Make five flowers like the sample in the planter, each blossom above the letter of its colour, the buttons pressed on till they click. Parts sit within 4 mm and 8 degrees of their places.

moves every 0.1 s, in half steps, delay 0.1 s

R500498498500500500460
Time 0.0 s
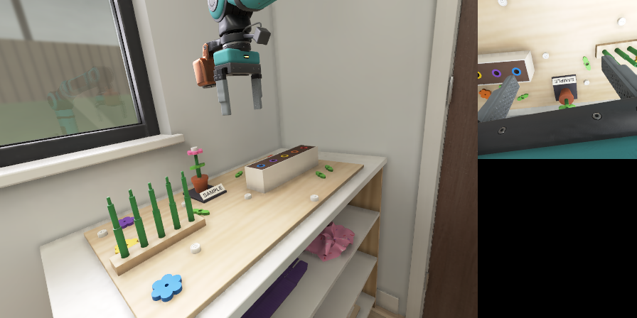C515 R502508388500600500437500423110

R492502495500504500460
R481510490500512500460
R459524484500526500460
R438538478500540500460
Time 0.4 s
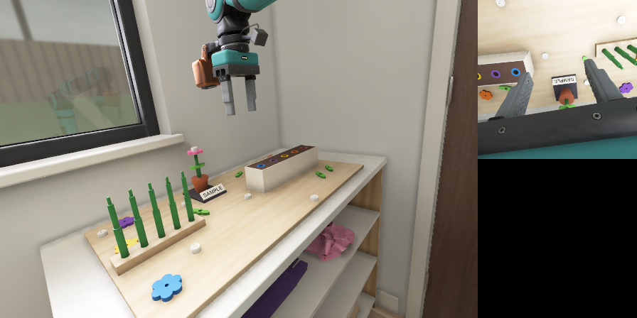C515 R501509387500600500434500425058

R416550471500554500478
R399560466500562500500
R391564463500568500500
R387568462500570500500
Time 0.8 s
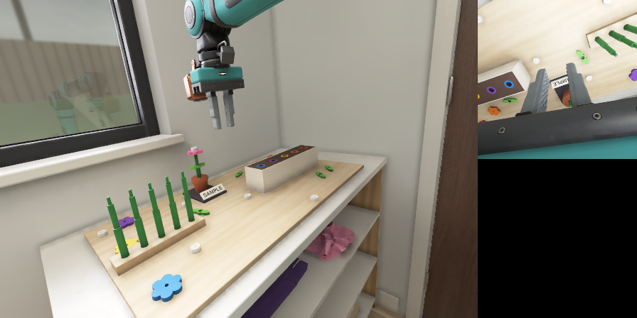C515 R487517383500600500415500447025

R391566463500570502500
R395562463500566502500
R411554469500558502500
R428542475500546500500
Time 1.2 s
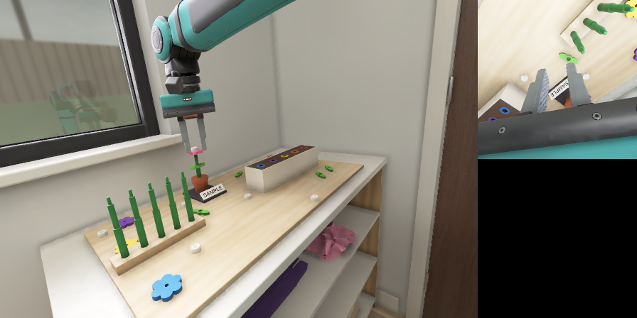C515 R470528378500600500402500481025

R453528483500532500500
R475514489
hold
hold
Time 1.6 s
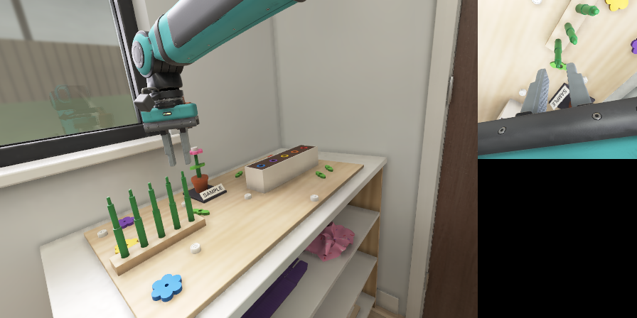C515 R462533376501600500400501499025

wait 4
R502494498
hold
hold
hold
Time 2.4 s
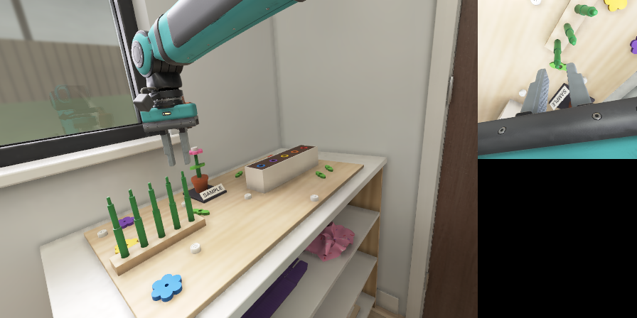C515 R462533375500600500400500499025

R502500498
R502512498
R502526498
R502542498502500502500
R502552500
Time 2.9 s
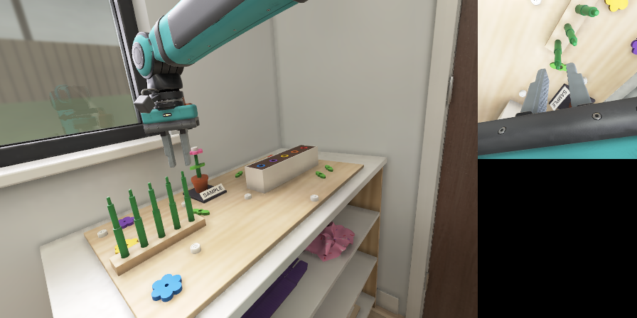C515 R462534375500600500400500499025

R502556498
R502552498
R502542498
R502530498
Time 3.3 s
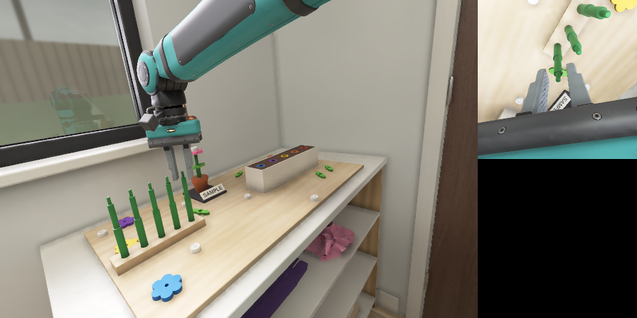C515 R462542376500600500400500499025

hold
R500508498
hold
hold
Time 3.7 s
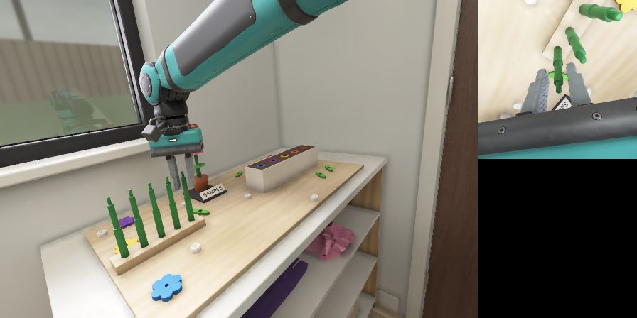C515 R462547375499600500400499499025

hold
R502498500500500500483
hold
hold
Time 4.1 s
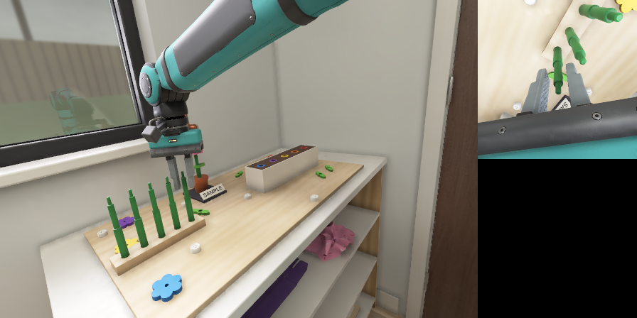C515 R462547375499600500400499499024

R500496498500500500497
R500494498
R500476498500500500497
R502456498500500500497
R504430500
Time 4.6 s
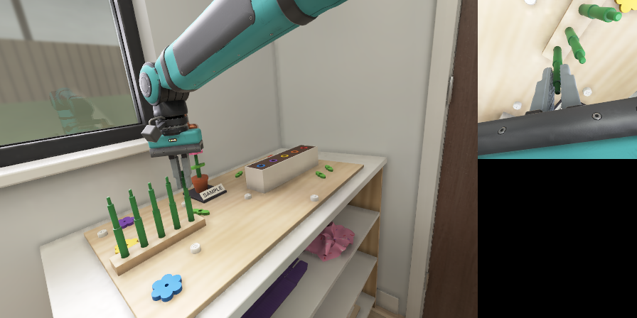C515 R462547375500600500400500499010

R509414507
R520418518
R537434534
R559456556
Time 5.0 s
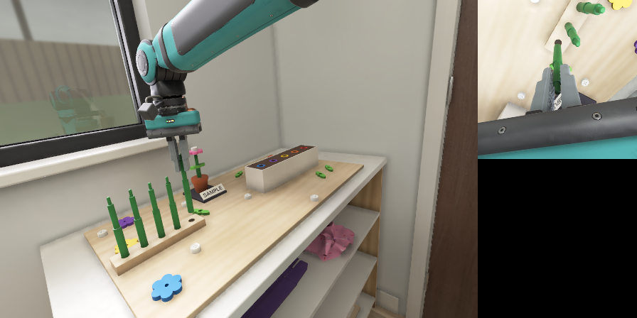C515 R463535376500600500400500499010

R577468576
R593476590
R601478597
R604480599
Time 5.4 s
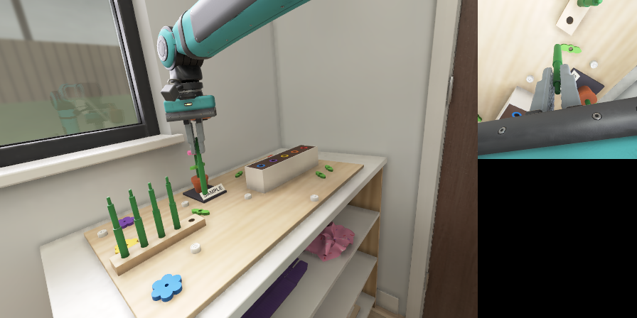C515 R474529387499600500400499499010

R604480601
R604480603
R604480603
R604482603
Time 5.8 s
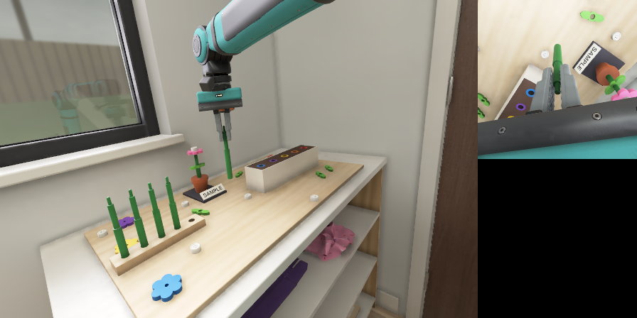C515 R490526403499600500400499499010

R606484601
R606490601
R604494603
R604496601
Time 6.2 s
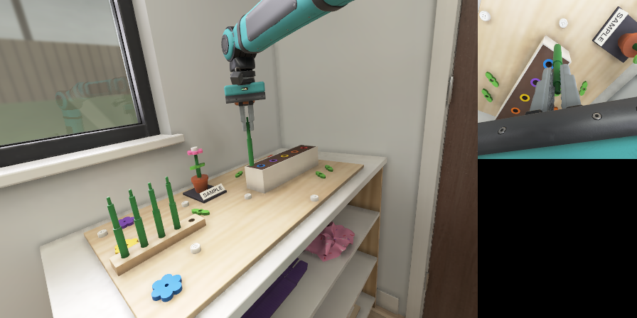C515 R507524419499600500400499499010

R604498603
R604498601
R604498601
R604496601
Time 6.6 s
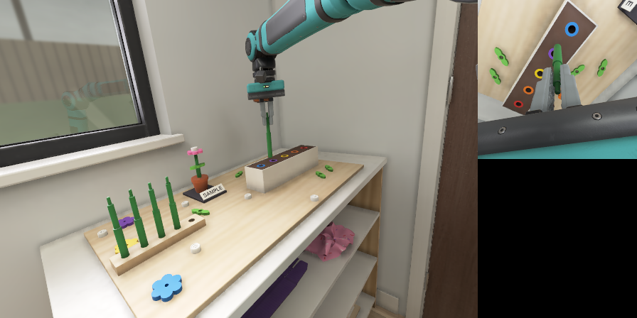C515 R523524436499600500400499499010

R604496601
R604498601
R604498601
R601500597
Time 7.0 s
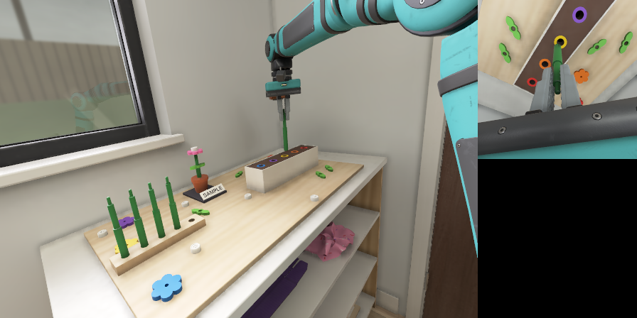C515 R540523452499600500400499499010

R595500592
R579500574
R561500556
R537498532
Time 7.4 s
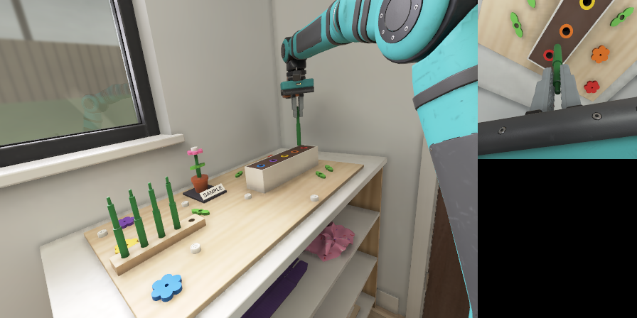C515 R555524467499600500400499499010

hold
R506496503
hold
hold
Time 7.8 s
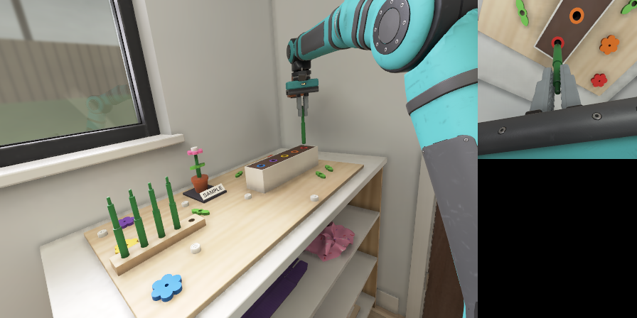C515 R560524472499600500400499499010

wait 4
R498496496
hold
hold
R499500494
R499502492
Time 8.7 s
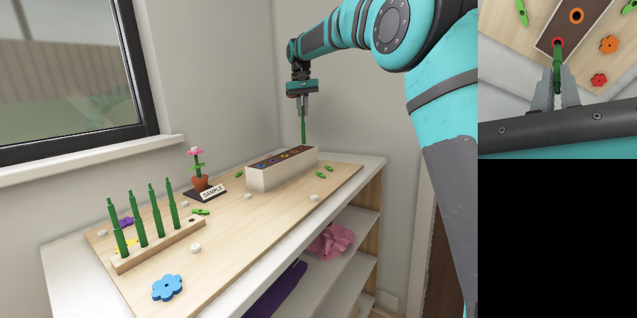C515 R559524471500600500400500499010

R497506492
R497508492
R499514494
R500516496
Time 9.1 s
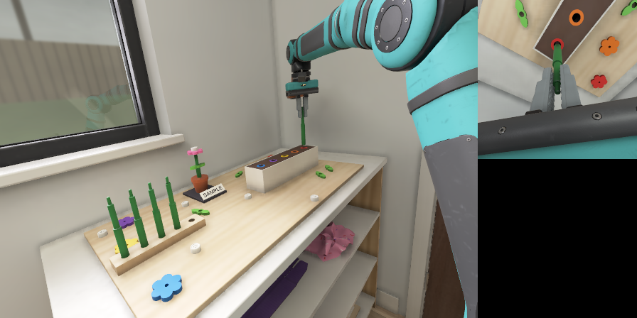C515 R559525471500600500400500499010

R500520496
R500522498
R500528498
R500536498
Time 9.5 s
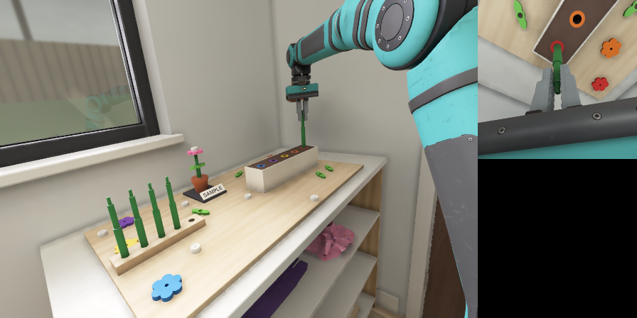C515 R559529471500600500400500499010

R500542496
R500544496
R500544496
R500544498
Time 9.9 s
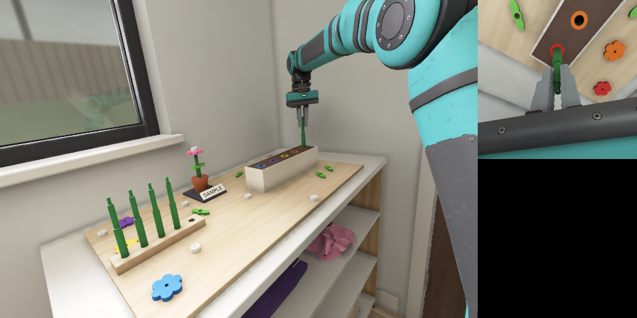C515 R559535471500600500400500499010

R500536498
R500526498
R500514498
hold
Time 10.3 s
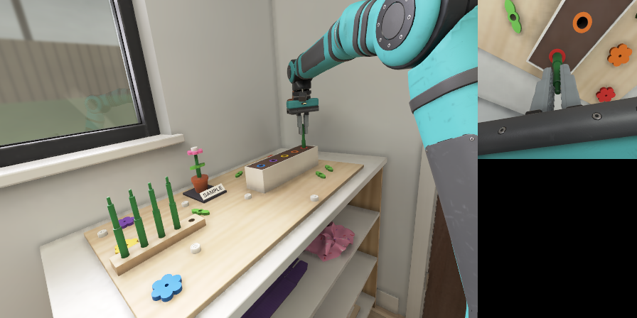C515 R559542471500600500400500499010

hold
hold
R500504498500500500515
R500498496
R500478496
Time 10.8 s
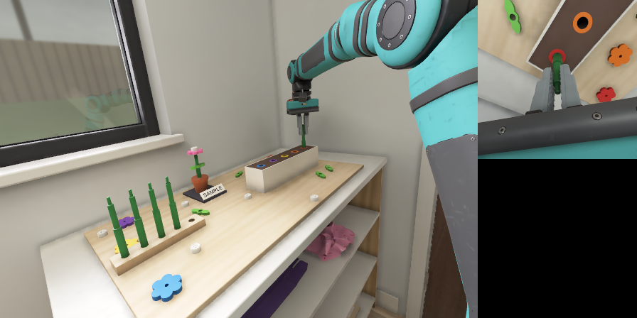C515 R559542471500600500400500499011

R500446496
R499416494
R497402494
R488408485
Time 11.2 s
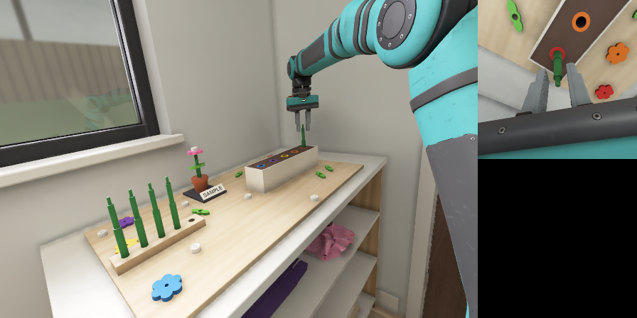C515 R559537471500600500400500499025

R477426473
R457454453
R436478435
R418492415
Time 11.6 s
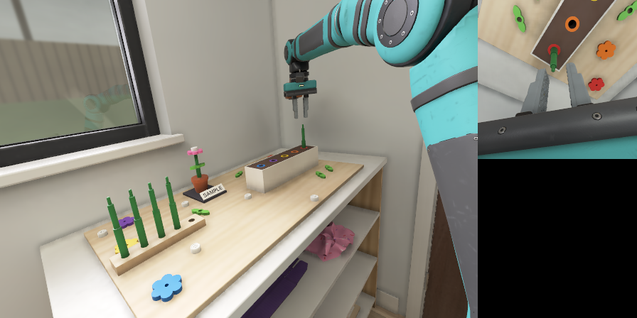C515 R556525468500600500400500499025

R406500402
R400506395
R396508393
R396508393
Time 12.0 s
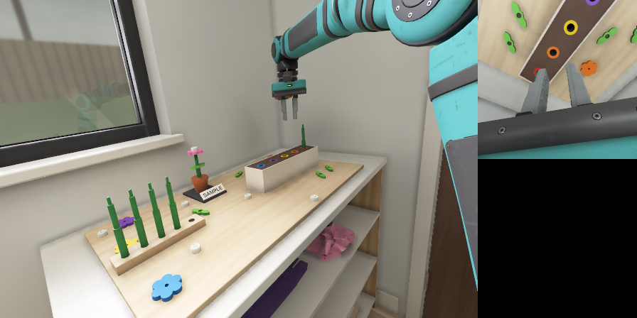C515 R542524454500600500400500499025

R396506393
R396506393
R397506391
R396506393
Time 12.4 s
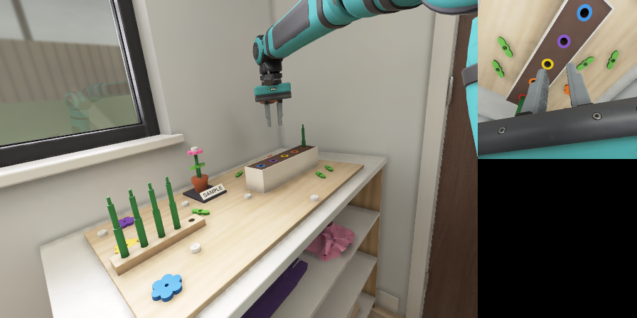C515 R525526438500600500400500499025

R396508393
R396508393
R395506391
R394506393
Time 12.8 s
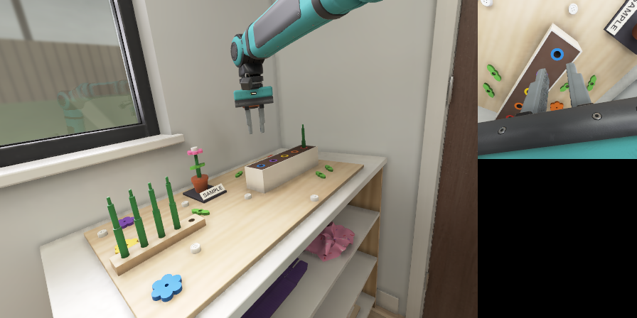C515 R509528421500600501400500499025

R396506393
R396508393
R396508393
R395506391
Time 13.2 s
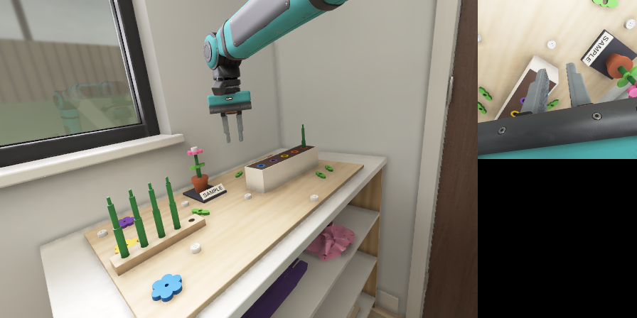C515 R492529405500600501400500499025

R396508393
R396508393
R396508395
R400506397
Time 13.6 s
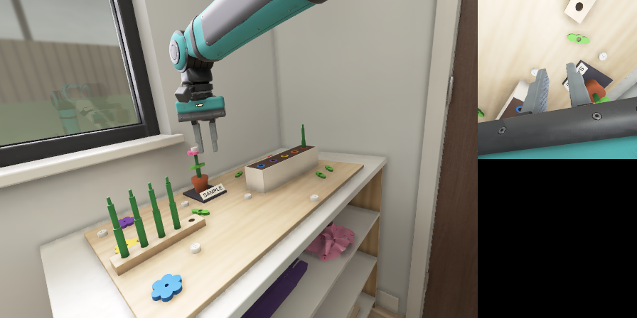C515 R475531388500600501400500499025

R406506402
R422504418
R440502438
R464500462498500500500
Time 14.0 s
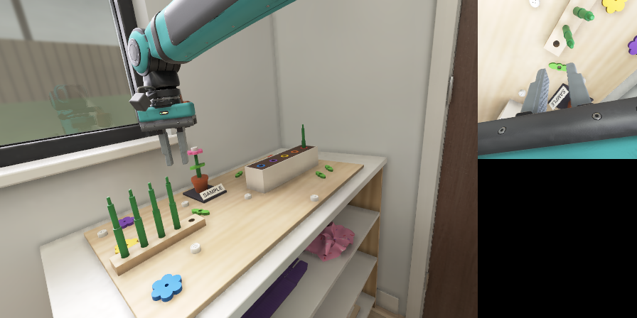C515 R460532373500600501400500499025

hold
hold
hold
hold
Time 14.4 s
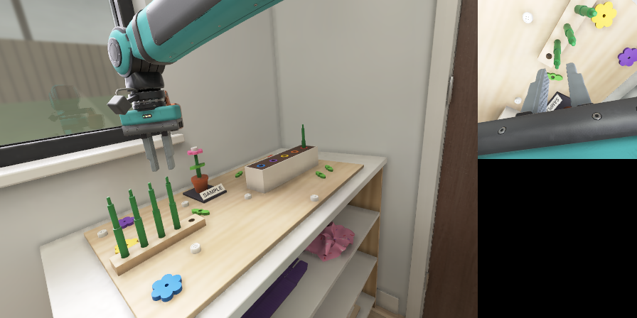C515 R455533368500600500400500499025

hold
hold
R502500500
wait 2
R502512500
R504526500
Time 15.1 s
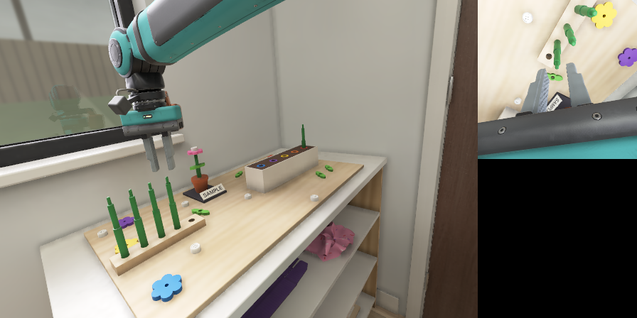C515 R455533368500600500400500499025

R504544502
R504552500
R502556500
R502552498
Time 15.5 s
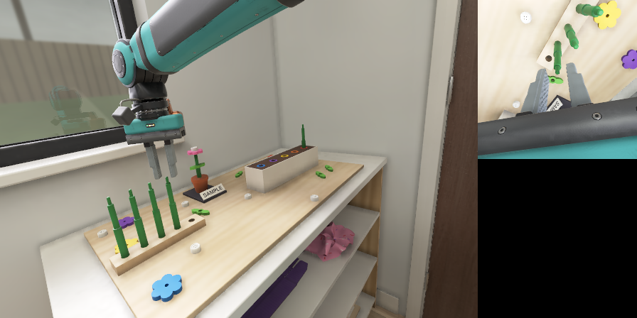C515 R455538369500600500400500499025

R502542498
R502530498
hold
hold
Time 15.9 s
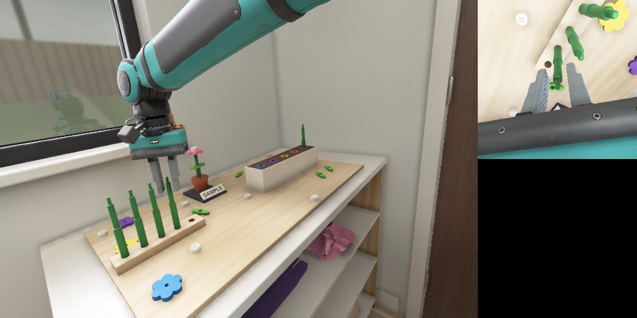C515 R455546369500600500400500499025

R500500500
hold
hold
R502498498500500500483
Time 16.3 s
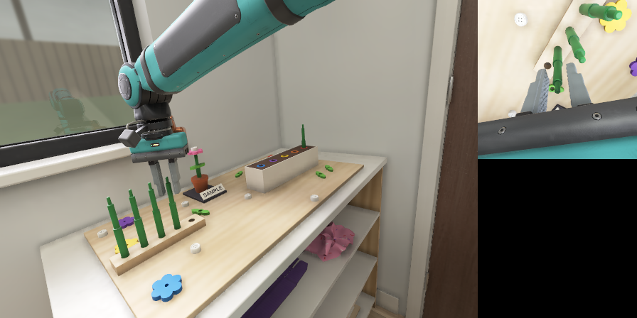C515 R455547369500600500400500499025

R502498498
hold
hold
hold
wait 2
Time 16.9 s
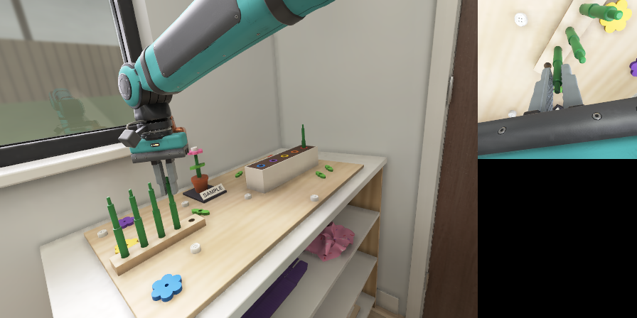C515 R455547369500600500400500499013

hold
R500486498502500500497
R500466498502500500497
R502440500500500502497
R508418505500500502497
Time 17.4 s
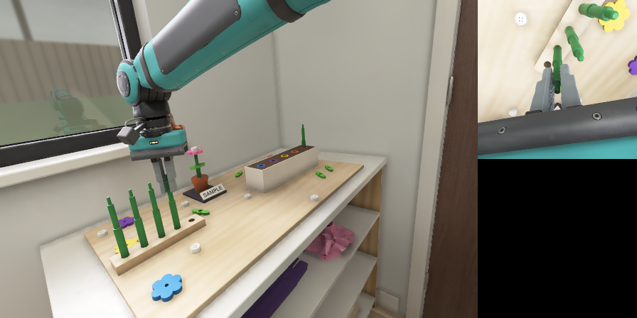C515 R455545369500600500400500499010

R517414514500500500497
R531426527
R551446548
R573464572
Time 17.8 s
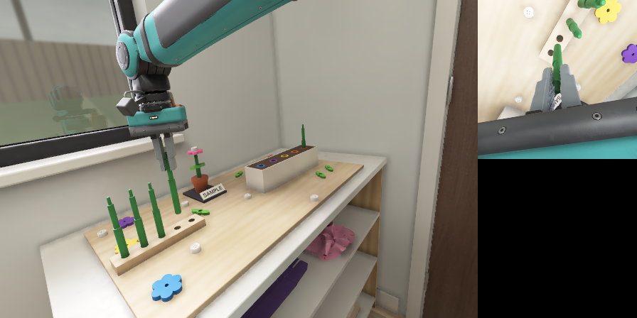C515 R458533371500600500400500499010

R591474590
R602480601
R606480603
R606480605
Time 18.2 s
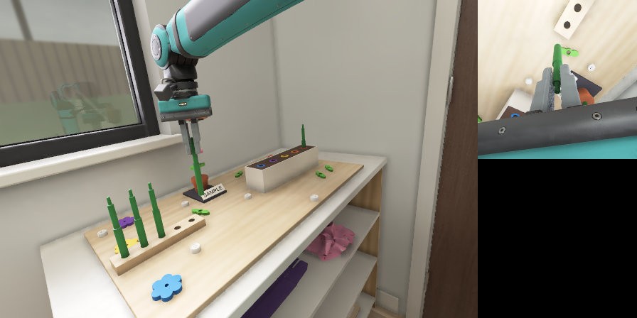C515 R472529385500600500400500499010

R608480606
R608482606
R608482606
R608482606
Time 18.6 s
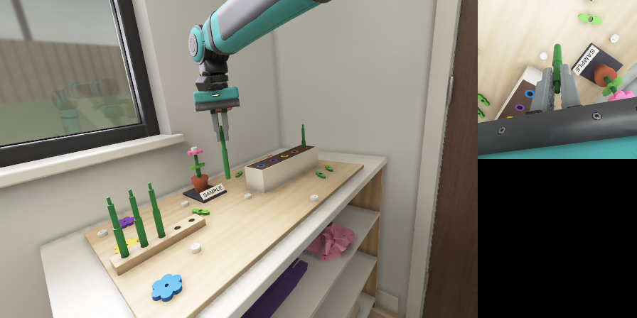C515 R486526399500600500400500499010

R608484606
R608488608
R608494608
R608496606
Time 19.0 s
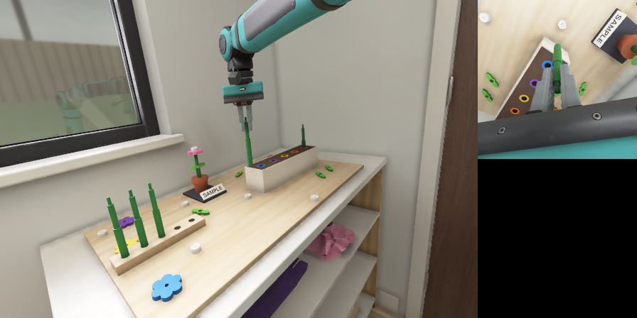C515 R505524419500600500400500499010

R608496606
R608498606
R606498605
R606498605
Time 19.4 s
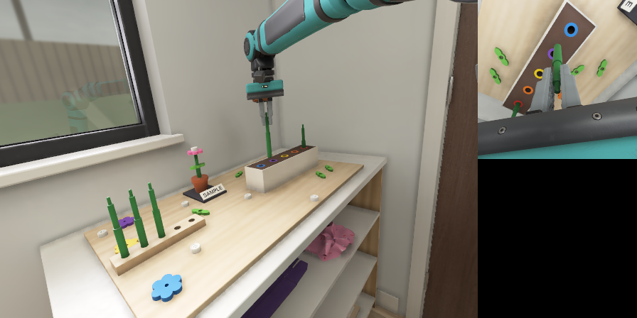C515 R520523433500600500400500499010

R604498603
R602498599
R590500588
R573500570
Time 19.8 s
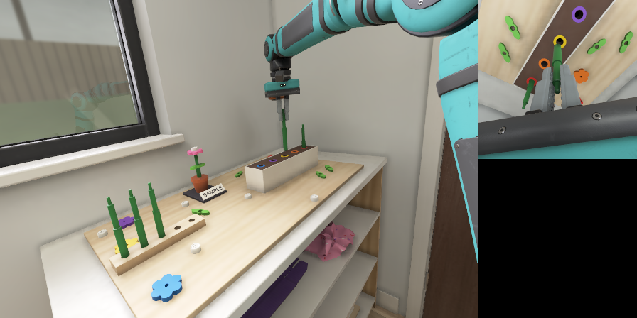C515 R539524452500600500400500499010

R549500547
R528498525
hold
hold
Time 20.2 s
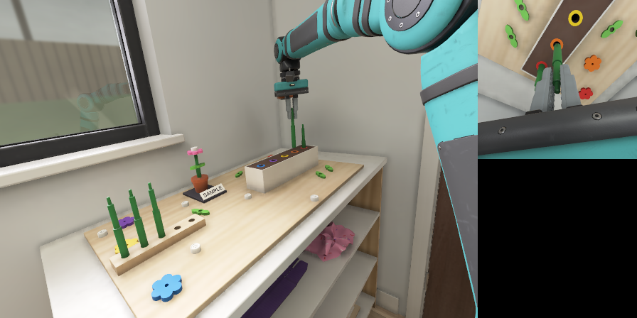C515 R547524460500600500400500499010

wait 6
R498496496
hold
hold
R501504494
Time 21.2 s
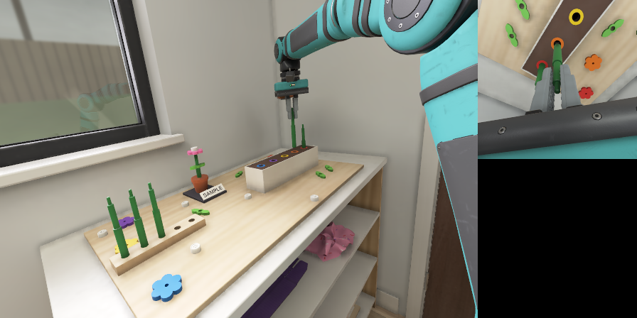C515 R547524460500600500400500499010

R501512494
R501518494
R500520496
R500522498
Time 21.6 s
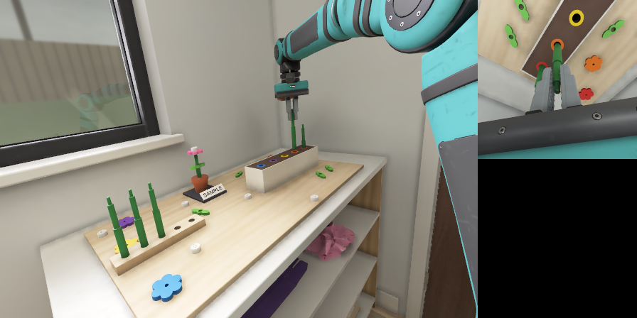C515 R547526460500600500400500499010

R500522498
R500530498
R500538496
R500546496
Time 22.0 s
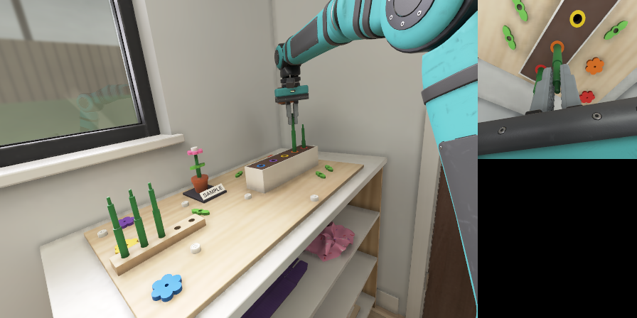C515 R547529460500600500400500499010

R500546496
R500538498
R500528498
hold
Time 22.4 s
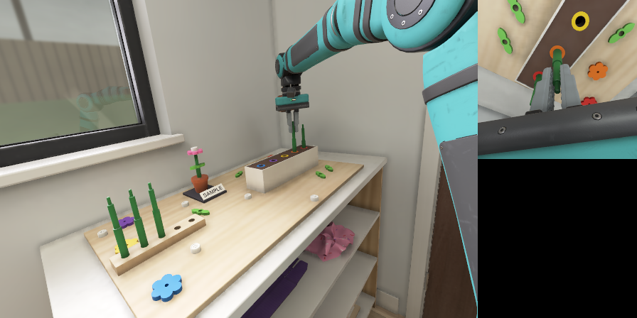C515 R547537460500600500400500499010

hold
hold
R500502498500500500515
R500498498
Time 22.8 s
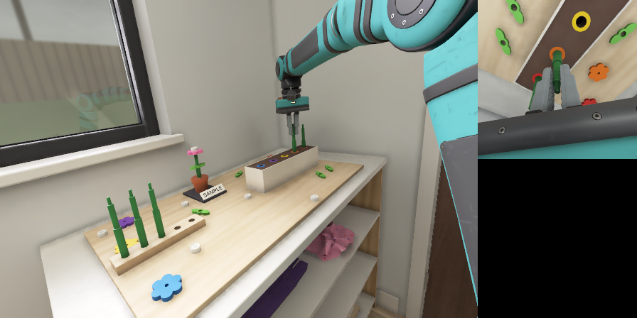C515 R547539460500600501400500499010

R500476498
R500444496
R499414494
R495400491
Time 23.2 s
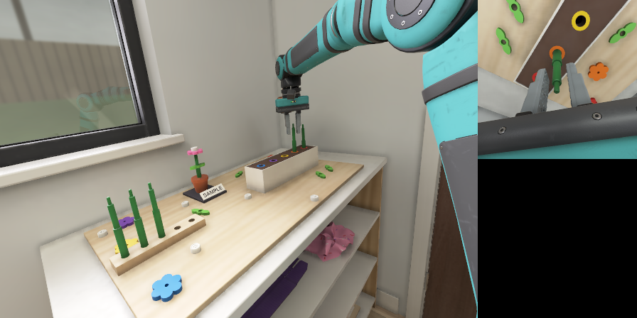C515 R547537460500600501400500499025

R486408482
R475430471
R453460449
R431482427
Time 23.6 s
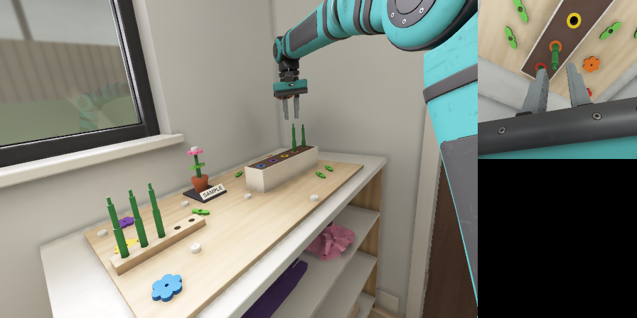C515 R545523458500600501400500499025

R413498407
R400506395
R397510391
R395512389
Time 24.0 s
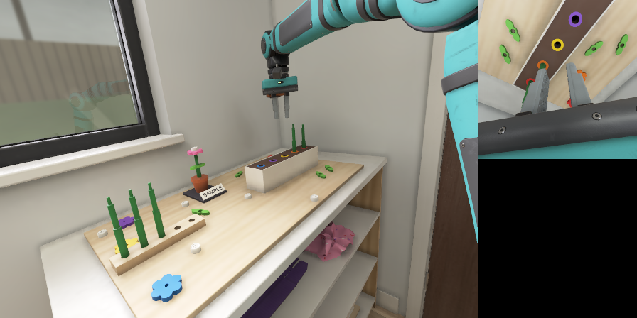C515 R533521446501600501400501499025

R395512389
R393512388
R393512388
R393510388
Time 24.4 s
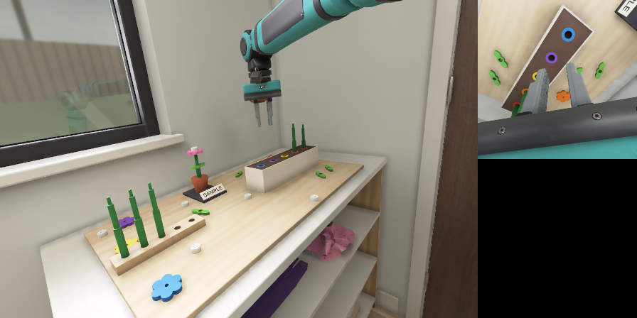C515 R518524431501600501400501499025

R393510388
R393510388
R393512388
R393512386
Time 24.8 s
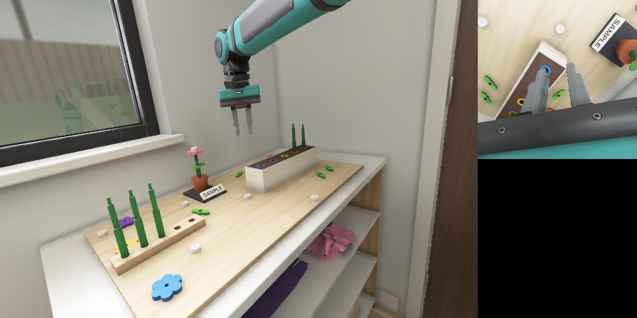C515 R501526414501600501400501499025

R393512388
R395512389
R395512389
R393512388
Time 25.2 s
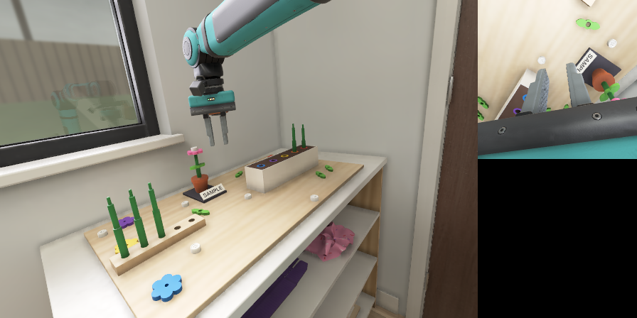C515 R482528395501600501400501499025

R393510388
R393510390
R396512393498500502500
R402512397
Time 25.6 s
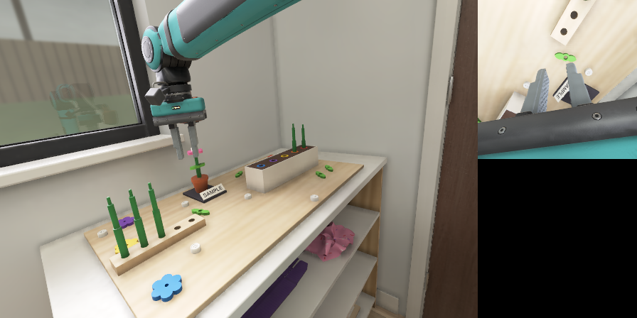C515 R465531377501600501400501499025

R418510415
R438506433
R462502460
hold
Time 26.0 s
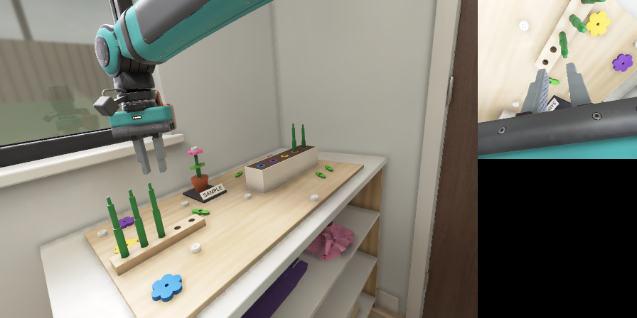C515 R452532364501600501400501499025

hold
hold
hold
hold
hold
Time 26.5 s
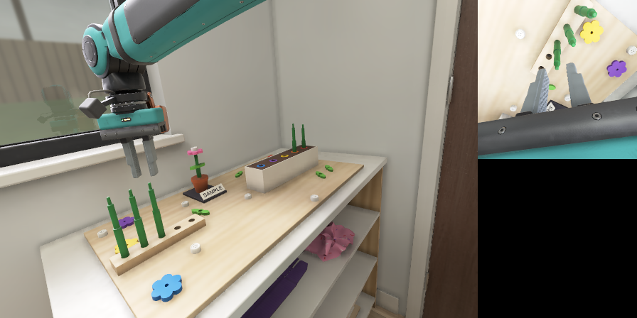C515 R448533361500600500400500499025

R502498500
R504498500
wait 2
R502498500
hold
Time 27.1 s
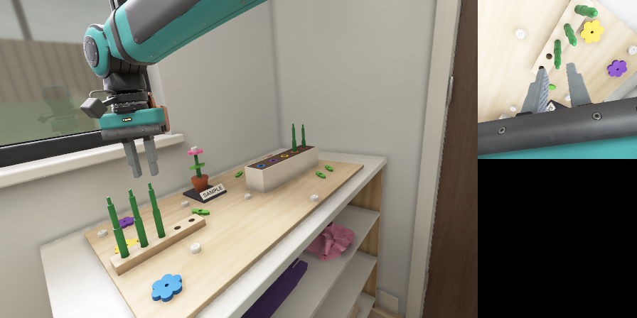C515 R448533361500600500400500499025

hold
R502512500
R502526500
R502544500
R502552500
R502554500
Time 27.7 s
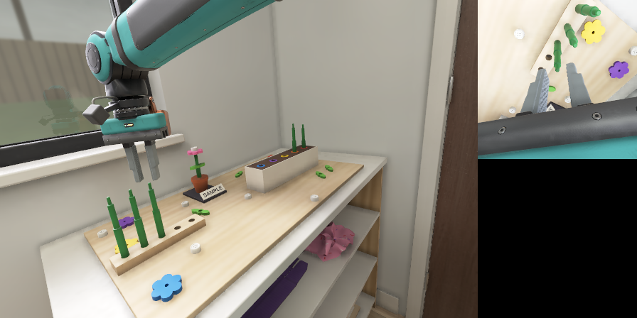C515 R448536361500600500400500499025

R502552498
R502540498
R502530498
R502516500
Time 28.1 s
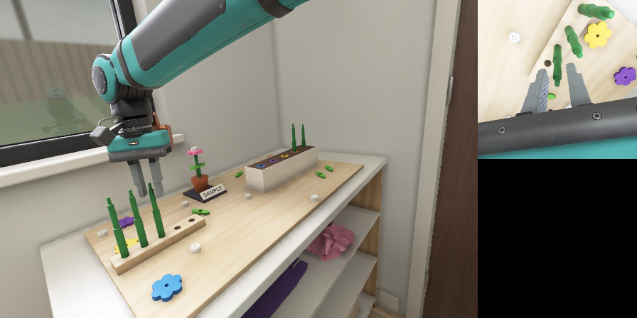C515 R448545361500600500400500499025

hold
hold
hold
hold
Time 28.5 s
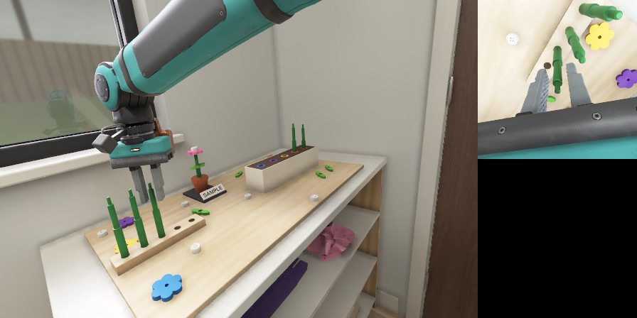C515 R448547362500600500400500499025

R500498498500500500483
hold
hold
hold
R502486498
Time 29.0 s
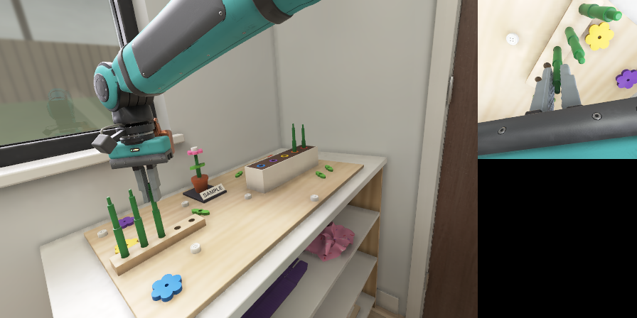C515 R448547361500600500400500499010

R502466498500500502497
R502438498500500502497
R502414500500500502497
R507408507500500500497
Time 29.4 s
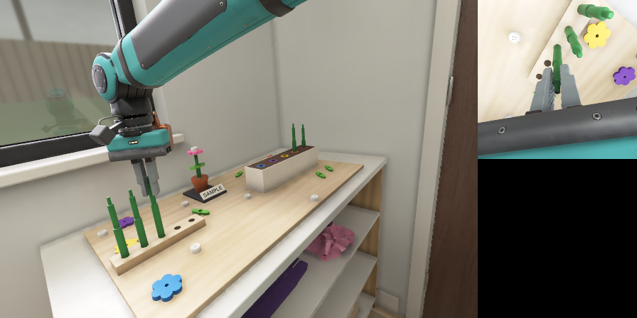C515 R448542361500600500400500499010

R516420516500500500497
R535442534500500500497
R557462554500500500497
R579474576500500500497
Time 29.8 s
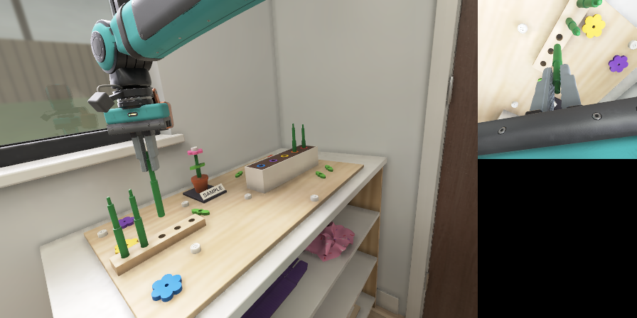C515 R451530364499600500400499499010

R593478592500500500497
R602478601502500500497
R606478605502500500497
R608480606502500498497
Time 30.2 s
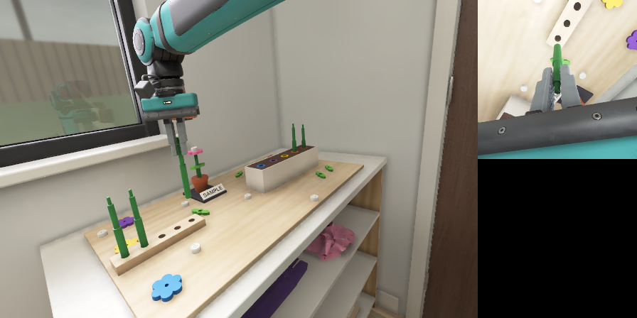C515 R465527379499600500400499499010

R608480606500500498497
R608482606500500498497
R606480607500500500497
R606480607502500500497
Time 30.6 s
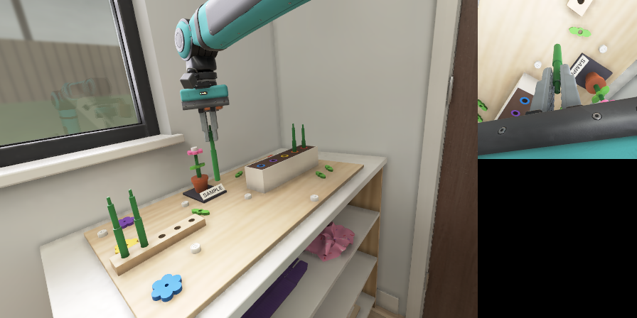C515 R482524395499600500400499499010

R606480607502500498497
R608482606502500498497
R608484606502500498497
R608490608500500498497
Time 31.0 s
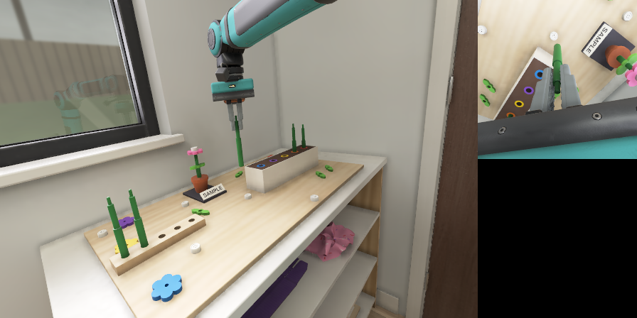C515 R499521412499600500400499499010

R608494608500500498497
R608496608500500498497
R606498605502500500497
R604500601502500500497
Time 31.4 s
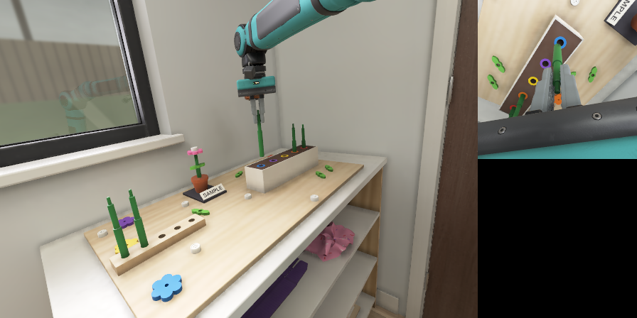C515 R516520430500600500400500499010

R599506597502500500497
R588514585500500498497
R569520567500500498497
R548518545500500498497
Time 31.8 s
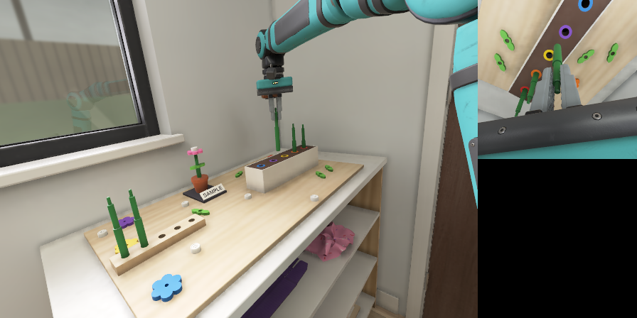C515 R531522445499600500400499499010

R526510523502500500497
hold
hold
hold
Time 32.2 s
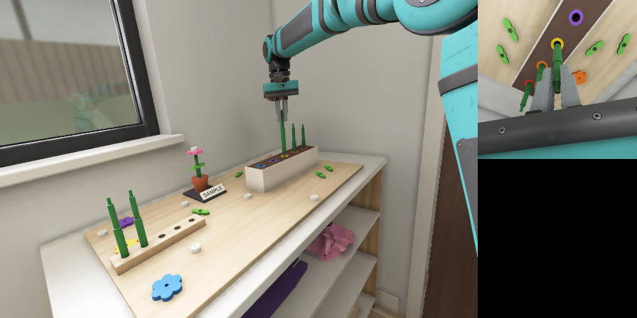C515 R536524449499600500400499499010

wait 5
R498496496
hold
hold
R498504496
R500512496
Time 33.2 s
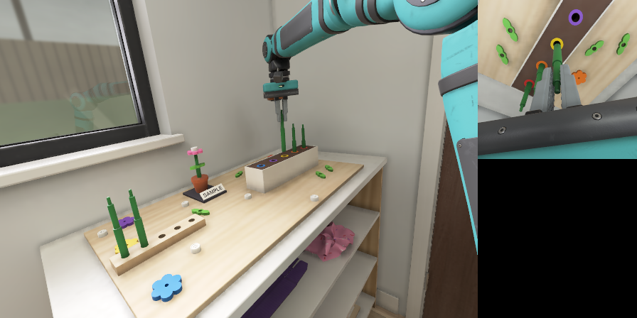C515 R535524449499600500400499499010

R500518496
R500520496
R500520496
R500522496
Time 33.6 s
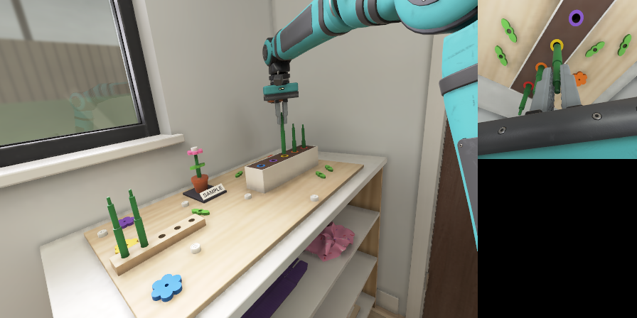C515 R535527449499600500400499499010

R500524496
R500528496
R500530498
R500530498
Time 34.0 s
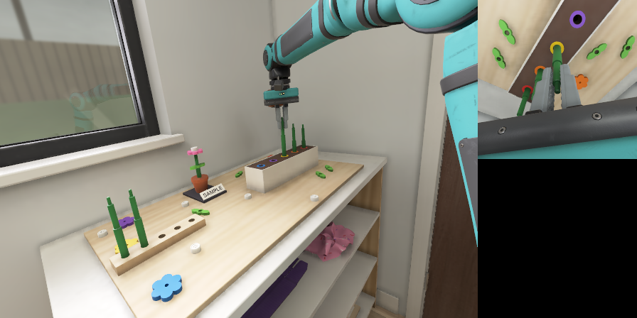C515 R535531449499600500400499499010

R500524498
R500520498
R500512496
hold
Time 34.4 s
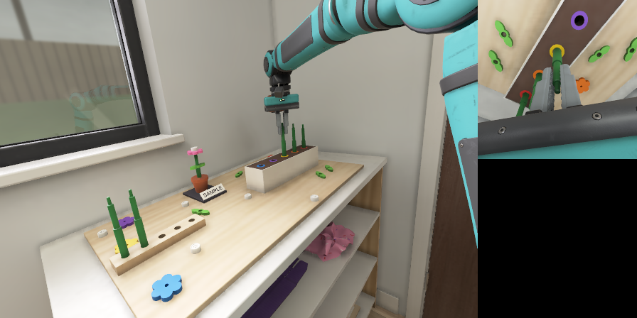C515 R535536449499600500400499499010

hold
hold
R500502498500500500515
R500498498
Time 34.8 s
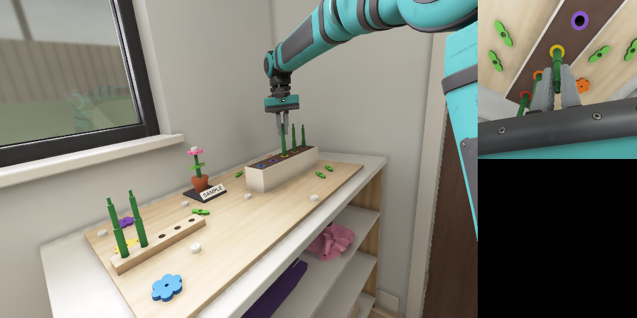C515 R535536449499600501400499499010

R500476498
R500446496
R498416496
R497402492
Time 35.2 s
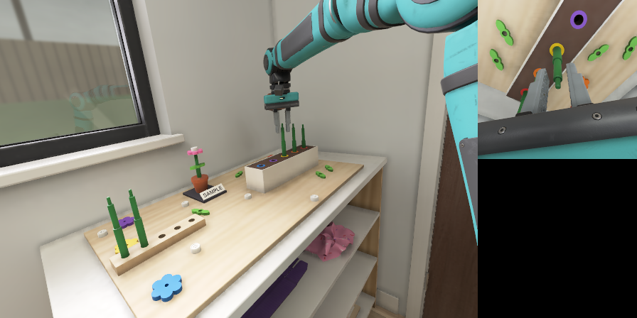C515 R535532449499600501400499499025

R489408485
R479428474
R459458454
R438482435
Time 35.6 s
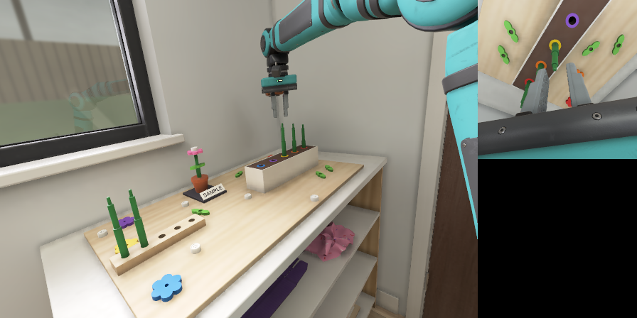C515 R533519447499600501400499499025

R418500413
R406508402
R400514395
R399514391
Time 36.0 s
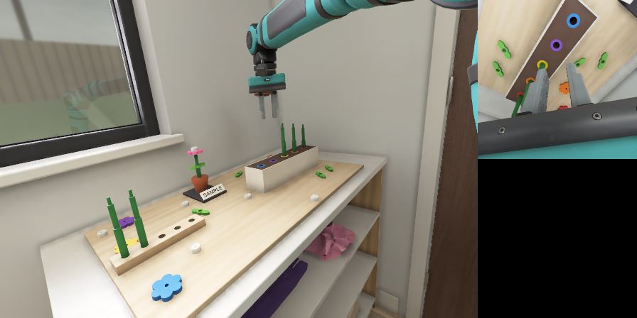C515 R521519434500600501400500499025

R399516391
R397514391
R397514391
R397516391
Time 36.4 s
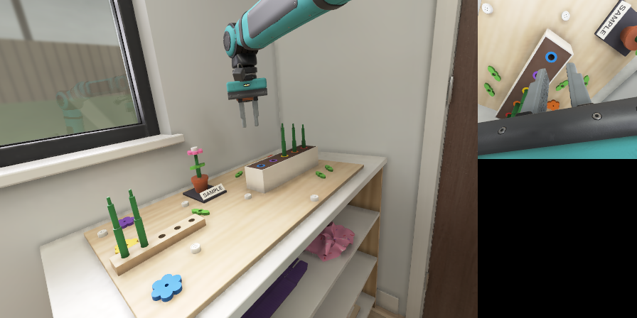C515 R504522418500600501400500499025

R397514391
R397516391
R397516391
R397514391498500500500
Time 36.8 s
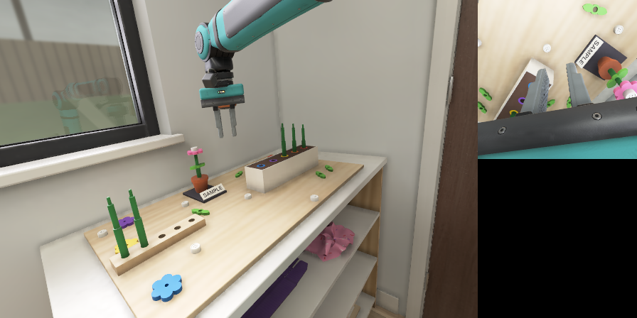C515 R488525401500600501400500499025

R397516391
R396516393
R398516393
R398514393
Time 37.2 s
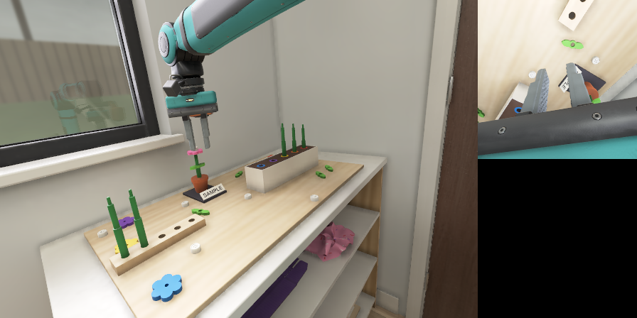C515 R471528384500600501400500499025

R398514393
R396514393
R400514395
R406514402
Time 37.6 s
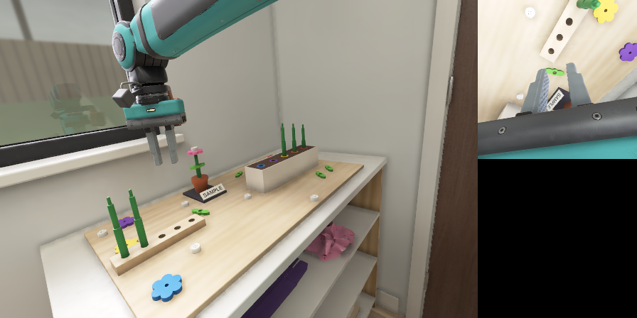C515 R455530368500600501400500499025

R422512418
R440508438
R464504462
hold
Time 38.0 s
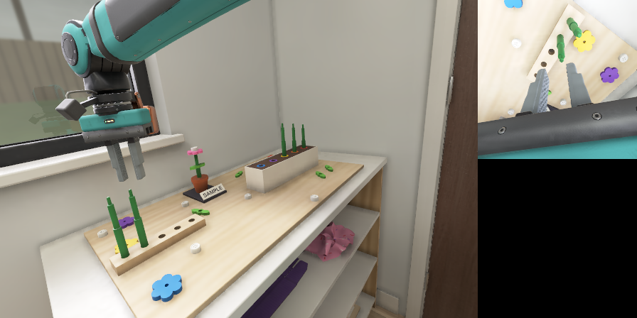C515 R442533355500600501400500499025

hold
hold
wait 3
R504498500
hold
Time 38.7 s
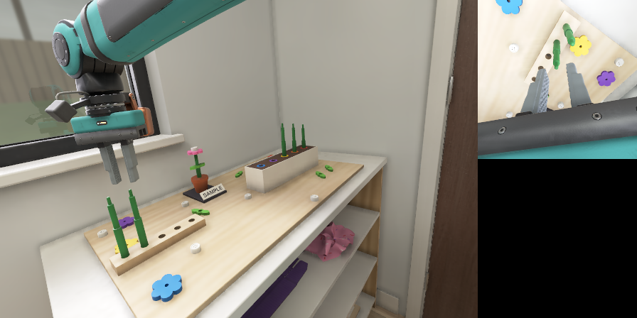C515 R441533354500600500400500499025

hold
R502498500
R502498500
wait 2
R502512500
R502526500
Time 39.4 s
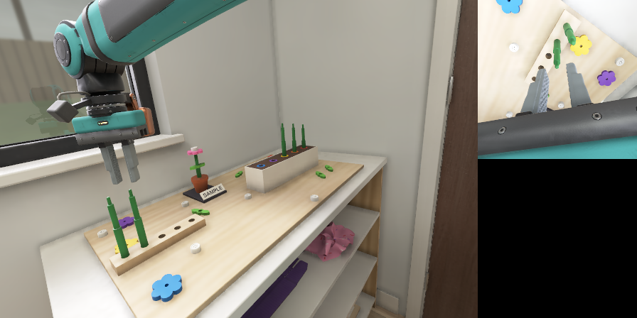C515 R441533354500600500400500499025

R504544500
R504552500
R504554500
R502550500
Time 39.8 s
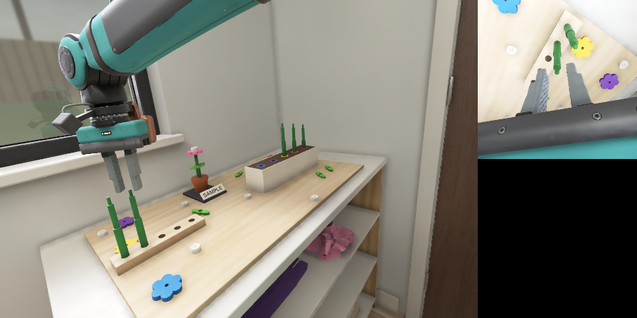C515 R441538354500600500400500499025

R502542498
R502530498
R502518498
hold
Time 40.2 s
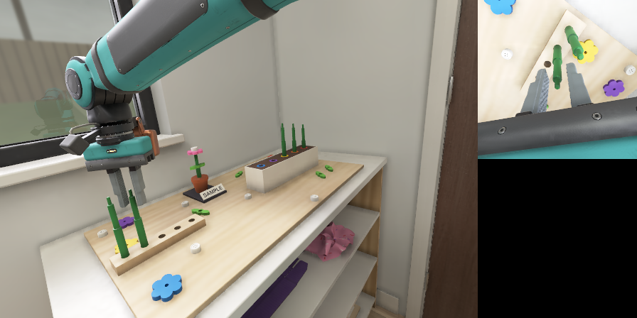C515 R441546354500600500400500499025

hold
hold
hold
R502496498500498500483
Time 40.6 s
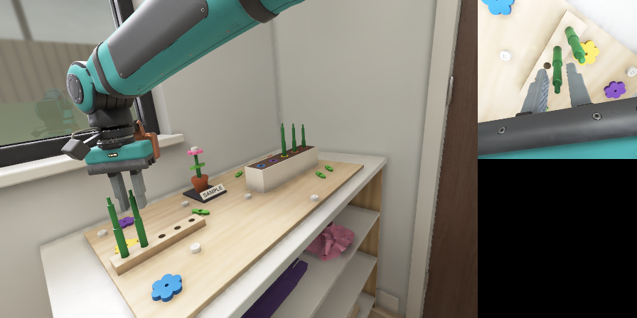C515 R441547354500600500400500499025

hold
hold
hold
R502486500
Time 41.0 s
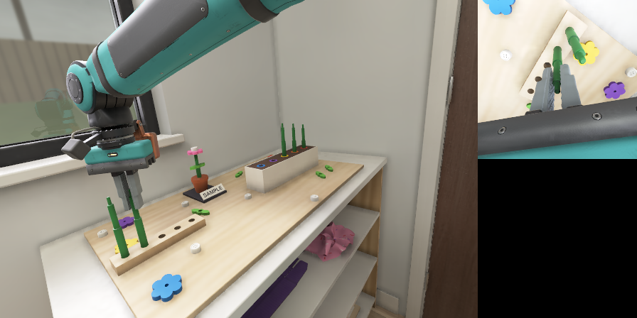C515 R441547354500600500400500498010

R502466500500500500497
R502440502500500500497
R506418505500500500497
R517416514
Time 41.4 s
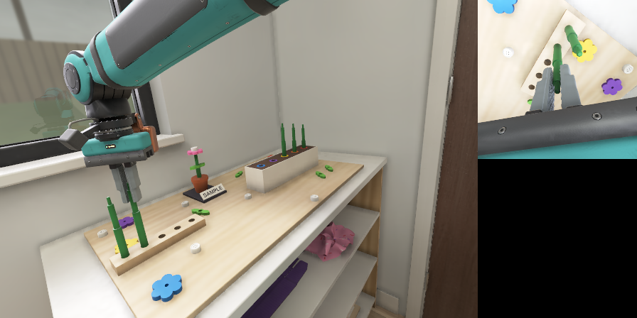C515 R441542354500600500400500498010

R529428527
R549448549
R571468572
R589478592
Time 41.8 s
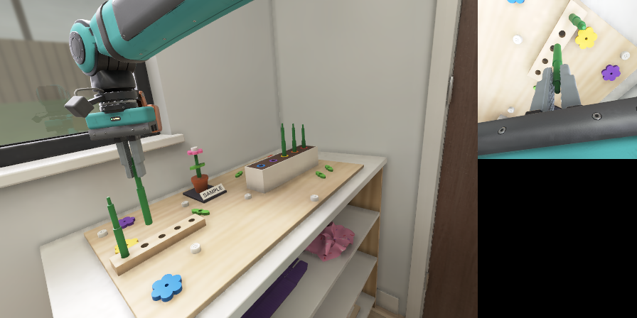C515 R446531359500600500400500498010

R602484601
R606484605
R608484608
R608484608
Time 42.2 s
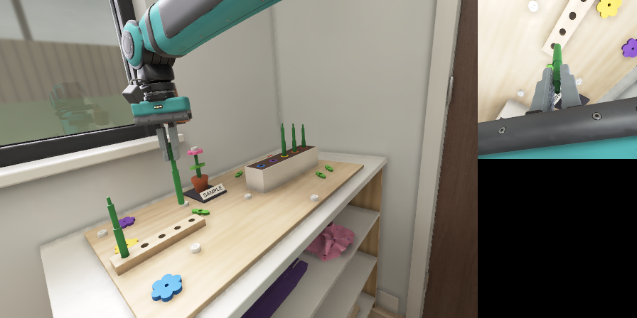C515 R461529375500600499400500498010

R607484610
R608486608
R606486607
R606486607
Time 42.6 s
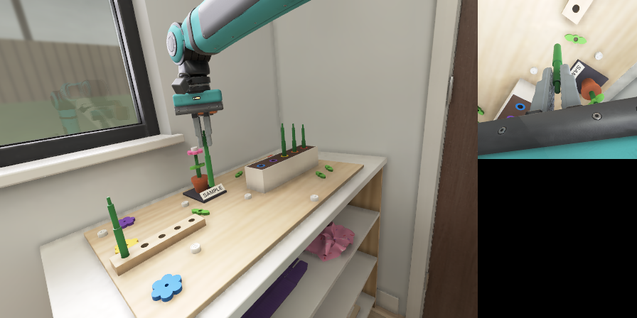C515 R478526392500600499400500498010

R606484607
R607486610
R608486608
R608488608
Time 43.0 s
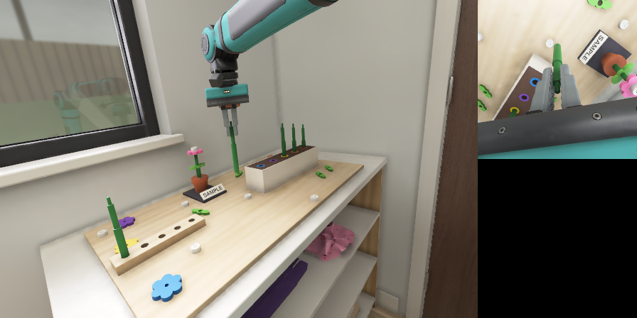C515 R495524409500600500400500498010

R606492607
R604494605
R602498603
R591500590
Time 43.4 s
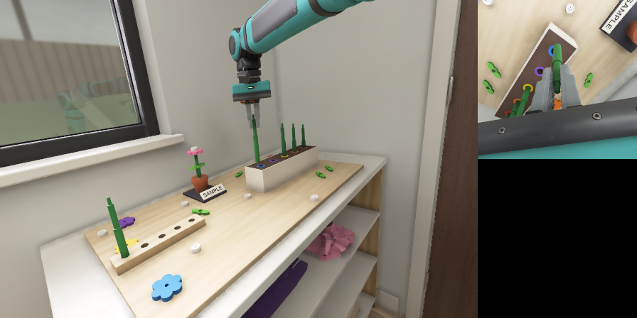C515 R512523426500600499400500498010

R573500572
R549500549
hold
R511498509
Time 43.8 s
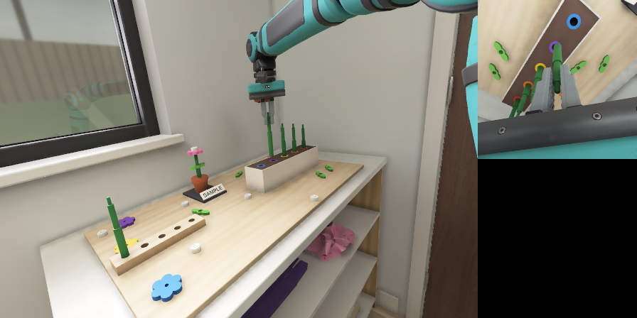C515 R523524438500600500400500498010

R504496500
hold
hold
hold
hold
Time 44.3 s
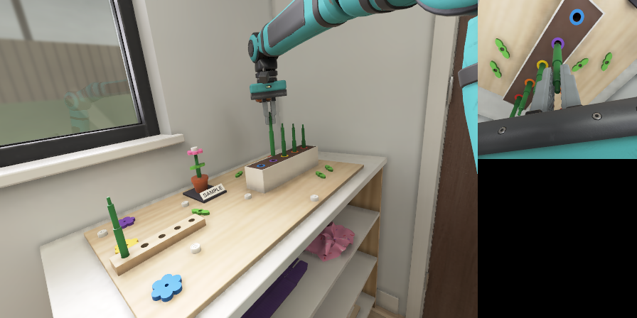C515 R524524439500600500400500498010

hold
hold
R499496494
hold
hold
R498498496
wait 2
R500500498
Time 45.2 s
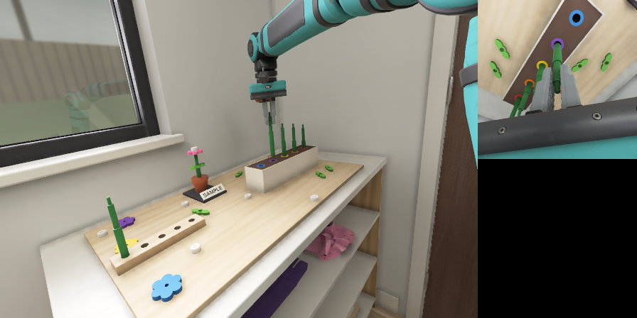C515 R523524438500600500400500498010

R500502498
R500508498
R500512498
R500516498
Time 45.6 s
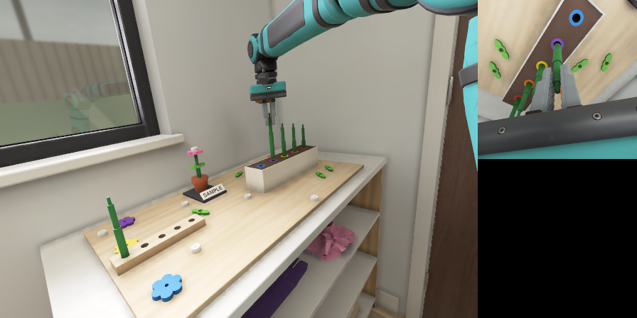C515 R523525438500600500400500498010

R500518496
R500520496
R500522496
R500528498
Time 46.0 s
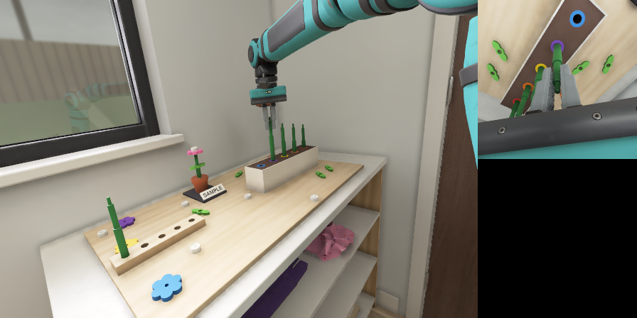C515 R523528438500600500400500498010

R500536498
R500544498
R500546498
R500538496
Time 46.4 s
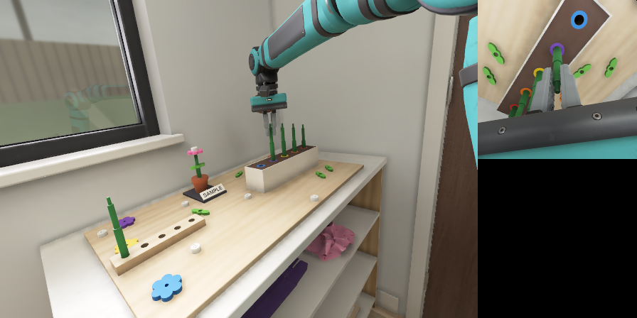C515 R523534439500600500400500498010

R500528496
hold
hold
hold
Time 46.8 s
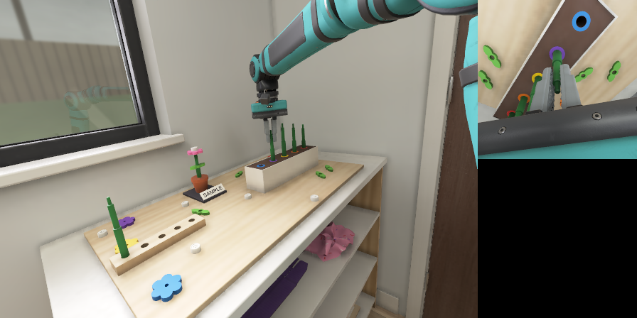C515 R523539438500600500400500498010

R500500498500500500515
R500496498
R500474498
R500446496
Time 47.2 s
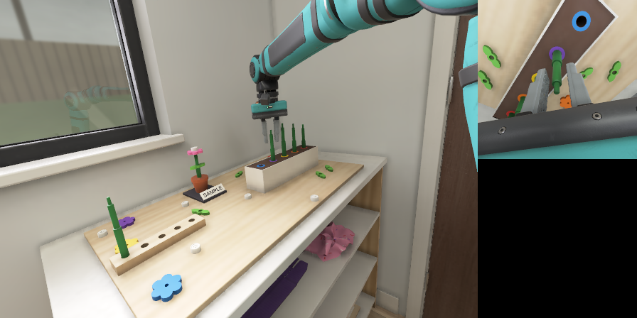C515 R523539439500600500400500498025

R499416494
R495400491
R486410482
R473432469
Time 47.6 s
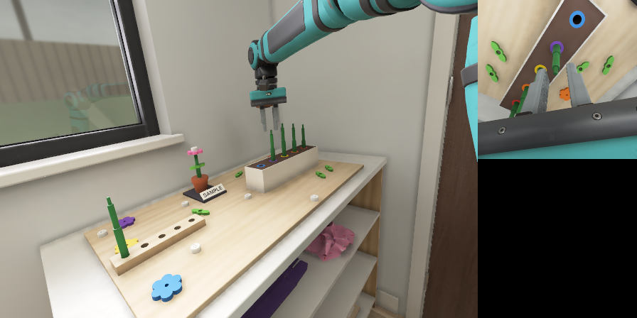C515 R523527438500600500400500498025

R453462447
R433486427
R415500407
R402508395
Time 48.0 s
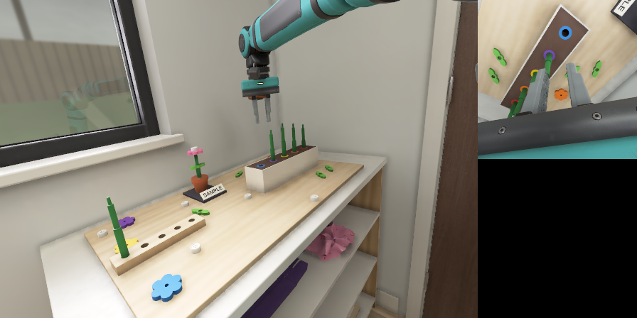C515 R515521430500600500400500498025

R397510389
R395514387
R395514387
R395514387
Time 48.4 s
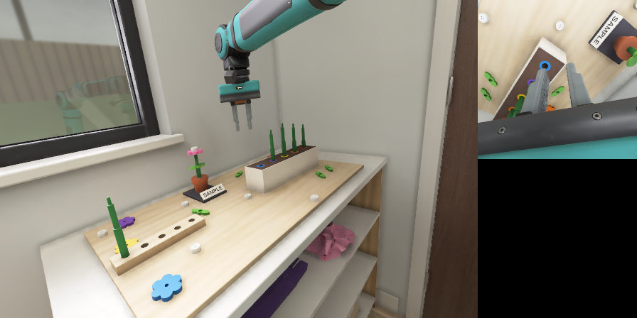C515 R501523416501600500400501498025

R395512387
R395514387
R395512387
R395514387
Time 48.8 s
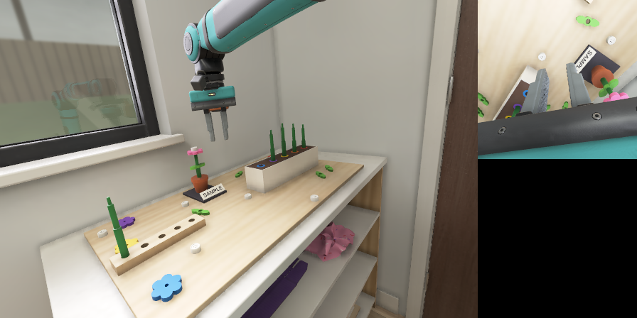C515 R482526396501600501400501498025

R393514386
R395514387
R395514387
R395512387
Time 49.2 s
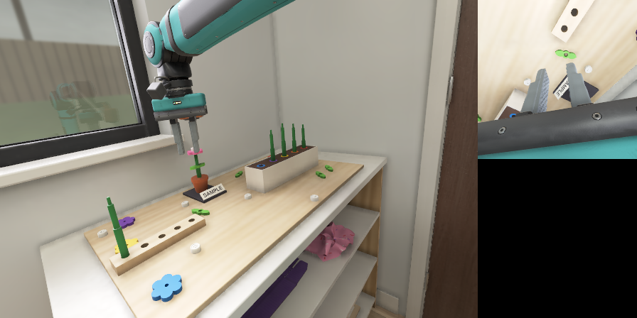C515 R465528379501600501400501498025

R395512387
R395512389
R397514391
R402512397
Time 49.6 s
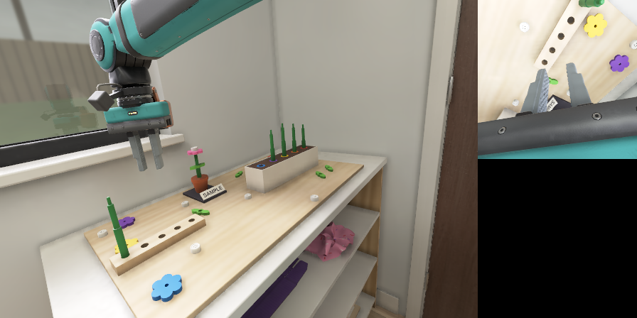C515 R448531361501600501400501498025

R418510413
R438506433
R464504460
R482500480
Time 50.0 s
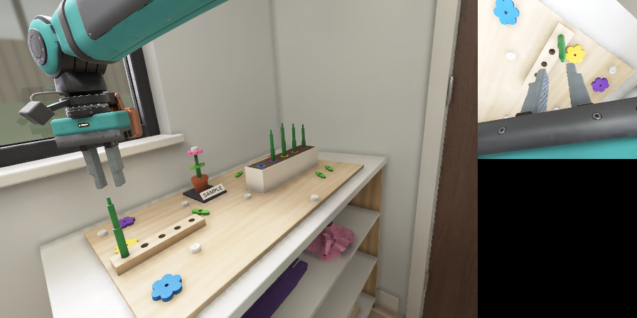C515 R436532348501600501400501498025

hold
hold
R502498500
hold
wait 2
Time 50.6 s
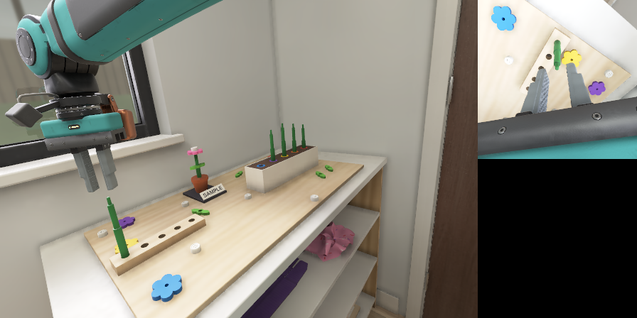C515 R434533346500600500400500498025

R504498502
hold
hold
R504498500
hold
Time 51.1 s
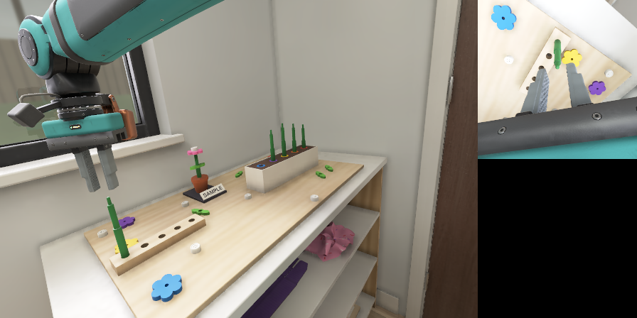C515 R434533347500600500400500498025

hold
R502512500
R502526502500502502500
R502544502
R502552502
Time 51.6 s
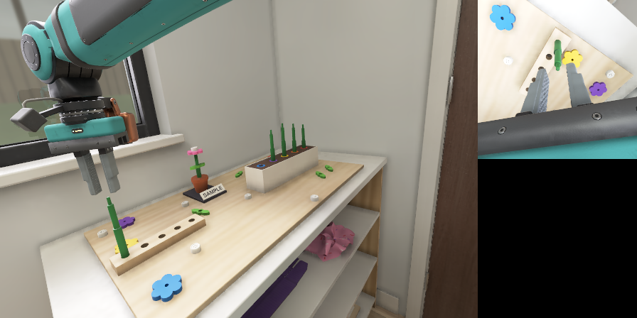C515 R434535347500600500400500499025

R502554500500500500500
R502552498
R502542498
R502530498
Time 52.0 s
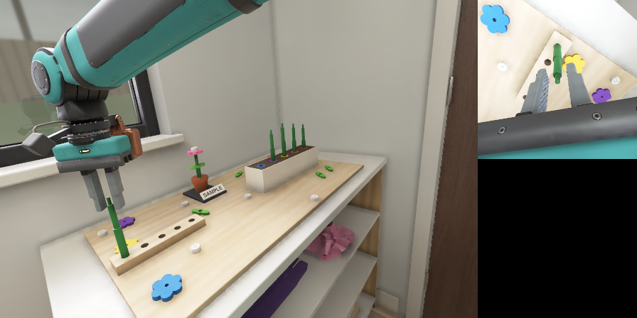C515 R434544347500600500400500499025

R502516500
hold
hold
hold
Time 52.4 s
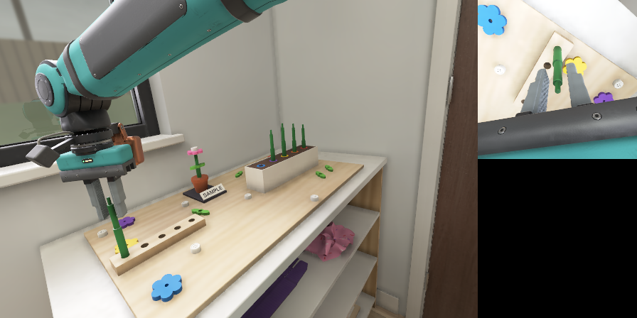C515 R434547347500600500400500499025

hold
R502498498500500500483
hold
hold
hold
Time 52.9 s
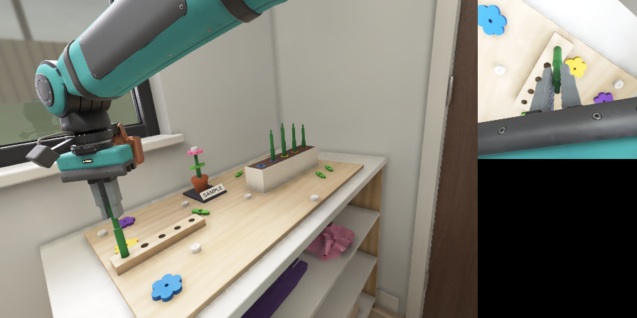C515 R434547347500600500400500499010

R502486500
R502466500500500500497
R502438500500500500497
R504414500500500500497
R508408505500500500497
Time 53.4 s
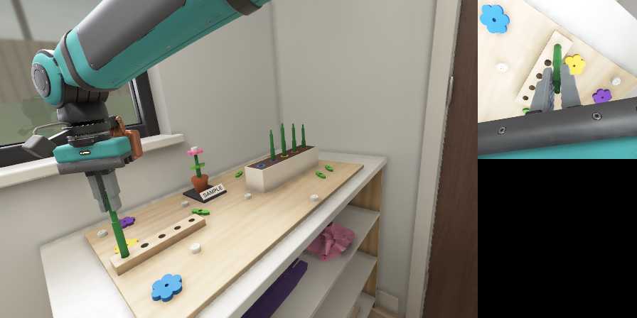C515 R434542347500600500400500499010

R517420514500500500497
R533442534500500500497
R555462556
R576476578
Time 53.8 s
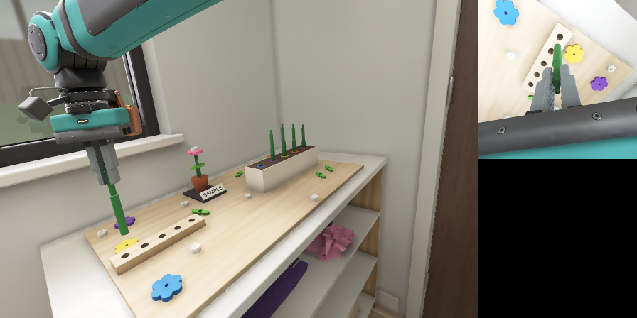C515 R437530350500600500400500499010

R593482594
R602484603
R606484607
R605484609
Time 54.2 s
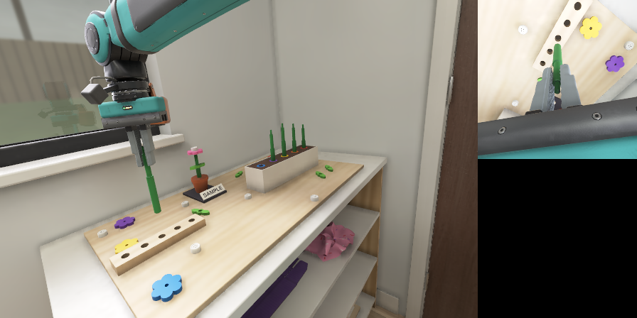C515 R449528362500600500400500499010

R605484609
R607484610
R607482610
R607482610
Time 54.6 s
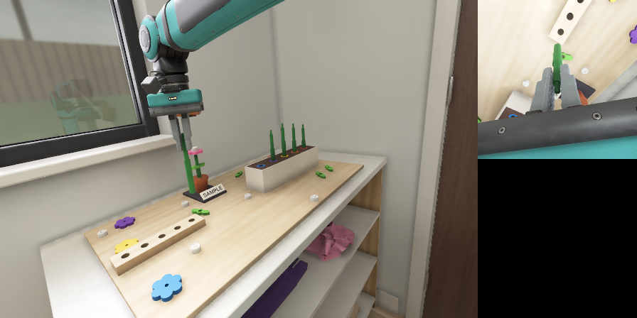C515 R467525382500600499400500499010

R605482609
R605484609
R606484607
R606484607
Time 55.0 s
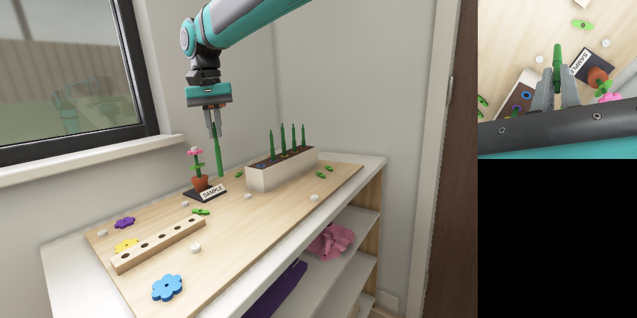C515 R484523399499600499400499499010

R606484607
R602490605
R598500601
R586508587
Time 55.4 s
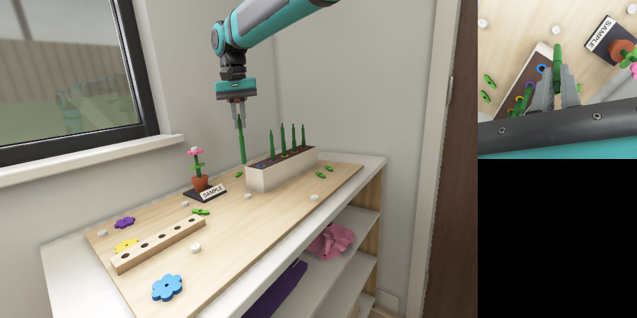C515 R501521416499600499400499499010

R569516569
R545516547
R526510525
hold
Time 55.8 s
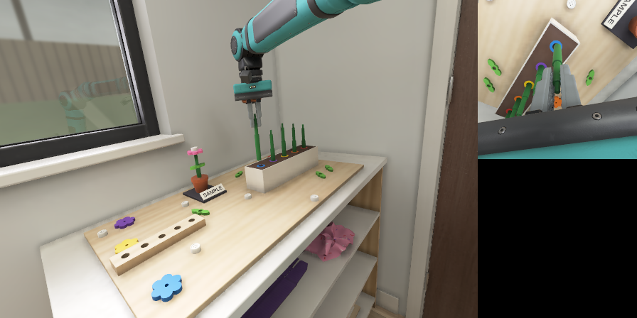C515 R511523427500600500400500499010

hold
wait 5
R500498496
R499496494
R497496494
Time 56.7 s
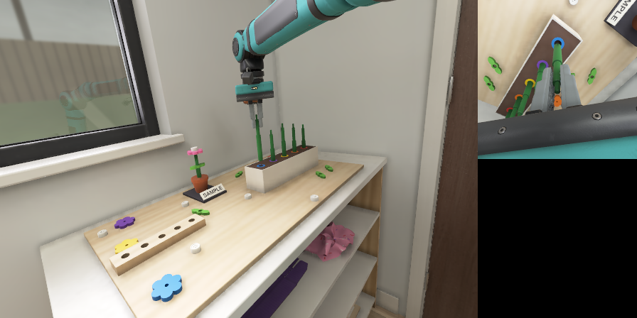C515 R512524428500600500400500499010

hold
hold
hold
R500500496
R500504496
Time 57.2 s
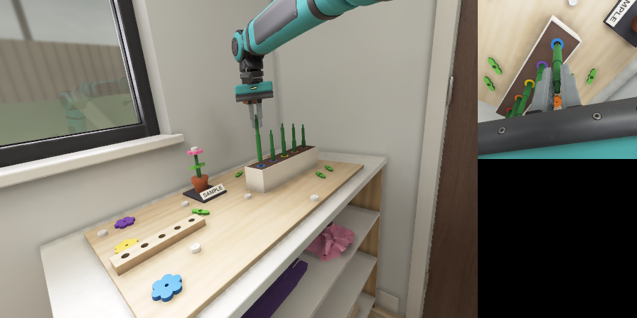C515 R512524428500600500400500499010

R502510498
R502512498
R502516498
R500518498
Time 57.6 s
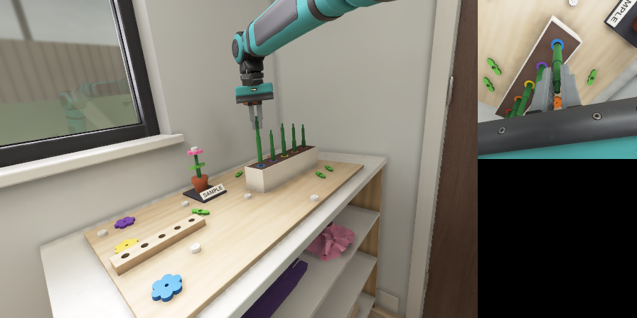C515 R512525428500600500400500499010

R500520498
R500522498
R500528496
R500534496
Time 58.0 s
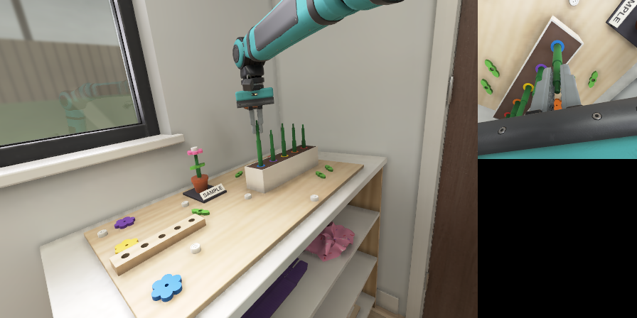C515 R512529428500600500400500499010

R500540496
R500544498
R500544498
R500542498
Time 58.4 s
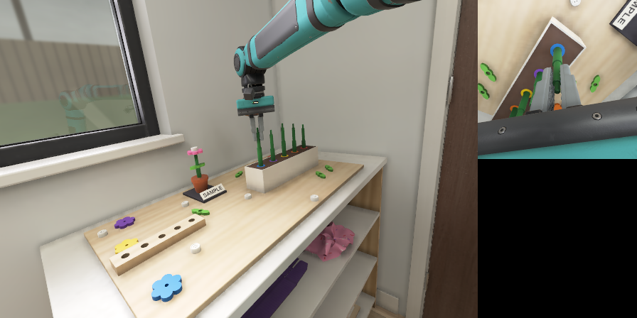C515 R512535428500600500400500499010

R500534496
R500524496
R500514496
hold
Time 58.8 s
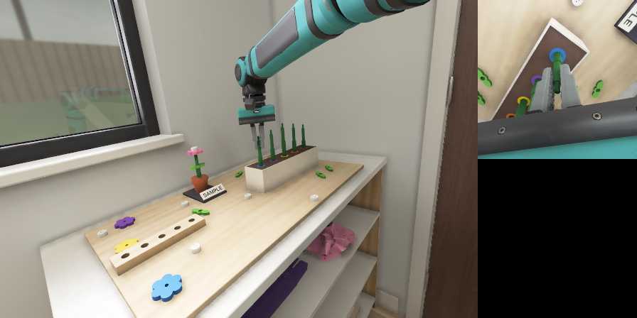C515 R512541428500600500400500499010

R500500498
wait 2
R500498498500500500540
R500494498500500500540
R500476498500500500540
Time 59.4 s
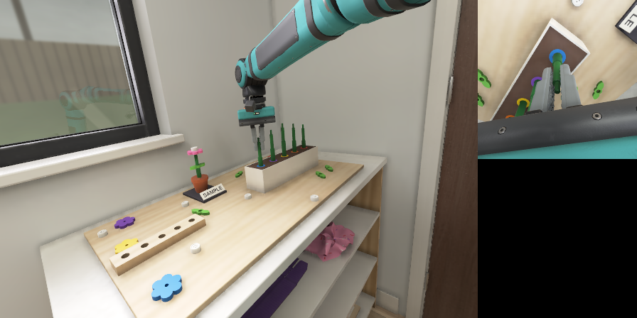C515 R512542428500600500400500499018

R500450500500498500534
R501422510500494500500
R500408524500490500500
R500416540500484500500
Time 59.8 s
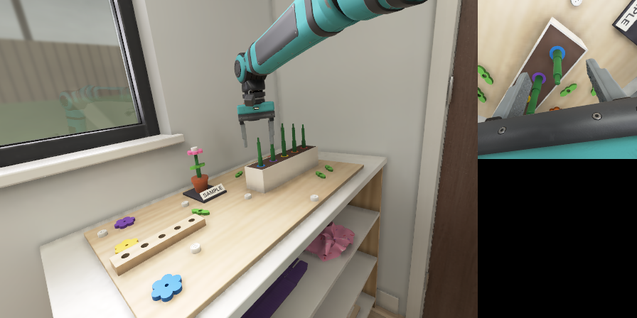C515 R512537428500600500400500498074

R499436552500480500500
R497470564500474500500
R496502574500472500500
R496538582500468500500
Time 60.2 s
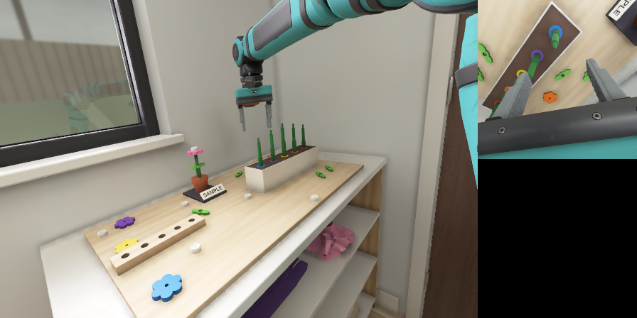C515 R512526436500600500401500488074

R497566586500466500500
R497586590502464500500
R499596590502464500500
R497600584502466500500
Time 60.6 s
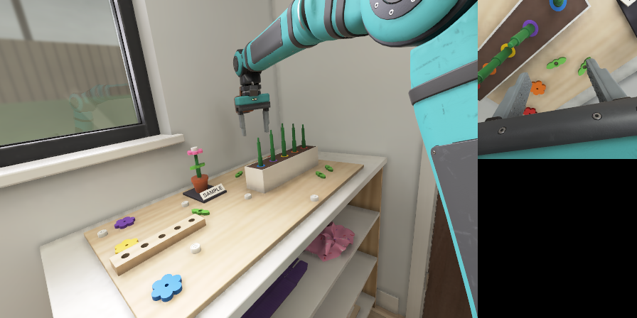C515 R511534449500600499405500470074

R499602572500470500500
R499604550500480500500
R499606530
R501592512502496502500
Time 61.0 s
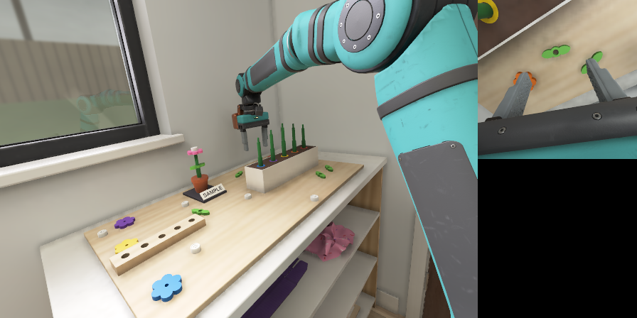C515 R511551462500600499411500454074

R500574502
R500544498
hold
hold
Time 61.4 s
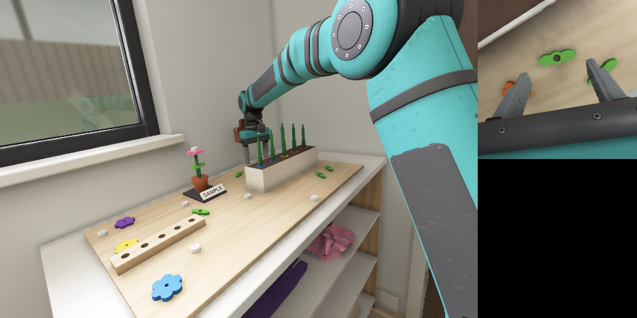C515 R511564464499600500412499453074

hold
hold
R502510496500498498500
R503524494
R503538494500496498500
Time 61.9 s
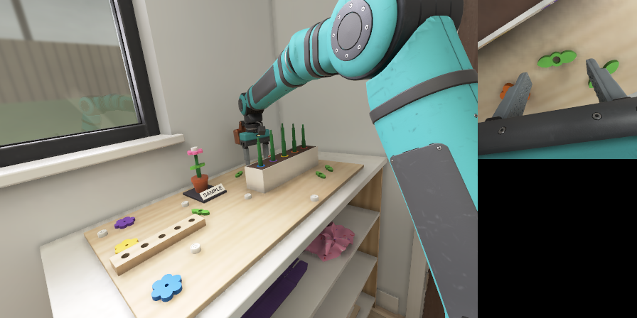C515 R511565464499600500412499453074

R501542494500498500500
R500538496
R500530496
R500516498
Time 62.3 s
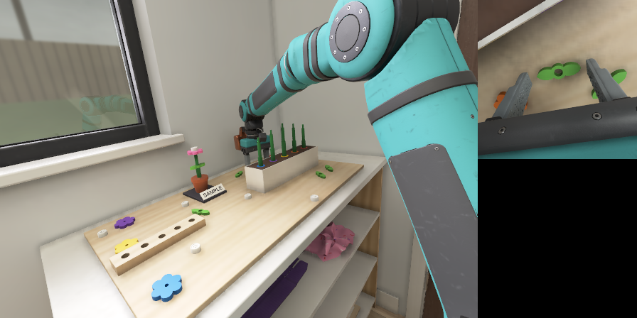C515 R511572463500600500413500451074

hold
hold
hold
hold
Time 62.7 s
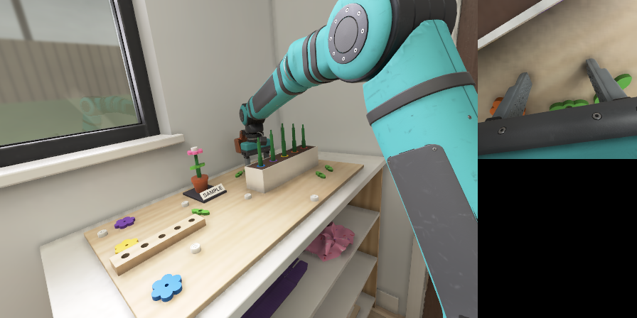C515 R511574463500600500413500451074

hold
hold
R500480498500500500460
R500460498
R500426498
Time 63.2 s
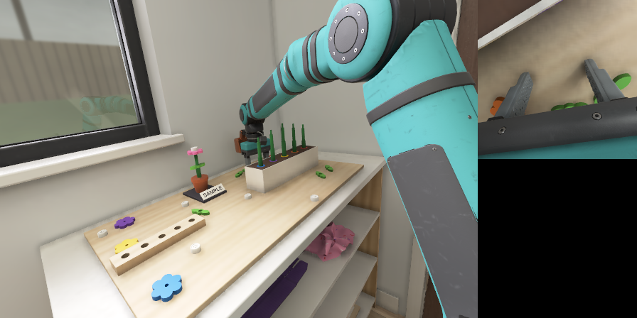C515 R511573463500600500413500451059

R500402498
R500392498500502500500
R500398500500508500500
R498424504500518500500
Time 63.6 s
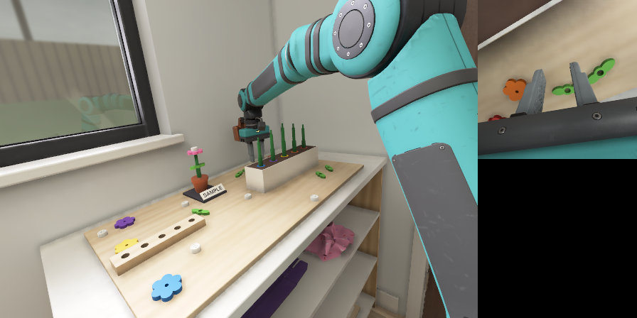C515 R511559463500600500412500452034

R493452507500530500500
R491480511500548500500
R486500517500564500500
R486514521500576500500
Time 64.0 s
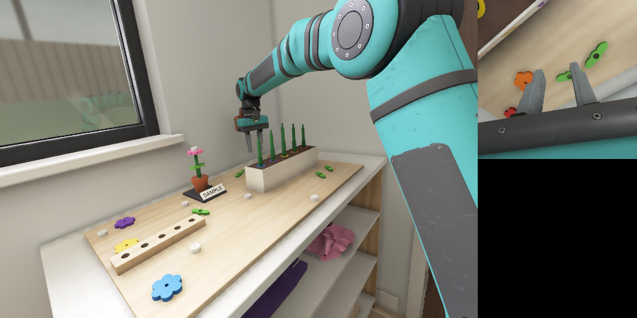C515 R510552465500600500405500468034

R483520524500582500500
R481524524500584500500
R481524524500586500500
R481526524500586498500
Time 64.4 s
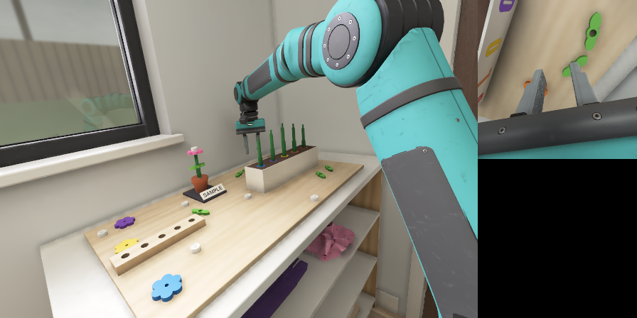C515 R507555469500600500401500512034

R483526524500586498500
R483526524502586498500
R483526524502586500500
R484524522502584500500
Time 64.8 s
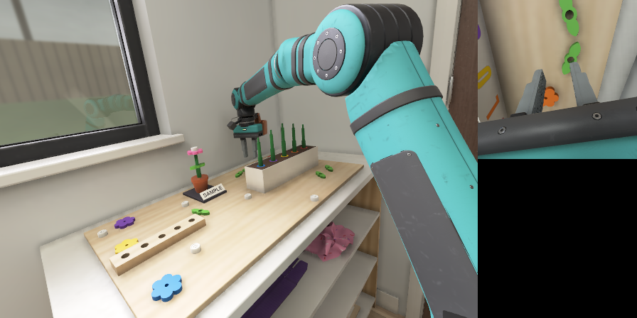C515 R505560474500600500417500556034

R484522522500580500500
R486520519500566500500
R488514515500552500500
R493506507
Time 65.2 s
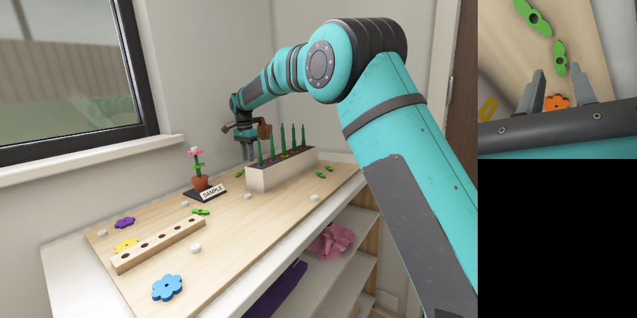C515 R502564477500600500448500585034

R498500502500516500500
hold
hold
hold
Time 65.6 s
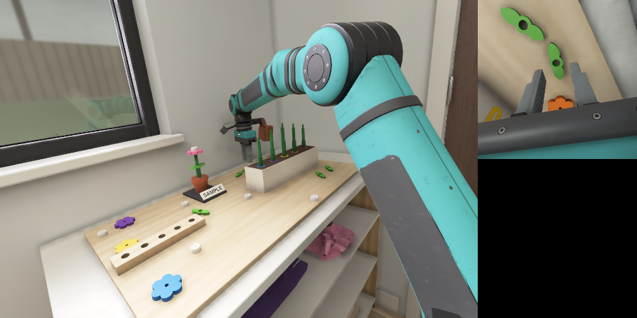C515 R502565478500600500457500590034

R500510496
R501522494
R501536494
R501542494
R502538496
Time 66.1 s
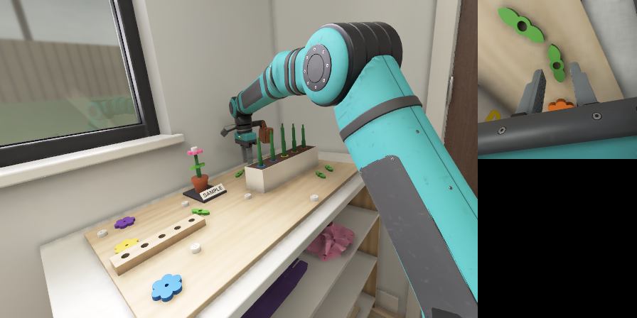C515 R502568478500600500457500590034

R500530496
R500516496
hold
R500500498
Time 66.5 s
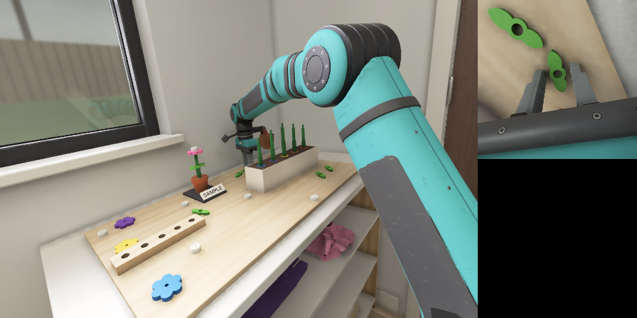C515 R502574478500600500457500590034

hold
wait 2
R500496498502500500481
hold
hold
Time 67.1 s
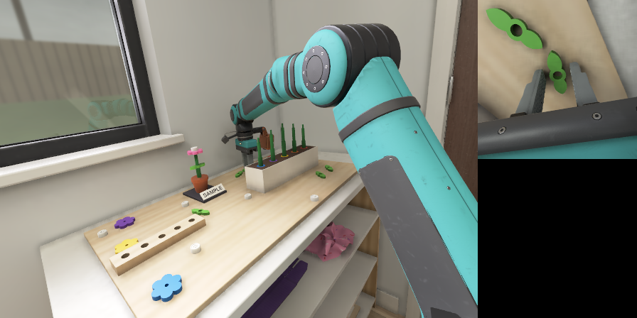C515 R502574478500600500457500590034

hold
R500494496
R502476496500500500493
R504452496500502500500
R515424495500508500500
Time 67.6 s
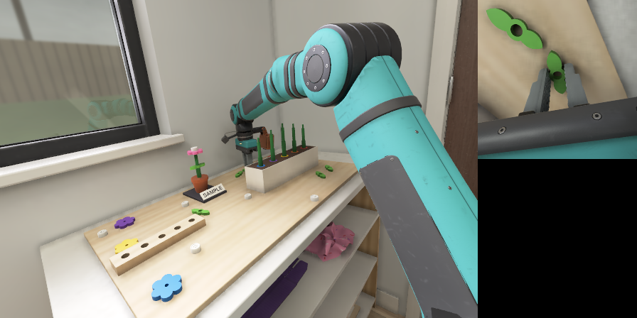C515 R502574478500600500457500590020

R529406493500516500500
R556394488500532500500
R578388482500546500500
R595388480500556500500
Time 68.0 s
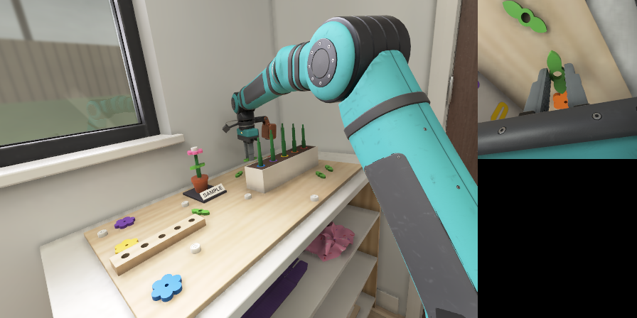C515 R505561477500600500463500593020

R603390478500560500500
R607394477500562500500
R611398477500564500500
R615400476500566498500
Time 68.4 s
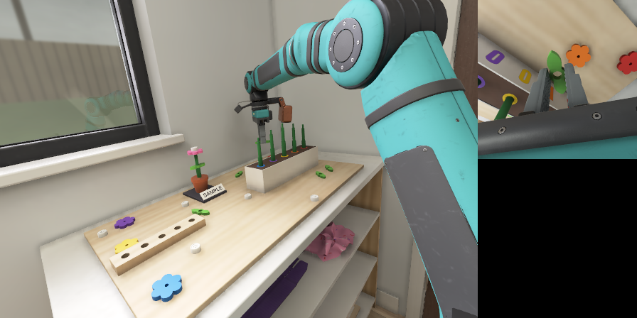C515 R521544474500600500494500600020

R619406474498568498500
R619420474498570498500
R617436476500570500500
R619464476500570500500
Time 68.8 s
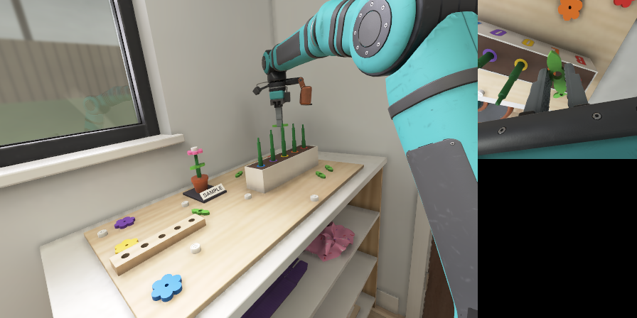C515 R539529470500600500531500595020

R619488474500570500500
R605504477500562500500
R584510481500548498500
R552506487500530498500
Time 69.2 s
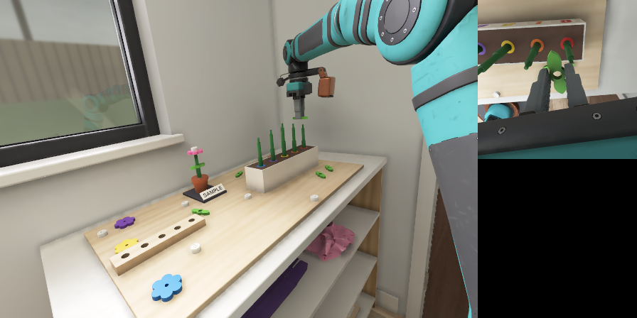C515 R558526467500600500564500577020

hold
hold
R502498496
hold
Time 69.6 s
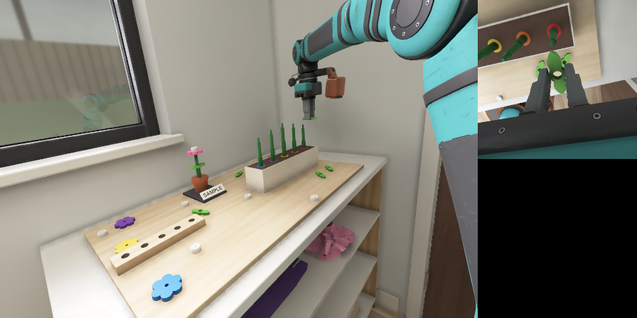C515 R564527465500600500574500568020

hold
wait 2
R491500507
R482502516
R473508525
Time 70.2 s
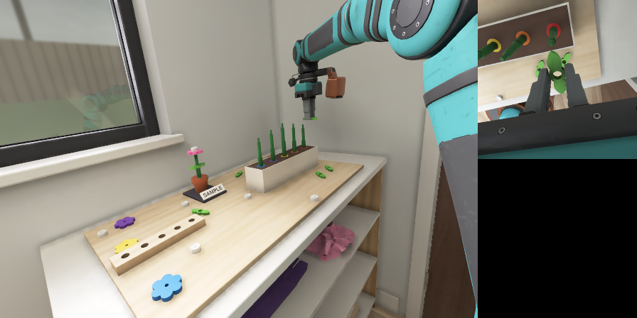C515 R564527465500600500574500568020

R473510527
R478512522
R484514514
R491518507
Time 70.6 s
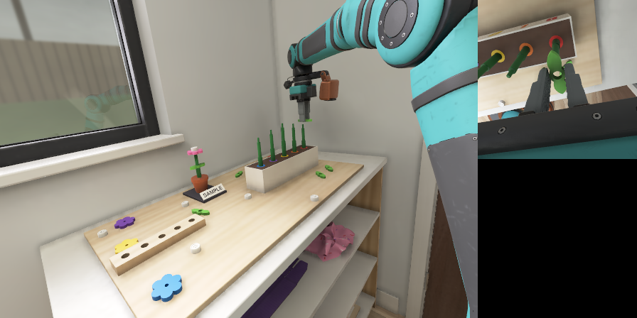C515 R560529470501600500574500567020

R496520502
R498520498
R500520498
R500520498
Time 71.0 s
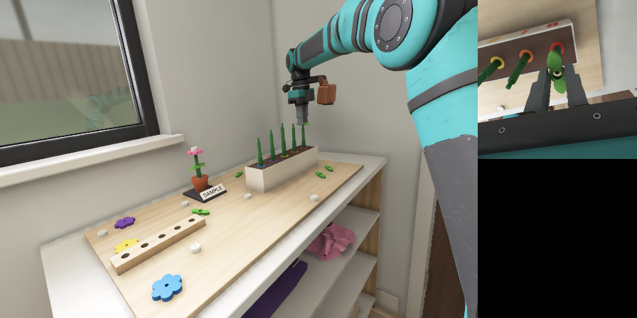C515 R559533471501600500574500568020

R500522498
R500530496
R500540496
R500548496
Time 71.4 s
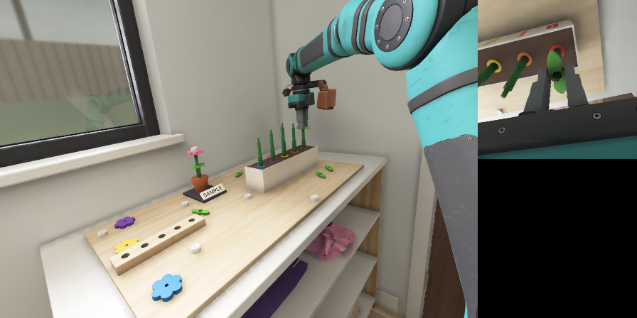C515 R559537471500600500574500568020

R500554496
R500548498
R500536498
R500520498
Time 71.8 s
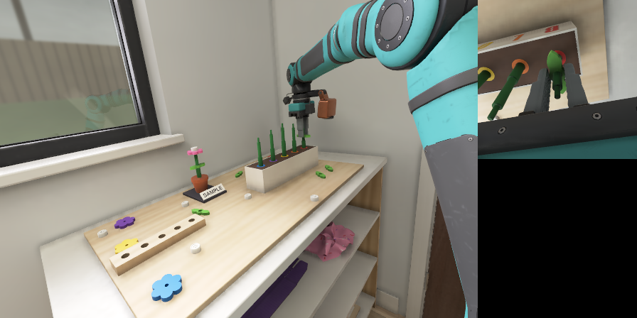C515 R559545471500600500574500568020

hold
hold
hold
R500498498500500500512
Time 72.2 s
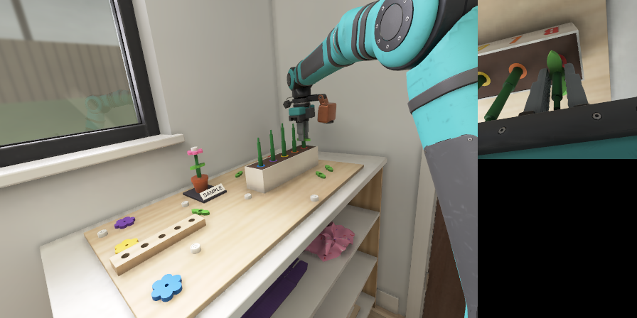C515 R559548471500600500574500568020

R500494498
R500476498
R500450496
R500422496
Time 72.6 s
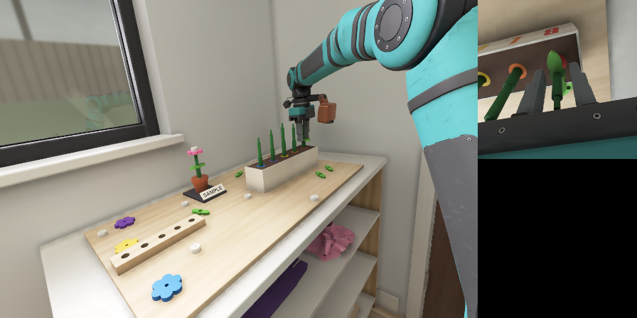C515 R559547471500600500574500568032

R500408496
R503414494500496500500
R509434489500490500500
R518466480500476500500
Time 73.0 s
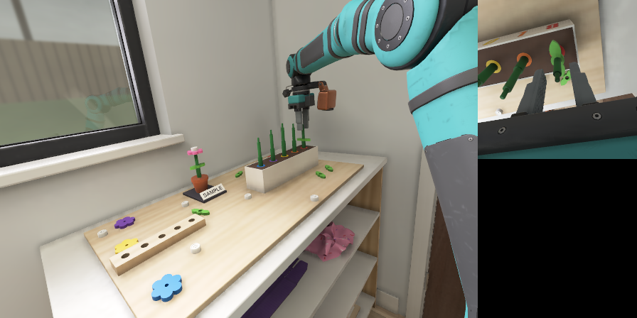C515 R559535471501600500574500568032

R529496471500464500500
R543528458500448500500
R553556449500434500500
R562574440500426500500
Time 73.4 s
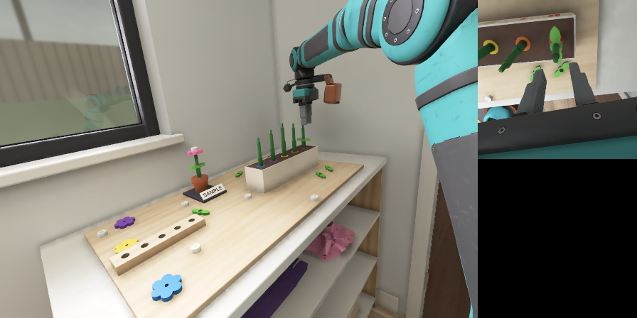C515 R563533467500600500561500579032

R563582436500422500500
R558584440500426500500
R551582449502436500500
R536584463502454500500
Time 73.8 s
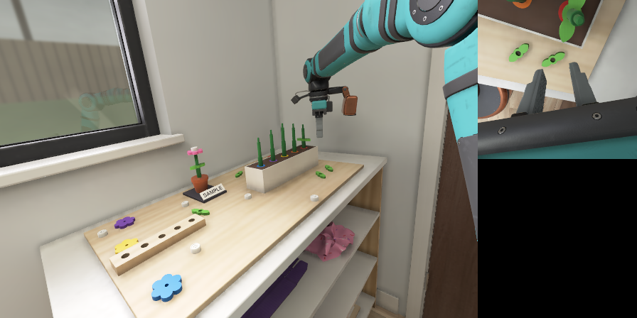C515 R572545458500600500525500597032

R522586478500472500500
R509580489500488500500
R503566494
R500542496
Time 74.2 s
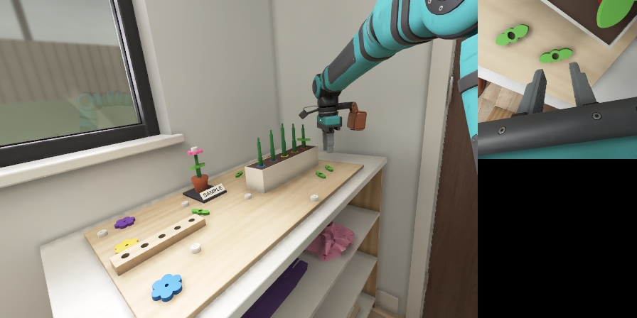C515 R577559454500600500504500600032

hold
hold
hold
hold
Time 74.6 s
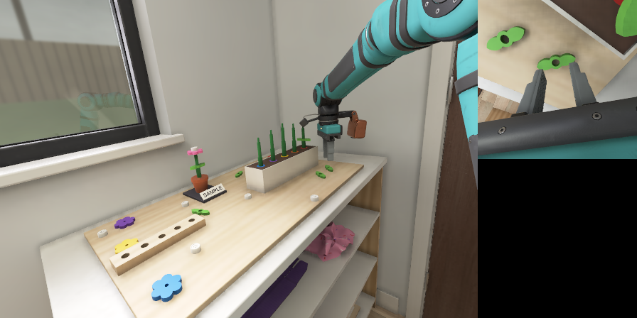C515 R577565454500600500504500600032

R500498498500500500540
R500496498500500500540
R500496498500500500535
hold
hold
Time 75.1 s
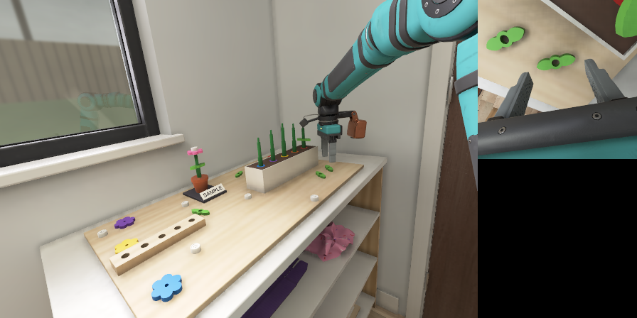C515 R577565454500600500504500600073

hold
R500504496
R501518494500498500500
R501532492
R501542494
R501542494500498500500
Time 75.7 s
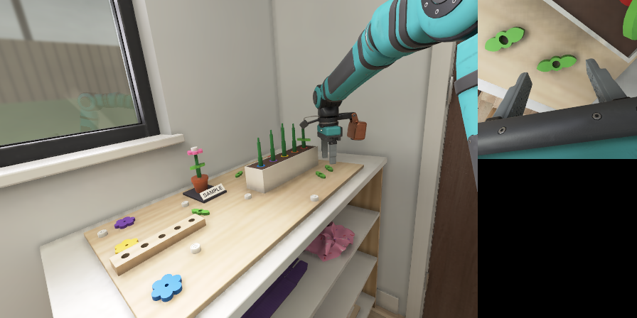C515 R577567453500600500503500600073

R500534496
R500524496
hold
hold
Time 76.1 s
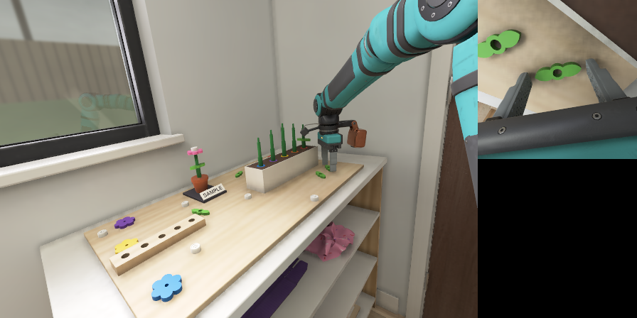C515 R577574453500600500502500600073

hold
hold
R500496498502500500482
hold
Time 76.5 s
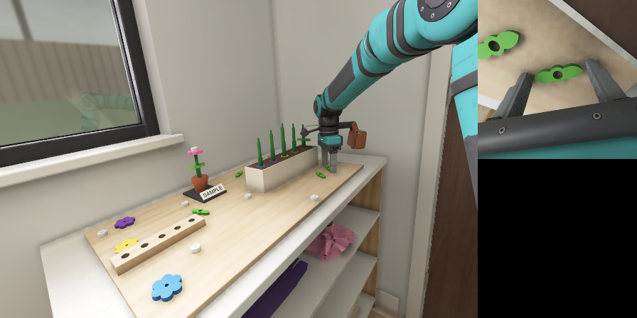C515 R577574453500600500502500600071

hold
hold
R500486498500500500492
R500464498
R500430498
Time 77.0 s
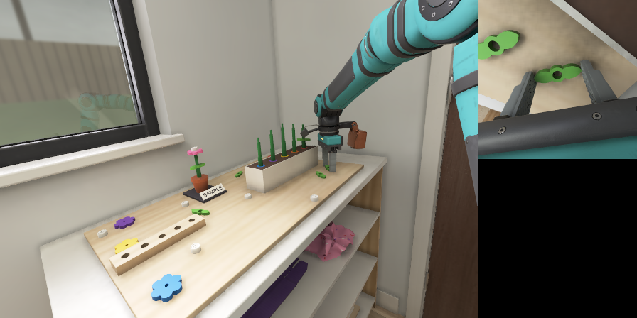C515 R577574453500600500502500600060

R498396498
R494372499500496500500
R486362503500488500500
R467360507500474500500
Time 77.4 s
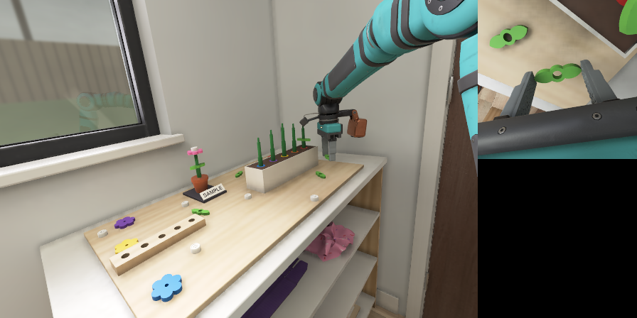C515 R577561453500600501502499600060

R446364513500458500500
R428368519500444500500
R417376522500436500500
R409394525500430500500
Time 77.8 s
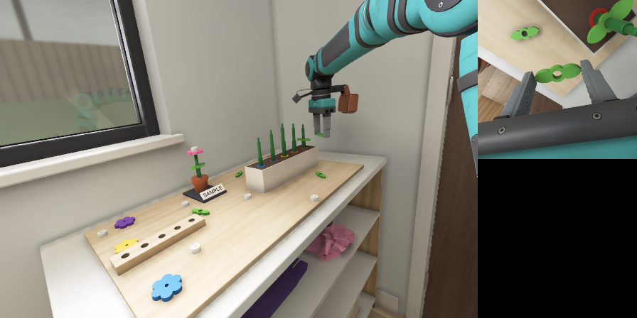C515 R570540455500600500483500599060

R405420524500426500500
R411448523500430502500
R424472520500440502500
R446486513500458502500
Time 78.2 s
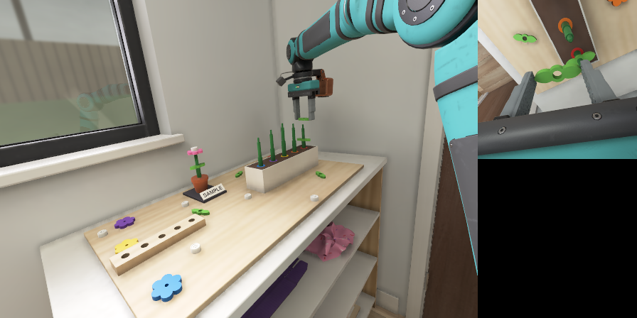C515 R558526459501600500451500587060

R469494507
hold
hold
hold
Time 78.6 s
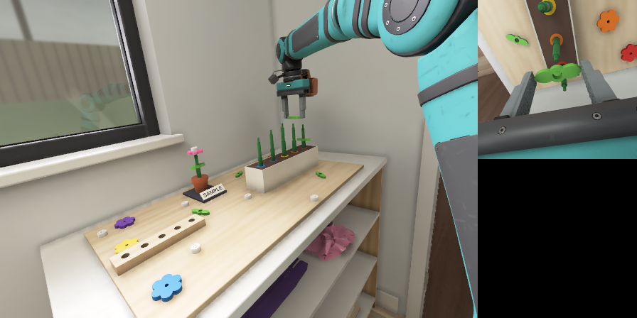C515 R549524462500600500433500574060

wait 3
R497502494
R493508489
R491514489
R491518489
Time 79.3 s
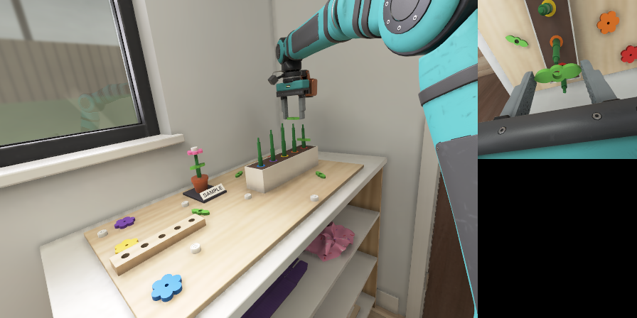C515 R548525461500600500433500574060

R495522491
R497526494
R498524496
R500522498
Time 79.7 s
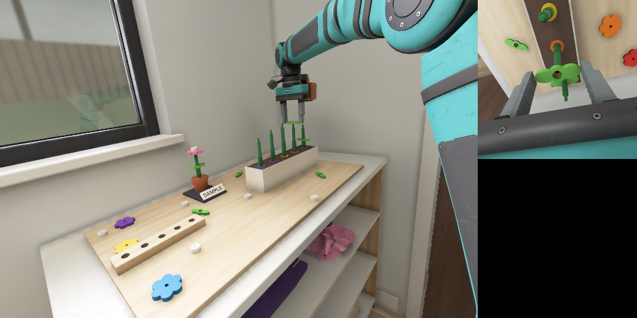C515 R547528460500600500433500574060

R500520498
R500520498
R500528498
R500540498
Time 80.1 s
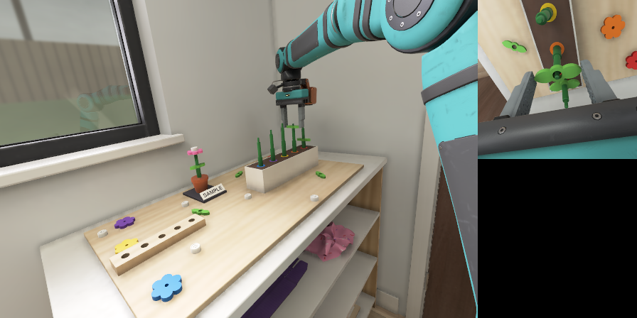C515 R547533460500600500433500574060

R500552496
R500556496
R500548496
R500536498
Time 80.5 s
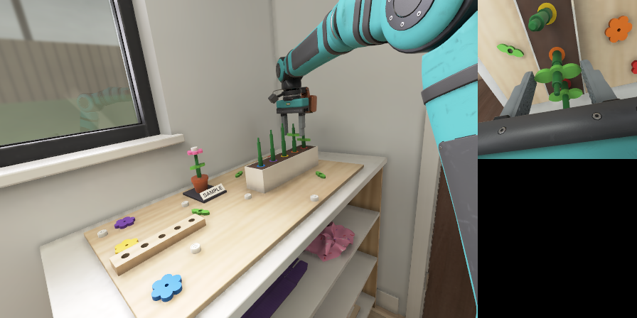C515 R547541460500600500433500574060

R500520498
hold
hold
hold
R500498498500500500513
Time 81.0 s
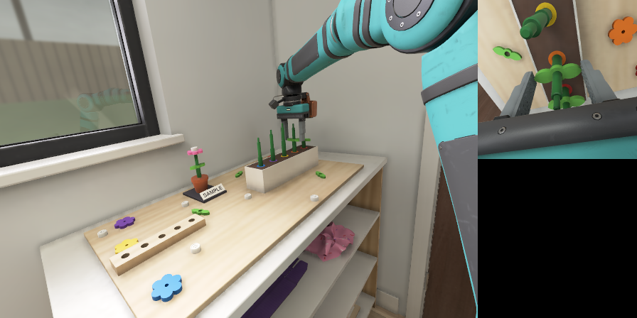C515 R547545460500600500433500574060

R500492498
R500472496
R503444494502502500500
R512412483502510500500
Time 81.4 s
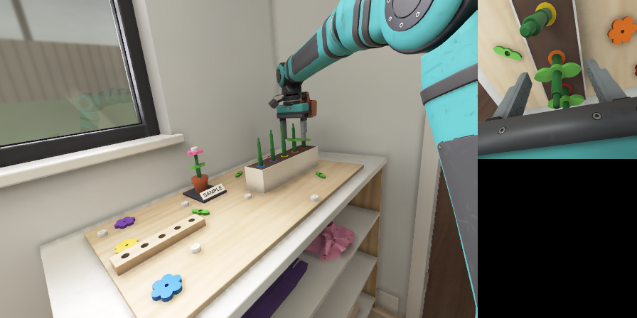C515 R547544460500600500433500574073

R521396472500520500500
R535402455500534500500
R542426444500544500500
R549462437500548500500
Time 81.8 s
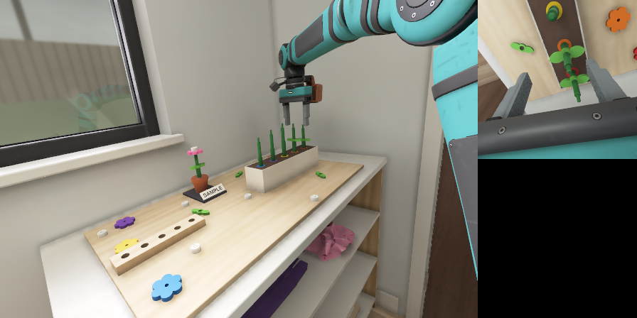C515 R550529456500600500442499581073

R549500437500550500500
R549546439500548500500
R544584442500546500500
R542614446500542500500
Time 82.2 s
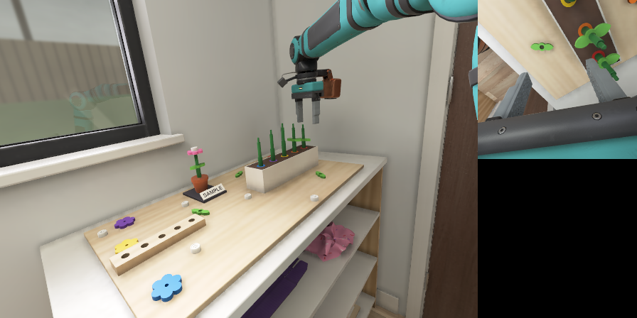C515 R558529447500600501466499594073

R537630452500536500500
R526636464500526498500
R516634478500516498500
R507614489
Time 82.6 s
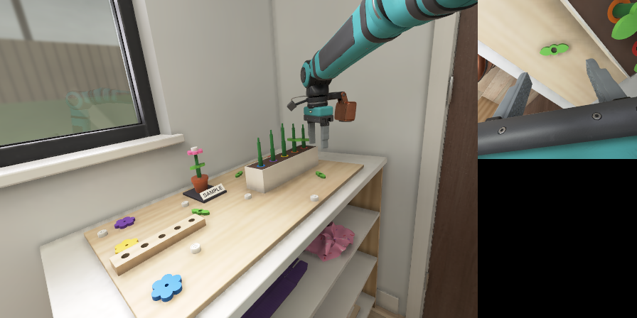C515 R563550440500600501484499599073

R503588494
R500552496
R500524496500500500500
hold
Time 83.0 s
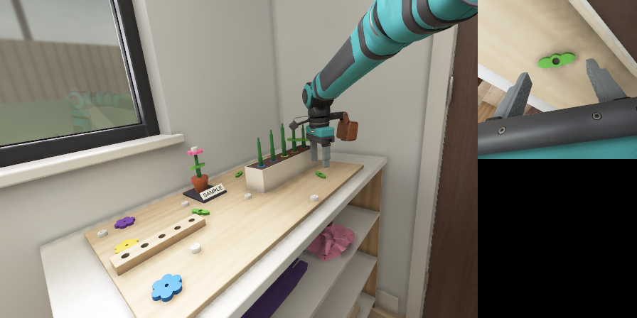C515 R564564439500600501486499599073

hold
hold
R500510496
R500524496
R500538496
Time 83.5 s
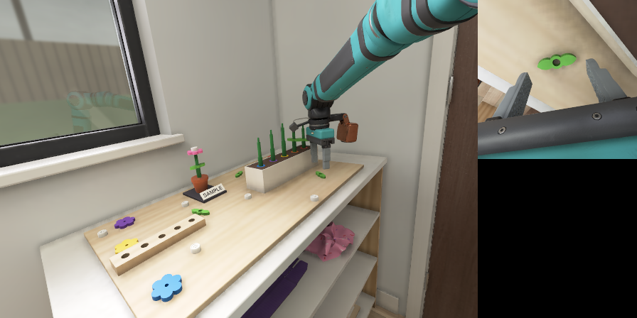C515 R564565439500600500486500599073

R498544496
R498540496
R500530496
R500518496
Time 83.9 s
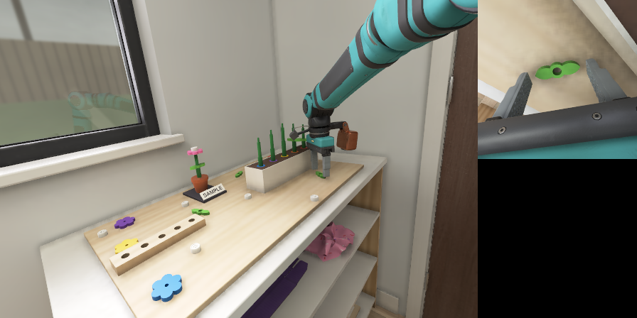C515 R564572439500600500486500599073

hold
hold
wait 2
R500496498500500500481
hold
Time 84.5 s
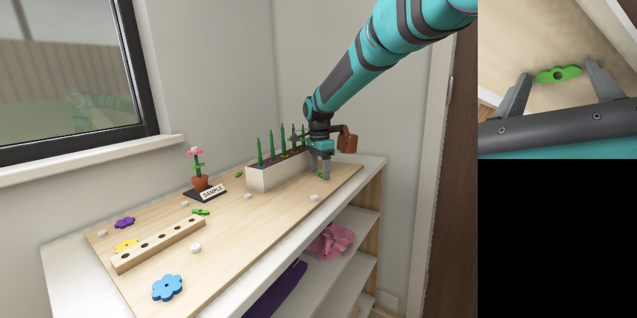C515 R564574438500600500486500599073

hold
hold
R500486498
R500464498500500500492
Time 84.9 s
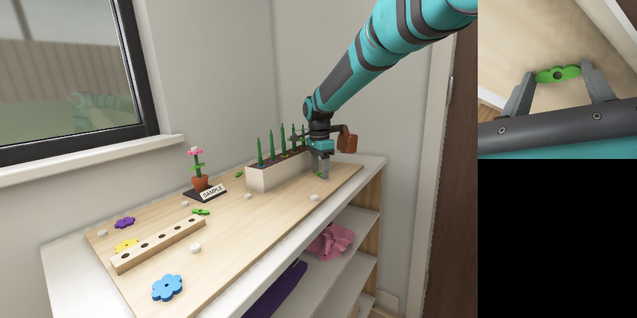C515 R564574438500600500486500599060

R500430498
R500396498
R498374498500498500500
R494362501500496500500
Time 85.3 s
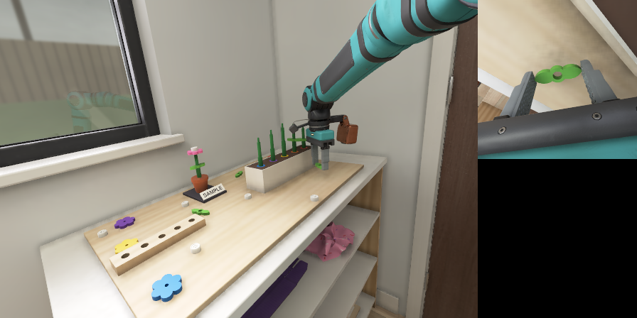C515 R564564439500600500486500599060

R477362508500486500500
R456368518500472500500
R433376525500458500500
R418382534500448500500
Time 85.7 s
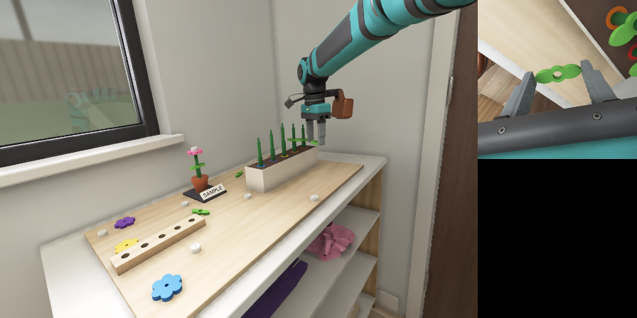C515 R560542440500600500478500597060

R410390537500442502500
R406400539500440502500
R412422535500444502500
R421448530500450500500
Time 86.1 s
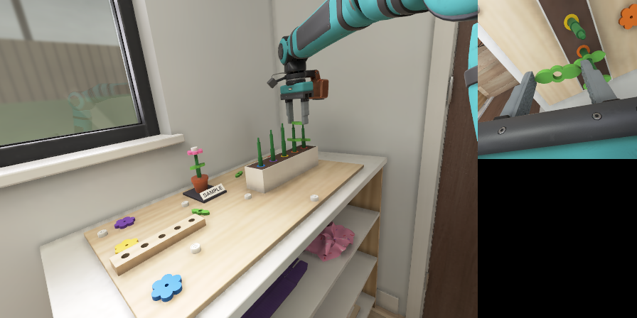C515 R546525447500600500449500586060

R441472522500462500500
R465488512
hold
hold
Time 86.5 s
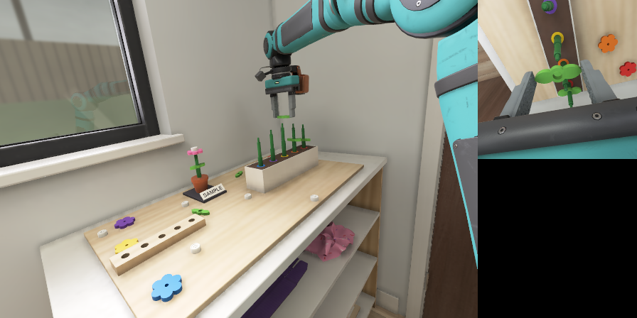C515 R537521451501600500433500574060

hold
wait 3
R497502494
R491506489
R489514487
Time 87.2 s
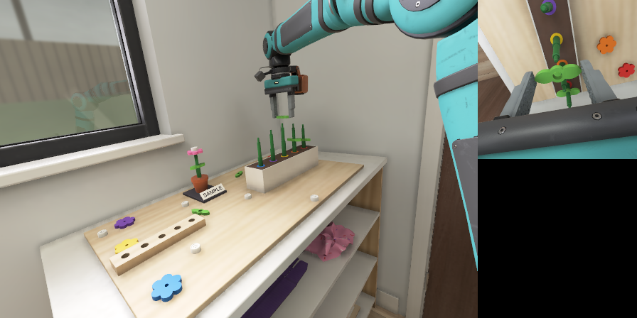C515 R537521451500600500432500574060

R491518489
R495522491
R498526496
R500524496
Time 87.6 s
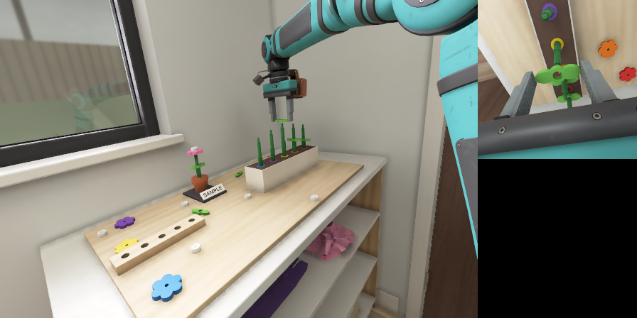C515 R535525449500600500432500574060

R500522498
R500520498
R500520498
R500530498
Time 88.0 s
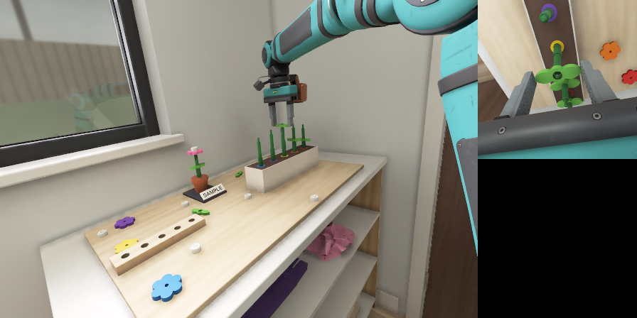C515 R535528449500600500432500574060

R500540496
R500550496
R500554496
R500548498
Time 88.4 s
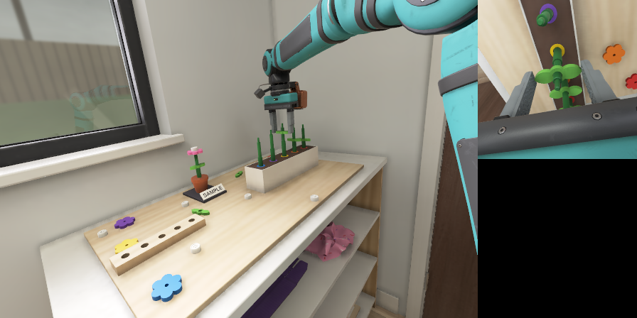C515 R535535449500600500432500574060

R500538498
hold
R500508496
hold
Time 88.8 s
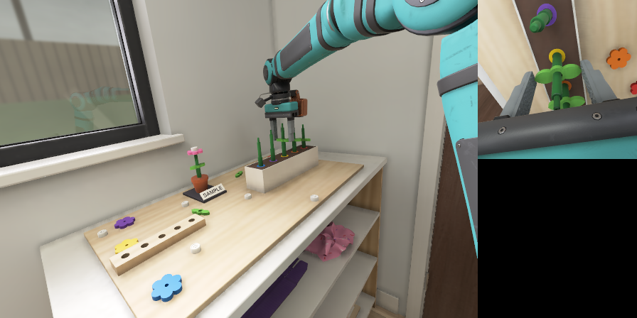C515 R535541449500600500432500574060

hold
hold
R500498498500500500512
R500492498
R500472498
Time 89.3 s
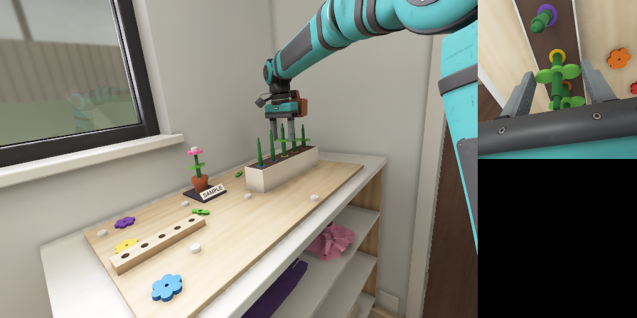C515 R535542449500600500432500574066

R498446498
R488416503500496500500
R473400507500492500500
R454404513500486500500
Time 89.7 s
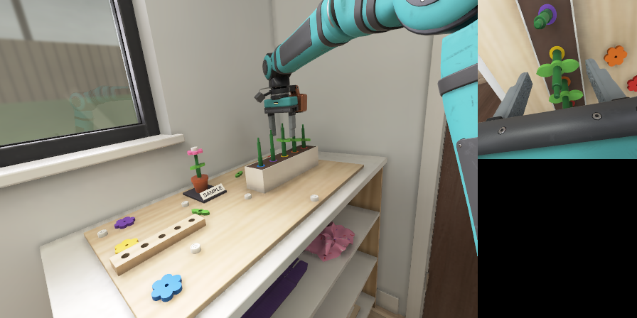C515 R535536449500600500432500574072

R440424518500482500500
R428460521500480500500
R423498524500480500500
R421542526500478500500
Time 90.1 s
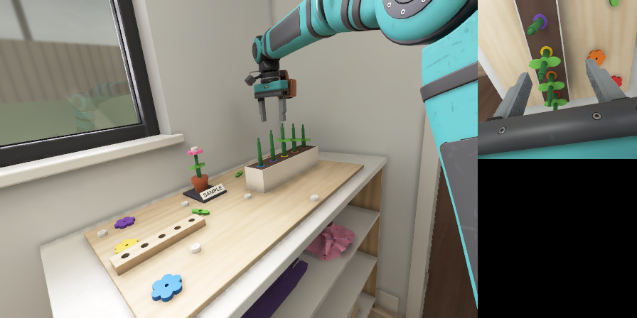C515 R527523452500600500426500568072

R419574526500478502500
R417600526500478502500
R415612525500478502500
R415618525500476500500
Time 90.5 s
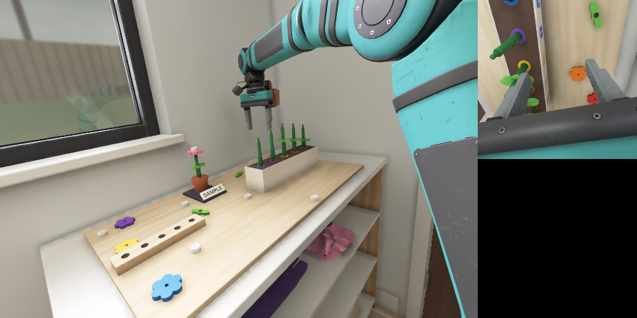C515 R514532457500600500419500558072

R415616525502476500500
R419614526502478500500
R423606522502480502500
R438590520500482502500
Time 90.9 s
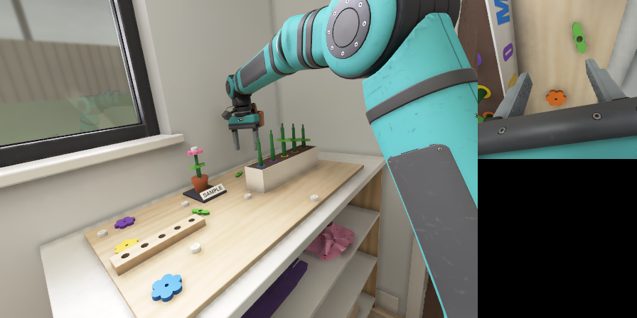C515 R500551462500600500412500547072

R452568513500486502500
R471540507
hold
R496502500
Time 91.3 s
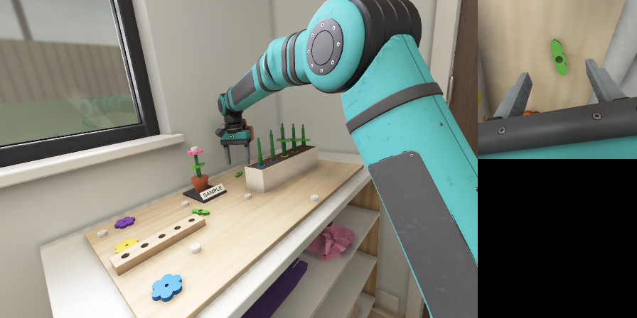C515 R492564465500600500408500540072

hold
hold
hold
R500510496500500500461
R501524494500498500500
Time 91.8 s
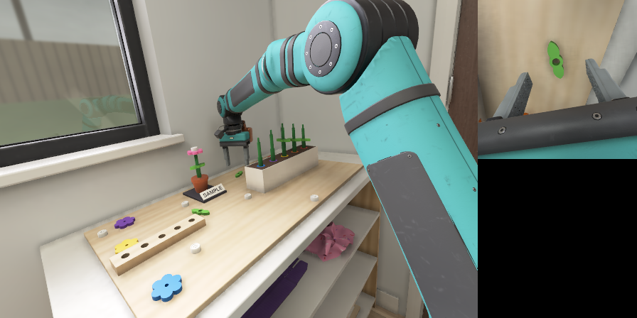C515 R491565465500600500408500539072

R501538494
R503544494
R502540496
R502530496
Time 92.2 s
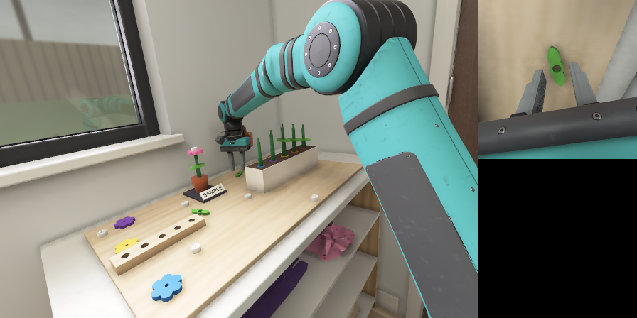C515 R491571465500600500408500539033

R500516498
hold
hold
hold
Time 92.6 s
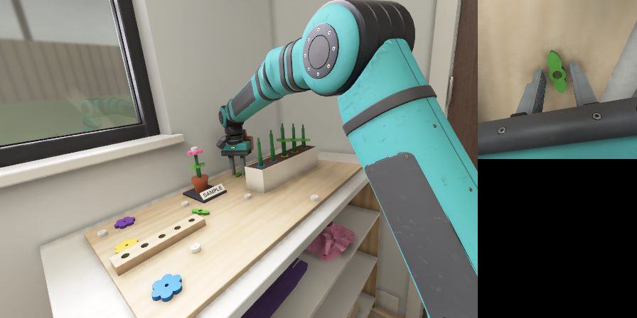C515 R491574465500600500408500539033

hold
R500498498502500500482
hold
hold
hold
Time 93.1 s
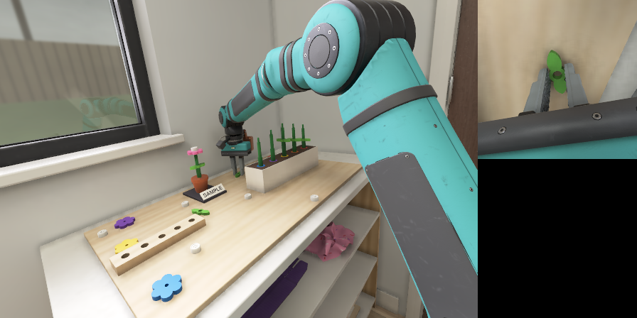C515 R491574465499600500408499539020

R500486496
R500466496500500500492
R507436493500494500500
R515410488500482500500
R531392477500464500500
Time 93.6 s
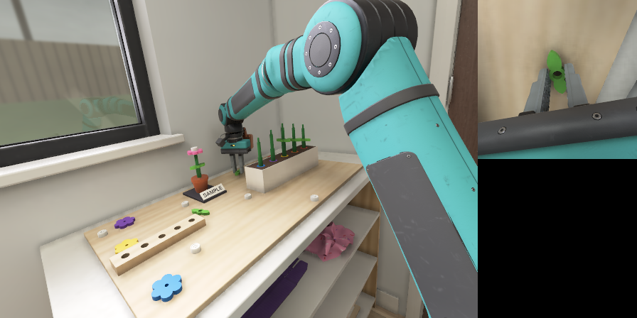C515 R491571464500600500408499538020

R548382463500444500500
R561380452500428500500
R570380445500418500500
R572380443500414500500
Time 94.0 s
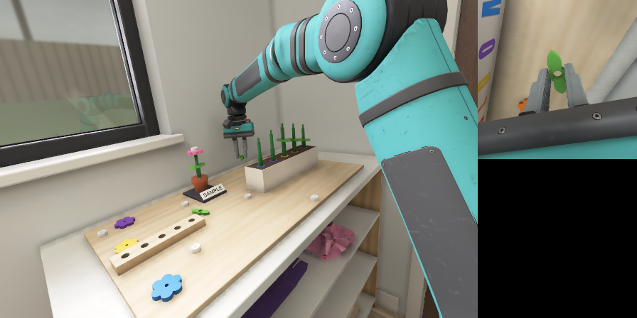C515 R497554460499600500401499514020

R574380443500414500500
R572386445500414498500
R570396447500418498500
R561416452500426500500
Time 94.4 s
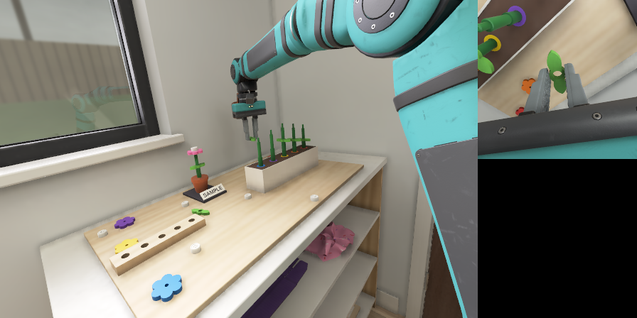C515 R509535451499600500406499467020

R550440461500440500500
R535466471500458500500
hold
R509492491
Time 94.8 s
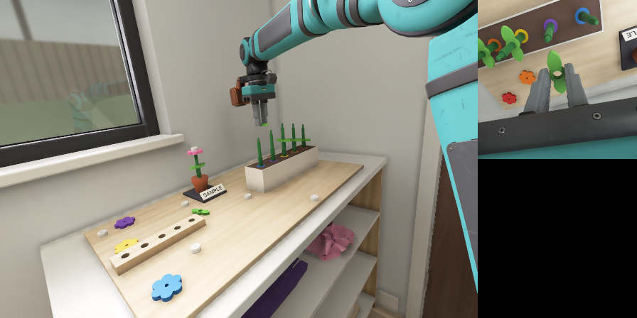C515 R517524445499600500423500436020

hold
hold
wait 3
R507500489
R516504480
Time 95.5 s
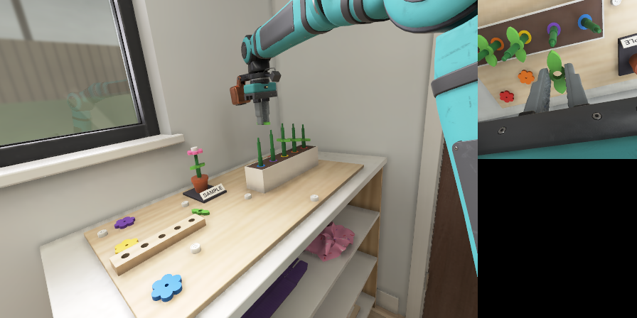C515 R518524444500600500426500433020

R525506470
R528510467
R523512472
R516516480
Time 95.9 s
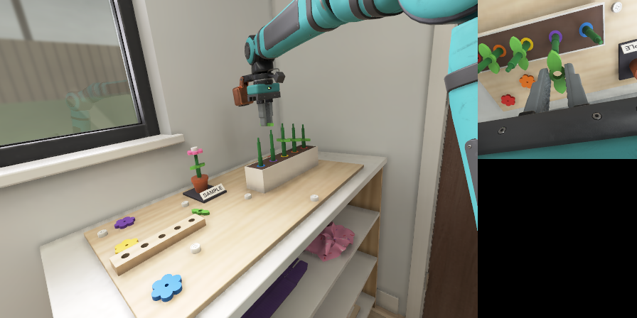C515 R521525441500600500426500433020

R509518489
R505522492
R503522494
R500520496
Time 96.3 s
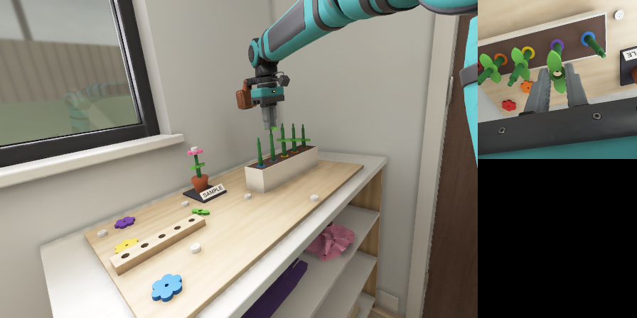C515 R524528439500600500426500433020

R500520496
R500520498
R500530498
R500540498
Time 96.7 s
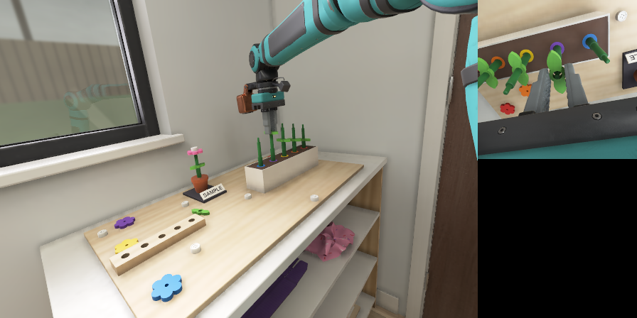C515 R524532438500600500426500433020

R500550496
R500554496
R500546498
R500538498
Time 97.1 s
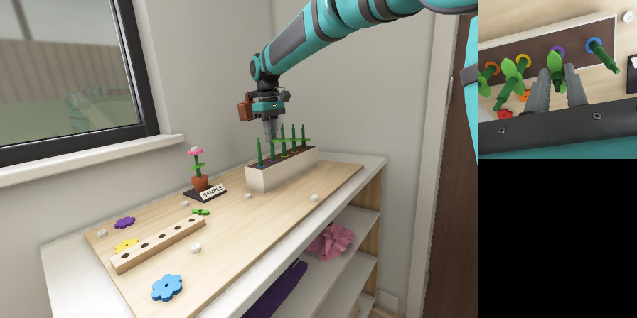C515 R524539438500600500426500433020

hold
R500510496
hold
hold
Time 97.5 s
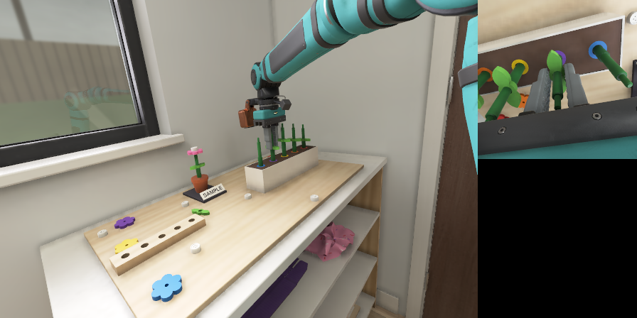C515 R524544438500600500426500433020

hold
R500498498500500500513
R500492498
R500472498
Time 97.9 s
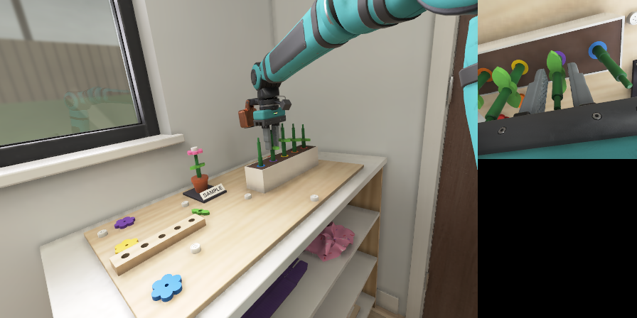C515 R524545438500600500426500433033

R500444498
R500416496
R497400494
R489408489500498500500
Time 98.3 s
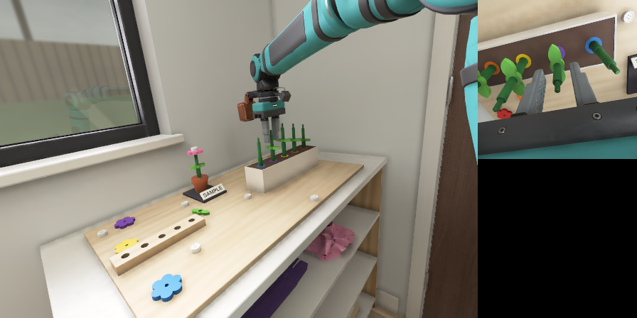C515 R524536438500600500426500433033

R476428479500494500500
R452456461500490500500
R428478440500486500500
R405498424500484500500
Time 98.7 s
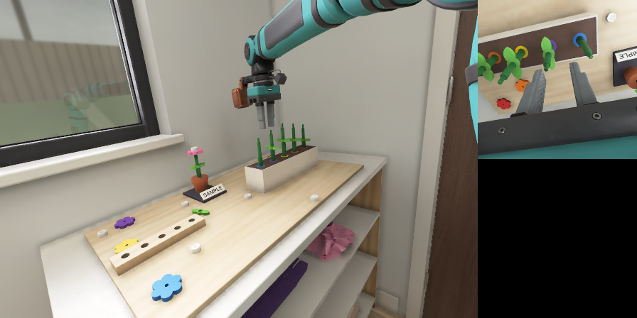C515 R519526435500600500428500430033

R392516415500480500500
R390534412500480500500
R390548412500480502500
R394560413500480502500
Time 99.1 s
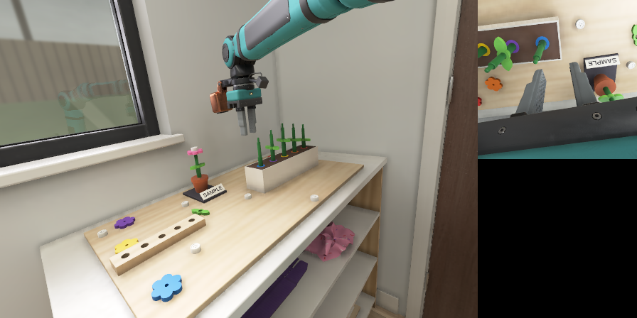C515 R502529423500600500436501423033

R394568415500480502500
R396570415500480500500
R396572417500482500500
R402578420500482500500
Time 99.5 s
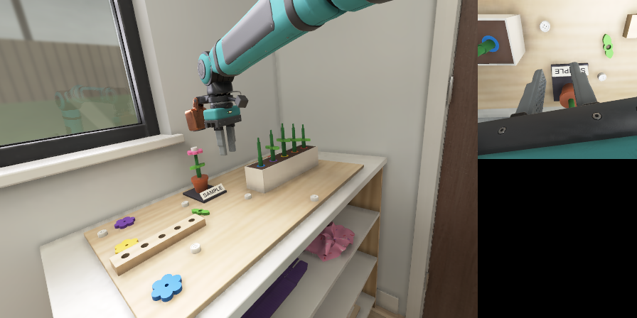C515 R486539410500600501445501417033

R407586424498484502500
R418594433498484502500
R428598442500486502500
R444586454500490502500
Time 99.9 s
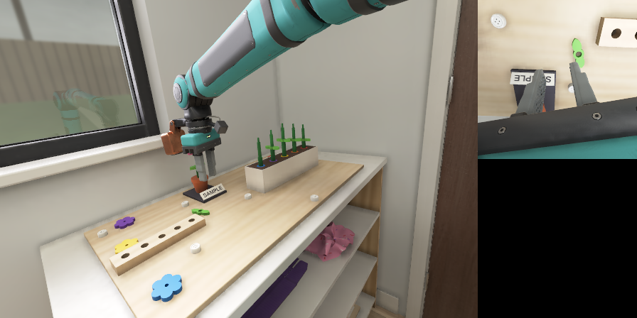C515 R472551399500600500452500412033

R459568464500492502500
R476540477
hold
hold
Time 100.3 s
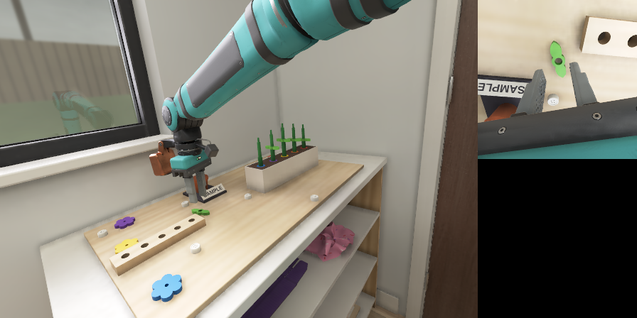C515 R464564393500600500456500410033

R500500498500500500500
hold
hold
R502510498
R502524498500498500500
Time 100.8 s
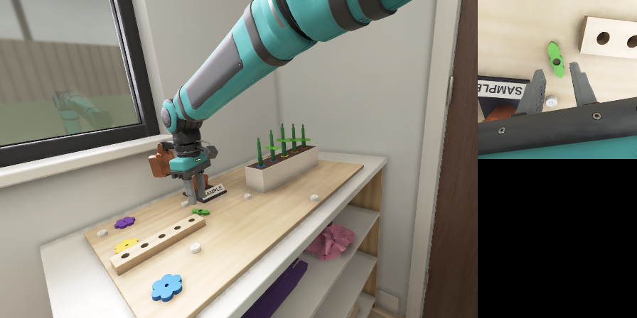C515 R464565393500600500457500410033

R502538498
R502544498
R502540498
R502532498
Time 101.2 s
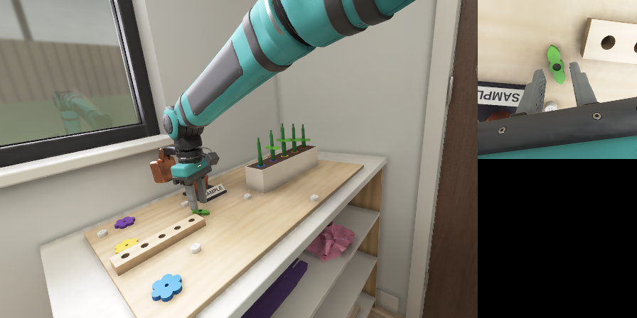C515 R464570393500600500457500410033

hold
hold
hold
hold
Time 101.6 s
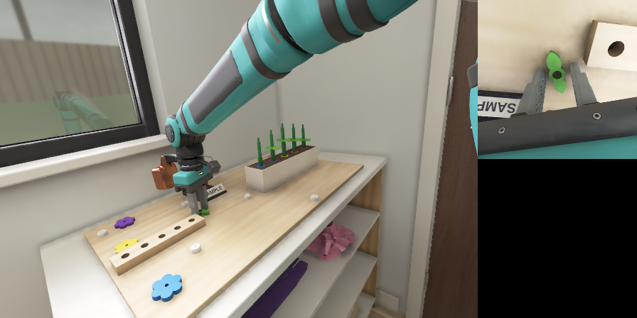C515 R464574393500600500457500410033

R500498498500498500482
hold
hold
hold
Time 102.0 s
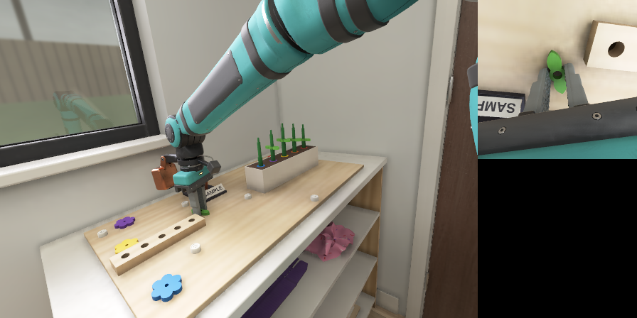C515 R464574393500600500458500409020

R502486500
R502466500500502500492
R508434505
R515404512502504500500
R530384525500508500500
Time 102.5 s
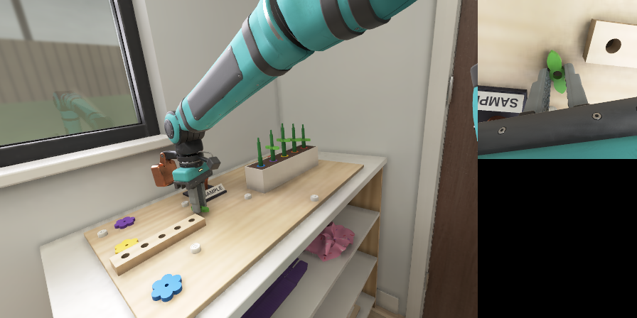C515 R464572393500600500458500409020

R544374541500512500500
R562380559500516500500
R577392572500520500500
R588408581500524498500
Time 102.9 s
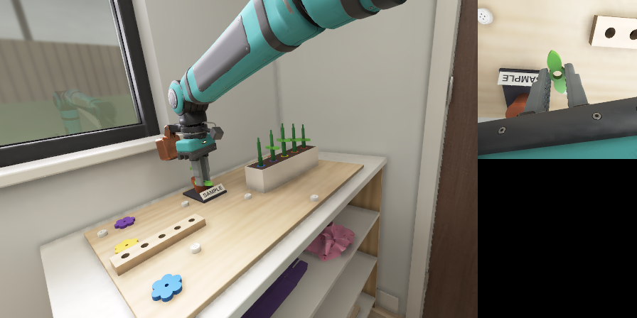C515 R470552399499600500453499412020

R595422588500526498500
R599430593500526498500
R603432595502526498500
R601434595502526498500
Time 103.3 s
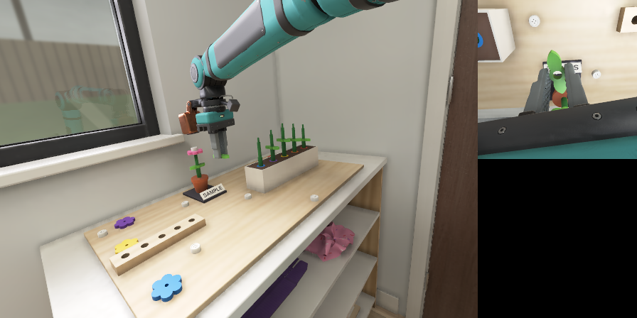C515 R484539412500600499441499419020

R599440593502526498500
R588452583500524500500
R573466568500520500500
R552480546500514500500
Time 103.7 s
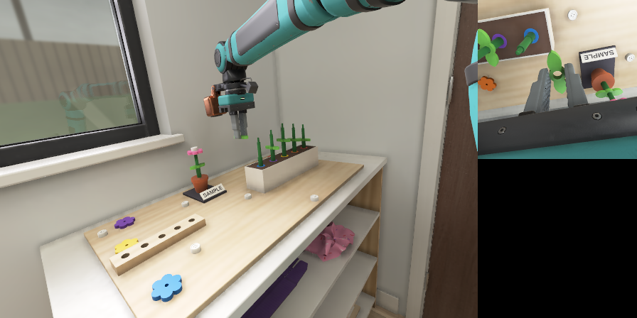C515 R498530426500600500432500427020

R528490525
hold
hold
hold
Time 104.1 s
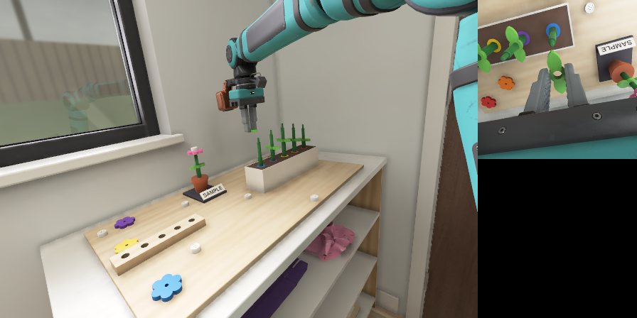C515 R507527433500600500426499433020

R500498496
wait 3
R509500489
R518504480
R525506470
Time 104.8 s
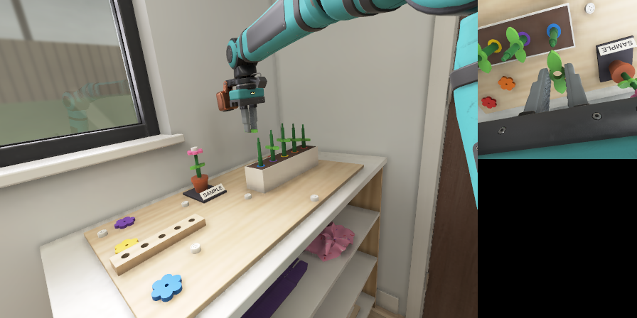C515 R507527433500600500426500433020

R528508467
R523512472
R516516480
R509520487
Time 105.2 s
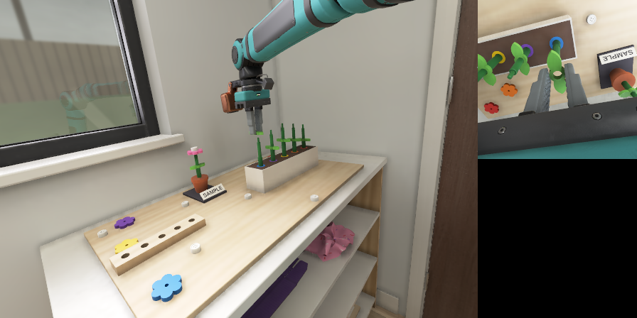C515 R511529429500600500426500433020

R505522492
R502522496
R500522496
R500520496
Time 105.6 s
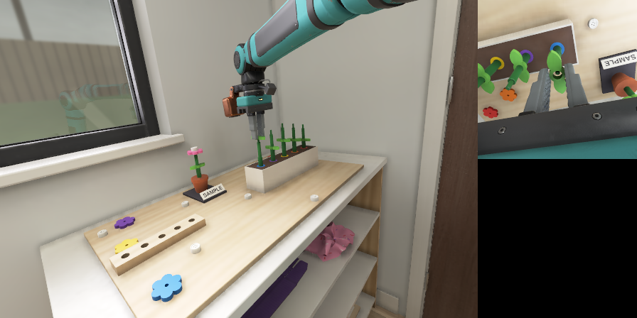C515 R512532428500600500426500433020

R500520496
R500530498
R500540498
R500552498
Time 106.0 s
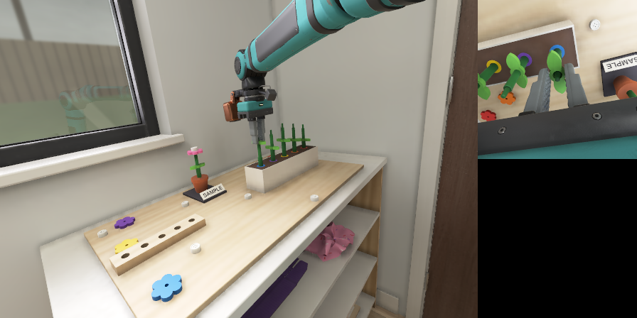C515 R512537428500600500426500433020

R500554498
R500548496
R500536498
R500520496
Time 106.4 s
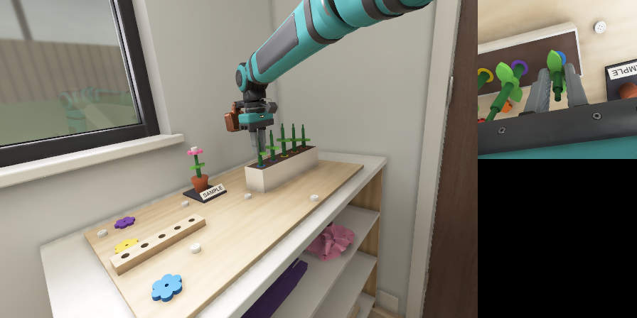C515 R512546428500600500426500433020

hold
R500500498
hold
hold
R500498498500500500540
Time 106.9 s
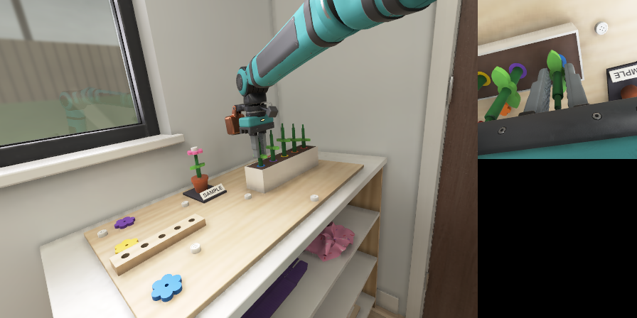C515 R512548428500600500426500433020

R500494498500500500540
R500474498500500500540
R500448496500500500540
R499418494502500500540
R493402489502500500527
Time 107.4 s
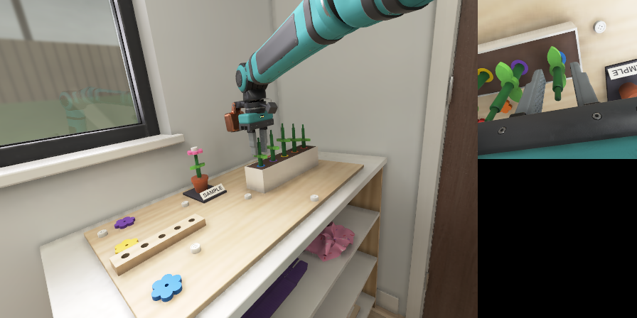C515 R512544428500600500426499433045

R480406482500502500500
R463424468
R439454449500504500500
R417480431500506500500
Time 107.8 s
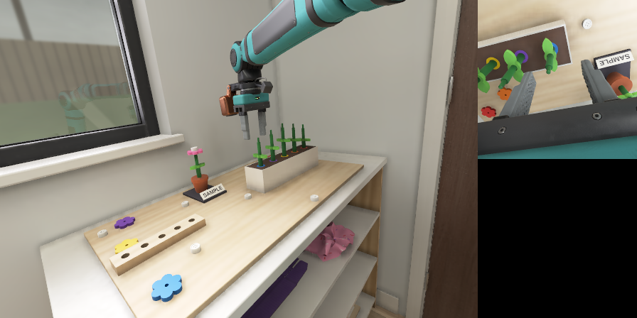C515 R508530425500600500426500433062

R404508418500508500500
R395528411500508500500
R393544411500508500500
R393550411500508500500
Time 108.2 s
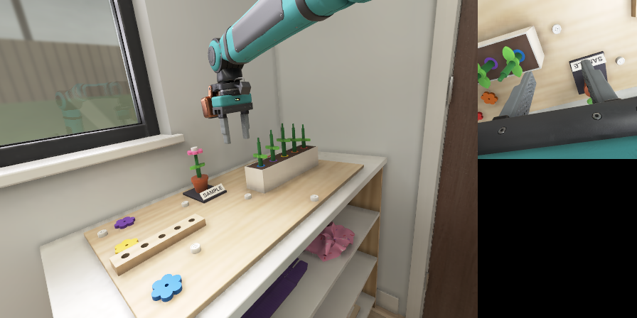C515 R493531413500600500423500436062

R393552411500508500500
R393552411500508502500
R393552409500508502500
R393552411500508502500
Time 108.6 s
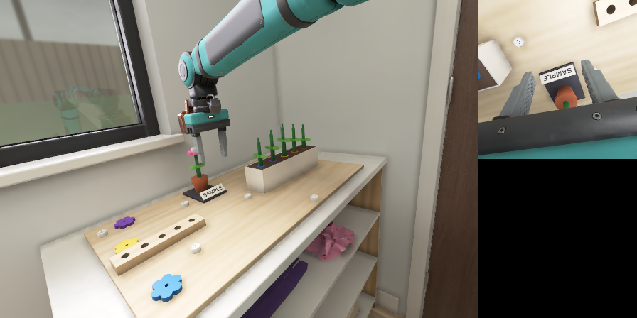C515 R476540399501600500420501440062

R393552409
R393552411500506502500
R393554411500508500500
R393554411500508500500
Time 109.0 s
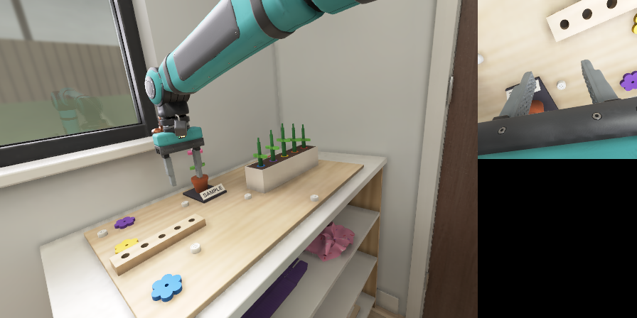C515 R461547387500600500419501442062

R393554411500508500500
R392552413500508502500
R398550415500508502500
R404548420500508502500
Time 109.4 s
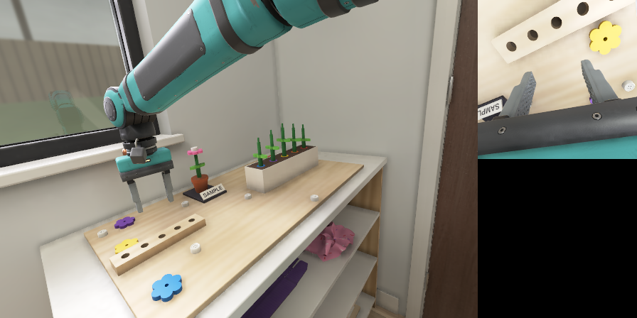C515 R441557372501600501416501446062

R420540434
R439530447498504502500
R463516468
hold
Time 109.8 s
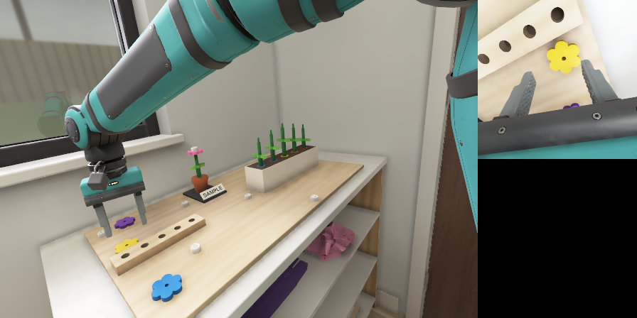C515 R428564362500600501414501449062

hold
hold
R502498500
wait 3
R504498502
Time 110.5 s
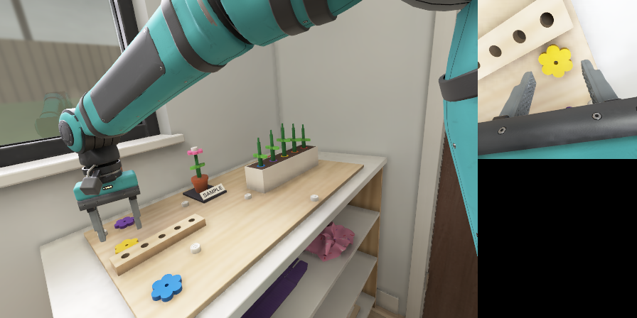C515 R427565360500600500414500449062

hold
hold
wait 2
R502510500
R504524500
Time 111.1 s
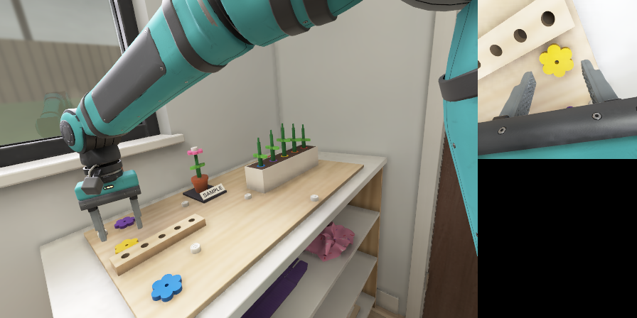C515 R427565361500600500414500449062

R504540498
R504544498
R502540498
R502532500
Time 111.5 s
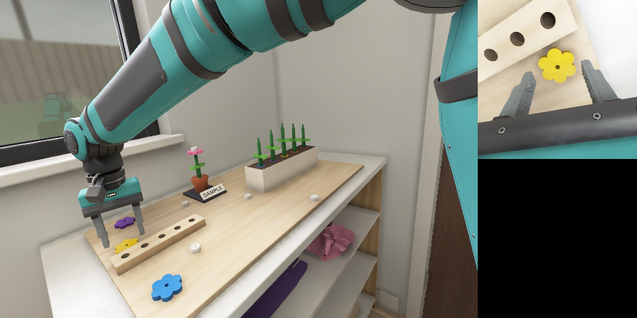C515 R427570361500600500414500449062

hold
R502508500
hold
hold
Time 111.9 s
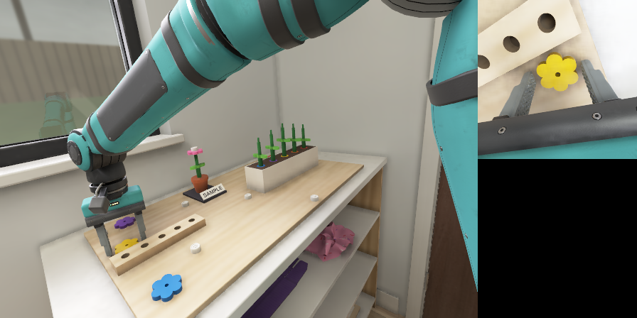C515 R427574361500600500414500449062

hold
R502498500502500500481
hold
hold
hold
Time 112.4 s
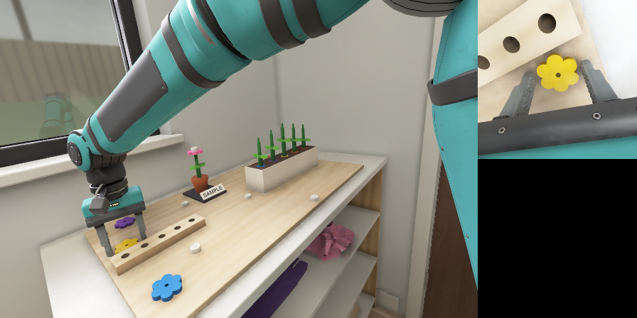C515 R427574361500600500414500449062

hold
hold
hold
hold
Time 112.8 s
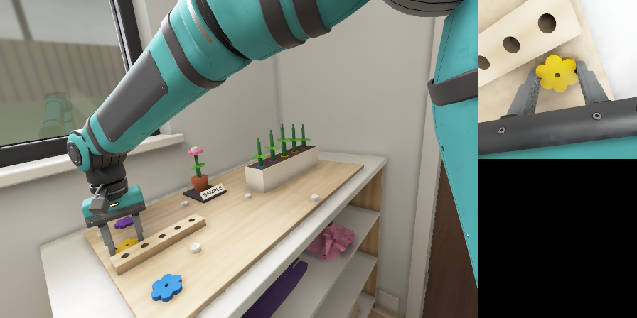C515 R427574361500600501414500449049

R500492498
R500474498500500500492
R502452500
R508428505
R517416514500502500500
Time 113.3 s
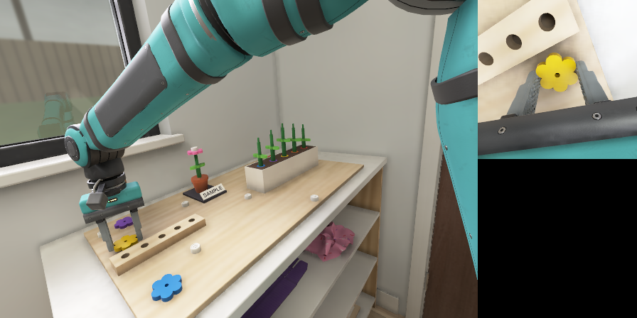C515 R427570361500600501414500449049

R537418530500504500500
R557428550500506500500
R581440571498506500500
R596446584500508500500
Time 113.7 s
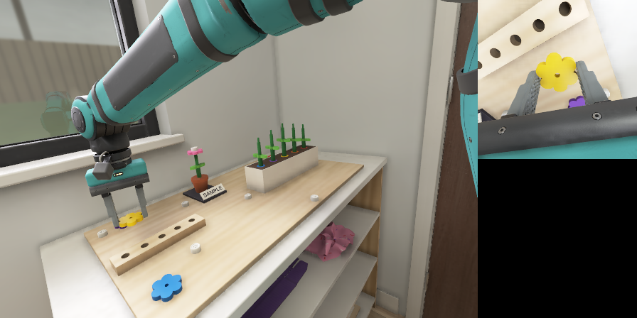C515 R433558366500600500413500451049

R605448593500508500500
R609448596500510500500
R609448598500508498500
R609448598500510498500
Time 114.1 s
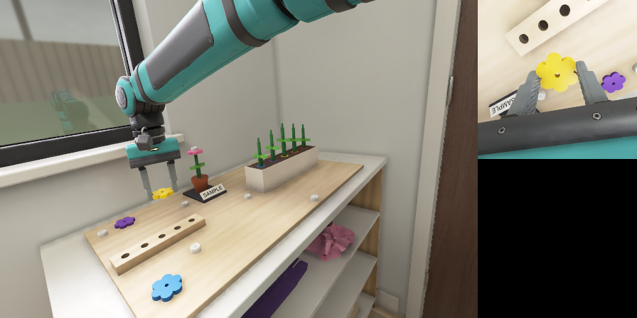C515 R449550380499600500411499455049

R611448596502508498500
R611448596502510498500
R611448596502508498500
R609450598500510498500
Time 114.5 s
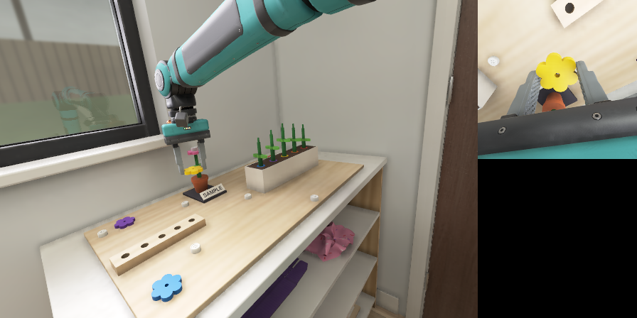C515 R466542396500600500408500460049

R609450598500508500500
R609450598500510500500
R609448596502508500500
R609448596502510498500
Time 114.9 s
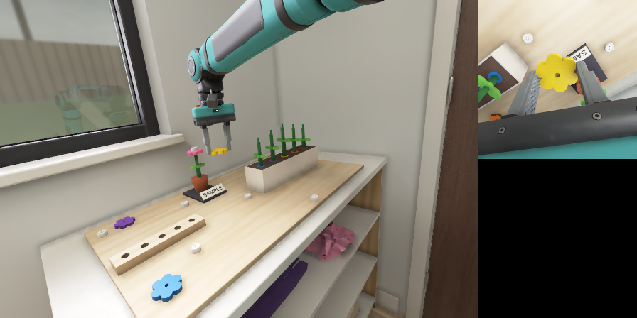C515 R484535411500600499407499464049

R609452596502508498500
R611454598500510498500
R611460598500510498500
R613462598500510498500
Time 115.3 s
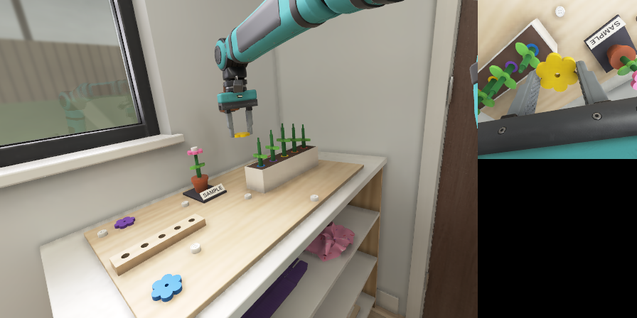C515 R501528427500600500405500469049

R613466598502508498500
R611470598502508500500
R609474596502508500500
R603482591500508500500
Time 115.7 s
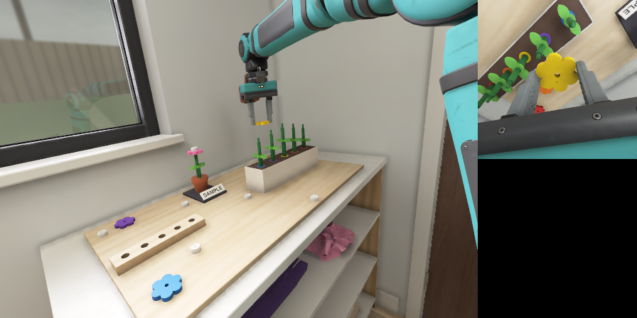C515 R519522443500600500403500474049

R587488575500508498500
R568494559500506498500
R541496534
R521496514
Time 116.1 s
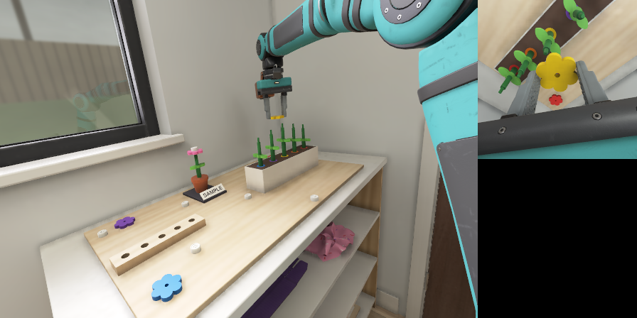C515 R532521455500600500402500478049

hold
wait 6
R498496496
hold
hold
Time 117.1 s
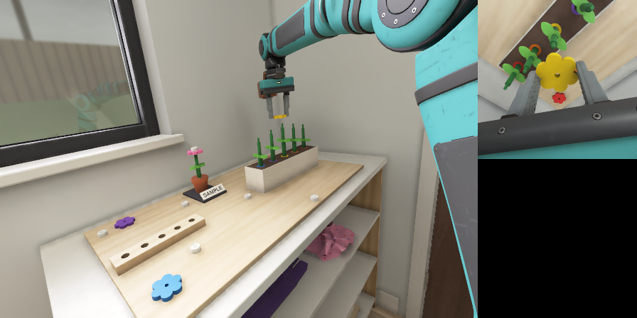C515 R534521456500600500402500478049

R502498484
R507502475
R508504465
R508506463
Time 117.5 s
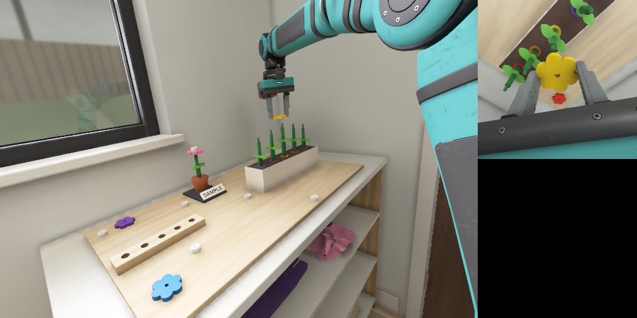C515 R534521455500600500402500478049

R507508469
R504512476
R503512486
R501512492
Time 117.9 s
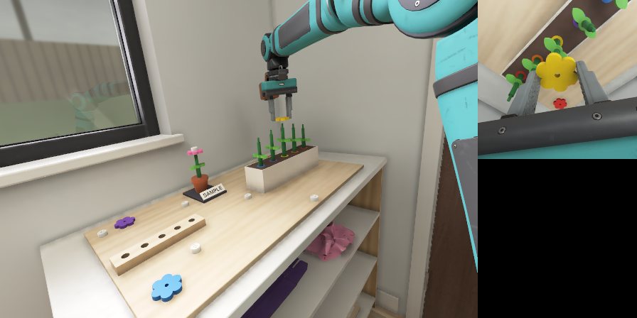C515 R535523450500600500402500478049

R501514494
R500516496
R500518496
R500520498
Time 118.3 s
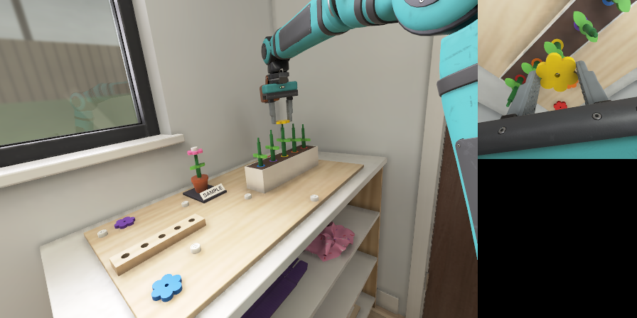C515 R535525449500600500402500478049

R500518498
R500512498
hold
hold
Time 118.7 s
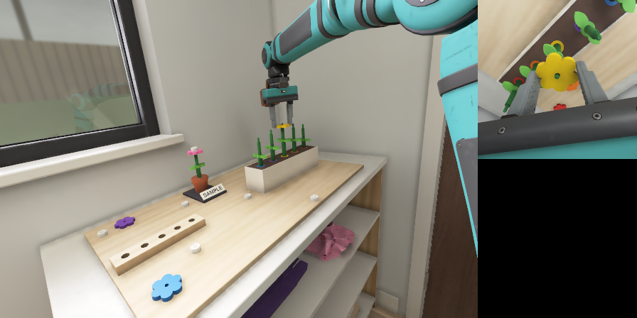C515 R535529449500600500402500478049

hold
R500496496500500500513
R500492496
R500474498
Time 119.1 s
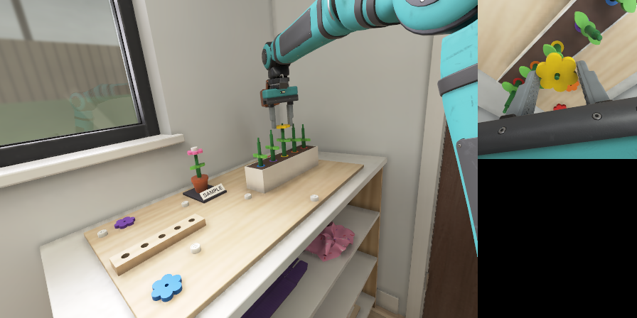C515 R535529449500600500402500478060

R500454500500502500500
R497446508500504500500
R494454517500508500500
R488480537500516500500
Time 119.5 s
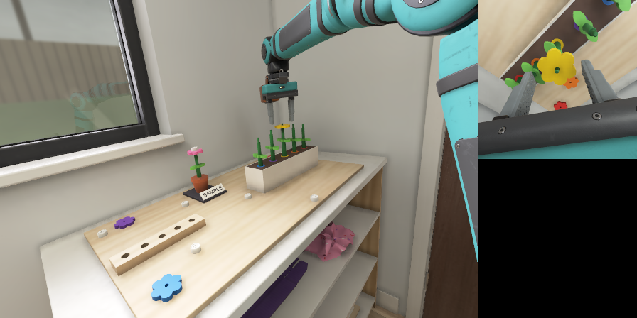C515 R535524450500600500402500479062

R482512554502524500500
R479552570500530500500
R476582578500532500500
R476604580500534500500
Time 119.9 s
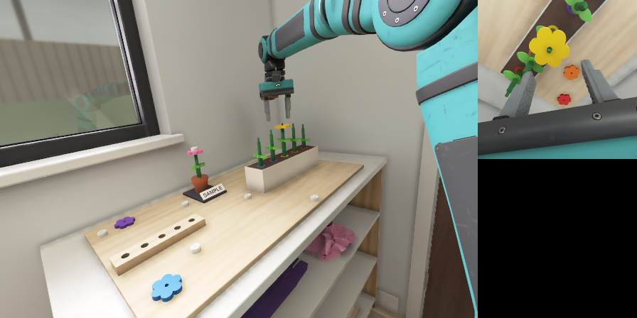C515 R533524457500600500401500490062

R476612580502534500500
R476616578502534500500
R478616576502532500500
R478614574500530500500
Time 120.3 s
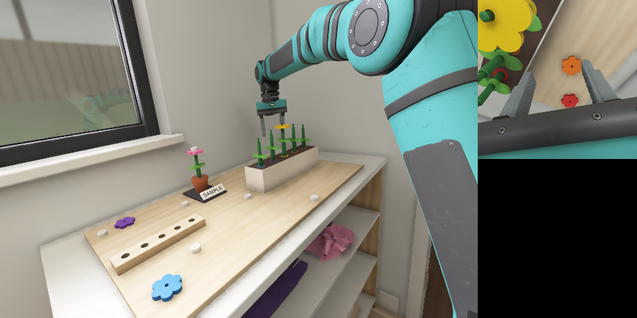C515 R529541470500600500400500508062

R479606568500528500500
R482588556502524500500
R486568541502518500500
R492540523502512500500
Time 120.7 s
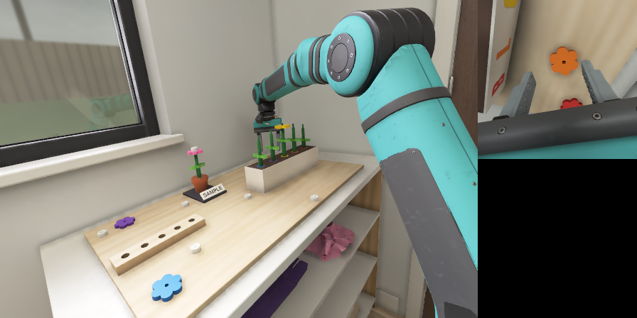C515 R526559482500600499403501524062

hold
hold
R500498500
hold
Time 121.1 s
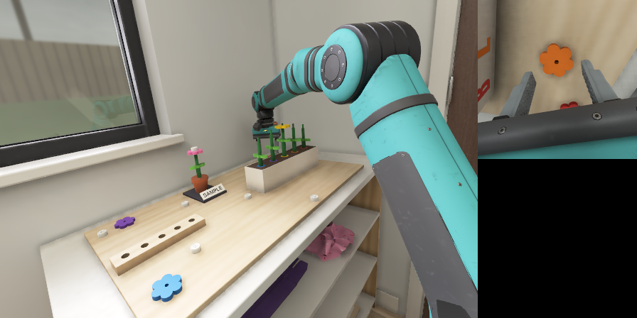C515 R525565485500600500404500529062

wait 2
R500510496500498500500
R503524494500496500500
R503538492
R503544494
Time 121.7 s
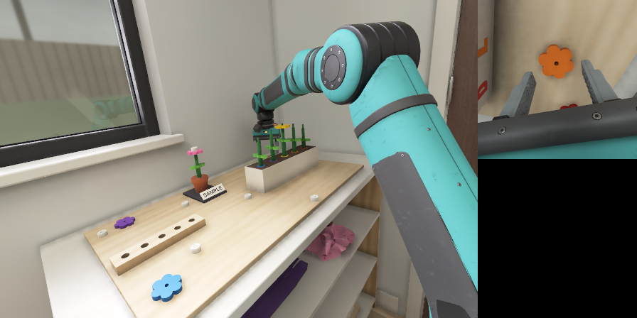C515 R525567485500600500404500528062

R501538494
R500530496
R500516496
R500506498
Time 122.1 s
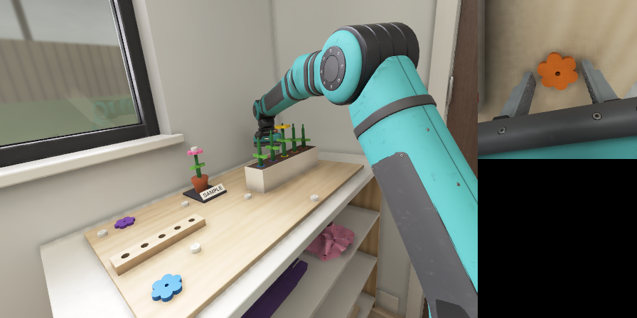C515 R525573485500600500404500527062

hold
hold
hold
hold
R500496498500500500481
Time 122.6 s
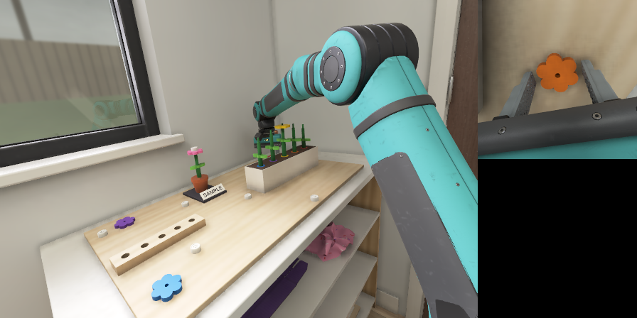C515 R525574485500600500404500527062

hold
hold
hold
R500484496502500500492
R500464496
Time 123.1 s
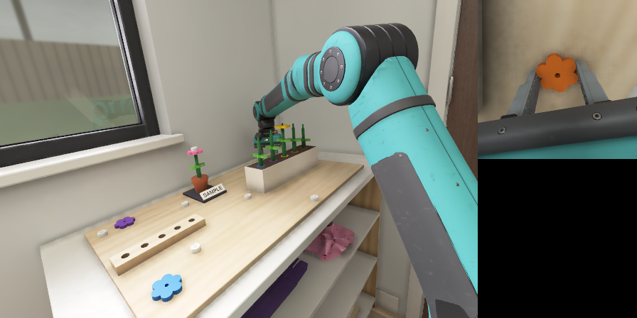C515 R525574485500600500404500527049

R507434493500502500500
R515404488500508500500
R529384477500516500500
R544372464500526500500
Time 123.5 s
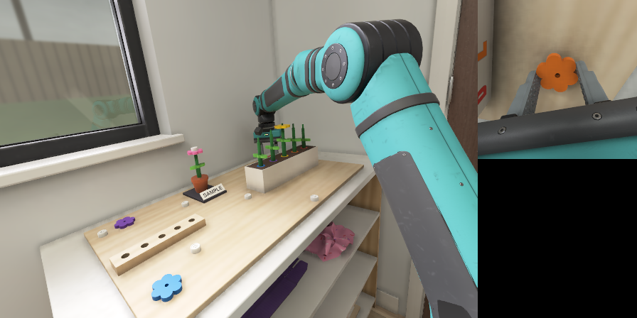C515 R526567484500600500404500529049

R555368455500532500500
R563368452500536500500
R563370450500538500500
R563370450500538500500
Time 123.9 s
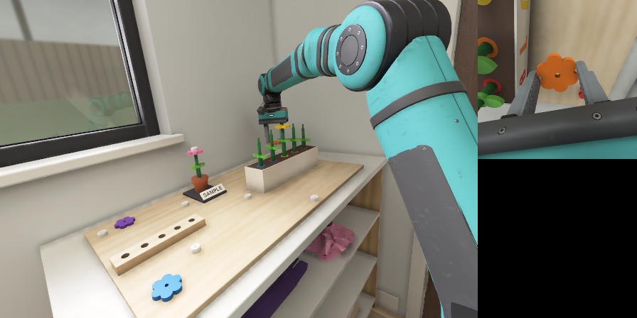C515 R533547478500600500410500543049

R566384448500538500500
R568406449500538500500
R566434448500538500500
R561462454500534500500
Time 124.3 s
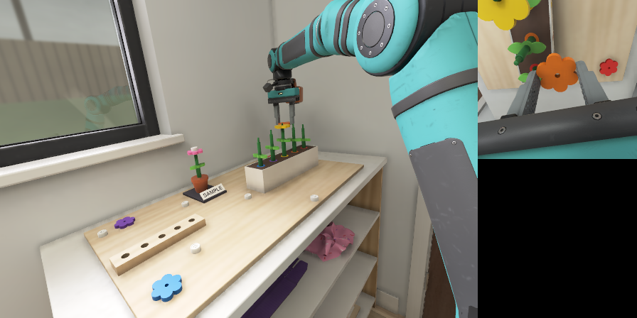C515 R543528471500600501421499561049

R546480463500528500500
hold
hold
R503496494
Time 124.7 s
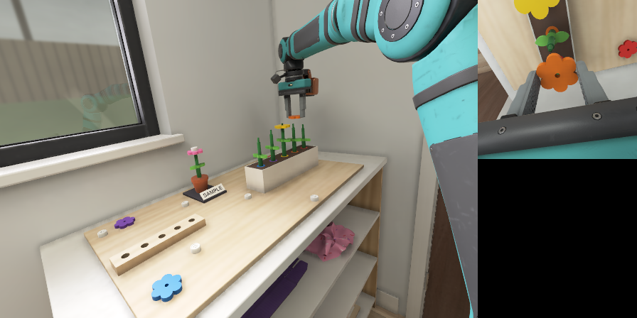C515 R552524465500600501432499573049

hold
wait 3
R493500491
R486502482
R478504476
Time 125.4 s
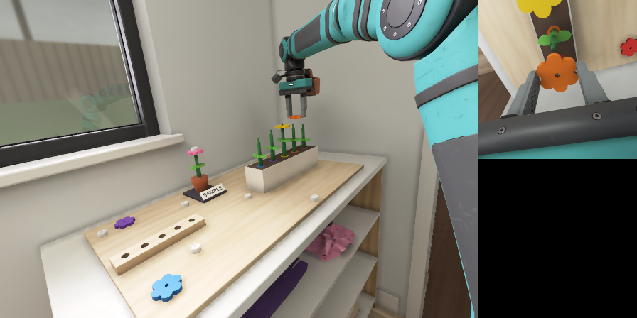C515 R552524464500600500433500574049

R477506473
R480510478
R486510484
R491512489
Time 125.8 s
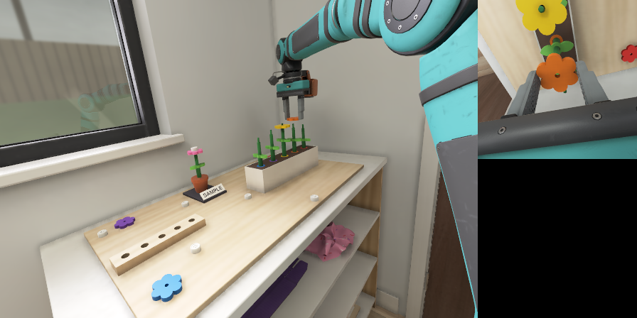C515 R548525461500600500433500574049

R497514494
R498516496
R500516496
R500518498
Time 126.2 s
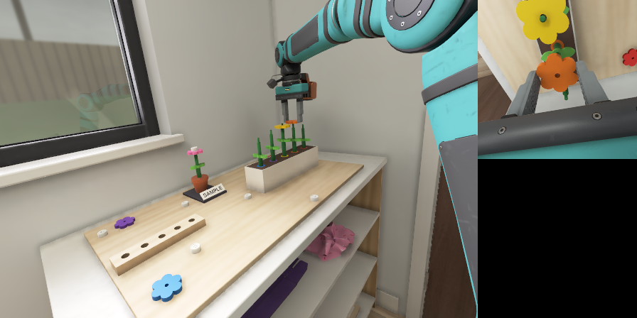C515 R547528460500600500433500574049

R500518496
R500516498
R500512498
hold
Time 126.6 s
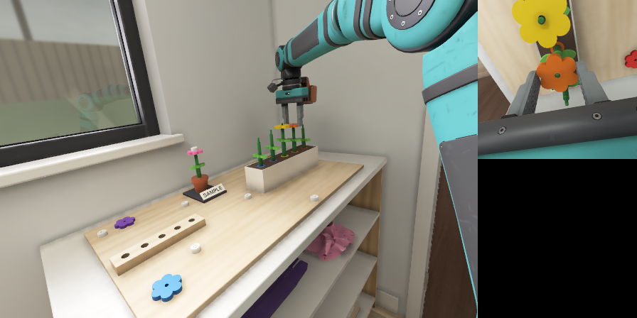C515 R547531460500600500433500574049

hold
hold
R500498496500500500513
R500492496
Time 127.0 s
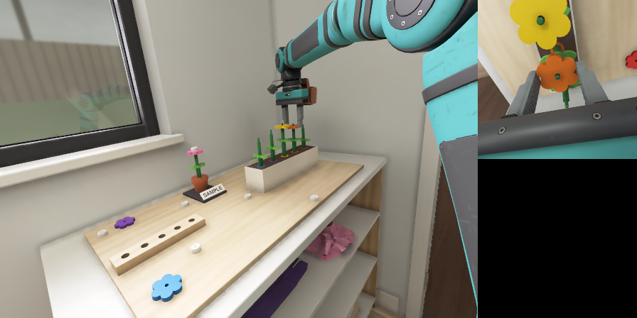C515 R547532460500600500433500574049

R500474498
R498452502
R497444512
R494448523500498500500
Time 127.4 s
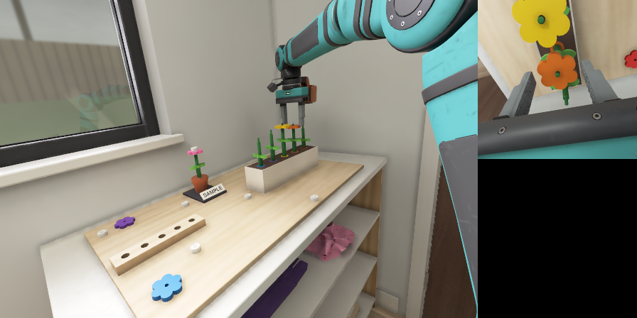C515 R547529460500600500433500574062

R487468549
R479490572500496500500
R472518594500496500500
R469542607500494500500
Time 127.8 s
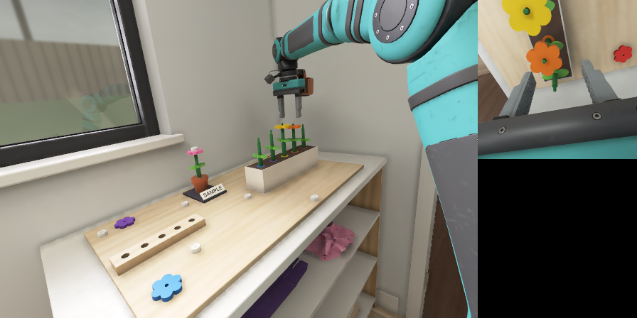C515 R546523467500600500432500573062

R471566608
R473584604500494500500
R474596598
R474600596502496500500
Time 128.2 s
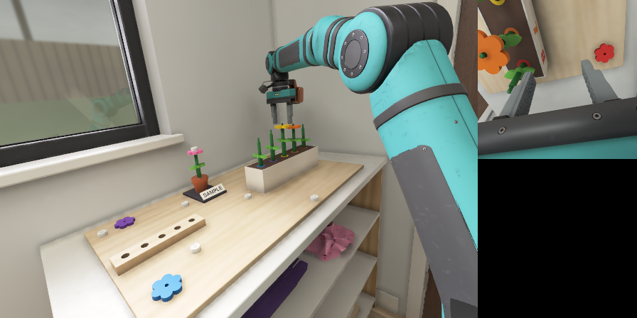C515 R541532484500600500430500571062

R472602596502496500500
R474602596502496500500
R474598592500494500500
R477592586
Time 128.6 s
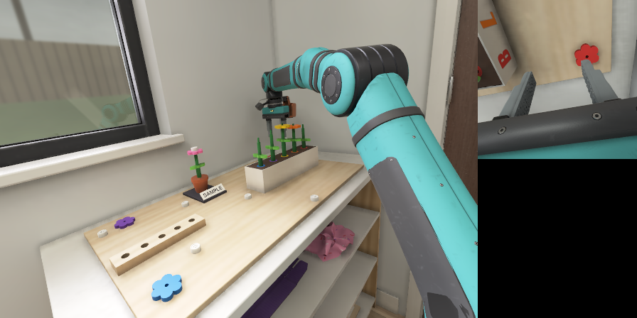C515 R537547498500600500428500570062

R479576570500496500500
R485558553
R491534531
hold
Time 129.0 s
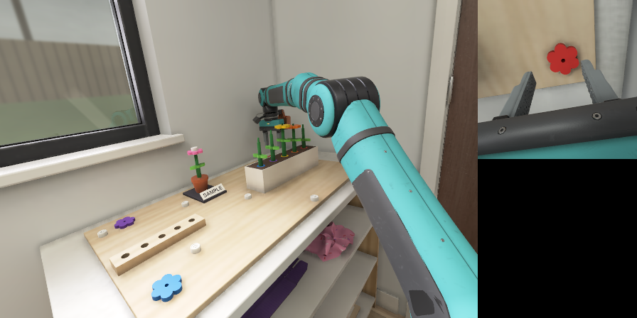C515 R534561511500600499427501568062

hold
hold
hold
R500504496502498500500
R501514494
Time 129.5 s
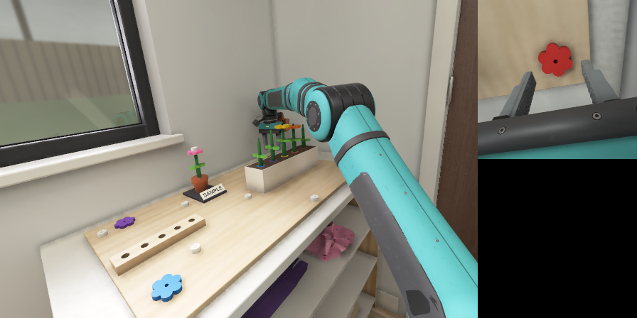C515 R533565514500600500427500568062

R501526492
R501532492500498500500
R501534494
R501532494500498500500
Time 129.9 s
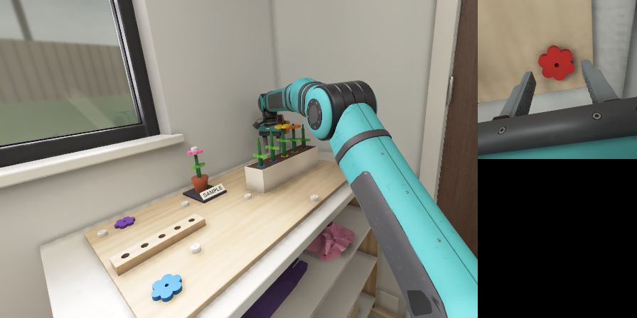C515 R533568514500600500426500567062

R500526496
R500518496
hold
hold
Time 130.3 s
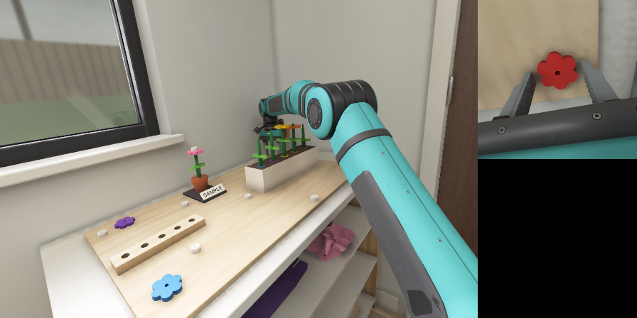C515 R533573513500600500425500567062

hold
R500496498
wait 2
R500496498500500500481
hold
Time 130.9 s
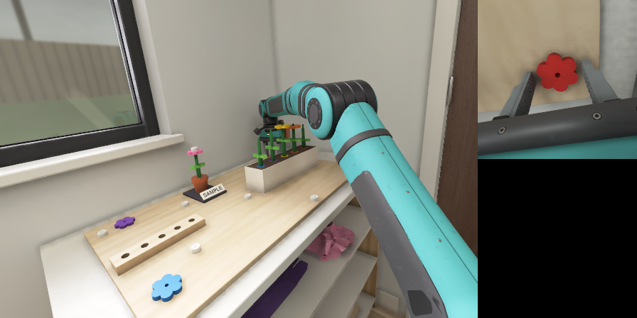C515 R533574513500600500425500567060

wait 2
R500486498500500500492
R500468496
R503444492
R510422485
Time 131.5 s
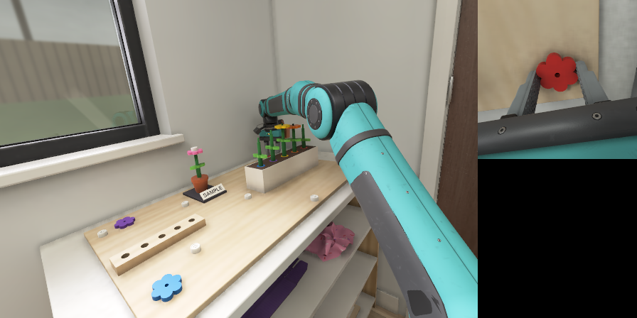C515 R533573513500600500425500567049

R523408470500502500500
R539402450500504500500
R553402433500506500500
R563404420500506500500
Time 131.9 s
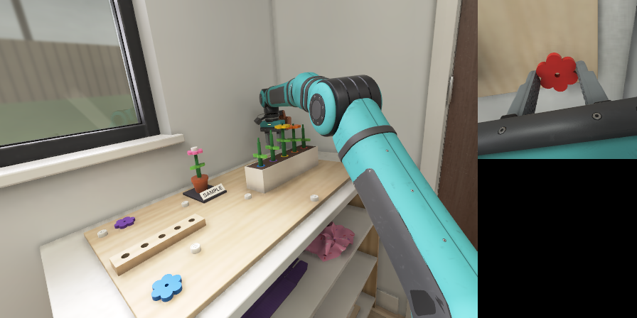C515 R536561510500600500426500567049

R567404416500506500500
R569406415500506500500
R569406415500506500500
R569406415500506500500
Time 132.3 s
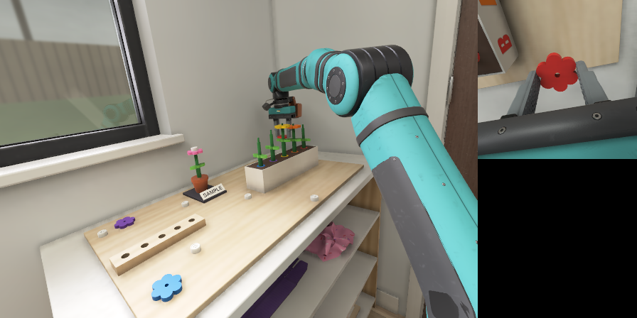C515 R546546498500600500428500570049

R569410415500506500500
R567420414500506500500
R562436422500506500500
R553456433500506500500
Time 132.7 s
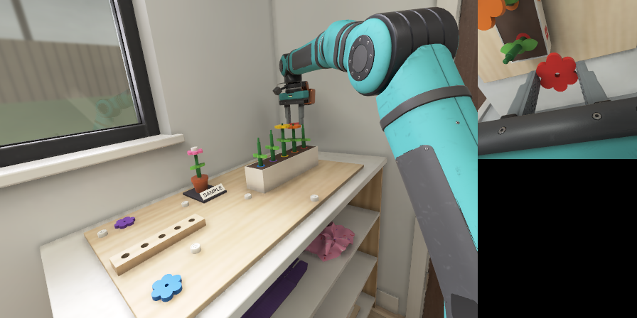C515 R556532485500600500431499572049

R537476452
R521488472
hold
R503496494
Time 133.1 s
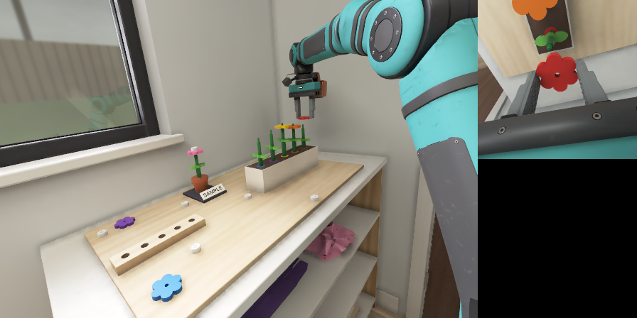C515 R563527476499600500432499574049

hold
hold
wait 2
R493498489
R486500482
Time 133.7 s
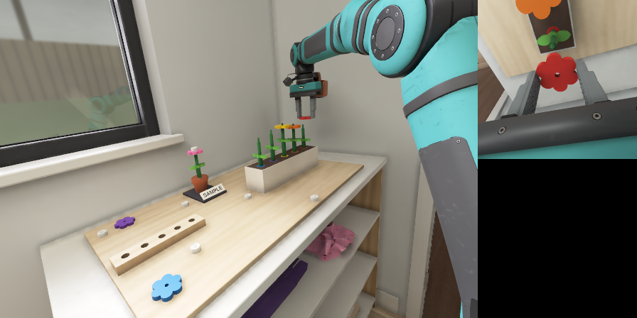C515 R564527475500600500432500574049

R476504475
R475506473
R480510478
R486510482
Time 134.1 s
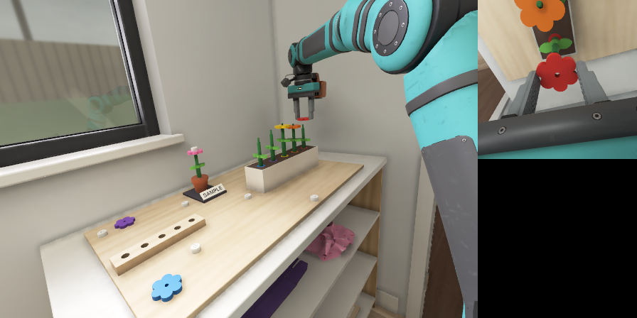C515 R561528473500600500432500574049

R493512489
R497512494
R498514496
R500516496
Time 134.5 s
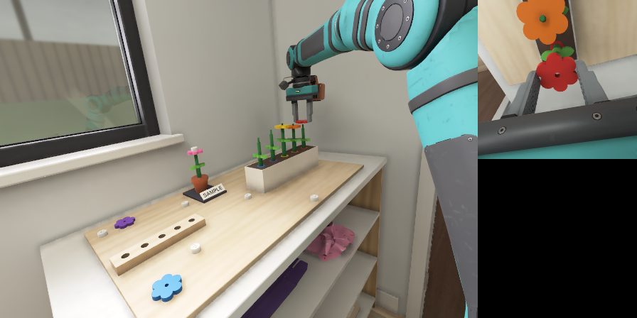C515 R559530471500600500432499574049

R500518496
R500518496
R500516498
R500512498
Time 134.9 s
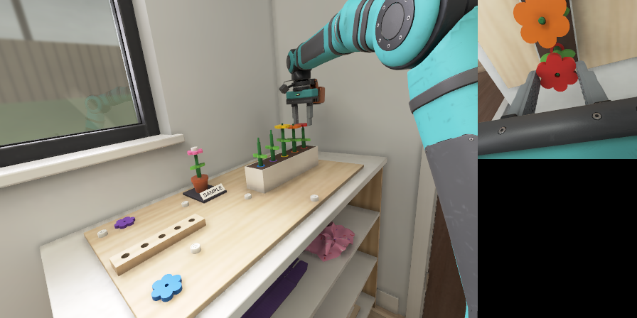C515 R559533471500600500432499574049

hold
hold
hold
R500496498500500500513
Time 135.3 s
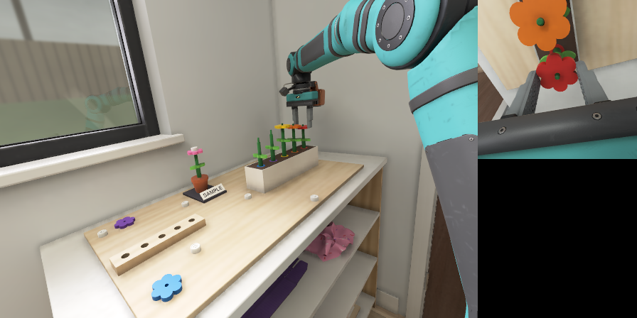C515 R559535471500600500432500574049

R500492496
R498472496
R495452493
R481442486
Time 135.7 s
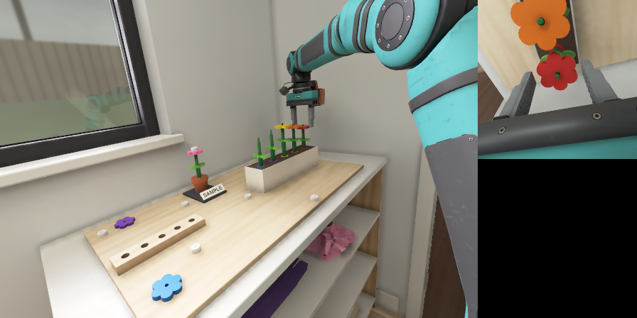C515 R559534471500600500432500574062

R464446478
R436456461
R409464446
R386468432
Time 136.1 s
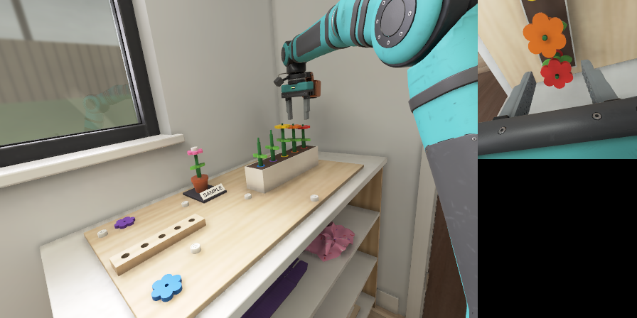C515 R553526467500600500432500574062

R373470425
R369478422
R367488422
R367500420
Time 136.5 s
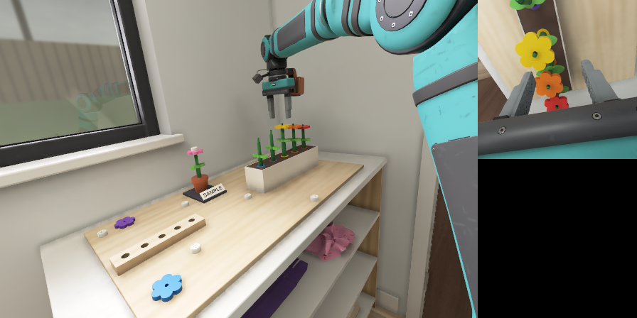C515 R533522456500600500432500574062

R365506420
R365510420
R365512422
R365514422
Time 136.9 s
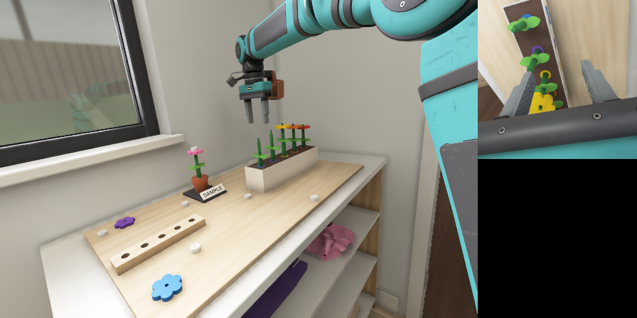C515 R511523445500600500432500574062

R365514422
R365514420
R365514422
R367514422
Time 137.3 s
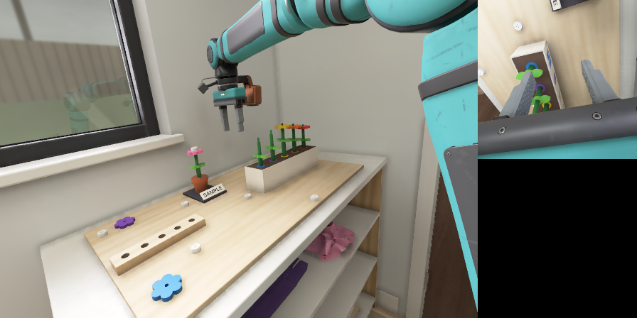C515 R493525434500600500432500574062

R367514422
R367516422
R369520422
R373534425
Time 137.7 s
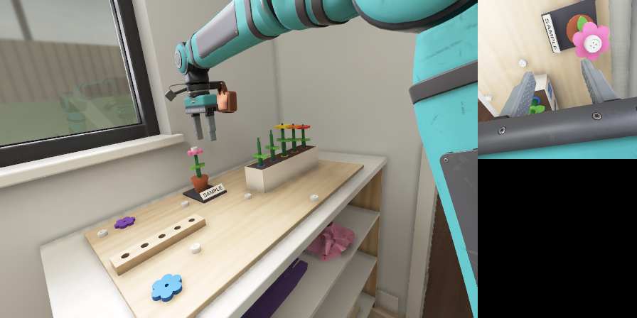C515 R469529421500600500433500574062

R377550427
R381562429
R383568430
R382570432
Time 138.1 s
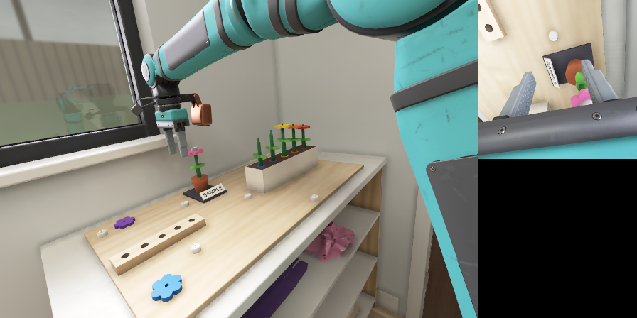C515 R451535411500600500433500574062

R382572432
R384578432
R388582434
R394584437500498500500
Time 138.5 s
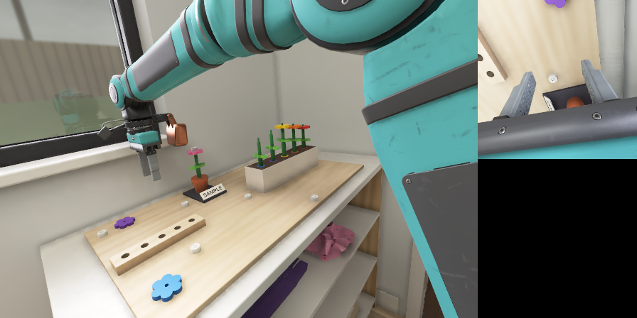C515 R430549400500600500432500574062

R401580442
R419568451
R438552461
R462532476
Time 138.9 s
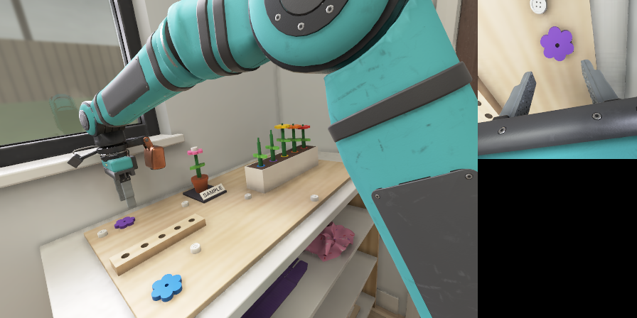C515 R415561391501600501432500573062

hold
hold
hold
hold
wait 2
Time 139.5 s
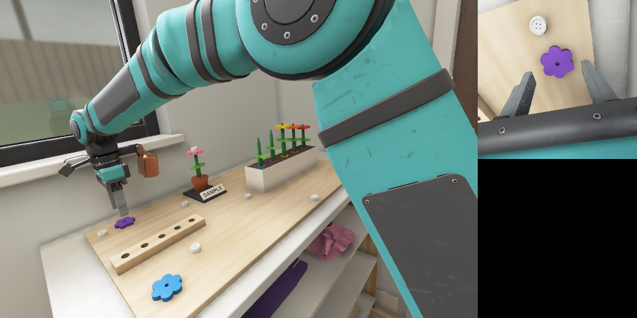C515 R411565389500600500432500573062

R504496502
hold
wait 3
R502512498
R504526498
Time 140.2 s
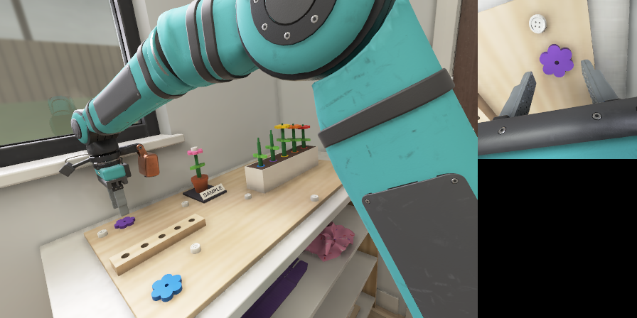C515 R411564389500600500432500573062

R504540498
R502544498
R502540500
R502530498
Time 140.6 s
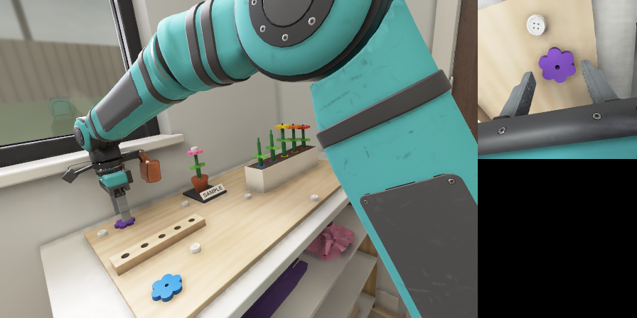C515 R411570389500600500432500573062

R502518500
R502508498
hold
hold
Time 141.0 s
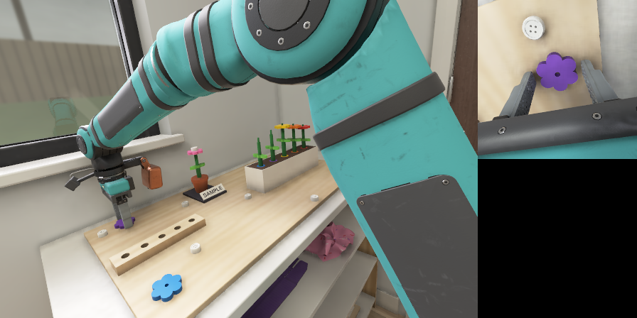C515 R412574389500600500432500573062

hold
R500496500500500500481
hold
hold
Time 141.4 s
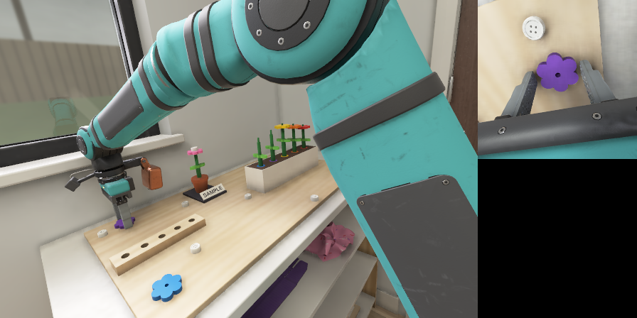C515 R412574389500600500432500573049

hold
R502494498500500500492
R502478498
R506456501
R516436506
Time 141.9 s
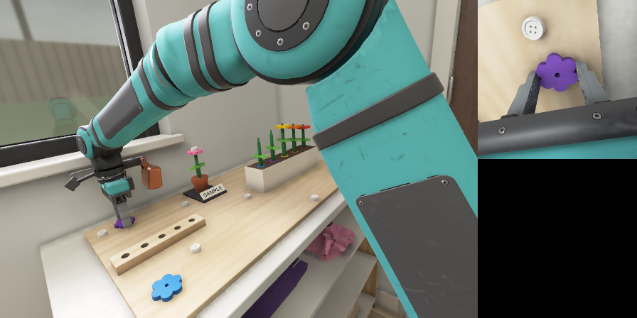C515 R411574389500600500432500573049

R531424513
R556418526
R579412536
R598410544
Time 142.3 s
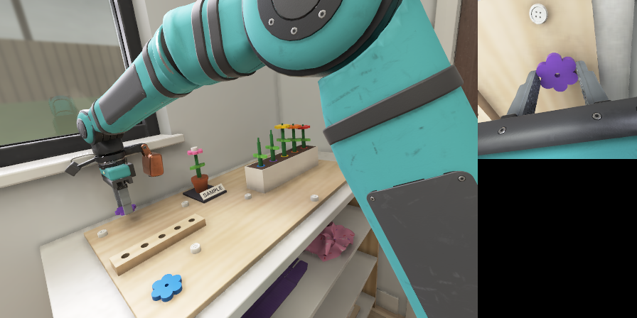C515 R415563391500600500432500573049

R606410547
R612412550500502500500
R615420552
R619426554
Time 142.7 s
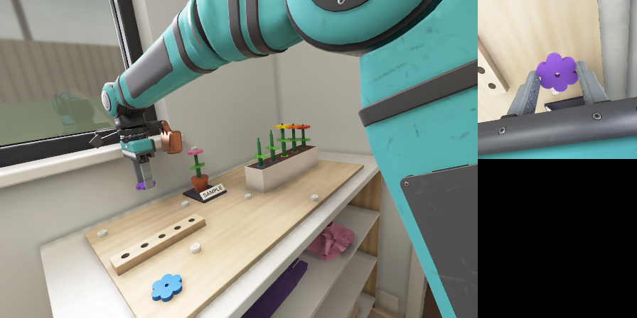C515 R431549398500600500432500573049

R623432557
R625434557
R625438557
R627444557
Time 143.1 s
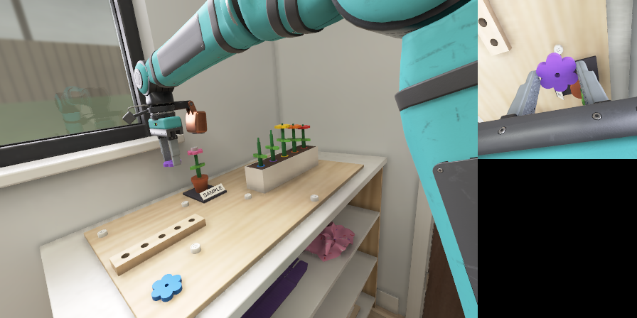C515 R450539407500600500432500574049

R629454557
R631462560
R633466560
R635468560
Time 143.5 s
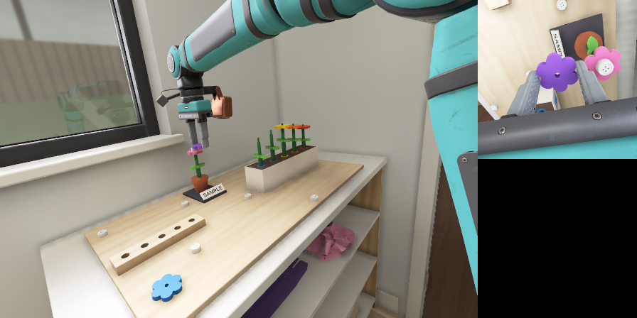C515 R470531416499600500432500574049

R635470560
R635470560
R633470560
R633470560
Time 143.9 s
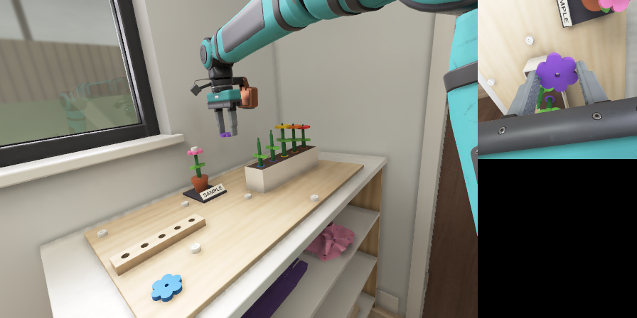C515 R491526426499600500432500574049

R633470558
R629470557
R623472555
R604480547
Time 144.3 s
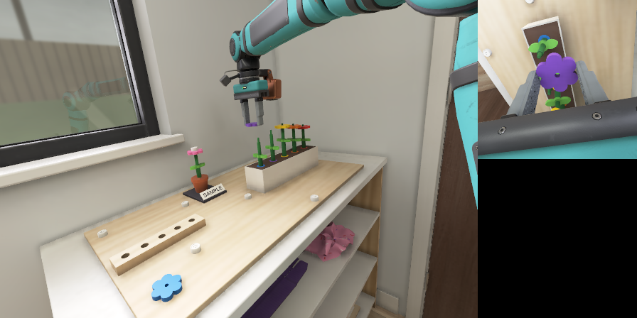C515 R512522436499600500432500574049

R583492537
R554510522
R531524511
R516524504500500500500
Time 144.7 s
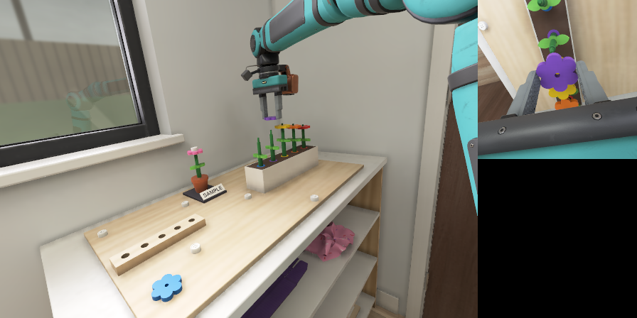C515 R527520443500600500432500574049

hold
R502504498
hold
hold
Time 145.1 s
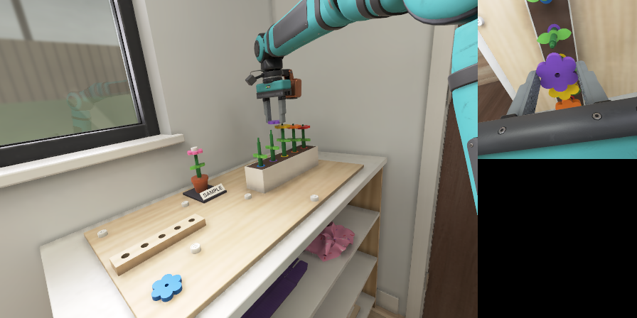C515 R529524443500600500432500574049

hold
hold
hold
hold
R498496496
R499496494
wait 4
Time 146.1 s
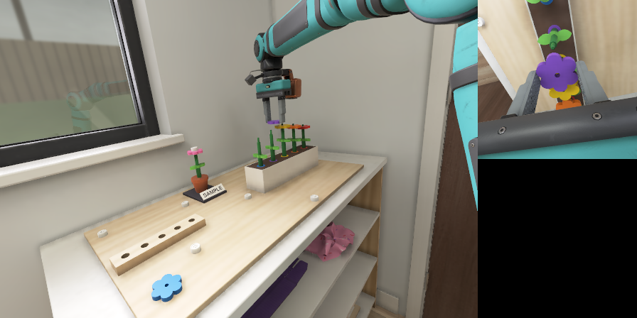C515 R528524443500600500432500574049

R491500491
R484502482
R476504475
R475506473
R478510478
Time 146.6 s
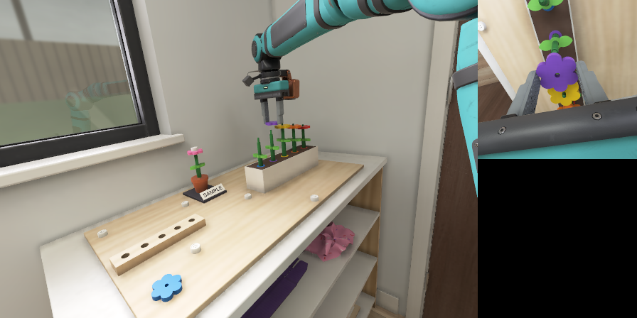C515 R526524441500600500432500574049

R486512482
R493512489
R497514492
R498514496
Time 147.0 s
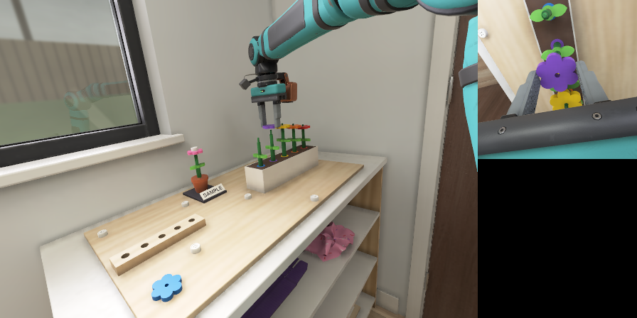C515 R524527439500600500432500574049

R500516496
R500518498
R500520498
R500516498
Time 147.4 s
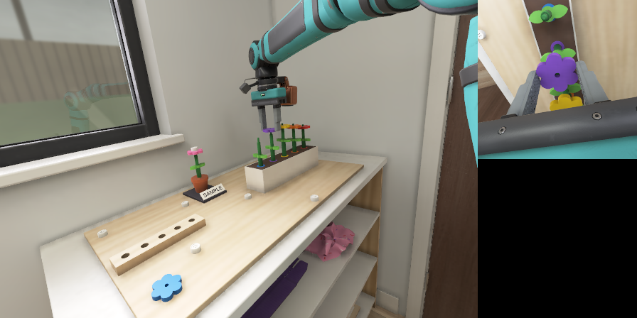C515 R524530438500600500432500574049

R500512496
hold
hold
R500498498
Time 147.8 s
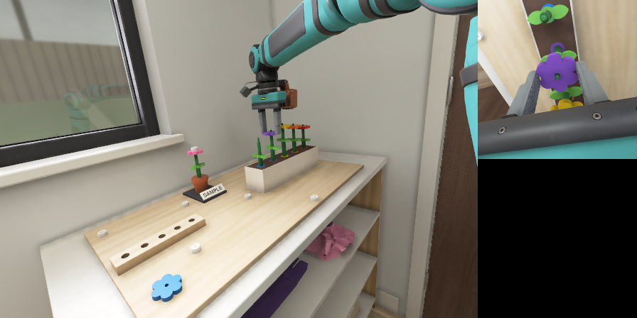C515 R524532438500600500432500574049

hold
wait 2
R500498498500500500513
R500492496
R500476496
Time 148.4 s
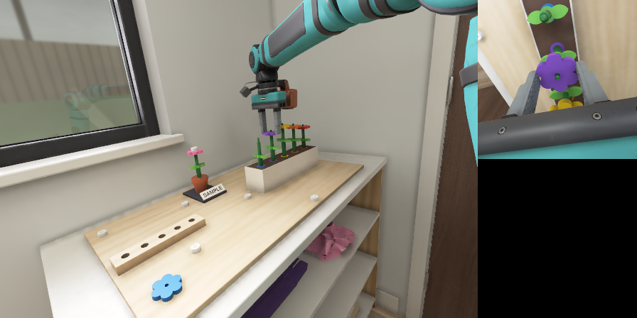C515 R523532439500600500432500574059

R499456494
R493450485
R485458470
R471478447
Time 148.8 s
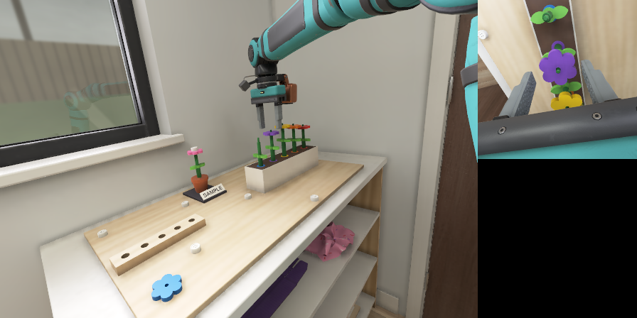C515 R523527438500600500432500574062

R460498423500498500500
R448514402
R439524385
R434532377500498500500
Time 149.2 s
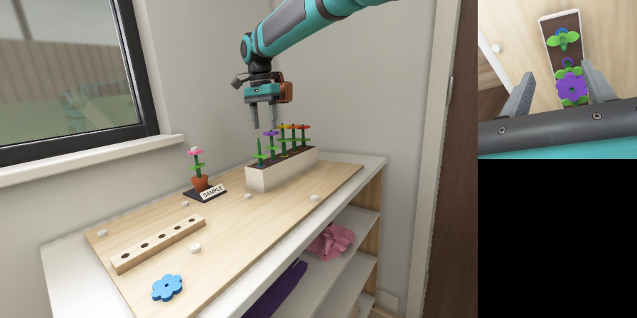C515 R516526426500600500432500573062

R430538374
R430544374
R432546376500498502500
R432546374
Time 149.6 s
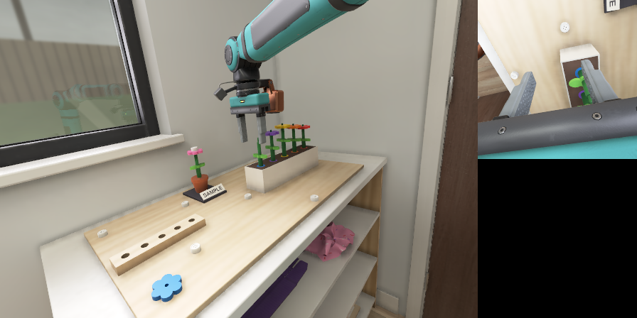C515 R505533407500600500431500573062

R432546374500496502500
R432546374
R432546376
R434546377500498500500
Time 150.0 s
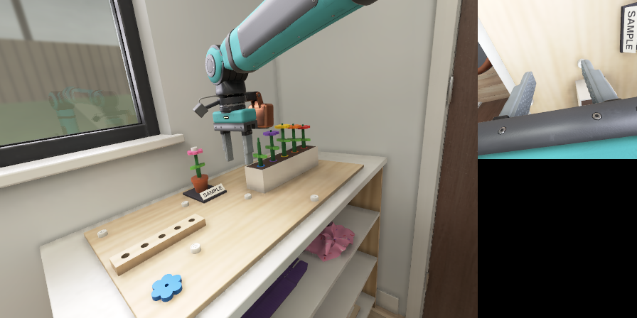C515 R496540390500600500430500572062

R432546376
R432546376498498500500
R432546376
R432548376498498502500
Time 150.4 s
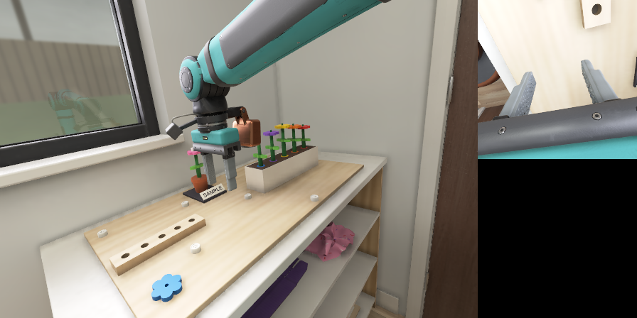C515 R483548368500600500429500571062

R432548376500496502500
R432546376
R432546378
R436544381
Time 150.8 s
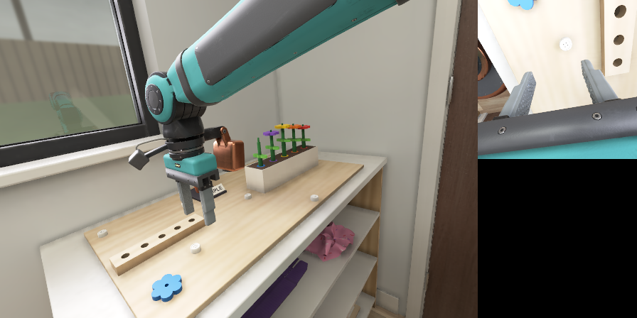C515 R472556349500600501428500570062

R439542389498498500500
R449534406
R461526428
R476516455
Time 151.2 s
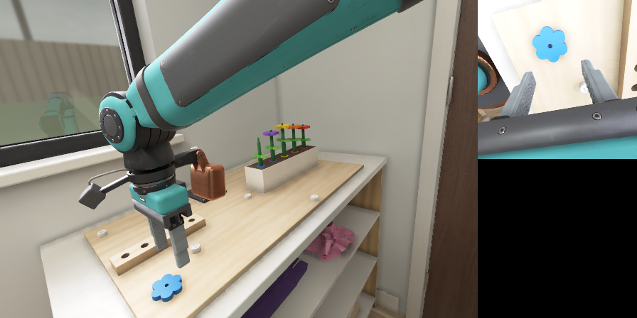C515 R463563332501600500428500569062

hold
hold
hold
hold
hold
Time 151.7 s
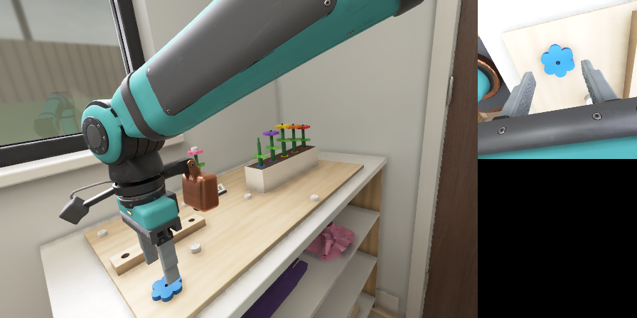C515 R461565328500600500428500569062

hold
R502498500
R502498502
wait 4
R502512498500498500500
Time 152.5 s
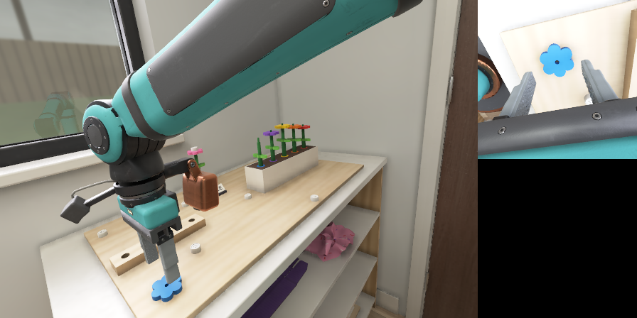C515 R461565329500600500428500569062

R502526498
R502540498
R502544500502498502500
R502540500
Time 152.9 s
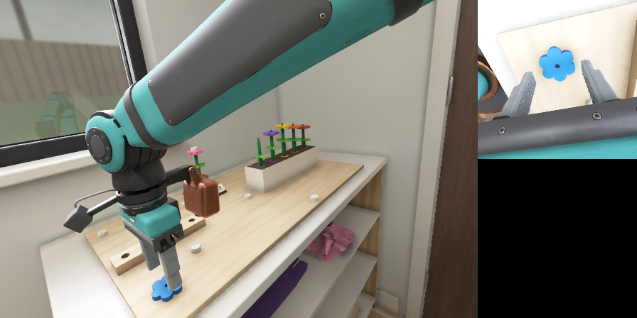C515 R461569329500600500427501568062

R502532498
R502518498500500500500
hold
R502502500
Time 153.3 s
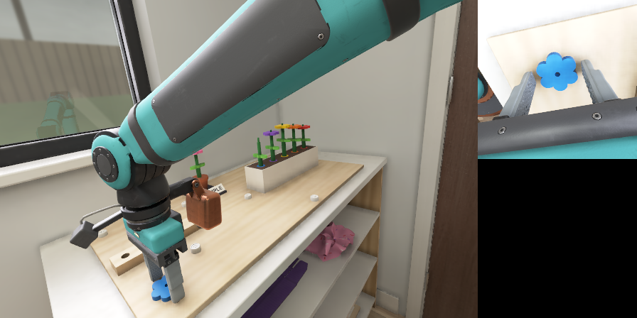C515 R461574329500600500427500568062

hold
hold
R500498500500500500481
hold
hold
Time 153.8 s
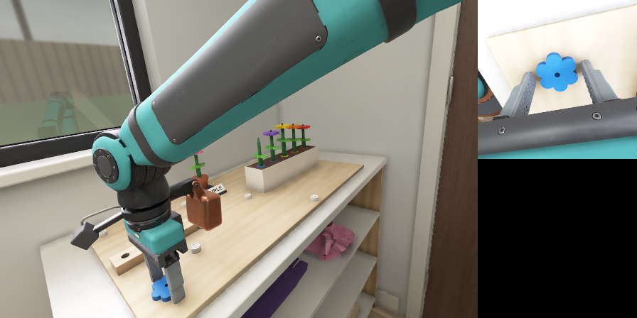C515 R461574329500600500427500568052

R502498498
R502486498
R502466500500500500492
R505448507
R512438517
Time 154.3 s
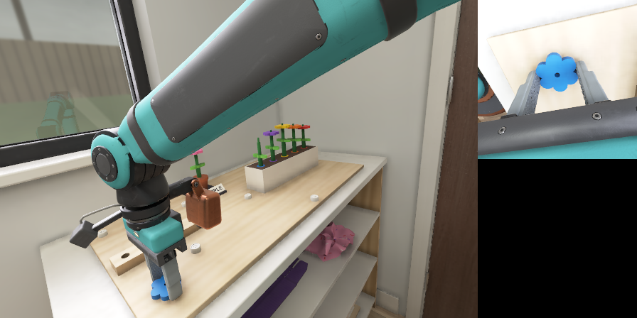C515 R461574329500600500427500568049

R524438541
R537444568500502500500
R551448594
R561448611
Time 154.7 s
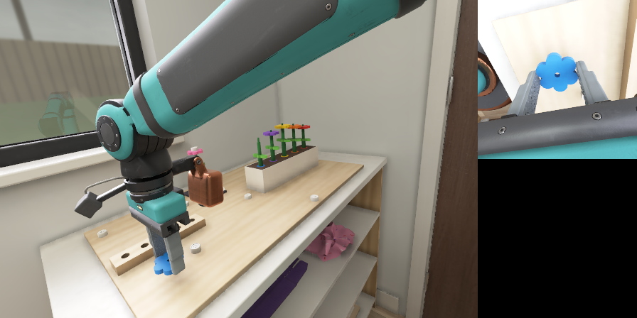C515 R463564334500600500427500568049

R566446619502504500500
R568446624
R568446624
R568446624
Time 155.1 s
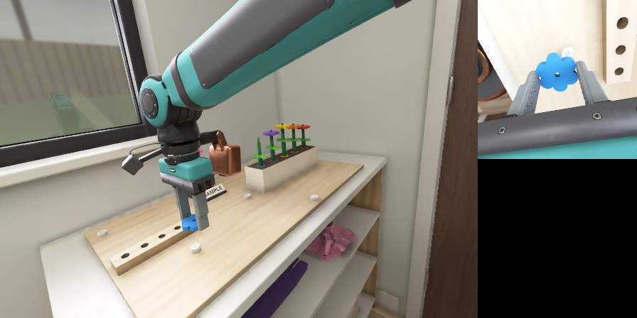C515 R473556352499600500428500569049

R570446626500502498500
R570446626500504498500
R570446626
R568446624502504500500
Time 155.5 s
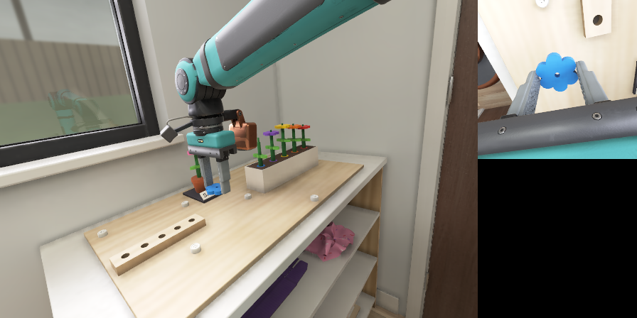C515 R484547371500600499429500570049

R568444624
R568444624502504500500
R568446626
R568446626
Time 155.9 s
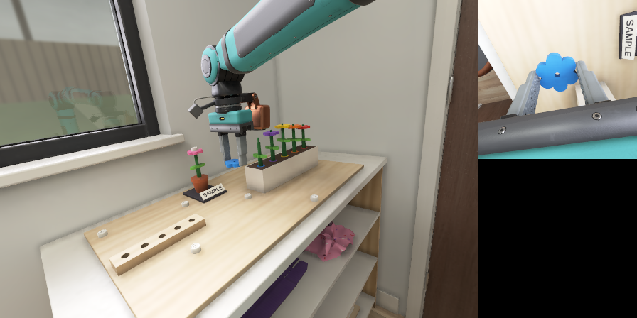C515 R494539391499600500430500571049

R568446624502502498500
R568446624
R566446621502504498500
R564450617
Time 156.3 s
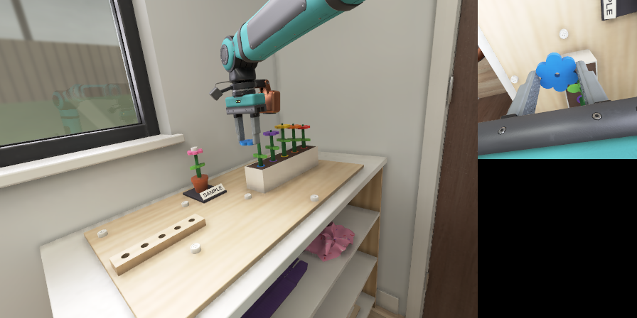C515 R505530411499600500431500572049

R556458602
R546472579500502500500
R530492555
R519514532
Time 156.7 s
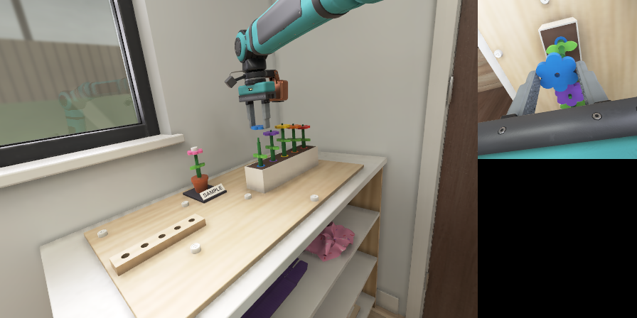C515 R514524428500600500432500573049

R511524515
R506520505
hold
hold
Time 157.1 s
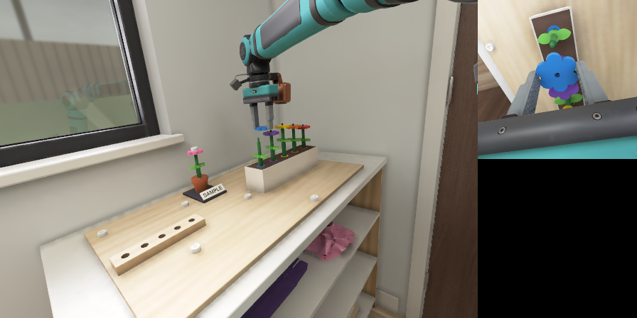C515 R517527432500600500432500574049

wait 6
R498496496
R499496494
hold
hold
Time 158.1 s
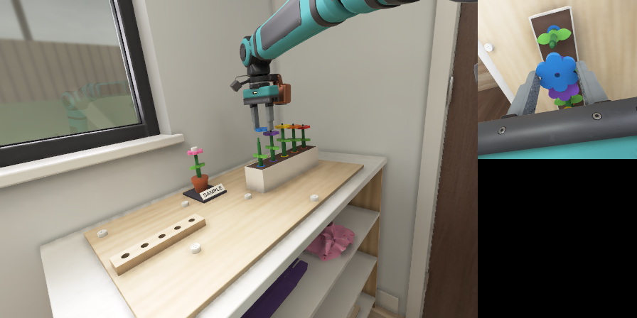C515 R517527432500600500432500574049

hold
hold
R493500491
R484502482
R476506475
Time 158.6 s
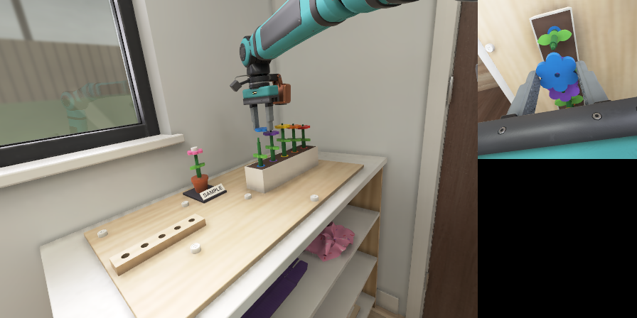C515 R516527432500600500432500574049

R475506473
R478510478
R484512482
R491514489
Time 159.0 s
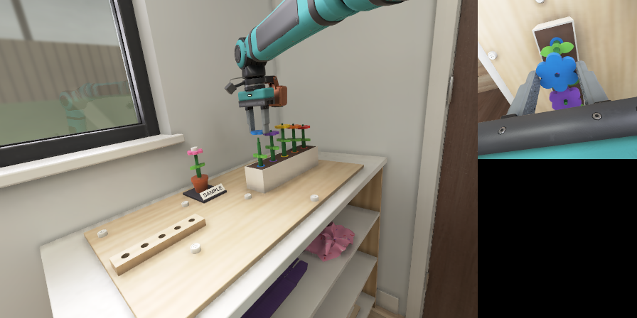C515 R513529428500600500432500574049

R497514494
R498514496
R500516498
R500518498
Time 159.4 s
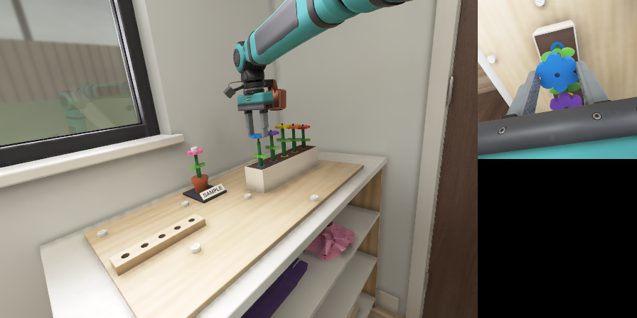C515 R512531428500600500432500574049

R500520498
R500516498
R500512498
hold
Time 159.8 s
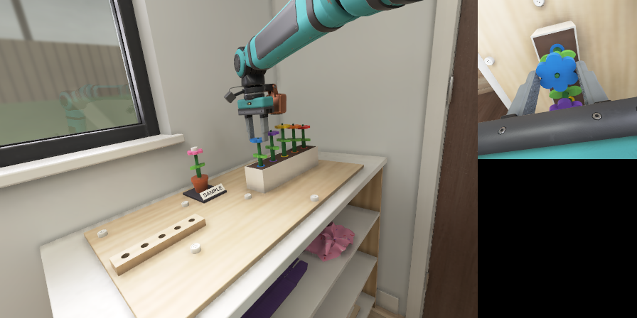C515 R512535428500600500432500574049

hold
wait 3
R500498496500500500512
R500494496
R500476496
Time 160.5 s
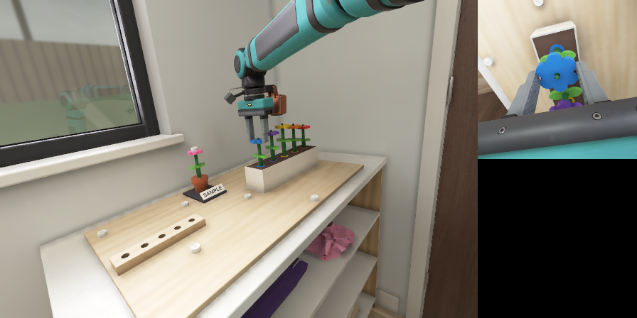C515 R512535428500600500432500574049

R496456496
R487450491
R472460483
R447484472500502500500
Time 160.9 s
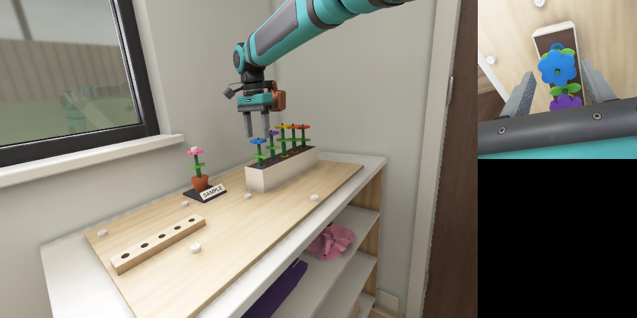C515 R511531427500600500432500574061

R422504460
R397520449500504500500
R380528439500504500500
R370534434
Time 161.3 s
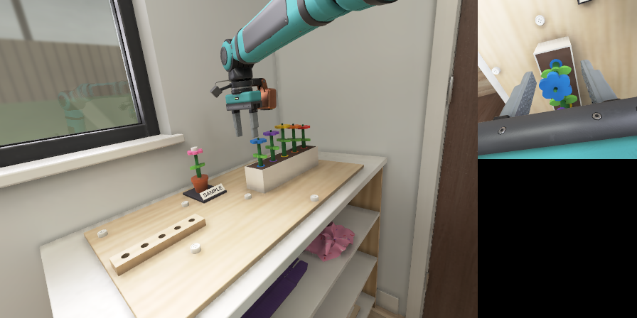C515 R501530423500600500433500574061

R366536434500504502500
R366536434500504502500
R366534434500506502500
R366534432
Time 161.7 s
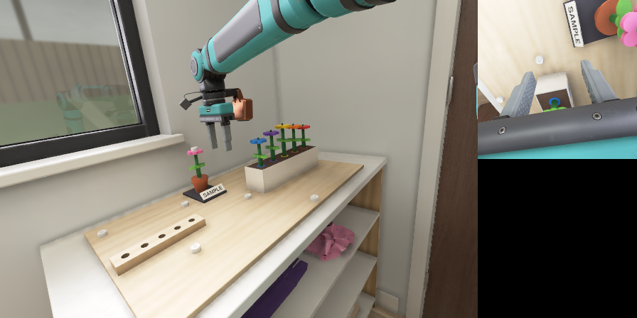C515 R480536413500600500435500576061

R366534432500504500500
R368536432500504500500
R366536434
R368536434500504502500
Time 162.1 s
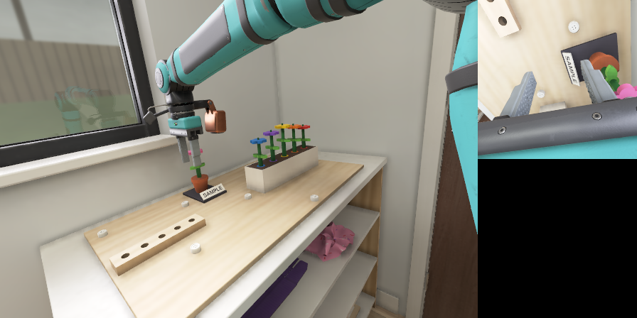C515 R459542403500600500437500577061

R368536434500504502500
R370542436500504502500
R370548436500504502500
R372554439500504502500
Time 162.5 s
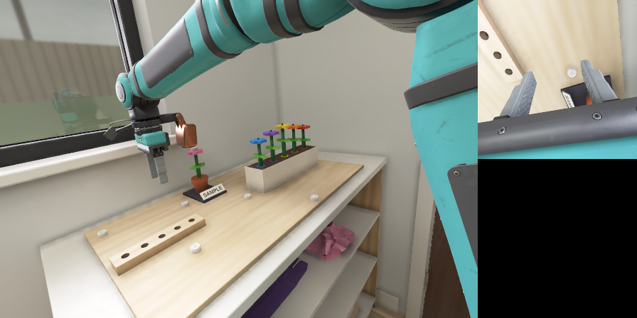C515 R437548393500600500439500579061

R374556439500504500500
R377554441500504500500
R385552444500504500500
R404544452500504502500
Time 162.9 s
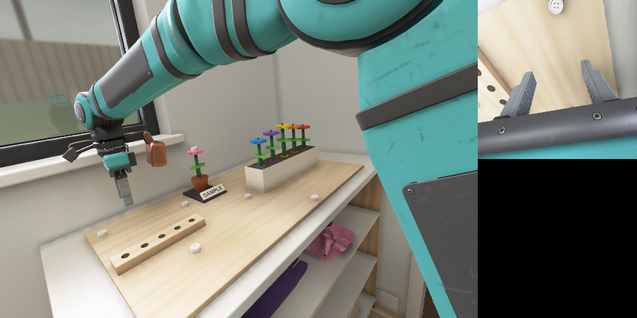C515 R417557384501600500440500580061

R427534462
R458518478
R479508488
hold
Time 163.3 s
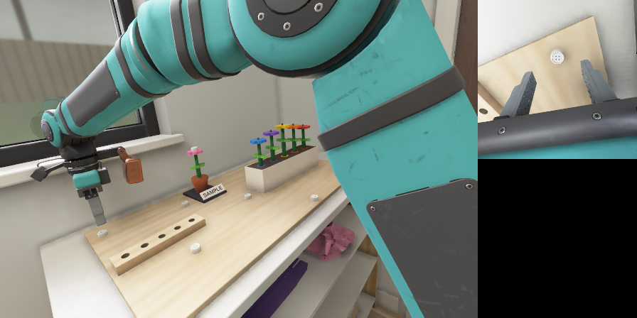C515 R403564377500600501442500581061

hold
hold
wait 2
R504496502
hold
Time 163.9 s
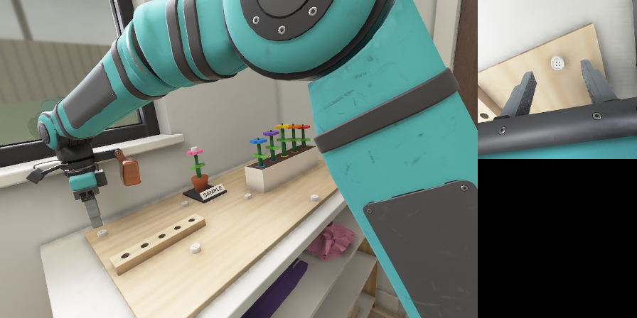C515 R402564377500600500442500581061

R504496502
R504498502
hold
hold
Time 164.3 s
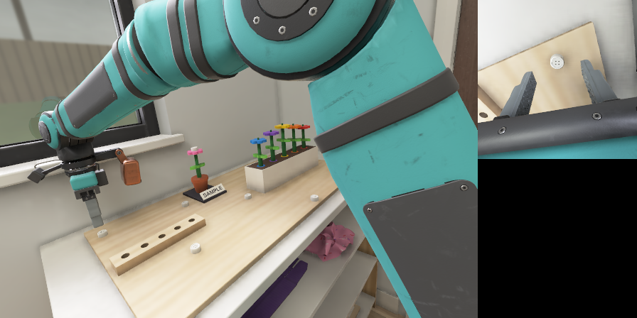C515 R403564377500600500442500581061

hold
R502510498500500500474
R502524498500498500500
R502540498
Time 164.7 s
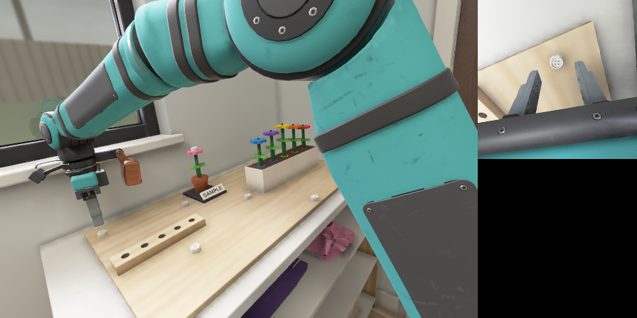C515 R403565377500600500442500581036

R502546500
R502542500
R502532500
R502520498
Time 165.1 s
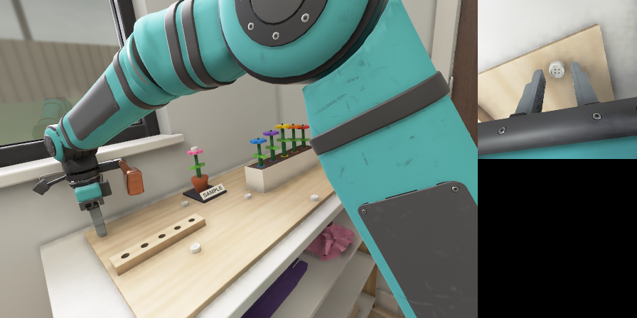C515 R403571377500600500441500581035

hold
hold
R502498500
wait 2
R502496500500500500475
hold
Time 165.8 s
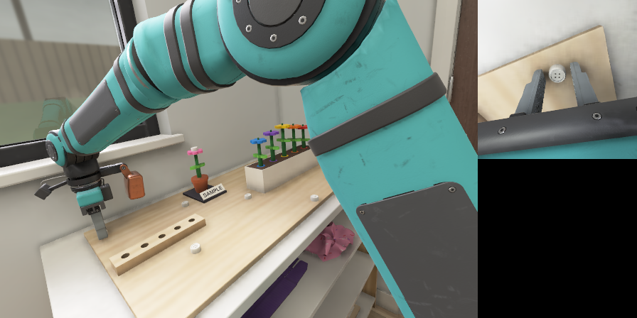C515 R403574377500600500441500581035

hold
hold
hold
hold
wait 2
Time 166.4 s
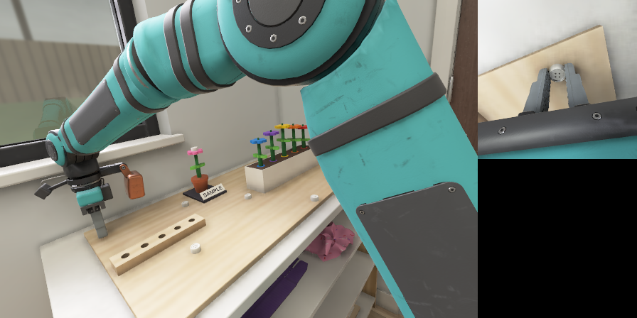C515 R403574377500600500441500581021

R502486498
R502466500
R510444503500498500500
R519428510500496500500
R542424522500490500500
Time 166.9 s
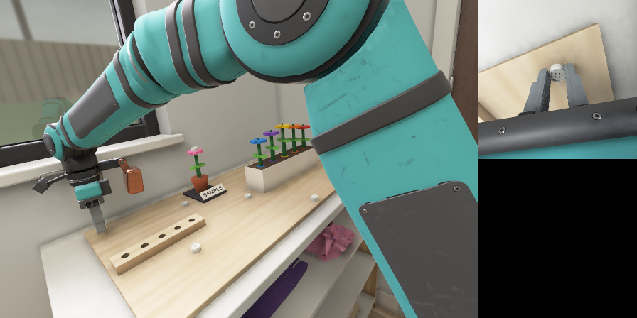C515 R403569378500600500441500580021

R566424539500484500500
R593430554500480500500
R608436563500476500500
R618438568500474500500
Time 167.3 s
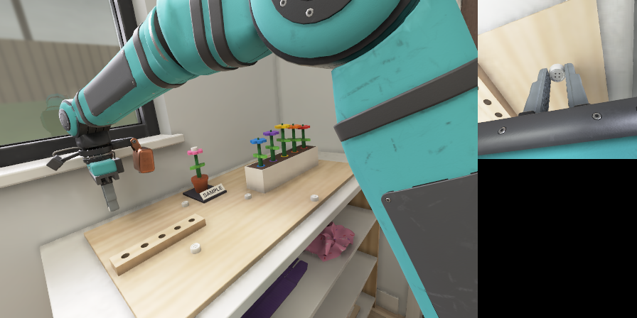C515 R413558384500600500434500575021

R619438571500472500500
R621438571500472500500
R621442571500472500500
R623448571500472498500
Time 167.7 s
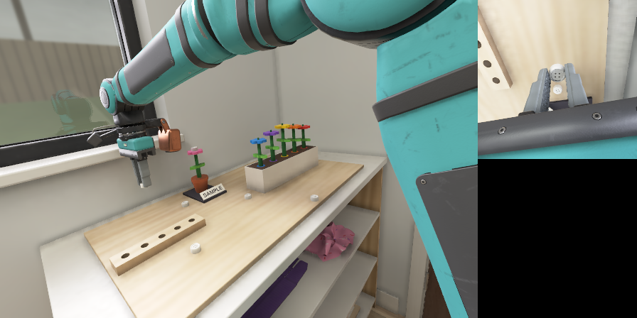C515 R430549393499600500425500566021

R625454573502472498500
R627460575502472498500
R627462575502472500500
R627464573500472500500
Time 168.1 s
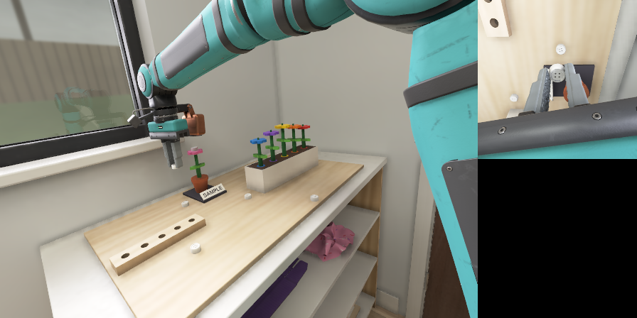C515 R452541406500600500414500552021

R627464573500472500500
R627462573500472498500
R627462573502470498500
R627462573502470498500
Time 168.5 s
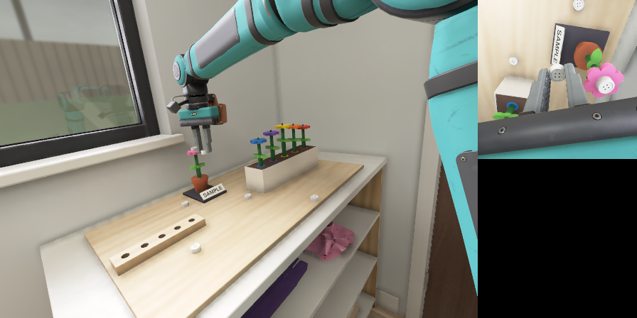C515 R472536418499600500407500538021

R627464573500470500500
R627464573500472500500
R627464573500472500500
R627464573502472498500
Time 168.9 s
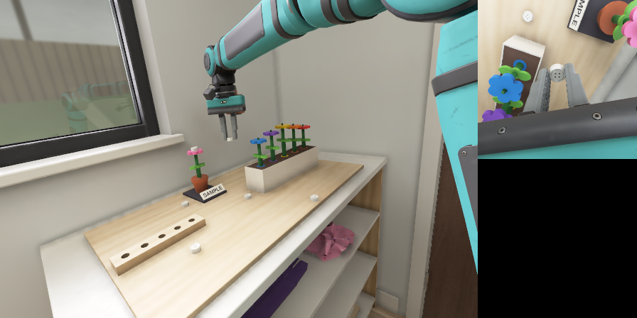C515 R492530430499600499402499522021

R627464573502470498500
R625462573502470498500
R625464573500470498500
R627466573500472500500
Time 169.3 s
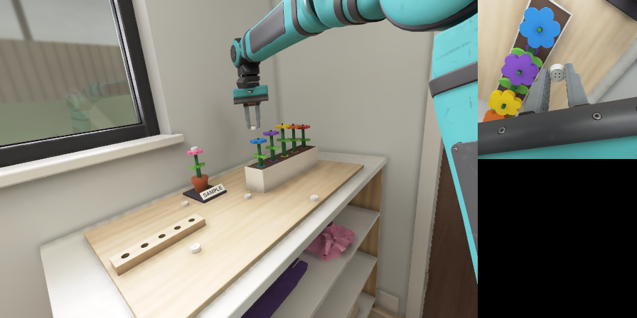C515 R512525442500600500400500506021

R627472573500472500500
R627482571500472500500
R622496569500472498500
R608508561500476498500
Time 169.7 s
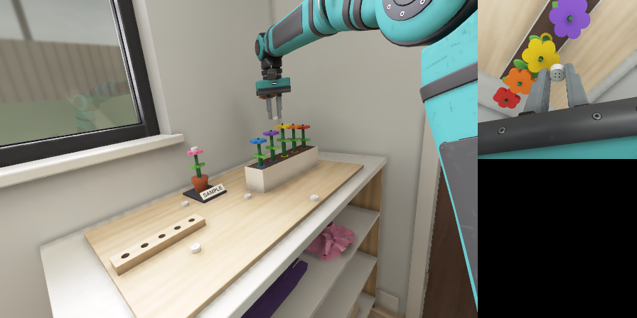C515 R532521454499600500400499490021

R587512549500480498500
R561510532502486500500
hold
hold
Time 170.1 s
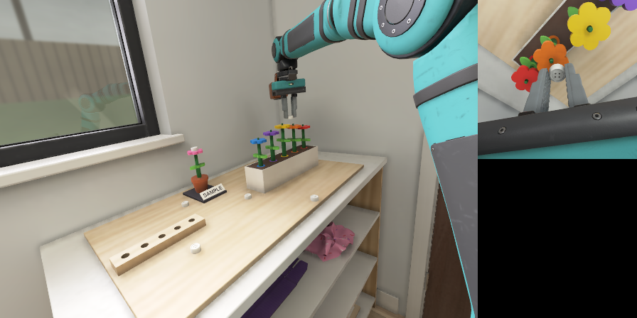C515 R546523462500600499402500479021

R504498498
hold
R500498498
hold
hold
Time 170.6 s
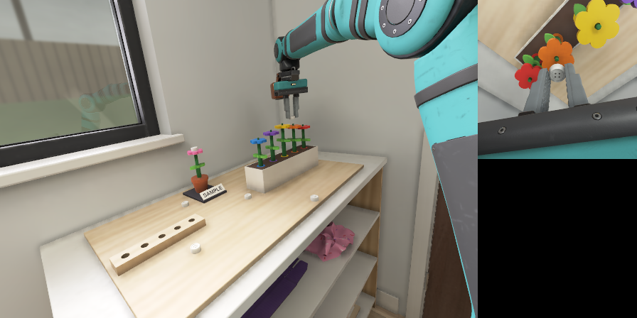C515 R547524462500600500402500479021

hold
hold
R499496494
hold
hold
R498496496
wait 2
R501500492
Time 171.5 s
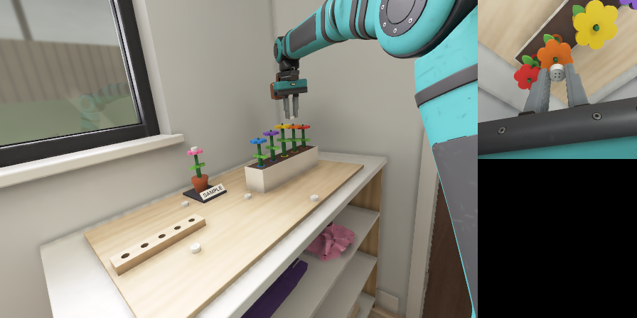C515 R547523462500600500402500479021

R503506488
R503510486
R503514486
R503514490
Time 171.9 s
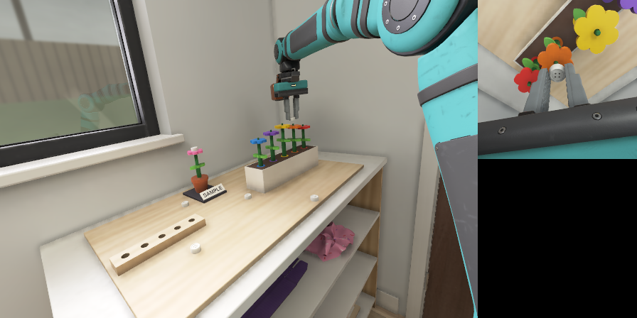C515 R547525461500600500402500479021

R501516494
R500516496
R500514498
R500514498
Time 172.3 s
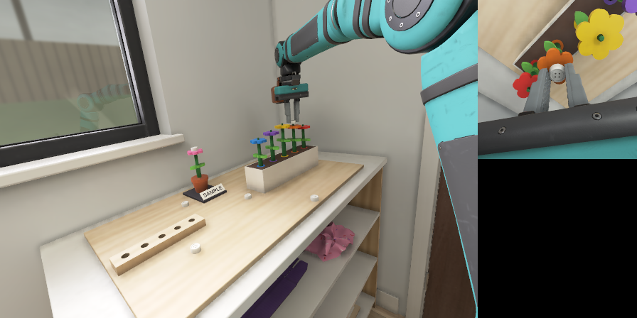C515 R547528460500600500402500479021

R500514498
R500514498
R500514498
R500518498
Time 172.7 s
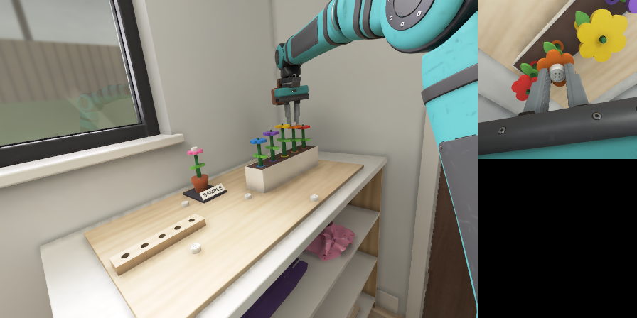C515 R547529460500600500402500479021

R500520498
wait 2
R500512498
R500504498
R500498498
R500496498
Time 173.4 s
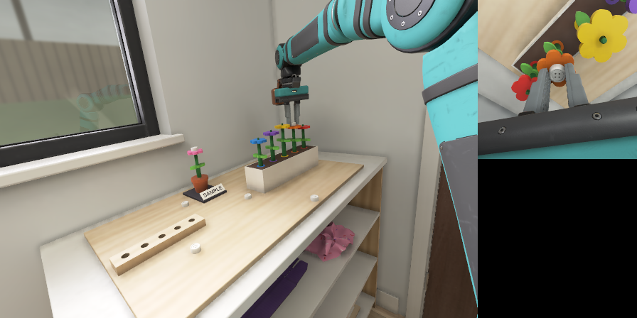C515 R547529460500600500402500479021

R500494496
hold
hold
hold
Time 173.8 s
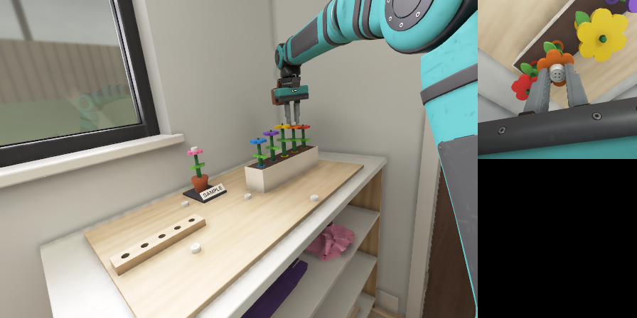C515 R547529460500600500402500479021

hold
R500492498
R500486498
R500490498
R500496498
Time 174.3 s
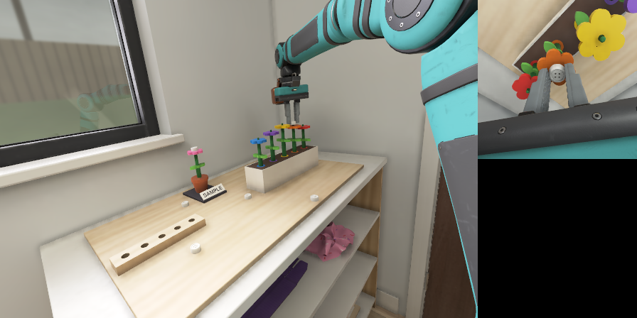C515 R547528460500600500402500479021

R500504498
R500508498
hold
R500502496
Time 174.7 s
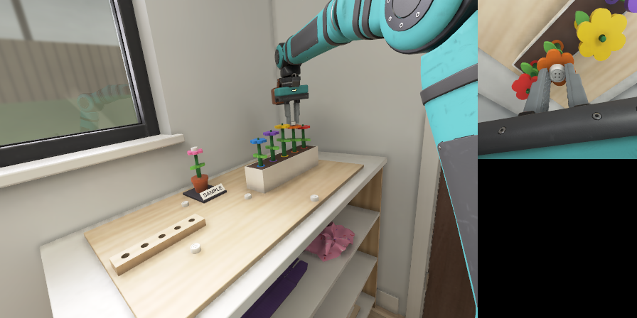C515 R547529460500600500402500479021

hold
hold
R500498498500500500510
hold
hold
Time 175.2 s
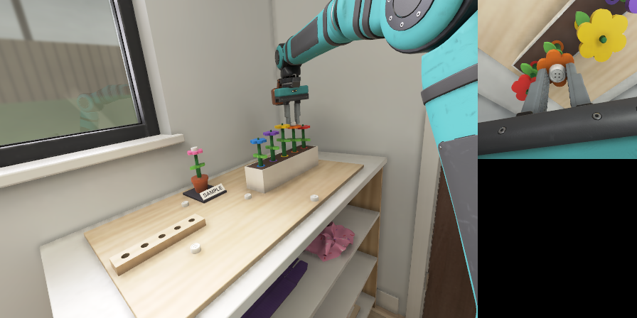C515 R547529460500600500402500479031

R500498496
R500492496
R500484496
R500476496
R500476496
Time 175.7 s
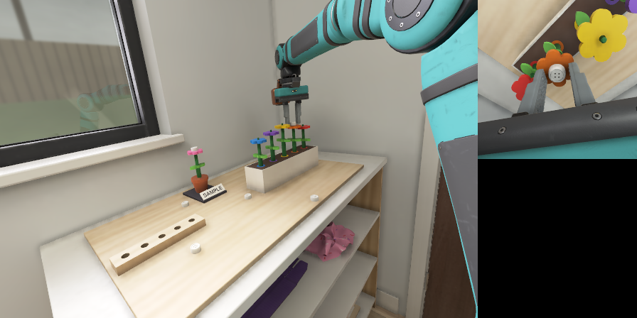C515 R547529460500600500402500479031

R500482496
hold
hold
hold
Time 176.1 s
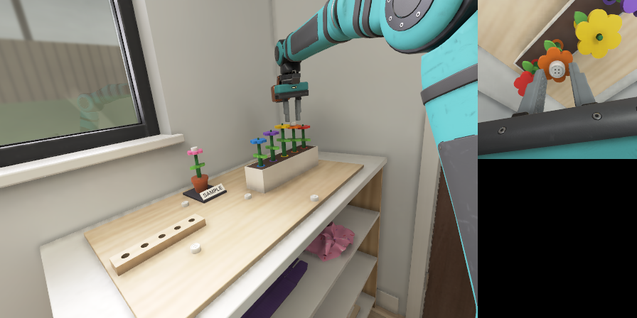C515 R547526460500600500402500479031

R500496498500500500476
hold
hold
hold
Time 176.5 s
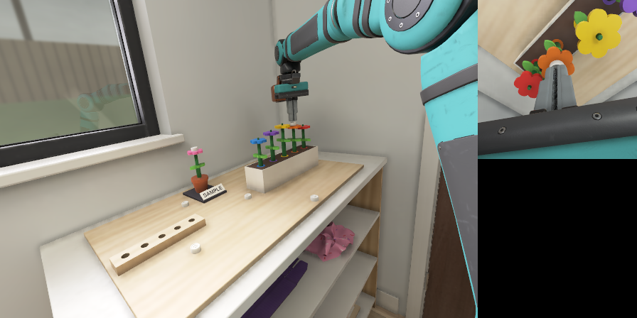C515 R547526460500600500402500479004

hold
R500502496
R500508496
R500514496
R500518498
R500518498
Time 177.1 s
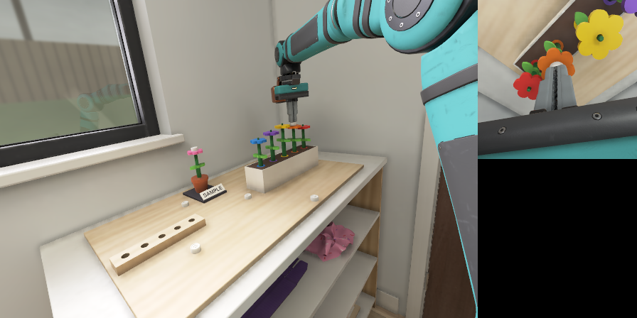C515 R547527460500600500402500479004

R500526500
R500530500
R500532500
R500532500
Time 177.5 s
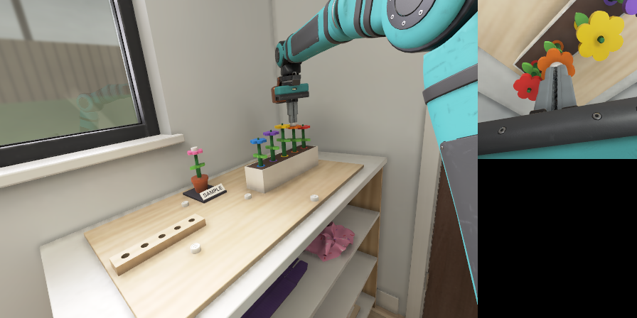C515 R547528460500600500402500479004

R500530500
R498520500
R498508500
R500496500
R500486498
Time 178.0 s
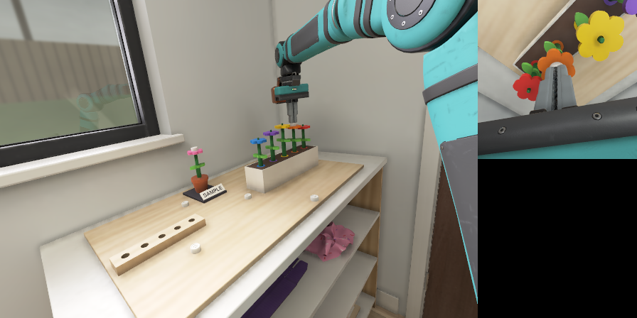C515 R547528460500600500402500479004

R500484496
hold
hold
hold
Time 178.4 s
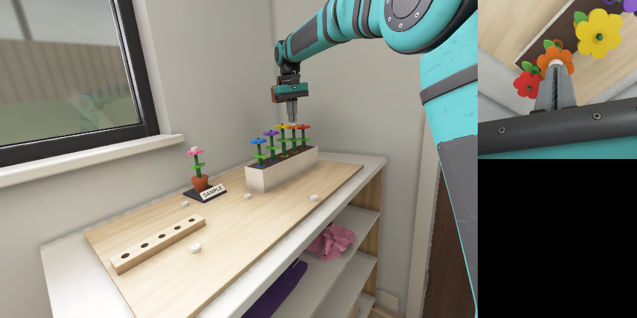C515 R547526460500600500402500479004

hold
hold
hold
R500496498500500500531
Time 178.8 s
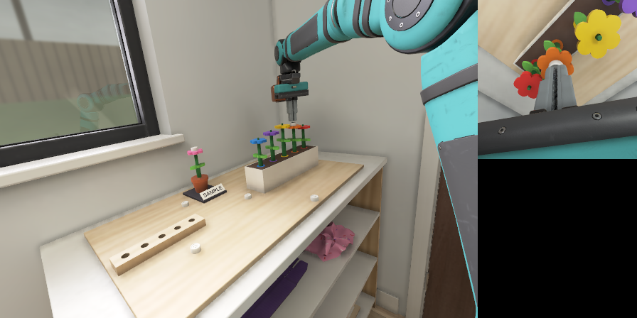C515 R547526460500600500402500479004

hold
hold
hold
R500500496
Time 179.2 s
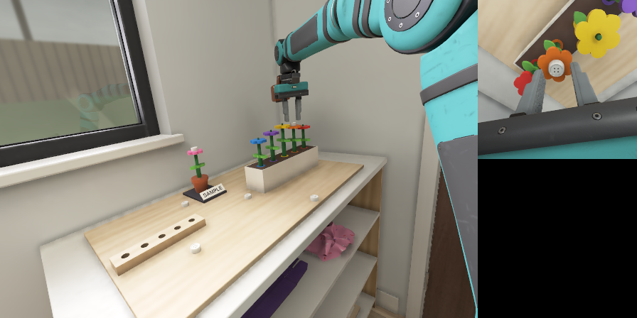C515 R547526460500600500402500479035

R500508498
R500514498
R500518498
R500514498
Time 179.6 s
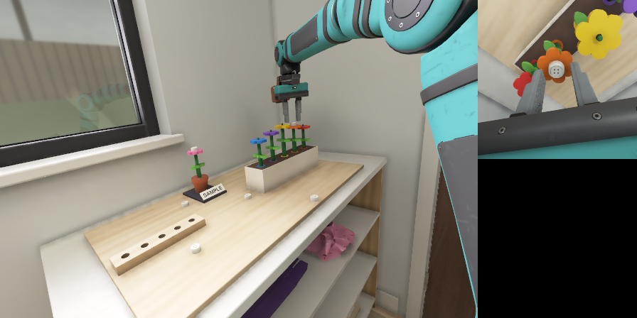C515 R547527460500600500402500479035

R500508496
hold
hold
hold
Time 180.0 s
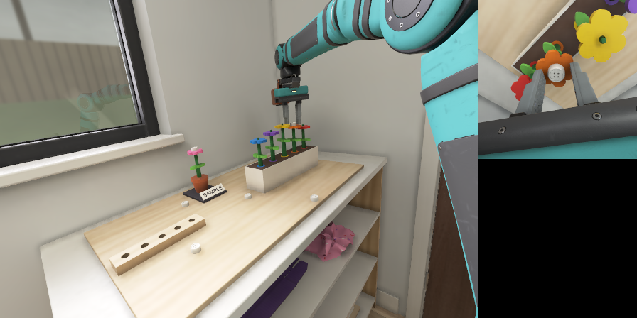C515 R547529460500600500402500479035

R500496498500500500475
hold
hold
hold
hold
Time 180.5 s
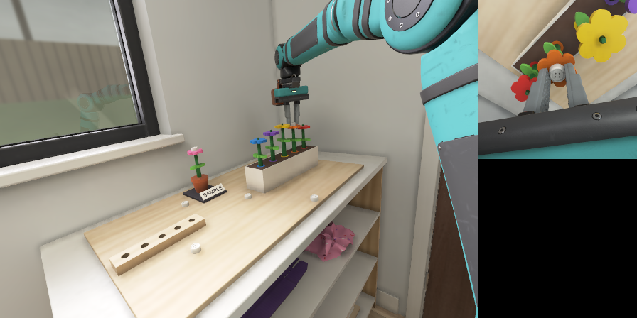C515 R547529460500600500402500479021

hold
R500494496
R500492496
R500490496
hold
R500494498
hold
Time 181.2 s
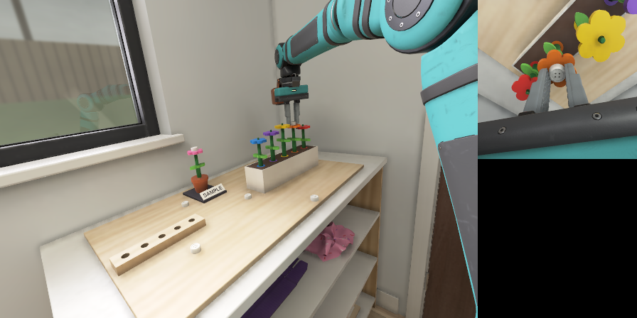C515 R547529460500600500402500479021

hold
R500500498
R500504498
hold
hold
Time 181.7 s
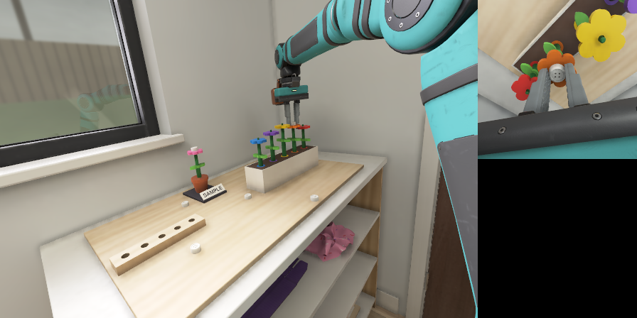C515 R547529460500600500402500479021

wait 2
R500496496500500500513
R500492496
R500472496
R501452492
R502440484
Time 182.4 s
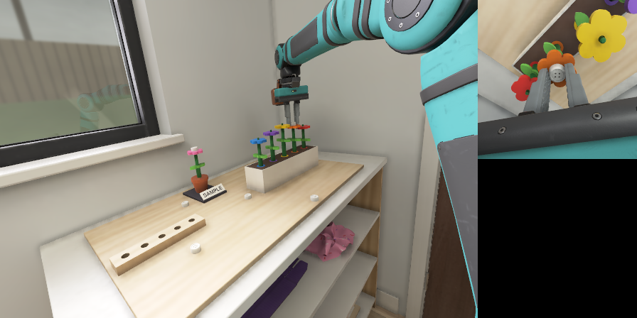C515 R547529460500600499402500479021

R501444470502502500500
R500466444
R498488417500504500500
R497508389500506500500
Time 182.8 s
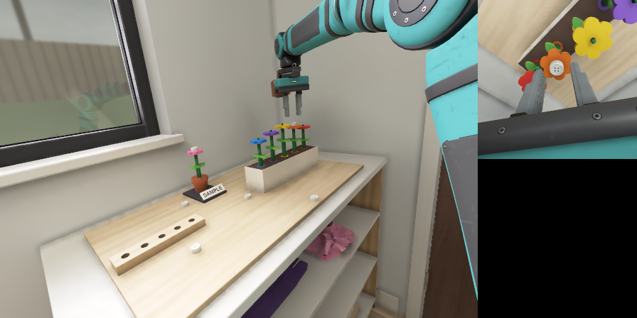C515 R547521457500600500402500479034

R497526373500508500500
R498542363500508500500
R498552361500508500500
R498560363500508500500
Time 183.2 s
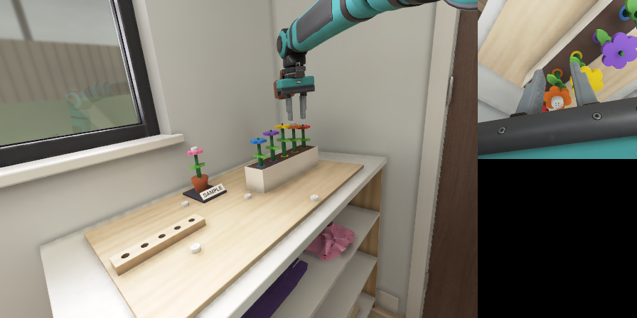C515 R546524439500600500401500483034

R496564365500508500500
R496568367500506500500
R497570373500506500500
R499580389500506500500
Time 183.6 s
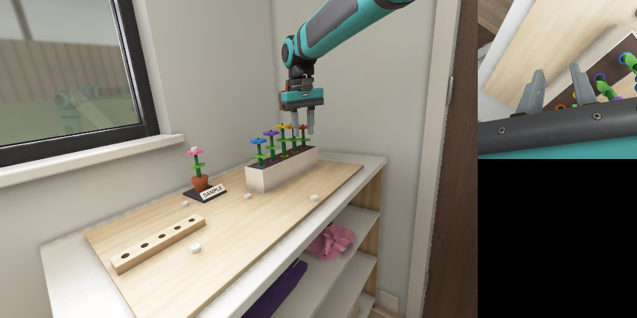C515 R546534417500600500401500487034

R499592407
R499606428500504500500
R498612441
R499598454500502500500
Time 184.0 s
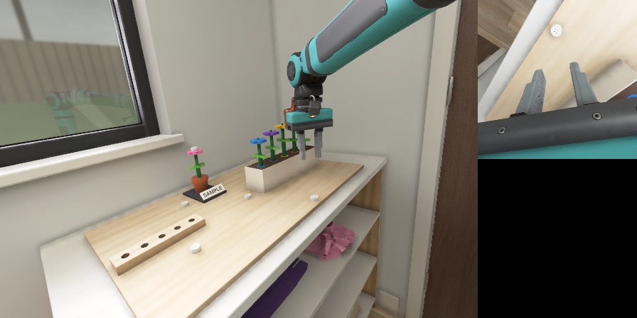C515 R545546403500600500401500489034

R499578466
R500546478
hold
hold
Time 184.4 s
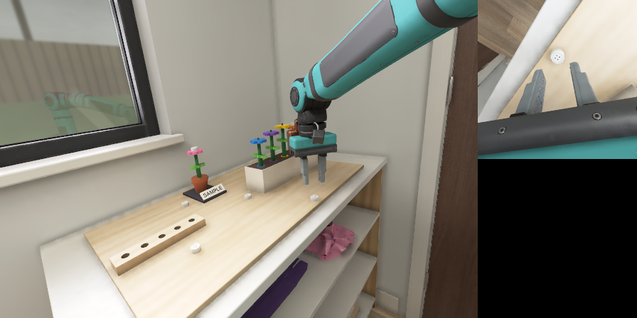C515 R545563396500600500400500490034

hold
hold
R500512496
R500526496500498500500
R501542494
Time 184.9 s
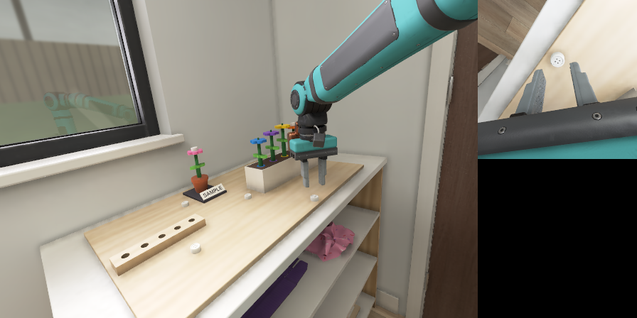C515 R545564395500600500400500491034

R500546496
R500542496
R500532496
R500520498
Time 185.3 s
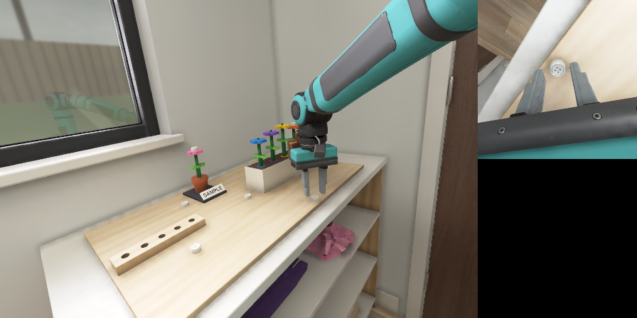C515 R545571395500600500401500490034

hold
hold
hold
hold
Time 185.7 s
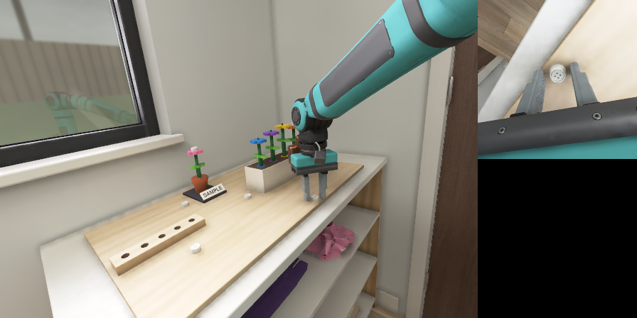C515 R545574395500600500401500490034

hold
R500498498500500500475
hold
hold
hold
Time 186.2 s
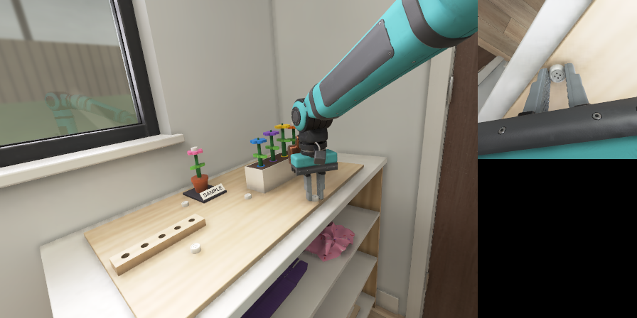C515 R545574395500600500401500490021

R500494498
R500476498
R500452498
R500418504500498500500
R499390510500496500500
R496372522500492500500
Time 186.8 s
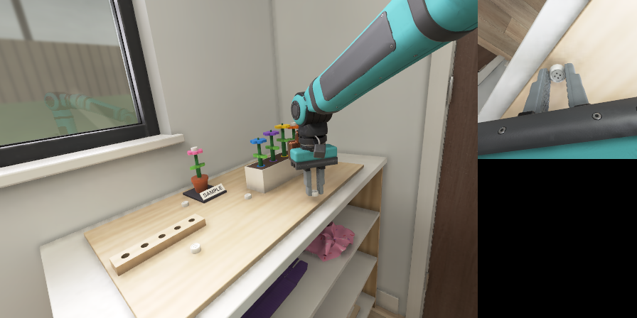C515 R545568395500600500401500490021

R493364531500488500500
R489374545500484500500
R488388561500480500500
R483406583500472500500
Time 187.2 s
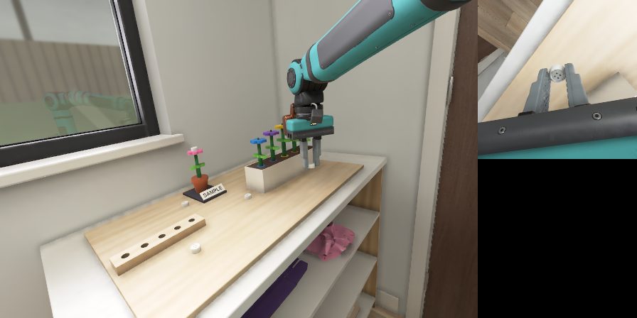C515 R544548400500600500401500484021

R479418604500466500500
R476426618500462500500
R475430626500460500500
R475430626500458500500
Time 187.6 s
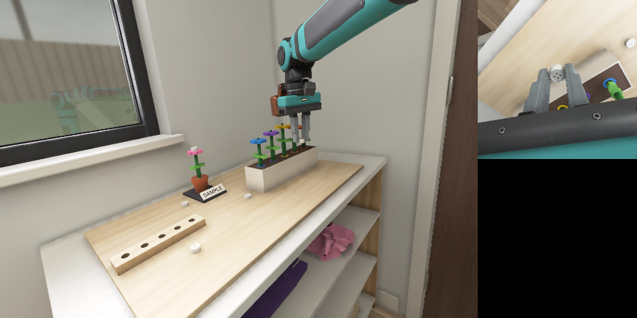C515 R542536412500600500404500470021

R475432628500458500500
R475442626502458500500
R475454622502460500500
R479470602500466500500
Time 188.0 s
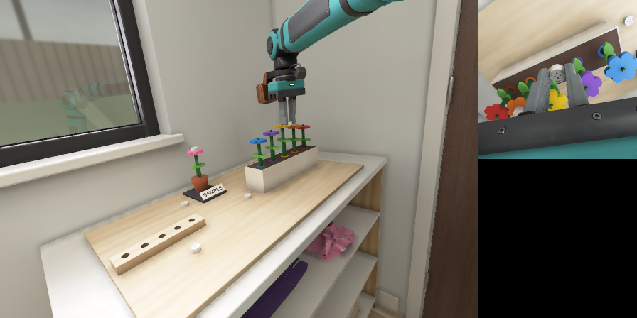C515 R537524435500600500415500447021

R484484581500472500500
R489494549
R496496524
hold
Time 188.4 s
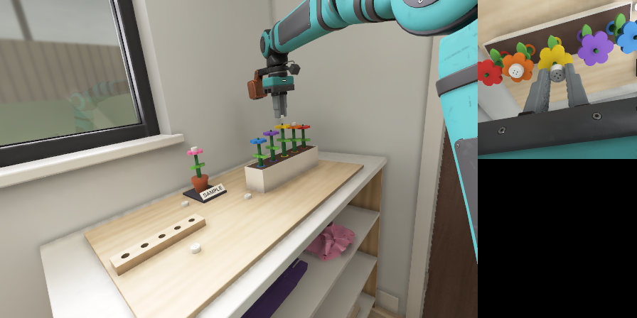C515 R534520450500600500425500434021

hold
hold
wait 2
R503502492
R507506489
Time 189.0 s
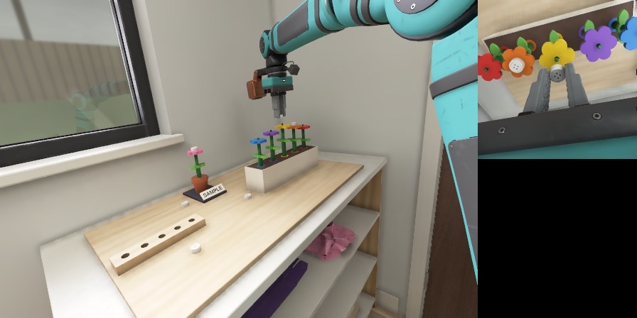C515 R534520451500600500426500433021

R509512487
R507514489
R505516492
R502516496
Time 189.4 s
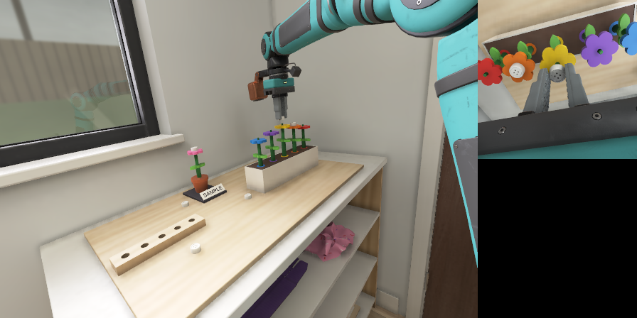C515 R535522449500600500426500433021

R502516496
R500514496
R500514496
R500514498
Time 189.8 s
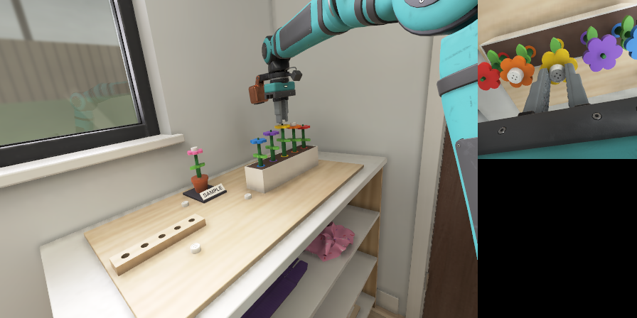C515 R536525449500600500426500433021

R500518498
R500520498
R500524498
R500526498
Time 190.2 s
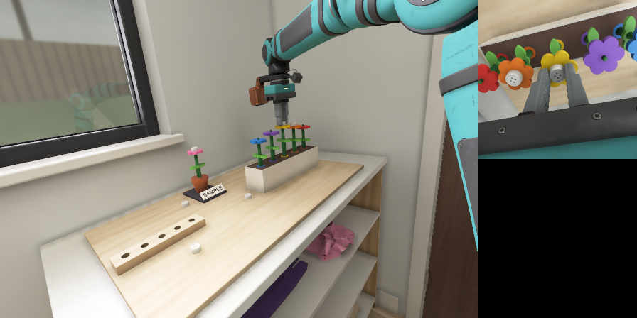C515 R536526449500600500426500433021

R500528500
R500522500
R500508500
R500496498
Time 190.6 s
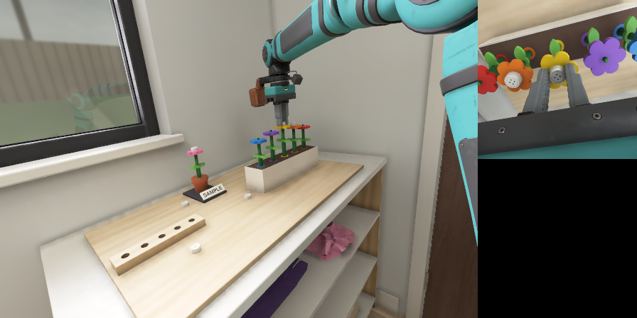C515 R536527449500600500426500433022

R500490498
R500486496
hold
hold
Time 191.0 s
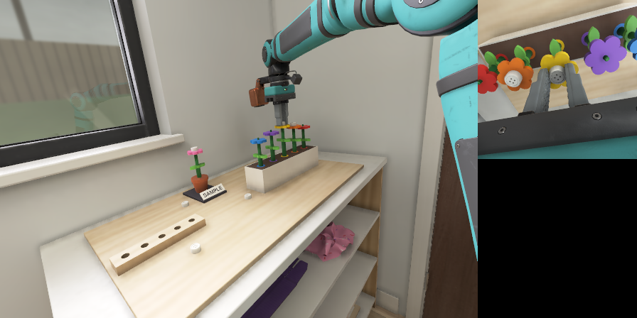C515 R535527449500600500426500433021

hold
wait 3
R500502498
R500506498
R500508496
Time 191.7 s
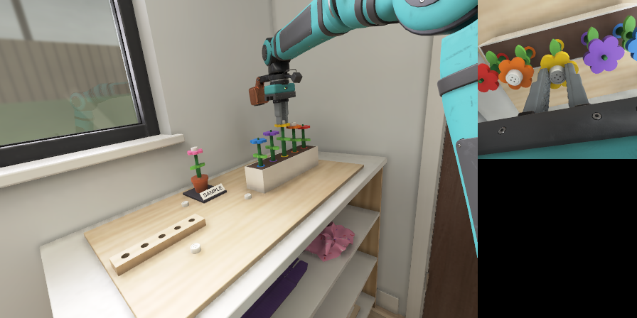C515 R535526449500600500426500433021

R500504496
hold
hold
hold
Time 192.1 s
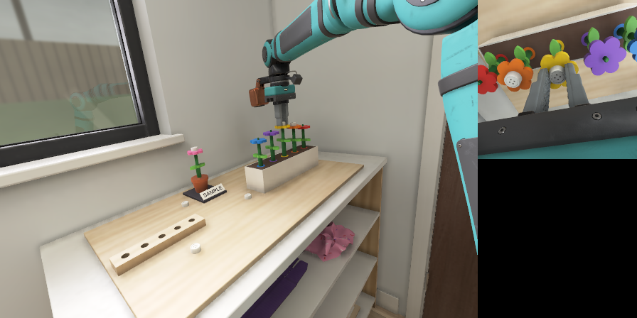C515 R535527449500600500426500433021

R500496498500500500513
R500492498
R500472496
R499450494
R491438487
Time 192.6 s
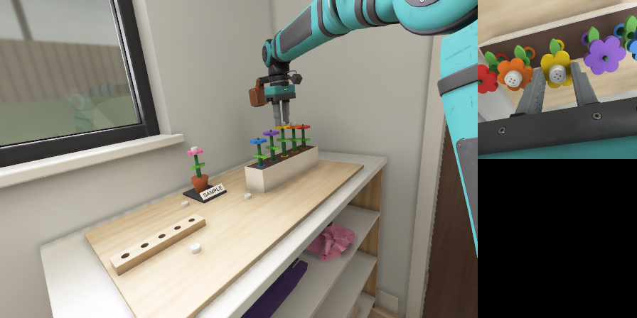C515 R535527449500600500426500433034

R482440478
R466460460500498500500
R451480445500492500500
R440500434500478500500
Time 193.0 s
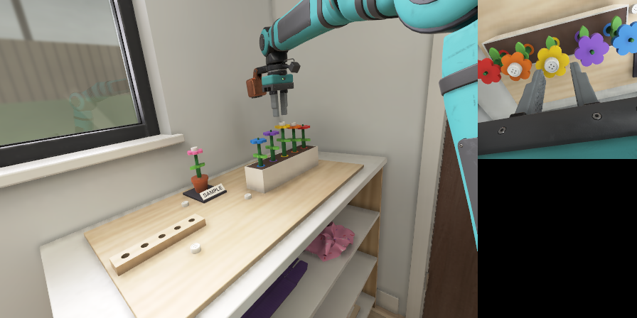C515 R533518447500600500426500433034

R437512429500462500500
R441520432500444500500
R442524434500430500500
R442524434500420502500
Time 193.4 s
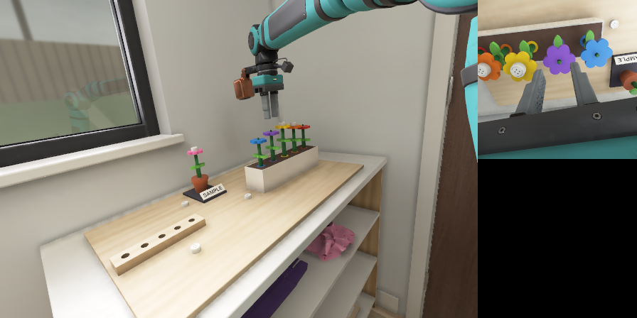C515 R524519437501600500438500422034

R442526434500416502500
R442526434500416502500
R444526436500420500500
R442528434500432500500
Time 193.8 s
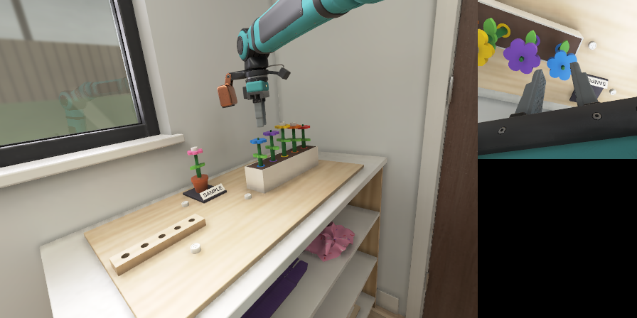C515 R514524427500600500478500402034

R442534434500446500500
R448552438500466502500
R457572449
R468598461
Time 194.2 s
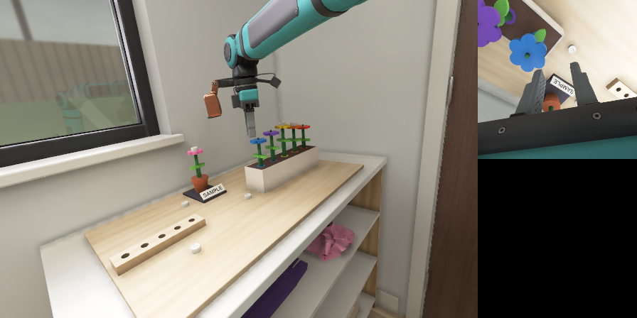C515 R505530417500600500511500401034

R475620469
R480632476
R482630480
R486610482500500500500
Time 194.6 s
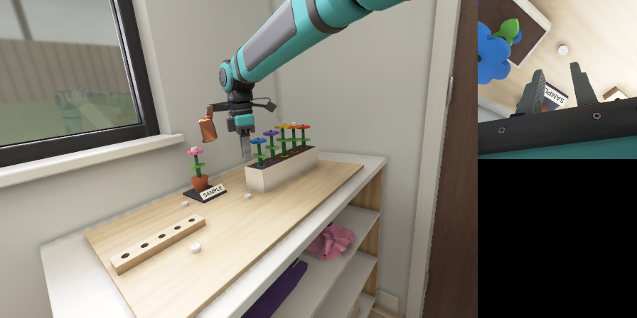C515 R501547412500600500514500401034

R489582485
R495548489
R499522494
hold
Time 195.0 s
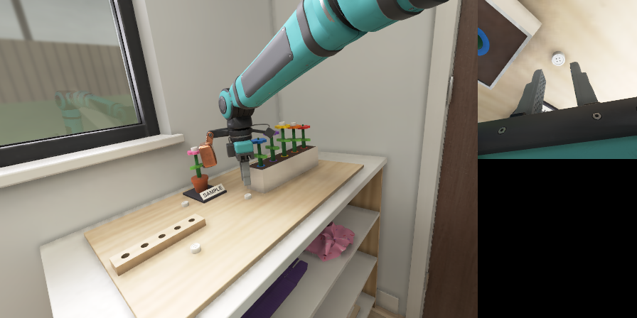C515 R498563410500600500514500401034

hold
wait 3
R500510498500498500500
R502524498
R502540498
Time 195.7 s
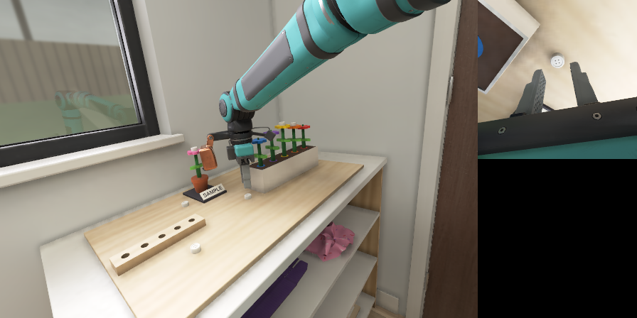C515 R498564410500600500514500401034

R502546498500498500500
R500542498
R500534498
R500520498
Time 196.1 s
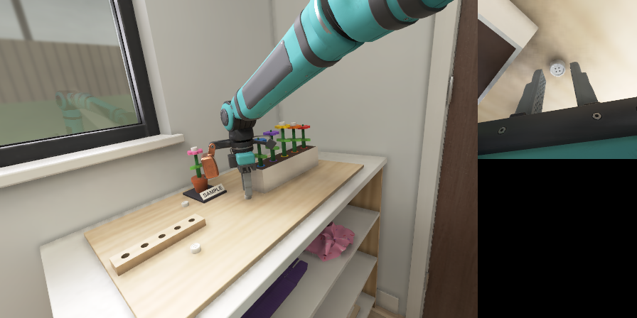C515 R499571410500600500515500401034

hold
hold
hold
hold
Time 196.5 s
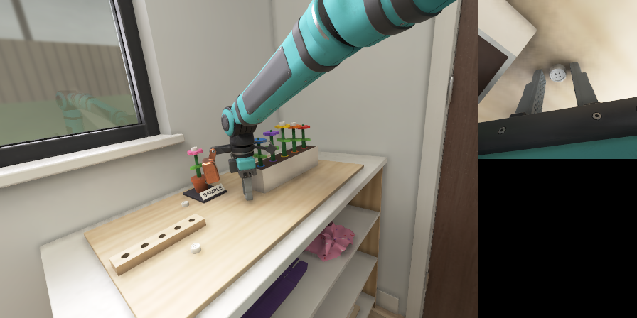C515 R499574410500600500515500401034

R500496498500500500475
hold
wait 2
R500488498
R500470498
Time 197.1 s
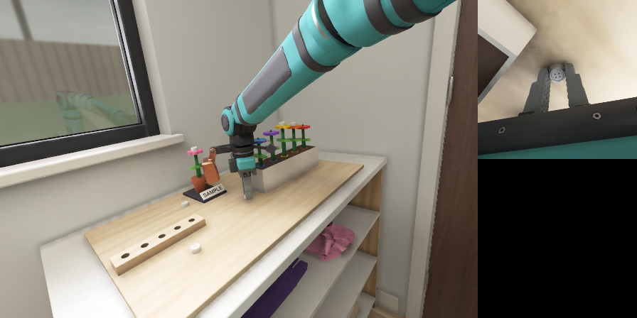C515 R499574410500600500515500401021

R500442498
R502412498
R506388503500502500500
R511372509
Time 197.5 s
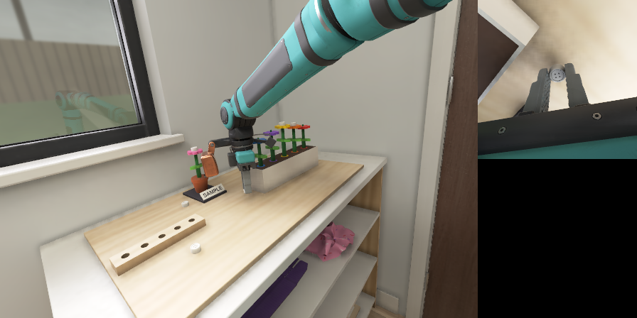C515 R499567410500600500515500401021

R514364518500504500500
R518362522500504500500
R520366524500506500500
R522372524
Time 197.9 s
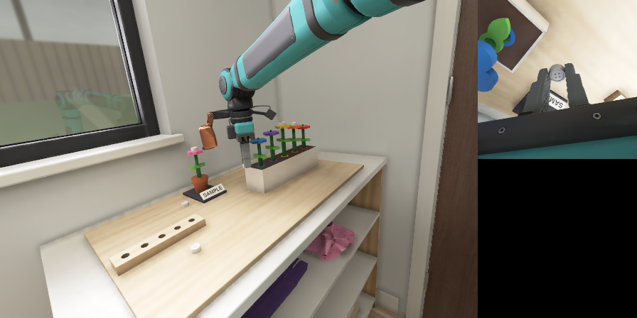C515 R501547412500600500514500401021

R525388529500506500500
R531410535500508498500
R541434548500510498500
R555454568500514498500
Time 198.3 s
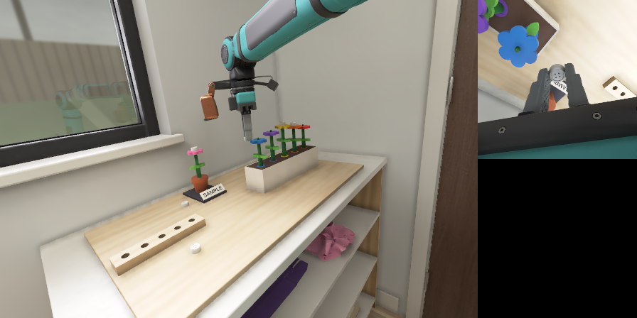C515 R504528417499600500511500401021

R568468583500516500500
R573482592500518500500
R568492583502516500500
R555502568502514498500
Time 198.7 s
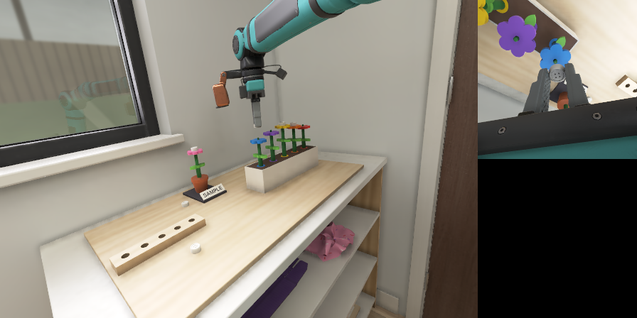C515 R512523427500600499504499400021

R538504544502510498500
R520504524
R509500509
hold
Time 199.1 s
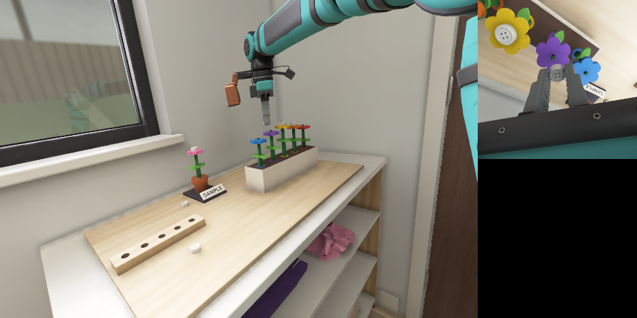C515 R521523438500600500496500400021

hold
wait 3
R506502497
R510506497
R514512497
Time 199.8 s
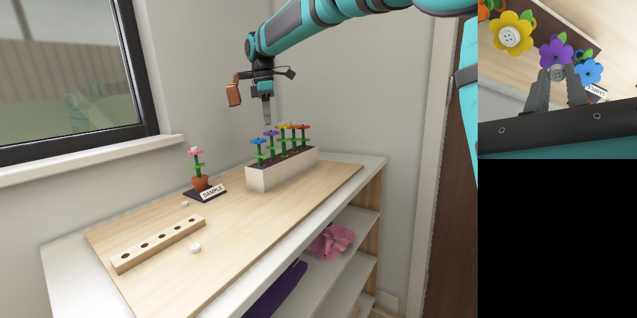C515 R522523439500600500496500400021

R512514497
R508516497
R504516496
R500516496
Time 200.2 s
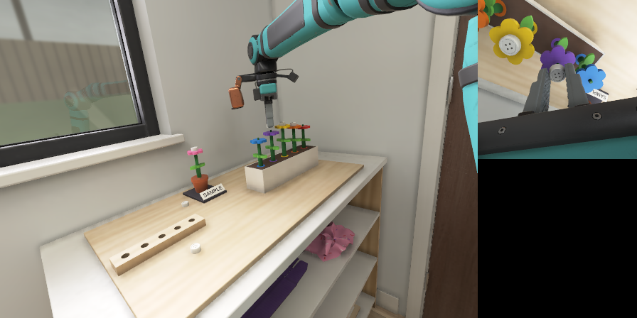C515 R523526439500600500496500400021

R500514496
R500514496
R500514498
R500518498
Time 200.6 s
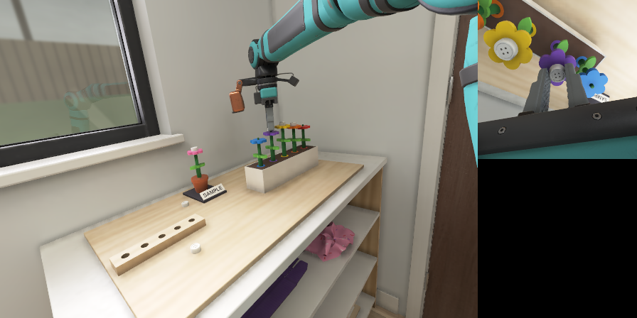C515 R524529438500600500496500400021

R500522498
R500526498
R500528498
hold
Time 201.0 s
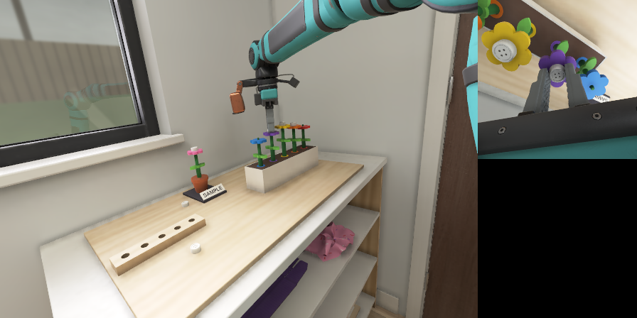C515 R524529438500600501496501400022

R500520498
R500506498
R500496498
R500490498
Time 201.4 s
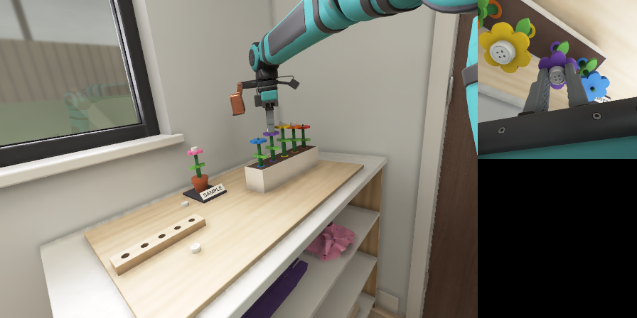C515 R524530438500600500496500400021

R500486498
R500486496
R500488496
hold
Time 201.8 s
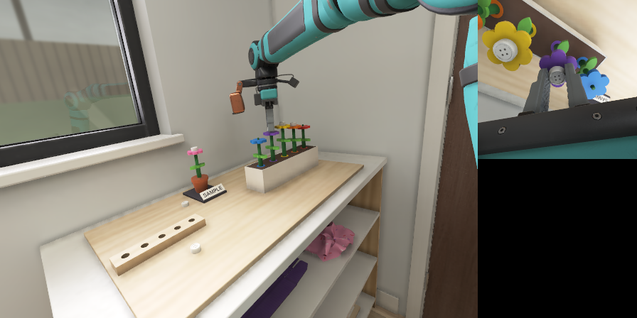C515 R524529439500600500496500400021

hold
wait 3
R500500496
R500504496
R500508496
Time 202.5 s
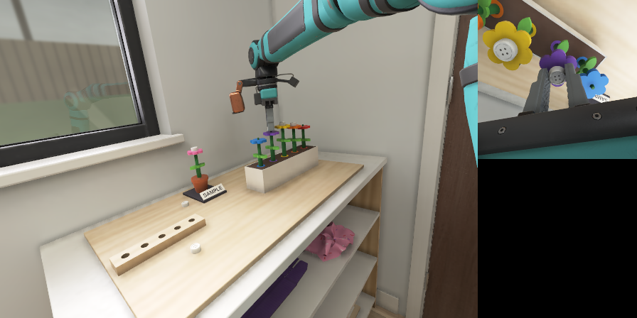C515 R524529438500600500496500400021

R500508498
R500506498
hold
hold
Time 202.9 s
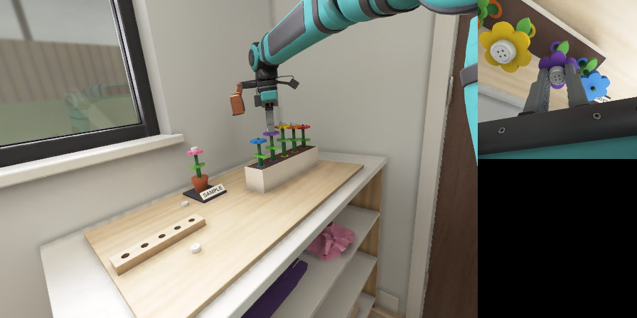C515 R524530438500600500496500400021

R500500498500500500510
R500500498500500500509
hold
hold
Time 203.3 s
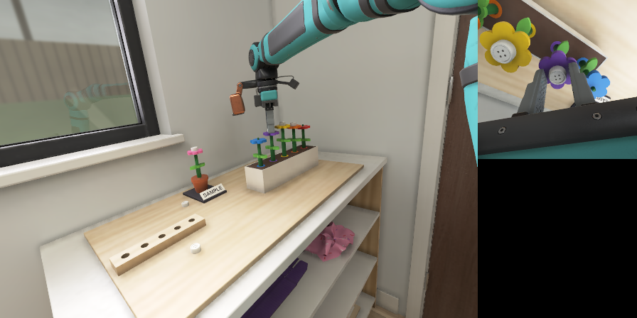C515 R524530439500600500496500400031

R500498496
R500486496
R500476496
R500468498
R500472498
R500480498
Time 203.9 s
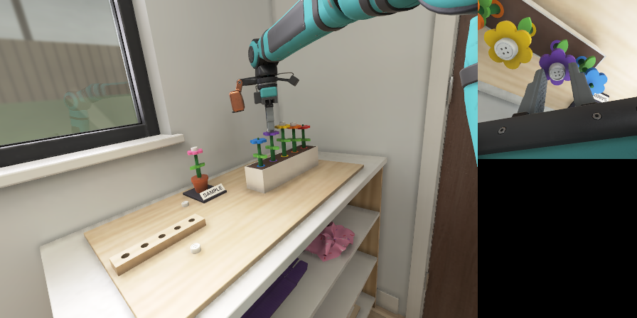C515 R524528438500600500496500400030

hold
hold
hold
hold
R500498498500500500477
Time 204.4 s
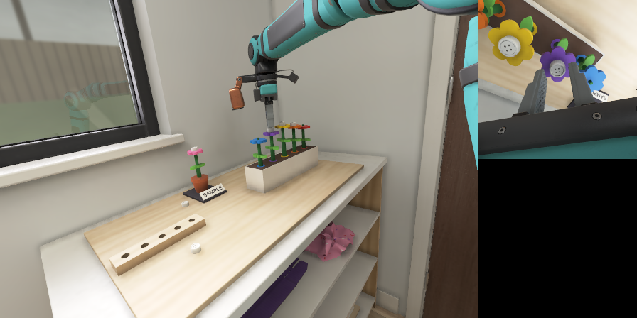C515 R524526439500600500496500400030

hold
hold
hold
R500500496
R500504496
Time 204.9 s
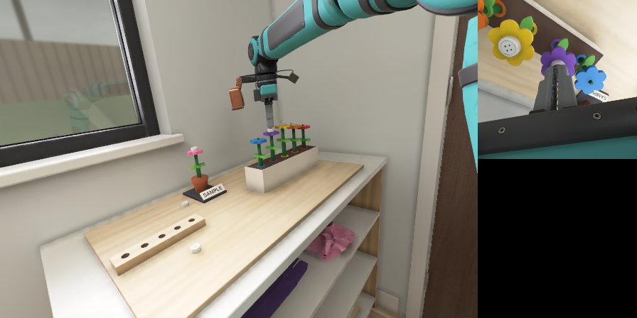C515 R524526439500600500496500400004

R500512496
R500516498
R500518498
R500522498
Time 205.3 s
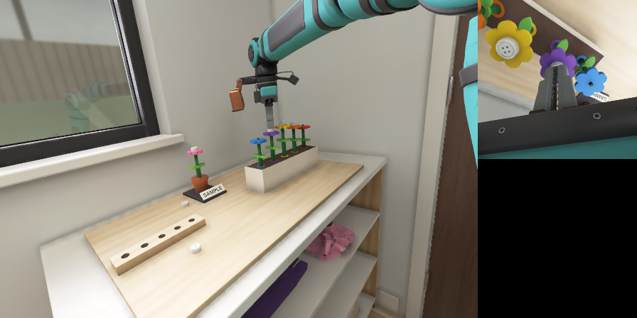C515 R524527438500600500496500400004

R500528498
R500532500
R500532500
hold
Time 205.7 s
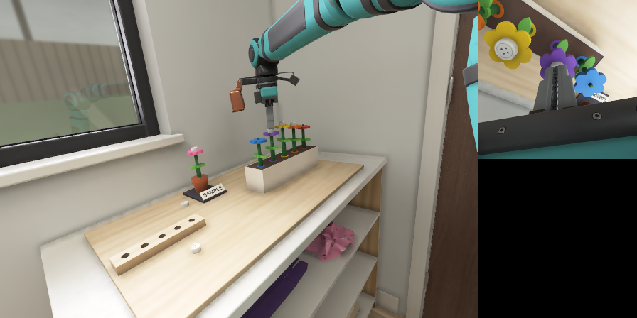C515 R524528438500600501496501400004

R500524500
R500514500
R500502500
R500490500
R500484498
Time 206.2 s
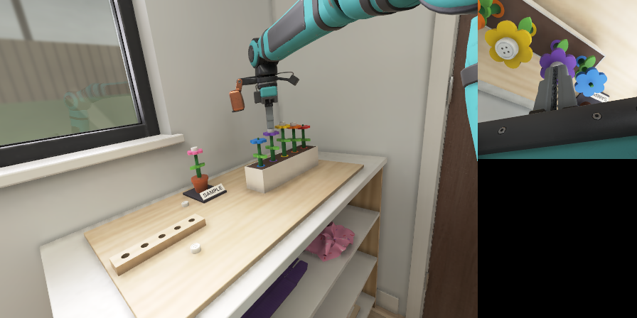C515 R524528438500600500496500400004

hold
hold
hold
hold
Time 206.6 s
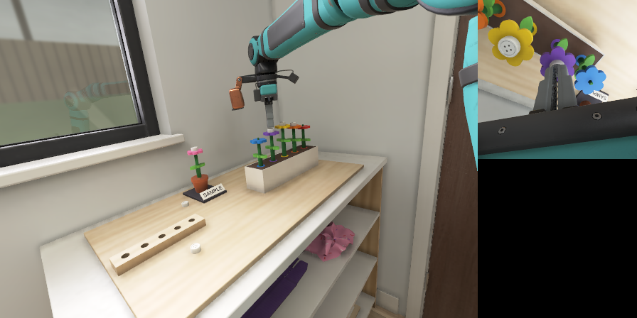C515 R524526439500600500496500400004

hold
hold
R500496498500500500530
hold
hold
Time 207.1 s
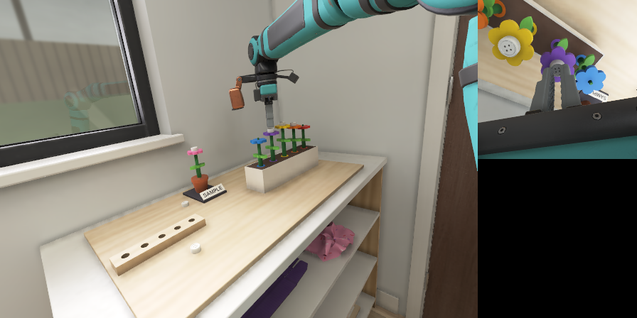C515 R524526439500600500496500400021

hold
hold
R500502496
R500510496
R500516496
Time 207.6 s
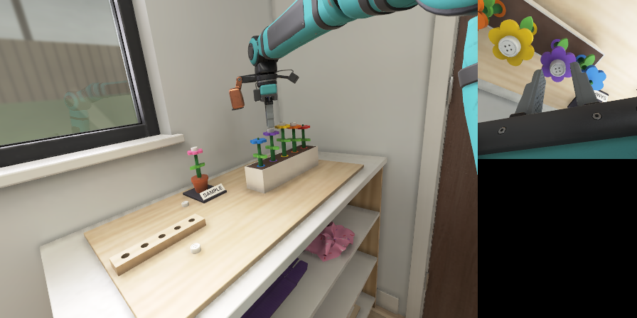C515 R524526439500600500496500400034

R500518498
R500512498
R500506498
hold
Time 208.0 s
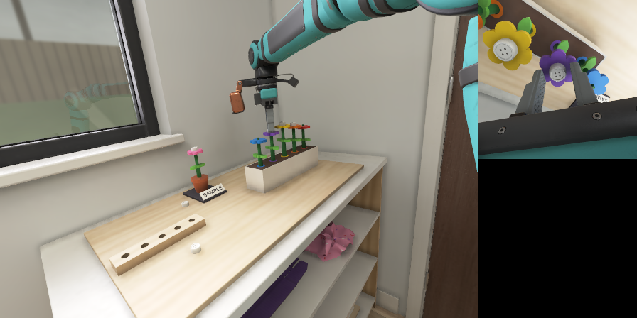C515 R524529439500600500496500400034

hold
R500498496500500500475
hold
hold
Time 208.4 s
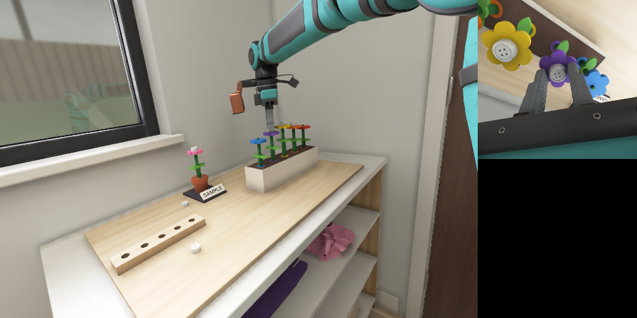C515 R524530439500600500496500400029

hold
hold
R500496498
R500494498
R500492498
R500490498
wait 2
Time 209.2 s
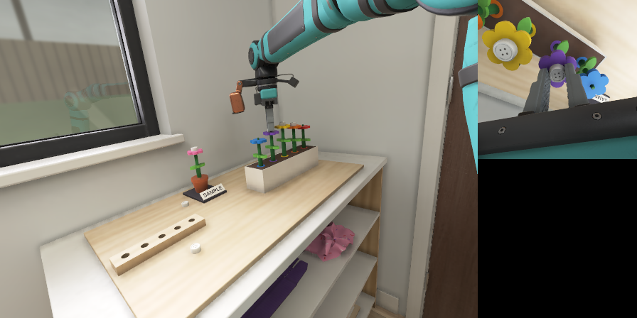C515 R524529439500600499496499400021

hold
hold
R500500496
R500504496
hold
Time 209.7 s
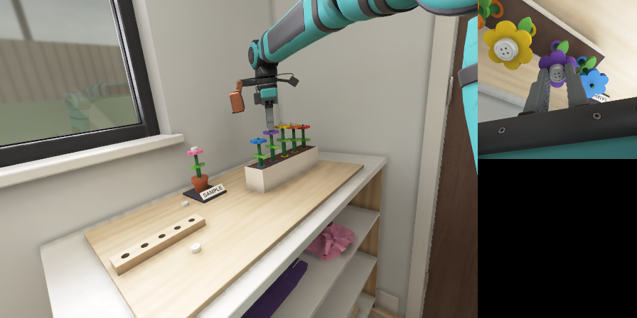C515 R524529439500600500496500400021

hold
hold
hold
R500496498500500500513
R500492498
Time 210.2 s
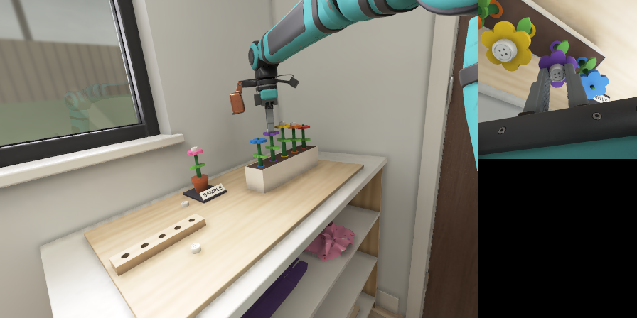C515 R524530438500600500496500400021

R500474496
R499456494
R493450485
R487458474
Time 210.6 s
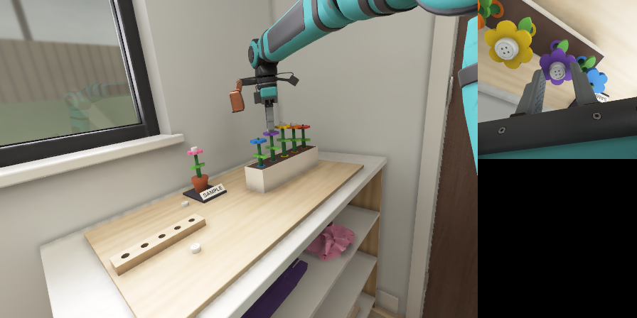C515 R524527438500600499496499400034

R471480451500502500500
R457500427
R442520404500504500500
R433534389502504500500
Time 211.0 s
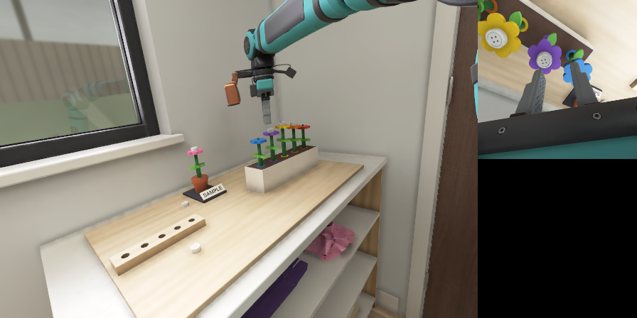C515 R520523433500600499495499400034

R428542380
R426546378500504500500
R428552380500504502500
R428558382500506502500
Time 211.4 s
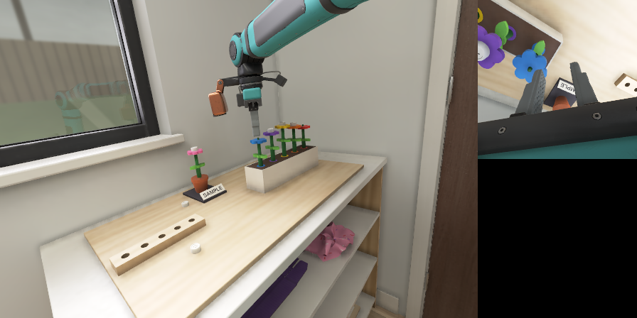C515 R509529415501600500493500400034

R430560382
R428562382500504502500
R428562382500504500500
R428562382
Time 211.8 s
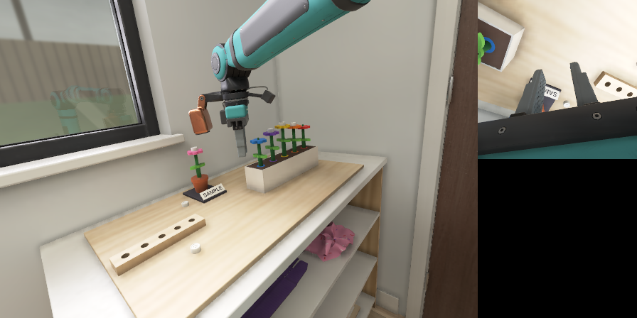C515 R497539397500600501490501400034

R428562382500504500500
R430562382498504502500
R430560382498504502500
R429560384498504502500
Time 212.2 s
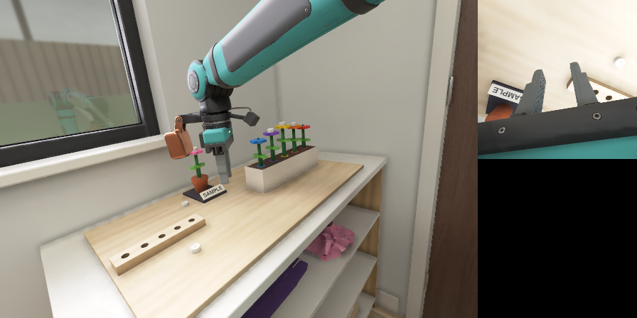C515 R487548381501600501489501401034

R431560388500504502500
R434556395500504502500
R447546410500504502500
R459534431
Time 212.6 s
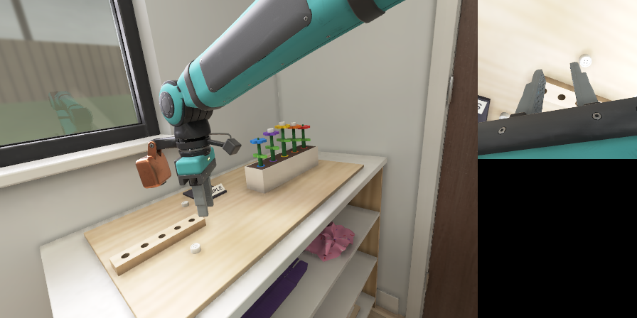C515 R475558363501600500486500401034

R476520457
R488510479
hold
hold
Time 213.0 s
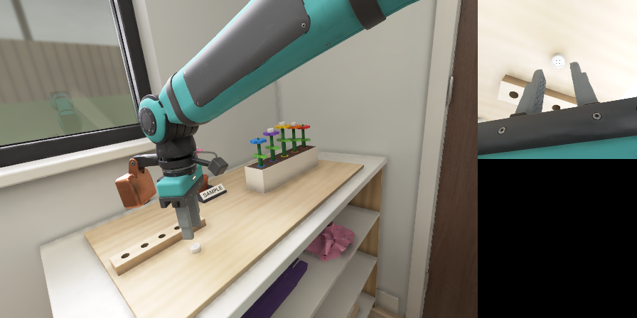C515 R469564352500600500485500401034

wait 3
R502498500
hold
hold
R504512500
R504526502
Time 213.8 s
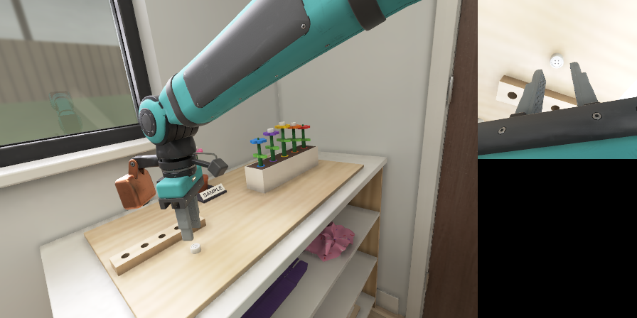C515 R469564352500600500485500401034

R504542502500498500500
R502546502
R502542500
R502532498
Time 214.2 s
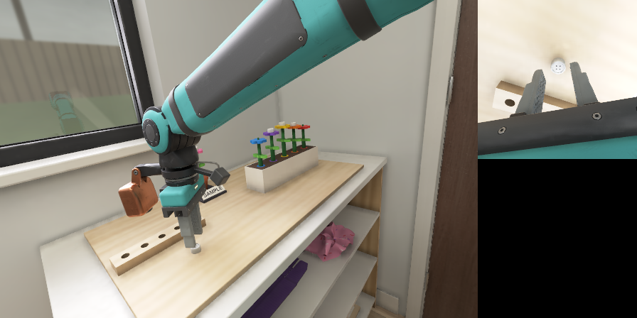C515 R469569353500600500486500401034

R500518498
R500508498
hold
hold
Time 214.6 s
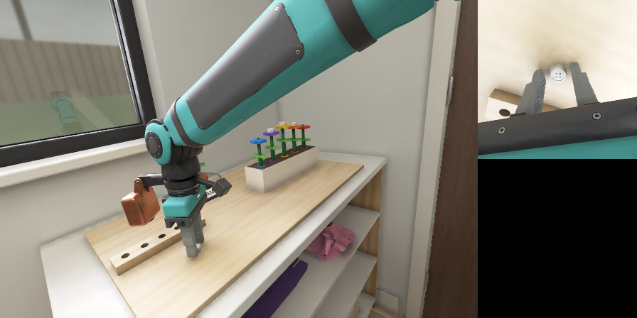C515 R469574353500600500486500401034

hold
R502498500500500500475
hold
hold
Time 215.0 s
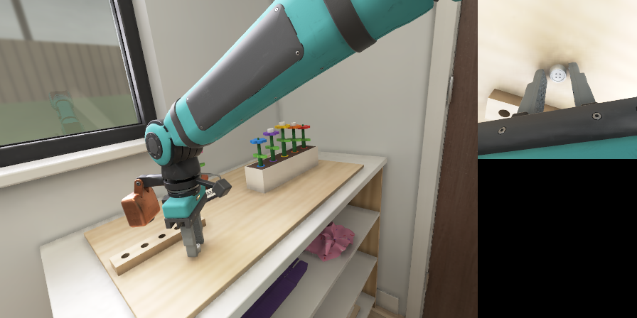C515 R469574353500600500486500401022

hold
R500494498
R502476498
R502454502
R509432513500498500500
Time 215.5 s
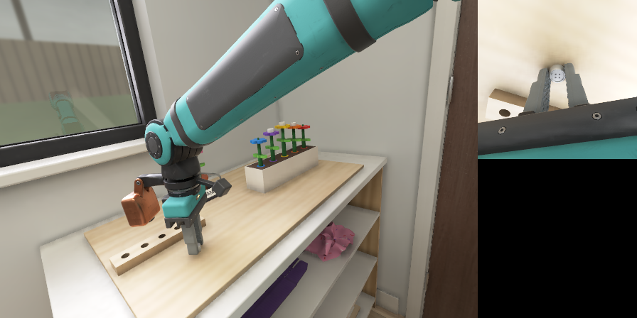C515 R469573353500600500486500401021

R517422528500496500500
R532422556500492500500
R546426583500490500500
R558430604500486500500
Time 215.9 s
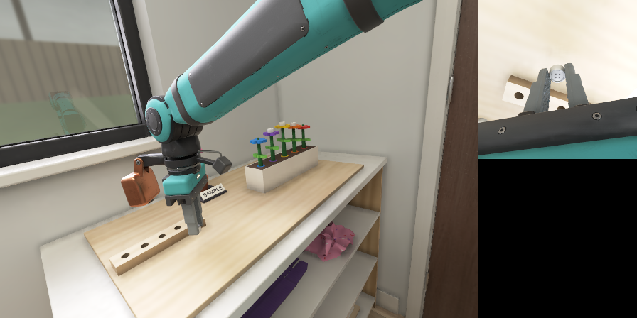C515 R470564355500600500487500401021

R565432615500484498500
R568432622502484498500
R568434622502482498500
R568434624502482500500
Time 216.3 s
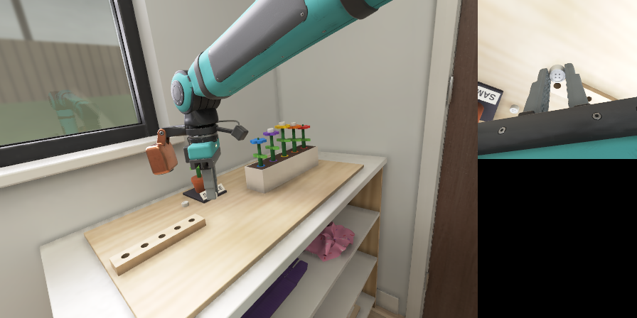C515 R480552373500600499496499400021

R568434624500482500500
R570434624500484500500
R568434624500484498500
R568434622502484498500
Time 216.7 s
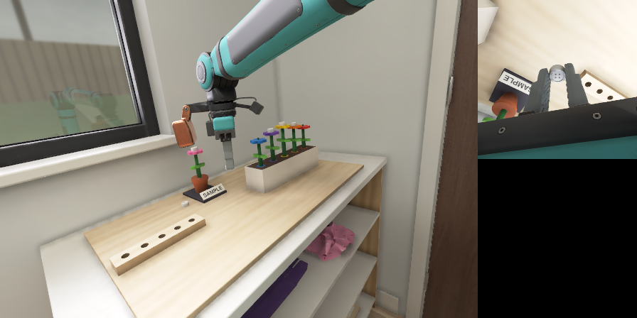C515 R491541393499600499505499400021

R568434622502482498500
R568440620502482498500
R565450615500484498500
R554464596500486498500
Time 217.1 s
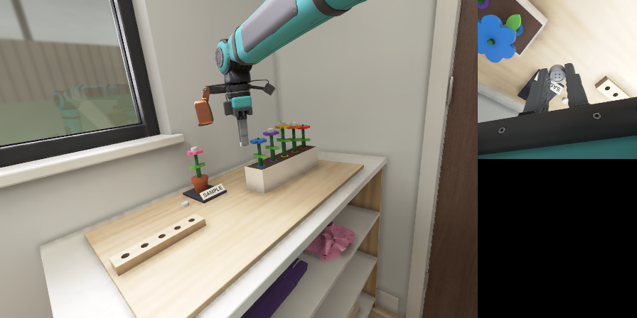C515 R502531413500600500515500401021

R543476575500490500500
R526486545
R514492522502496500500
hold
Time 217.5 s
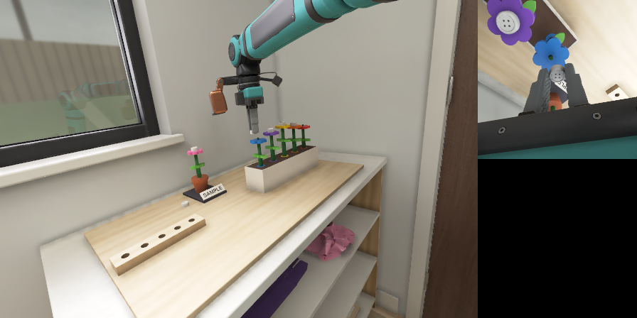C515 R509527426500600499521499402021

hold
hold
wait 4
R498496496
R499496494
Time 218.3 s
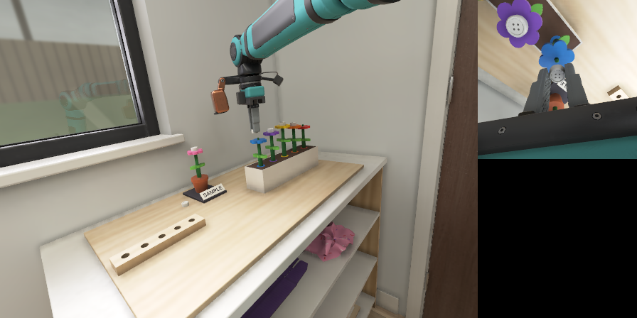C515 R510527427500600500522500402021

hold
hold
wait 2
R506502499
R510506501
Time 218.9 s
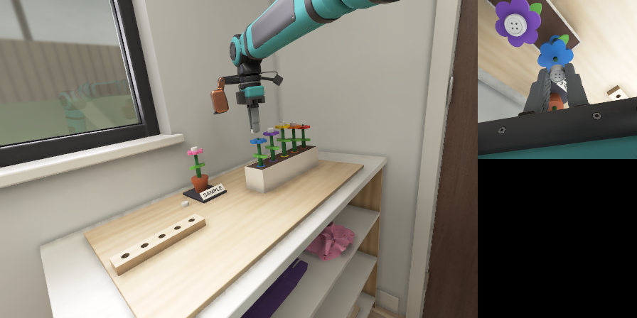C515 R510527427500600500522500402021

R514512501
R512514501
R508516499
R504514498
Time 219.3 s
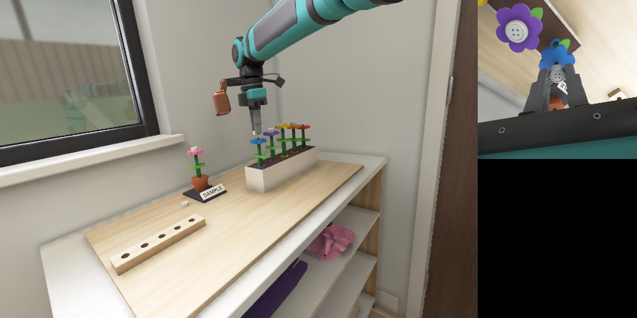C515 R511528428500600500522500402021

R502514498
R500514498
R500516498
R500516498
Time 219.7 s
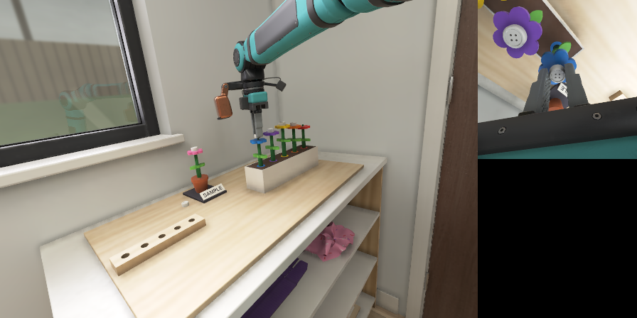C515 R512531428500600500522500402021

R500518496
R500522496
R500526498
R500526498
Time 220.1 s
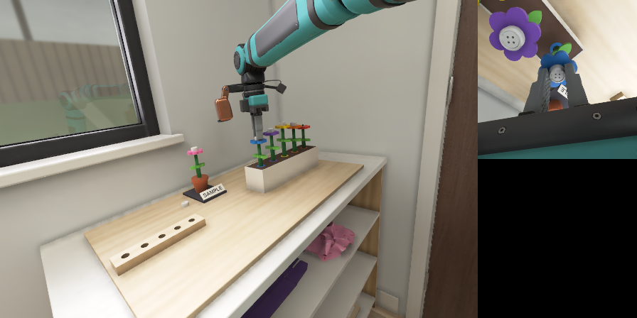C515 R512533428500600500522500402021

hold
R500522500
R500510500
R500496498
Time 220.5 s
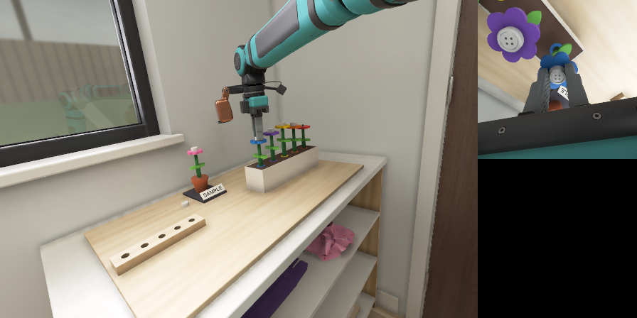C515 R512534428500600500522500402021

R500490498
R500486496
R500486496
hold
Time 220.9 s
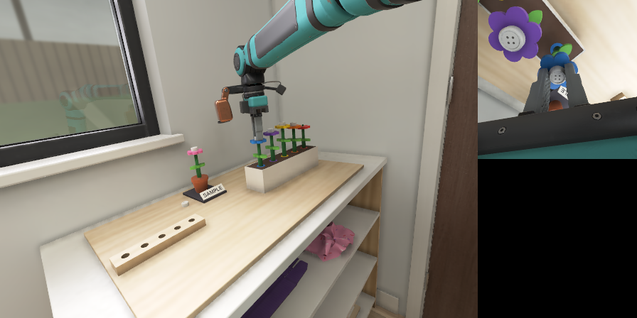C515 R512533428500600500522500402021

hold
hold
hold
hold
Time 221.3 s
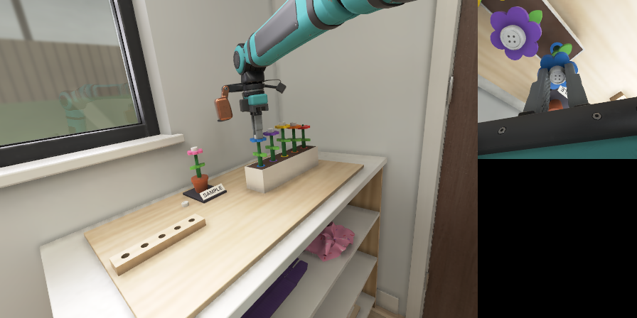C515 R512532428500600500522500402021

hold
hold
hold
hold
R500502498
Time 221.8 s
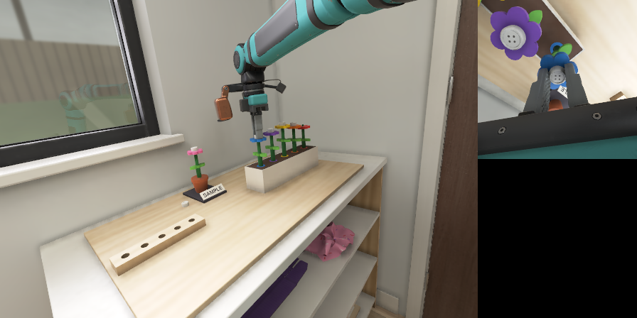C515 R512532428500600500522500402021

R500508498
hold
hold
hold
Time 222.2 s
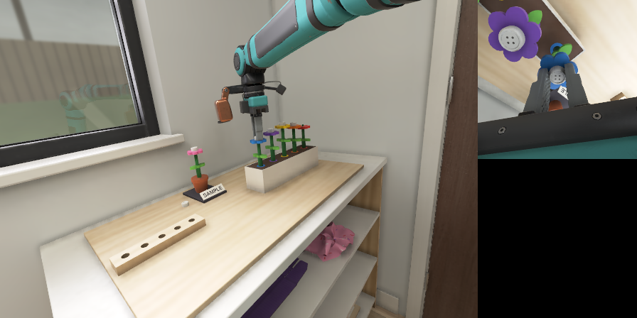C515 R512534428500600500522500402021

R500498496
hold
hold
R500496498500500500513
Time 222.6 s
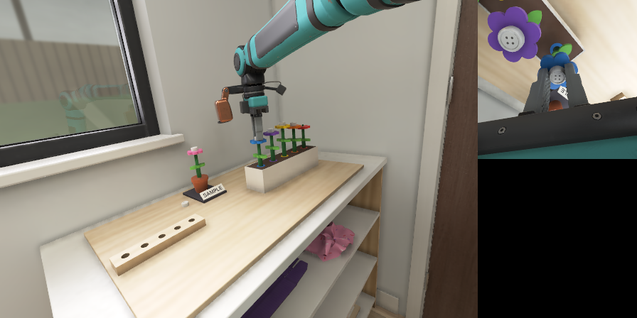C515 R512534428500600500522500402021

R500492498
R500472498
R498452496
R491440493
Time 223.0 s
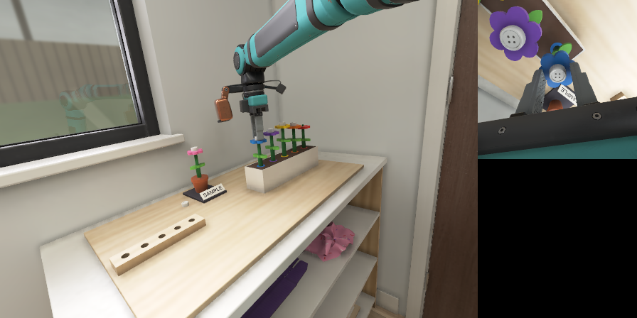C515 R512532428500600500522500402034

R477444490500496500500
R454466481500494500500
R430490475500490500500
R403514466500486500500
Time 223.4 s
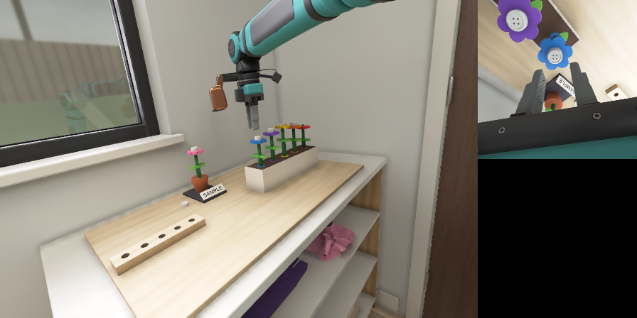C515 R508524426500600500524500403034

R383528460500484500500
R370538454500482500500
R364540452500480500500
R362540452500480500500
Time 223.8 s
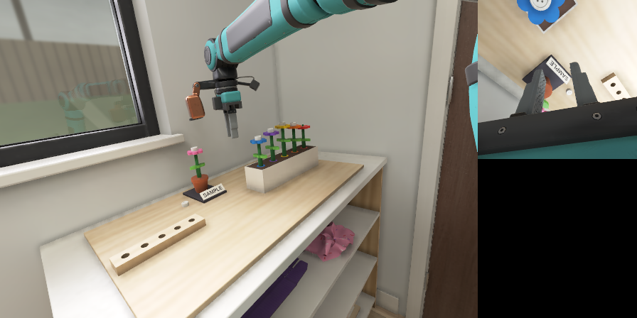C515 R489529421501600500532500405034

R364542452500480502500
R370546454500482502500
R382552458500484502500
R401570464500486502500
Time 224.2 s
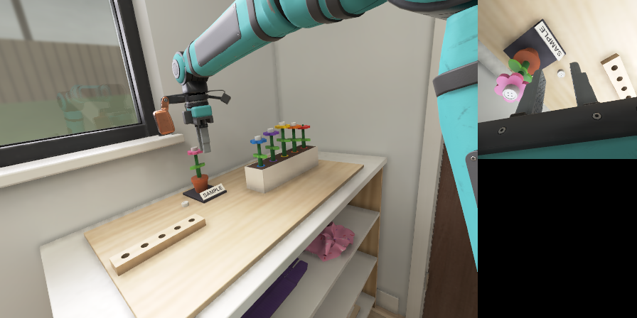C515 R468536414501600500542500409034

R418590472500488502500
R434608475500490502500
R446614480500492500500
R457602484500494500500
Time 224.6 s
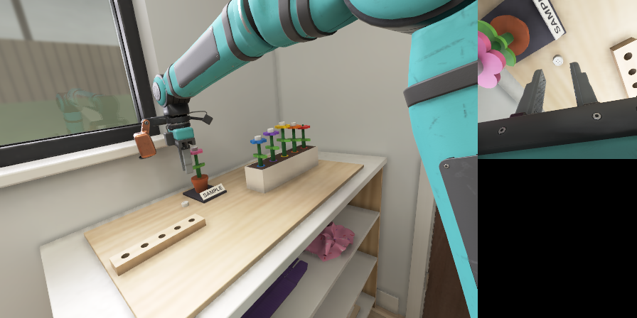C515 R455551410500600500548500412034

R469578489
R483546492
hold
hold
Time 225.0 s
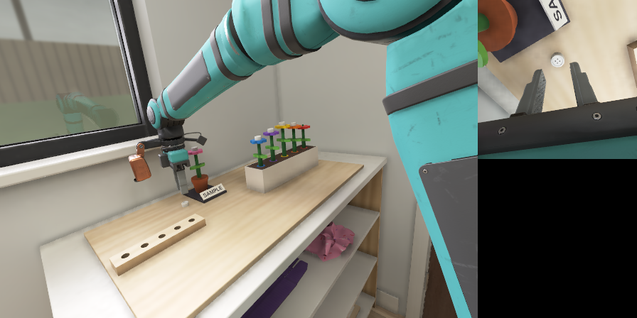C515 R450563408501600500550499413034

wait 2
R500498498
R500500498
R502512498500498500500
R502526498
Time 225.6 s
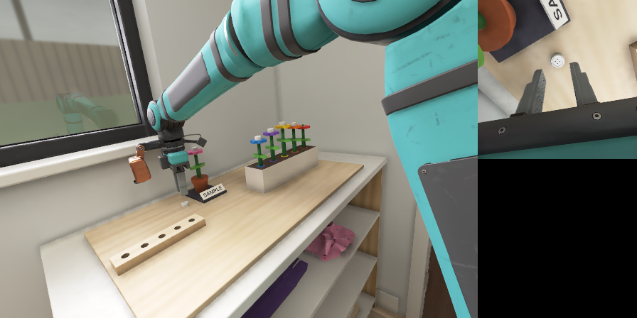C515 R449564408500600500550500413034

R504540498
R502546498502498500500
R502542498
R502532498
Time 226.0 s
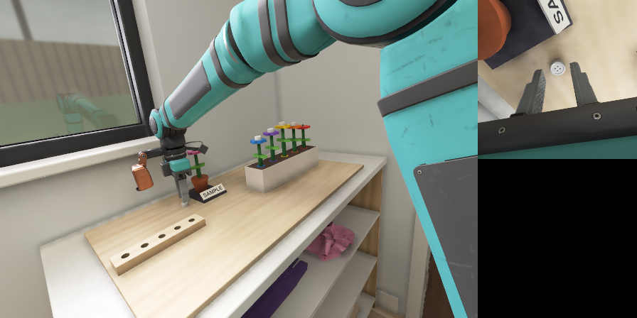C515 R450570408501600500551500414034

hold
R502508498
hold
R500498498
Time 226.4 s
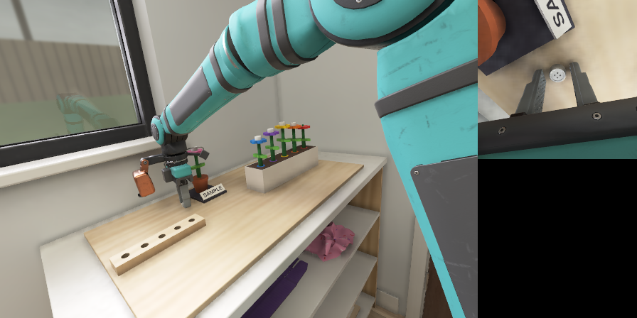C515 R450574408500600500551500414034

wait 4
R502498500
hold
hold
R502498498500500500475
hold
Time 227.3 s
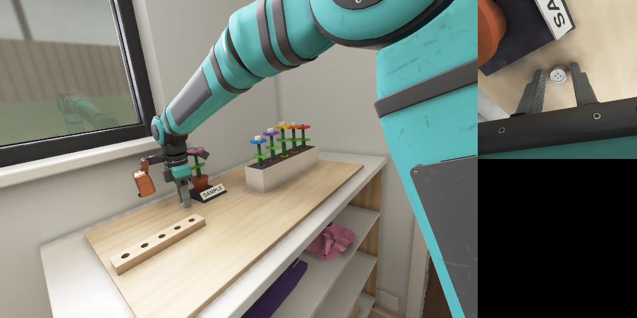C515 R450574408500600500551500414034

hold
R500496498
R500486498
R500466498
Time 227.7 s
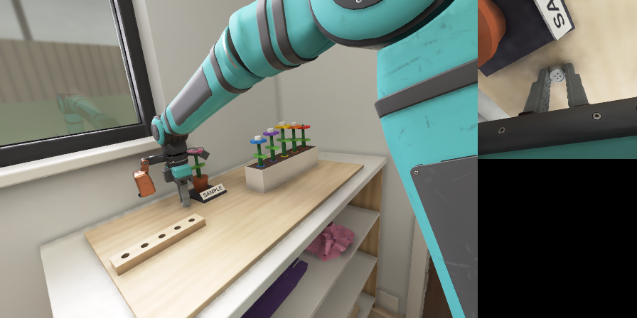C515 R450574408500600500551500414021

R504436500
R512404505500498500500
R521380510
R532366517500496500500
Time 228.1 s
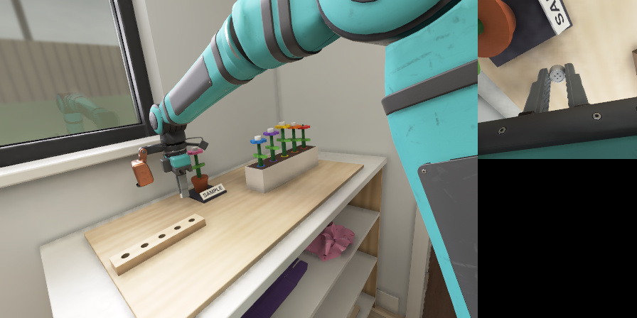C515 R451564409500600500551500414021

R542362522500494500500
R548362525500494500500
R553376528500494500500
R557396530500494500500
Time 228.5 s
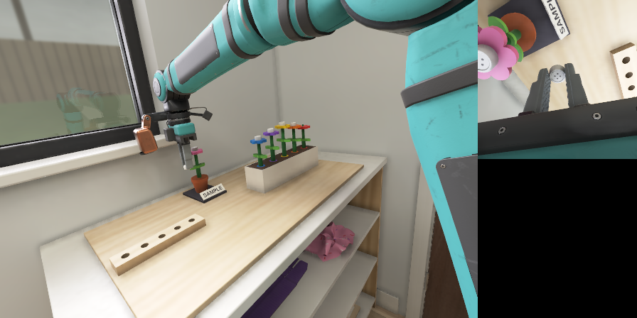C515 R457543412500600500554500416021

R570424539500492500500
R591448552500488500500
R609462559500486500500
R622470567500486500500
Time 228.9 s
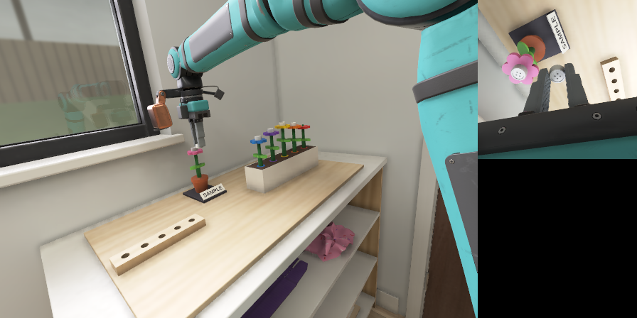C515 R469531419500600500558500419021

R626472569500484498500
R627474571500484498500
R629474572500484498500
R629474572502484498500
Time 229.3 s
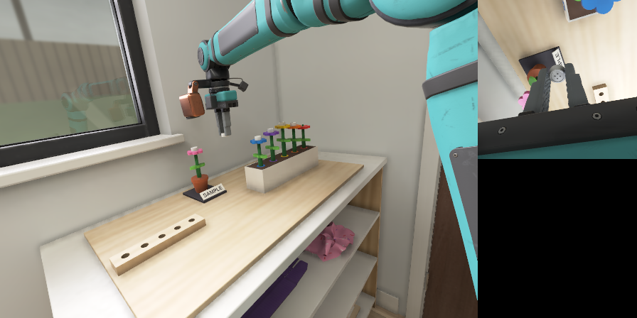C515 R486527429499600500564500423021

R629474572502484498500
R628474569502484498500
R628476569500486498500
R628474569500486500500
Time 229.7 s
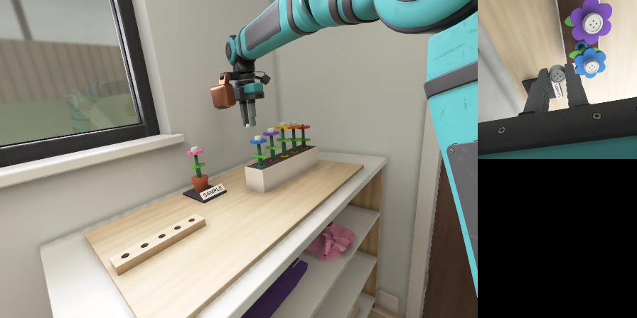C515 R509523442500600500571500430021

R627478571500484500500
R627480571500484500500
R627490571500484498500
R629502572500484498500
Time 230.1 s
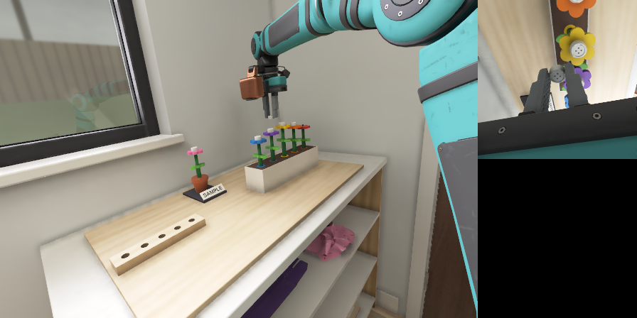C515 R529520453499600499577500436021

R626514569502484498500
R620526565502486498500
R603530555502488498500
R582530543500490500500
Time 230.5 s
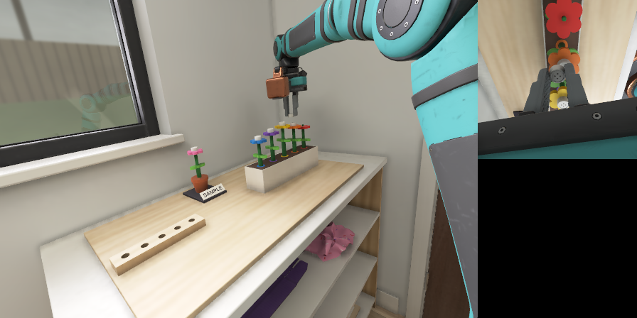C515 R549522464500600500582500443021

R555524528
R529512513500496500500
R514504505
hold
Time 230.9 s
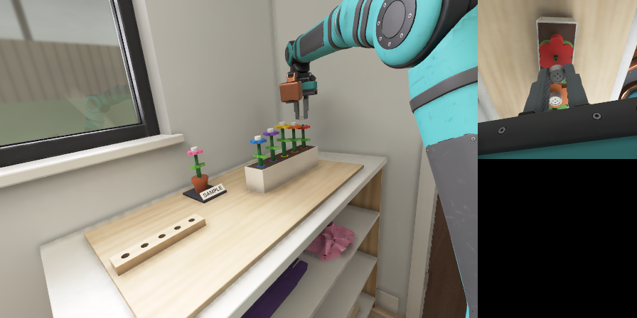C515 R558526469499600499584500446021

R500498498
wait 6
R500496496
hold
hold
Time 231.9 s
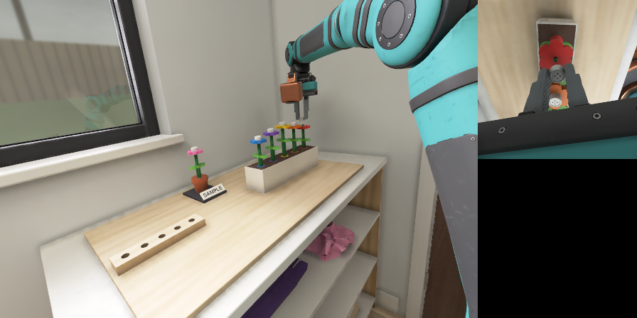C515 R558527469500600500584500446021

R502500502
R505506509
R507512511
R507516509
R506514503
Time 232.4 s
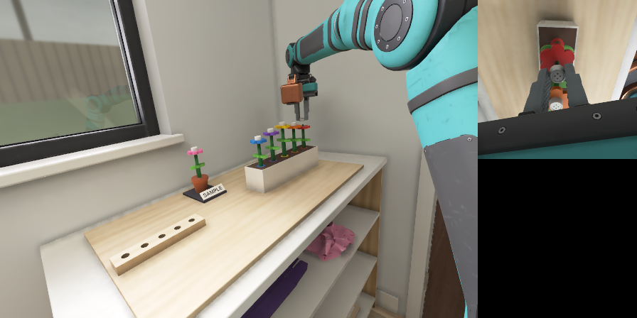C515 R559528471500600499584500446021

R502514500
R500514498
R500514498
R500514496
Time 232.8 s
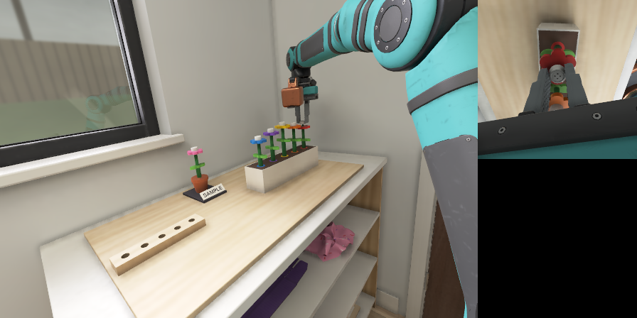C515 R559531471500600500584500446021

R500514496
R500516496
R500520498
R500524500
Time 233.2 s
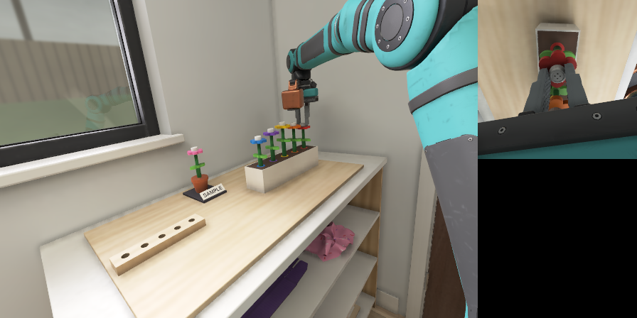C515 R559533471500600500584500446021

R500526500
R500526500
R500522500
R500510500
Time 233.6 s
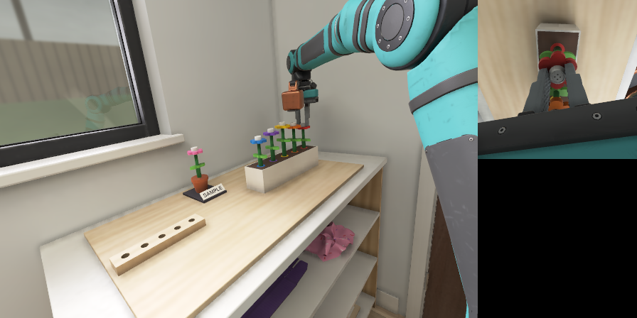C515 R559534471500600500584500446022

R500496498
R500490498
R500486496
hold
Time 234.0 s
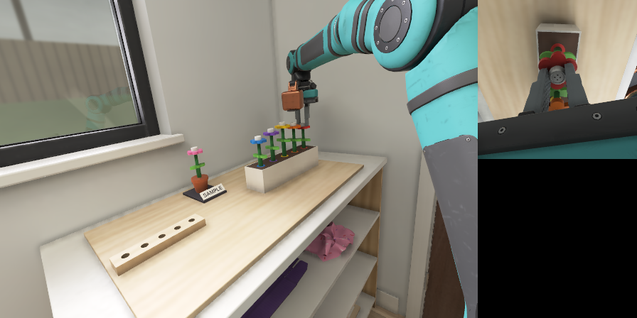C515 R559533471500600499584500446021

hold
hold
hold
R500502498
R500506498
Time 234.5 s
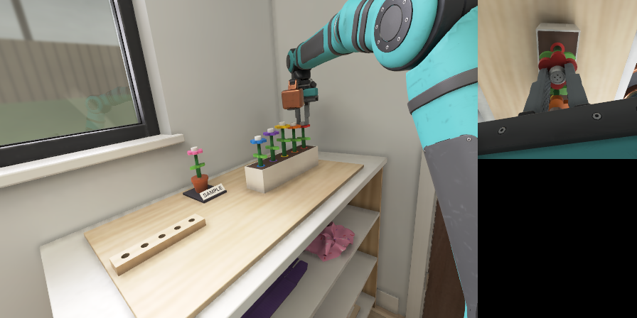C515 R559532471500600500584500446021

R500506498
hold
hold
hold
R500496496500500500513
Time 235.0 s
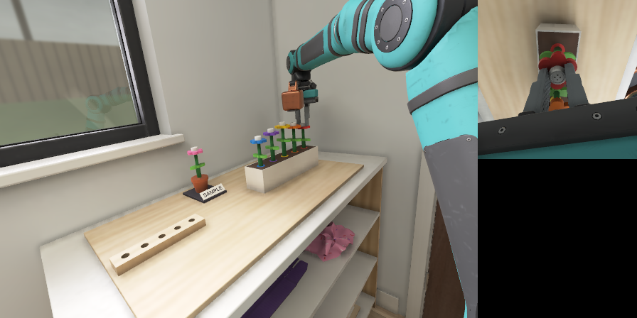C515 R559534471500600500584500446021

R500492496
R500476496
R500456496
R501434490
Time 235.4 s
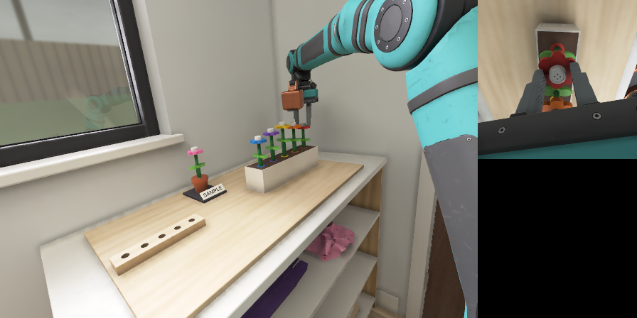C515 R559533471500600499584500446034

R502420480
R502414460
R504414440
R506418426
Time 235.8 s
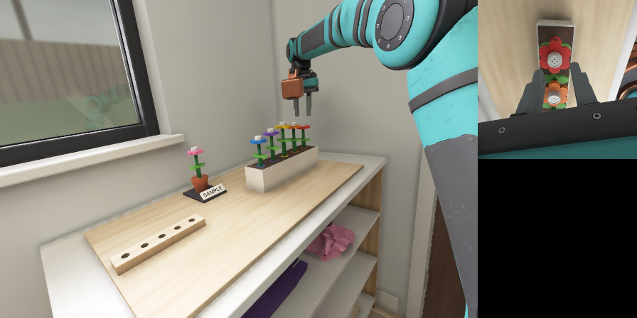C515 R559522469500600500584500446034

R506426422
R505438430
R504454446
R501472466
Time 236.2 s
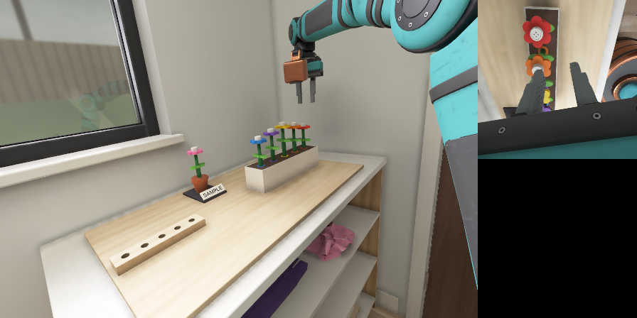C515 R560510458500600500584500446034

hold
hold
R500496496
hold
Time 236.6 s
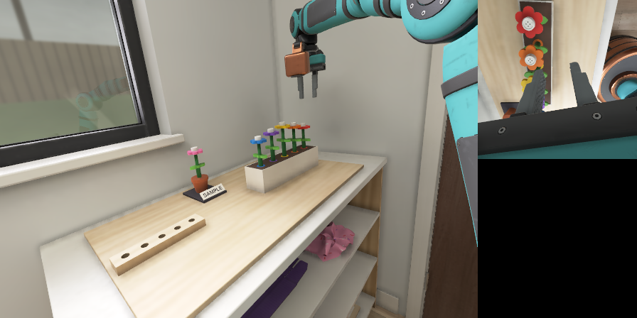C515 R560507454500600500584500446034

hold
hold
hold
hold
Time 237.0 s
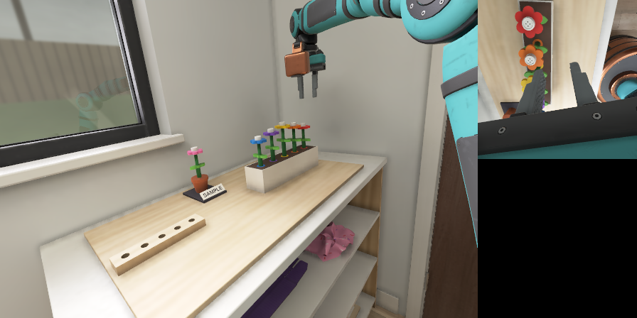C515 R560507454500600500584500446034

hold
hold
hold
hold
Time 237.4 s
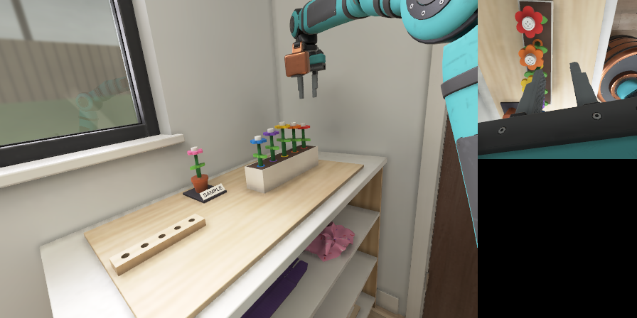C515 R560507454500600500584500446034

done
